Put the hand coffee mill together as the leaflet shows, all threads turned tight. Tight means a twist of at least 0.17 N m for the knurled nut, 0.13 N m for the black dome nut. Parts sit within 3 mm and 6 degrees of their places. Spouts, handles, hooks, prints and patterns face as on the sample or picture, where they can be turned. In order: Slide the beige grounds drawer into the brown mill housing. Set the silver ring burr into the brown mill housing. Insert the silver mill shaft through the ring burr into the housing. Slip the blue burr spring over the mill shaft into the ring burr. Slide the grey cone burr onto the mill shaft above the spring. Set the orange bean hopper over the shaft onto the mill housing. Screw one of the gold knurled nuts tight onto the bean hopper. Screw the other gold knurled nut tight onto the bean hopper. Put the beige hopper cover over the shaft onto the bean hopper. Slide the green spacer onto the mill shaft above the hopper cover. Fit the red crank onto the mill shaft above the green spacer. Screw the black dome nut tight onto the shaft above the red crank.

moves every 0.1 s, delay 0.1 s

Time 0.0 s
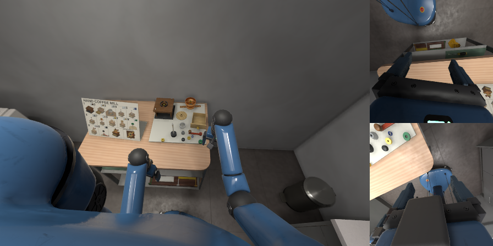C554 R538680341500600500595500468094e549647266 L454701308500600500405500532094e453653228

hold
B502500500
B506501502
B512501503
B518502505
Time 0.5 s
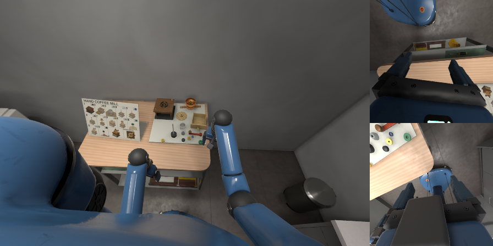C554 R538680341500600501595500468094e549647266 L454701308500600500405500532094e453653229

B524502506
B528503507
B531503508
B533504509
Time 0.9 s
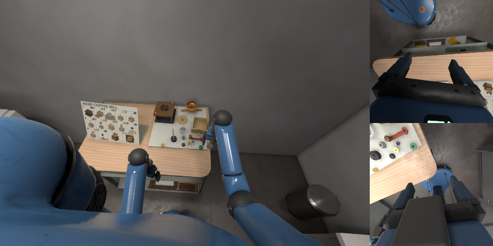C554 R538680341500600500595500468094e549647264 L454701308500600500405500532094e453653227

B535504509
B536504509
B536504510
B534504510
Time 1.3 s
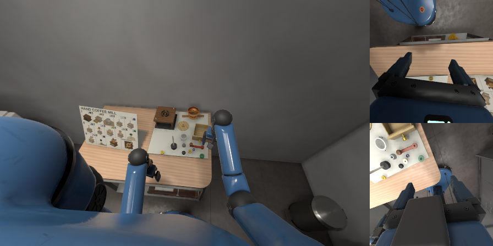C554 R538680341500600500595500468094e549647264 L454701308500600500405500532094e453653227

B532503508
B529502507
B525502507
L500499498 B520502506
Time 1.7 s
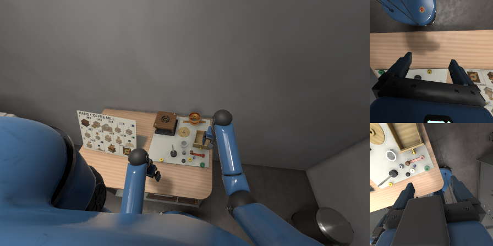C554 R538680340500600500595500468094e549647263 L454701307500600500405500532094e453653226

B514502504
B509501502
hold
hold
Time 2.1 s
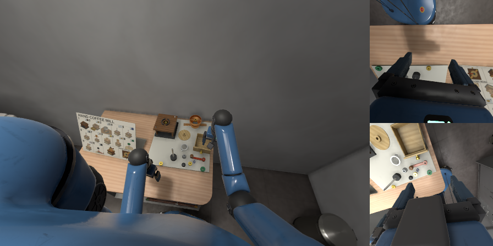C554 R538680340500600500595500468094e549647265 L454701307500600500405500532094e453653227

L501499499
R502503499 L505500502
R505508502 L512501507501500500491
R513507505 L523503514501499500500
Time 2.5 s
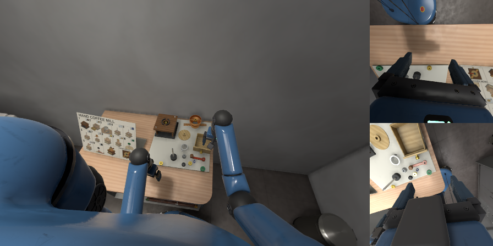C554 R539681341500600500595500468094e549647266 L456701309500600501405500532094e453654230

R523502509 L532504520502498499483
R534497512 L540504525
R542495513 L544504526502499499491
R546496514 L546504527503498499500
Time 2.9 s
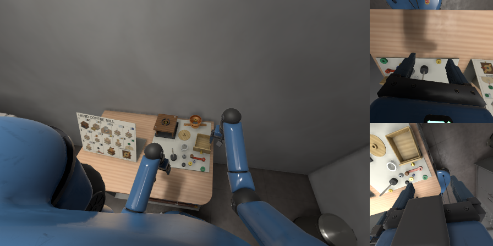C554 R550681345500600500595500468094e553646267 L471703318501600503405500530070e449656238

R547496515 L546505527503498498491
R547497515 L546505528503498498500
R546498514 L546504528503498499492
R541499513 L545504528503498499500
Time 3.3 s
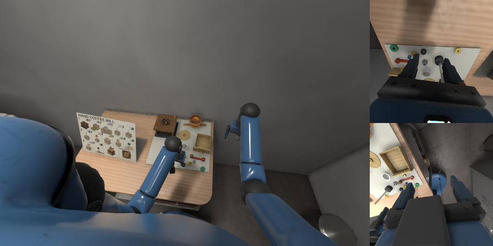C554 R571680352500600500595500468094e561642274 L491705330502600507404500527052e452658254

R535499511 L545505528503498499491
R524499508 L545505527503498498500
R514499504 L545504527503499498494
R506499502 L541503525503499499500
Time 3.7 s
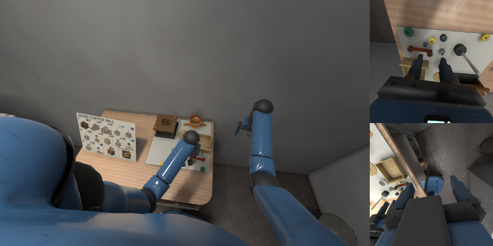C554 R584680356500600500595500468094e567637279 L511708342503599512403500524036e462657269

L535503521503499499497
R500500499 L525502515502499499500
L514501509
L506500504
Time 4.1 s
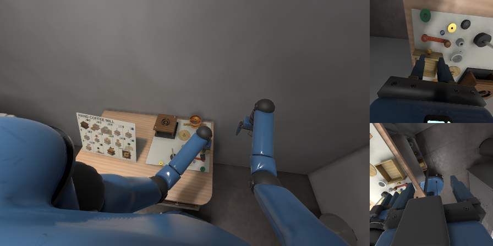C554 R585680356500600500595500468094e568636279 L525709351503599515403500523033e472653280

hold
hold
hold
hold
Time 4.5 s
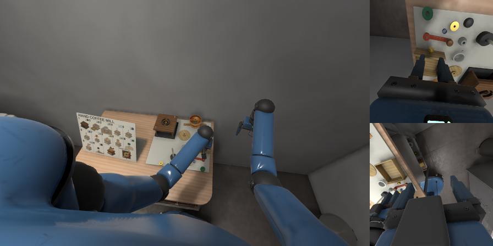C554 R585680356500600500595500468094e568637280 L526709352503599515403500523033e473652281

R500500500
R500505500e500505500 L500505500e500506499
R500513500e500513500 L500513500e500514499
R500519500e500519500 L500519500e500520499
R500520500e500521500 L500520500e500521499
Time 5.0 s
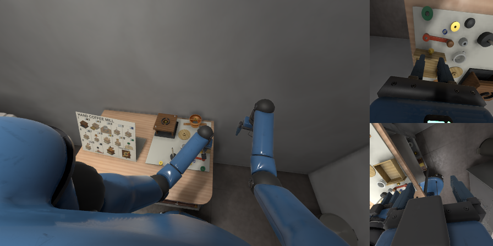C554 R585680356500600500595500468094e568637280 L526709352503599515403500523033e473652281

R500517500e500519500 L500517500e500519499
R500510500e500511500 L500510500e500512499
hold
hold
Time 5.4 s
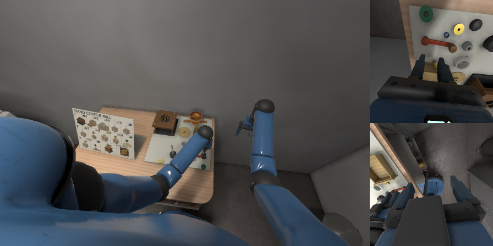C554 R585680356500600500595500468094e568636279 L526709351503599515403500523033e473652281

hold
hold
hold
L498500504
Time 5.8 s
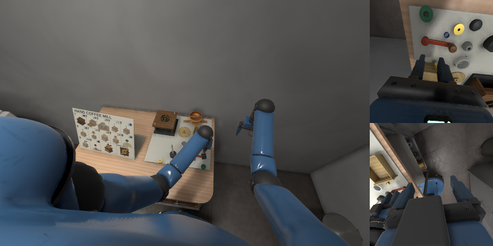C554 R586680356500600500595500468094e568636280 L526709352503599515403500523033e473652281

L496500509
L493500517
L490500522500499500500
L492499519
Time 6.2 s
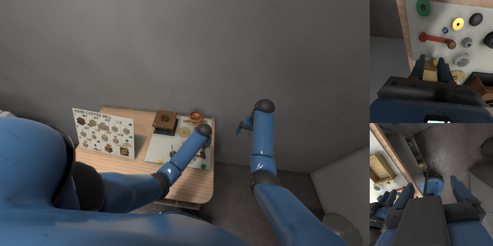C554 R585680356500600500595500468094e568636280 L524709356503599515403500523033e474652284

L495500512
L498500506
hold
L500499499
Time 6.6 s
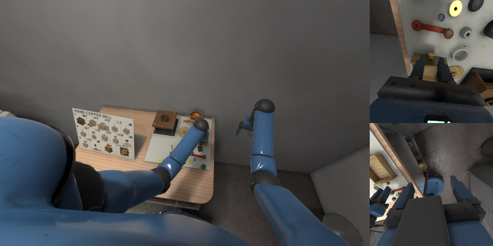C554 R585680356500600500595500468094e568636279 L522709362503599515402500522033e474650287

hold
L500501499
L500505501
L500511502
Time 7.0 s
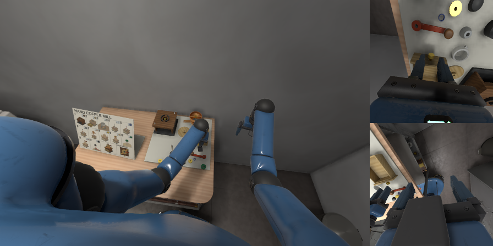C554 R585680356500600500595500468094e568636280 L522709362503599515402500522033e474650287

L500516503501500500500
L500520503
L500521503
L501520503
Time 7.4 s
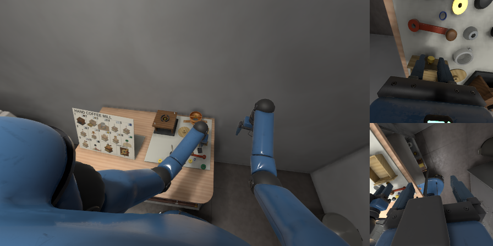C554 R585680356500600500595500468094e568636280 L522716363503599516402500522033e475650288

L501517503
L500513502
hold
L500501500
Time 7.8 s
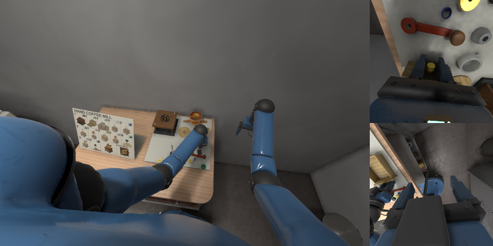C554 R585680356500600500595500468094e568636280 L522724364503599516402500522033e476648290

hold
L500500499500500500467
hold
hold
hold
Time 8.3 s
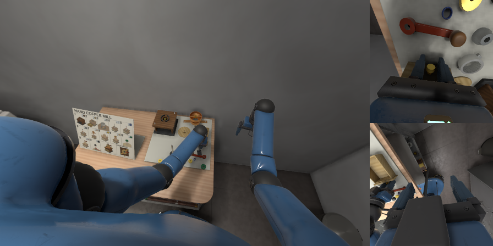C554 R585680356500600500595500468094e568636280 L522725364503599516402500522026e476648291

hold
hold
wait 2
L500494500
L498486501
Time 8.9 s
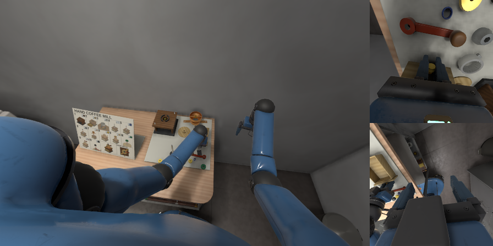C554 R585680356500600500595500468094e568636280 L522724364503599516402500522018e476648291

L492476504
L483469505
R499499499 L474464508499499500500
L468462510
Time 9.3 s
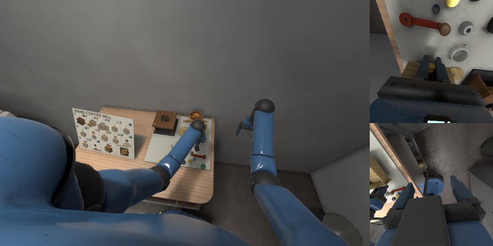C554 R585680356500600500595500468094e568636280 L517713366503599515402500522018e473650289

L463464509
L460467505500499501500
L456474498499498501500
L452482490
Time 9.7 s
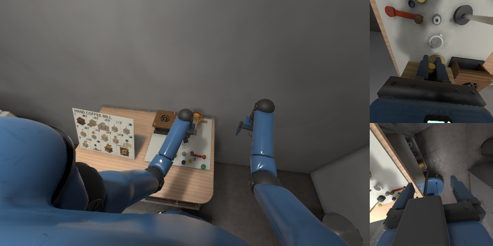C554 R585680356500600500595500468094e568636279 L500698369503599515402500521018e468651288

L451490484499499501500
L451497479499498501500
L452500478
L452501478499499501500
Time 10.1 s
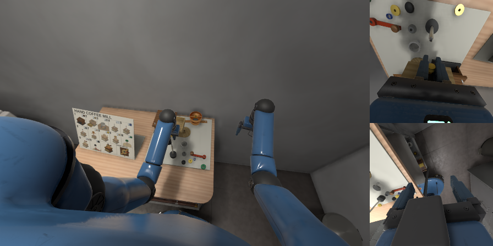C554 R585680356500600500595500468094e568636279 L479694361502599513402500518018e460655280

L455503479499498501500
L460507481
L471520486
L483532492
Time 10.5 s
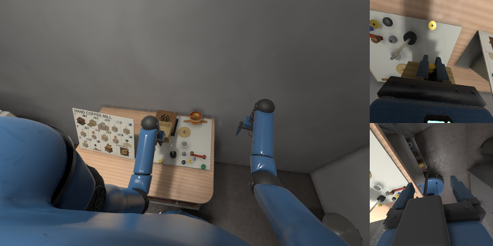C554 R585680356500600500595500468094e568636279 L460697352502599512401500517018e454657269

L492538497
L498538499500500500500
L500529500
L500517500
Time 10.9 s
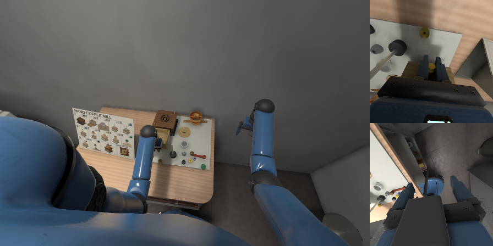C554 R585680356500600500595500468094e568636279 L457713351501599511401500517018e454658264

L500507499
hold
hold
hold
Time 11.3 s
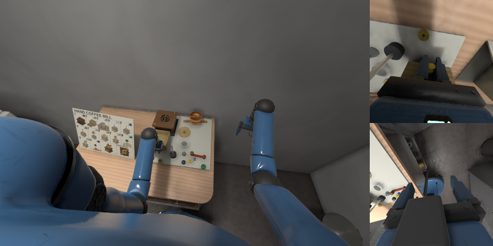C554 R585680356500600500595500468094e568636280 L457717351501599511401499517018e454658264

hold
hold
L500499501
hold
hold
L500499500
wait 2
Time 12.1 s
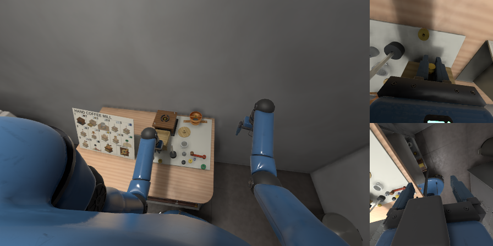C554 R585680356500600500595500468094e568636279 L457716351501599511401499517018e454658264

L501503503502499500500
L502507507503499500500
L502508508
L501507508499499500500
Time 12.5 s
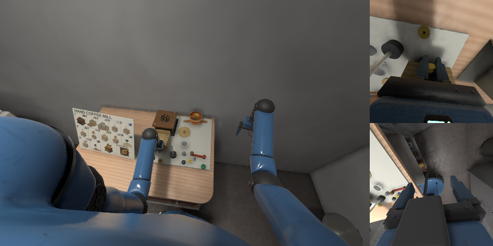C554 R585680356500600500595500468094e568636280 L457719353501599513401499516018e454658265

L501504509498499500500
L502500510498500500500
L502499511
L502500510
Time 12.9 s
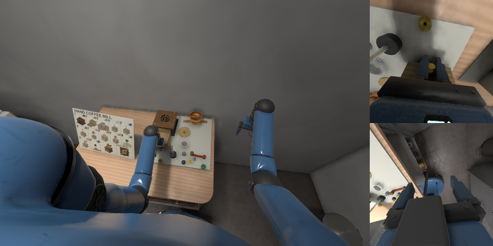C554 R585680356500600500595500468094e568636279 L458720357501599511401499515018e454657270

L501499506
hold
L500499500
hold
L500500501
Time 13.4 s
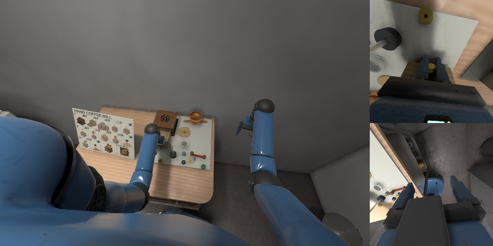C554 R585680356500600500595500468094e568636279 L458720360501599511401499515018e454656274

L501500505
L502499511
L503499520501500500500
L505500528
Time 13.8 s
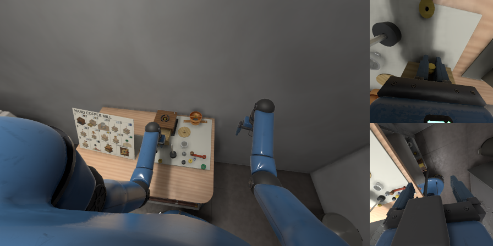C554 R585680356500600500595500468094e568636280 L459720363501599511401499515018e454656276

L506500532502500500500
L505500532
L505500528502500499500
L504499524
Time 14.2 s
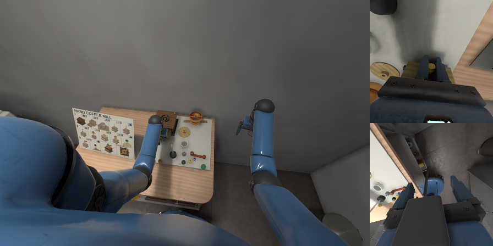C554 R585680356500600500595500468094e568636279 L461721377501599512401499515018e455652289

L503499517502500500500
L502499510502500500500
L501500504
hold
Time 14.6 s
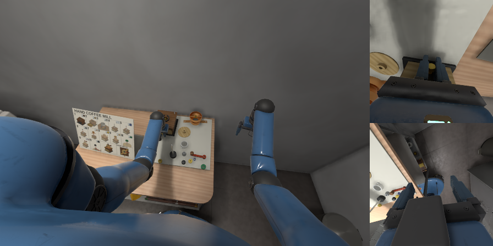C554 R585680356500600500595500468094e568636279 L462721384502599514401499515018e456649296

hold
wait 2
L500499500500500500517
hold
hold
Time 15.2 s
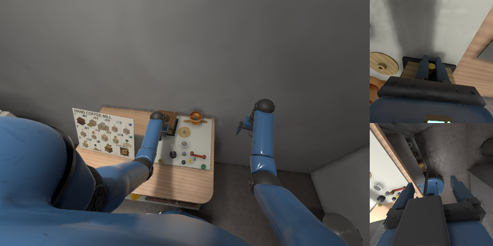C554 R585680356500600500595500468094e568636279 L462721384502599514401499515018e456649297

hold
hold
hold
hold
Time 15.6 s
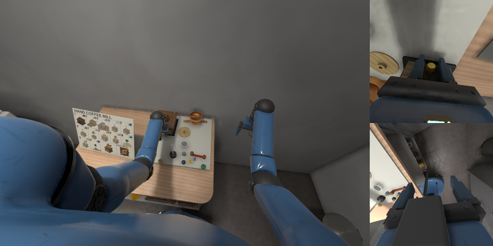C554 R585680356500600500595500468094e568636280 L462721384502599514401499515035e456649297

hold
L499497494
L498494488
L499491482
L503488479500501500506
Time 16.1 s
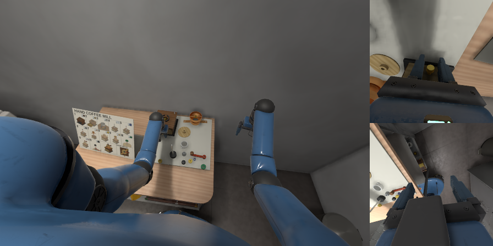C554 R585680356500600500595500468094e568636279 L462719380502599515401499515035e456650294

L516487482498502500500
L529487487496502501514
L540487489495502501500
L547488488495503501508
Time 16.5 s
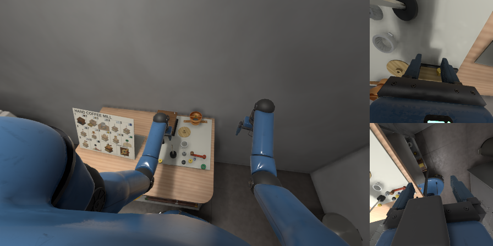C554 R585680356500600500595500468094e568636280 L471714373501599511402499517049e458652288

L549493487494503501500
L548497487494503501505
L540499489496503500500
L530501491497502500500
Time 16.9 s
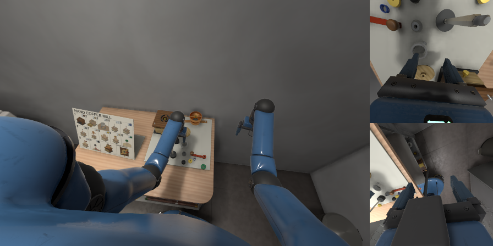C554 R585680356500600500595500468094e568636279 L492711368500600503402499522062e464651290

L517504495498501500500
L507507498
L501506500
L500502500
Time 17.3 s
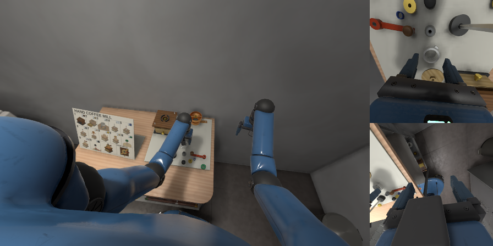C554 R585680356500600500595500468094e568636279 L499713366499600500403499523062e468650292

hold
hold
L500503500
L499508500499500500500
L499515500
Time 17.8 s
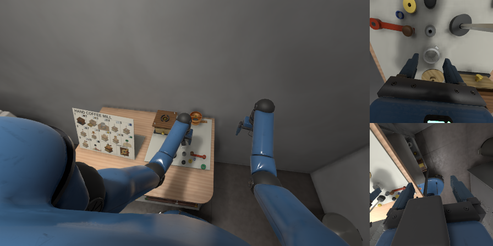C554 R585680356500600500595500468094e568636280 L499714366500600500403500523062e468650292

L500518500
L500516499
L500510499
L500505499
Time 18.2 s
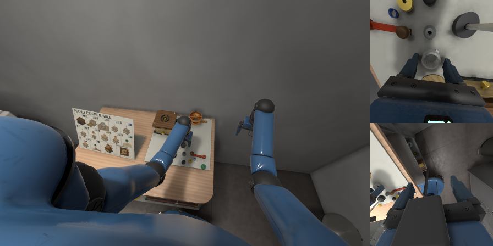C554 R585680356500600500595500468094e568636279 L499721366500600499403500523062e469649293

L500501500
hold
L500500500500500499493
hold
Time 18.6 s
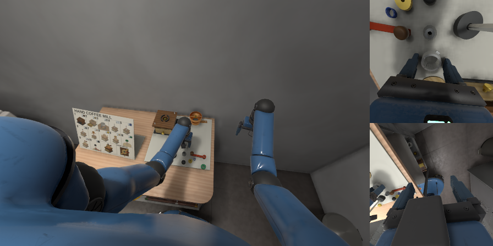C554 R585680356500600500595500468094e568636280 L499722366500600500403500523062e469649294

L500500500500500500500
L500499500
L500499499500500500493
L500499499500500500493
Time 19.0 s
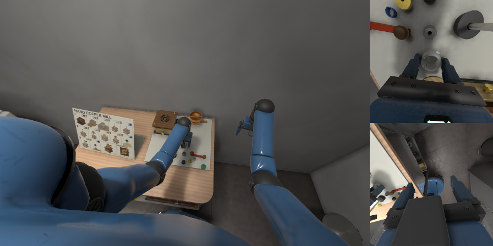C554 R585680356500600500595500468094e568636279 L499723366500600500403500523055e469649293

L500500500500500500493
L500500500500500500493
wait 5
L499500499
hold
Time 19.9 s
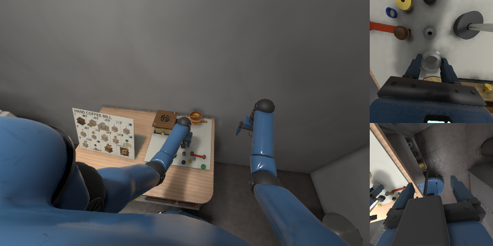C554 R585680356500600500595500468094e568636280 L499722366500600500403500523048e468649293

hold
hold
L500494500
L499487501
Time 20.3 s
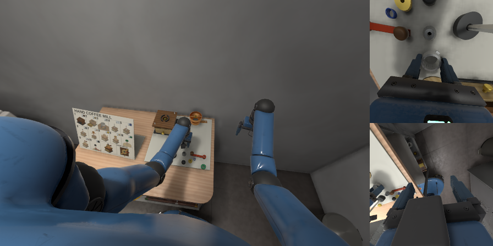C554 R585680356500600500595500468094e568636280 L499722365500600499403500523048e468649293

L496475506500498500500
L491465511500495500500
L487459517500493500500
L483457521500492500500
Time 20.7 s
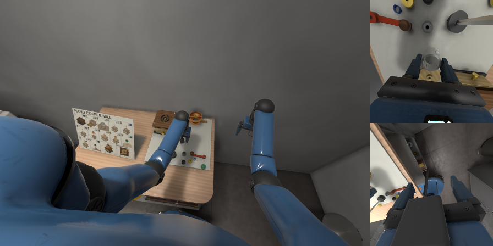C554 R585680356500600500595500468094e568636280 L496710369500600500402500519048e468649294

L478461526500489500500
L474468530500487500500
L471478535500486500500
L468487538500485501500
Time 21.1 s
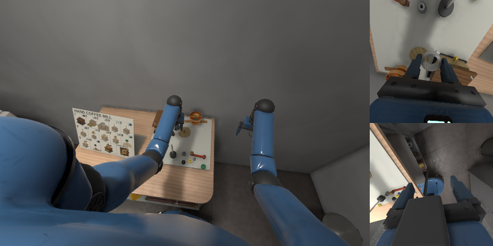C554 R585680356500600500595500468094e568636280 L486695381501600500400501501048e466645302

L466494539500484500500
L467498538500484500500
L472499533500486500500
L478500527501489500500
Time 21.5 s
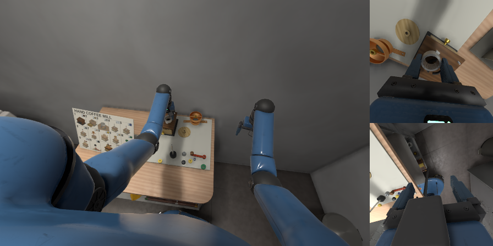C554 R585680356500600500595500468094e568636279 L471693398501600499403500477048e462634317

L487504516501493500500
L494506506
L498504501
L500501500
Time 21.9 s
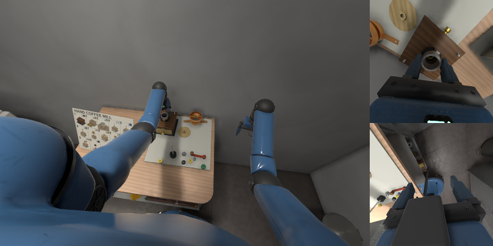C554 R585680356500600500595500468094e568636279 L466695404501600499405501469048e459627325

hold
L500499500500499500500
L500499500
hold
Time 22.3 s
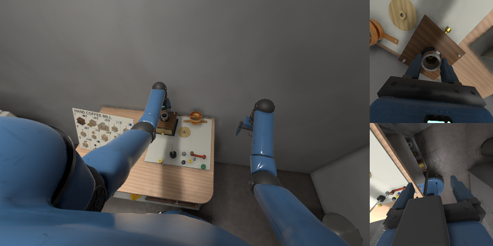C554 R585680356500600500595500468094e568636279 L466695404501600499405501468048e459627325

hold
L501502500500502501500
L501505501500503501500
L500506501
L500506500
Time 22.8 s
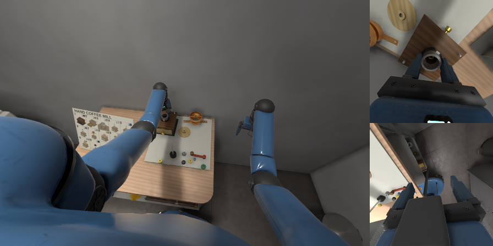C554 R585680356500600500595500468094e568636280 L466697405500600499405500470048e459626326

L500506500
L500506499
hold
hold
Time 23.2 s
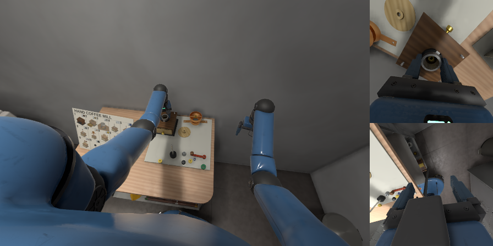C554 R585680356500600500595500468094e568636279 L466700405500600499404500471048e459625327

hold
L500501499500500500513
hold
hold
hold
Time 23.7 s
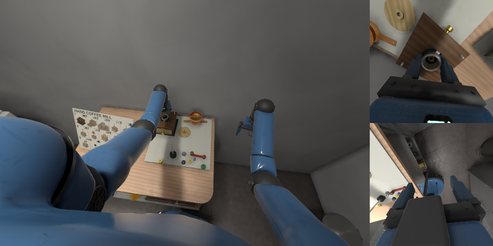C554 R585680356500600500595500468094e568636280 L466700405500600499404500471055e459625327

hold
hold
L500499500
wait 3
L502497495
L504494488500500500497
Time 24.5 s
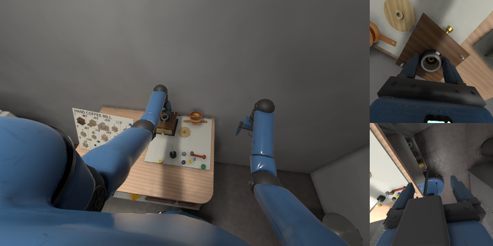C554 R585680356500600500595500468094e568636280 L466700405500600499404500471061e459625327

L507491477500501500500
L510490468500502500500
L513494458500505500493
L515499451500507500500
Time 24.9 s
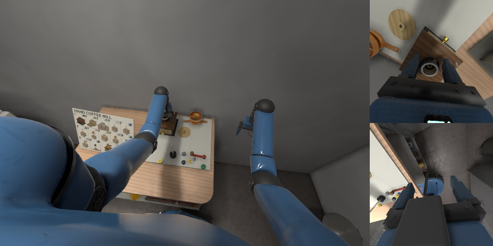C554 R585680356500600500595500468094e568636279 L469696396500600500404500472058e460636316

L516506449499508500493
L516513451499508500500
L514518457500507500493
L511519464500505500500
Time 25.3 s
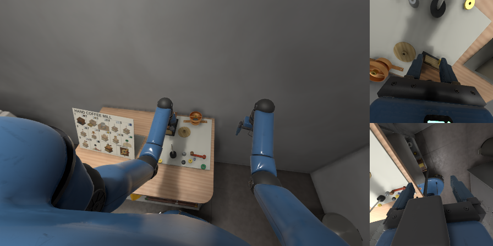C554 R585680356500600500595500468094e568636280 L476699374500600500401500483044e461649296

L508515475499504500493
L505509485
L502504494500501500500
hold
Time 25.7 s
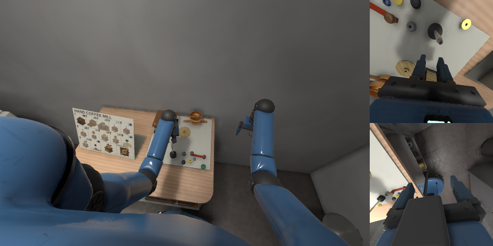C554 R585680356500600500595500468094e568636280 L480705363500600500401500489030e460653285

L500500500
hold
L500500499500499500497
L499500496500495500497
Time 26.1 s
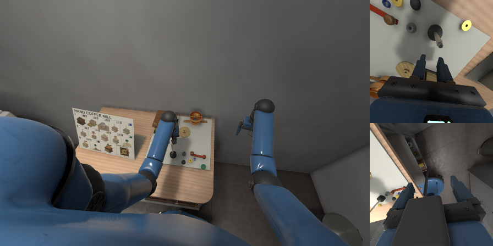C554 R585680356500600500595500468094e568636279 L480705362500600500401500489030e460653285

L498500492500490500500
L497501485500481500500
L497502479500474500500
L500502477499477500500
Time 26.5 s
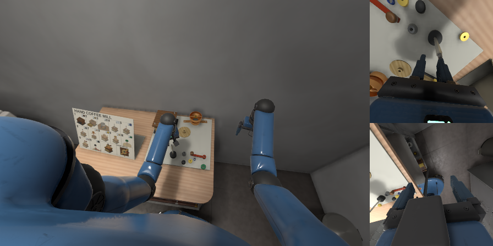C554 R585680356500600500595500468094e568636279 L479706357500600500405500468030e459654281

L504501478499485500494
L506501482500492500500
L506501488
L503501494
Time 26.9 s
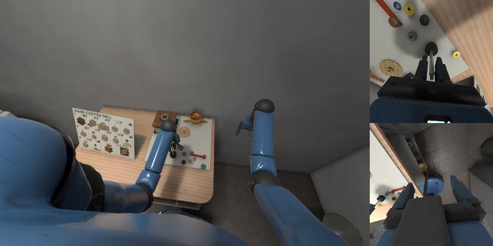C554 R585680356500600500595500468094e568636280 L481707349500600500414500449022e458656273

L501500498500501500478
hold
hold
hold
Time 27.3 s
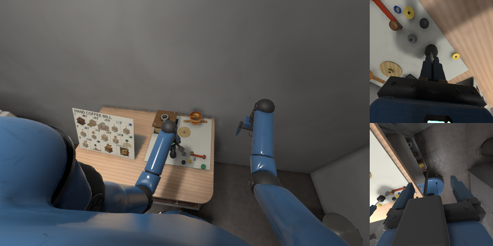C554 R585680356500600500595500468094e568636279 L481707348500600500414500450007e458657272

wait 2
L500494500
L500486500
L500479501
L499476504500499500500
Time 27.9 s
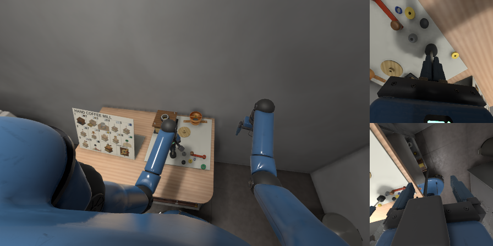C554 R585680356500600500595500468094e568636279 L481704348500600500414500450007e458656272

L496478514500497500500
L493481525499495500500
L491481536499494500500
L489478544500493500500
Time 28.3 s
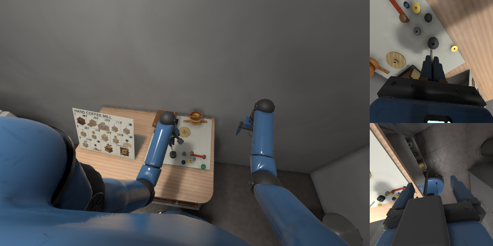C554 R585680356500600500595500468094e568637280 L480694354500600500416500446007e459655280

L488476547501492500500
L488476547501491500500
L487476546500491500500
L487477546500491501500
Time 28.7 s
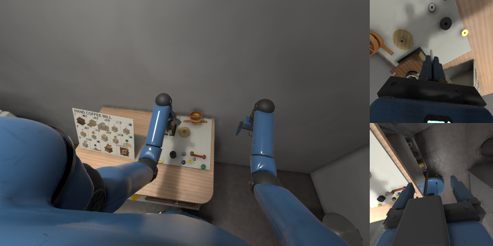C554 R585680356500600500595500468094e568636279 L474685374500600499423500436007e461648298

L488478546501492501500
L488481545501492500500
L490492540501493500500
L491502533501494500500
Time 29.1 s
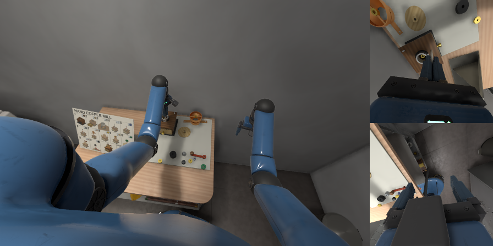C554 R585680356500600500595500468094e568637279 L469675395500600499432499427007e460634318

L494508521501496500500
L498508510
L500505502
L500501499500500500500
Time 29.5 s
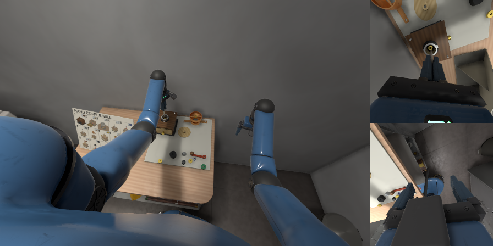C554 R585680356500600500595500468094e568636279 L466678405500600499437499423007e459626325

L500500499
hold
L500501500
L500506500
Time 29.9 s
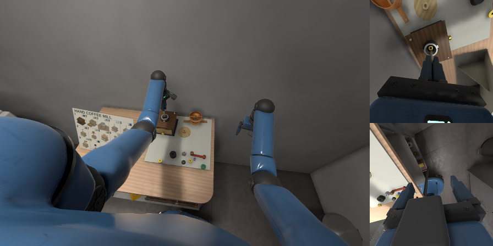C554 R585680356500600500595500468094e568636280 L466678405500600499437499423007e459626326

L499512501
L499515501501500499500
L500515500
L500515499
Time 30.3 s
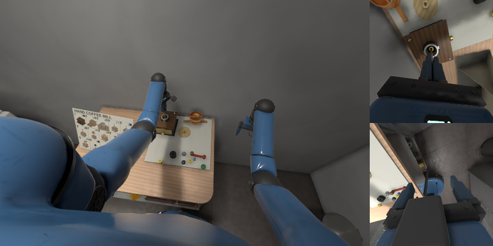C554 R585680356500600500595500468094e568636279 L466683405500600500437500423007e459626326

L500513500
L500512500
L500511499
L500506500
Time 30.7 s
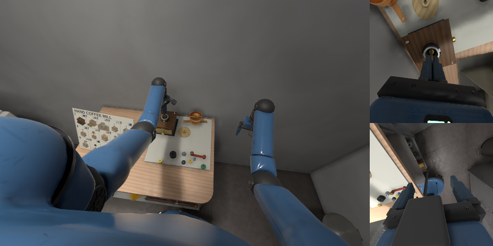C554 R585680356500600500595500468094e568636279 L466689405501600500437500423007e459626326

hold
hold
hold
L500501500500500500512
hold
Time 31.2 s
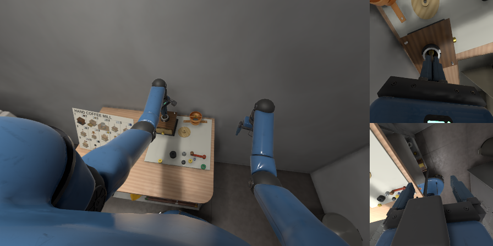C554 R585680356500600500595500468094e568636280 L466691406501600500437500423007e459626326

hold
hold
hold
hold
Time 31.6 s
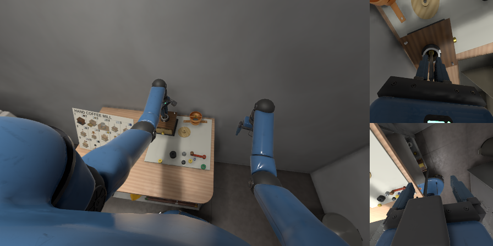C554 R585680356500600500595500468094e568636279 L466691405501600500437500423019e459626326

hold
hold
hold
L504497496
L509494492
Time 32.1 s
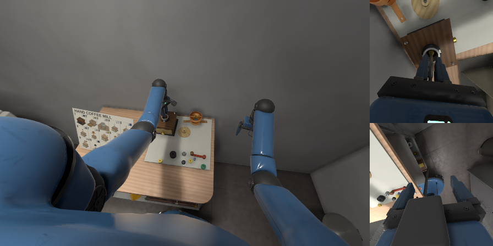C554 R585680356500600500595500468094e568636280 L466691405501600500437501423019e459626326

L516492486499498500500
L521492480499495499500
L523501473498489496500
L524510467496482494500
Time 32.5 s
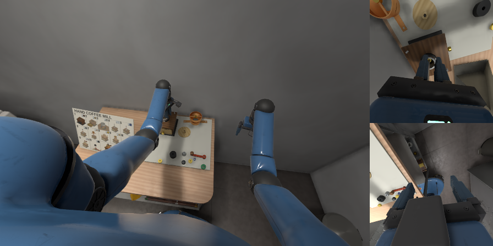C554 R585680356500600500595500468094e568636279 L474688398502600499441501419019e461632320

L527515462495476492500
L530517459495473490500
L531517458496473489500
L531517459498472489500
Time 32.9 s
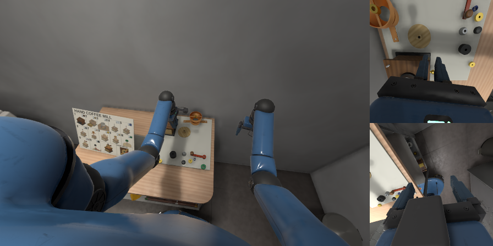C554 R585680356500600500595500468094e568636279 L486695381516599496475500403019e462642307

L532517459499472489500
L532516459500473489500
L531516460501473489500
L530516462502472489500
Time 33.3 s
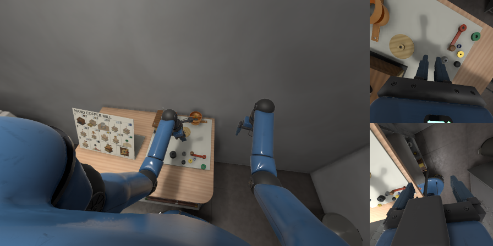C554 R585680356500600500595500468094e568636280 L500702363532595506517501401019e461653286

L529516463503473490500
L527516464504474491500
L522513470504478492500
L516510478504483494500
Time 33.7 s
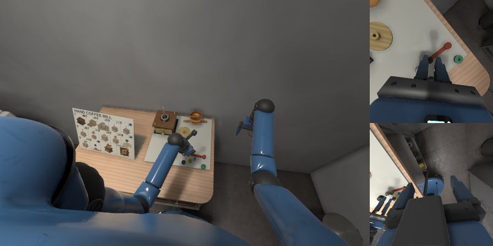C554 R585680356500600500595500468094e568636280 L513709347539589525554500416019e456658262

L509510487503490496500
L504511495
L501507499
L500502500500500500500
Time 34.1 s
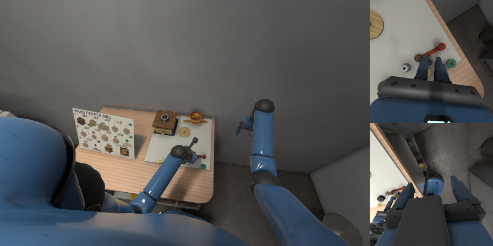C554 R585680356500600500595500468094e568636280 L517714342540586533564500423019e452658255

L500500500
hold
hold
hold
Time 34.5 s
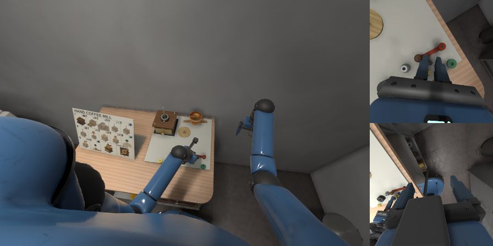C554 R585680356500600500595500468094e568636280 L517714342539586533564500424019e452658254

L500504500
L501509500
L501514500
L501518500499500500500
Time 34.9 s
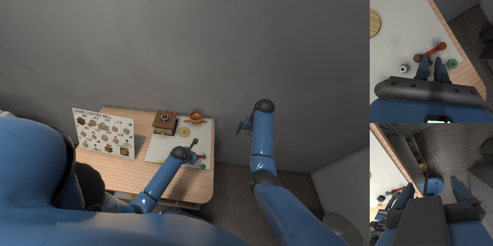C554 R585680356500600500595500468094e568636279 L517717342539586533564500424019e452658255

L500516500
L500510500
L500505500
hold
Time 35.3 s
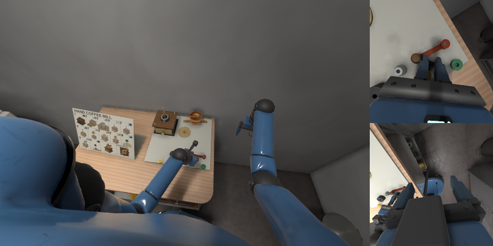C554 R585680356500600500595500468094e568636279 L517723342539586533564499424019e453658256

hold
L500499500500500500497
hold
hold
L500500500500500500497
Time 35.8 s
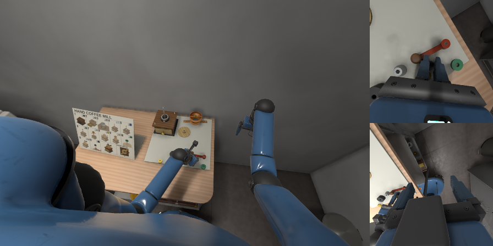C554 R585680356500600500595500468094e568636280 L517723342539586533564499424016e453658256

hold
L500500499500500500497
hold
L500500500500500500497
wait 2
L500493500
L499484500
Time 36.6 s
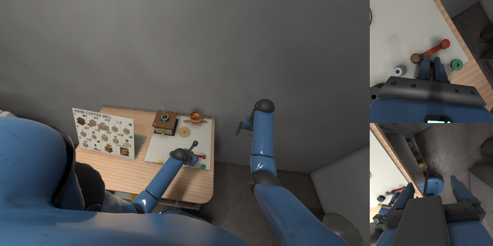C554 R585680356500600500595500468094e568636280 L517723342539586532564499424014e453658256

L498471502
L497460504
L495451506
L494447507
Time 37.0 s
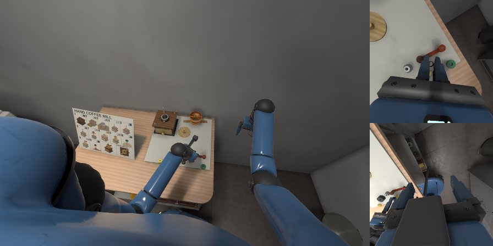C554 R585680356500600500595500468094e568636280 L516708344540586533564499424014e452658255

L495445508
L494445509
L491447513500501500500
L487452518
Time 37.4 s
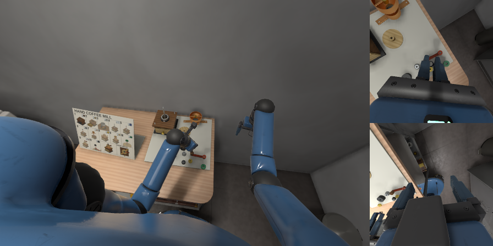C554 R585680356500600500595500468094e568636280 L513684347540586533564499423014e454658259

L480463528
L473475537500501501500
L468487542500502501500
L466496543500502500500
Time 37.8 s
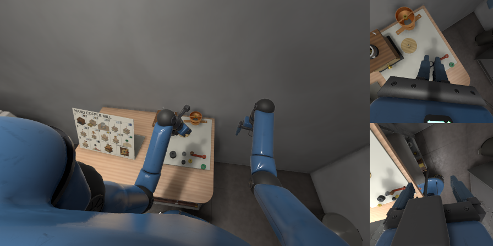C554 R585680356500600500595500468094e568637280 L503669361540586532563500422014e458656272

L466500544
L466500544500501500500
L466500543500501500500
L467500543500502500500
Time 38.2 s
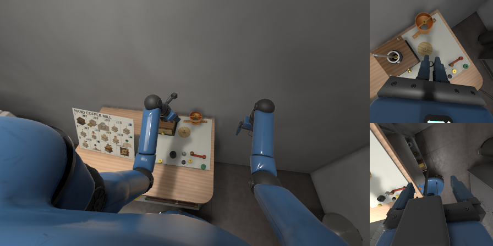C554 R585680356500600500595500468094e568637279 L488669380541586530561499421014e457652288

L469499540
L472499535500501501500
L480500525
L488499515
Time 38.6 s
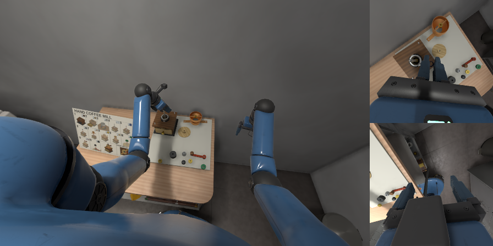C554 R585680356500600500595500468094e568636279 L475669397541586529559499419014e453645303

L495499506
hold
hold
hold
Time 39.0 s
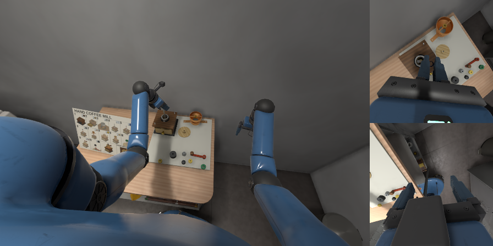C554 R585680356500600500595500468094e568637280 L472669400541586529559499419014e451643307

L497501505
L493501510
L489501515501500499500
L488502517
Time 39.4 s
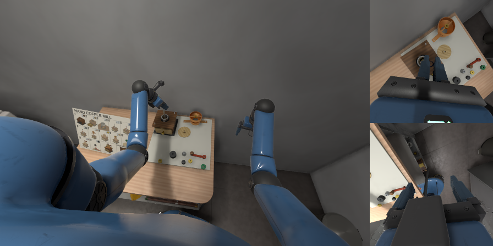C554 R585680356500600500595500468094e568636280 L470670403541586529559499419014e451642308

L492506511
L496509504
L499512500
L500515499
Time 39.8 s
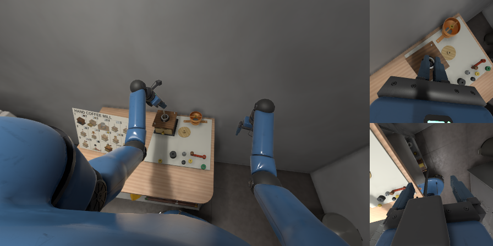C554 R585680356500600500595500468094e568636279 L467673407542586530559499419014e449640311

L500522499
L500531499
L500536499
L500536500
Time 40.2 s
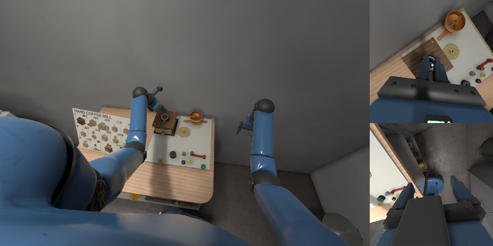C554 R585680356500600500595500468094e568636280 L467684407542586530559499419014e449641310

L500527499
L500516499
L500507499
hold
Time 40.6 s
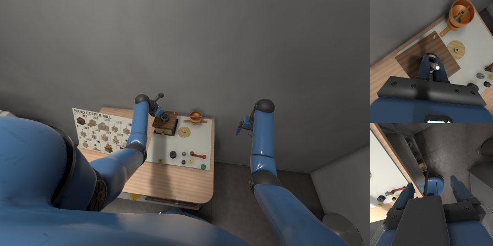C554 R585680356500600500595500468094e568636279 L467695406542586530559499419014e449641309

hold
hold
L500500500500500500512
hold
L500499500
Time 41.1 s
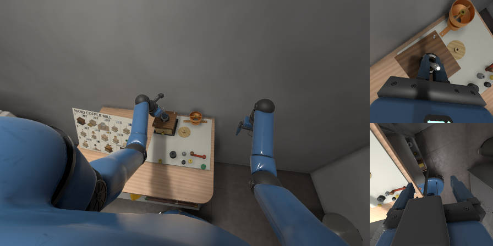C554 R585680356500600500595500468094e568636279 L468695406542586530559499419014e449641309

hold
hold
hold
L496497497
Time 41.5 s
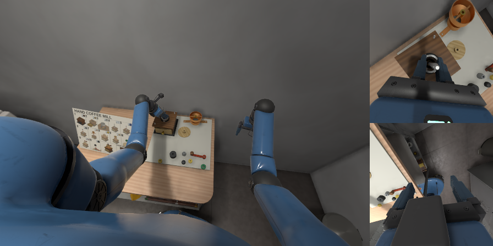C554 R585680356500600500595500468094e568636280 L468695406542586530559499419026e449641309

L491494493
L487492488
L485492483500501500503
L491498475
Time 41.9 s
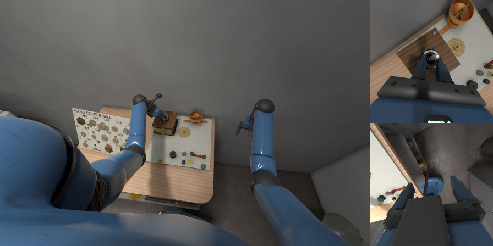C554 R585680356500600500595500468094e568636279 L464693403542586530559500419026e448643306

L500505468499502501504
L506511460499503501500
L510513455499503501503
L515515454499504501500
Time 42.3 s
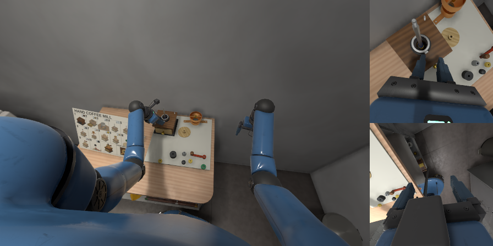C554 R585680356500600500595500468094e568636279 L463694390542586528557500418030e449650294

L520516455499504501503
L525516458499504501500
L529516462500504501500
L534516466500504501500
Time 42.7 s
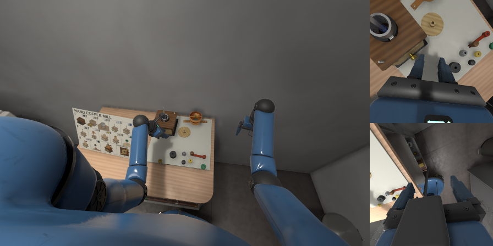C554 R585680356500600500595500468094e568636280 L471701370542587525552500415036e452656276

L537515469499504501504
L540514474499504501500
L541514478499503501500
L535512483499502501500
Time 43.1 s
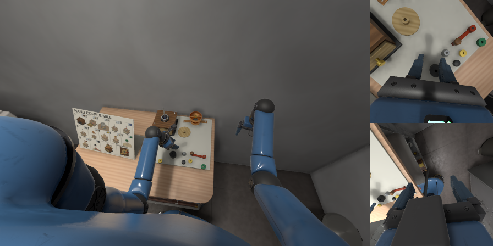C554 R585680356500600500595500468094e568636280 L488708356541588522547500412040e454658264

L527510488500502500500
L516509494500502500500
L506509497500501500503
L501506499
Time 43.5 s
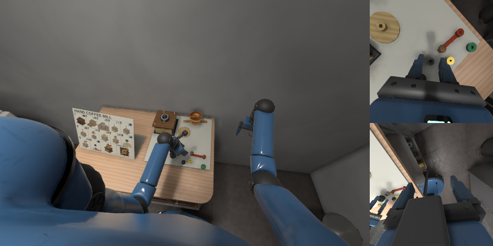C554 R585680356500600500595500468094e568636280 L500713351541589520544500410040e455658262

L500502500
hold
hold
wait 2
L500503500
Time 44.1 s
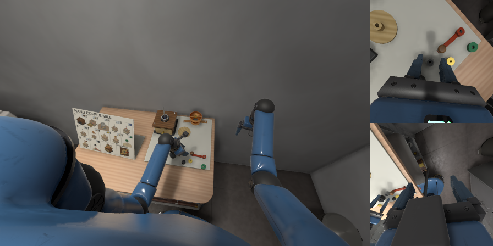C554 R585680356500600500595500468094e568636280 L500715351541589520544500410043e455658262

L500508501
L500514501
L500518500
L500516499499500500500
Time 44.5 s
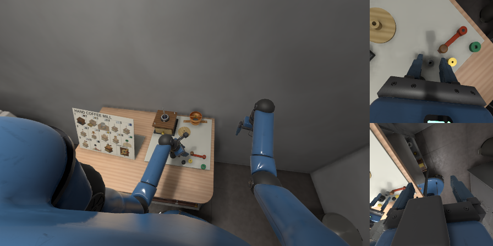C554 R585680356500600500595500468094e568636280 L501718351541589520544500410043e455658263

L500510500
L499505500
hold
L500500499
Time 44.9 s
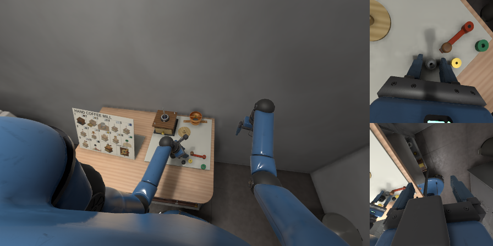C554 R585680356500600500595500468094e568636279 L500724351541589519544499410043e455658264

L500499499500500500493
hold
L500500500
hold
L500500500500500500493
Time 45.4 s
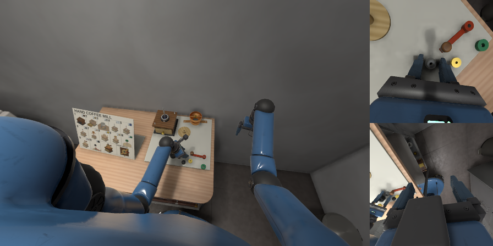C554 R585680356500600500595500468094e568636280 L500724351541589519544499410036e455658264

hold
L500499500500500500493
hold
hold
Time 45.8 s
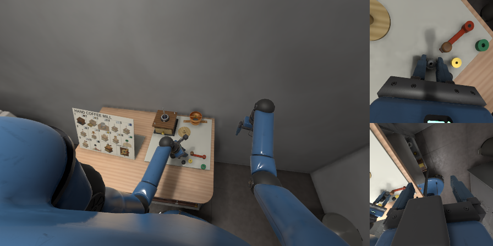C554 R585680356500600500595500468094e568636280 L500724351541589519544499410027e455658264

hold
L500493500500500500493
L499485502500500500504
L494476510500499500500
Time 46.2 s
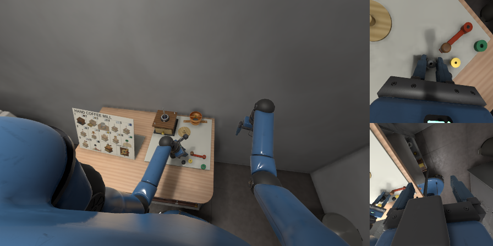C554 R585680356500600500595500468094e568636279 L500721351541589519544499410027e455658263

L488469520
L484464529500499500500
L481462535500498500500
L480462537500497500500
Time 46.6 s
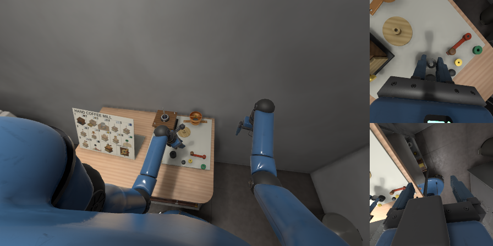C554 R585680356500600500595500468094e568636280 L495707361541589520546500411027e456657269

L479463536
L479462536500498500500
L480462536500498500500
L480462536500498500500
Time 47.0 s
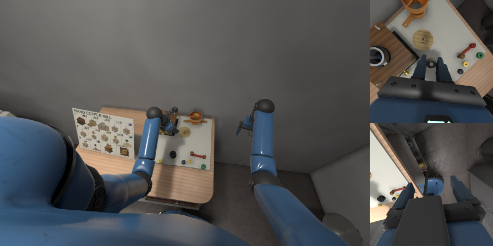C554 R585680356500600500595500468094e568636279 L485691377540589521549499413027e456654284

L480462535500498501500
L481465533500497501500
L483469530
L487477521500499500500
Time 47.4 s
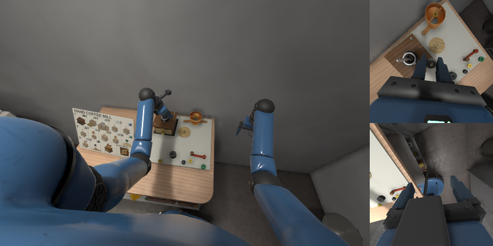C554 R585680356500600500595500468094e568636279 L477675392539589523552499414027e454647301

L493485512
L497493505
hold
hold
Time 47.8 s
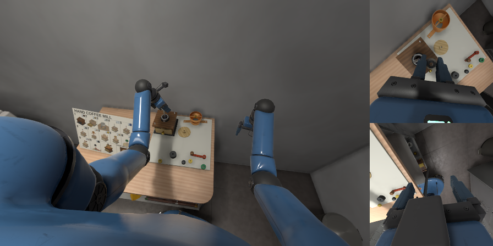C554 R585680356500600500595500468094e568636279 L474670397539589523552499415027e453642308

L497500503
L494501508
L490501514
L487502518501500500500
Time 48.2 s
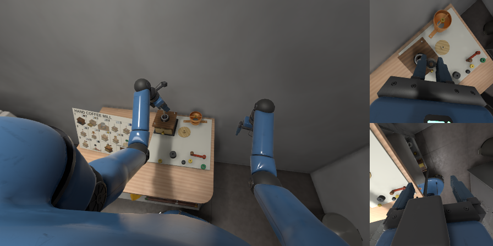C554 R585680356500600500595500468094e568636280 L472670400539589523552499415027e452641310

L488503516
L492505511
L496507506
L499508501
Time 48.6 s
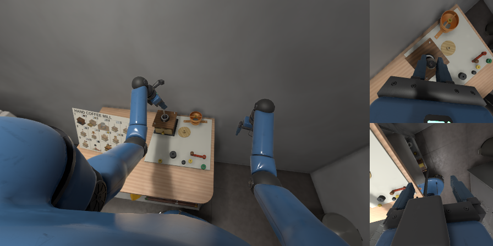C554 R585680356500600500595500468094e568636279 L468672406539589523552499415027e450637314

L500508499
L500508499
hold
L500501500
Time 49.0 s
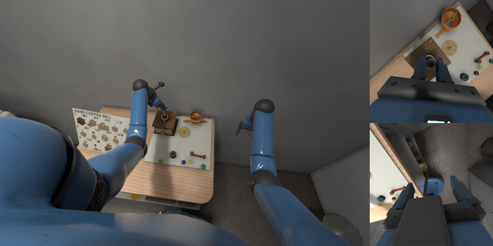C554 R585680356500600500595500468094e568636280 L467676406539589523552500415027e450638314

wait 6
L500499499
hold
hold
L500499500
L500501500
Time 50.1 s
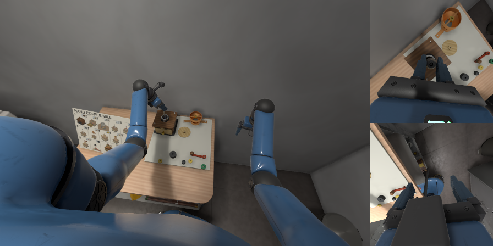C554 R585680356500600500595500468094e568636279 L467676406539589523552500415027e450638314

L500506500
L500515499
L500525499
L500531499
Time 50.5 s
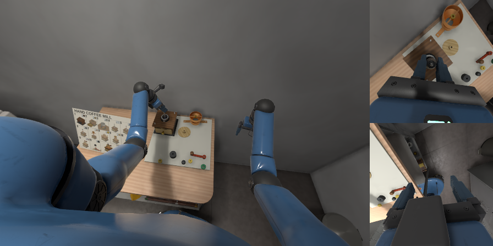C554 R585680356500600500595500468094e568636279 L468681406539589523552500415027e450638313

L499532499
L499526499
L500517499
L500509499
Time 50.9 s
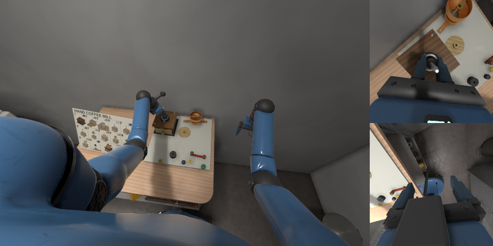C554 R585680356500600500595500468094e568636279 L467694406539589523552500415027e450639312

hold
L500500500
hold
hold
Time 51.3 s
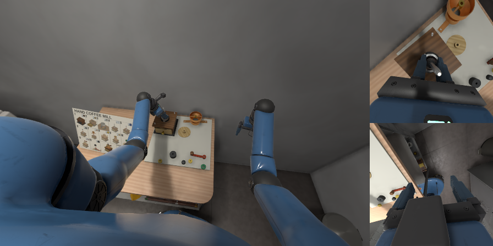C554 R585680356500600500595500468094e568636279 L467696406539589523552500415027e450639312

L500499499500500500513
hold
hold
hold
hold
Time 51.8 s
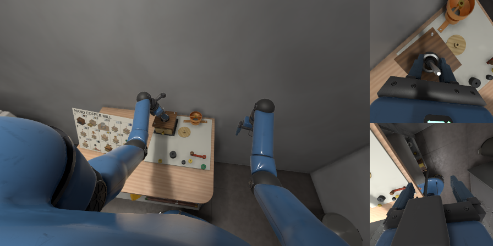C554 R585680356500600500595500468094e568636279 L467695406539589523552500415040e450639312

hold
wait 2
L500494500
L501488501
L505484503
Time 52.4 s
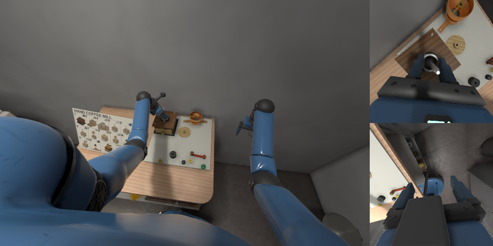C554 R585680356500600500595500468094e568636279 L467694406539589523552500415040e450639312

L512481507
L524481510500502500500
L534483512500503500500
L542483510500505500500
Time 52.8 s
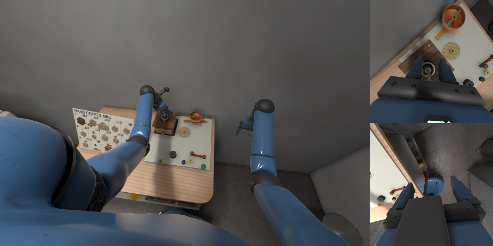C554 R585680356500600500595500468094e568636280 L475686410539589523550500414040e452637315

L546483507500507500497
L548483506500508500500
L548483506500508500500
L547483506500507499500
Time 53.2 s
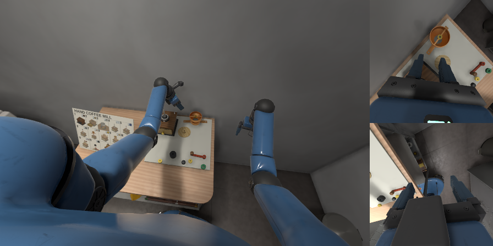C554 R585680356500600500595500468094e568636279 L496679413541589518541500409040e460630322

L546483506501507499496
L543484506501507500500
L537487505500506500500
L525490503500504500500
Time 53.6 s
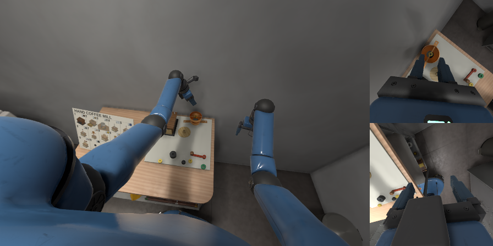C554 R585680356500600500595500468094e568636279 L516672416543589514531500405035e470620329

L514494501500503500500
L506497500
hold
L500499500
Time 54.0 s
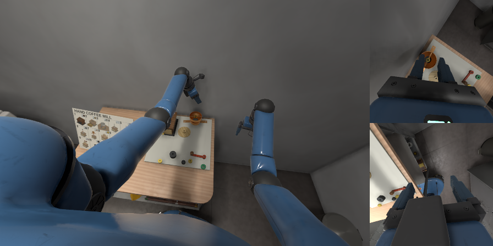C554 R585680356500600500595500468094e568636279 L521670417543589512527500404035e474613332

hold
L500500500
R500504500e500503500 L500503500e499505499
R500510500e500510500 L500509500e499512499
R500516500e500517500 L499517500e499519499
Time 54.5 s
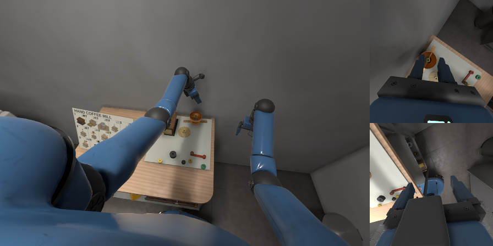C554 R585680356500600500595500468094e568636280 L521670417544589513528500404035e474613332

R500521500e500521500 L499522500e499522500
R500526500e500522499 L500526500e500522500
R500527500e500522499 L501527500e500521500
R500523499e500521499 L500523500e500521500
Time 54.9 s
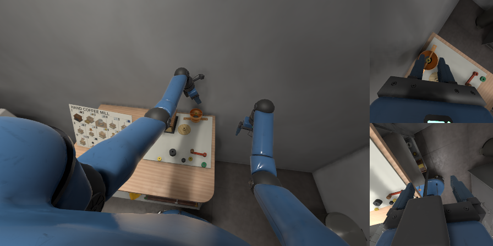C554 R585681356500600500595500468094e568637279 L521671417544589512528500404035e474614332

R500519499e500520500 L500519500e499521500
R500519500e500520500 L500519500e499522500
R500520500e500521500 L500520499e500523499
R500521500e500521500 L500521500e499522499
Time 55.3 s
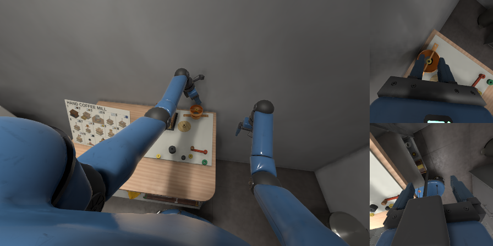C554 R585681356500600500595500468094e568637279 L521671417544589513528500404035e474613333

R500521500e500521500 L500521500e500522500
R500520500e500521500 L500519500e499522499
R500515499e500520501 L500515500e499523499
R500508499e500513501 L500508500e499515499
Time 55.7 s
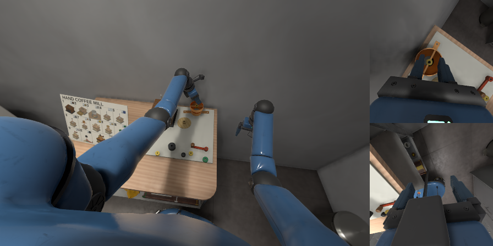C554 R585681356500600500595500468094e568637279 L521671417544589512528500404035e474613332

hold
hold
hold
hold
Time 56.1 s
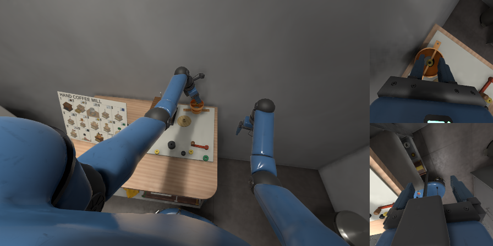C554 R585680356500600500595500468094e568636280 L521669417544589513528500404035e474613332

hold
L500505500
L499510500
L499515501
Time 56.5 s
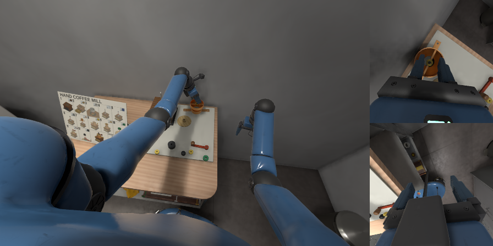C554 R585680356500600500595500468094e568636279 L521670417543589512528500404035e474613332

L500518501500501500500
L500516500
L500511500
L500506499
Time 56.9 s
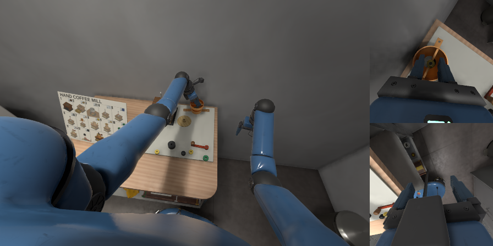C554 R585680356500600500595500468094e568636279 L521677417544589512527500404035e475610334

hold
hold
L500499500500500500465
hold
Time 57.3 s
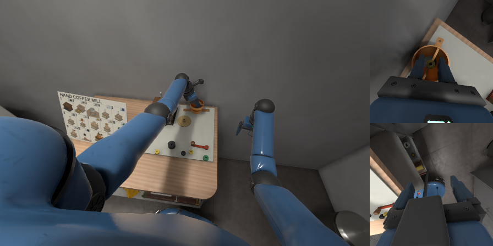C554 R585680356500600500595500468094e568636279 L521679417544589512527500404035e475609335

hold
hold
hold
hold
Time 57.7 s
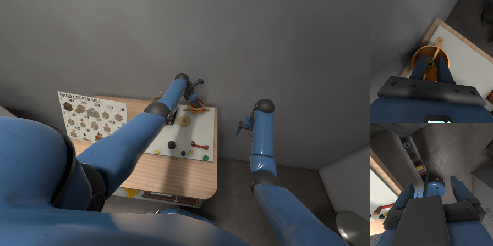C554 R585680356500600500595500468094e568636279 L521679417544589512527500404024e475609335

hold
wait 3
R500497500 L499498499e499500499
R500491500e500491500 L499491499e499494499
R500483500e500483500 L500481500e499485499
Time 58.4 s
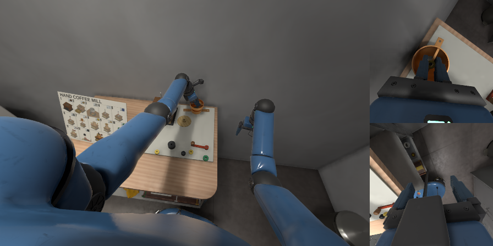C554 R585680356500600500595500468094e568636279 L521679417544589512527500404019e475609334

R499476499e500479500 L500473500e500482499
R499474498e500479501 L500470499e499484497
R500477498e500480500 L500474499e499484498
R500482499e500481500 L500480499e499482500
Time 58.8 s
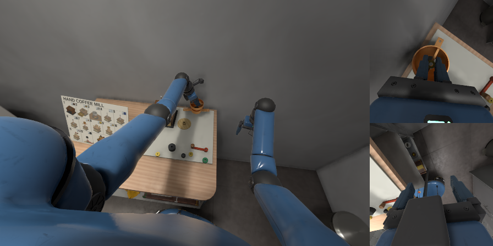C554 R585678356500600500595500468094e568636280 L521677417543589512527500404019e475610334

R500488500e500482499 L500487500e500479501
Re500490499 Le500485502
hold
hold
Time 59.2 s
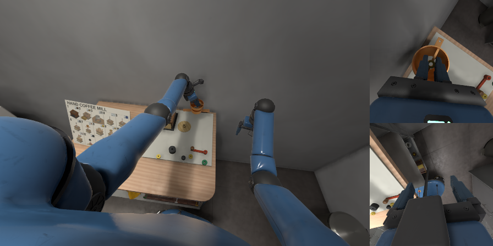C554 R585680356500600500595500468094e568636279 L521679417544589512527500404019e475609334

hold
hold
L497492499501499499500
L494485499501498499500
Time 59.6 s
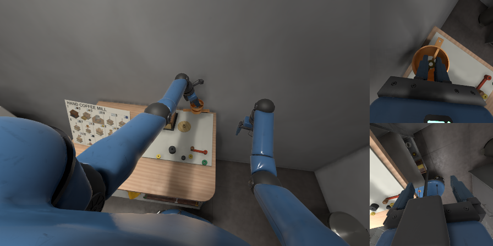C554 R585680356500600500595500468094e568636279 L521679417544589512527500404019e475609334

L488476498500496500500
L483466496500494500500
L478459494500492500500
L475454494500492500500
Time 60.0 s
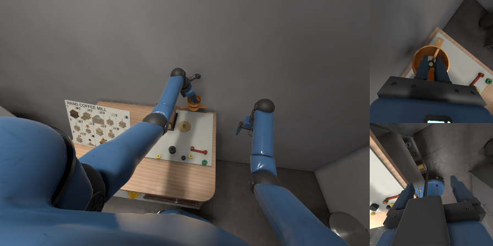C554 R585680356500600500595500468094e568636279 L515668416543589516534500406019e472618329

L474452495500491499500
L474453495500491499500
L471455494500490500500
L468458494500489500500
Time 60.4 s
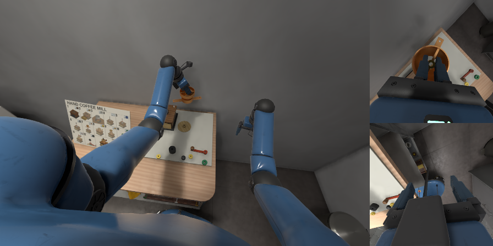C554 R585680356500600500595500468094e568636279 L503648414540589521547500412019e467623327

L461467493500487500500
L454478491500484500500
L449489490500483500500
L449497490500483500500
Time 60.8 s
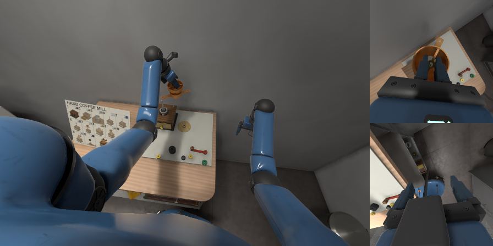C554 R585680356500600500595500468094e568636279 L485636410535589530565500424019e460626326

L456507491500484500500
L465517493500488500500
L480524496500493500500
L492527498
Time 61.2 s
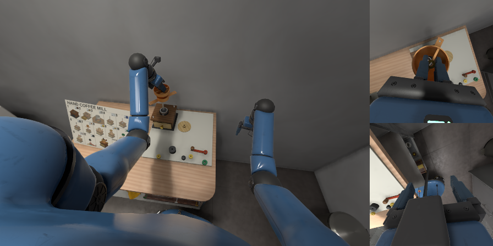C554 R585680356500600500595500468094e569636279 L468641407528589536579500439019e453632320

L498523498
L500514498
L500505499
hold
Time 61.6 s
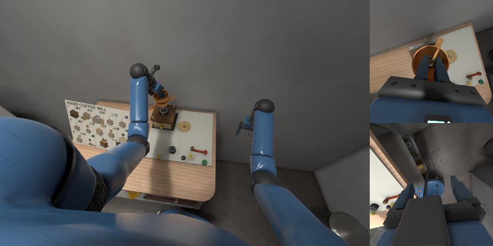C554 R585680356500600500595500468094e568636279 L467651407527589536580500440019e452637315

hold
hold
hold
L501502497
L502507496500499500500
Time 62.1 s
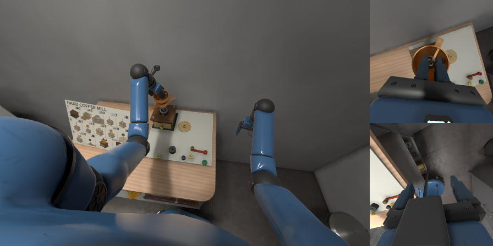C554 R585680356500600500595500468094e568636279 L467651407528589536580500440019e452637315

L502510497
L501511498
L500516499
L499520501
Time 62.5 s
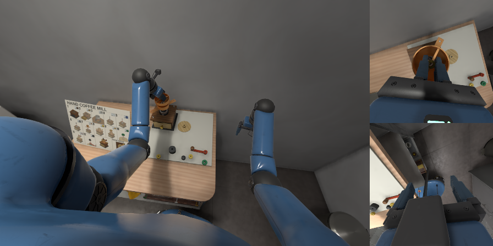C554 R585680356500600500595500468094e568636279 L468657406527589536580500440019e453639313

L499521501
L499520501
L499515500
L500509499
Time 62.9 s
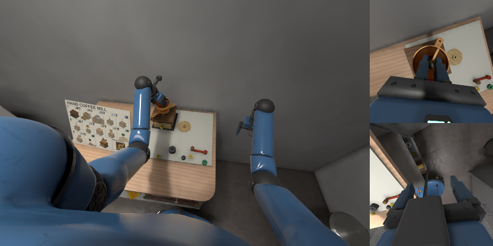C554 R585680356500600500595500468094e568636279 L467667407527589536580500440019e453641310

L500507499
L500506499
L499502499
hold
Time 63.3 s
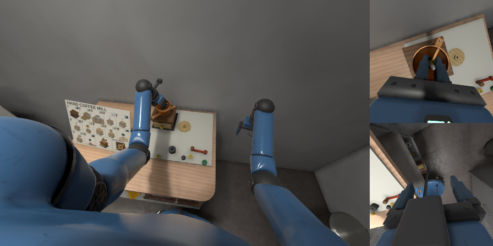C554 R585680356500600500595500468094e568636279 L467671407527589536580500440019e453641309

hold
hold
L500499499500500501513
hold
hold
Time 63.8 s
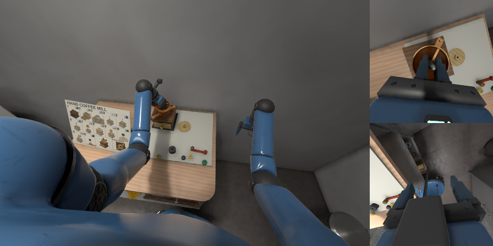C554 R585680356500600500595500468094e568636279 L467671407527589536580500440019e453641309

hold
L500500499
hold
hold
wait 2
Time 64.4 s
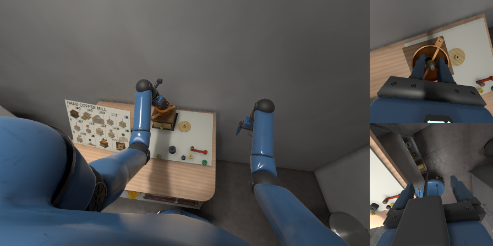C554 R585680356500600500595500468094e568636280 L467671407526589536580500440032e453641309

L500493500
L499486498
L495482493
L490482486
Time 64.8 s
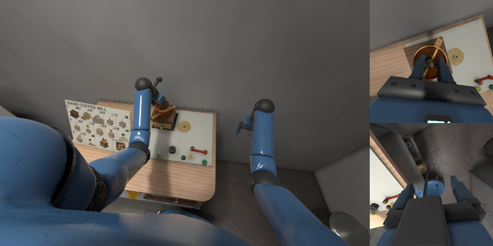C554 R585680356500600500595500468094e568636280 L467667406526589536580501440032e453641310

L485489479498500500500
L482498473497499501500
L479509466495497503500
L477519459493496505503
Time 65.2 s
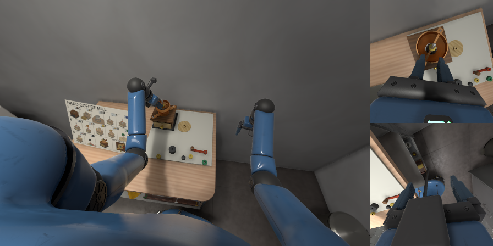C554 R585680356500600500595500468094e568636280 L460664396525591534581500442032e450644305

L479524455492496506500
L484525452492495506504
L490526450491495506500
L495527450490495505505
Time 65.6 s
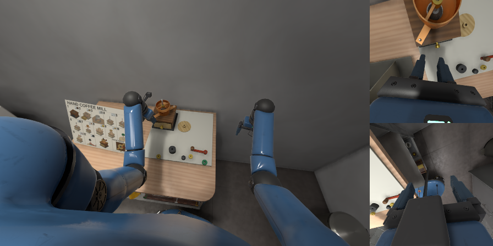C554 R585680356500600500595500468094e568636280 L452675376515596525585500448034e450651291

L501527451490495505500
L507526451491495506500
L515525452491495505500
L520524454491495504500
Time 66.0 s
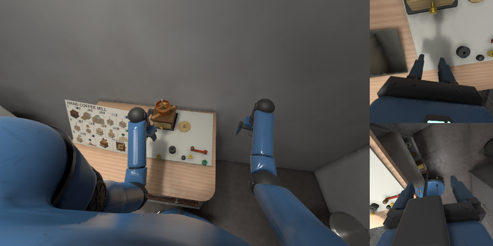C554 R585680356500600500595500468094e568636280 L453686354505599512589501454037e453656274

L519520461492496504500
L516517469494497503503
L510514482496498501500
L505512493498499500500
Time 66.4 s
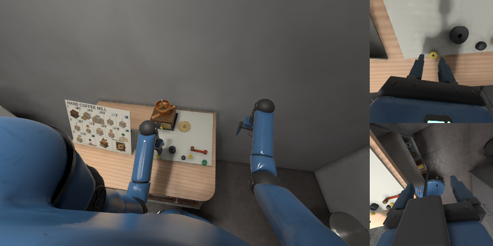C554 R585680356500600500595500468094e568636280 L461695338500600501591501459037e454658262

L502507498
L500502499500500500503
hold
hold
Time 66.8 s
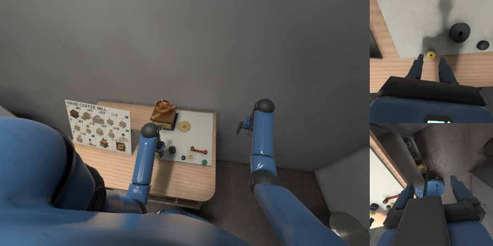C554 R585680356500600500595500468094e568636280 L462698337500600500592500460040e454658259

hold
hold
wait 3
L500504500
L500509501
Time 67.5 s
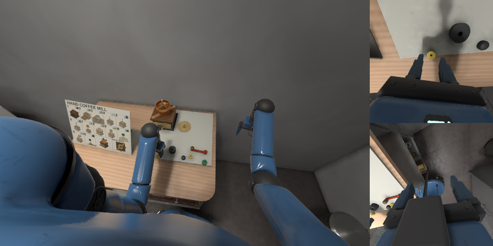C554 R585680356500600500595500468094e568636280 L462698337500600500592500460040e454658260

L500515501
L500519501
L500517500
L500511500
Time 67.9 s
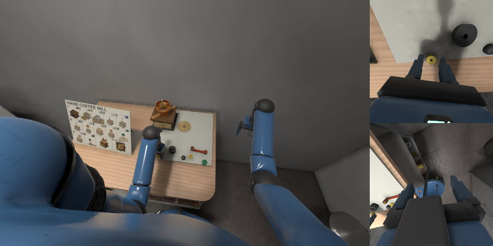C554 R585680356500600500595500468094e568636280 L462705338500600500592500460040e454658259

L500505500
hold
hold
L500499499499500500496
hold
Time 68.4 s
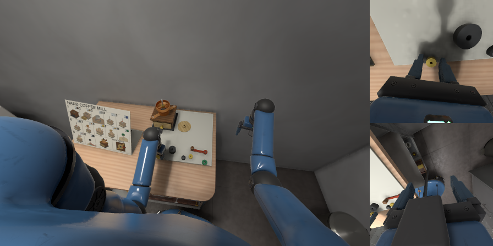C554 R585680356500600500595500468094e568636280 L462707338500600500592500460040e454658259

L500500500500500500496
hold
L500500500500500500496
hold
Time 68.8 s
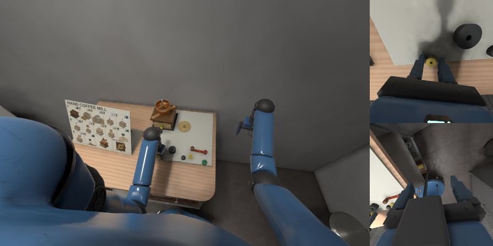C554 R585680356500600500595500468094e568636280 L462707338500600500592500460036e454658259

L500499500500500500496
hold
L500500500500500500496
L500500500500500500496
hold
L500500499500500500496
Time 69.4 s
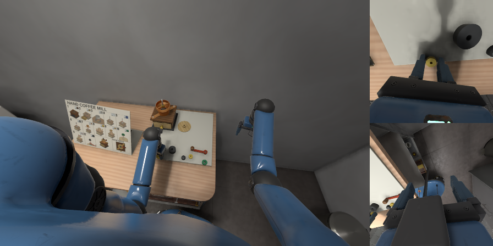C554 R585680356500600500595500468094e568636280 L462707338500600500592500460032e454658259

hold
L500499500500500500496
hold
L500500500500500500496
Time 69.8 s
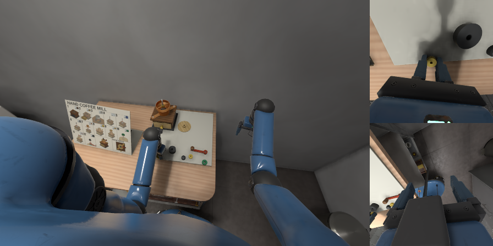C554 R585680356500600500595500468094e568636280 L462707338500600499592500460025e454658259

hold
L500500500500500500496
L500499500500500500505
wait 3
L500493500
L499486502
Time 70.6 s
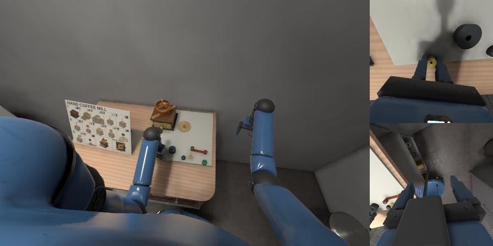C554 R585680356500600500595500468094e568636280 L462707338500600499592500460024e454658259

L497481512500499500500
L495479524500497500500
R500500500 L493479537500495500500
L490479546500494500500
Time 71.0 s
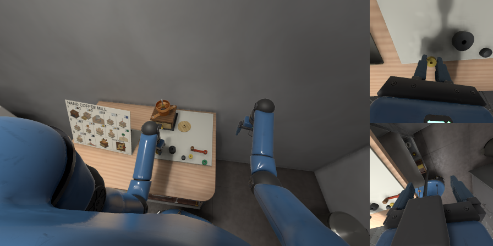C554 R585680357500600500595500468094e568636280 L461699343500600500592500462024e454657266

L489478550500494500500
L490478550500494500500
L490477550500494501500
L490477548500494501500
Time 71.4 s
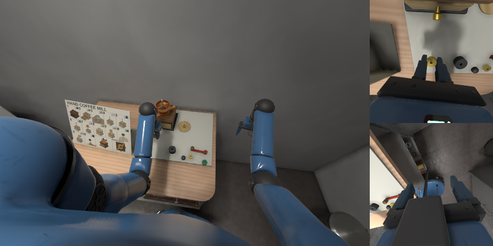C554 R585680356500600500595500468094e568636279 L456690364500600499596500471024e454652288

L490479545501494500500
L491482541501495500500
L494487529500496500500
L496491517
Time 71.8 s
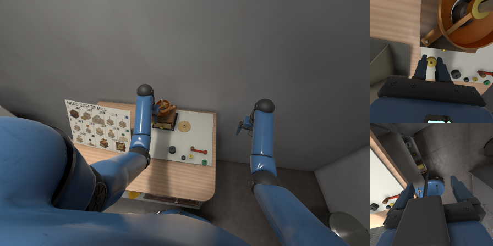C554 R585680356500600500595500468094e568636279 L452681385500600499598500479024e453642308

L498495508501499500500
hold
hold
hold
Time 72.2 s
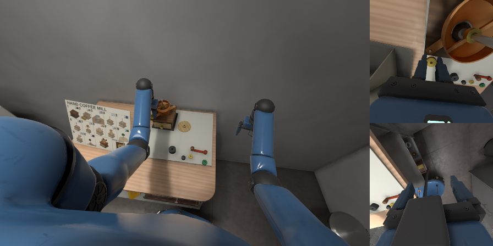C554 R585680356500600500595500468094e568636279 L451679390500600499598500482024e452639312

L500501504500499500500
L499502509500497500500
L498504511500496500500
L499506509500497500500
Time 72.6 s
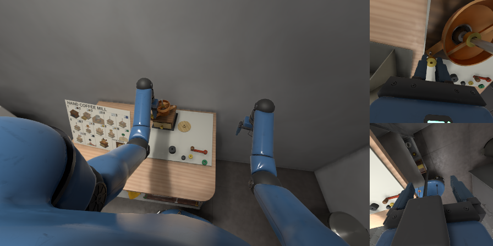C554 R585680356500600500595500468094e568636280 L450679392500600499599500484024e452638314

L500506505
L500506501
hold
hold
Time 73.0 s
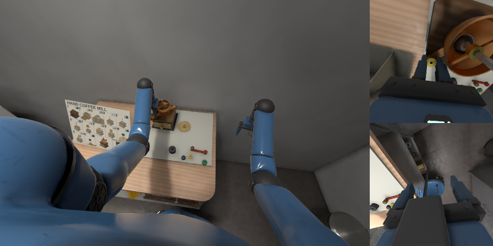C554 R585680356500600500595500468094e568636280 L450682394500600499599500486024e452636316

hold
L500501500500523500500
L500501500501546500500
L500501500502554499500
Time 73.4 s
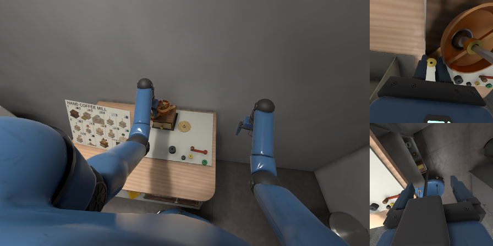C554 R585680356500600500595500468094e568636280 L450682394500600499593500463024e452636316

L500501500502555498500
L500501500502555499500
L500501500503555499500
L500501500503555499500
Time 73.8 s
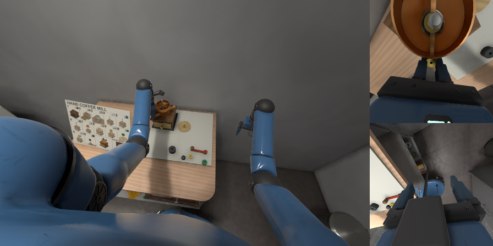C554 R585680356500600500595500468094e568636280 L450682394502600502536501407024e452637315

L500501500504555500500
L500501500504555500500
L500501500504555500500
L500501500505554501500
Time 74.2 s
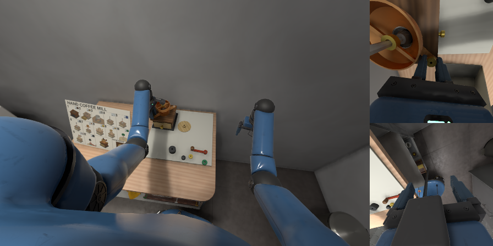C554 R585680356500600500595500468094e568636280 L450682394505600503455505411024e451638314

L500501501505554501500
L500501501504555501500
L500501501504555502500
L500501501504555502500
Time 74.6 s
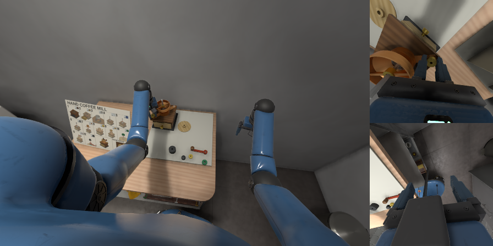C554 R585680356500600500595500468094e568636280 L450682394505600504404506473024e451639313

L500501501504555502500
L500501501503554502500
L500501500503550502500
L500500501502532501500
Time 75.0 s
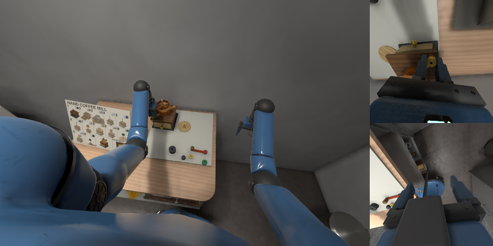C554 R585680356500600500595500468094e568636280 L450682394507600504415503552024e450639313

L501500500501511501500
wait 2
L501500500500500500510
L501500501500500500506
hold
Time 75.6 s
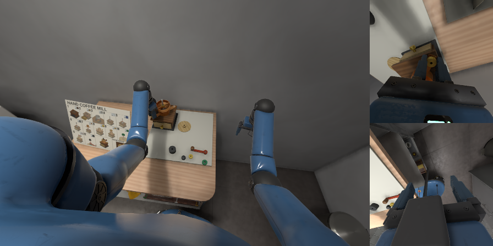C554 R585680356500600500595500468094e568636280 L450683394507600504426502567024e451639313

hold
L500500500
hold
L499500499500488500500
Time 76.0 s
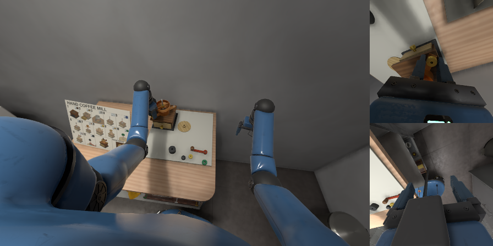C554 R585680356500600500595500468094e568636279 L450683394506600504426502567030e450638313

L499499499498466499500
L500499500497452498500
L500499500497448498500
L500500500497447498500
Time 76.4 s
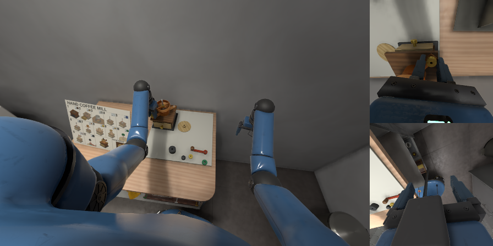C554 R585680356500600500595500468094e568636280 L450683394506600504405504530030e451639313

L500500500497447498500
L500499500497447498500
L500499500497447498500
L500499500497446497500
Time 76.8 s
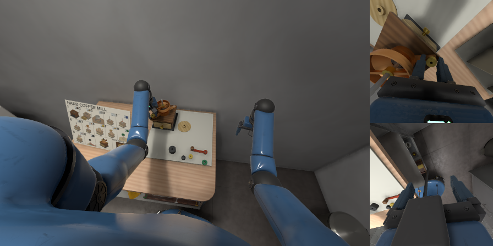C554 R585680356500600500595500468094e568636280 L450683394505600504413507451030e451639313

L500500499497447497500
L500500499497447498500
L500500500497447498500
L500499500497447498500
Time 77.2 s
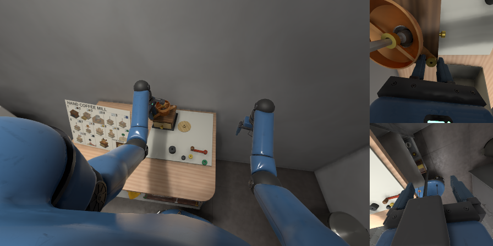C554 R585680356500600500595500468094e568636280 L450683394506600504476505403030e451639313

L500499500497447498500
L500499500497447498500
L500499499497447498500
L500499499497447498500
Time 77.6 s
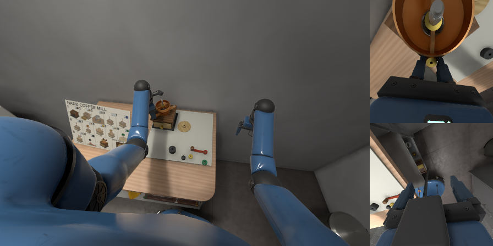C554 R585680356500600500595500468094e568636280 L450682394505600504554500416030e451638313

L500500500497447498500
L500500500498459498496
L500500500499480499500
hold
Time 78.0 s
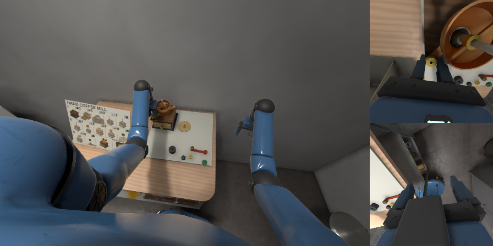C554 R585680356500600500595500468094e568636280 L450682394506600504597495475030e451638313

hold
L500499499
hold
hold
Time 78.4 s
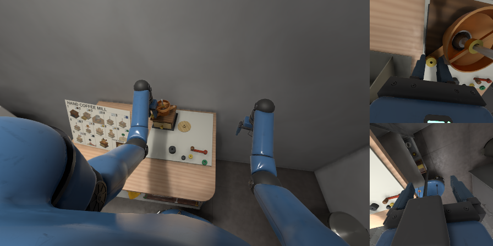C554 R585680356500600500595500468094e568636280 L450682394506600504598495479028e451638313

L500500500500500500496
hold
L500500500500500500496
hold
L500500500500500500496
L500500500501512501500
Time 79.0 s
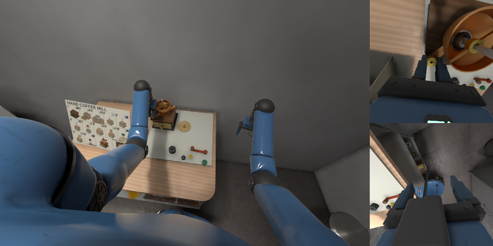C554 R585680356500600500595500468094e568636280 L450682394506600504598495479025e451638313

L500500500502534501500
L500500500503549502500
L500500500503552502500
L500500500503553503500
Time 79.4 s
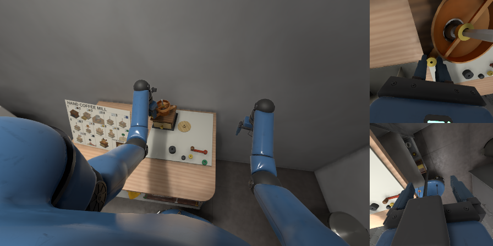C554 R585680356500600500595500468094e568636280 L450682394506600504579498439025e451638313

L500500500504553503500
L500500500504553502500
L500500500504553502500
L500499500504553502500
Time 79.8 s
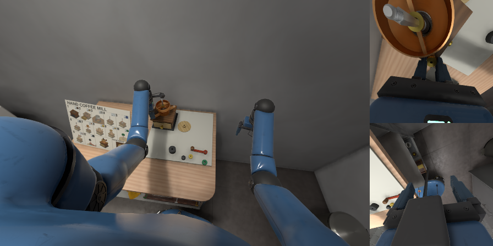C554 R585680356500600500595500468094e568636280 L450682394506600504510503401024e451638313

L500499500504553502500
L500499500504553502500
L500500500504553502500
L500500500504553502500
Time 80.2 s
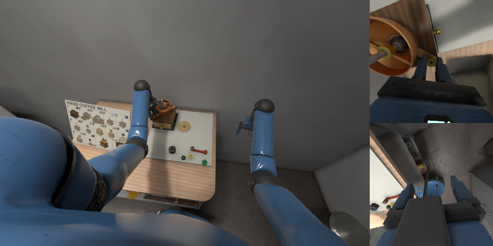C554 R585680356500600500595500468094e568636279 L450682394505600503435506424025e451638313

L500500500504553501500
L500500500503553501500
L500500500503553501500
L500500500503553502500
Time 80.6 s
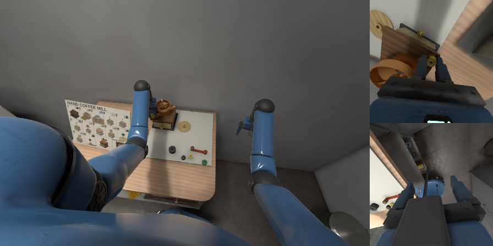C554 R585680356500600500595500468094e568636280 L450682394506600504400506495025e451638313

L500500500504553502500
L500500500503541502500
L500500500501520502500
hold
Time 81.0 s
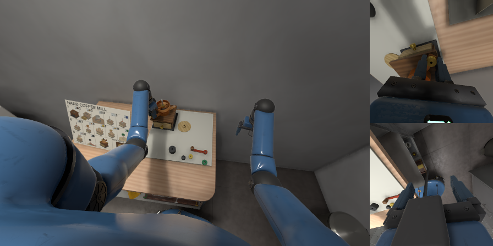C554 R585680356500600500595500468094e568636280 L450682394507600504423503564025e450638313

hold
L500499500501500500510
L500499500501500500505
hold
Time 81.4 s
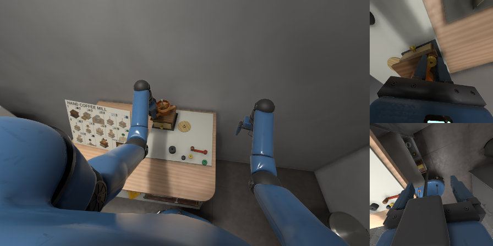C554 R585680356500600500595500468094e568636280 L450682394506600504426502568024e451638313

hold
hold
hold
L500500499500496500500
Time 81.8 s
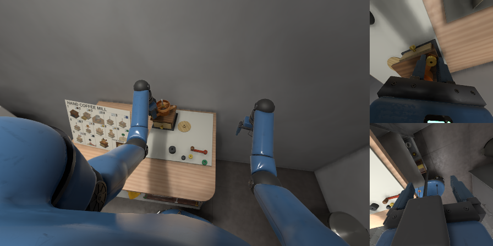C554 R585680356500600500595500468094e568636280 L450682394506600504426501568029e451638313

L500500500498477499500
L500500500497457498500
L500500500497449498500
L500500499497447498500
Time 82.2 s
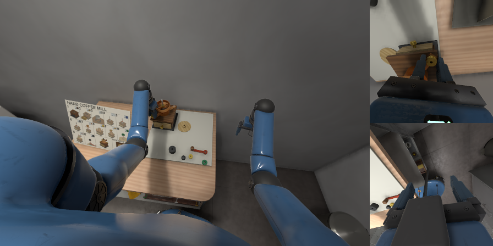C554 R585680356500600500595500468094e568636280 L450682394506600504408504539029e451638313

L500499499497447498500
L500500500497447498500
L500500500497447498500
L500499500497447498500
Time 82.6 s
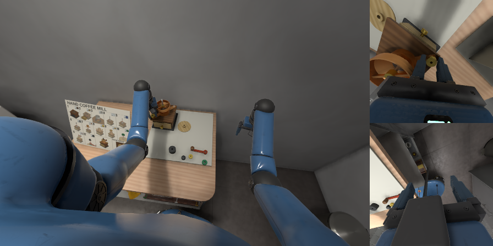C554 R585680356500600500595500468094e568636280 L450683394506600504409507460029e451638313

L500499500497447498500
L500500500497447498500
L500500499497447498500
L500500499497447498500
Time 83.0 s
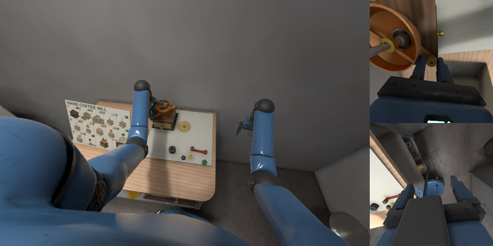C554 R585680356500600500595500468094e568636280 L450682394506600504467506406029e451638313

L500500500497447498500
L500499500497447498500
L500499500498447498500
L499500500498447498500
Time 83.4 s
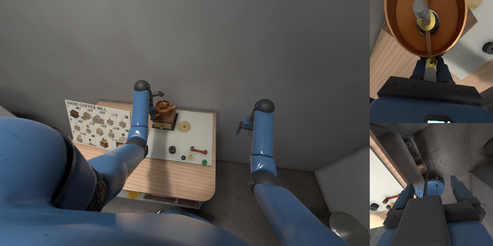C554 R585680356500600500595500468094e568636280 L450682394506600504546501411029e451638313

L500500499497447498500
L500499500497451498496
L500499500498470499500
hold
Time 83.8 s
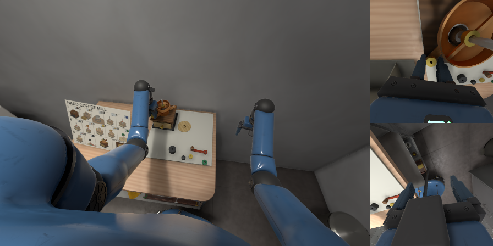C554 R585680356500600500595500468094e568636280 L450682394506600504595496470029e451638313

L500500500500498500500
L500500500500500500496
hold
L500500500500504500496
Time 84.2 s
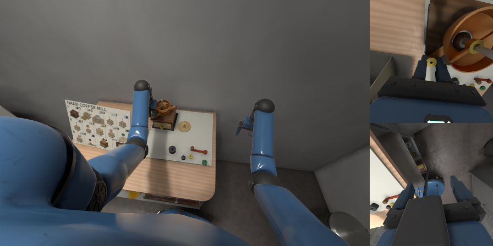C554 R585680356500600500595500468094e568636280 L450682394505600504598496479025e451638313

L500500500501522501500
L500500500503543502500
L500500500503552502500
L500500500503553502500
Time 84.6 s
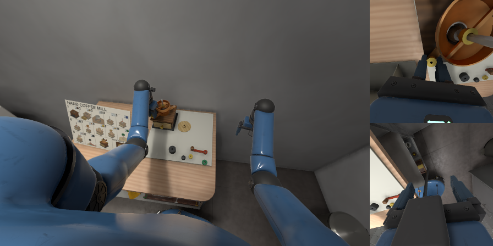C554 R585680356500600500595500468094e568636280 L450682394506600504585497447025e451638313

L500500500504553502500
L500500500504553502500
L500500500504553502500
L500500500504553502500
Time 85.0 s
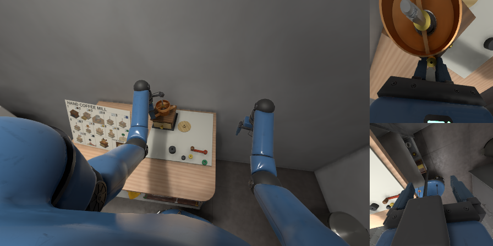C554 R585680356500600500595500468094e568636280 L450683394506600504520502402024e451638313

L500500500504553502500
L500500500504553502500
L500500500504553502500
L500500500504553502500
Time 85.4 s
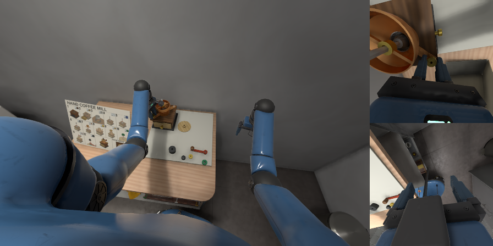C554 R585680356500600500595500468094e568636280 L450683394506600503443506418025e450638313

L500500500504553501500
L500500500504553501500
L500500500504553501500
L500500500503553502500
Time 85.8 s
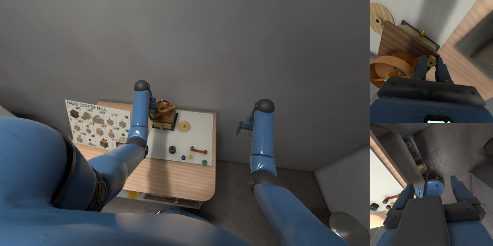C554 R585680356500600500595500468094e568636280 L450683394506600504401506485025e451638313

L500500500503553502500
L500500500503550502500
L500499500502531502500
hold
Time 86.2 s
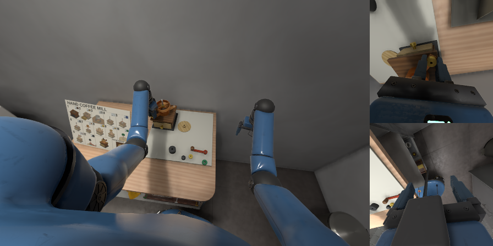C554 R585680356500600500595500468094e568636280 L450683394507600504420503560025e450638313

hold
L500499500501500500505
hold
L500499500500500500510
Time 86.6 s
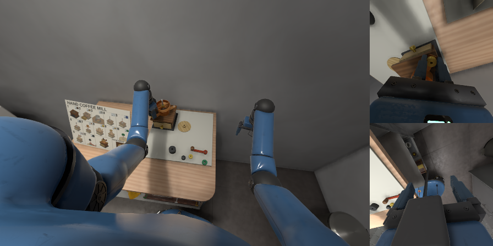C554 R585680356500600500595500468094e568636280 L450683394506600504426502567024e451638313

L500499500500500500505
hold
hold
hold
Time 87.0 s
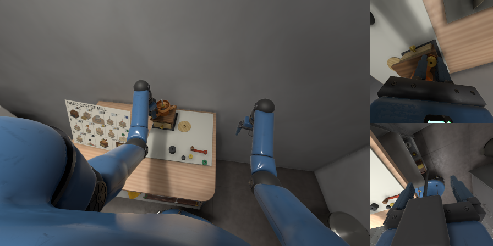C554 R585680356500600500595500468094e568636280 L450683394506600504426502567031e450638313

hold
hold
hold
hold
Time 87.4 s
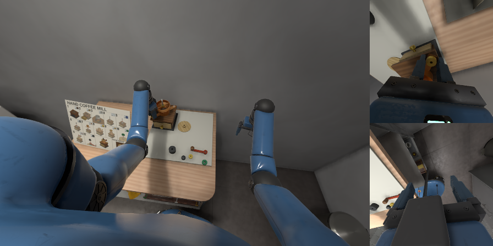C554 R585680356500600500595500468094e568636280 L450683394506600504426502567029e450638313

hold
L500500500500496500500
L500500500499478499500
L500500499498458498500
L500500499497449498500
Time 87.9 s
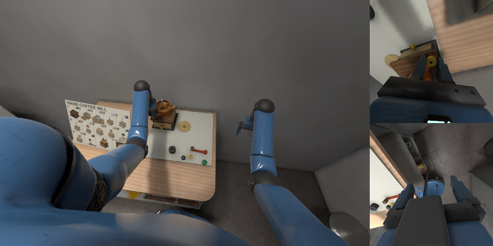C554 R585680356500600500595500468094e568636280 L450683394506600504417503556029e450638313

L500499500497447498500
L500499500497447498500
L500499500497447498500
L500500500497447498500
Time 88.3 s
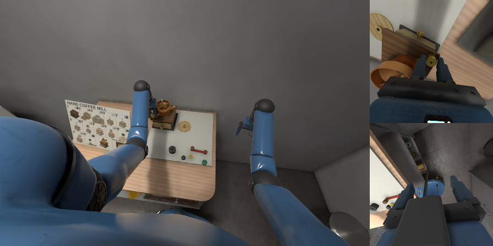C554 R585680356500600500595500468094e568636280 L450683394506600504402507480029e451639313

L500500500497447498500
L500499500497447498500
L500499500497447498500
L500500499497447498500
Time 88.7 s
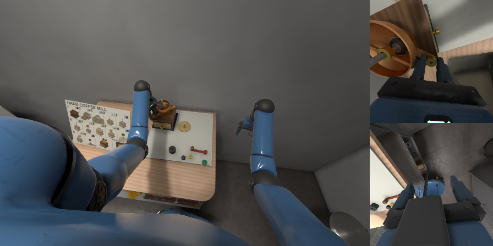C554 R585680356500600500595500468094e568636280 L450683394505600504448506415029e451639313

L500500499497447498500
L500499500497447498500
L500499500497447498500
L500500500497447498500
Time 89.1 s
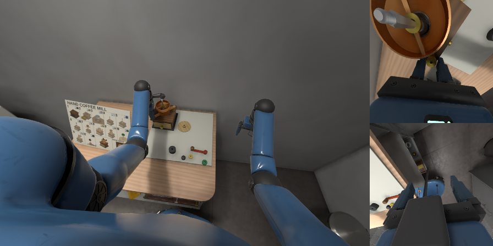C554 R585680356500600500595500468094e568636280 L450683394505600504526502404029e451638313

L500500499498447498500
L500499500498447498500
L500499500497450498496
L499499500498469499500
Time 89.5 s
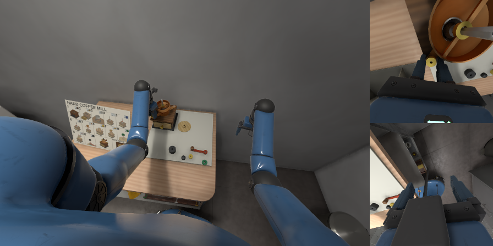C554 R585680356500600500595500468094e568636280 L450683394505600504588497453029e451639313

hold
L500500499500499500500
L500500499500500500496
hold
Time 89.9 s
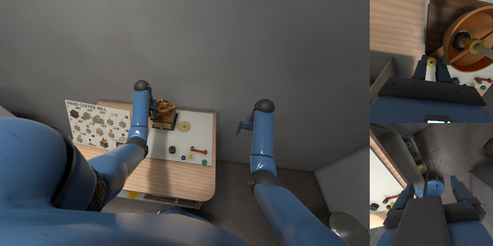C554 R585680356500600500595500468094e568636280 L450682394505600504598496478025e451638313

L500500500500504500496
L500500500501522501500
L500500500503542501500
L500500500503552502500
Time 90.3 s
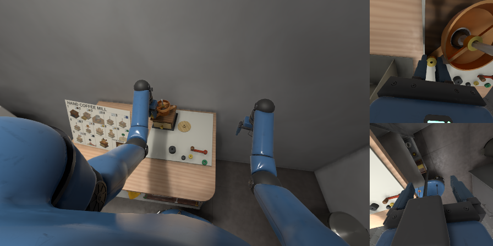C554 R585680356500600500595500468094e568636280 L450682394505600504593496464025e451638313

L500500500503553503500
L500500500504553502500
L500500500504553502500
L500500500504553502500
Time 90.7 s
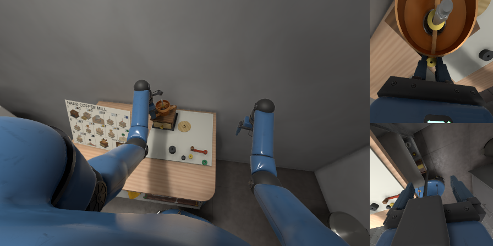C554 R585680356500600500595500468094e568636280 L450683394506600504540501408024e451638313

L500500500504553503500
L500500500504553502500
L500500500504553502500
L500500500504553502500
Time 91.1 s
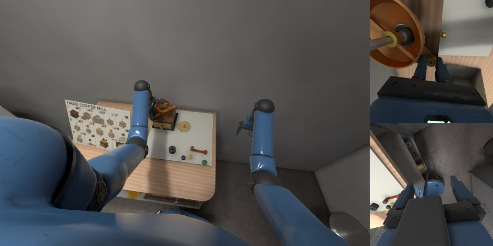C554 R585680356500600500595500468094e568636280 L450683394506600504460505408025e451638313

L500500500504553502500
L500500500504553501500
L500500500503553501500
L500500500503553502500
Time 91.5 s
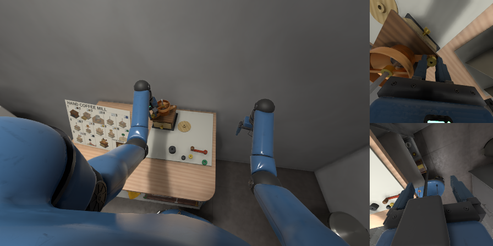C554 R585680356500600500595500468094e568636280 L450683394505600504406506466025e451638313

L500500500504553502500
L500500500503553502500
L500500500503550502500
L500500500502531502500
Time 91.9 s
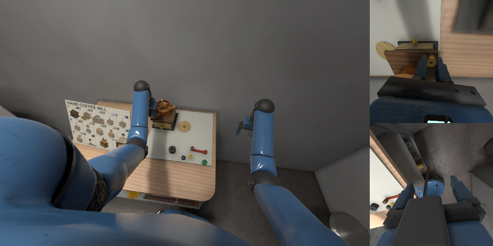C554 R585680356500600500595500468094e568636280 L450683394506600504411504545025e450638313

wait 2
L500499500500500500505
hold
L500499500500500500510
L500499500500500500506
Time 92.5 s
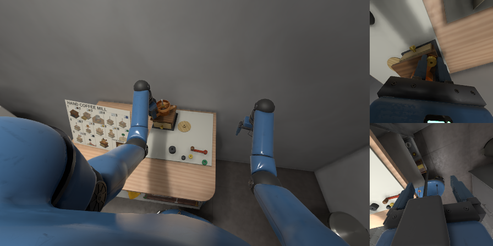C554 R585680356500600500595500468094e568636280 L450683394506600504426502567024e451638313

hold
hold
hold
hold
L500500499500496500500
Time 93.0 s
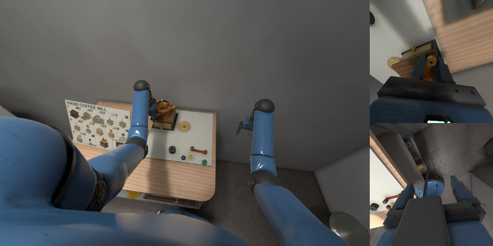C554 R585680356500600500595500468094e568636280 L450683394506600504426502567030e450638313

L500500500499478499500
L500500500498458498500
L500500500497449498500
L500500499497447498500
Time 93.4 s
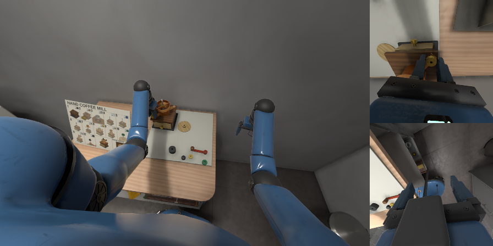C554 R585680356500600500595500468094e568636280 L450683394506600504405505530030e450638313

L500499500497447498500
L500500500497447498500
L500500500497447498500
L500500499497447498500
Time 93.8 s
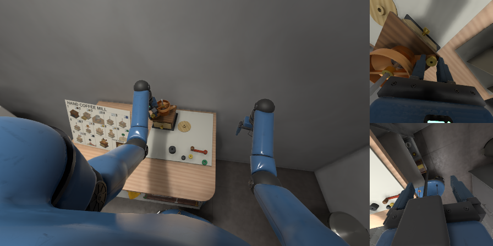C554 R585680356500600500595500468094e568636280 L450683394506600504413507451030e451639313

L500499499497447498500
L500499500497447498500
L500500500497447498500
L500500500497447498500
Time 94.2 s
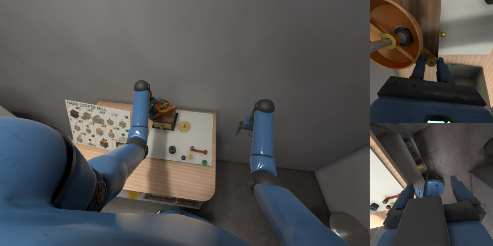C554 R585680356500600500595500468094e568636280 L450683394505600504476505403030e451639313

L500500500497447498500
L500499500497447498500
L500499499498447498500
L500500499498447498500
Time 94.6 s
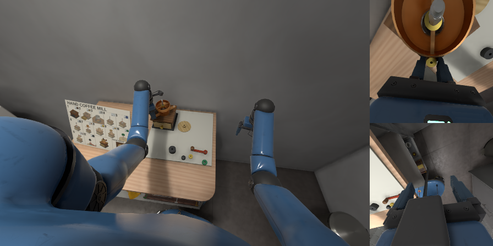C554 R585680356500600500595500468094e568636280 L450683394505600504554500416030e451638313

L500500500497447498500
L500499500497451498496
L500499500498469499500
hold
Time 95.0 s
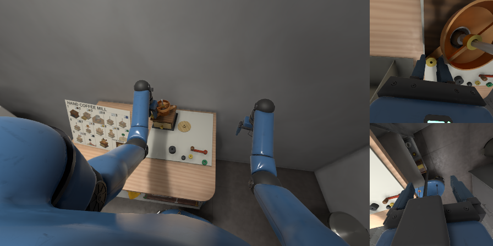C554 R585680356500600500595500468094e568636280 L450683394505600504597496474030e451638313

hold
L500500499500500500496
hold
L500500499500504500496
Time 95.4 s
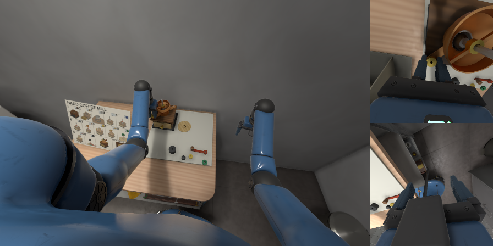C554 R585680356500600500595500468094e568636279 L450683394505600504598496479025e451638313

L500500499501523500500
L500500499503543501496
L500500500503551502500
L500500500503552503500
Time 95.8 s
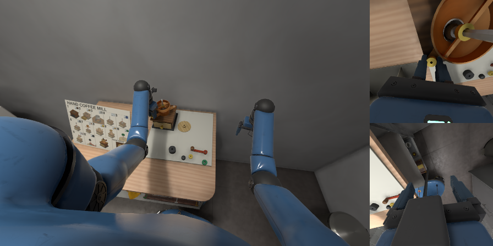C554 R585680356500600500595500468094e568636279 L450683394506600504579498439024e450638313

L500500500504553502500
L500500500504553502500
L500500500504553503500
L500499500504553503500
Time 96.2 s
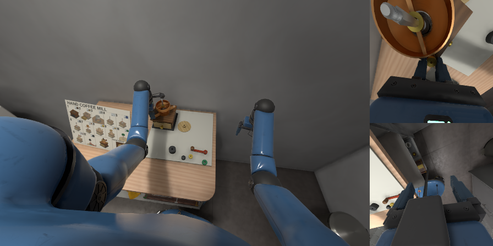C554 R585680356500600500595500468094e568636280 L450683394506600504510503401024e451638313

L500499500504553502500
L500499500504553502500
L500500500504553502500
L500500500504553502500
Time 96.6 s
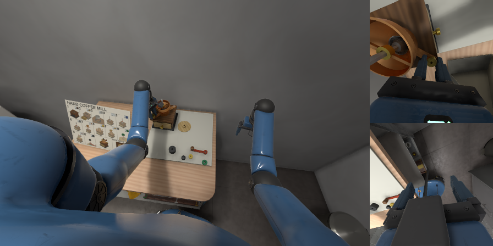C554 R585680356500600500595500468094e568636279 L450683394505600504435506424024e451638313

L500500500504553501500
L500500500503553501500
L500500500503553501500
L500500500503553502500
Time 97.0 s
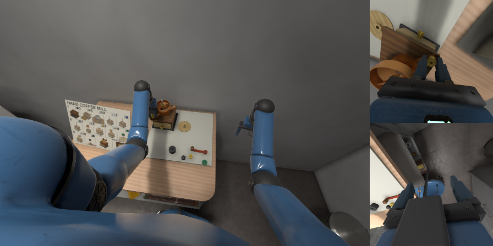C554 R585680356500600500595500468094e568636280 L450683394506600504400506496024e451638313

L500500500504553502500
L500500500503550502500
L500500500502531502500
L500500500501511501500
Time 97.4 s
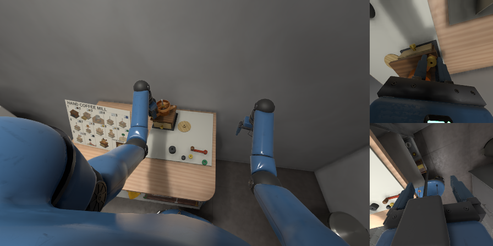C554 R585680356500600500595500468094e568636280 L450683394506600504424503565024e450638313

hold
hold
L500500500500500500510
L500500500500500500506
hold
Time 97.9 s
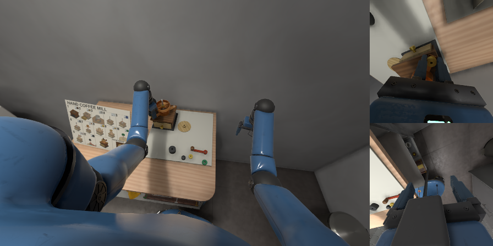C554 R585680356500600500595500468094e568636280 L450683394506600504427502568024e450638313

hold
L500499500
hold
L500499500500496500500
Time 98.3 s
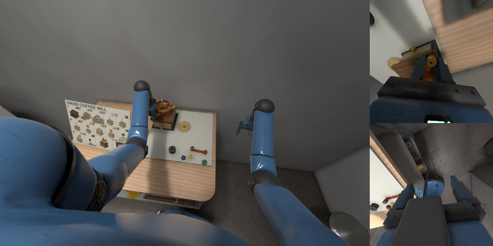C554 R585680356500600500595500468094e568636280 L450683394506600504427502568030e450638313

L500500500499477499500
L500500500498457499500
L500500499497449498500
L500499499497447498500
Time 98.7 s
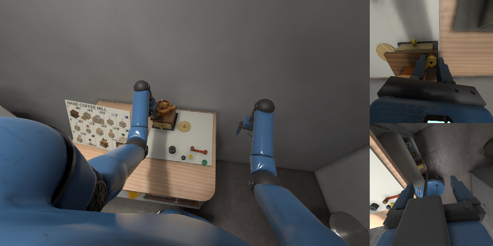C554 R585680356500600500595500468094e568636280 L450683394506600504405504530030e451639313

L500499500497447498500
L500500500497447498500
L500500500497447498500
L500500500497447498500
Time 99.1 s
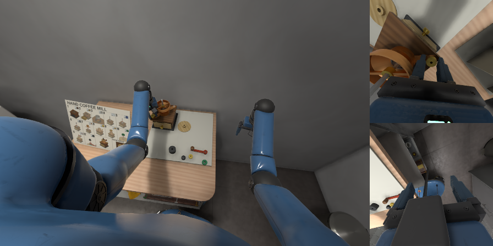C554 R585680356500600500595500468094e568636280 L450683394506600504413507451030e451639313

L500499500497447498500
L500499500497447498500
L500500500498447498500
L500500499498447498500
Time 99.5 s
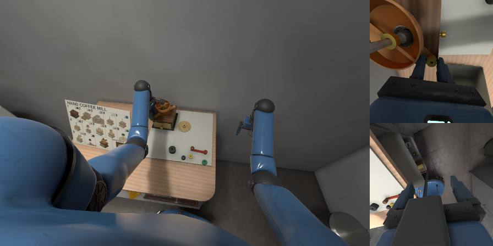C554 R585680356500600500595500468094e568636280 L450683394505600504476505403030e451638313

L500500499497447498500
L500499500497447497500
L500499500497447498500
L499500500497447498500
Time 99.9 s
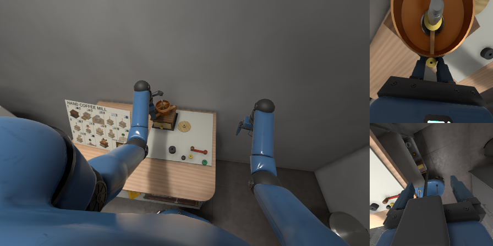C554 R585680356500600500595500468094e568636280 L450683394506600504554500416030e451639313

L500500500497447498500
L500500499497451498496
L500499499498469499500
hold
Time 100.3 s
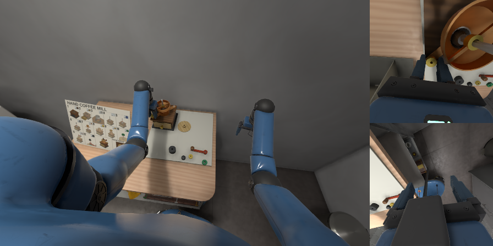C554 R585680356500600500595500468094e568636280 L450683394506600504597496474030e451638313

hold
L500500500501500500496
L500500500501500500496
L500500500500500500500
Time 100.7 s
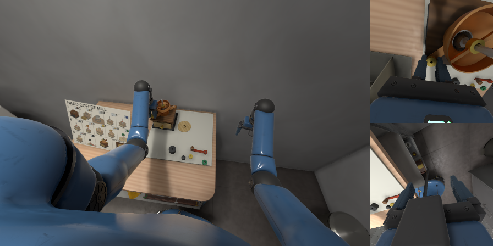C554 R585680356500600500595500468094e568636280 L450683394505600504598496478025e451639313

L500500500500500500496
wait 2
L500500500500504500500
L500500500501523501500
L500500500502543502500
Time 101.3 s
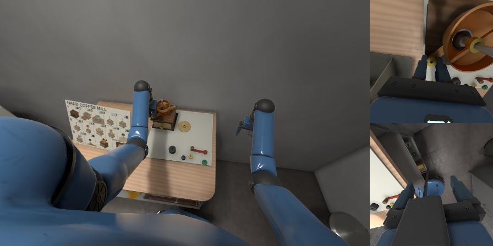C554 R585680356500600500595500468094e568636280 L450683394506600504596496471024e451639313

L500500500503552502500
L500500500503554502500
L500500500504554502500
L500500500504554502505
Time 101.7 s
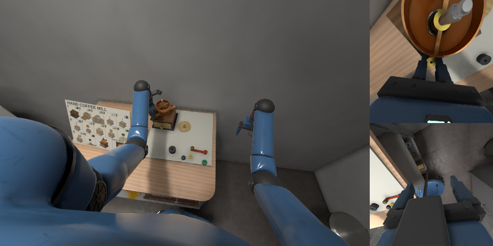C554 R585680356500600500595500468094e568636280 L450683394506600503547500412024e451638313

L500500500504554503500
L500500500504554503500
L500499500504554502500
L501499500504554502500
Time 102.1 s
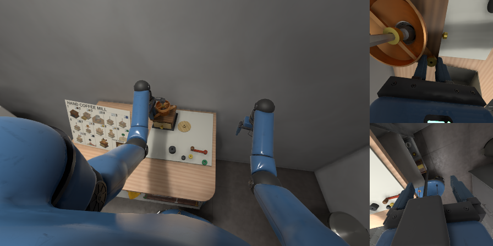C554 R585680356500600500595500468094e568636279 L450683394505600503467505406024e451638313

L500500500504554502500
L500500500504554501500
L500500500504554501500
L500500500504554501500
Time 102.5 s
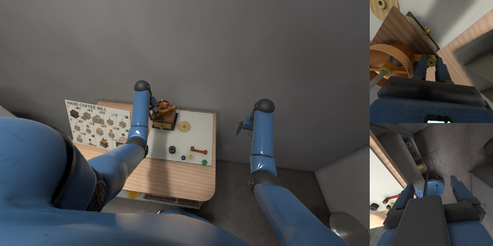C554 R585680356500600500595500468094e568636280 L450683394505600503408506460024e451638313

L500500500504554501500
L500500499503551501500
L500500499502532501500
hold
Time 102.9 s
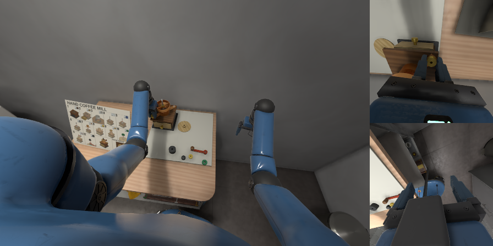C554 R585680356500600500595500468094e568636280 L450683394507600504406505535024e450639313

hold
hold
L500500500501510501500
L500500500501518501500
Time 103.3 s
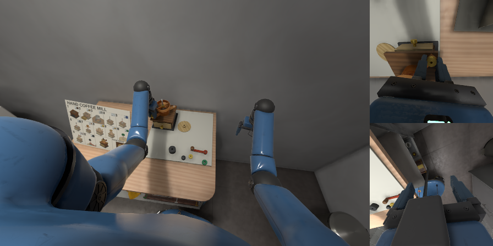C554 R585680356500600500595500468094e568636280 L450683394506600504409504540024e450639313

L500500500501512501500
hold
hold
L500499500501510501500
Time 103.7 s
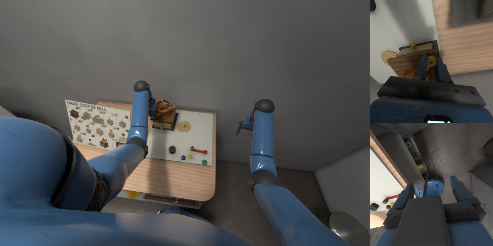C554 R585680356500600500595500468094e568636280 L450683394506600504415503553024e450639313

L500499500501518501500
L500499500501513501500
hold
hold
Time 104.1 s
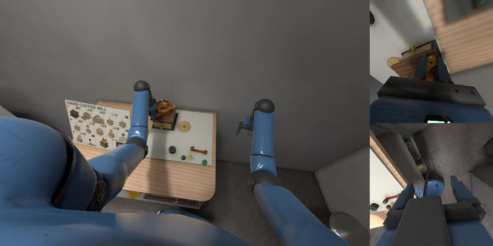C554 R585680356500600500595500468094e568636279 L450683394506600504426502567024e450638313

L500499500501500501510
L500499500500500500506
L500500500500500500500
hold
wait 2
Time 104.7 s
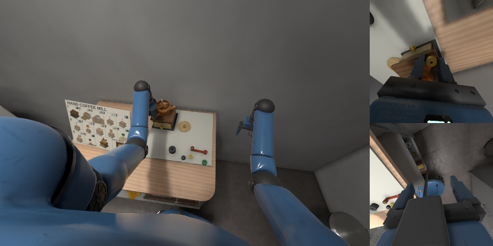C554 R585680356500600500595500468094e568636280 L450683394506600504426502568032e450638313

L500499499500496500500
L500499499499477499500
L500499499498457498500
L500500500497449498500
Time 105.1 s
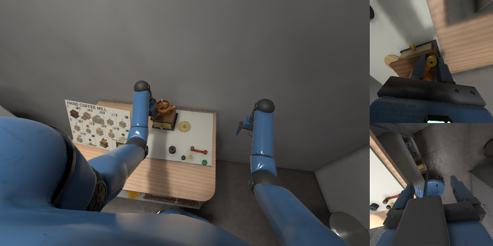C554 R585680356500600500595500468094e568636280 L450683394506600504417503556030e451639313

L500500500497448498500
L500499500497447498500
L500499500497447498500
L500499500497447498500
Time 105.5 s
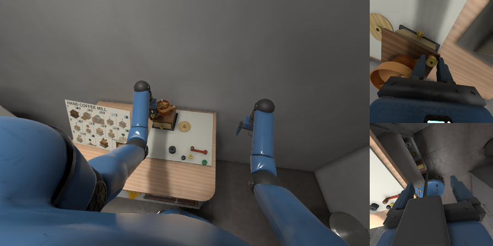C554 R585680356500600500595500468094e568636280 L450683394506600504402506479030e451639313

L499500500497447498500
L499500500497447498500
L500499500497447497500
L500499499497447497500
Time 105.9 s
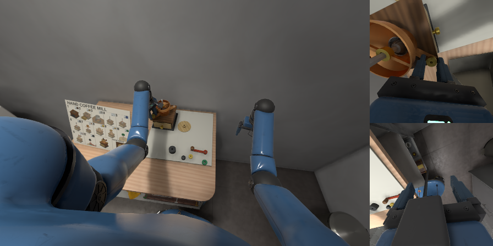C554 R585680356500600500595500468094e568636280 L450683394505600504448506415030e451638313

L500499499497447498500
L500500499497447498500
L500499500497447498500
L500499500497447498500
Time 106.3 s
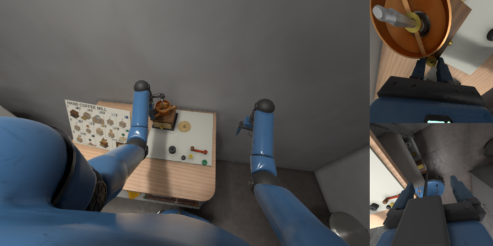C554 R585680356500600500595500468094e568636280 L450683394506600504526502404030e451639313

L500499500497447498500
L500500500497447498500
L500500500497451498496
L500499499498470499500
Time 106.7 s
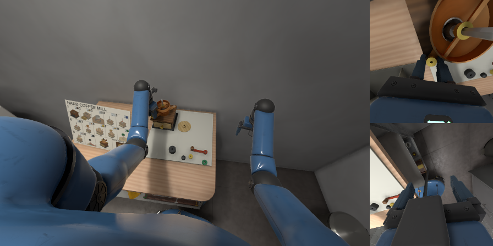C554 R585680356500600500595500468094e568636280 L450683394506600504588497453030e451638313

L500499499500489500500
hold
L500500500500500500496
hold
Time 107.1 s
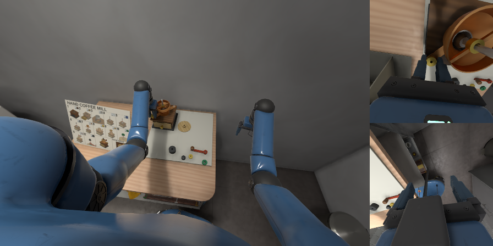C554 R585680356500600500595500468094e568636280 L450683394506600504598496479026e451639313

L500500500500504500496
L500500500501523501500
L500500500502543502496
L500500500503552502500
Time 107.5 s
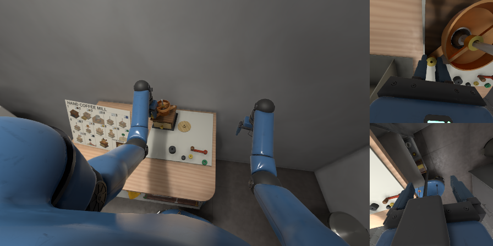C554 R585680356500600500595500468094e568636280 L450683394506600504593496464024e451638313

L500500500504553502500
L500500500504553502500
L500500500503553502500
L500500500503553503500
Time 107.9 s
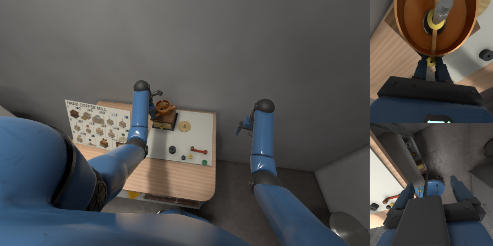C554 R585680356500600500595500468094e568636280 L450683394506600504539501408024e451638313

L500500500504553503500
L500500500504553502500
L501500500504553501500
L500500500504553501500
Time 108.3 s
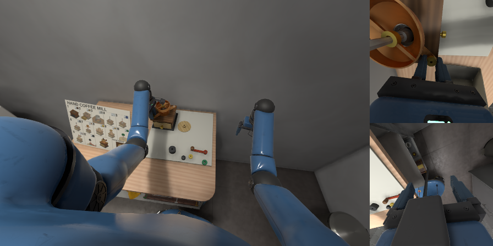C554 R585680356500600500595500468094e568636280 L450683394505600503460505408024e451638313

L500500500504553502500
L500500500504553502500
L500500500504553501500
L500500500503553501500
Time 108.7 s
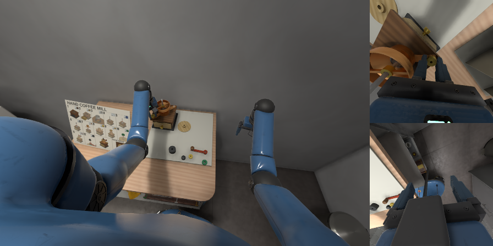C554 R585680356500600500595500468094e568636280 L450683394505600504406506466024e451638313

L500500500503553502500
L500500500503553502500
L500500500503550502500
L500500500502531502500
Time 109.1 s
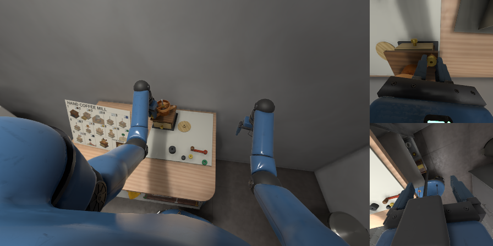C554 R585680356500600500595500468094e568636280 L450683394506600504411504545024e450638313

hold
hold
hold
L500500500501500500510
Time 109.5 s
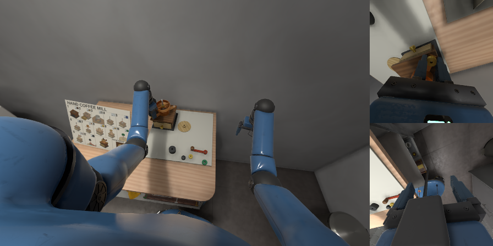C554 R585680356500600500595500468094e568636280 L450683394506600504426502568024e450638313

L500500500501500500506
hold
hold
L500499500499488500500
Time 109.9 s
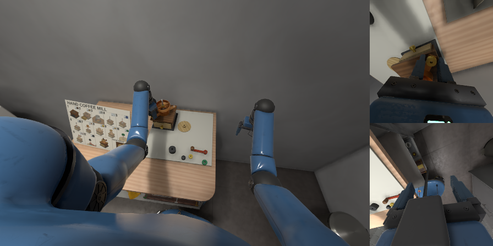C554 R585680356500600500595500468094e568636280 L450683394506600504426502568030e450639313

L500499500498466499500
L500499499497452498500
L500500499497448498500
L500500500497447498500
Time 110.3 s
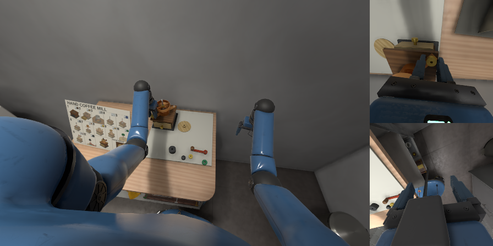C554 R585680356500600500595500468094e568636280 L450683394506600504402505520030e451639313

L500500500497447498500
L500499500497447498500
L500499500497447498500
L500499500497447498500
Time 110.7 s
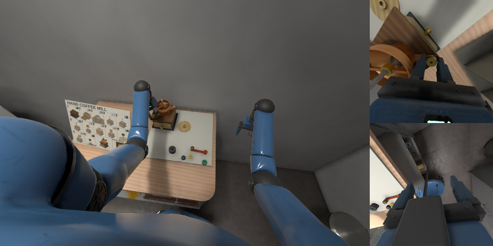C554 R585680356500600500595500468094e568636280 L450683394506600504418507443030e451639313

L500500499497447498500
L499500499497447498500
L499500500497447498500
L500500500497447498500
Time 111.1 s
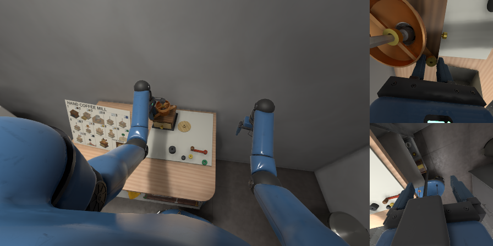C554 R585680356500600500595500468094e568636280 L450683394505600504486505401030e451639313

L500499500498447498500
L500499500498447498500
L500500499497447498500
L500500499497447498500
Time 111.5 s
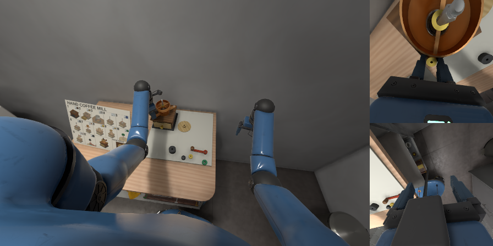C554 R585680356500600500595500468094e568636280 L450683394505600504562500422030e451639313

L500499500497447498500
L500500500498459498496
L500500500499480499500
hold
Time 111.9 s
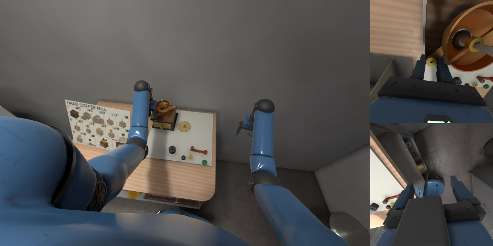C554 R585680356500600500595500468094e568636280 L450683394506600504597495477030e451639313

hold
hold
L500499500500500500496
hold
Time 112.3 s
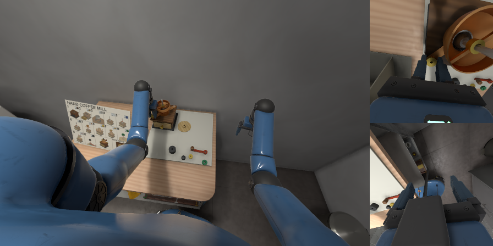C554 R585680356500600500595500468094e568636280 L450683394506600504598495478025e451639313

L500499500500500500496
hold
L500499500500500500496
L500500500501513501500
L500500500502534501500
L500500500503548502500
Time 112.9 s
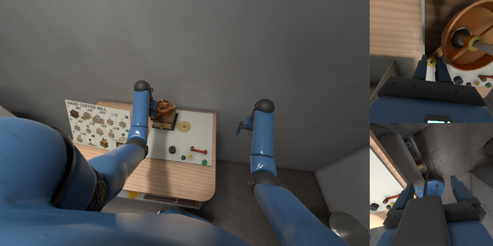C554 R585680356500600500595500468094e568636280 L450683394506600504593496464024e451638313

L500500500503552502500
L500500500503553502500
L500500500504553502500
L500500500504553503500
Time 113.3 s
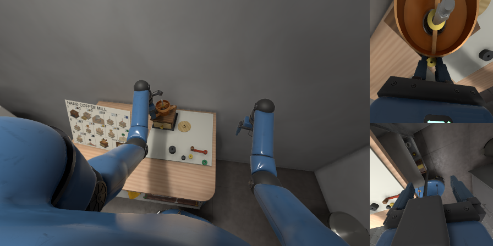C554 R585680356500600500595500468094e568636280 L450683394506600503539501408024e450638313

L500500500504553503500
L500500500504553502500
L500500500504553502500
L500500500504553502500
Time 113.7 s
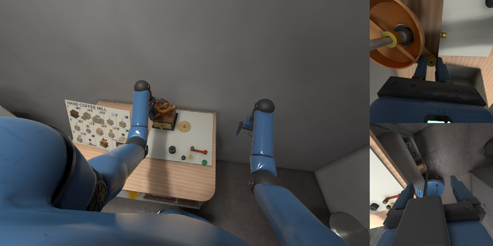C554 R585680356500600500595500468094e568636280 L450683394506600503461505408024e451638313

L500500500504553502500
L500500500504554501500
L500500500504554501500
L500500500504553501500
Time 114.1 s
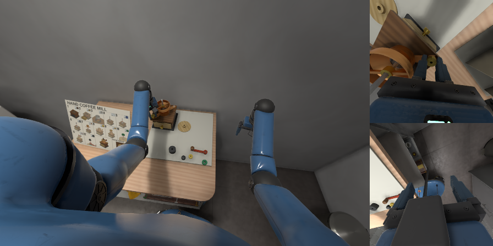C554 R585680356500600500595500468094e568636280 L450683394505600503406506467024e451638313

L500500500504553501500
L500500500503553502500
L500500500503553502500
L500500500503541502500
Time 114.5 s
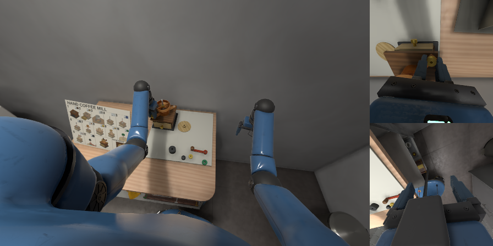C554 R585680356500600500595500468094e568636280 L450683394506600504411504545024e450639313

L500500500502519501500
hold
hold
L500500500500500501510
L500500500500500501506
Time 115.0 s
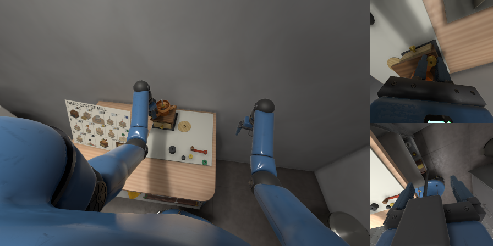C554 R585680356500600500595500468094e568636280 L450683394507600504426502568024e450639313

hold
hold
hold
L500499500
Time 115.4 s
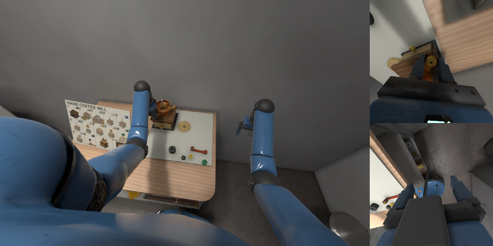C554 R585680356500600500595500468094e568636280 L450683394506600504426502568030e451638313

L500499500500496500500
L500499500499478499500
L500500500498459498500
L500500500497451498500
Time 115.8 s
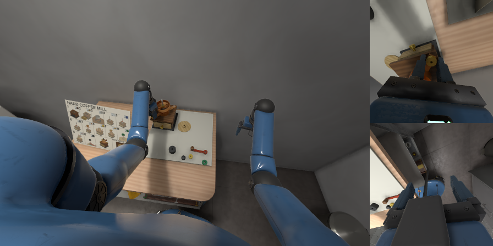C554 R585680356500600500595500468094e568636280 L450683394506600504417502556030e451639313

L500500499497449498500
L500499499497449498500
L500499500497449498500
L500499500497449498500
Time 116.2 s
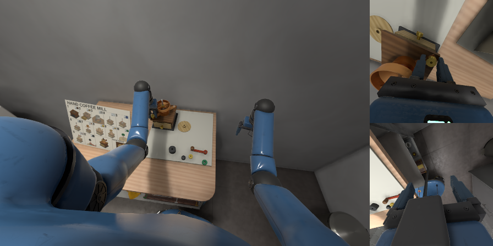C554 R585680356500600500595500468094e568636280 L450683394506600504402506483030e451639313

L500500500497449498500
L500500500498449498500
L500500500498449498500
L500500499497449498500
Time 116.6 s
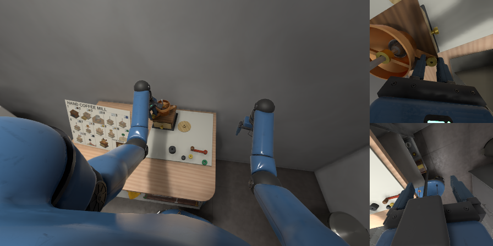C554 R585680356500600500595500468094e568636280 L450683394506600504442507418030e451639313

L500499499497449498500
L500499500497449498500
L500500500497449498500
L499500500497449498500
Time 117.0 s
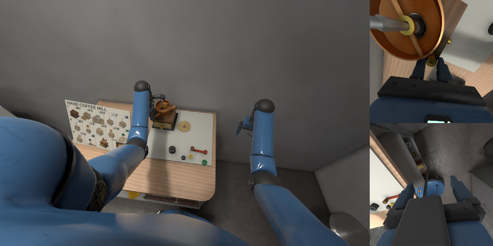C554 R585680356500600500595500468094e568636280 L450683394505600504517503401030e451639313

L499500500498452498496
L500499500499470499500
hold
L500499500500499500496
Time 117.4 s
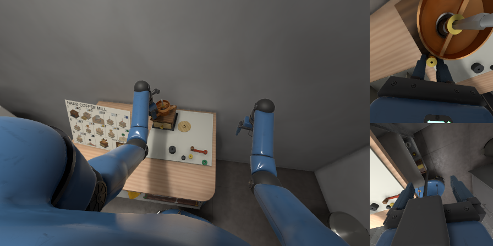C554 R585680356500600500595500468094e568636280 L450683394505600504573499432026e451639313

L500500499
L500500500500500500496
hold
L500500500500500500496
L500500500500504500500
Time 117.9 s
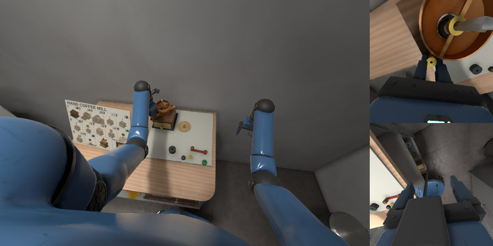C554 R585680356500600500595500468094e568636280 L450683394505600504574499432024e451639313

L500500500501523501500
L500500500502544502500
L500500500503552502500
L500500500504553502500
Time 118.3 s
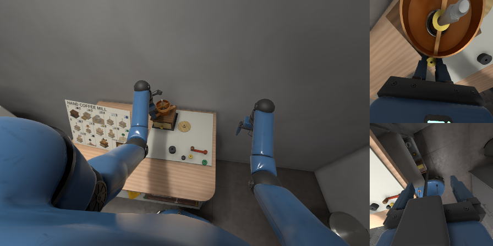C554 R585680356500600500595500468094e568636280 L450683394506600503546500411024e451638313

L500500500504554502500
L500499500505555502500
L500499500505555502500
L500499500505554502500
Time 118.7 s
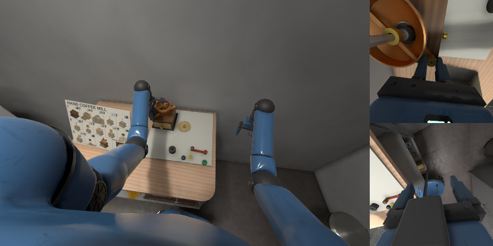C554 R585680356500600500595500468094e568636279 L450683394506600503466505406024e451638313

L500500500504555502500
L500500500504556502505
L500500500504555502500
L500500500503551502500
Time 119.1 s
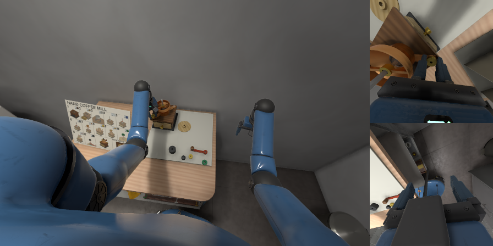C554 R585680356500600500595500468094e568636280 L450683394506600504408507461025e451639313

L500500500502533501500
L500500500501512500500
hold
L500500500500501500505
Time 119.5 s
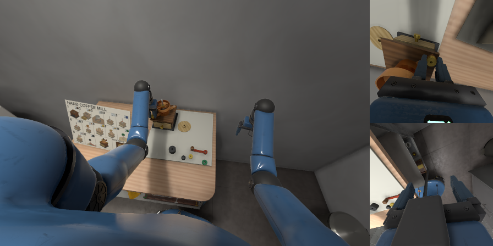C554 R585680356500600500595500468094e568636280 L450683394506600504401505509024e451639313

hold
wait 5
L500501500501510500500
L500501500501518500500
L500501500501513500500
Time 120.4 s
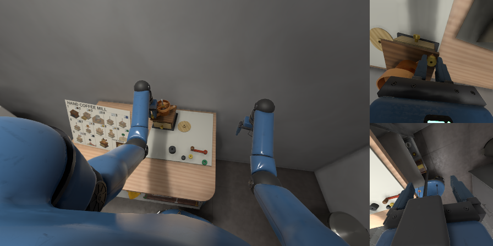C554 R585680356500600500595500468094e568636280 L450683394505600504401505515024e451638313

L500501500500506500505
hold
hold
hold
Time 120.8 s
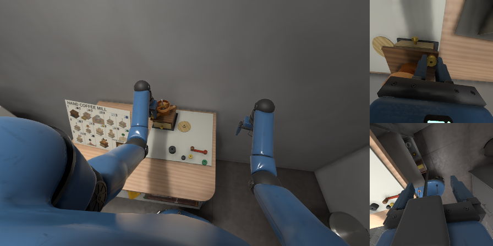C554 R585680356500600500595500468094e568636280 L450683394505600504404504526024e451638313

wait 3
L500501500501510500500
L500501500502518500500
L500500499501514500500
hold
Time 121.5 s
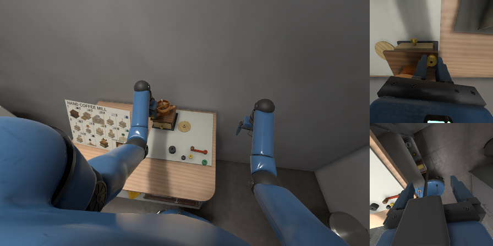C554 R585680356500600500595500468094e568636280 L450683394506600504408504538025e451639313

hold
L500500500500501500510
L500500500500501500505
hold
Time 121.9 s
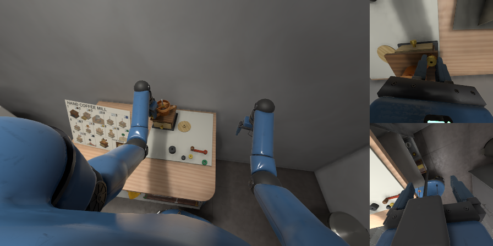C554 R585680356500600500595500468094e568636280 L450683394506600504410503543024e451639313

hold
hold
hold
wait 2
L501494498
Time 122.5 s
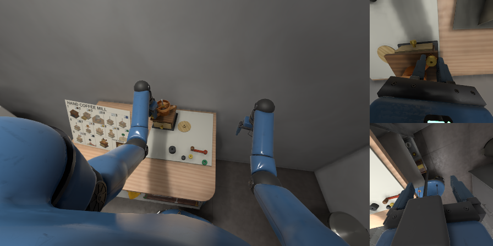C554 R585680356500600500595500468094e568636280 L450683394506600504410503543029e451639313

L504488496501500500500
L512482489503503500500
L521478480505506501503
L530482472507507501500
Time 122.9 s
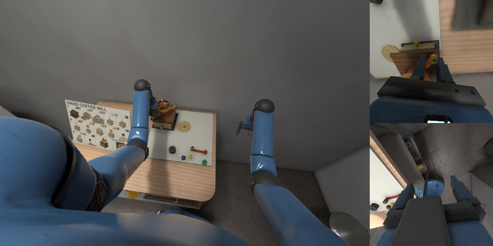C554 R585680356500600500595500468094e568636279 L453678392506600506411502545029e452640310

L536490467508508501504
L538496465507509500500
L538499464506510500500
L538502464504510500500
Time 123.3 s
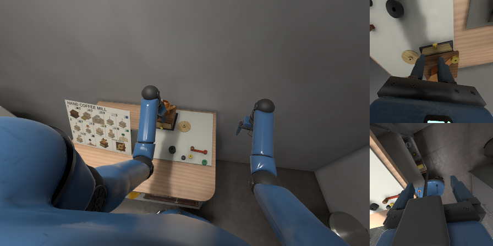C554 R585680356500600500595500468094e568636280 L467673379506598517417495555033e457649296

L538505464501509500503
L537512464498509501500
L535520465495509502500
L534525466493508502500
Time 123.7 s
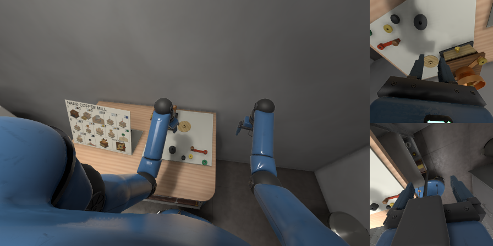C554 R585680356500600500595500468094e568636280 L484676363507598519426493567036e461654282

L532527467493508502500
L531529467493508503500
L531528468493508504503
L527524471493507504500
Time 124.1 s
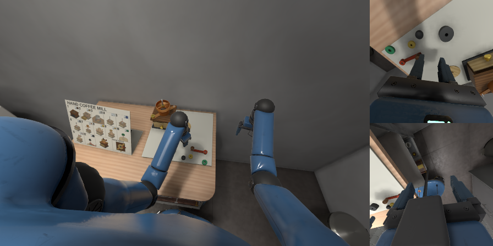C554 R585680356500600500595500468094e568636280 L499688348505600508435497576036e462656275

L521520477495505503500
L513516486497503501500
L505512494
L501506499
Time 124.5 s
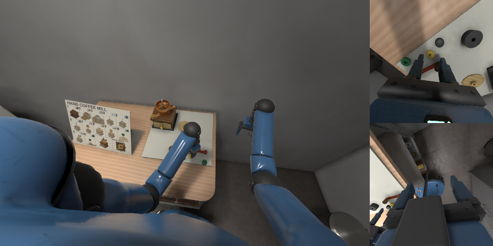C554 R585680356500600500595500468094e568636280 L508697338500600500441500581039e464656273

L500502500
hold
hold
L500503500
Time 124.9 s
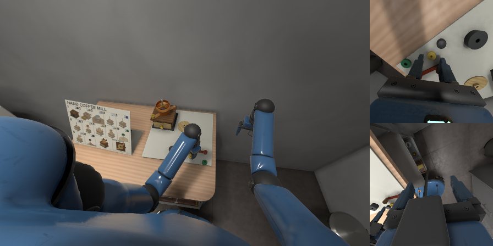C554 R585680356500600500595500468094e568636280 L509699337500600500441500581039e464656273

L499507500
L499513499
L499517499500500501500
L499514500
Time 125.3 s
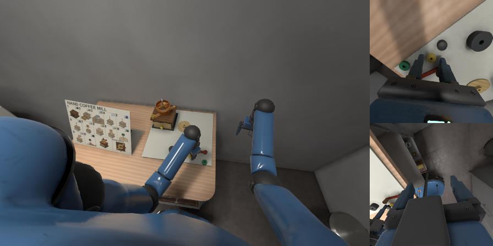C554 R585680356500600500595500468094e568636280 L508703337500600500441500581039e464656272

L500509500
L500504500
hold
L500500500
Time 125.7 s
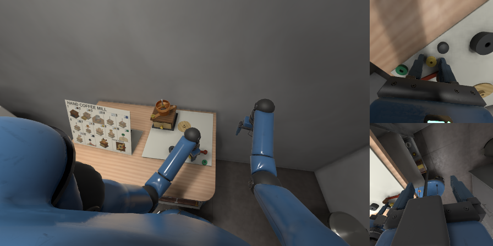C554 R585680356500600500595500468094e568636280 L508707337499600500441500581039e463656272

L500500500500500500496
hold
L500499499500500500496
L500499499500500500496
L500500500500500500496
L500500500500500500496
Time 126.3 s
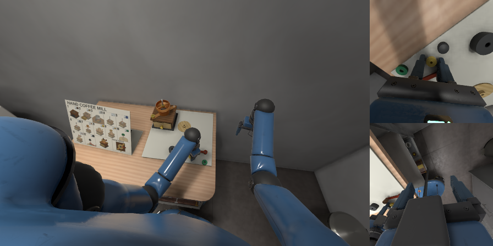C554 R585680356500600500595500468094e568636280 L508707337499600500441500581033e463656272

L500500500500500500496
L500500500500500500496
L500500500500500500496
L500499500500500500496
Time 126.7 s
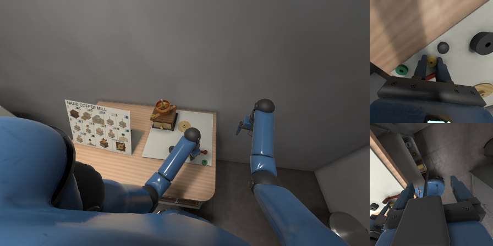C554 R585680356500600500595500468094e568636280 L508707337499600500441500581025e464656272

hold
L500500500500500500496
L500500500500500500505
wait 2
L500493500
L499487501500499500500
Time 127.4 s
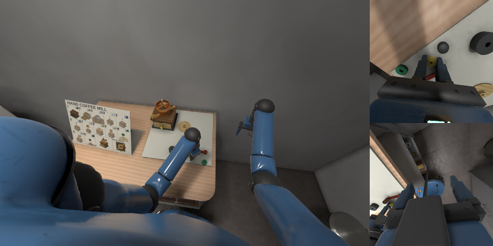C554 R585680356500600500595500468094e568636280 L508707337499600500441500581024e464656272

L494483505500493500500
L488480512500486500500
L481478520500477499500
L475478527500469499500
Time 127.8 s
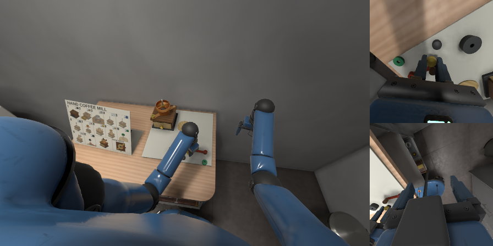C554 R585680356500600500595500468094e568636280 L505699341500600500429500571024e464656274

L472478530502465499500
L472477532504464498500
L474477533504464497500
L478476535504464497500
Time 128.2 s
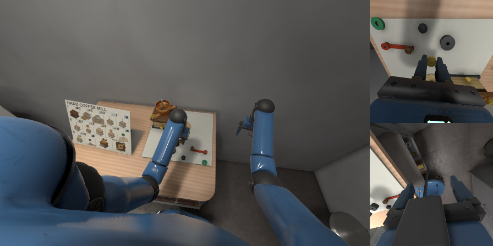C554 R585680356500600500595500468094e568636279 L492689355503600504403502525024e463654280

L482476536504464497500
L485477537504464496500
L487477537502464496500
L487476538501464497500
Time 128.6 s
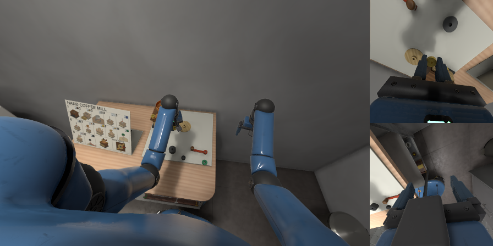C554 R585680356500600500595500468094e568636280 L485678371504599511405507470024e463651291

L488476538500464497500
L490477538499464497500
L494477538498464497500
L497476539496463498500
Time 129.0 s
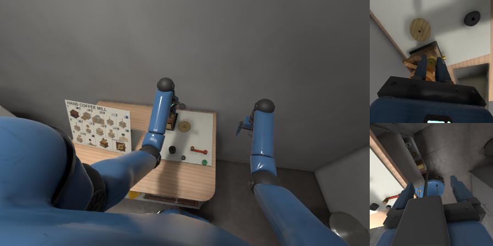C554 R585680356500600500595500468094e568636280 L480668388502599511436510424024e464642307

L501476540495463498500
L503476540495465498500
L503479536495469499500
L502482530496473500500
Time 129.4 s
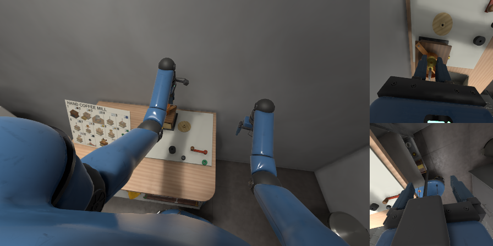C554 R585680356500600500595500468094e568636279 L480658406501600503485504401024e466625326

L502488520498481500500
L501493512499489499500
L500496505
L500498501500499500500
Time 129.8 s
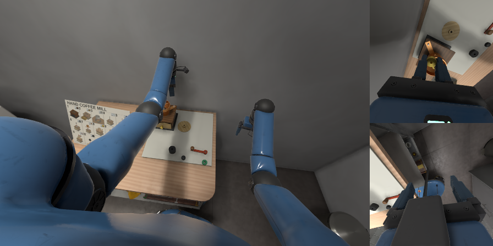C554 R585680356500600500595500468094e568636279 L480654414501600500510500401024e467610336

hold
hold
hold
R500504500e500504500 L500504499e500505499
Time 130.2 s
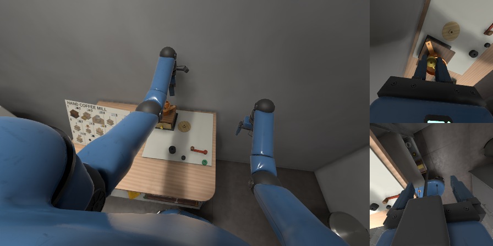C554 R585680356500600500595500468094e568636279 L481654414501600500510500401024e467609337

R500512499e500512500 L500511499e500513499
R500519499e500519500 L500518500e500519500
R500524500e500522500 L500524500e500522500
R500526500e500522500 L500526500e500523499
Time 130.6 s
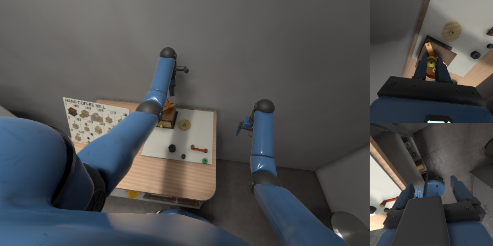C554 R585680356500600500595500468094e568635280 L481654414501600500510500401024e467608337

R500523500e500521500 L500524500e500522499
R500520500e500520500 L500520500e500521500
R500519500e500520500 L500518500e500521500
R500519499e500521500 L500519500e500521500
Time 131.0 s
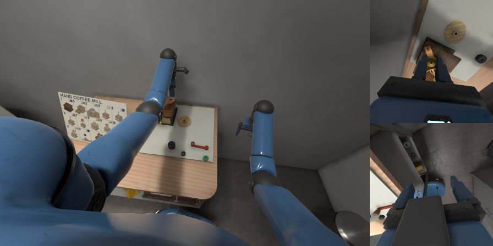C554 R585682356500600500595500468094e568635279 L481655414501600500510500401024e467608336

R500516500e500520500 L500517500e500521500
R500510500e500515501 L500510500e500516500
hold
hold
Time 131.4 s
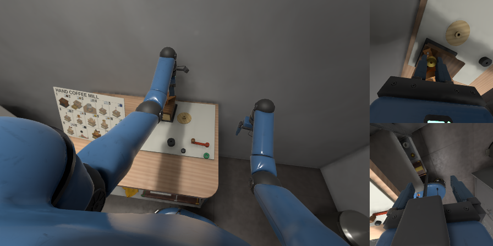C554 R585680356500600500595500468094e568636279 L481653414501600500510500401024e467609336

hold
hold
hold
L501503502500498500500
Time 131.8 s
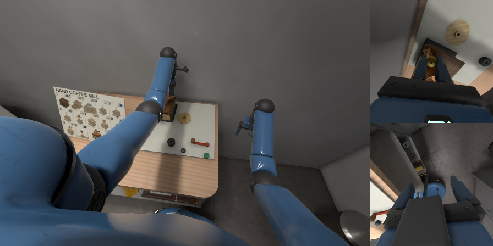C554 R585680356500600500595500468094e568636280 L481653414501600500510500401024e467609337

L502506504500497500500
L503509506500497500500
L503510506500497500500
L502509503
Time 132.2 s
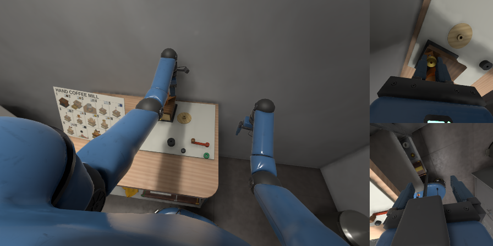C554 R585680356500600500595500468094e568636280 L482657416501600499514499401024e467607338

L501506501501499500500
L500504500
hold
hold
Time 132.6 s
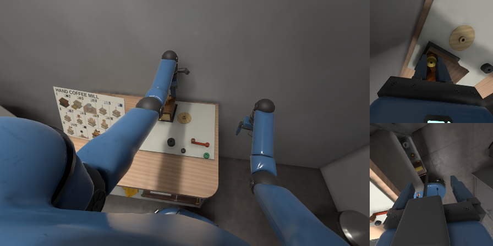C554 R585680356500600500595500468094e568636280 L482659417501600500516500401024e468606338

L500501499500522501500
L500501499500544501500
L500501499499552501500
L500501500498553501500
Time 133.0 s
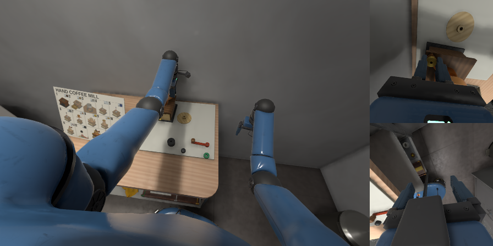C554 R585680356500600500595500468094e568636280 L482659417500600500474500403024e468605338

L500501500497552501500
L500501500497552501500
L500500500497552501500
L500500500496552501500
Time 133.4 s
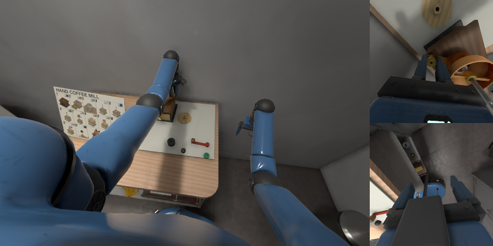C554 R585680356500600500595500468094e568636280 L482659417498600498412497452024e469603340

L500500500496552501500
L500500500497552501500
L500500500497552500500
L501500500497552499500
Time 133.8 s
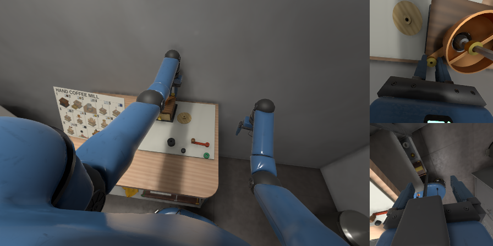C554 R585680356500600500595500468094e568636280 L482659417495600496404496529024e470599341

L501500500497552498500
L501500500497552497500
L501500500496552497500
L501500500496552497500
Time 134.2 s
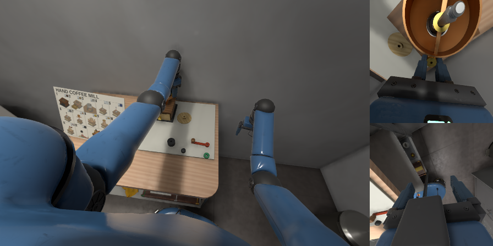C554 R585680356500600500595500468094e568636280 L482659417493600496454500589024e470600340

L501500500496552497500
L501500500496552497500
L501500499496552498500
L501500499497549498500
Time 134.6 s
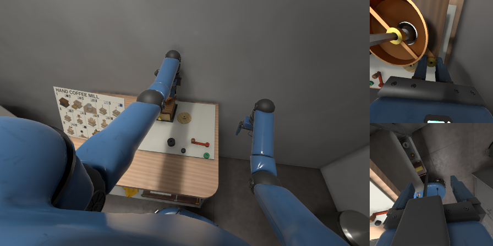C554 R585680356500600500595500468094e568636280 L482659417494600497531505595025e470599341

L501500499497530499500
L501500499498510499500
hold
hold
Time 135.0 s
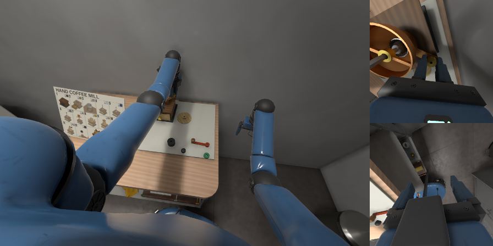C554 R585680356500600500595500468094e568636280 L482659417494600497563506577025e470600340

L501500499499500500510
L501500499499500500505
hold
hold
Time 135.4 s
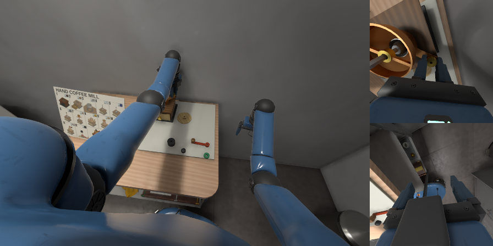C554 R586680356500600500595500468094e568636280 L482659417494600497564506577025e470599341

hold
hold
L499499499500496501500
L499499500501477501500
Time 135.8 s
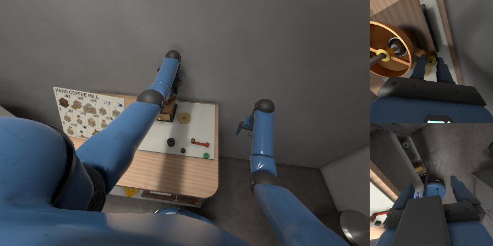C554 R585680356500600500595500468094e568636279 L482660417494600496563507577030e470599341

L500499500503457501500
L500499500503449502500
L500500499503447502500
L500499499503447502500
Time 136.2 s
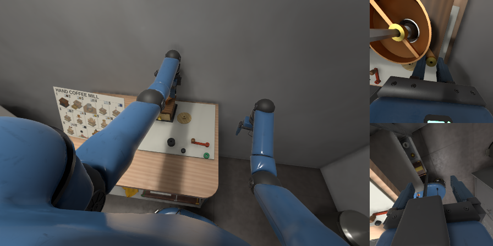C554 R585680356500600500595500468094e568636280 L482659417494600496505504600030e470599341

L500499499503447502500
L500499500503447502500
L500500500503447502500
L500499500503447502500
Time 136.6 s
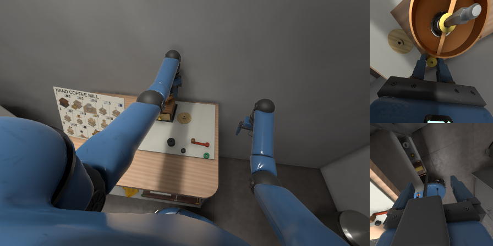C554 R585680356500600500595500468094e568636280 L482659417495600496431499572030e470600340

L500499500503447502500
L500500500503447502500
L500500500503447502500
L500499499503447502500
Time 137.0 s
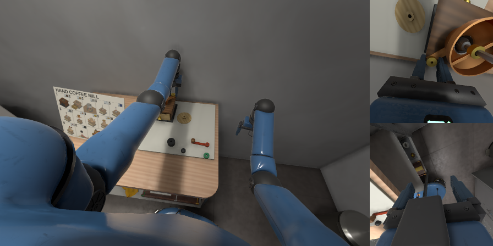C554 R585680356500600500595500468094e568636280 L482659417495600496400495499030e470599340

L500499499503447502500
L500500500503447502500
L500499500503447502500
L500499500503447502500
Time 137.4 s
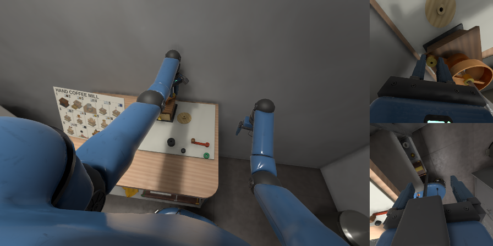C554 R585680356500600500595500468094e568636280 L482659417494600496432494427030e470600340

L500500500503451502496
L500499500502469502500
hold
L500499500500499500496
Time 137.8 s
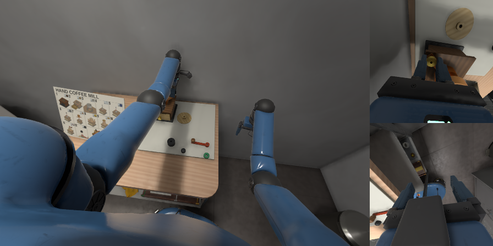C554 R585680356500600500595500468094e568636280 L482659417494600496484495401026e470599340

hold
L500500500500500499496
L500500500500504499500
L500500500499523499500
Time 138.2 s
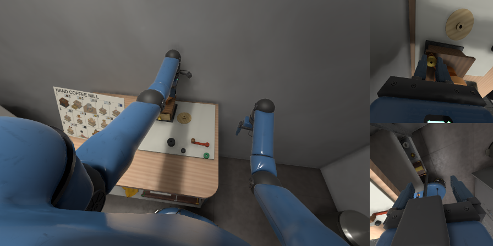C554 R585680356500600500595500468094e568636280 L482659417494600496483495402025e470599341

L500500500497543499500
L500500500496551498500
L500500500496553498500
L500500500497553498500
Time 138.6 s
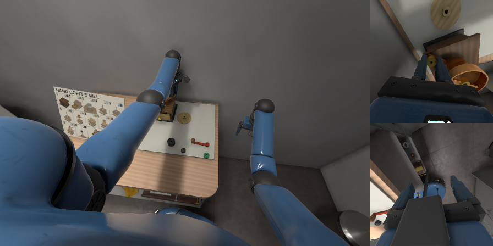C554 R585680356500600500595500468094e568636280 L482659417495600496428493431025e470599341

L500500500497554498500
L500500500497554498500
L500500500497553498500
L500500500497553498500
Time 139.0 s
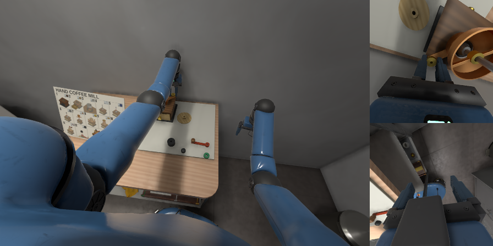C554 R585680356500600500595500468094e568636280 L482659417494600496400494505025e470600340

L501500500497553498500
L501500500496553497500
L501500500496553497500
L501500500497553497500
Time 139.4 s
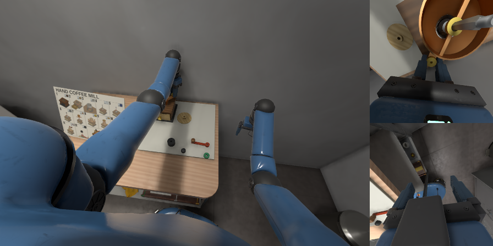C554 R585680356500600500595500468094e568636280 L482659417494600496435499576025e470599341

L501500500497554497500
L501500500496553497500
L501500499496553498500
L501499499496553498500
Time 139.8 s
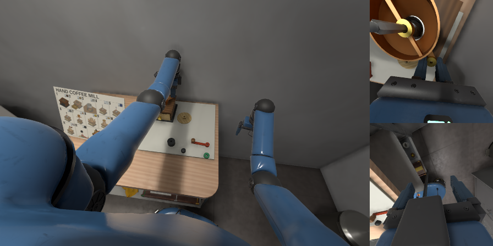C554 R585680356500600500595500468094e568636280 L482659417494600496511504599025e470599341

L501499499496549498500
L501499499497531498500
hold
hold
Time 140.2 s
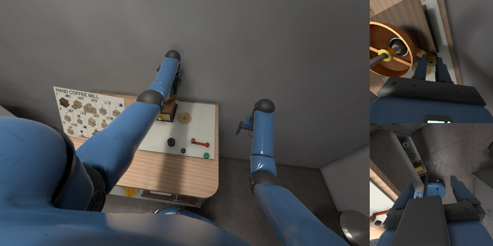C554 R586680356500600500595500468094e568636280 L482659417495600496563506577025e470599341

hold
L501499499500500500510
L501499499500500500505
hold
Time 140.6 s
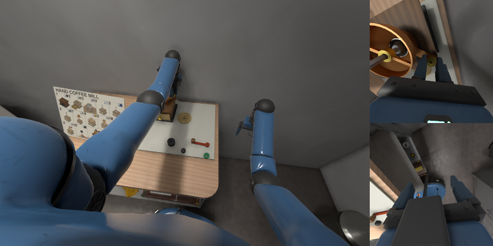C554 R585680356500600500595500468094e568636279 L482659417495600496564506577025e470600340

hold
hold
hold
L499500500
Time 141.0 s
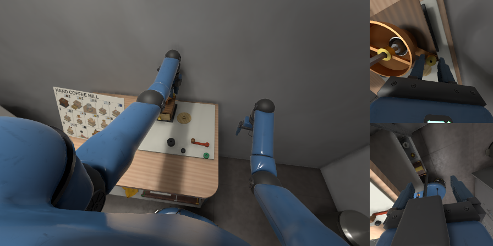C554 R585680356500600500595500468094e568636280 L482659417495600496564506577035e470599340

hold
hold
hold
L500500499500488501500
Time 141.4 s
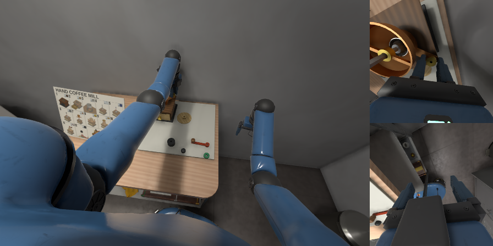C554 R585680356500600500595500468094e568636279 L482659417495600496564506577030e470599340

L500500500502466502500
L500499500503452502500
L500499500503448502500
L500500499503447502500
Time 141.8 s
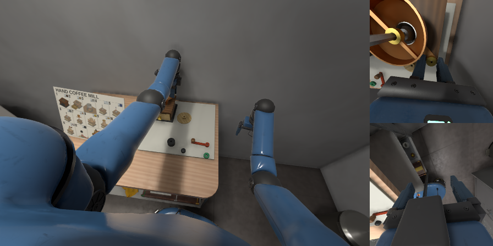C554 R585680356500600500595500468094e568636280 L482659417494600496515505599030e470599341

L500499499503447502500
L500499500503447502500
L500500500503447502500
L500500499503447502500
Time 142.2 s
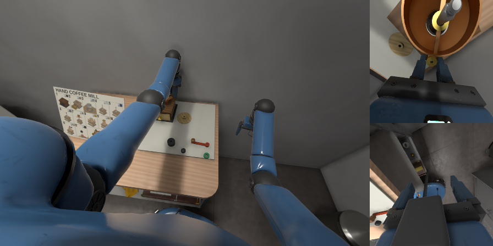C554 R585680356500600500595500468094e568636280 L482659417495600496438500579030e470599341

L500500499503447502500
L500500500503447502500
L500499500503447503500
L500499500503447503500
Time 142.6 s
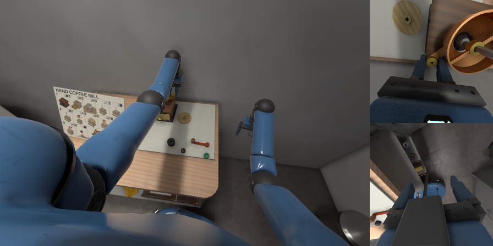C554 R585680356500600500595500468094e568636280 L482659417494600496401495509030e470600340

L500500500503447502500
L500500500503447502500
L499499500503447502500
L500499500504447502500
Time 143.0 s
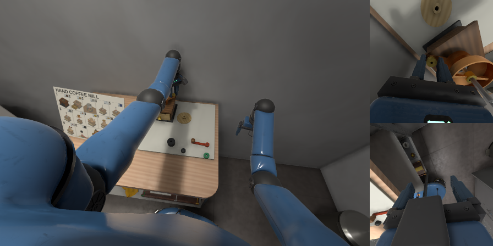C554 R585680356500600500595500468094e568636280 L482659417494600496425493434030e470598341

L500499499504447502500
L500499499502459502496
L500500500501481501500
hold
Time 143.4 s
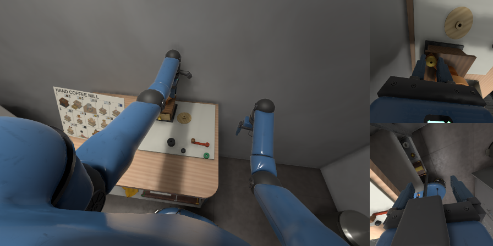C554 R585680356500600500595500468094e568636280 L482659417494600496483495402030e470599341

hold
L500500499500500500500
hold
hold
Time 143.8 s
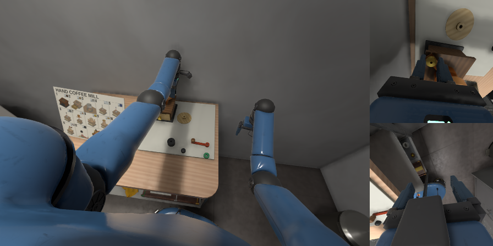C554 R585680356500600500595500468094e568636280 L482659417494600496484495401030e470599340

L500499500
L500499500500500500496
hold
L500499500500500500496
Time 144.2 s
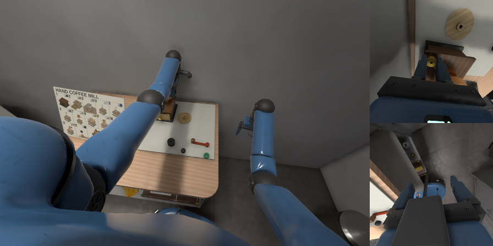C554 R585680356500600500595500468094e568636280 L482659417494600496484495401025e470599340

hold
L500499500499512499500
L500499500498534498500
L500499500497548498500
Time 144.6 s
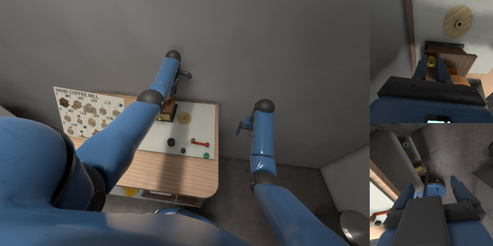C554 R585680356500600500595500468094e568636280 L482659417494600496469495405025e470599341

L500499500497552498500
L500499500496553498500
L500499500496554498500
L500500500497554498500
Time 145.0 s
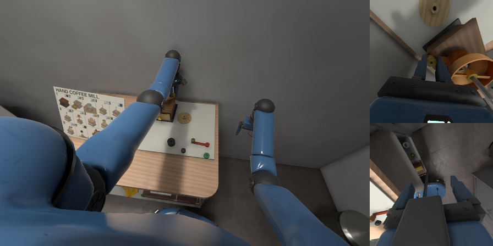C554 R585680356500600500595500468094e568636280 L482659417495600496411494455025e470599341

L500500500497554498500
L500500500497554498500
L501500500497553498500
L501500500497553497500
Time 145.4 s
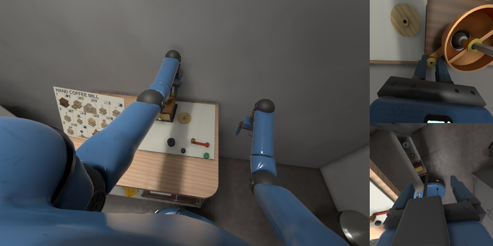C554 R585680356500600500595500468094e568636280 L482659417494600496407496535025e470599341

L501500500497553497500
L501500500497553497500
L501500500496553497500
L501500500496553497500
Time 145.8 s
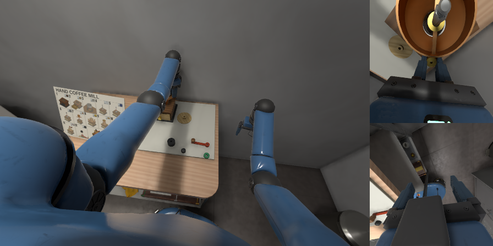C554 R585680356500600500595500468094e568636280 L482659417494600497461501592025e470600340

L501499500496553497500
L501499499496553498500
L501499499496553498500
L501499499497541498500
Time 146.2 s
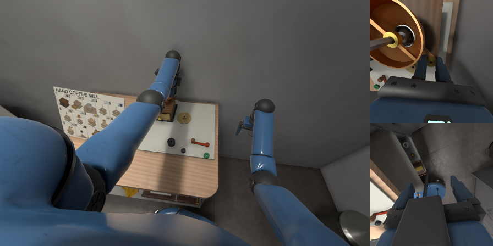C554 R585680356500600500595500468094e568636280 L482659417494600496540506591025e470599341

L501499499498519499500
L501499499499505500500
hold
hold
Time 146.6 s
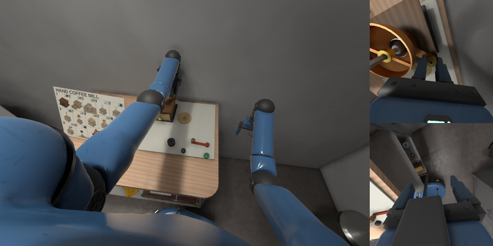C554 R586680356500600500595500468094e568636280 L482659417494600496564507577025e470599341

L501499499499499500510
L501499499500499500505
hold
hold
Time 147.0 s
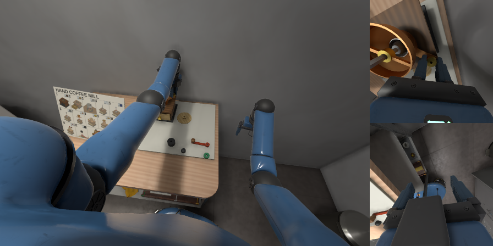C554 R585680356500600500595500468094e568636279 L482659417494600496564506577025e470599340

L501499499499500500500
hold
hold
hold
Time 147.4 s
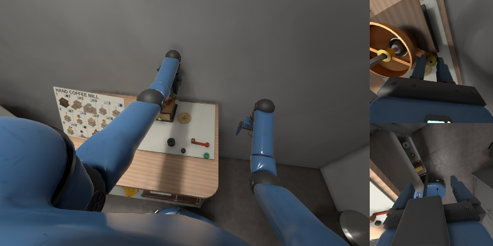C554 R585680356500600500595500468094e568636280 L482659417494600496564507577030e470599341

L499500500501487501500
L499500500502466501500
L500499500503452502500
L500499500503448502500
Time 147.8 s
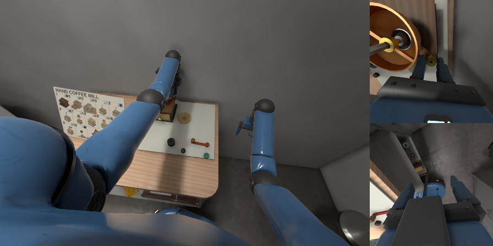C554 R585680356500600500595500468094e568636279 L482659417495600496534506594030e470599341

L500499499503447502500
L500500499503447502500
L500500500503447503500
L500500500503447503500
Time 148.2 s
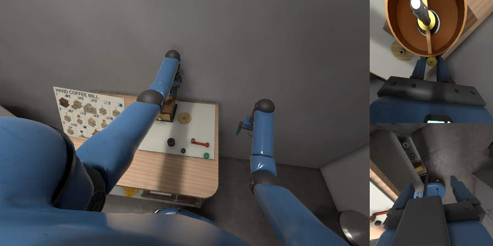C554 R585680356500600500595500468094e568636280 L482659417495600496456501590030e470599341

L500499499503447502500
L500499499503447502500
L500499500503447502500
L500500500503447502500
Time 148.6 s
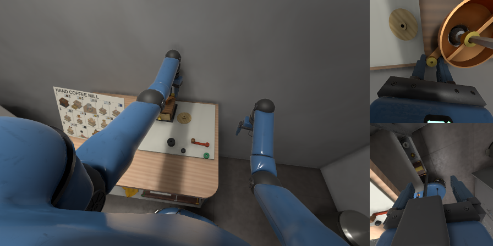C554 R585680356500600500595500468094e568636280 L482659417494600496405496529030e470599341

L500500500503447502500
L499499500504447502500
L500499500504447502500
L500500499503447502500
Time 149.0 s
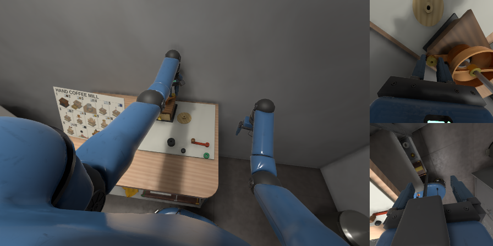C554 R585680356500600500595500468094e568636279 L482659417494600496413493451030e470599340

L500499499503447502500
L500499500503447502500
L500500500502459502496
L500500500501481501500
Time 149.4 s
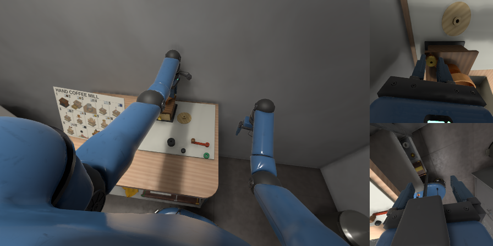C554 R585680356500600500595500468094e568636280 L482659417494600496474495404030e470600340

L500500499500495500500
L500499499500500500496
hold
L500499500500500500496
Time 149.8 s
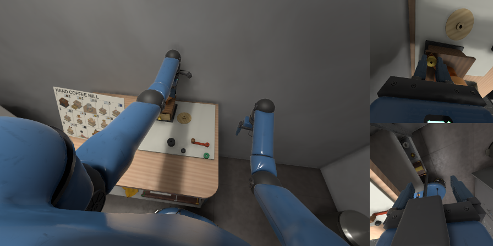C554 R585680356500600500595500468094e568636279 L482659417494600496483495402025e470599340

L500499500499512499500
L500499500498534498500
L500500500497548498500
L500500500497552498500
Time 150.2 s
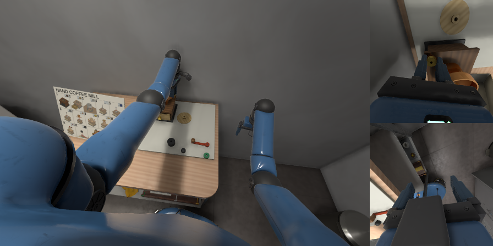C554 R585680356500600500595500468094e568636280 L482659417495600496452494413025e470599341

L500500500497553498500
L500500500496554499500
L500500500497554499500
L500500500497553498500
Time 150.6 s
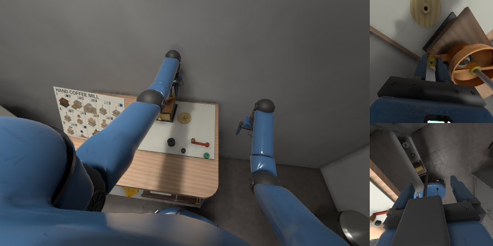C554 R585680356500600500595500468094e568636280 L482659417494600496403494475025e470599341

L500500500496553498500
L500500500497553497500
L501500500497553497500
L501500500497553497500
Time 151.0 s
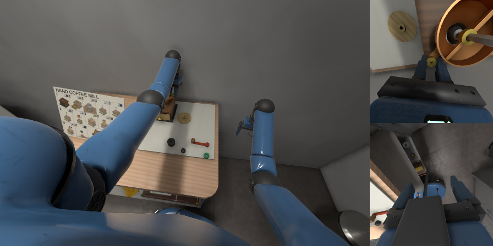C554 R585680356500600500595500468094e568636280 L482659417494600496415497553025e470599341

L501500500497554497500
L501500500496554498500
L501500500496553498500
L501500499496553497500
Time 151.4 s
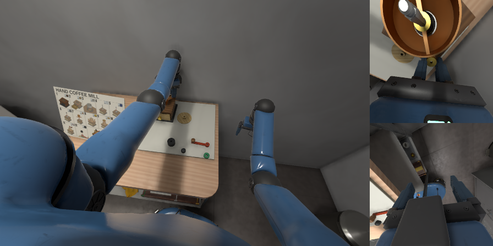C554 R585680356500600500595500468094e568636280 L482659417494600496481503598025e470599341

L501499499496553497500
L501499499496553498500
L501499499497541498500
L501499499498519499500
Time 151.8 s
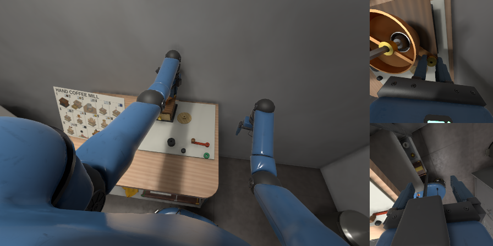C554 R586680356500600500595500468094e568636280 L482659417494600496556506583025e470599340

L501499499499505500500
hold
hold
L501499499500499500510
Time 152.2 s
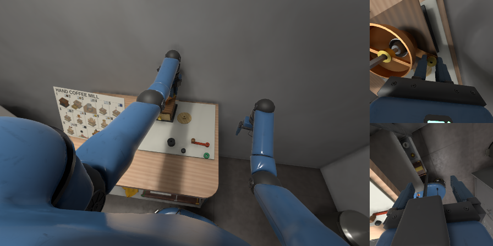C554 R586680356500600500595500468094e568636280 L482659417495600496564506576025e470599340

L501499499500499500505
hold
hold
hold
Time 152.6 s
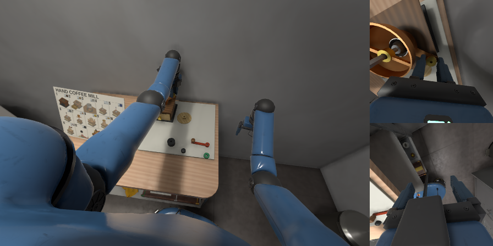C554 R585680356500600500595500468094e568636279 L482659417495600496564506577035e470600340

hold
L499500500500488501500
L499500500501466502500
L500500500503452502500
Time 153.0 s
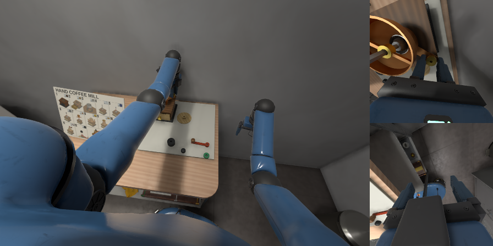C554 R585680356500600500595500468094e568636280 L482659417494600495552507585030e470599341

L500499500504448502500
L500499499503447502500
L500500499503447502500
L500500500503447502500
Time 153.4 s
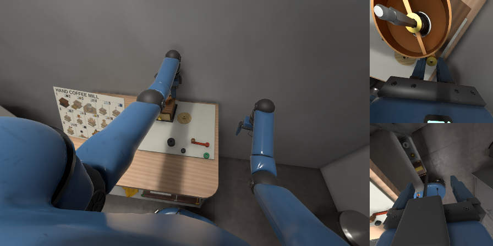C554 R585680356500600500595500468094e568636280 L482659417494600496475503597030e470599341

L500500500503447502500
L499499500503447502500
L499500499503447502500
L500500499503446502500
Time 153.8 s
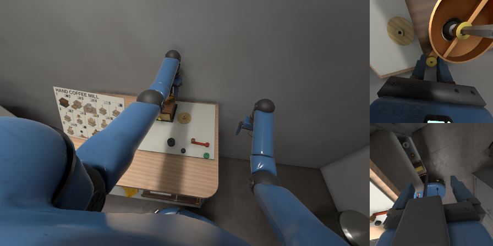C554 R585680356500600500595500468094e568636279 L482659417495600496412497548030e470599340

L500500500503447502500
L500499500503447502500
L500499500503447502500
L500500499503447502500
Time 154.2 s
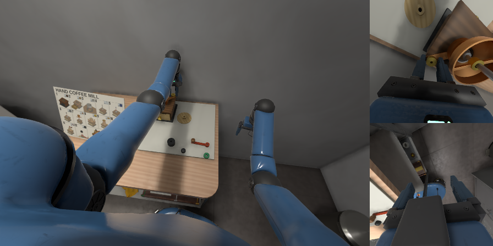C554 R585680356500600500595500468094e568636280 L482659417495600496405494469030e470599340

L500500499503447502500
L500500500503447502500
L500499500503447503500
L500499500502459502496
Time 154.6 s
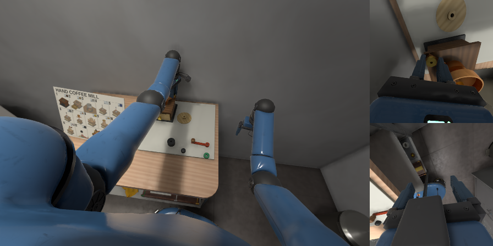C554 R585680356500600500595500468094e568636280 L482660417494600496458494410030e470600340

L500499500501481501500
L500499500
hold
hold
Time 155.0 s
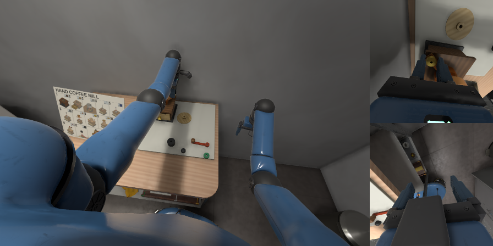C554 R585680356500600500595500468094e568636280 L482659417494600496483495402026e470599341

L500500500500500500496
hold
L500500500500500499496
L500500500500512499500
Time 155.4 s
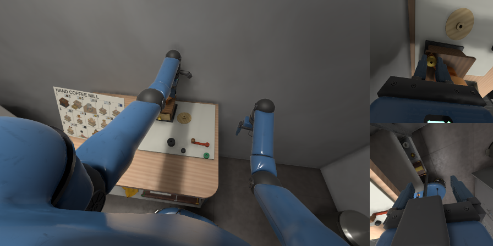C554 R585680356500600500595500468094e568636280 L482659417494600496483495402025e470598341

L500500500498533499500
L500500500497548498500
L500500500497553498500
L500500500497553498500
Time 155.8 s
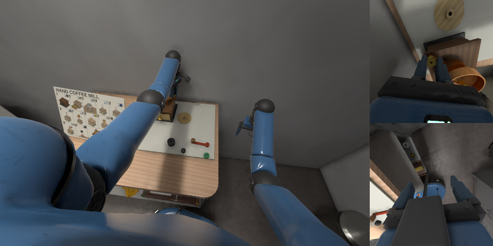C554 R585680356500600500595500468094e568636280 L482659417494600496435494424025e470599341

L500500500496553498500
L500500500496553498500
L500500500497553498500
L500500500497553498500
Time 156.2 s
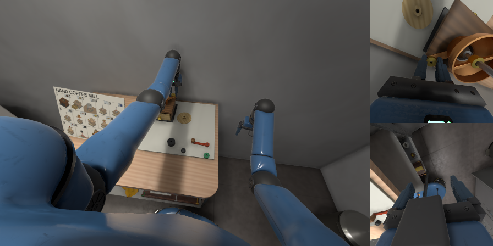C554 R585680356500600500595500468094e568636280 L482659417494600496400494495025e470599341

L501500500497553497500
L501500500497553497500
L501500500497554497500
L501500500496553498500
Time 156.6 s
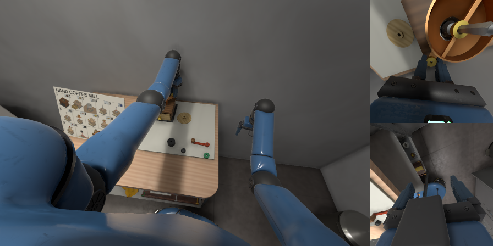C554 R585680356500600500595500468094e568636280 L482659417494600496428498569025e470599341

L501500500496553498500
L501500500496553497500
L501500499496553497500
L501500499497553497500
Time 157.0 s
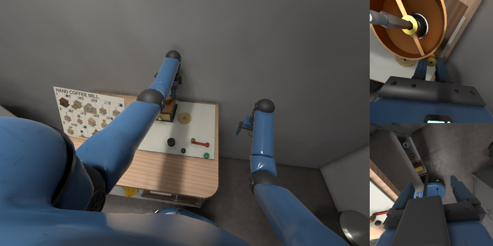C554 R585680356500600500595500468094e568636280 L482660417494600496501504600025e470598341

L501500499496553497500
L501500499496541498500
L500500499498520499500
hold
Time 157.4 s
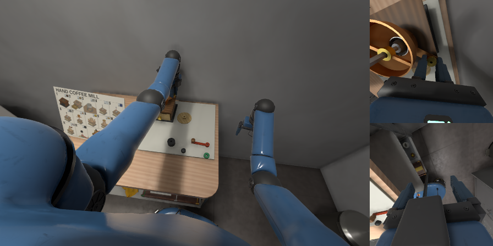C554 R586680356500600500595500468094e568636280 L482660417495600496563506578025e470599341

hold
hold
L501500499500499501510
L501500499500500501505
L501500499499500500500
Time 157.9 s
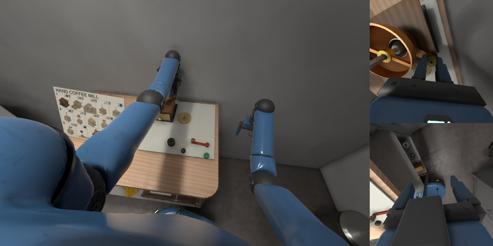C554 R585680356500600500595500468094e568636280 L482660417494600496564506577025e470599340

hold
L499499500501488501500
L499499500502466502500
L500499500503452502500
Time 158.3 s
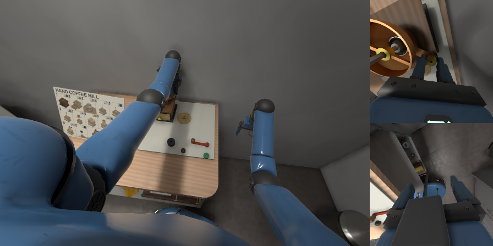C554 R585680356500600500595500468094e568636279 L482660417494600496558507581030e470599341

L500499500503448502500
L500500499503447502500
L500499500504447502500
L500500500503447502500
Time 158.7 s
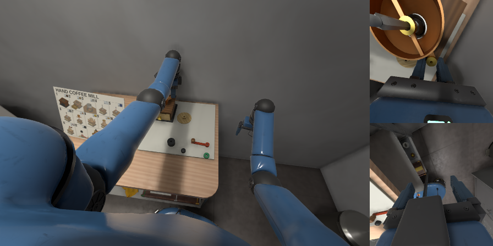C554 R585680356500600500595500468094e568636280 L482660417494600496485503599030e470599341

L500500499503447502500
L499499499503447502500
L500500500503447502500
L500500500503447502500
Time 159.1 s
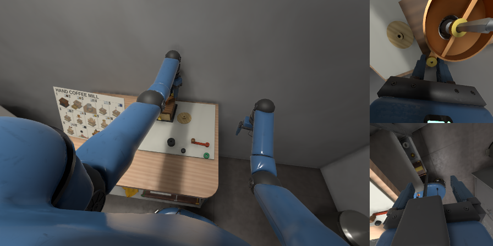C554 R585680356500600500595500468094e568636280 L482660417495600496418498557030e470600340

L500499499503447502500
L500499499503447502500
L500500500503447502500
L500500500503447502500
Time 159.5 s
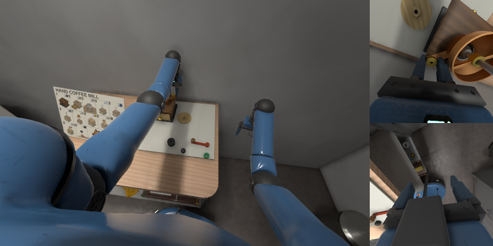C554 R585680356500600500595500468094e568636280 L482660417495600496402494479030e470600340

L500499500503447502500
L500500500503447502500
L500500500503447502500
L500499499502459502496
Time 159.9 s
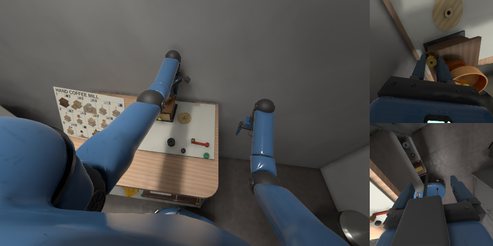C554 R585680356500600500595500468094e568636280 L482660417494600496448494415030e470599340

L500499499501480501500
hold
L500500500500500500496
L500500500500501500496
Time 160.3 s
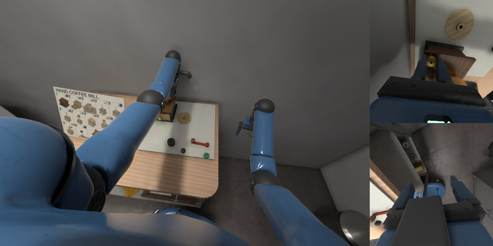C554 R585680356500600500595500468094e568636279 L482660417494600496484495401026e470599340

hold
L499500500499512500496
L500500500498533499500
L500500500497548498500
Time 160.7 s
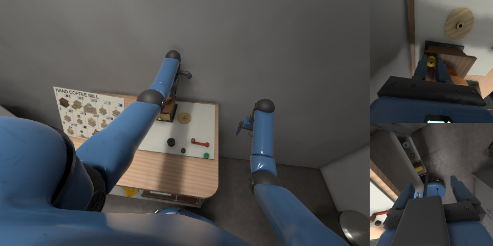C554 R585680356500600500595500468094e568636280 L482660417494600496476495403025e470599341

L500500500496553498500
L499500500496554498500
L500500500496554498500
L500500500497554498500
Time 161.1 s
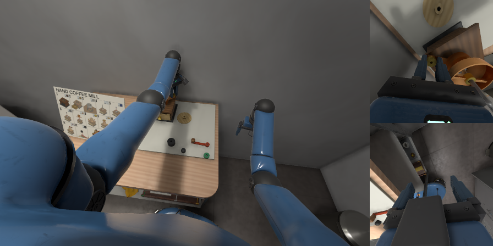C554 R585680356500600500595500468094e568636280 L482660417495600496416493447025e470599341

L500500500497554498500
L500500500497553498500
L500500500497553497500
L501500500497553497500
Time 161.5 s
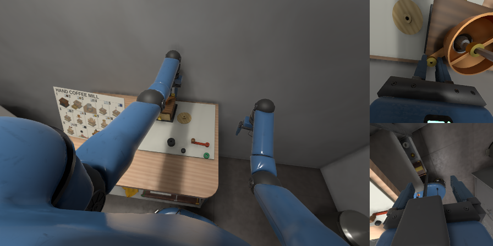C554 R585680356500600500595500468094e568636280 L482660417494600496403495525025e470599341

L501500500497553497500
L501500500496553497500
L501500500496553497500
L501500500496553498500
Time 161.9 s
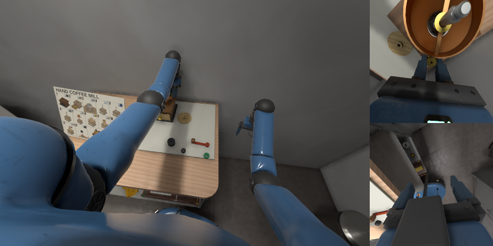C554 R585680356500600500595500468094e568636280 L482660417494600496452501588025e470599341

L501500500497553498500
L501500499496554497500
L501500499496554497500
L501500499497541498500
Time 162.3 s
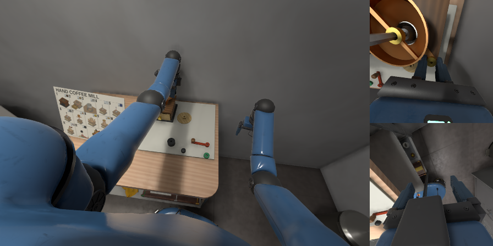C554 R585680356500600500595500468094e568636280 L482660417494600496531505595025e470599341

L501500499498519500500
hold
hold
L501500499499500500510
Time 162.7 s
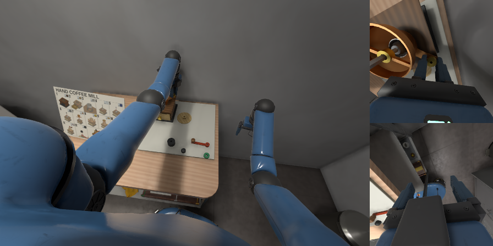C554 R585680356500600500595500468094e568636280 L482660417494600496564506577025e470599341

L501500499499500500505
hold
hold
hold
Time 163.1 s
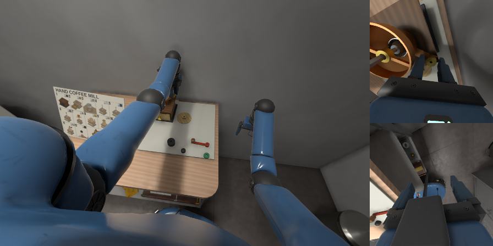C554 R585680356500600500595500468094e568636280 L482660417495600496564507576032e470598341

hold
L499499500501496500500
L499499500502477501500
L500500499502457502500
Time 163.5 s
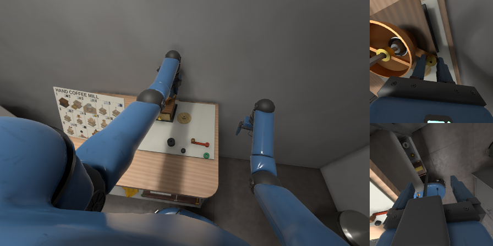C554 R585680356500600500595500468094e568636280 L482660417495600496558506581030e470599341

L500500499503449502500
L500500500503448502500
L500500500503447502500
L500499500503446502500
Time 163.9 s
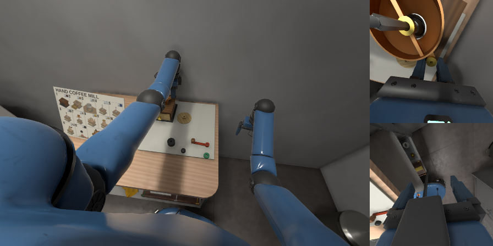C554 R585680356500600500595500468094e568636280 L482660417495600496485503599030e470599341

L500499499503447502500
L500499499503447502500
L500500499503447503500
L500500500503447502500
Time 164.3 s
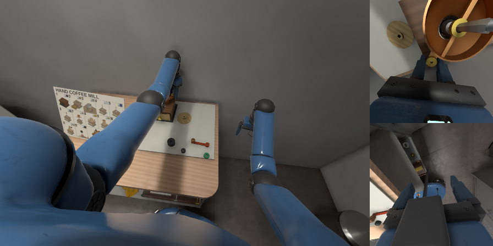C554 R585680356500600500595500468094e568636280 L482660417494600496418498557030e470600340

L500500500503447502500
L499500500503447502500
L500499500503447502500
L500499499503447502500
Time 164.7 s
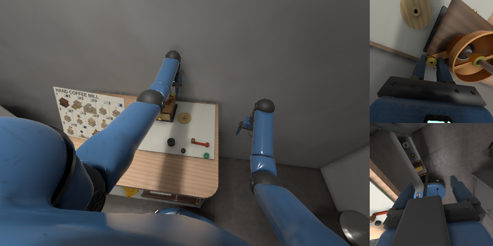C554 R585680356500600500595500468094e568636280 L482660417494600496402494479030e470599341

L500499499503447502500
L500500500503447502500
L500500500503447502500
L500500500503450502496
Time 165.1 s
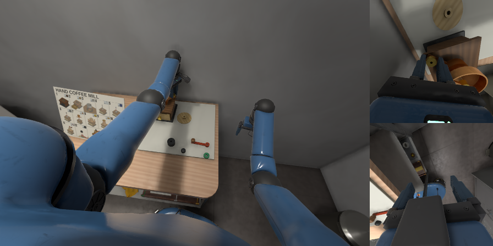C554 R585680356500600500595500468094e568636280 L482660417494600496448493415030e470599341

L500499500502469502500
L500499500
hold
hold
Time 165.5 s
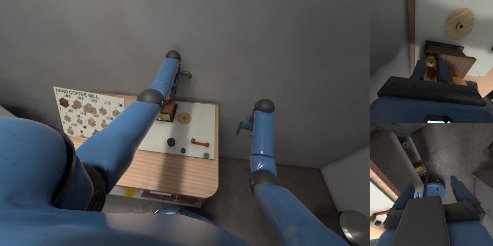C554 R585680356500600500595500468094e568636280 L482660417494600496483495402030e470598341

hold
L500500500500500500496
hold
L500500500500504499496
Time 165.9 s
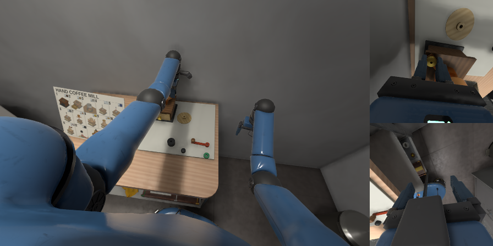C554 R585680356500600500595500468094e568636280 L482660417494600496483495402025e470598341

L500500500499522499500
L500500500498542498500
L500500500497552498500
L500500500496554498500
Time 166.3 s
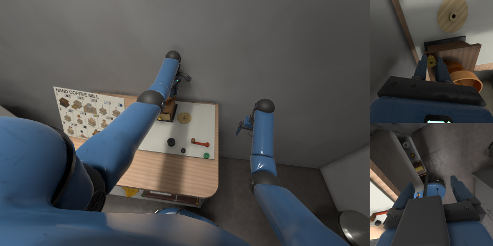C554 R585680356500600500595500468094e568636280 L482660417494600497443494418024e470600341

L500500500496553498500
L500500500497553498500
L500500500497553498500
L500500500497553498500
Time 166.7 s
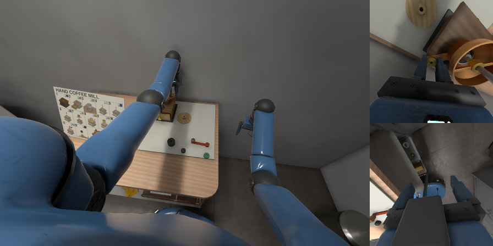C554 R585680356500600500595500468094e568636280 L482660417494600496401494485024e470599341

L500500500497553498500
L501500500497553497505
L501500500497553497500
L501500500497553497500
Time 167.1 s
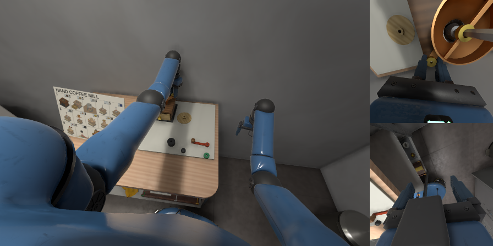C554 R585680356500600500595500468094e568636280 L482660417494600496421498562024e470599341

L500500500496553498500
L501500500496553498500
L501500499496553498500
L501500499496553497500
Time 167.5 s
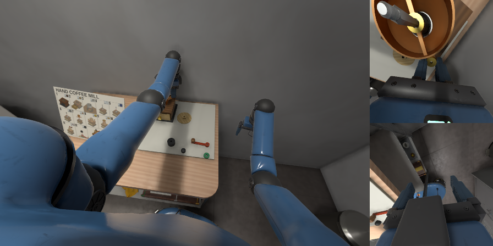C554 R585680356500600500595500468094e568636280 L482660417494600496491503600024e470599341

L501500499496553497500
L501500499496550498500
L500500499497531499500
hold
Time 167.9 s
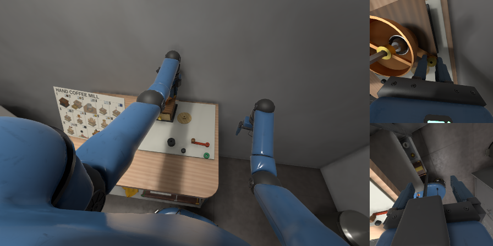C554 R586680356500600500595500468094e568636280 L482660417495600497561506579024e470600341

hold
hold
L501500499500500501510
L501500499500500501506
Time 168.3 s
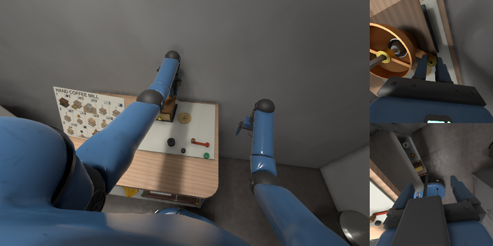C554 R585680356500600500595500468094e568636280 L482660417495600496564506577024e470599341

hold
L501500499499500500500
hold
hold
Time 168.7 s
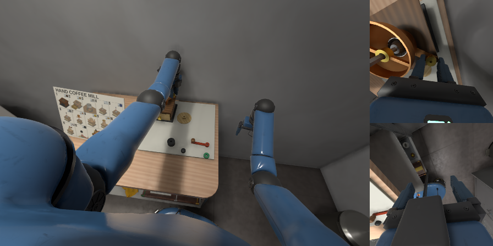C554 R585680356500600500595500468094e568636280 L482660417495600496564507577030e470599340

L499499500501488501500
L499499500502466502500
L500500500503452502500
L500500500503448502500
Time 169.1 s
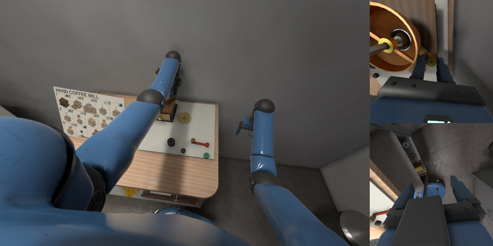C554 R585680356500600500595500468094e568636280 L482660417494600496534506594030e470599341

L500500499503447502500
L500499500503447502500
L500499500503447502500
L500499500503447502500
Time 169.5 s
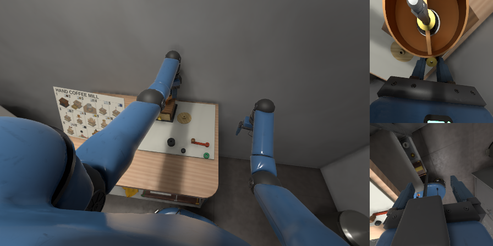C554 R585680356500600500595500468094e568636280 L482660417494600496456501590030e470599341

L500500499503447502500
L500500499503447502500
L500500500503447503500
L500499500503447503500
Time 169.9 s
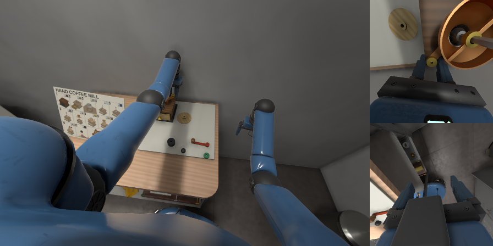C554 R585680356500600500595500468094e568636280 L482660417495600496405496530030e470599340

L500499500503447502500
L500500499503447502500
L499499500503447502500
L500499500504447502500
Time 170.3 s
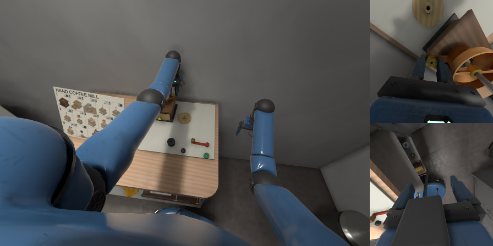C554 R585680356500600500595500468094e568636280 L482660417494600496413493451030e470598341

L500499500504447502500
L500500499503447502500
L500500499502459502496
L500500500501481501500
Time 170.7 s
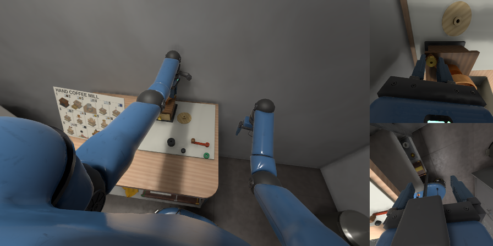C554 R585680356500600500595500468094e568636280 L482660417494600496474495404030e470599340

hold
hold
L500499500500500500496
hold
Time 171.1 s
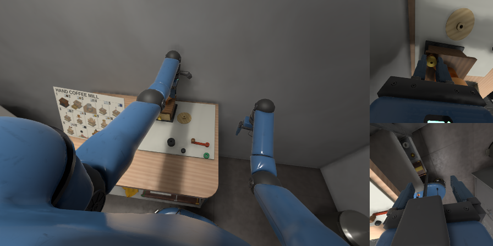C554 R585680356500600500595500468094e568636280 L482660417494600496483495402025e470599341

L500500499500500500496
hold
L500500499499512499496
L500500500498534498500
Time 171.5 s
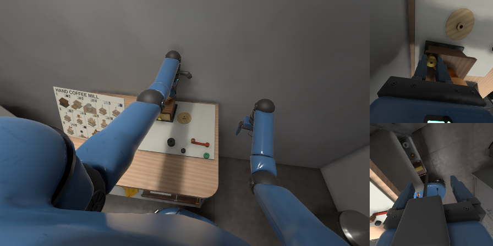C554 R585680356500600500595500468094e568636279 L482660417494600496481495402024e470599341

L500500500497548498500
L500500500497552498500
L500500500496553498500
L500500500496554499500
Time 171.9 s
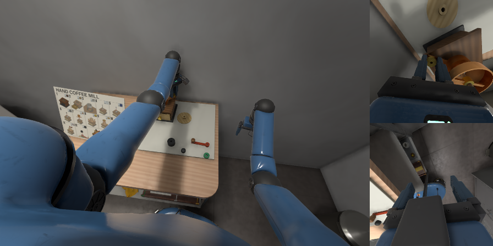C554 R585680356500600500595500468094e568636280 L482660417495600496421494439024e470600341

L500500500497553498500
L500500500497553498500
L500500500497553498500
L500500500497553498500
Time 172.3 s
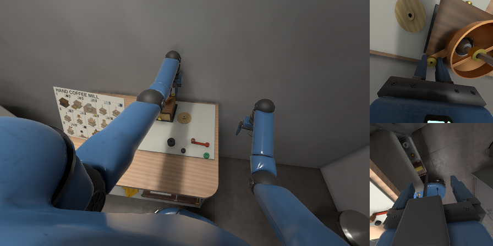C554 R585680356500600500595500468094e568636280 L482660417494600496401495516024e470599341

L501500500497553497500
L501500500496553497500
L501500500496553497500
L501500500496553497500
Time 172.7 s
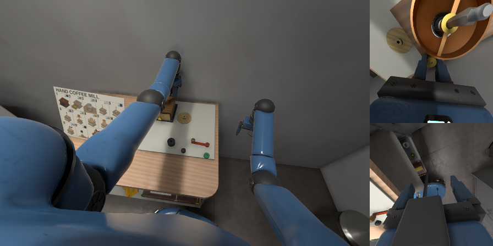C554 R585680356500600500595500468094e568636280 L482660417494600496443500582024e470599341

L501500500496553497500
L501500499496553497500
L501500499496553497500
L501499499496553498500
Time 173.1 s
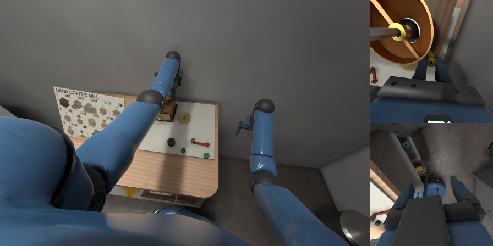C554 R585680356500600500595500468094e568636280 L482660417494600496521505598024e470599341

L501499499497541498500
L501499499498520499500
hold
hold
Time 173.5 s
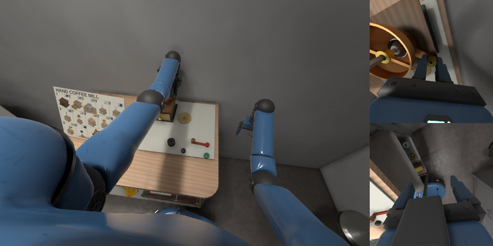C554 R585680356500600500595500468094e568636280 L482660417495600496564506576024e470599340

L501499499500499500510
L501499499500499500506
hold
hold
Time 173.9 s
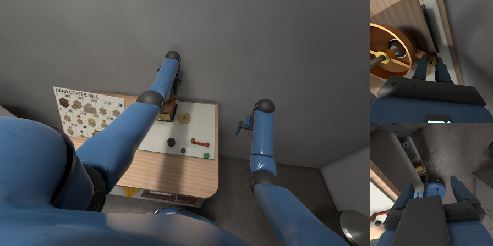C554 R585680356500600500595500468094e568636279 L482660417495600496564506577024e470600340

hold
hold
L499500500500496501500
L499500500501478501500
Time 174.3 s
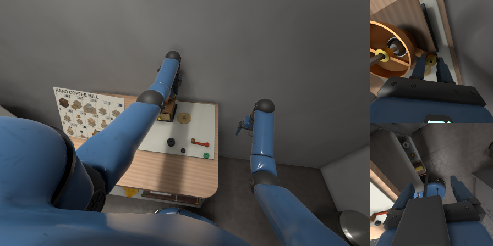C554 R585680356500600500595500468094e568636280 L482660417494600496563506577030e470599340

L500499500502459501500
L500499500503451502500
L500499500503449502500
L500500499503449502500
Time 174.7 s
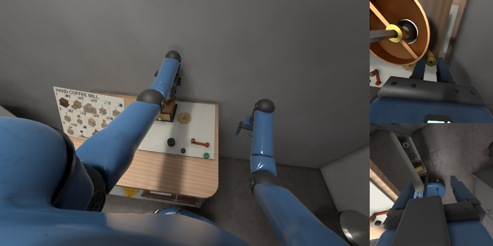C554 R585680356500600500595500468094e568636280 L482660417494600496507504600030e470599341

L499499499503449502500
L500499499503449502500
L500500500503449502500
L500500500502449502500
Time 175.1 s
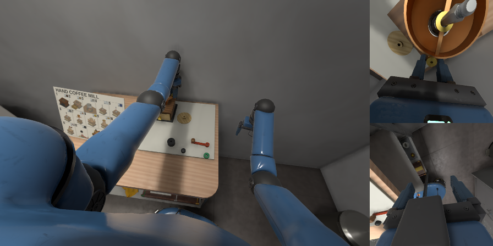C554 R585680356500600500595500468094e568636280 L482660417495600496435499576030e470600340

L500499500502449502500
L500499500503449502500
L500499499503449502500
L500499499503449502500
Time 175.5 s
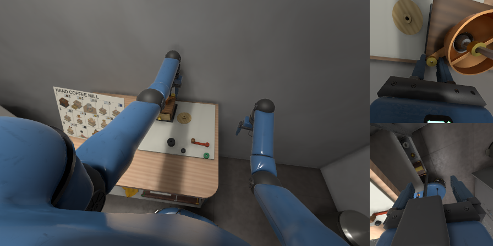C554 R585680356500600500595500468094e568636280 L482660417495600496400495508030e470598341

L500499500503449503500
L500500500503449503500
L500499500503452502496
L500499500502470501500
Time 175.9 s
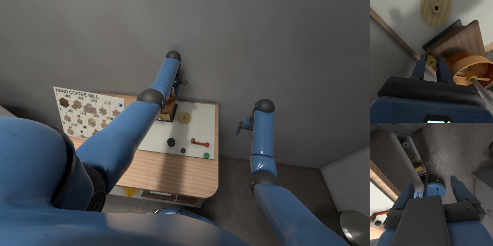C554 R585680356500600500595500468094e568636280 L482660417494600496424493436030e470598341

hold
L500500500500499500496
hold
L500500500500500500496
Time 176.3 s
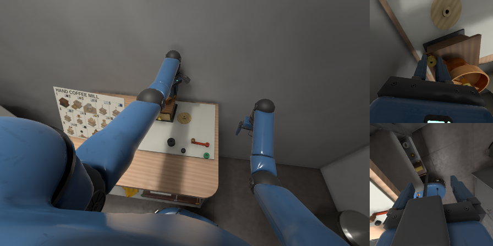C554 R585680356500600500595500468094e568636280 L482660417494600496437493423024e470598341

hold
L500500500500500500496
L500500500500504499500
L500500500499521499500
L500500500498540498500
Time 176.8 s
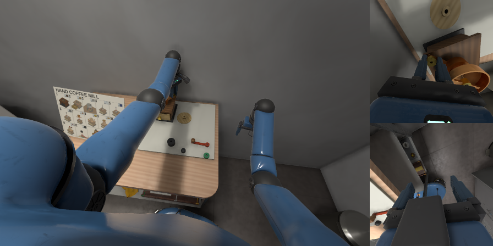C554 R585680356500600500595500468094e568636280 L482660417494600496431493428024e470598341

L500500500497548498500
L500500500497549498500
L500500500497550498500
L500500499497551498500
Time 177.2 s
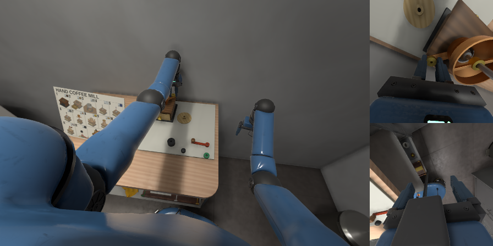C554 R585680356500600500595500468094e568636280 L482660417495600496401494490025e470599341

L500500499497550498505
L500500499497550499500
L500500499497551499500
L500500499497551499500
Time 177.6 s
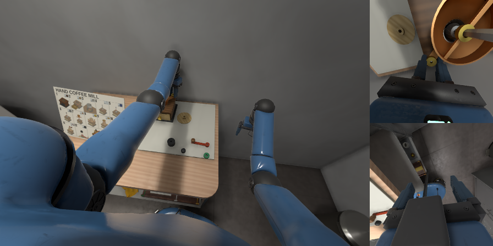C554 R585680356500600500595500468094e568636280 L482660417495600496421498561025e470599341

L500500500497550498500
L501500500497550498500
L501500500497550498500
L500500499497550498500
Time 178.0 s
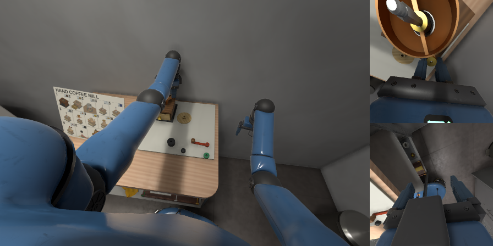C554 R585680356500600500595500468094e568636280 L482660417494600496484503599025e470599341

L499499499497551497500
L500500499496547497500
L500500500498529499500
L500500500499511500500
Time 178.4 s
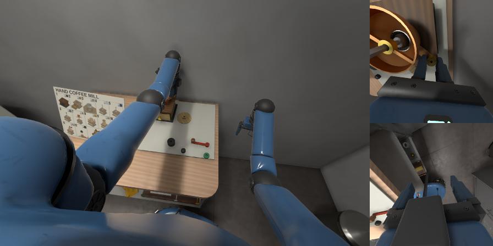C554 R585680356500600500595500468094e568636280 L482660417495600496551506586025e470599341

hold
hold
L500500500500501500510
L500500500500500500505
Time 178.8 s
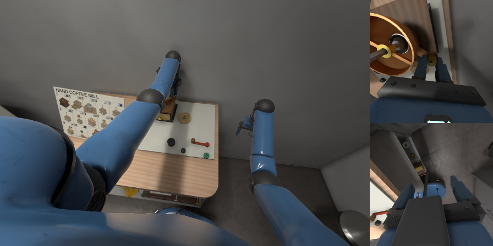C554 R585680356500600500595500468094e568636280 L482660417494600496555506584025e470598341

hold
hold
hold
L500499499
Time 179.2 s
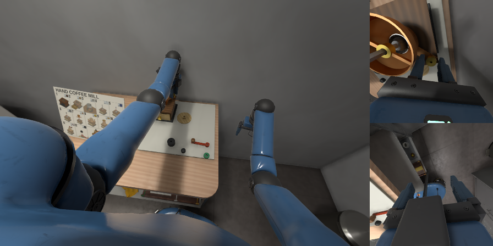C554 R585680356500600500595500468094e568636279 L482660417494600496555506584030e470599341

hold
hold
hold
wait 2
L503495497
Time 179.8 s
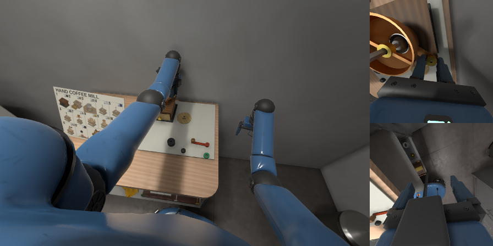C554 R585680356500600500595500468094e568636280 L482660417494600496554506584030e470599341

L508491494
L513491488502494498500
L516492482504487497504
L518497476506479496500
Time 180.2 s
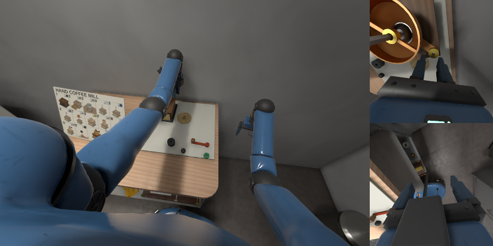C554 R585680356500600500595500468094e568636279 L486657413496600498549504587030e471605338

L520501471508474494507
L519512469506472496500
L518525469501473498500
L515534474497477500500
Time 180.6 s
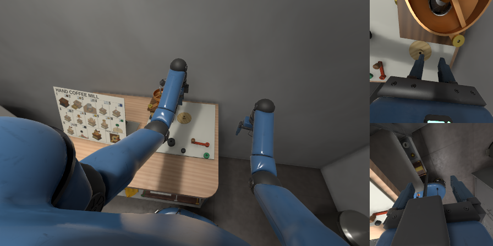C554 R585680356500600500595500468094e568636280 L495660401501600507512493599037e472624325

L510537480494483501500
L506531488495490500500
L503521494497496500500
L501511498499499500500
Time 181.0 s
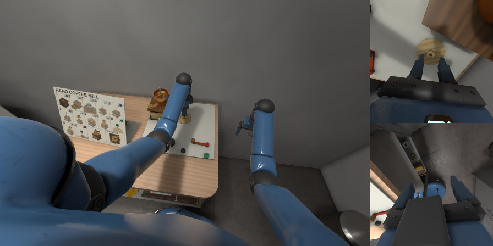C554 R585680356500600500595500468094e568636279 L499674393500600501490499600037e474631318

hold
hold
hold
hold
hold
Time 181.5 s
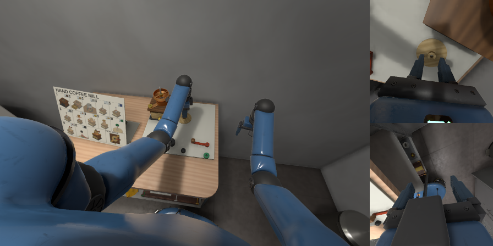C554 R585680356500600500595500468094e568636280 L499676393500600500490500599037e474631318

L499503500
L499507500
L499513500
L499517500
L499515500
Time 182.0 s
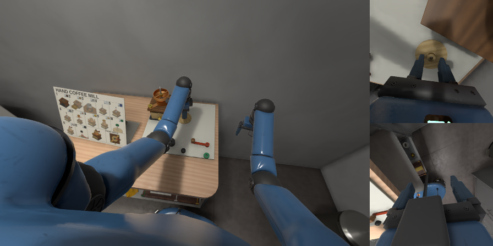C554 R585680356500600500595500468094e568636280 L499679393500600500490500599037e474632318

L500510500
hold
L500501499
L500500499500500500493
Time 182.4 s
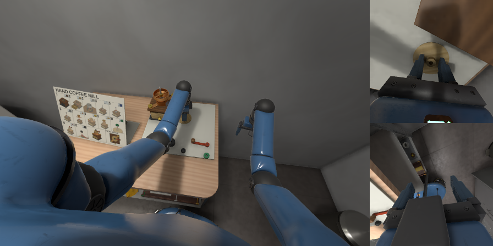C554 R585680356500600500595500468094e568636279 L498684393500600500490500599037e473632317

hold
hold
hold
L500499500500500500493
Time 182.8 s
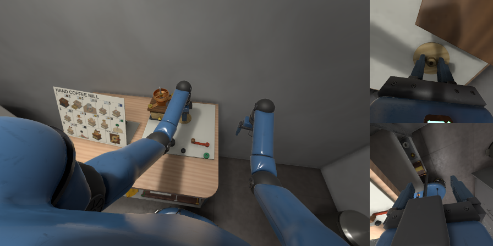C554 R585680356500600500595500468094e568636280 L498684393500600500490500599030e473632317

L500499500500500500493
L500500500500500500493
L500500500500500500493
hold
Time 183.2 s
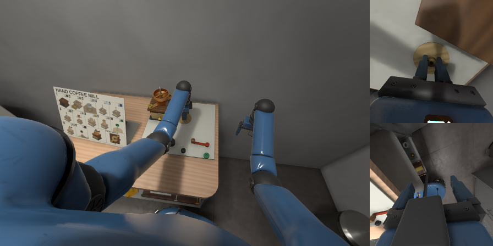C554 R585680356500600500595500468094e568636280 L499684393500600500490500599021e473632317

hold
L500500500500500500493
L500500500500500500504
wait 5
R500498500 L500498499
R500493500e500493500 L500493499e500493500
R500486500e500486500 L500486500e500485500
R500480499e500481500 L500480500e500480501
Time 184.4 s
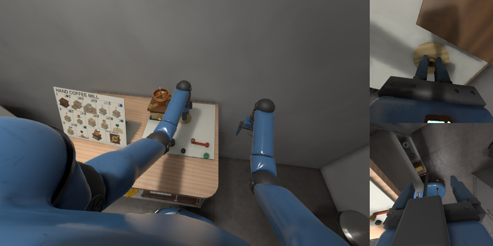C554 R585680356500600500595500468094e568636279 L498684393500600500490500599021e473632317

R500476499e500479500 L499476499e500479501
R500474500e500478501 L500474499e500478501
R500476500e500479501 L500476500e500479501
R500480500e500480500 L500480500e500480501
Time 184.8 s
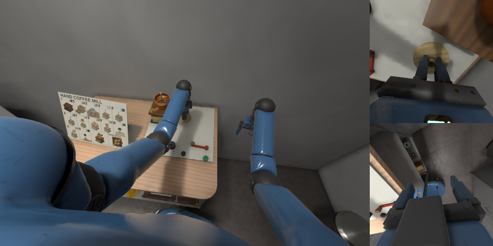C554 R585678356500600500595500468094e568636280 L498683393500600500490500599021e473632317

R500480500e500480500 L500479500e500480501
R500480500e500480500 L500479500e500480500
R500480499e500480500 L500480500e500480500
R500480499e500480500 L500480499e500479500
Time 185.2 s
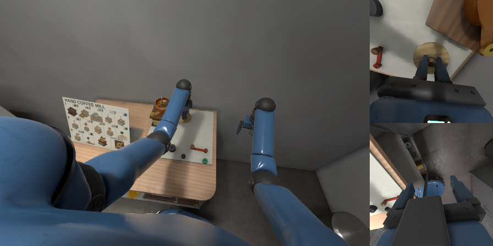C554 R585678356500600500595500468094e568636280 L498682393500600500490500599021e473632317

R500480500e500479500 L500480499e500479500
R499480500e500479500 L500480500e500479500
R499480500e500480500 L500481500e500479501
R500484500e500481499 L500484500e500480500
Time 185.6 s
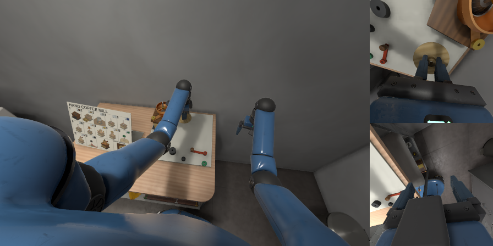C554 R585678356500600500595500468094e568636280 L499683393500600500490500599021e473632317

R500491499e500487499 L500491500e500486500
hold
hold
L500499500
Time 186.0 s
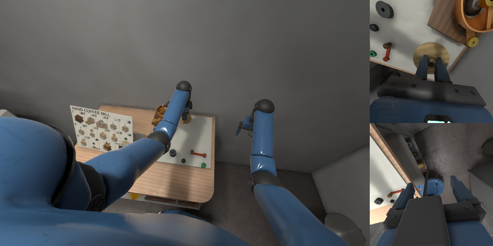C554 R585680356500600500595500468094e568637280 L499685393500600500490500599021e473632318

hold
R500499500
L498497500
L496495501
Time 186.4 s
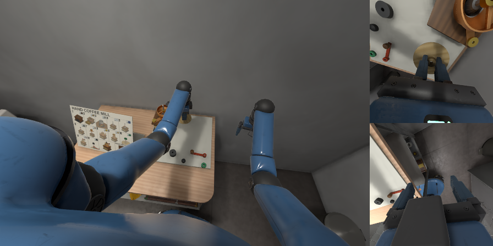C554 R585680356500600500595500468094e568637279 L499684393500600500490500599021e473632317

L491490503
L484483505
L478477508500499500500
L472472510
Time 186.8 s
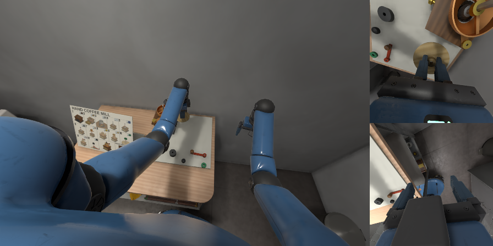C554 R585680356500600500595500468094e568636279 L494680394500600500490500599021e472632318

L470471510
L474474509
L480479507
L487486505
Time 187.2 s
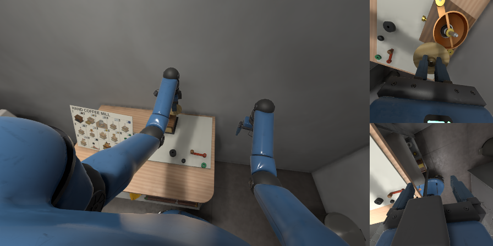C554 R585680356500600500595500468094e568636279 L483668399500600500489500599021e467629322

L493493502
L497496501
hold
hold
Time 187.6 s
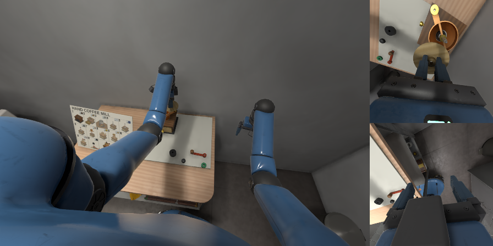C554 R585680356500600500595500468094e568636279 L478664400500600500489500599021e465627324

L500500499
L498500500
L494500502
L487501505
L481501508
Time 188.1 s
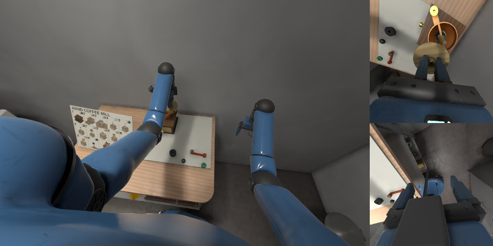C554 R585680356500600500595500468094e568637279 L477664401500600500489500599021e465627324

L477501509
L477502508
L483503507
L491506504
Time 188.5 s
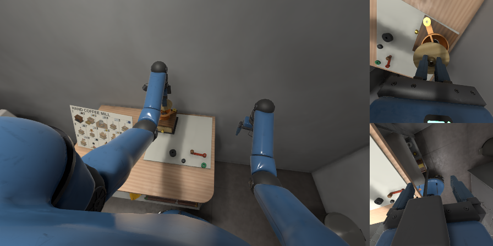C554 R585680356500600500595500468094e568636279 L468665404500600500489500599021e460625327

L497510501
L500512499
L500514499
L500519499
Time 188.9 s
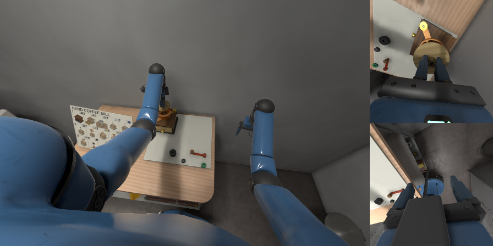C554 R585680356500600500595500468094e568636279 L466669405500600500489500599021e459625327

L500520500
L500516500
L500510500
hold
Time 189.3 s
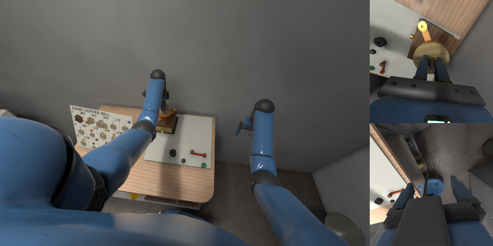C554 R585680356500600500595500468094e568636279 L466677405500600500489500599021e459626326

hold
L500501499500500500514
hold
hold
hold
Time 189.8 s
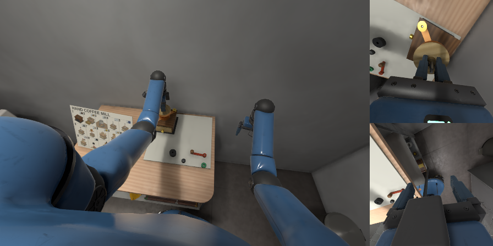C554 R585680356500600500595500468094e568637280 L466678405500600500489500599021e459626326

hold
L500499500
hold
hold
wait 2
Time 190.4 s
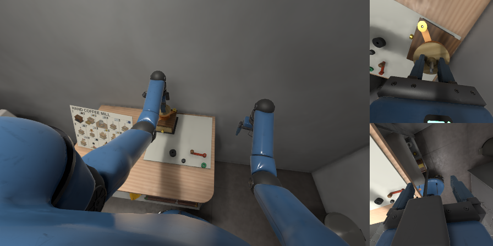C554 R585680356500600500595500468094e568636280 L466679405500600500489500599035e459626326

L505497501
L512494501
L519491499
L524490495
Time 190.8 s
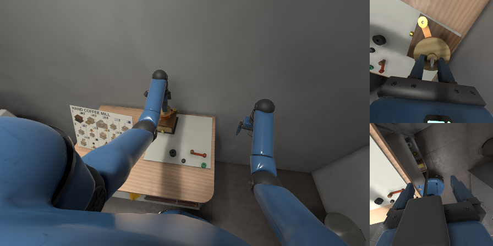C554 R585680356500600500595500468094e568636279 L469677405500600500489500599035e460626326

L526493484
L526498471500500500503
L526503462
L528505458499500500504
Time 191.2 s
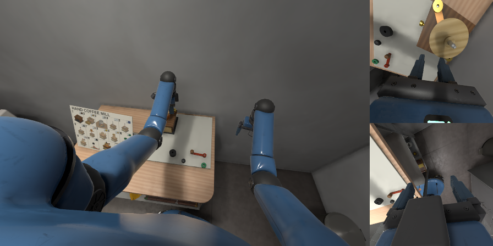C554 R585680356500600500595500468094e568636279 L481675396500600500489500599035e465630321

L530508456
L530511457500500500505
L530513458
L529514458
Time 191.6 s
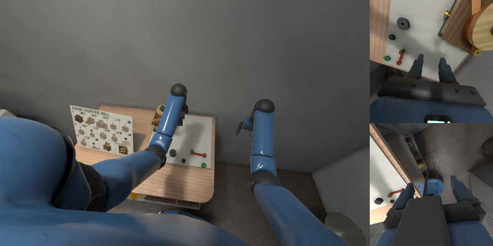C554 R585680356500600500595500468094e568636280 L494679378499600500489500599040e469642306

L529515458
L529515458
L529514459
L529516459499500499503
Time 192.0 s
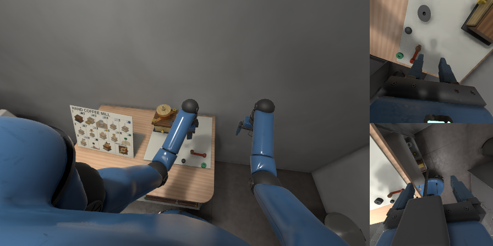C554 R585680356500600500595500468094e568636280 L507686359499600500489500599040e471649293

L527521461
L526526463500500500504
L525529464
L524530466
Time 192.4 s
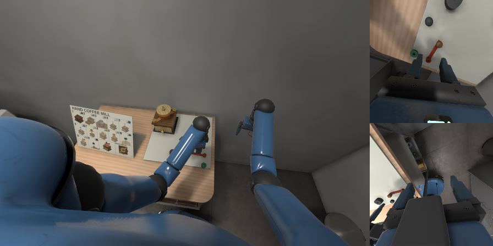C554 R585680356500600500595500468094e568636280 L519696342499600500489500599044e471653281

L521528470
L517524475
L510519485
L504513494
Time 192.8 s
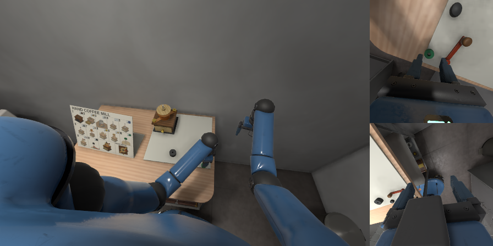C554 R585680356500600500595500468094e568637280 L528708330499600500489500599044e471654274

L501506499
L500502500
hold
hold
L500503500
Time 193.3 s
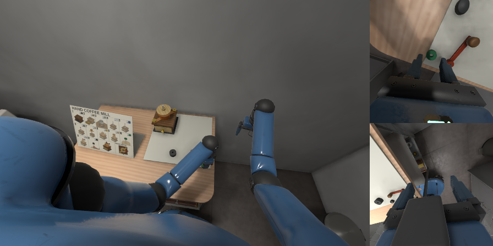C554 R585680356500600500595500468094e568636279 L529710329500600500489500599044e471655274

L499508500
L499514500
L499518500
L499516500500500499500
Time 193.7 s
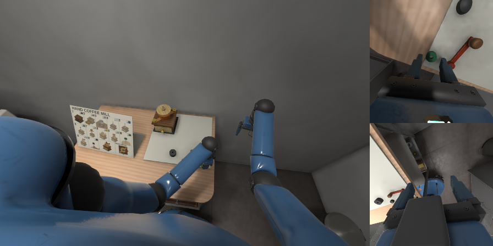C554 R585680356500600500595500468094e568637280 L528714329500600500489500599044e471655274

L500510500
L500505499
hold
hold
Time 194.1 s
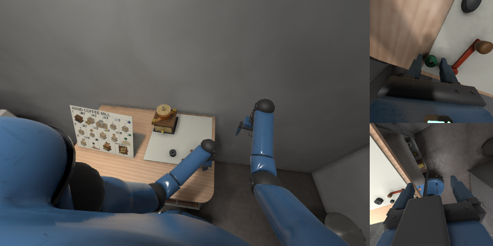C554 R585680356500600500595500468094e568636279 L528719329500600500489500599044e471655274

L500499500500500500493
hold
L500500500
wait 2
L500499500500500500493
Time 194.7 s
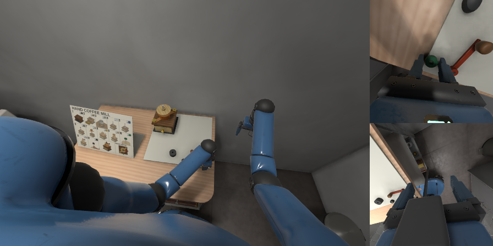C554 R585680356500600500595500468094e568636279 L528719329500600500489500599037e470655274

hold
L500500500500500500493
hold
L500500500500500500493
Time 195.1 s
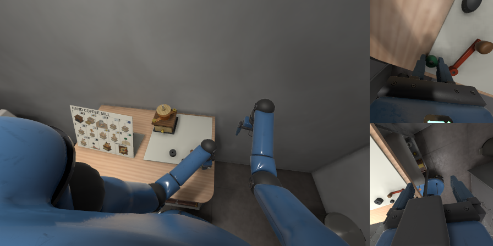C554 R585680356500600500595500468094e568637280 L528719329500600500489500599030e471655274

L500499500500500500504
hold
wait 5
L500494500
L499486501
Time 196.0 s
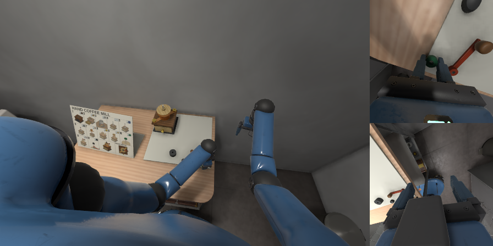C554 R585680356500600500595500468094e568636280 L528719329500600500489500599030e471655274

L494476507
L488468514
L483463521
L480461527501500500500
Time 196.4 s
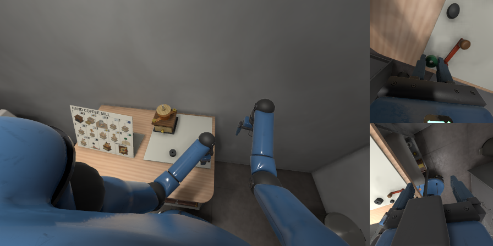C554 R585680356500600500595500468094e568637280 L524707334501600500489500599030e470655275

L479460529503500499500
L479460529504500498500
L480460529506500497500
L480459530508500496500
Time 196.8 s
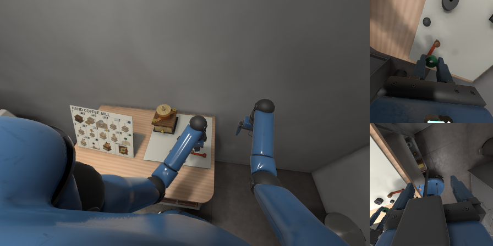C554 R585680356500600500595500468094e568636279 L515689346504600505489496599030e470653280

L480459531510500496500
L479460531511500496500
L477465534510500496500
L474472537508500498500
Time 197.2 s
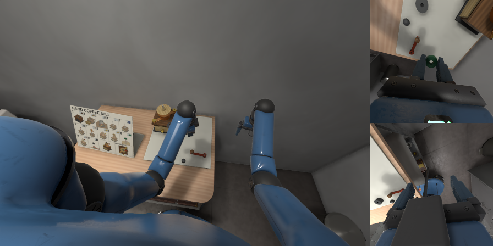C554 R585680356500600500595500468094e568637280 L506671360510598520488482598030e468652285

L471483539504500501500
L468492541500499503500
L467498541496499504500
L466500541493500504500
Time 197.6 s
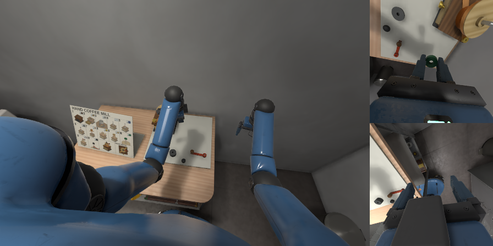C554 R585680356500600500595500468094e568637280 L492665378509597523488478597030e467648296

L466500540492500504500
L467500539491500504500
L470500535490500504500
L474500530491500503500
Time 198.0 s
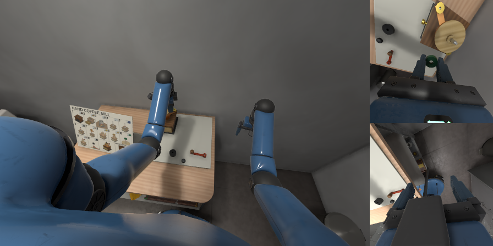C554 R585680356500600500595500468094e568637279 L478665395503600509489492599030e464637314

L482500521493500502500
L489499512496500501500
L495499505
L499499501
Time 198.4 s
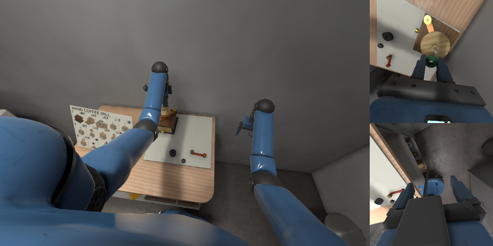C554 R585680356500600500595500468094e568637279 L470665404501600499490501599030e461625326

hold
hold
hold
hold
L496501501
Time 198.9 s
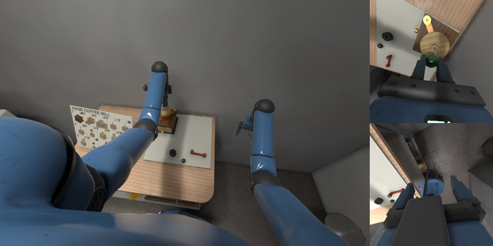C554 R585680356500600500595500468094e568637280 L470665404501600500490500599030e461625327

L491502502
L490504503
L491507503499500501500
L494509501
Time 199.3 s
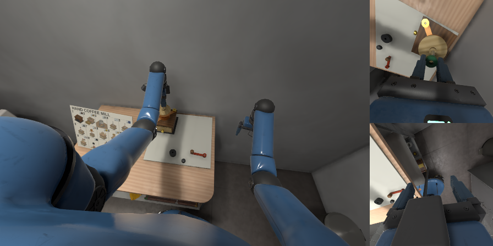C554 R585680356500600500595500468094e568637280 L467666405501600500490500599030e460625327

L498510500
L500513500
L500514500
L500513499501500500500
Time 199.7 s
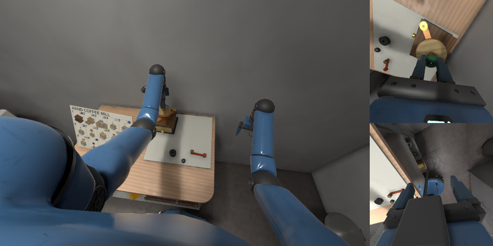C554 R585680356500600500595500468094e568636279 L466671405500600499490501599030e459624327

L500510499
L500506500
hold
hold
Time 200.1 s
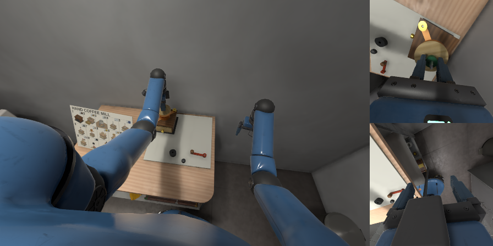C554 R585680356500600500595500468094e568637280 L466676405500600500490500599030e459626326

L500500500500500500514
hold
hold
hold
hold
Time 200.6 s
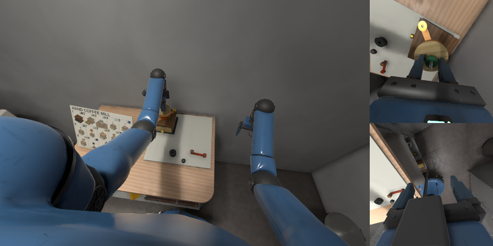C554 R585680356500600500595500468094e568637279 L466676405500600500490500599044e459626326

hold
L504496500
L509491499
L517486494
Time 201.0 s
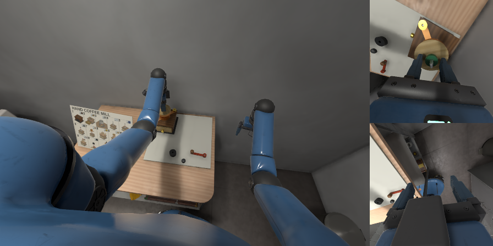C554 R585680356500600500595500468094e568636279 L467675405500600500489500599044e460625326

L523485486
L529491475
L533499467499500500497
L535508464
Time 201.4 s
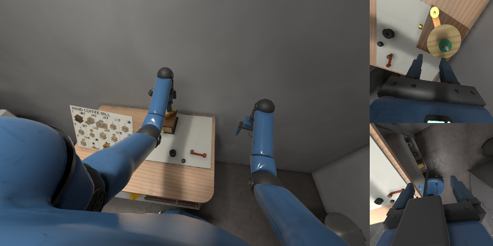C554 R585680356500600500595500468094e568636279 L478670397500600500490500599044e464629322

L535514464
L534516464
L534516464
L535517465
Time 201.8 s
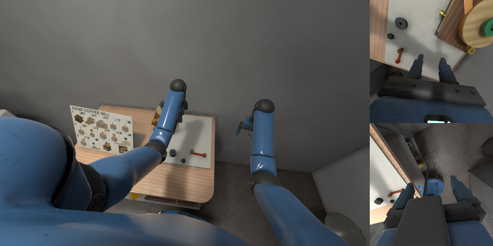C554 R585680356500600500595500468094e568636279 L494676382500600499489501599041e470639310

L534519465
L533522466
L532525467
L531527468500499500497
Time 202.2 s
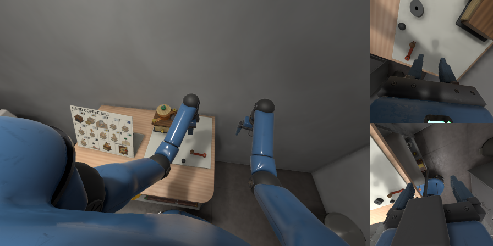C554 R585680356500600500595500468094e568636280 L509685366500600499489501599041e474645299

L530528469
L530528469
L530527469
L526524473
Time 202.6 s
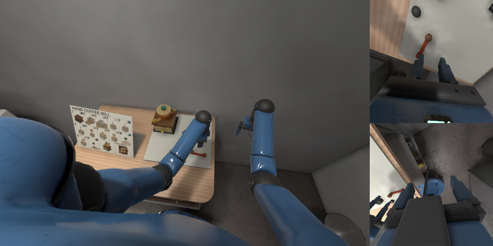C554 R585680356500600500595500468094e568636279 L523698352499600499489501599038e476649290

L521520478
L513516487
L505513495
L501507499
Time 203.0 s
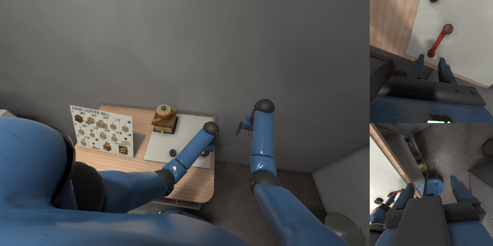C554 R585680356500600500595500468094e568637280 L530706345499600499489501599038e478650285

hold
hold
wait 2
L499505499501500500500
L499511499
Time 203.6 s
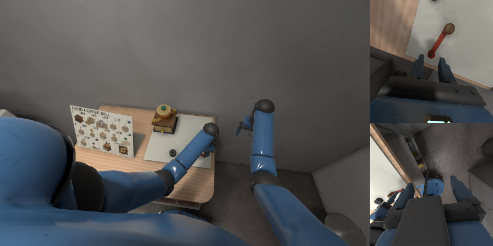C554 R585680356500600500595500468094e568637280 L531708345500600499489501599038e478650285

L499516500
L500519500
L500517500
L500512500
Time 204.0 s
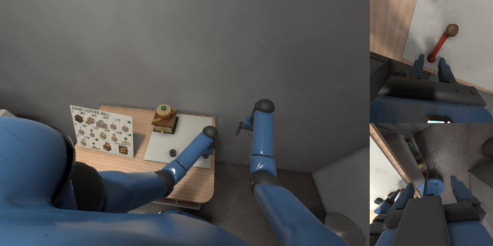C554 R585680356500600500595500468094e568637279 L530714344499600500489500599038e478650285

L500506500
hold
hold
L500500499500500499463
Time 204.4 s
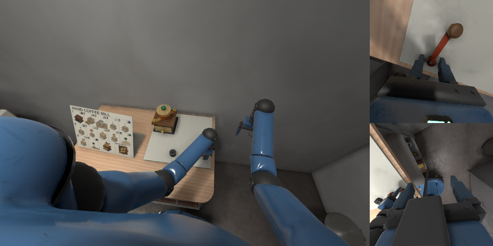C554 R585680356500600500595500468094e568637279 L530718344500600500489500599038e478650285

hold
hold
hold
L500499500
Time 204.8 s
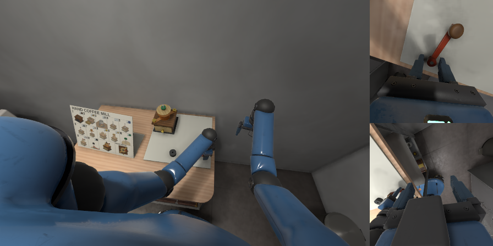C554 R585680356500600500595500468094e568637279 L530718344500600500489500599032e478650285

hold
hold
hold
L500494500
L498487501500499500500
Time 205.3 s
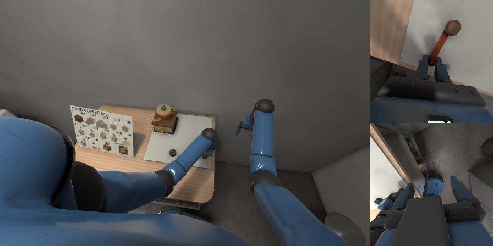C554 R585680356500600500595500468094e568636279 L530717344500600500489500599021e478650285

L492483502500493500500
L486481505500485500500
L477480508500476501500
L469480511500468501500
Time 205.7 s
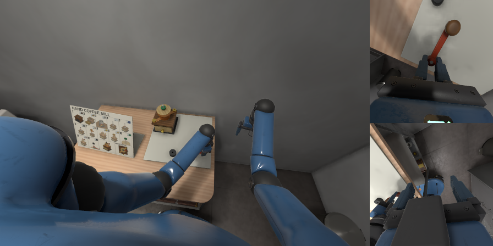C554 R585680356500600500595500468094e568637280 L526710346501600500472500596021e475651284

L465480512500465500500
L465480513500464500500
L465481513500464501500
L467480514500463501500
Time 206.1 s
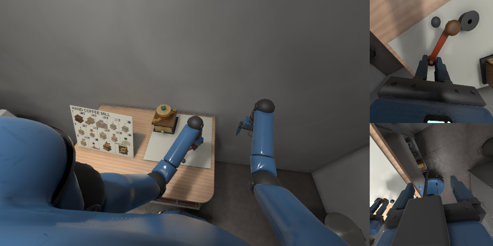C554 R585680356500600500595500468094e568636279 L511701351500600500427500568021e470652283

L469479517500463500500
L471479519500464500500
L473480521500464500500
L474481523501464500500
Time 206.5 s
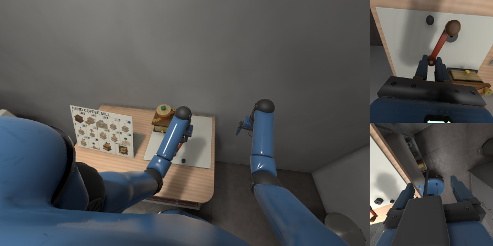C554 R585680356500600500595500468094e568637280 L497692359500600500402500518021e466652287

L475480523501464499500
L475480523502464498500
L475480524504464498500
L475480524505464498500
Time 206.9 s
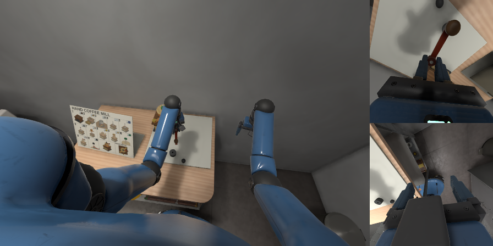C554 R585680356500600500595500468094e568636279 L486683370502600503407503463021e464649293

L477479526504464498500
L479480529503464498500
L481480531501464498500
L483480532500463498500
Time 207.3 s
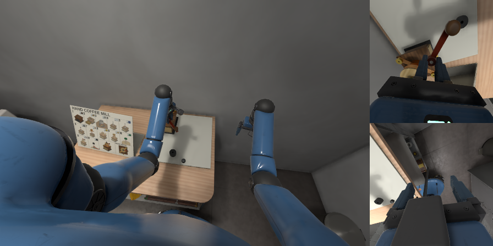C554 R585680356500600500595500468094e568637280 L476674382501600510441509420021e462646301

L483480533498463499500
L484480531496465499500
L485481528495468499500
L487484524495472499500
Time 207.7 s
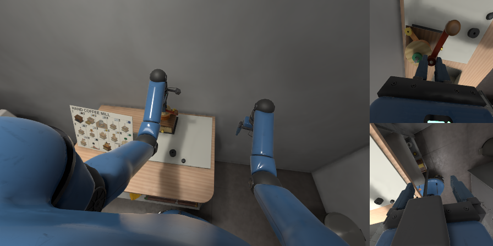C554 R585680356500600500595500468094e568637279 L468666396499600505492505400021e460636316

L491488517497480499500
L495493509498488500500
L498496504499494500500
hold
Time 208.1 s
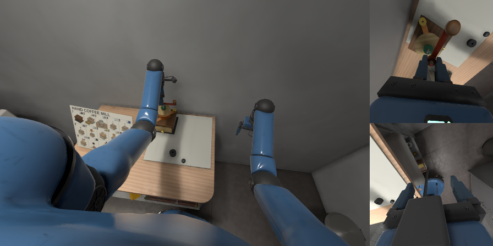C554 R585680356500600500595500468094e568637279 L465662402499600499519499402021e459626326

hold
hold
L501503502501503500500
L502506504501506500500
L503510504500507500500
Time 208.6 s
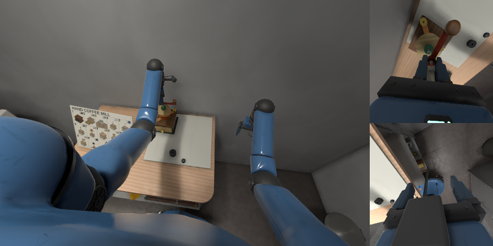C554 R585680356500600500595500468094e568637279 L465662403499600500517500402021e459625326

L503512505500507500500
L502511503
L501510501
L500509499
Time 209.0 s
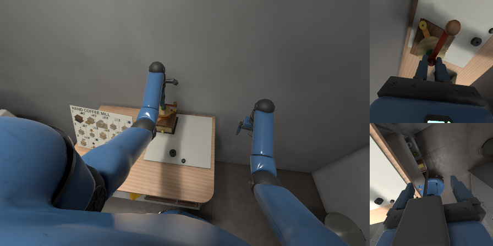C554 R585680356500600500595500468094e568636279 L466667405499600500509500400021e459625327

L500507500
L500505499
hold
hold
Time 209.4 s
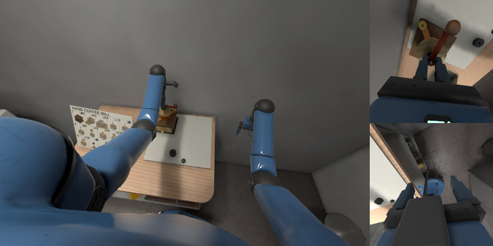C554 R585680356500600500595500468094e568636279 L466670405499600500509500400021e460625326

hold
hold
L500501499
L500503499
L500504499
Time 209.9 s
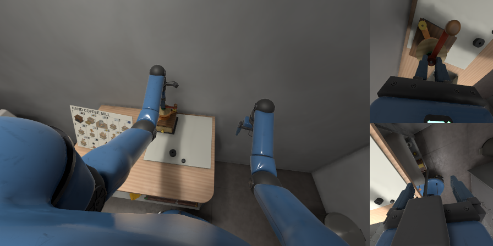C554 R585680356500600500595500468094e568636279 L466671405499600500509500400021e460625326

L500503499500499500500
hold
hold
L500500499500500500514
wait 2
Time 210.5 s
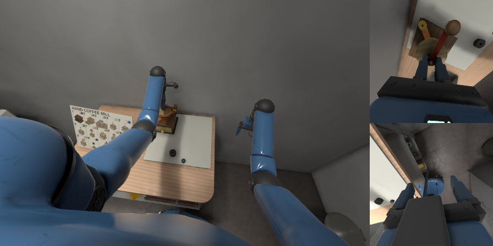C554 R585680356500600500595500468094e568637279 L466672405499600501510501400021e459626326

hold
L500500500
hold
hold
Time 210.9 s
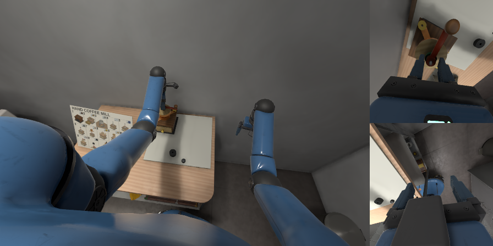C554 R585680356500600500595500468094e568636279 L466672405499600500510500400035e459626326

hold
L500493500
L501486498
L504479493505498499500
L509477485510496498500
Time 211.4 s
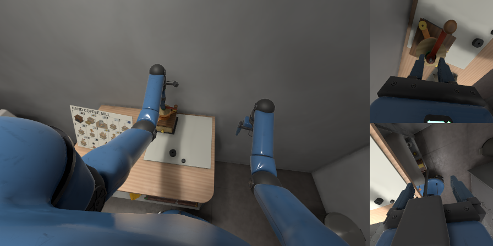C554 R585680356500600500595500468094e568637279 L466668404499600502510502401035e460626326

L514479474513494497500
L518483465515492496500
L521490457514491495500
L524496453511490494503
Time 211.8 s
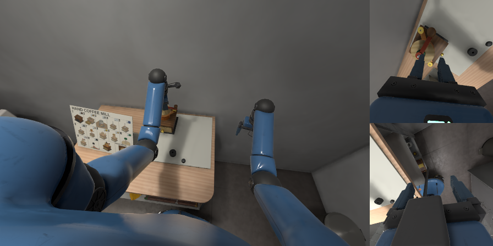C554 R585680356500600500595500468094e568636279 L473660392503597523521521405035e461639312

L524501452508490493500
L523505452505490493500
L521517456499491495500
L518531460493492498500
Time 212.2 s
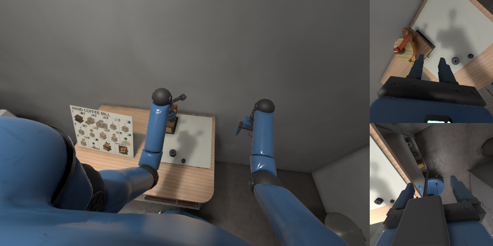C554 R585680356500600500595500468094e568636280 L483661372508594534537529412038e462651291

L515540463489493500500
L513544466487494501500
L513545468488494501500
L513545468489493501500
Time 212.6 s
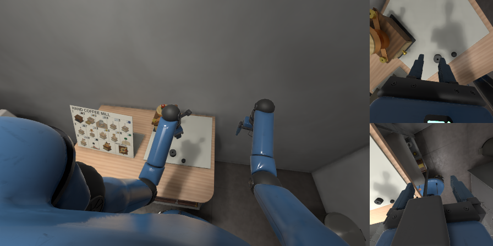C554 R585680356500600500595500468094e568637280 L490679356505598519547514413038e461655278

L512544468491493501500
L512544469492494501500
L512541471493495502500
L510536474494495502500
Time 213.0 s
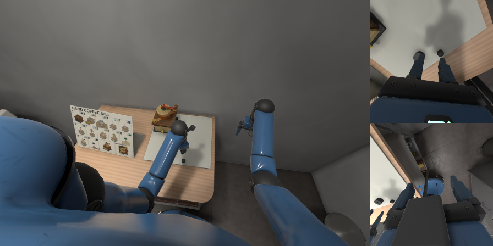C554 R585680356500600500595500468094e568637280 L495699342501600505555504417038e460657270

L507527483496496501500
L503519492
L501510498
hold
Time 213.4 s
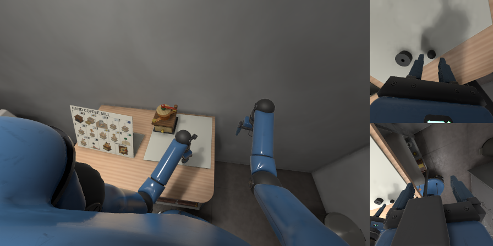C554 R585680356500600500595500468094e568636279 L498710336499600500559501419038e459657266

hold
hold
hold
L500503500
L500508500499500500500
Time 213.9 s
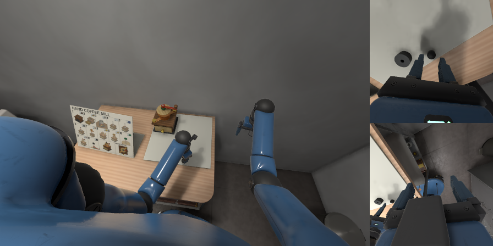C554 R585680356500600500595500468094e568637280 L498710336500600501559501419038e459657266

L501514500
L501517501
L500515500500500499500
L500510500
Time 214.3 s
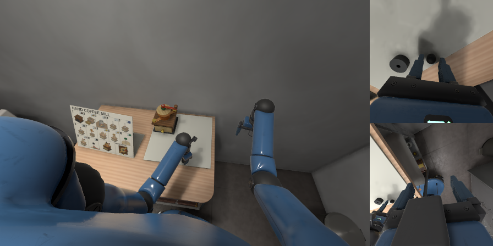C554 R585680356500600500595500468094e568636279 L498717336500600500559500419038e459657267

L500505500
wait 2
L500500499500500500496
hold
L500500500500500500496
hold
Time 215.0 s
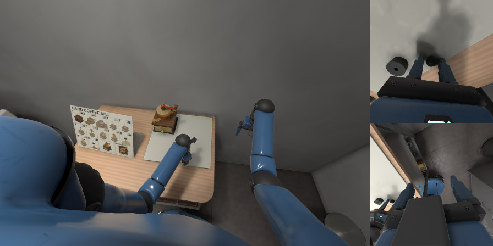C554 R585680356500600500595500468094e568636279 L498719336500600500559499419038e459657266

L500499500500500500496
hold
L500500500500500500496
hold
hold
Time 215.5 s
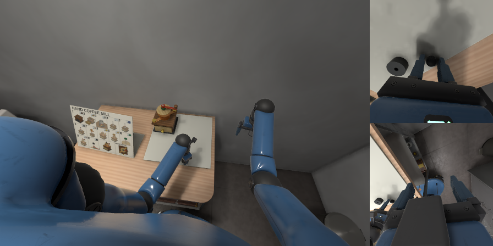C554 R585680356500600500595500468094e568637280 L498719336500600500559499419034e459657267

L500499499500500500496
hold
L500500500500500500496
L500500500500500500496
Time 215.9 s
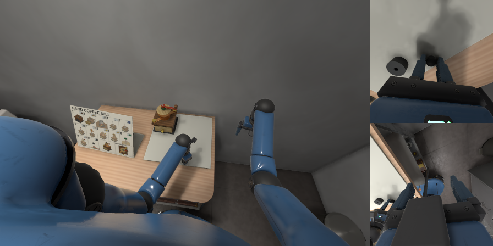C554 R585680356500600500595500468094e568637279 L498719336500600500559499419026e459657267

hold
hold
L500500500500500500496
hold
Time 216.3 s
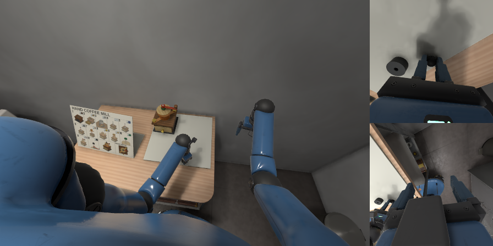C554 R585680356500600500595500468094e568637280 L498719336500600500559499419025e459657267

L500500500500500500496
L500500500500500500505
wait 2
R495499502502498499500
R489498505504496499494
R479495510507492498500
R469493515511488497488
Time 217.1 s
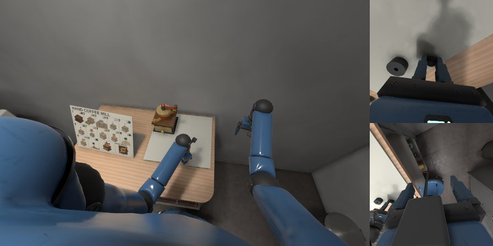C554 R583680357501600503596500471094e567637279 L498719336500600500559499419024e459657267

R460492519514485497500
R454491521517483498481
R452489522518482499500
R451489523518482500494 L500499500
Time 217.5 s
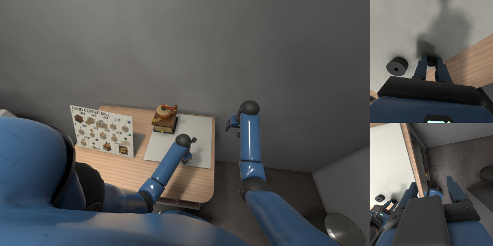C554 R566676365502597524600500492075e559641274 L498719336500600500559499419024e459657267

R450489523517482502500 L500494500
R450489522517482503494 L498487501
R449489521518481504500 L490482503500498500500
R448488521518481505494 L480479506500496500500
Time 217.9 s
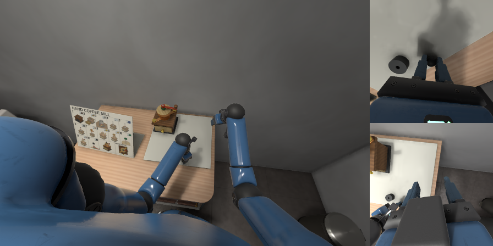C554 R544671375490587548598500520063e553644271 L498716336500600500559500419024e459657267

R448487521517482506500 L468477511500494500500
R448487520516482508493 L459477514500492501500
R448488520515482509500 L456478517500491501500
R448488519515482510495 L456478520500490500500
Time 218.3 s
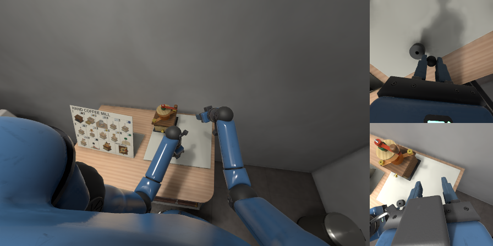C554 R521666384467571562588500547050e550644271 L485706341501600500566499425024e457657267

R449489519514482511500 L460477526500489500500
R452491519512484510500 L464476532500489501500
R460501522508490507500 L470477538500488501500
R467512525503495504500 L475478542500487501500
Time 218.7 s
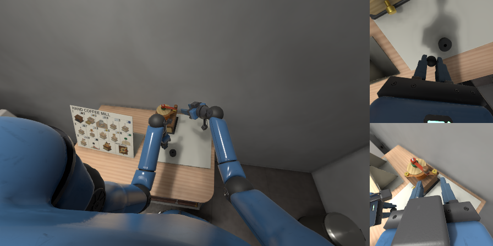C554 R498661393441551563573500568045e546639277 L467696352501600500577499436024e456656275

R475515523 L481478545500488500500
R482513519500500500500 L488477546500488500500
R488510513 L498474545500489500500
R493506508500500500479 L508472544500491500500
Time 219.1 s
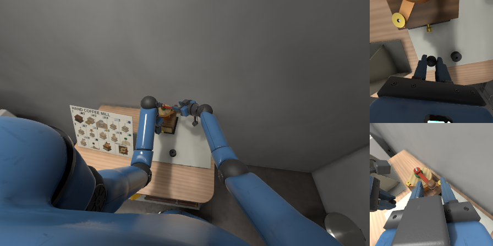C554 R486667402437547562570500572045e541627288 L458686371501600499588499452024e455650294

R497503503 L514470542501492500500
L515470540501492500500
L513471536501493500500
L511473531501494500500
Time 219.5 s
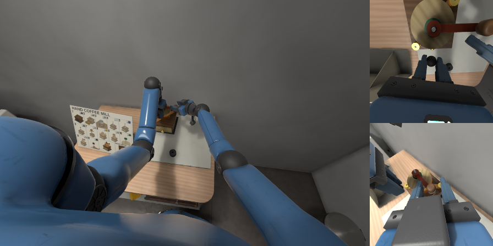C554 R484669404437547562570500572045e539622292 L463674390501600499593499464024e457638314

L507480522500495500500
L504488513
L502494505
L501498501501500500500
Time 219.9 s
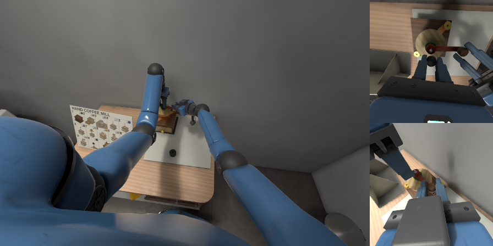C554 R484669404437547562570500572024e539622292 L466665401501600499596499471024e459628324

hold
hold
L500500503500498500500
L500501507500497500500
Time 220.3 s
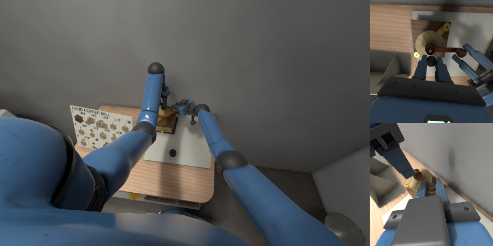C554 R484669404437547562570500572024e539622293 L466665401501600500596499471024e459628324

L499502510500497501500
L499504510500497501500
L500505507500498500500
L500505502
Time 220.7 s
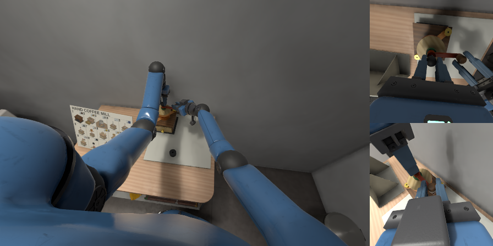C554 R484669404437547562570500572024e539622292 L466666405500600500597500475024e460624327

L500503500
hold
hold
hold
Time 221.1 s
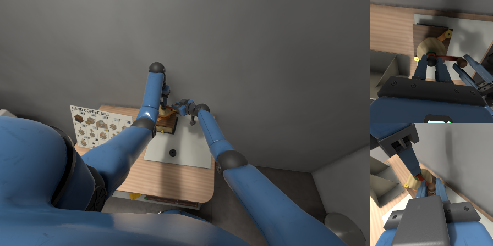C554 R484669404437547562570500572024e539622293 L466668406500600500597500476024e459624328

L500500499500524500500
L500500499500547500500
L500500500500555500500
L500500500500555500500
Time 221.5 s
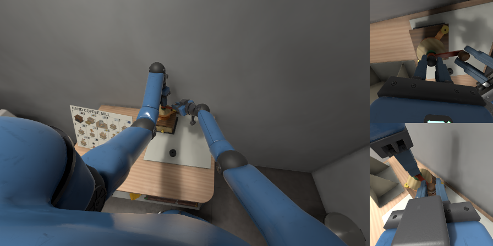C554 R484669404437547562570500572024e539622292 L466668406500600500583500444024e460624327

L500500500500555500500
L500500500500556500500
L500500500500556500500
L500500500500556500500
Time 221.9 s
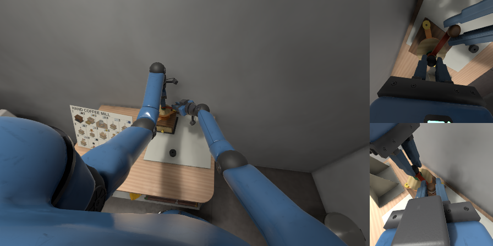C554 R484669404437547562570500572024e539622293 L466668406499600500513500401024e460624328

L500500500500555499500
L500500500500555499500
L500500500500556500500
L500500500501556500500
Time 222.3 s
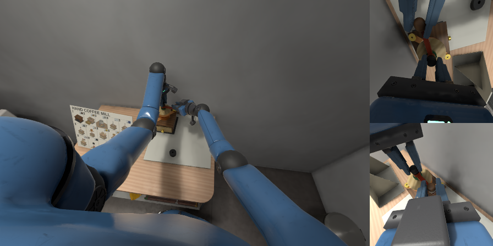C554 R484669404437547562570500572024e539622293 L466668406500600499434499425024e460624328

L500500500501556499500
L500500501500555499500
L500500501500555500500
L501500500500556500500
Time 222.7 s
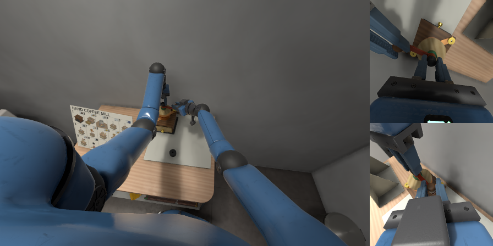C554 R484669404437547562570500572024e539622293 L466668406500600500400500500024e460624328

L501500500500556499500
L500500500500556499500
L500500500500556499500
L501500499500555500500
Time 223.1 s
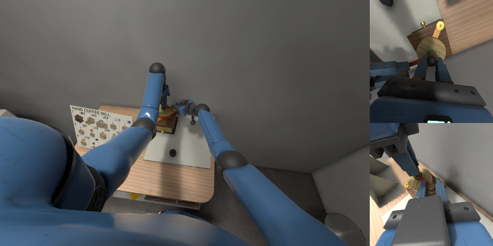C554 R484669404437547562570500572024e539622293 L466668406500600500435500576024e460624327

L501500500501555500500
L501500500500556499500
L500500500500556500500
L500500500501556500500
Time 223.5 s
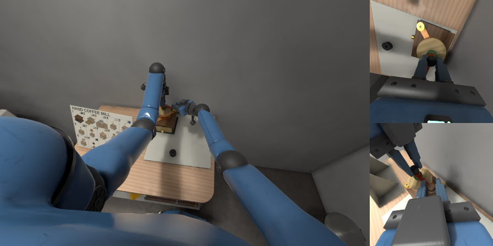C554 R484669404437547562570500572024e539622293 L466668406500600500514500599024e460624328

L500500500500556500500
L501500500500555500500
L501500500501555499500
L500500500501552499500
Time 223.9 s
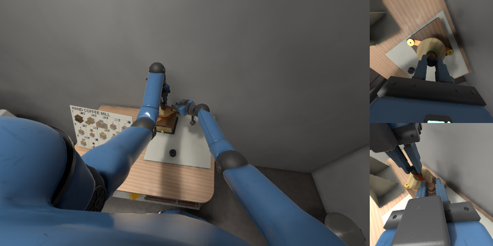C554 R484669404437547562570500572024e539622293 L466668406500600499583500555024e460624328

L500500500500532499500
L500500500500511500500
hold
hold
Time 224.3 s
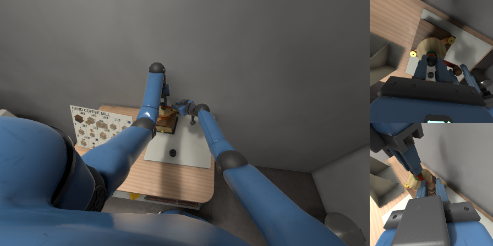C554 R484669404437547562570500572024e539622293 L466668406500600499600500508024e460624328

L500500500500500499510
L500500500500500499509
hold
hold
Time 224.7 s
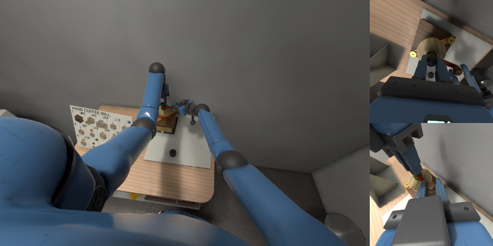C554 R484669404437547562570500572024e539622293 L466668406500600499600500508030e459624328

L500500500500496500500
L500500500500477501500
L500499500500457501500
L500499499500448500500
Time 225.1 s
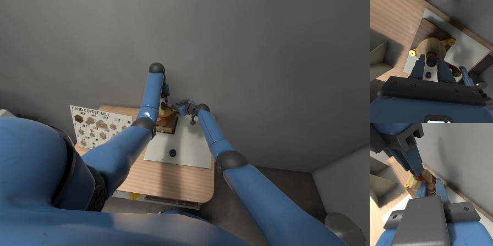C554 R484669404437547562570500572024e539622292 L466668406500600499597500523033e459624328

L500499499500447500500
L500500500500447501500
L500500500500446501500
L501499500500446500500
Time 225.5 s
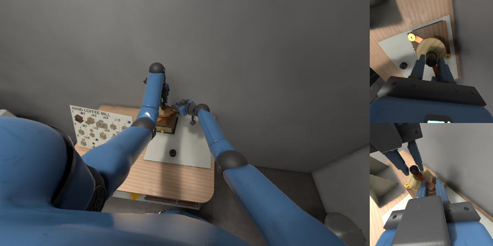C554 R484669404437547562570500572024e539622293 L466668406500600499551500586033e460624328

L500499499500446500500
L500499499500446500500
L500500500500446500500
L500500500500447500500
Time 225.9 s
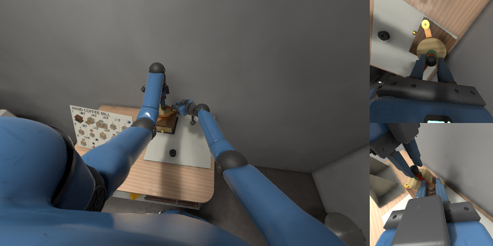C554 R484669404437547562570500572024e539622292 L466668406500600500471500596033e459624327

L500499500500447500500
L500499499500446500500
L500500499500446500500
L500500500500446500500
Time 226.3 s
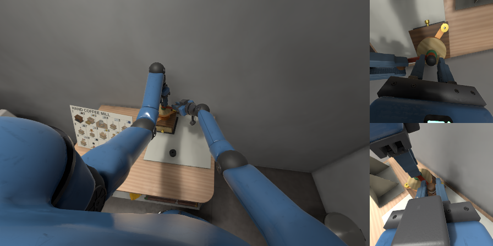C554 R484669404437547562570500572024e539622292 L466668406500600500410500544033e459624327

L500499500500446500500
L500499500500447500500
L500500500500447500500
L500500500500446500500
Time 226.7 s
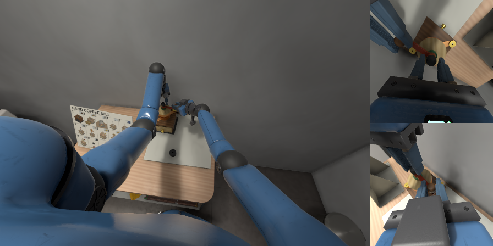C554 R484669404437547562570500572024e539622292 L466668406500600500407500464033e459624327

L500499499500446500500
L500499499500446500500
L500500499500447500500
L500500500500447500500
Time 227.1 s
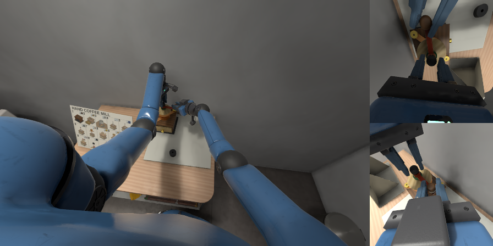C554 R484669404437547562570500572024e539622292 L466668406500600500463500407033e459624327

L500499500500446500500
L500499500500446500500
L500500500500446500500
L500500500500446500500
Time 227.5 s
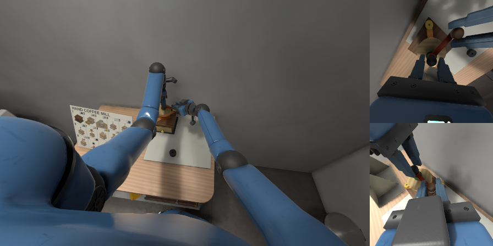C554 R484669404437547562570500572024e539622292 L466668406500600500543500410033e460624327

L500499499500450500496
L500499499500469500500
hold
hold
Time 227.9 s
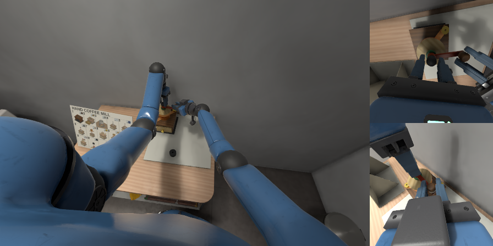C554 R484669404437547562570500572024e539622292 L466668406500600500590500456033e459624327

L500500500500500500496
hold
L500499500500500500496
hold
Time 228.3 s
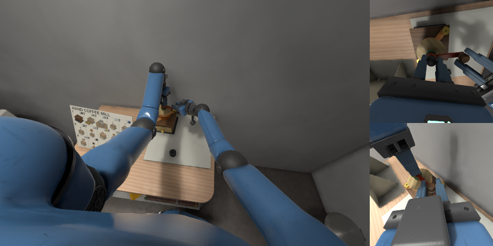C554 R484669404437547562570500572024e539622293 L466668406500600500590500457025e459624328

L500499500500504500496
L500499499500523500500
L500499499500543500500
L500499500500552500500
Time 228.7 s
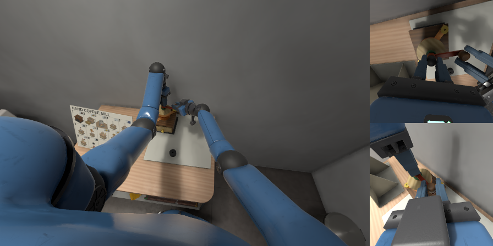C554 R484669404437547562570500572024e539622292 L466668406500600500583500444024e459624327

L500499500500554500500
L500499500501554500500
L500499500501553500500
L500499500501553500500
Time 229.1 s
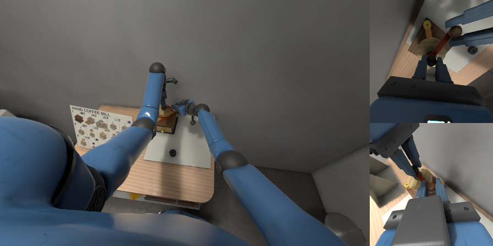C554 R484669404437547562570500572024e539622292 L466668406500600500517500401024e460624327

L500499500501554500500
L500500501501554500500
L500500501500554500500
L500500500500554500500
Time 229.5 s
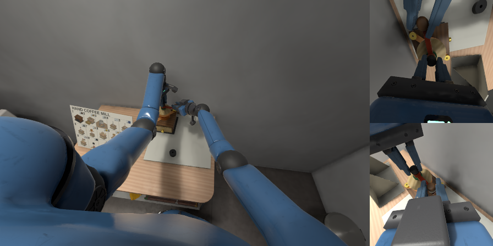C554 R484669404437547562570500572024e539622293 L466668406500600500439500420024e460624327

L500500500500554499500
L500500500500554499500
L500500500501553500500
L500500500501553500500
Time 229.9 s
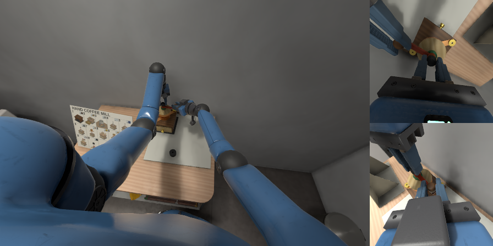C554 R484669404437547562570500572024e539622293 L466668406500600500400500491024e460624328

L500500500500554500500
L500500500500554500500
L500500500500554500500
L500500500500554500500
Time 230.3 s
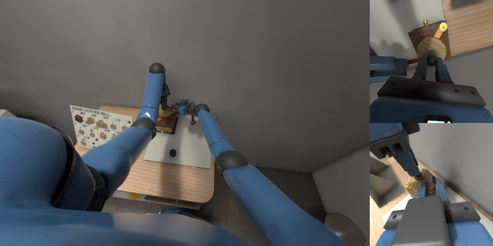C554 R484669404437547562570500572024e539622293 L466668406500600500425500566024e459624327

L500500500500554500500
L500500500500554500500
L500500500501553500500
L500500500501553500500
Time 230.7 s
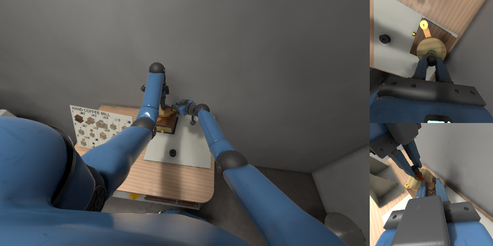C554 R484669404437547562570500572024e539622293 L466668406500600499498501600024e459624328

L500500500501554500500
L500500500501554500500
L500500501501554500500
L500500501500554500500
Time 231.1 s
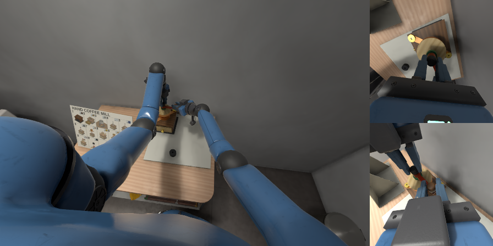C554 R484669404437547562570500572024e539622293 L466668406500600499572501570024e460624328

L500500500500550499500
L500500500500531499500
hold
hold
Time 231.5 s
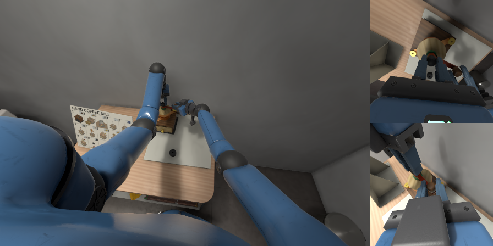C554 R484669404437547562570500572024e539622293 L466668406500600499600500510024e460624328

hold
L500500500501500500510
L500500500501500500509
hold
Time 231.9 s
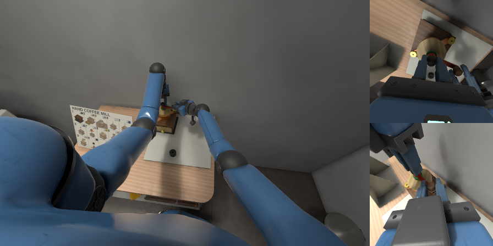C554 R484669404437547562570500572024e539622293 L466668406499600500600501508024e460624328

hold
hold
hold
L500499499500488500500
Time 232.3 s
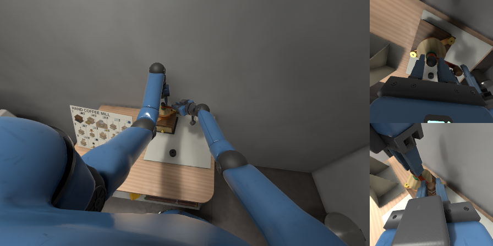C554 R484669404437547562570500572024e539622292 L466668406500600500600500509033e460624327

L500499499500466500500
L501500500500451500500
L501500500500447500500
L500500500500447500500
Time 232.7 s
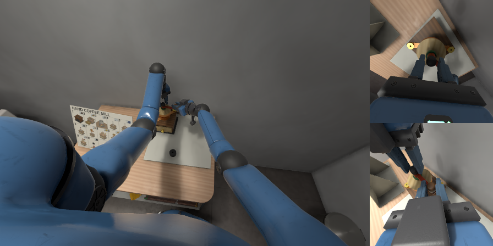C554 R484669404437547562570500572024e539622293 L466668406500600500581500559033e460624327

L500500500500447500500
L500499499500446500500
L500499499500446500500
L500500500500447500500
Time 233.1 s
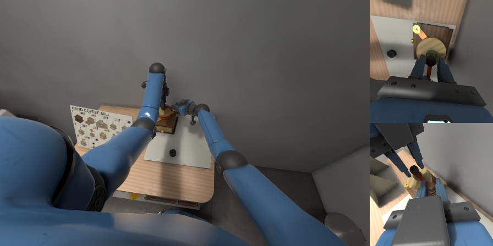C554 R484669404437547562570500572024e539622292 L466668406500600500512500599033e460624327

L500500500500446500500
L500499500500446500500
L500500499500446500500
L500500499500446500500
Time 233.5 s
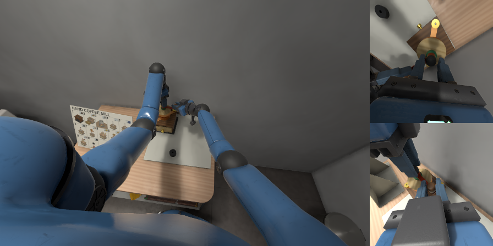C554 R484669404437547562570500572024e539622292 L466668406500600500435500576033e459624327

L500500500500447500500
L500499500500447500500
L500499500500446500500
L500500499500446500500
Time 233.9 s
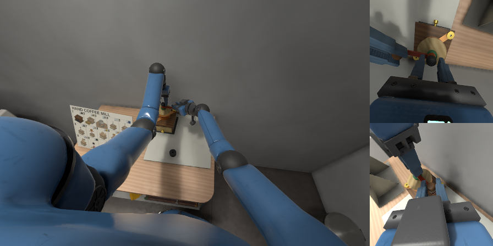C554 R484669404437547562570500572024e539622292 L466668406500600500400500505033e459624327

L500500499500446500500
L500500500500446500500
L500500500500447500500
L500500500500447500500
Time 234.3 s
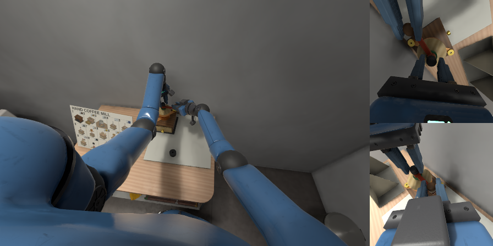C554 R484669404437547562570500572024e539622293 L466668406500600500429500430033e459624327

L500499500500446500500
L500499500500446500500
L500500499500446500500
L500500499500446500500
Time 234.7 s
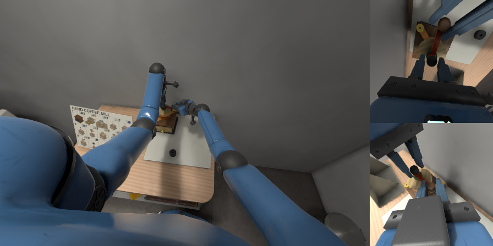C554 R484669404437547562570500572024e539622292 L466668406500600500503500400033e459624327

L500500499500446500500
L500499500500447501500
L500499500500447501500
L500500500500458500496
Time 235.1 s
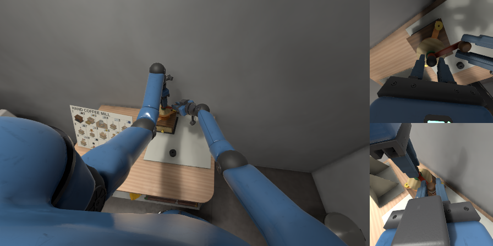C554 R484669404437547562570500572024e539622293 L466668406499600500575500434033e460624327

L500500499500480500500
hold
hold
hold
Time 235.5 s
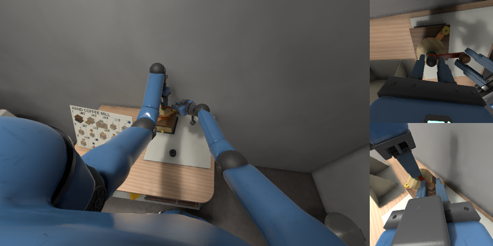C554 R484669404437547562570500572024e539622292 L466668406500600499590500457030e460624327

L500500500500500500496
hold
L500499500500500500496
hold
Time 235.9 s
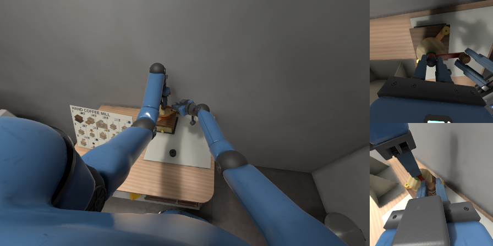C554 R484669404437547562570500572024e539622292 L466668406500600499590500457025e460624328

L500499500501500500496
L500499500501512500500
L500499500500534500500
L500499500500549500500
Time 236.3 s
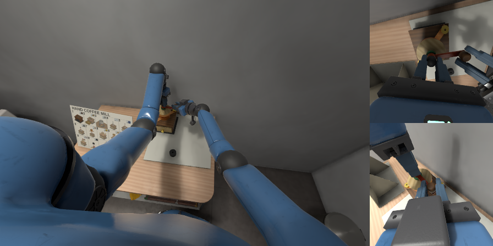C554 R484669404437547562570500572024e539622292 L466668406500600500583500444024e460624327

L500499500500553500500
L500499500500554500500
L500499500500554500500
L500499500501554499500
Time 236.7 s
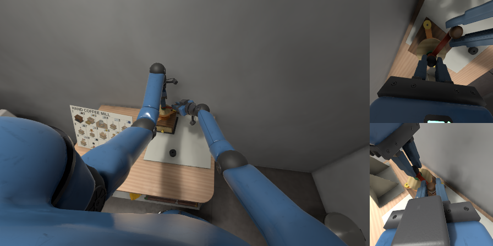C554 R484669404437547562570500572024e539622292 L466668406499600499517499401024e460624327

L500499500501554499500
L500499500501553500500
L500500501501554500500
L500500501501554500500
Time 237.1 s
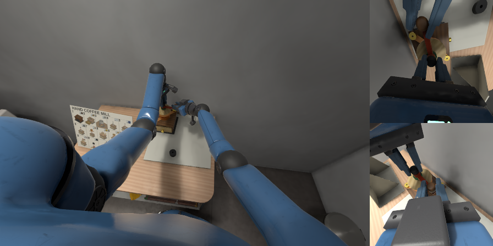C554 R484669404437547562570500572024e539622293 L466669406500600500440500420024e460624327

L500500500500554500500
L500500500500553500500
L500500500500553499500
L500500500500554499500
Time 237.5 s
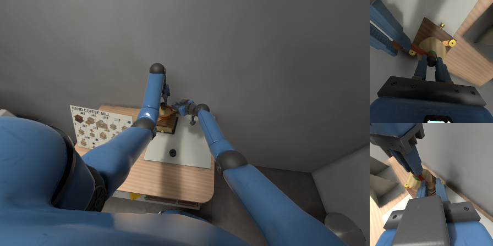C554 R484669404437547562570500572024e539622293 L466669406500600500401500490024e460624327

L500500500500554499500
L500500500500554500500
L501500500501554500500
L501500500500554499500
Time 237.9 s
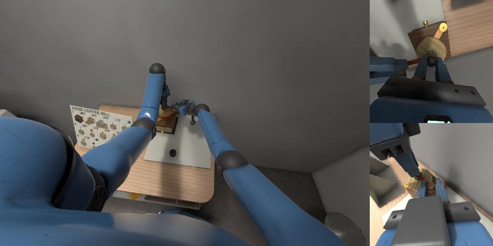C554 R484669404437547562570500572024e539622293 L466669406500600500425500567024e460624328

L500500500500553499500
L500500500500553500500
L500500500500554500500
L500500500500554500500
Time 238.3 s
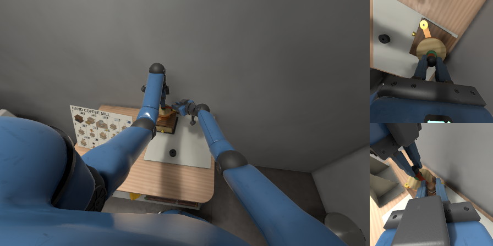C554 R484669404437547562570500572024e539622293 L466669406500600499498501600024e459624328

L500500500501554500500
L500500500501554500500
L500500500501554500500
L500500500500554499500
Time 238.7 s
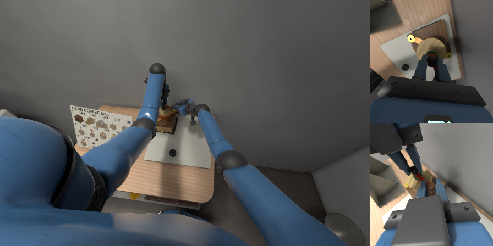C554 R484669404437547562570500572024e539622293 L466669406500600499572501569024e460624328

L500500500500553499500
L500500500501541500500
L500500500501520500500
hold
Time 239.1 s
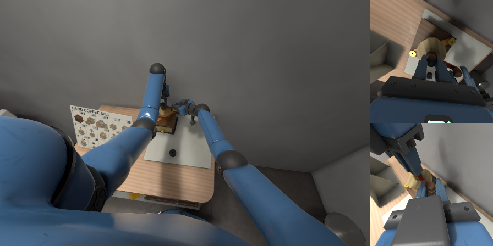C554 R484669404437547562570500572024e539622293 L466669406499600500600501510024e460624327

hold
L500500500500500500510
L500500500500500500509
hold
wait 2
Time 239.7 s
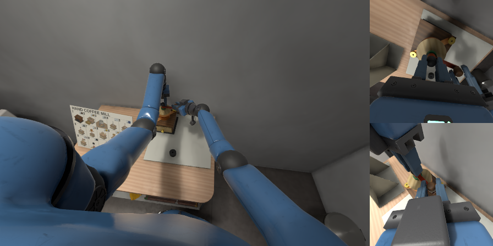C554 R484669404437547562570500572024e539622293 L466669406499600500600501508031e460624327

hold
L500499500500496500500
L500499500500477500500
L500499500500457500500
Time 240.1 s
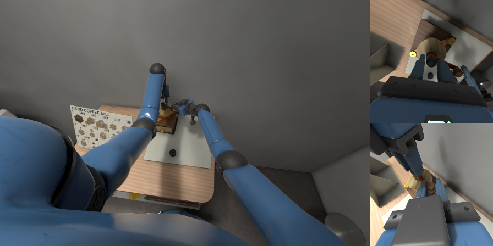C554 R484669404437547562570500572024e539622293 L466669406499600500599501515033e460624327

L500500499500448500500
L500500499500447500500
L500499500500446500500
L500499500500446500500
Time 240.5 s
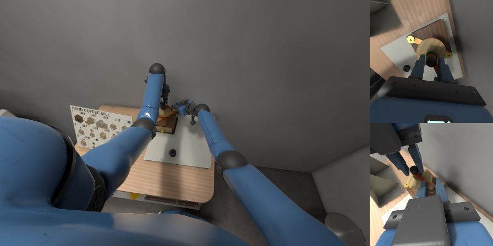C554 R484669404437547562570500572024e539622292 L466669406500600499559501580033e459624327

L500500500500447500500
L500500499500447500500
L500499499500446500500
L500499500500446500500
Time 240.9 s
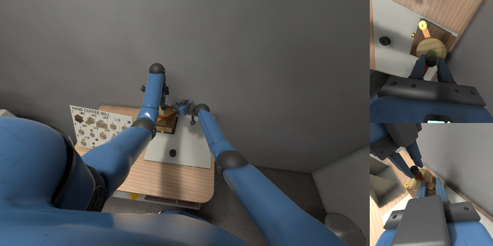C554 R484669404437547562570500572024e539622292 L466669406500600500482500598033e459624327

L500499500500446500500
L500499500500446500500
L500500500500446500500
L500500500500447500500
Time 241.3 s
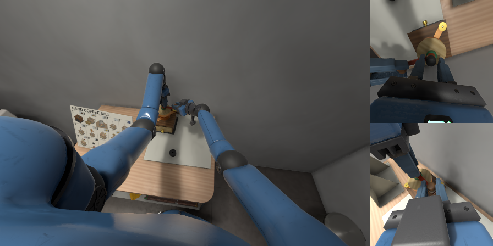C554 R484669404437547562570500572024e539622292 L466668406501600500415500553033e459624327

L501500499500447500500
L501499499500446500500
L500499499500446500500
L500499500500446500500
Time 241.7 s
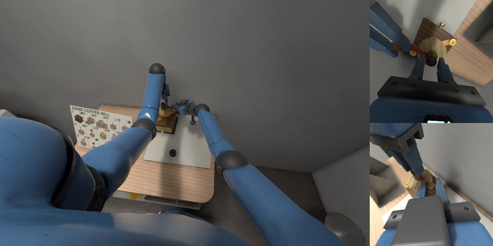C554 R484669404437547562570500572024e539622292 L466668406500600501403500474033e459625327

L500500500500446500500
L500500500500447500500
L500500500500447500500
L500499500500446500500
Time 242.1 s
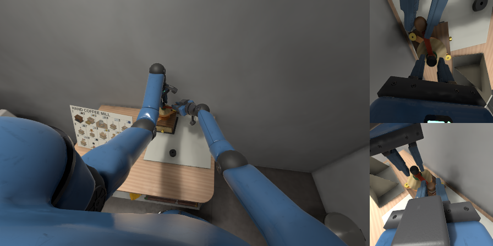C554 R484669404437547562570500572024e539622292 L466669406500600500453500412033e460625327

L500499499500446500500
L500499499500446500500
L500499500500446500500
L500499500500447500500
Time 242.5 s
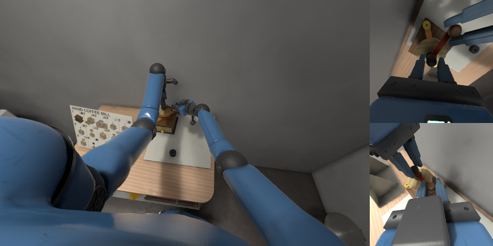C554 R484669404437547562570500572024e539622292 L466668406500600500533500406033e460624327

L500500499500447500500
L500500499500450500496
L500500500500469500500
L500499500500489500500
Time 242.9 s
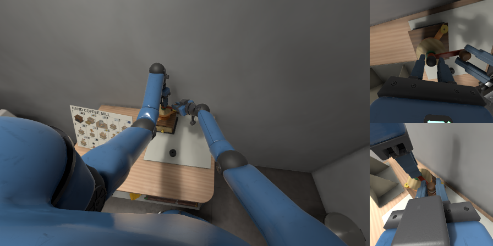C554 R484669404437547562570500572024e539622292 L466668406500600500589500454033e460624327

L500499500500498500496
hold
L500500500500501500496
hold
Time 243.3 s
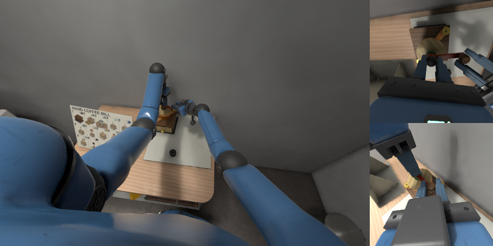C554 R484669404437547562570500572024e539622293 L466668406500600500591500458025e460624328

L499500499500500500496
L499500499500504500500
L500500500500523500500
L500500500500543500500
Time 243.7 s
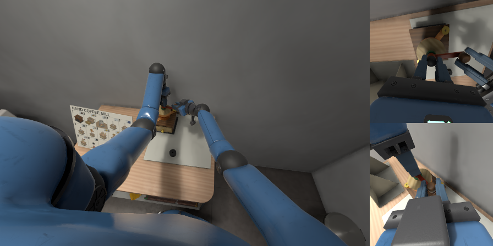C554 R484669404437547562570500572024e539622293 L466668406500600500587500451024e459624327

L500500500500552500500
L500500500501553500500
L500500500501553500500
L499500500501554500500
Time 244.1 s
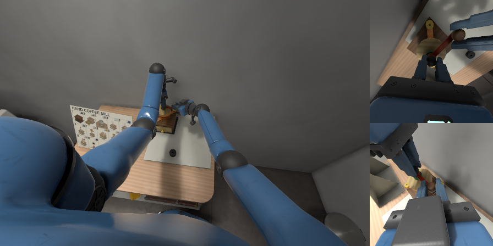C554 R484669404437547562570500572024e539622293 L466668406500600500527500404024e459624328

L499500501501554500500
L500500501501554500500
L500500501501554500500
L500500501501554500500
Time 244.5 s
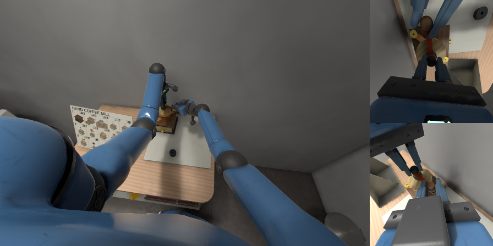C554 R484669405437547562570500572024e539622293 L466668406500600500448500415024e459624328

L500500501501554500500
L500500500501554500500
L501500500500553499500
L501500500500553499500
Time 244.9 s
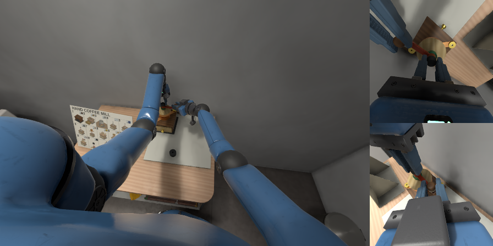C554 R484669404437547562570500572024e539622293 L466668406500600500402500480024e460625327

L500500500500554499500
L500500500500554500500
L501500500500554500500
L501500500500554500500
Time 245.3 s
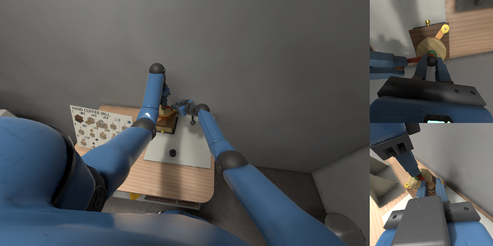C554 R484669404437547562570500572024e539622293 L466668406500600500419500558024e459624327

L500500500500554499500
L500500500500554499500
L500500500500554500500
L501500499500553500500
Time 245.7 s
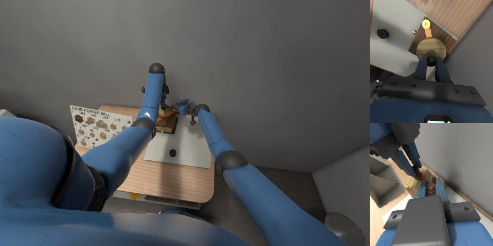C554 R484669404437547562570500572024e539622293 L466668406500600500488501599024e459624328

L501500499500553500500
L500500500500554500500
L500500500500554500500
L500500500501554500500
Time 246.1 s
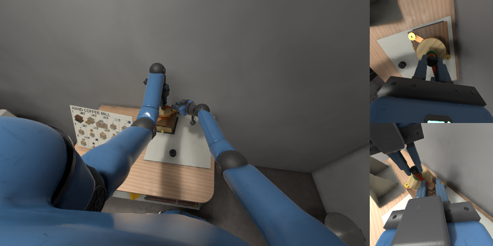C554 R484669404437547562570500572024e539622293 L466669406500600499564501577024e460624328

L500500500501554499500
L500500500500550499500
L500500500500531500500
hold
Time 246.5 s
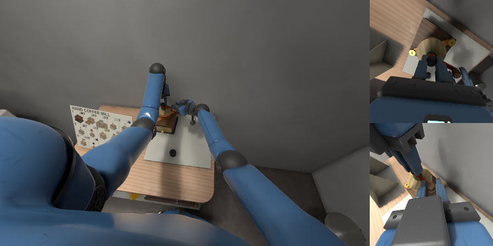C554 R484669404437547562570500572024e539622293 L466669406500600499599500512024e460624328

hold
hold
L500500500500500500510
L500500500500500500509
hold
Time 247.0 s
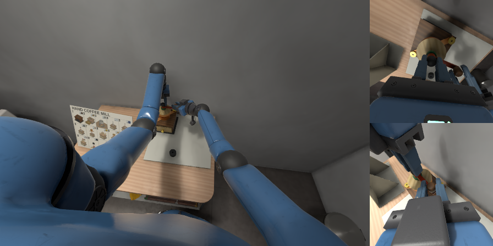C554 R484669404437547562570500572024e539622293 L466669406499600499600501508024e460624328

hold
L500500500501488499500
L500500500501466500500
L500499499500451500500
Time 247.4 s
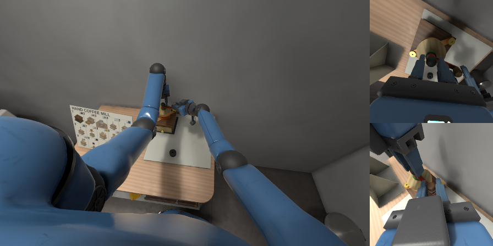C554 R484669404437547562570500572024e539622292 L466669406500600500599500516033e459624327

L500499499500447500500
L500500500500447500500
L500500500500446500500
L500499500500446500500
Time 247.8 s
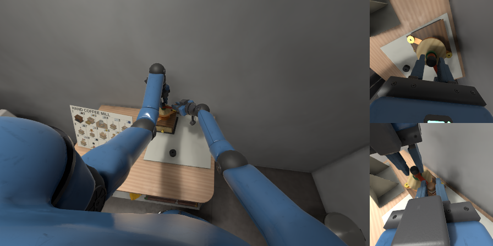C554 R484669404437547562570500572024e539622293 L466669406500600500559500580033e459624327

L500499500500446500500
L500499500500447500500
L500500499500447500500
L500500499500446500500
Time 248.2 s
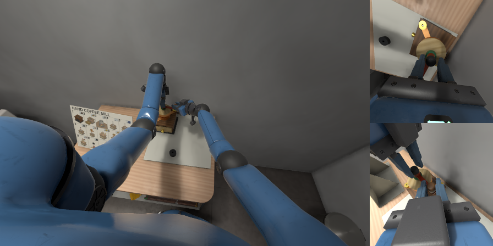C554 R484669404437547562570500572024e539622292 L466669406500600500481500598033e459624327

L500500500500446500500
L500499500500446500500
L500499500500446500500
L500500500500447500500
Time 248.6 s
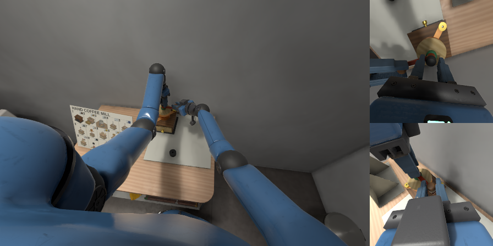C554 R484669404437547562570500572024e539622292 L466669406500600500415500553033e459624327

L500500499500447500500
L500499499500446500500
L500500500500446500500
L500500500500446500500
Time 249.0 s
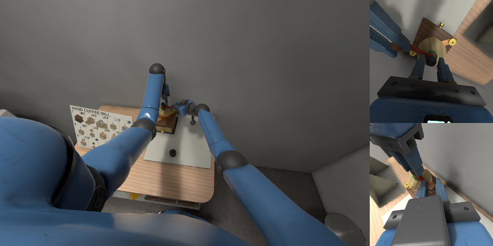C554 R484669404437547562570500572024e539622292 L466669406500600500403500474033e459625327

L500499500500446500500
L500499500500447500500
L500500499500447500500
L500500499500446500500
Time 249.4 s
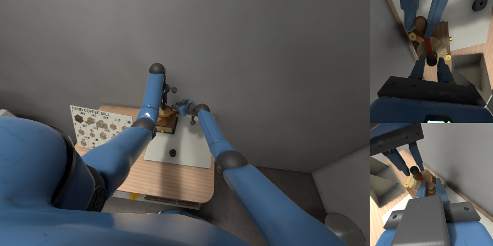C554 R484669404437547562570500572024e539622292 L466669406500600500453500412033e459624327

L500499500500446500500
L500499500500446500500
L500500499500446500500
L500500499500447501500
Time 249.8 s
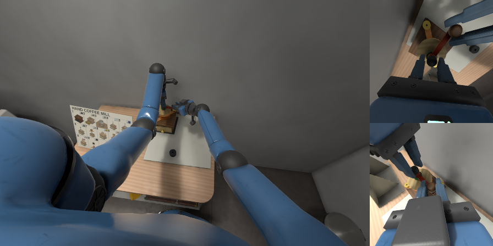C554 R484669404437547562570500572024e539622292 L466669406500600500533500406033e459624327

L500499500500447501500
L500499500501458500496
L500500500501480500500
L500500499500495500500
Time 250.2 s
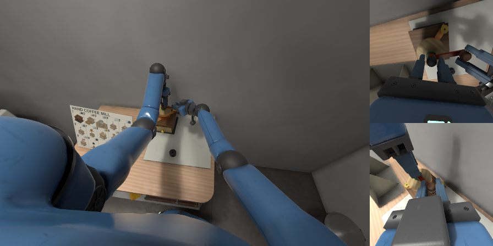C554 R484669404437547562570500572024e539622292 L466669406500600500589500454033e460624327

hold
L500500500500500500496
L500500500
L500500500500501500496
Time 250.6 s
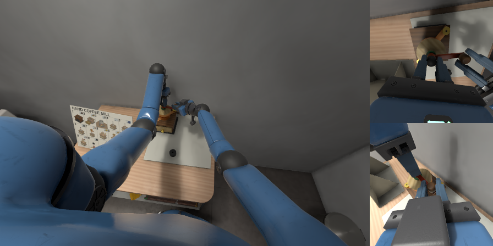C554 R484669404437547562570500572024e539622293 L466669406500600500591500458025e460624327

hold
L500499500500500500496
hold
L500500500500512500500
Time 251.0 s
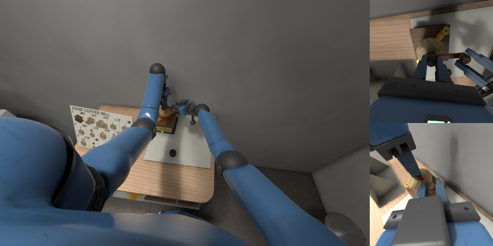C554 R484669404437547562570500572024e539622293 L466669406500600500590500457024e460624327

L500500500500534500500
L500500499500549500500
L500500500500553500500
L500500500500554500500
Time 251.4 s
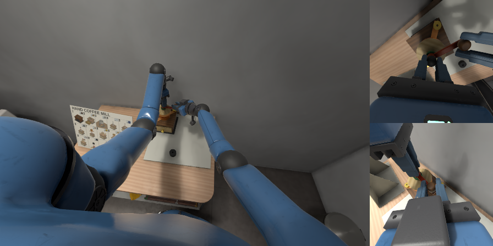C554 R484669404437547562570500572024e539622293 L466669406500600500555500416024e460624327

L500500500500554500500
L500500500500554500500
L500500500500553500500
L500500500501553499500
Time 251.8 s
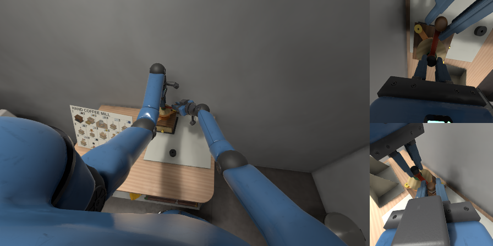C554 R484669404437547562570500572024e539622293 L466669406499600499476499403024e460624327

L500500500501554499500
L500500501501554500500
L500500501500554500500
L500500501500554499500
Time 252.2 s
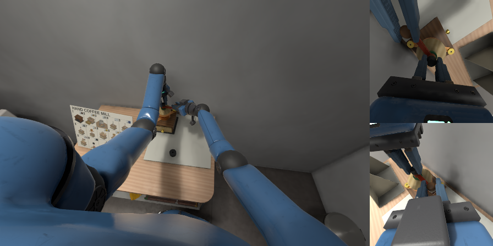C554 R484669404437547562570500572024e539622293 L466669406500600500413500451024e460625327

L500500500500554499500
L501500500501554499500
L501500500501554499500
L501500500500553500500
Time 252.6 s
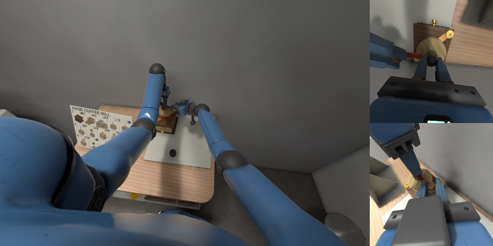C554 R484669404437547562570500572024e539622293 L466669406500600500405500531024e460624327

L500500500500553500500
L500500500500554500500
L500500500500554500500
L500500500500554500500
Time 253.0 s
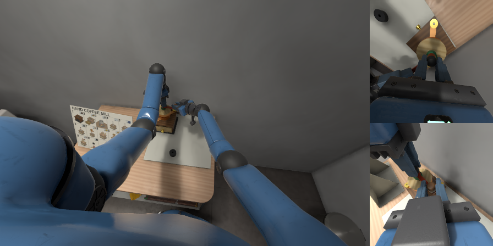C554 R484669404437547562570500572024e539622293 L466669406500600500458500591024e459624327

L500500500500554500500
L500500500500554500500
L500500500500553500500
L500500500501553500500
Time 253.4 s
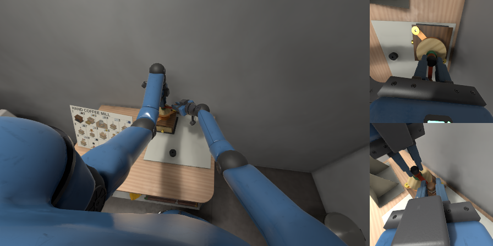C554 R484669404437547562570500572024e539622293 L466669406500600499538501592024e459624328

L500500500501554499500
L500500500500554499500
L500500500500554500500
L500500500501542500500
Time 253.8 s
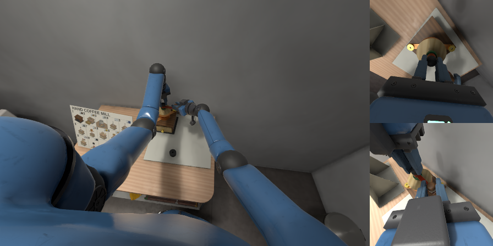C554 R484669404437547562570500572024e539622293 L466669406500600499594501535024e460624328

L500500500501520500500
hold
hold
L500500500500500499510
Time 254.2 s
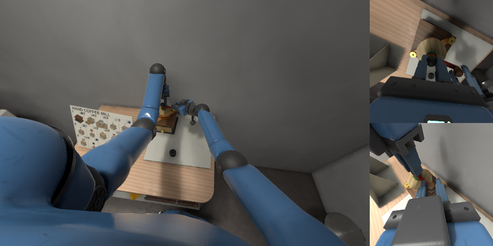C554 R484669404437547562570500572024e539622293 L466669406499600500600501508024e460624327

L500500500500500500509
hold
hold
hold
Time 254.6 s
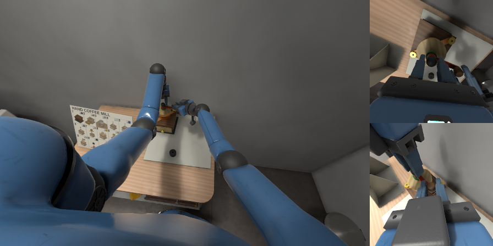C554 R484669404437547562570500572024e539622293 L466669406499600500600501508034e460624327

hold
L500499500500496499500
L500499500500476500500
L500500500500455500500
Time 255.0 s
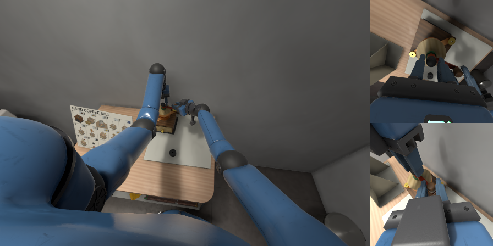C554 R484669404437547562570500572024e539622293 L466669406500600500599500515033e459624327

L501500499500446500500
L500500499500444500500
L500499500500444500500
L500499500500444500500
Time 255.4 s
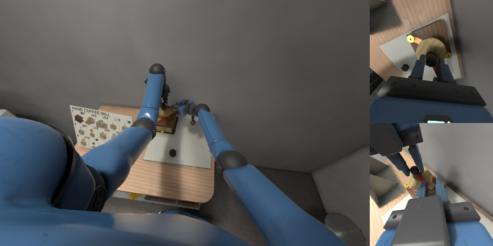C554 R484669404437547562570500572024e539622292 L466669406500600500556500583033e459624327

L500499500500444500500
L500500499500444500500
L500500499500444500500
L500499500500444500500
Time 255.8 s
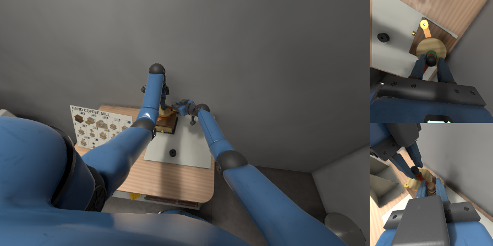C554 R484669404437547562570500572024e539622292 L466669406501600500474500597033e459624327

L500499500500444500500
L500499500500444500500
L500500500500444500500
L500500500500444500500
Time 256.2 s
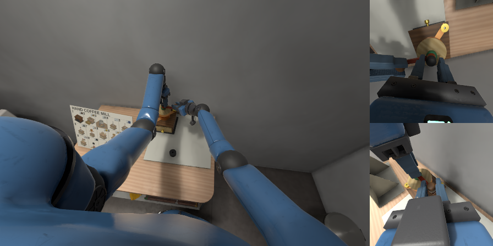C554 R484669404437547562570500572024e539622292 L466669406500600500410500544033e459625327

L500499499500444500500
L500499499500444500500
L500500500500444500500
L500500500500444500500
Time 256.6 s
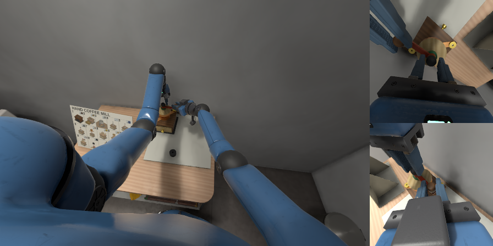C554 R484669404437547562570500572024e539622292 L466669406500600501408500461033e459625327

L500499500500444500500
L500499500500444500500
L500499499500444500500
L500499499500448500496
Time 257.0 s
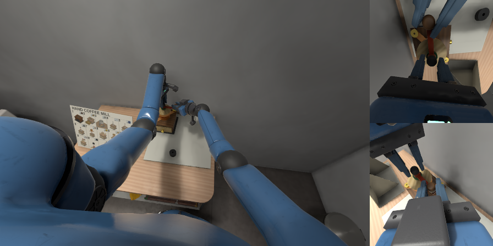C554 R484669404437547562570500572024e539622292 L466669406500600500470500405033e460624327

L500500500500468500500
L500500500
hold
L500500499500500500496
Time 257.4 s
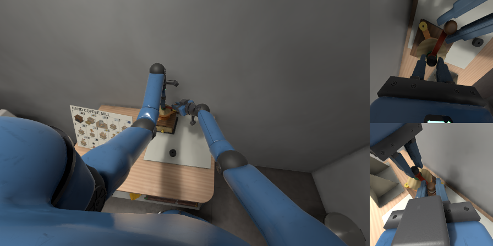C554 R484669404437547562570500572024e539622292 L466669406500600500508500400029e460624327

hold
L500499500500500500496
hold
L500499500500504500496
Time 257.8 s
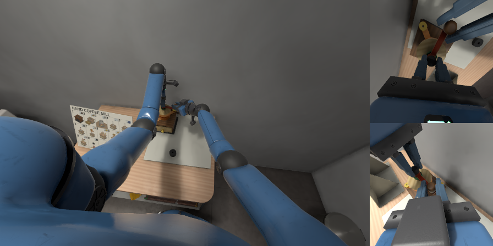C554 R484669404437547562570500572024e539622293 L466669406500600500508500400024e460624327

L500499500500523500500
L500499500500544500500
L500499500501553500500
L500499500501555500500
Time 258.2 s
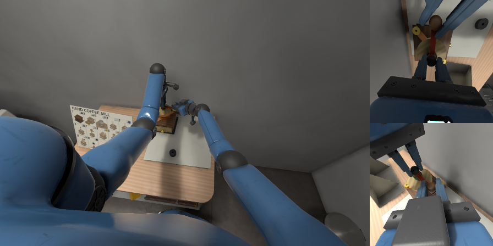C554 R484669404437547562570500572024e539622292 L466669406500600500464500407024e460624327

L500499500500555500500
L500499500500555500500
L500499500500555499500
L500499500500555499500
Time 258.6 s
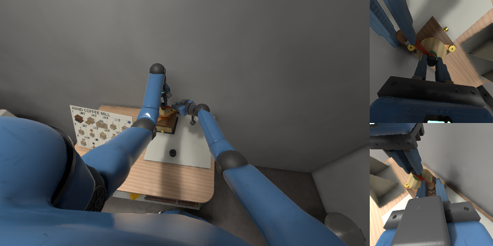C554 R484669404437547562570500572024e539622292 L466669406500600500406500465024e460624327

L500499500500555500500
L500499499500555500500
L500499499500555500500
L500499499500556500500
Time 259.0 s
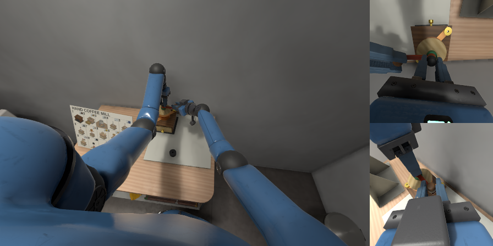C554 R484669404437547561570500572024e539623292 L466669406500600500411500546024e459624327

L500499500500556500500
L500499500500555500500
R499499500 L500499500500555500500
L500499500501555500500
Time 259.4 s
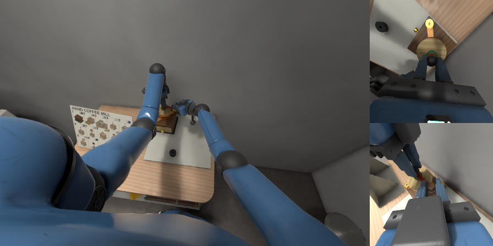C554 R484669404437547561570500572024e539622293 L466669406500600499475501597024e460624328

L500499500501555499500
L500500500500555499500
L500499500500555500500
L500499500501551500500
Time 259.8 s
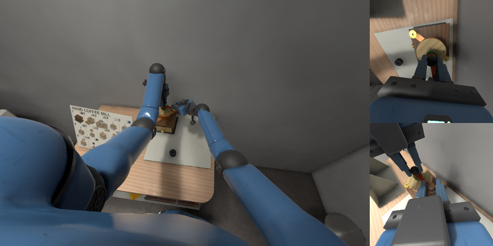C554 R484669405437547562570500572024e539622293 L466669406500600499555501583024e459624328

L500499500501532500500
R501500500 L500499499500512500500
hold
hold
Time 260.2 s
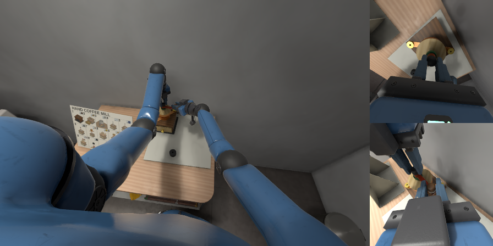C554 R484669404437547561570500572024e539622293 L466669406500600500583501556024e460624327

hold
L500499499500500499513
hold
L500499500500500500500
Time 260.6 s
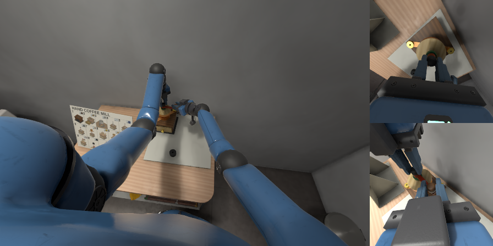C554 R484669405437547562570500572024e539622293 L466669406500600500583500556024e460624327

hold
hold
hold
L500494499
L499488499
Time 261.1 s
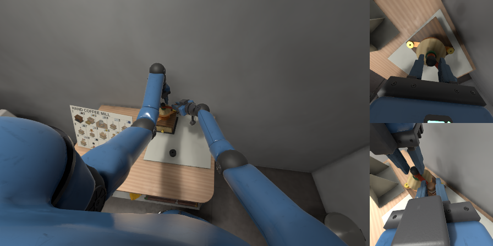C554 R484669405437547562570500572024e539622293 L466669406500600500583500556037e460624327

L497484497502500500500
L492483494504500500500
L483485488507500500500
L474488481511500500500
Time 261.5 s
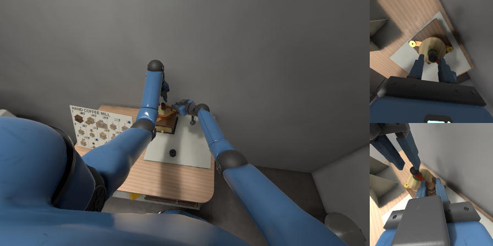C554 R484669405437547562570500572024e539622293 L465663404500600503583499556037e459626326

L470490478513500500500
L470490478512500501500
L478492483509500501500
L488495490505500500500
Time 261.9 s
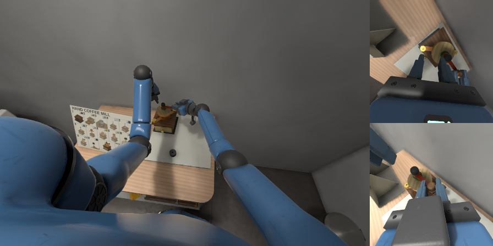C554 R484669405437547562570500572024e539622293 L453657396499598521583489555037e453638313

L495498496502500500500
hold
hold
hold
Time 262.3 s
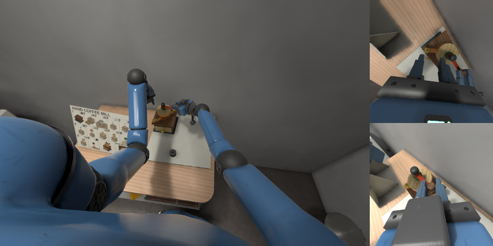C554 R484669405437547562570500572024e539622293 L449656393499597526583486554037e452641310

hold
hold
hold
hold
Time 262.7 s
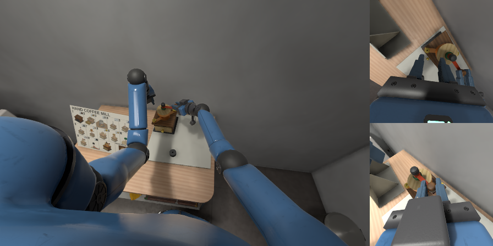C554 R484669405437547562570500572024e539622293 L449656393499597525583486554037e452641310

hold
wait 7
R500500500500500500520
hold
hold
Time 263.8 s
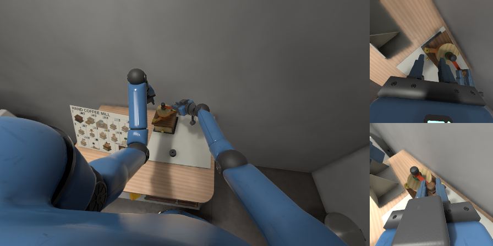C554 R484669405437547562570500572024e539622293 L449656393499597525583486554037e452641310

R500499499
hold
hold
hold
R504497496
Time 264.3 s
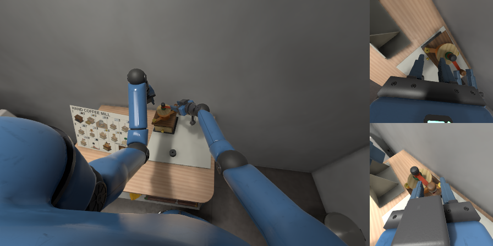C554 R484669404437547562570500572044e539622293 L449656393499597525583486554037e452641310

R509493491
R516488485
R522483479
R525481475
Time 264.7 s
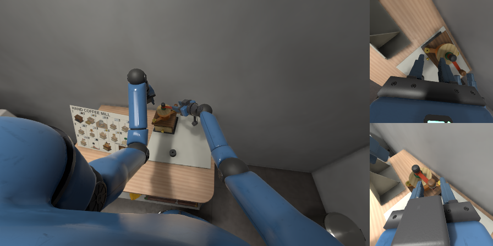C554 R488666401437547562570500572044e542630287 L449656393499597525583486554037e452641309

R523482476
R518486482
R510491489
R504496496
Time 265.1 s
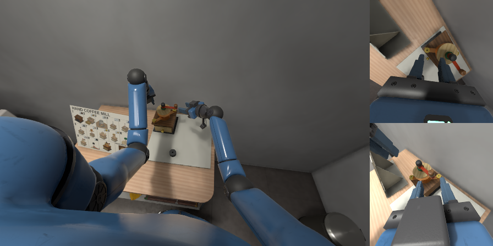C554 R498658391437547562570500571044e547640276 L449656393499597525583486554037e451641310

hold
hold
hold
hold
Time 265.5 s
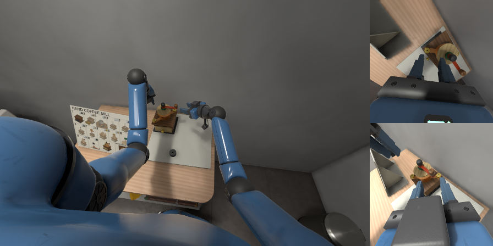C554 R499658390437547562570500572044e548640275 L449656393499597525583486554037e452641310

hold
hold
hold
hold
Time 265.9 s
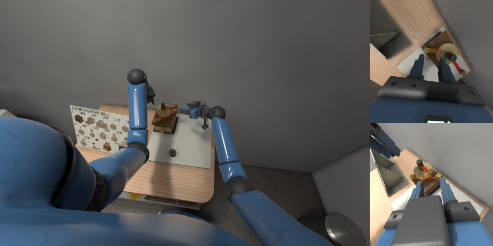C554 R499658390437547562570500572044e548640275 L449656393499597525583486554037e452641310

hold
hold
hold
hold
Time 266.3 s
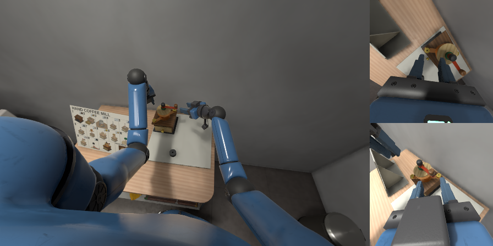C554 R499658390437547562570500572044e548640275 L449656393499597525583486554037e452641310

done
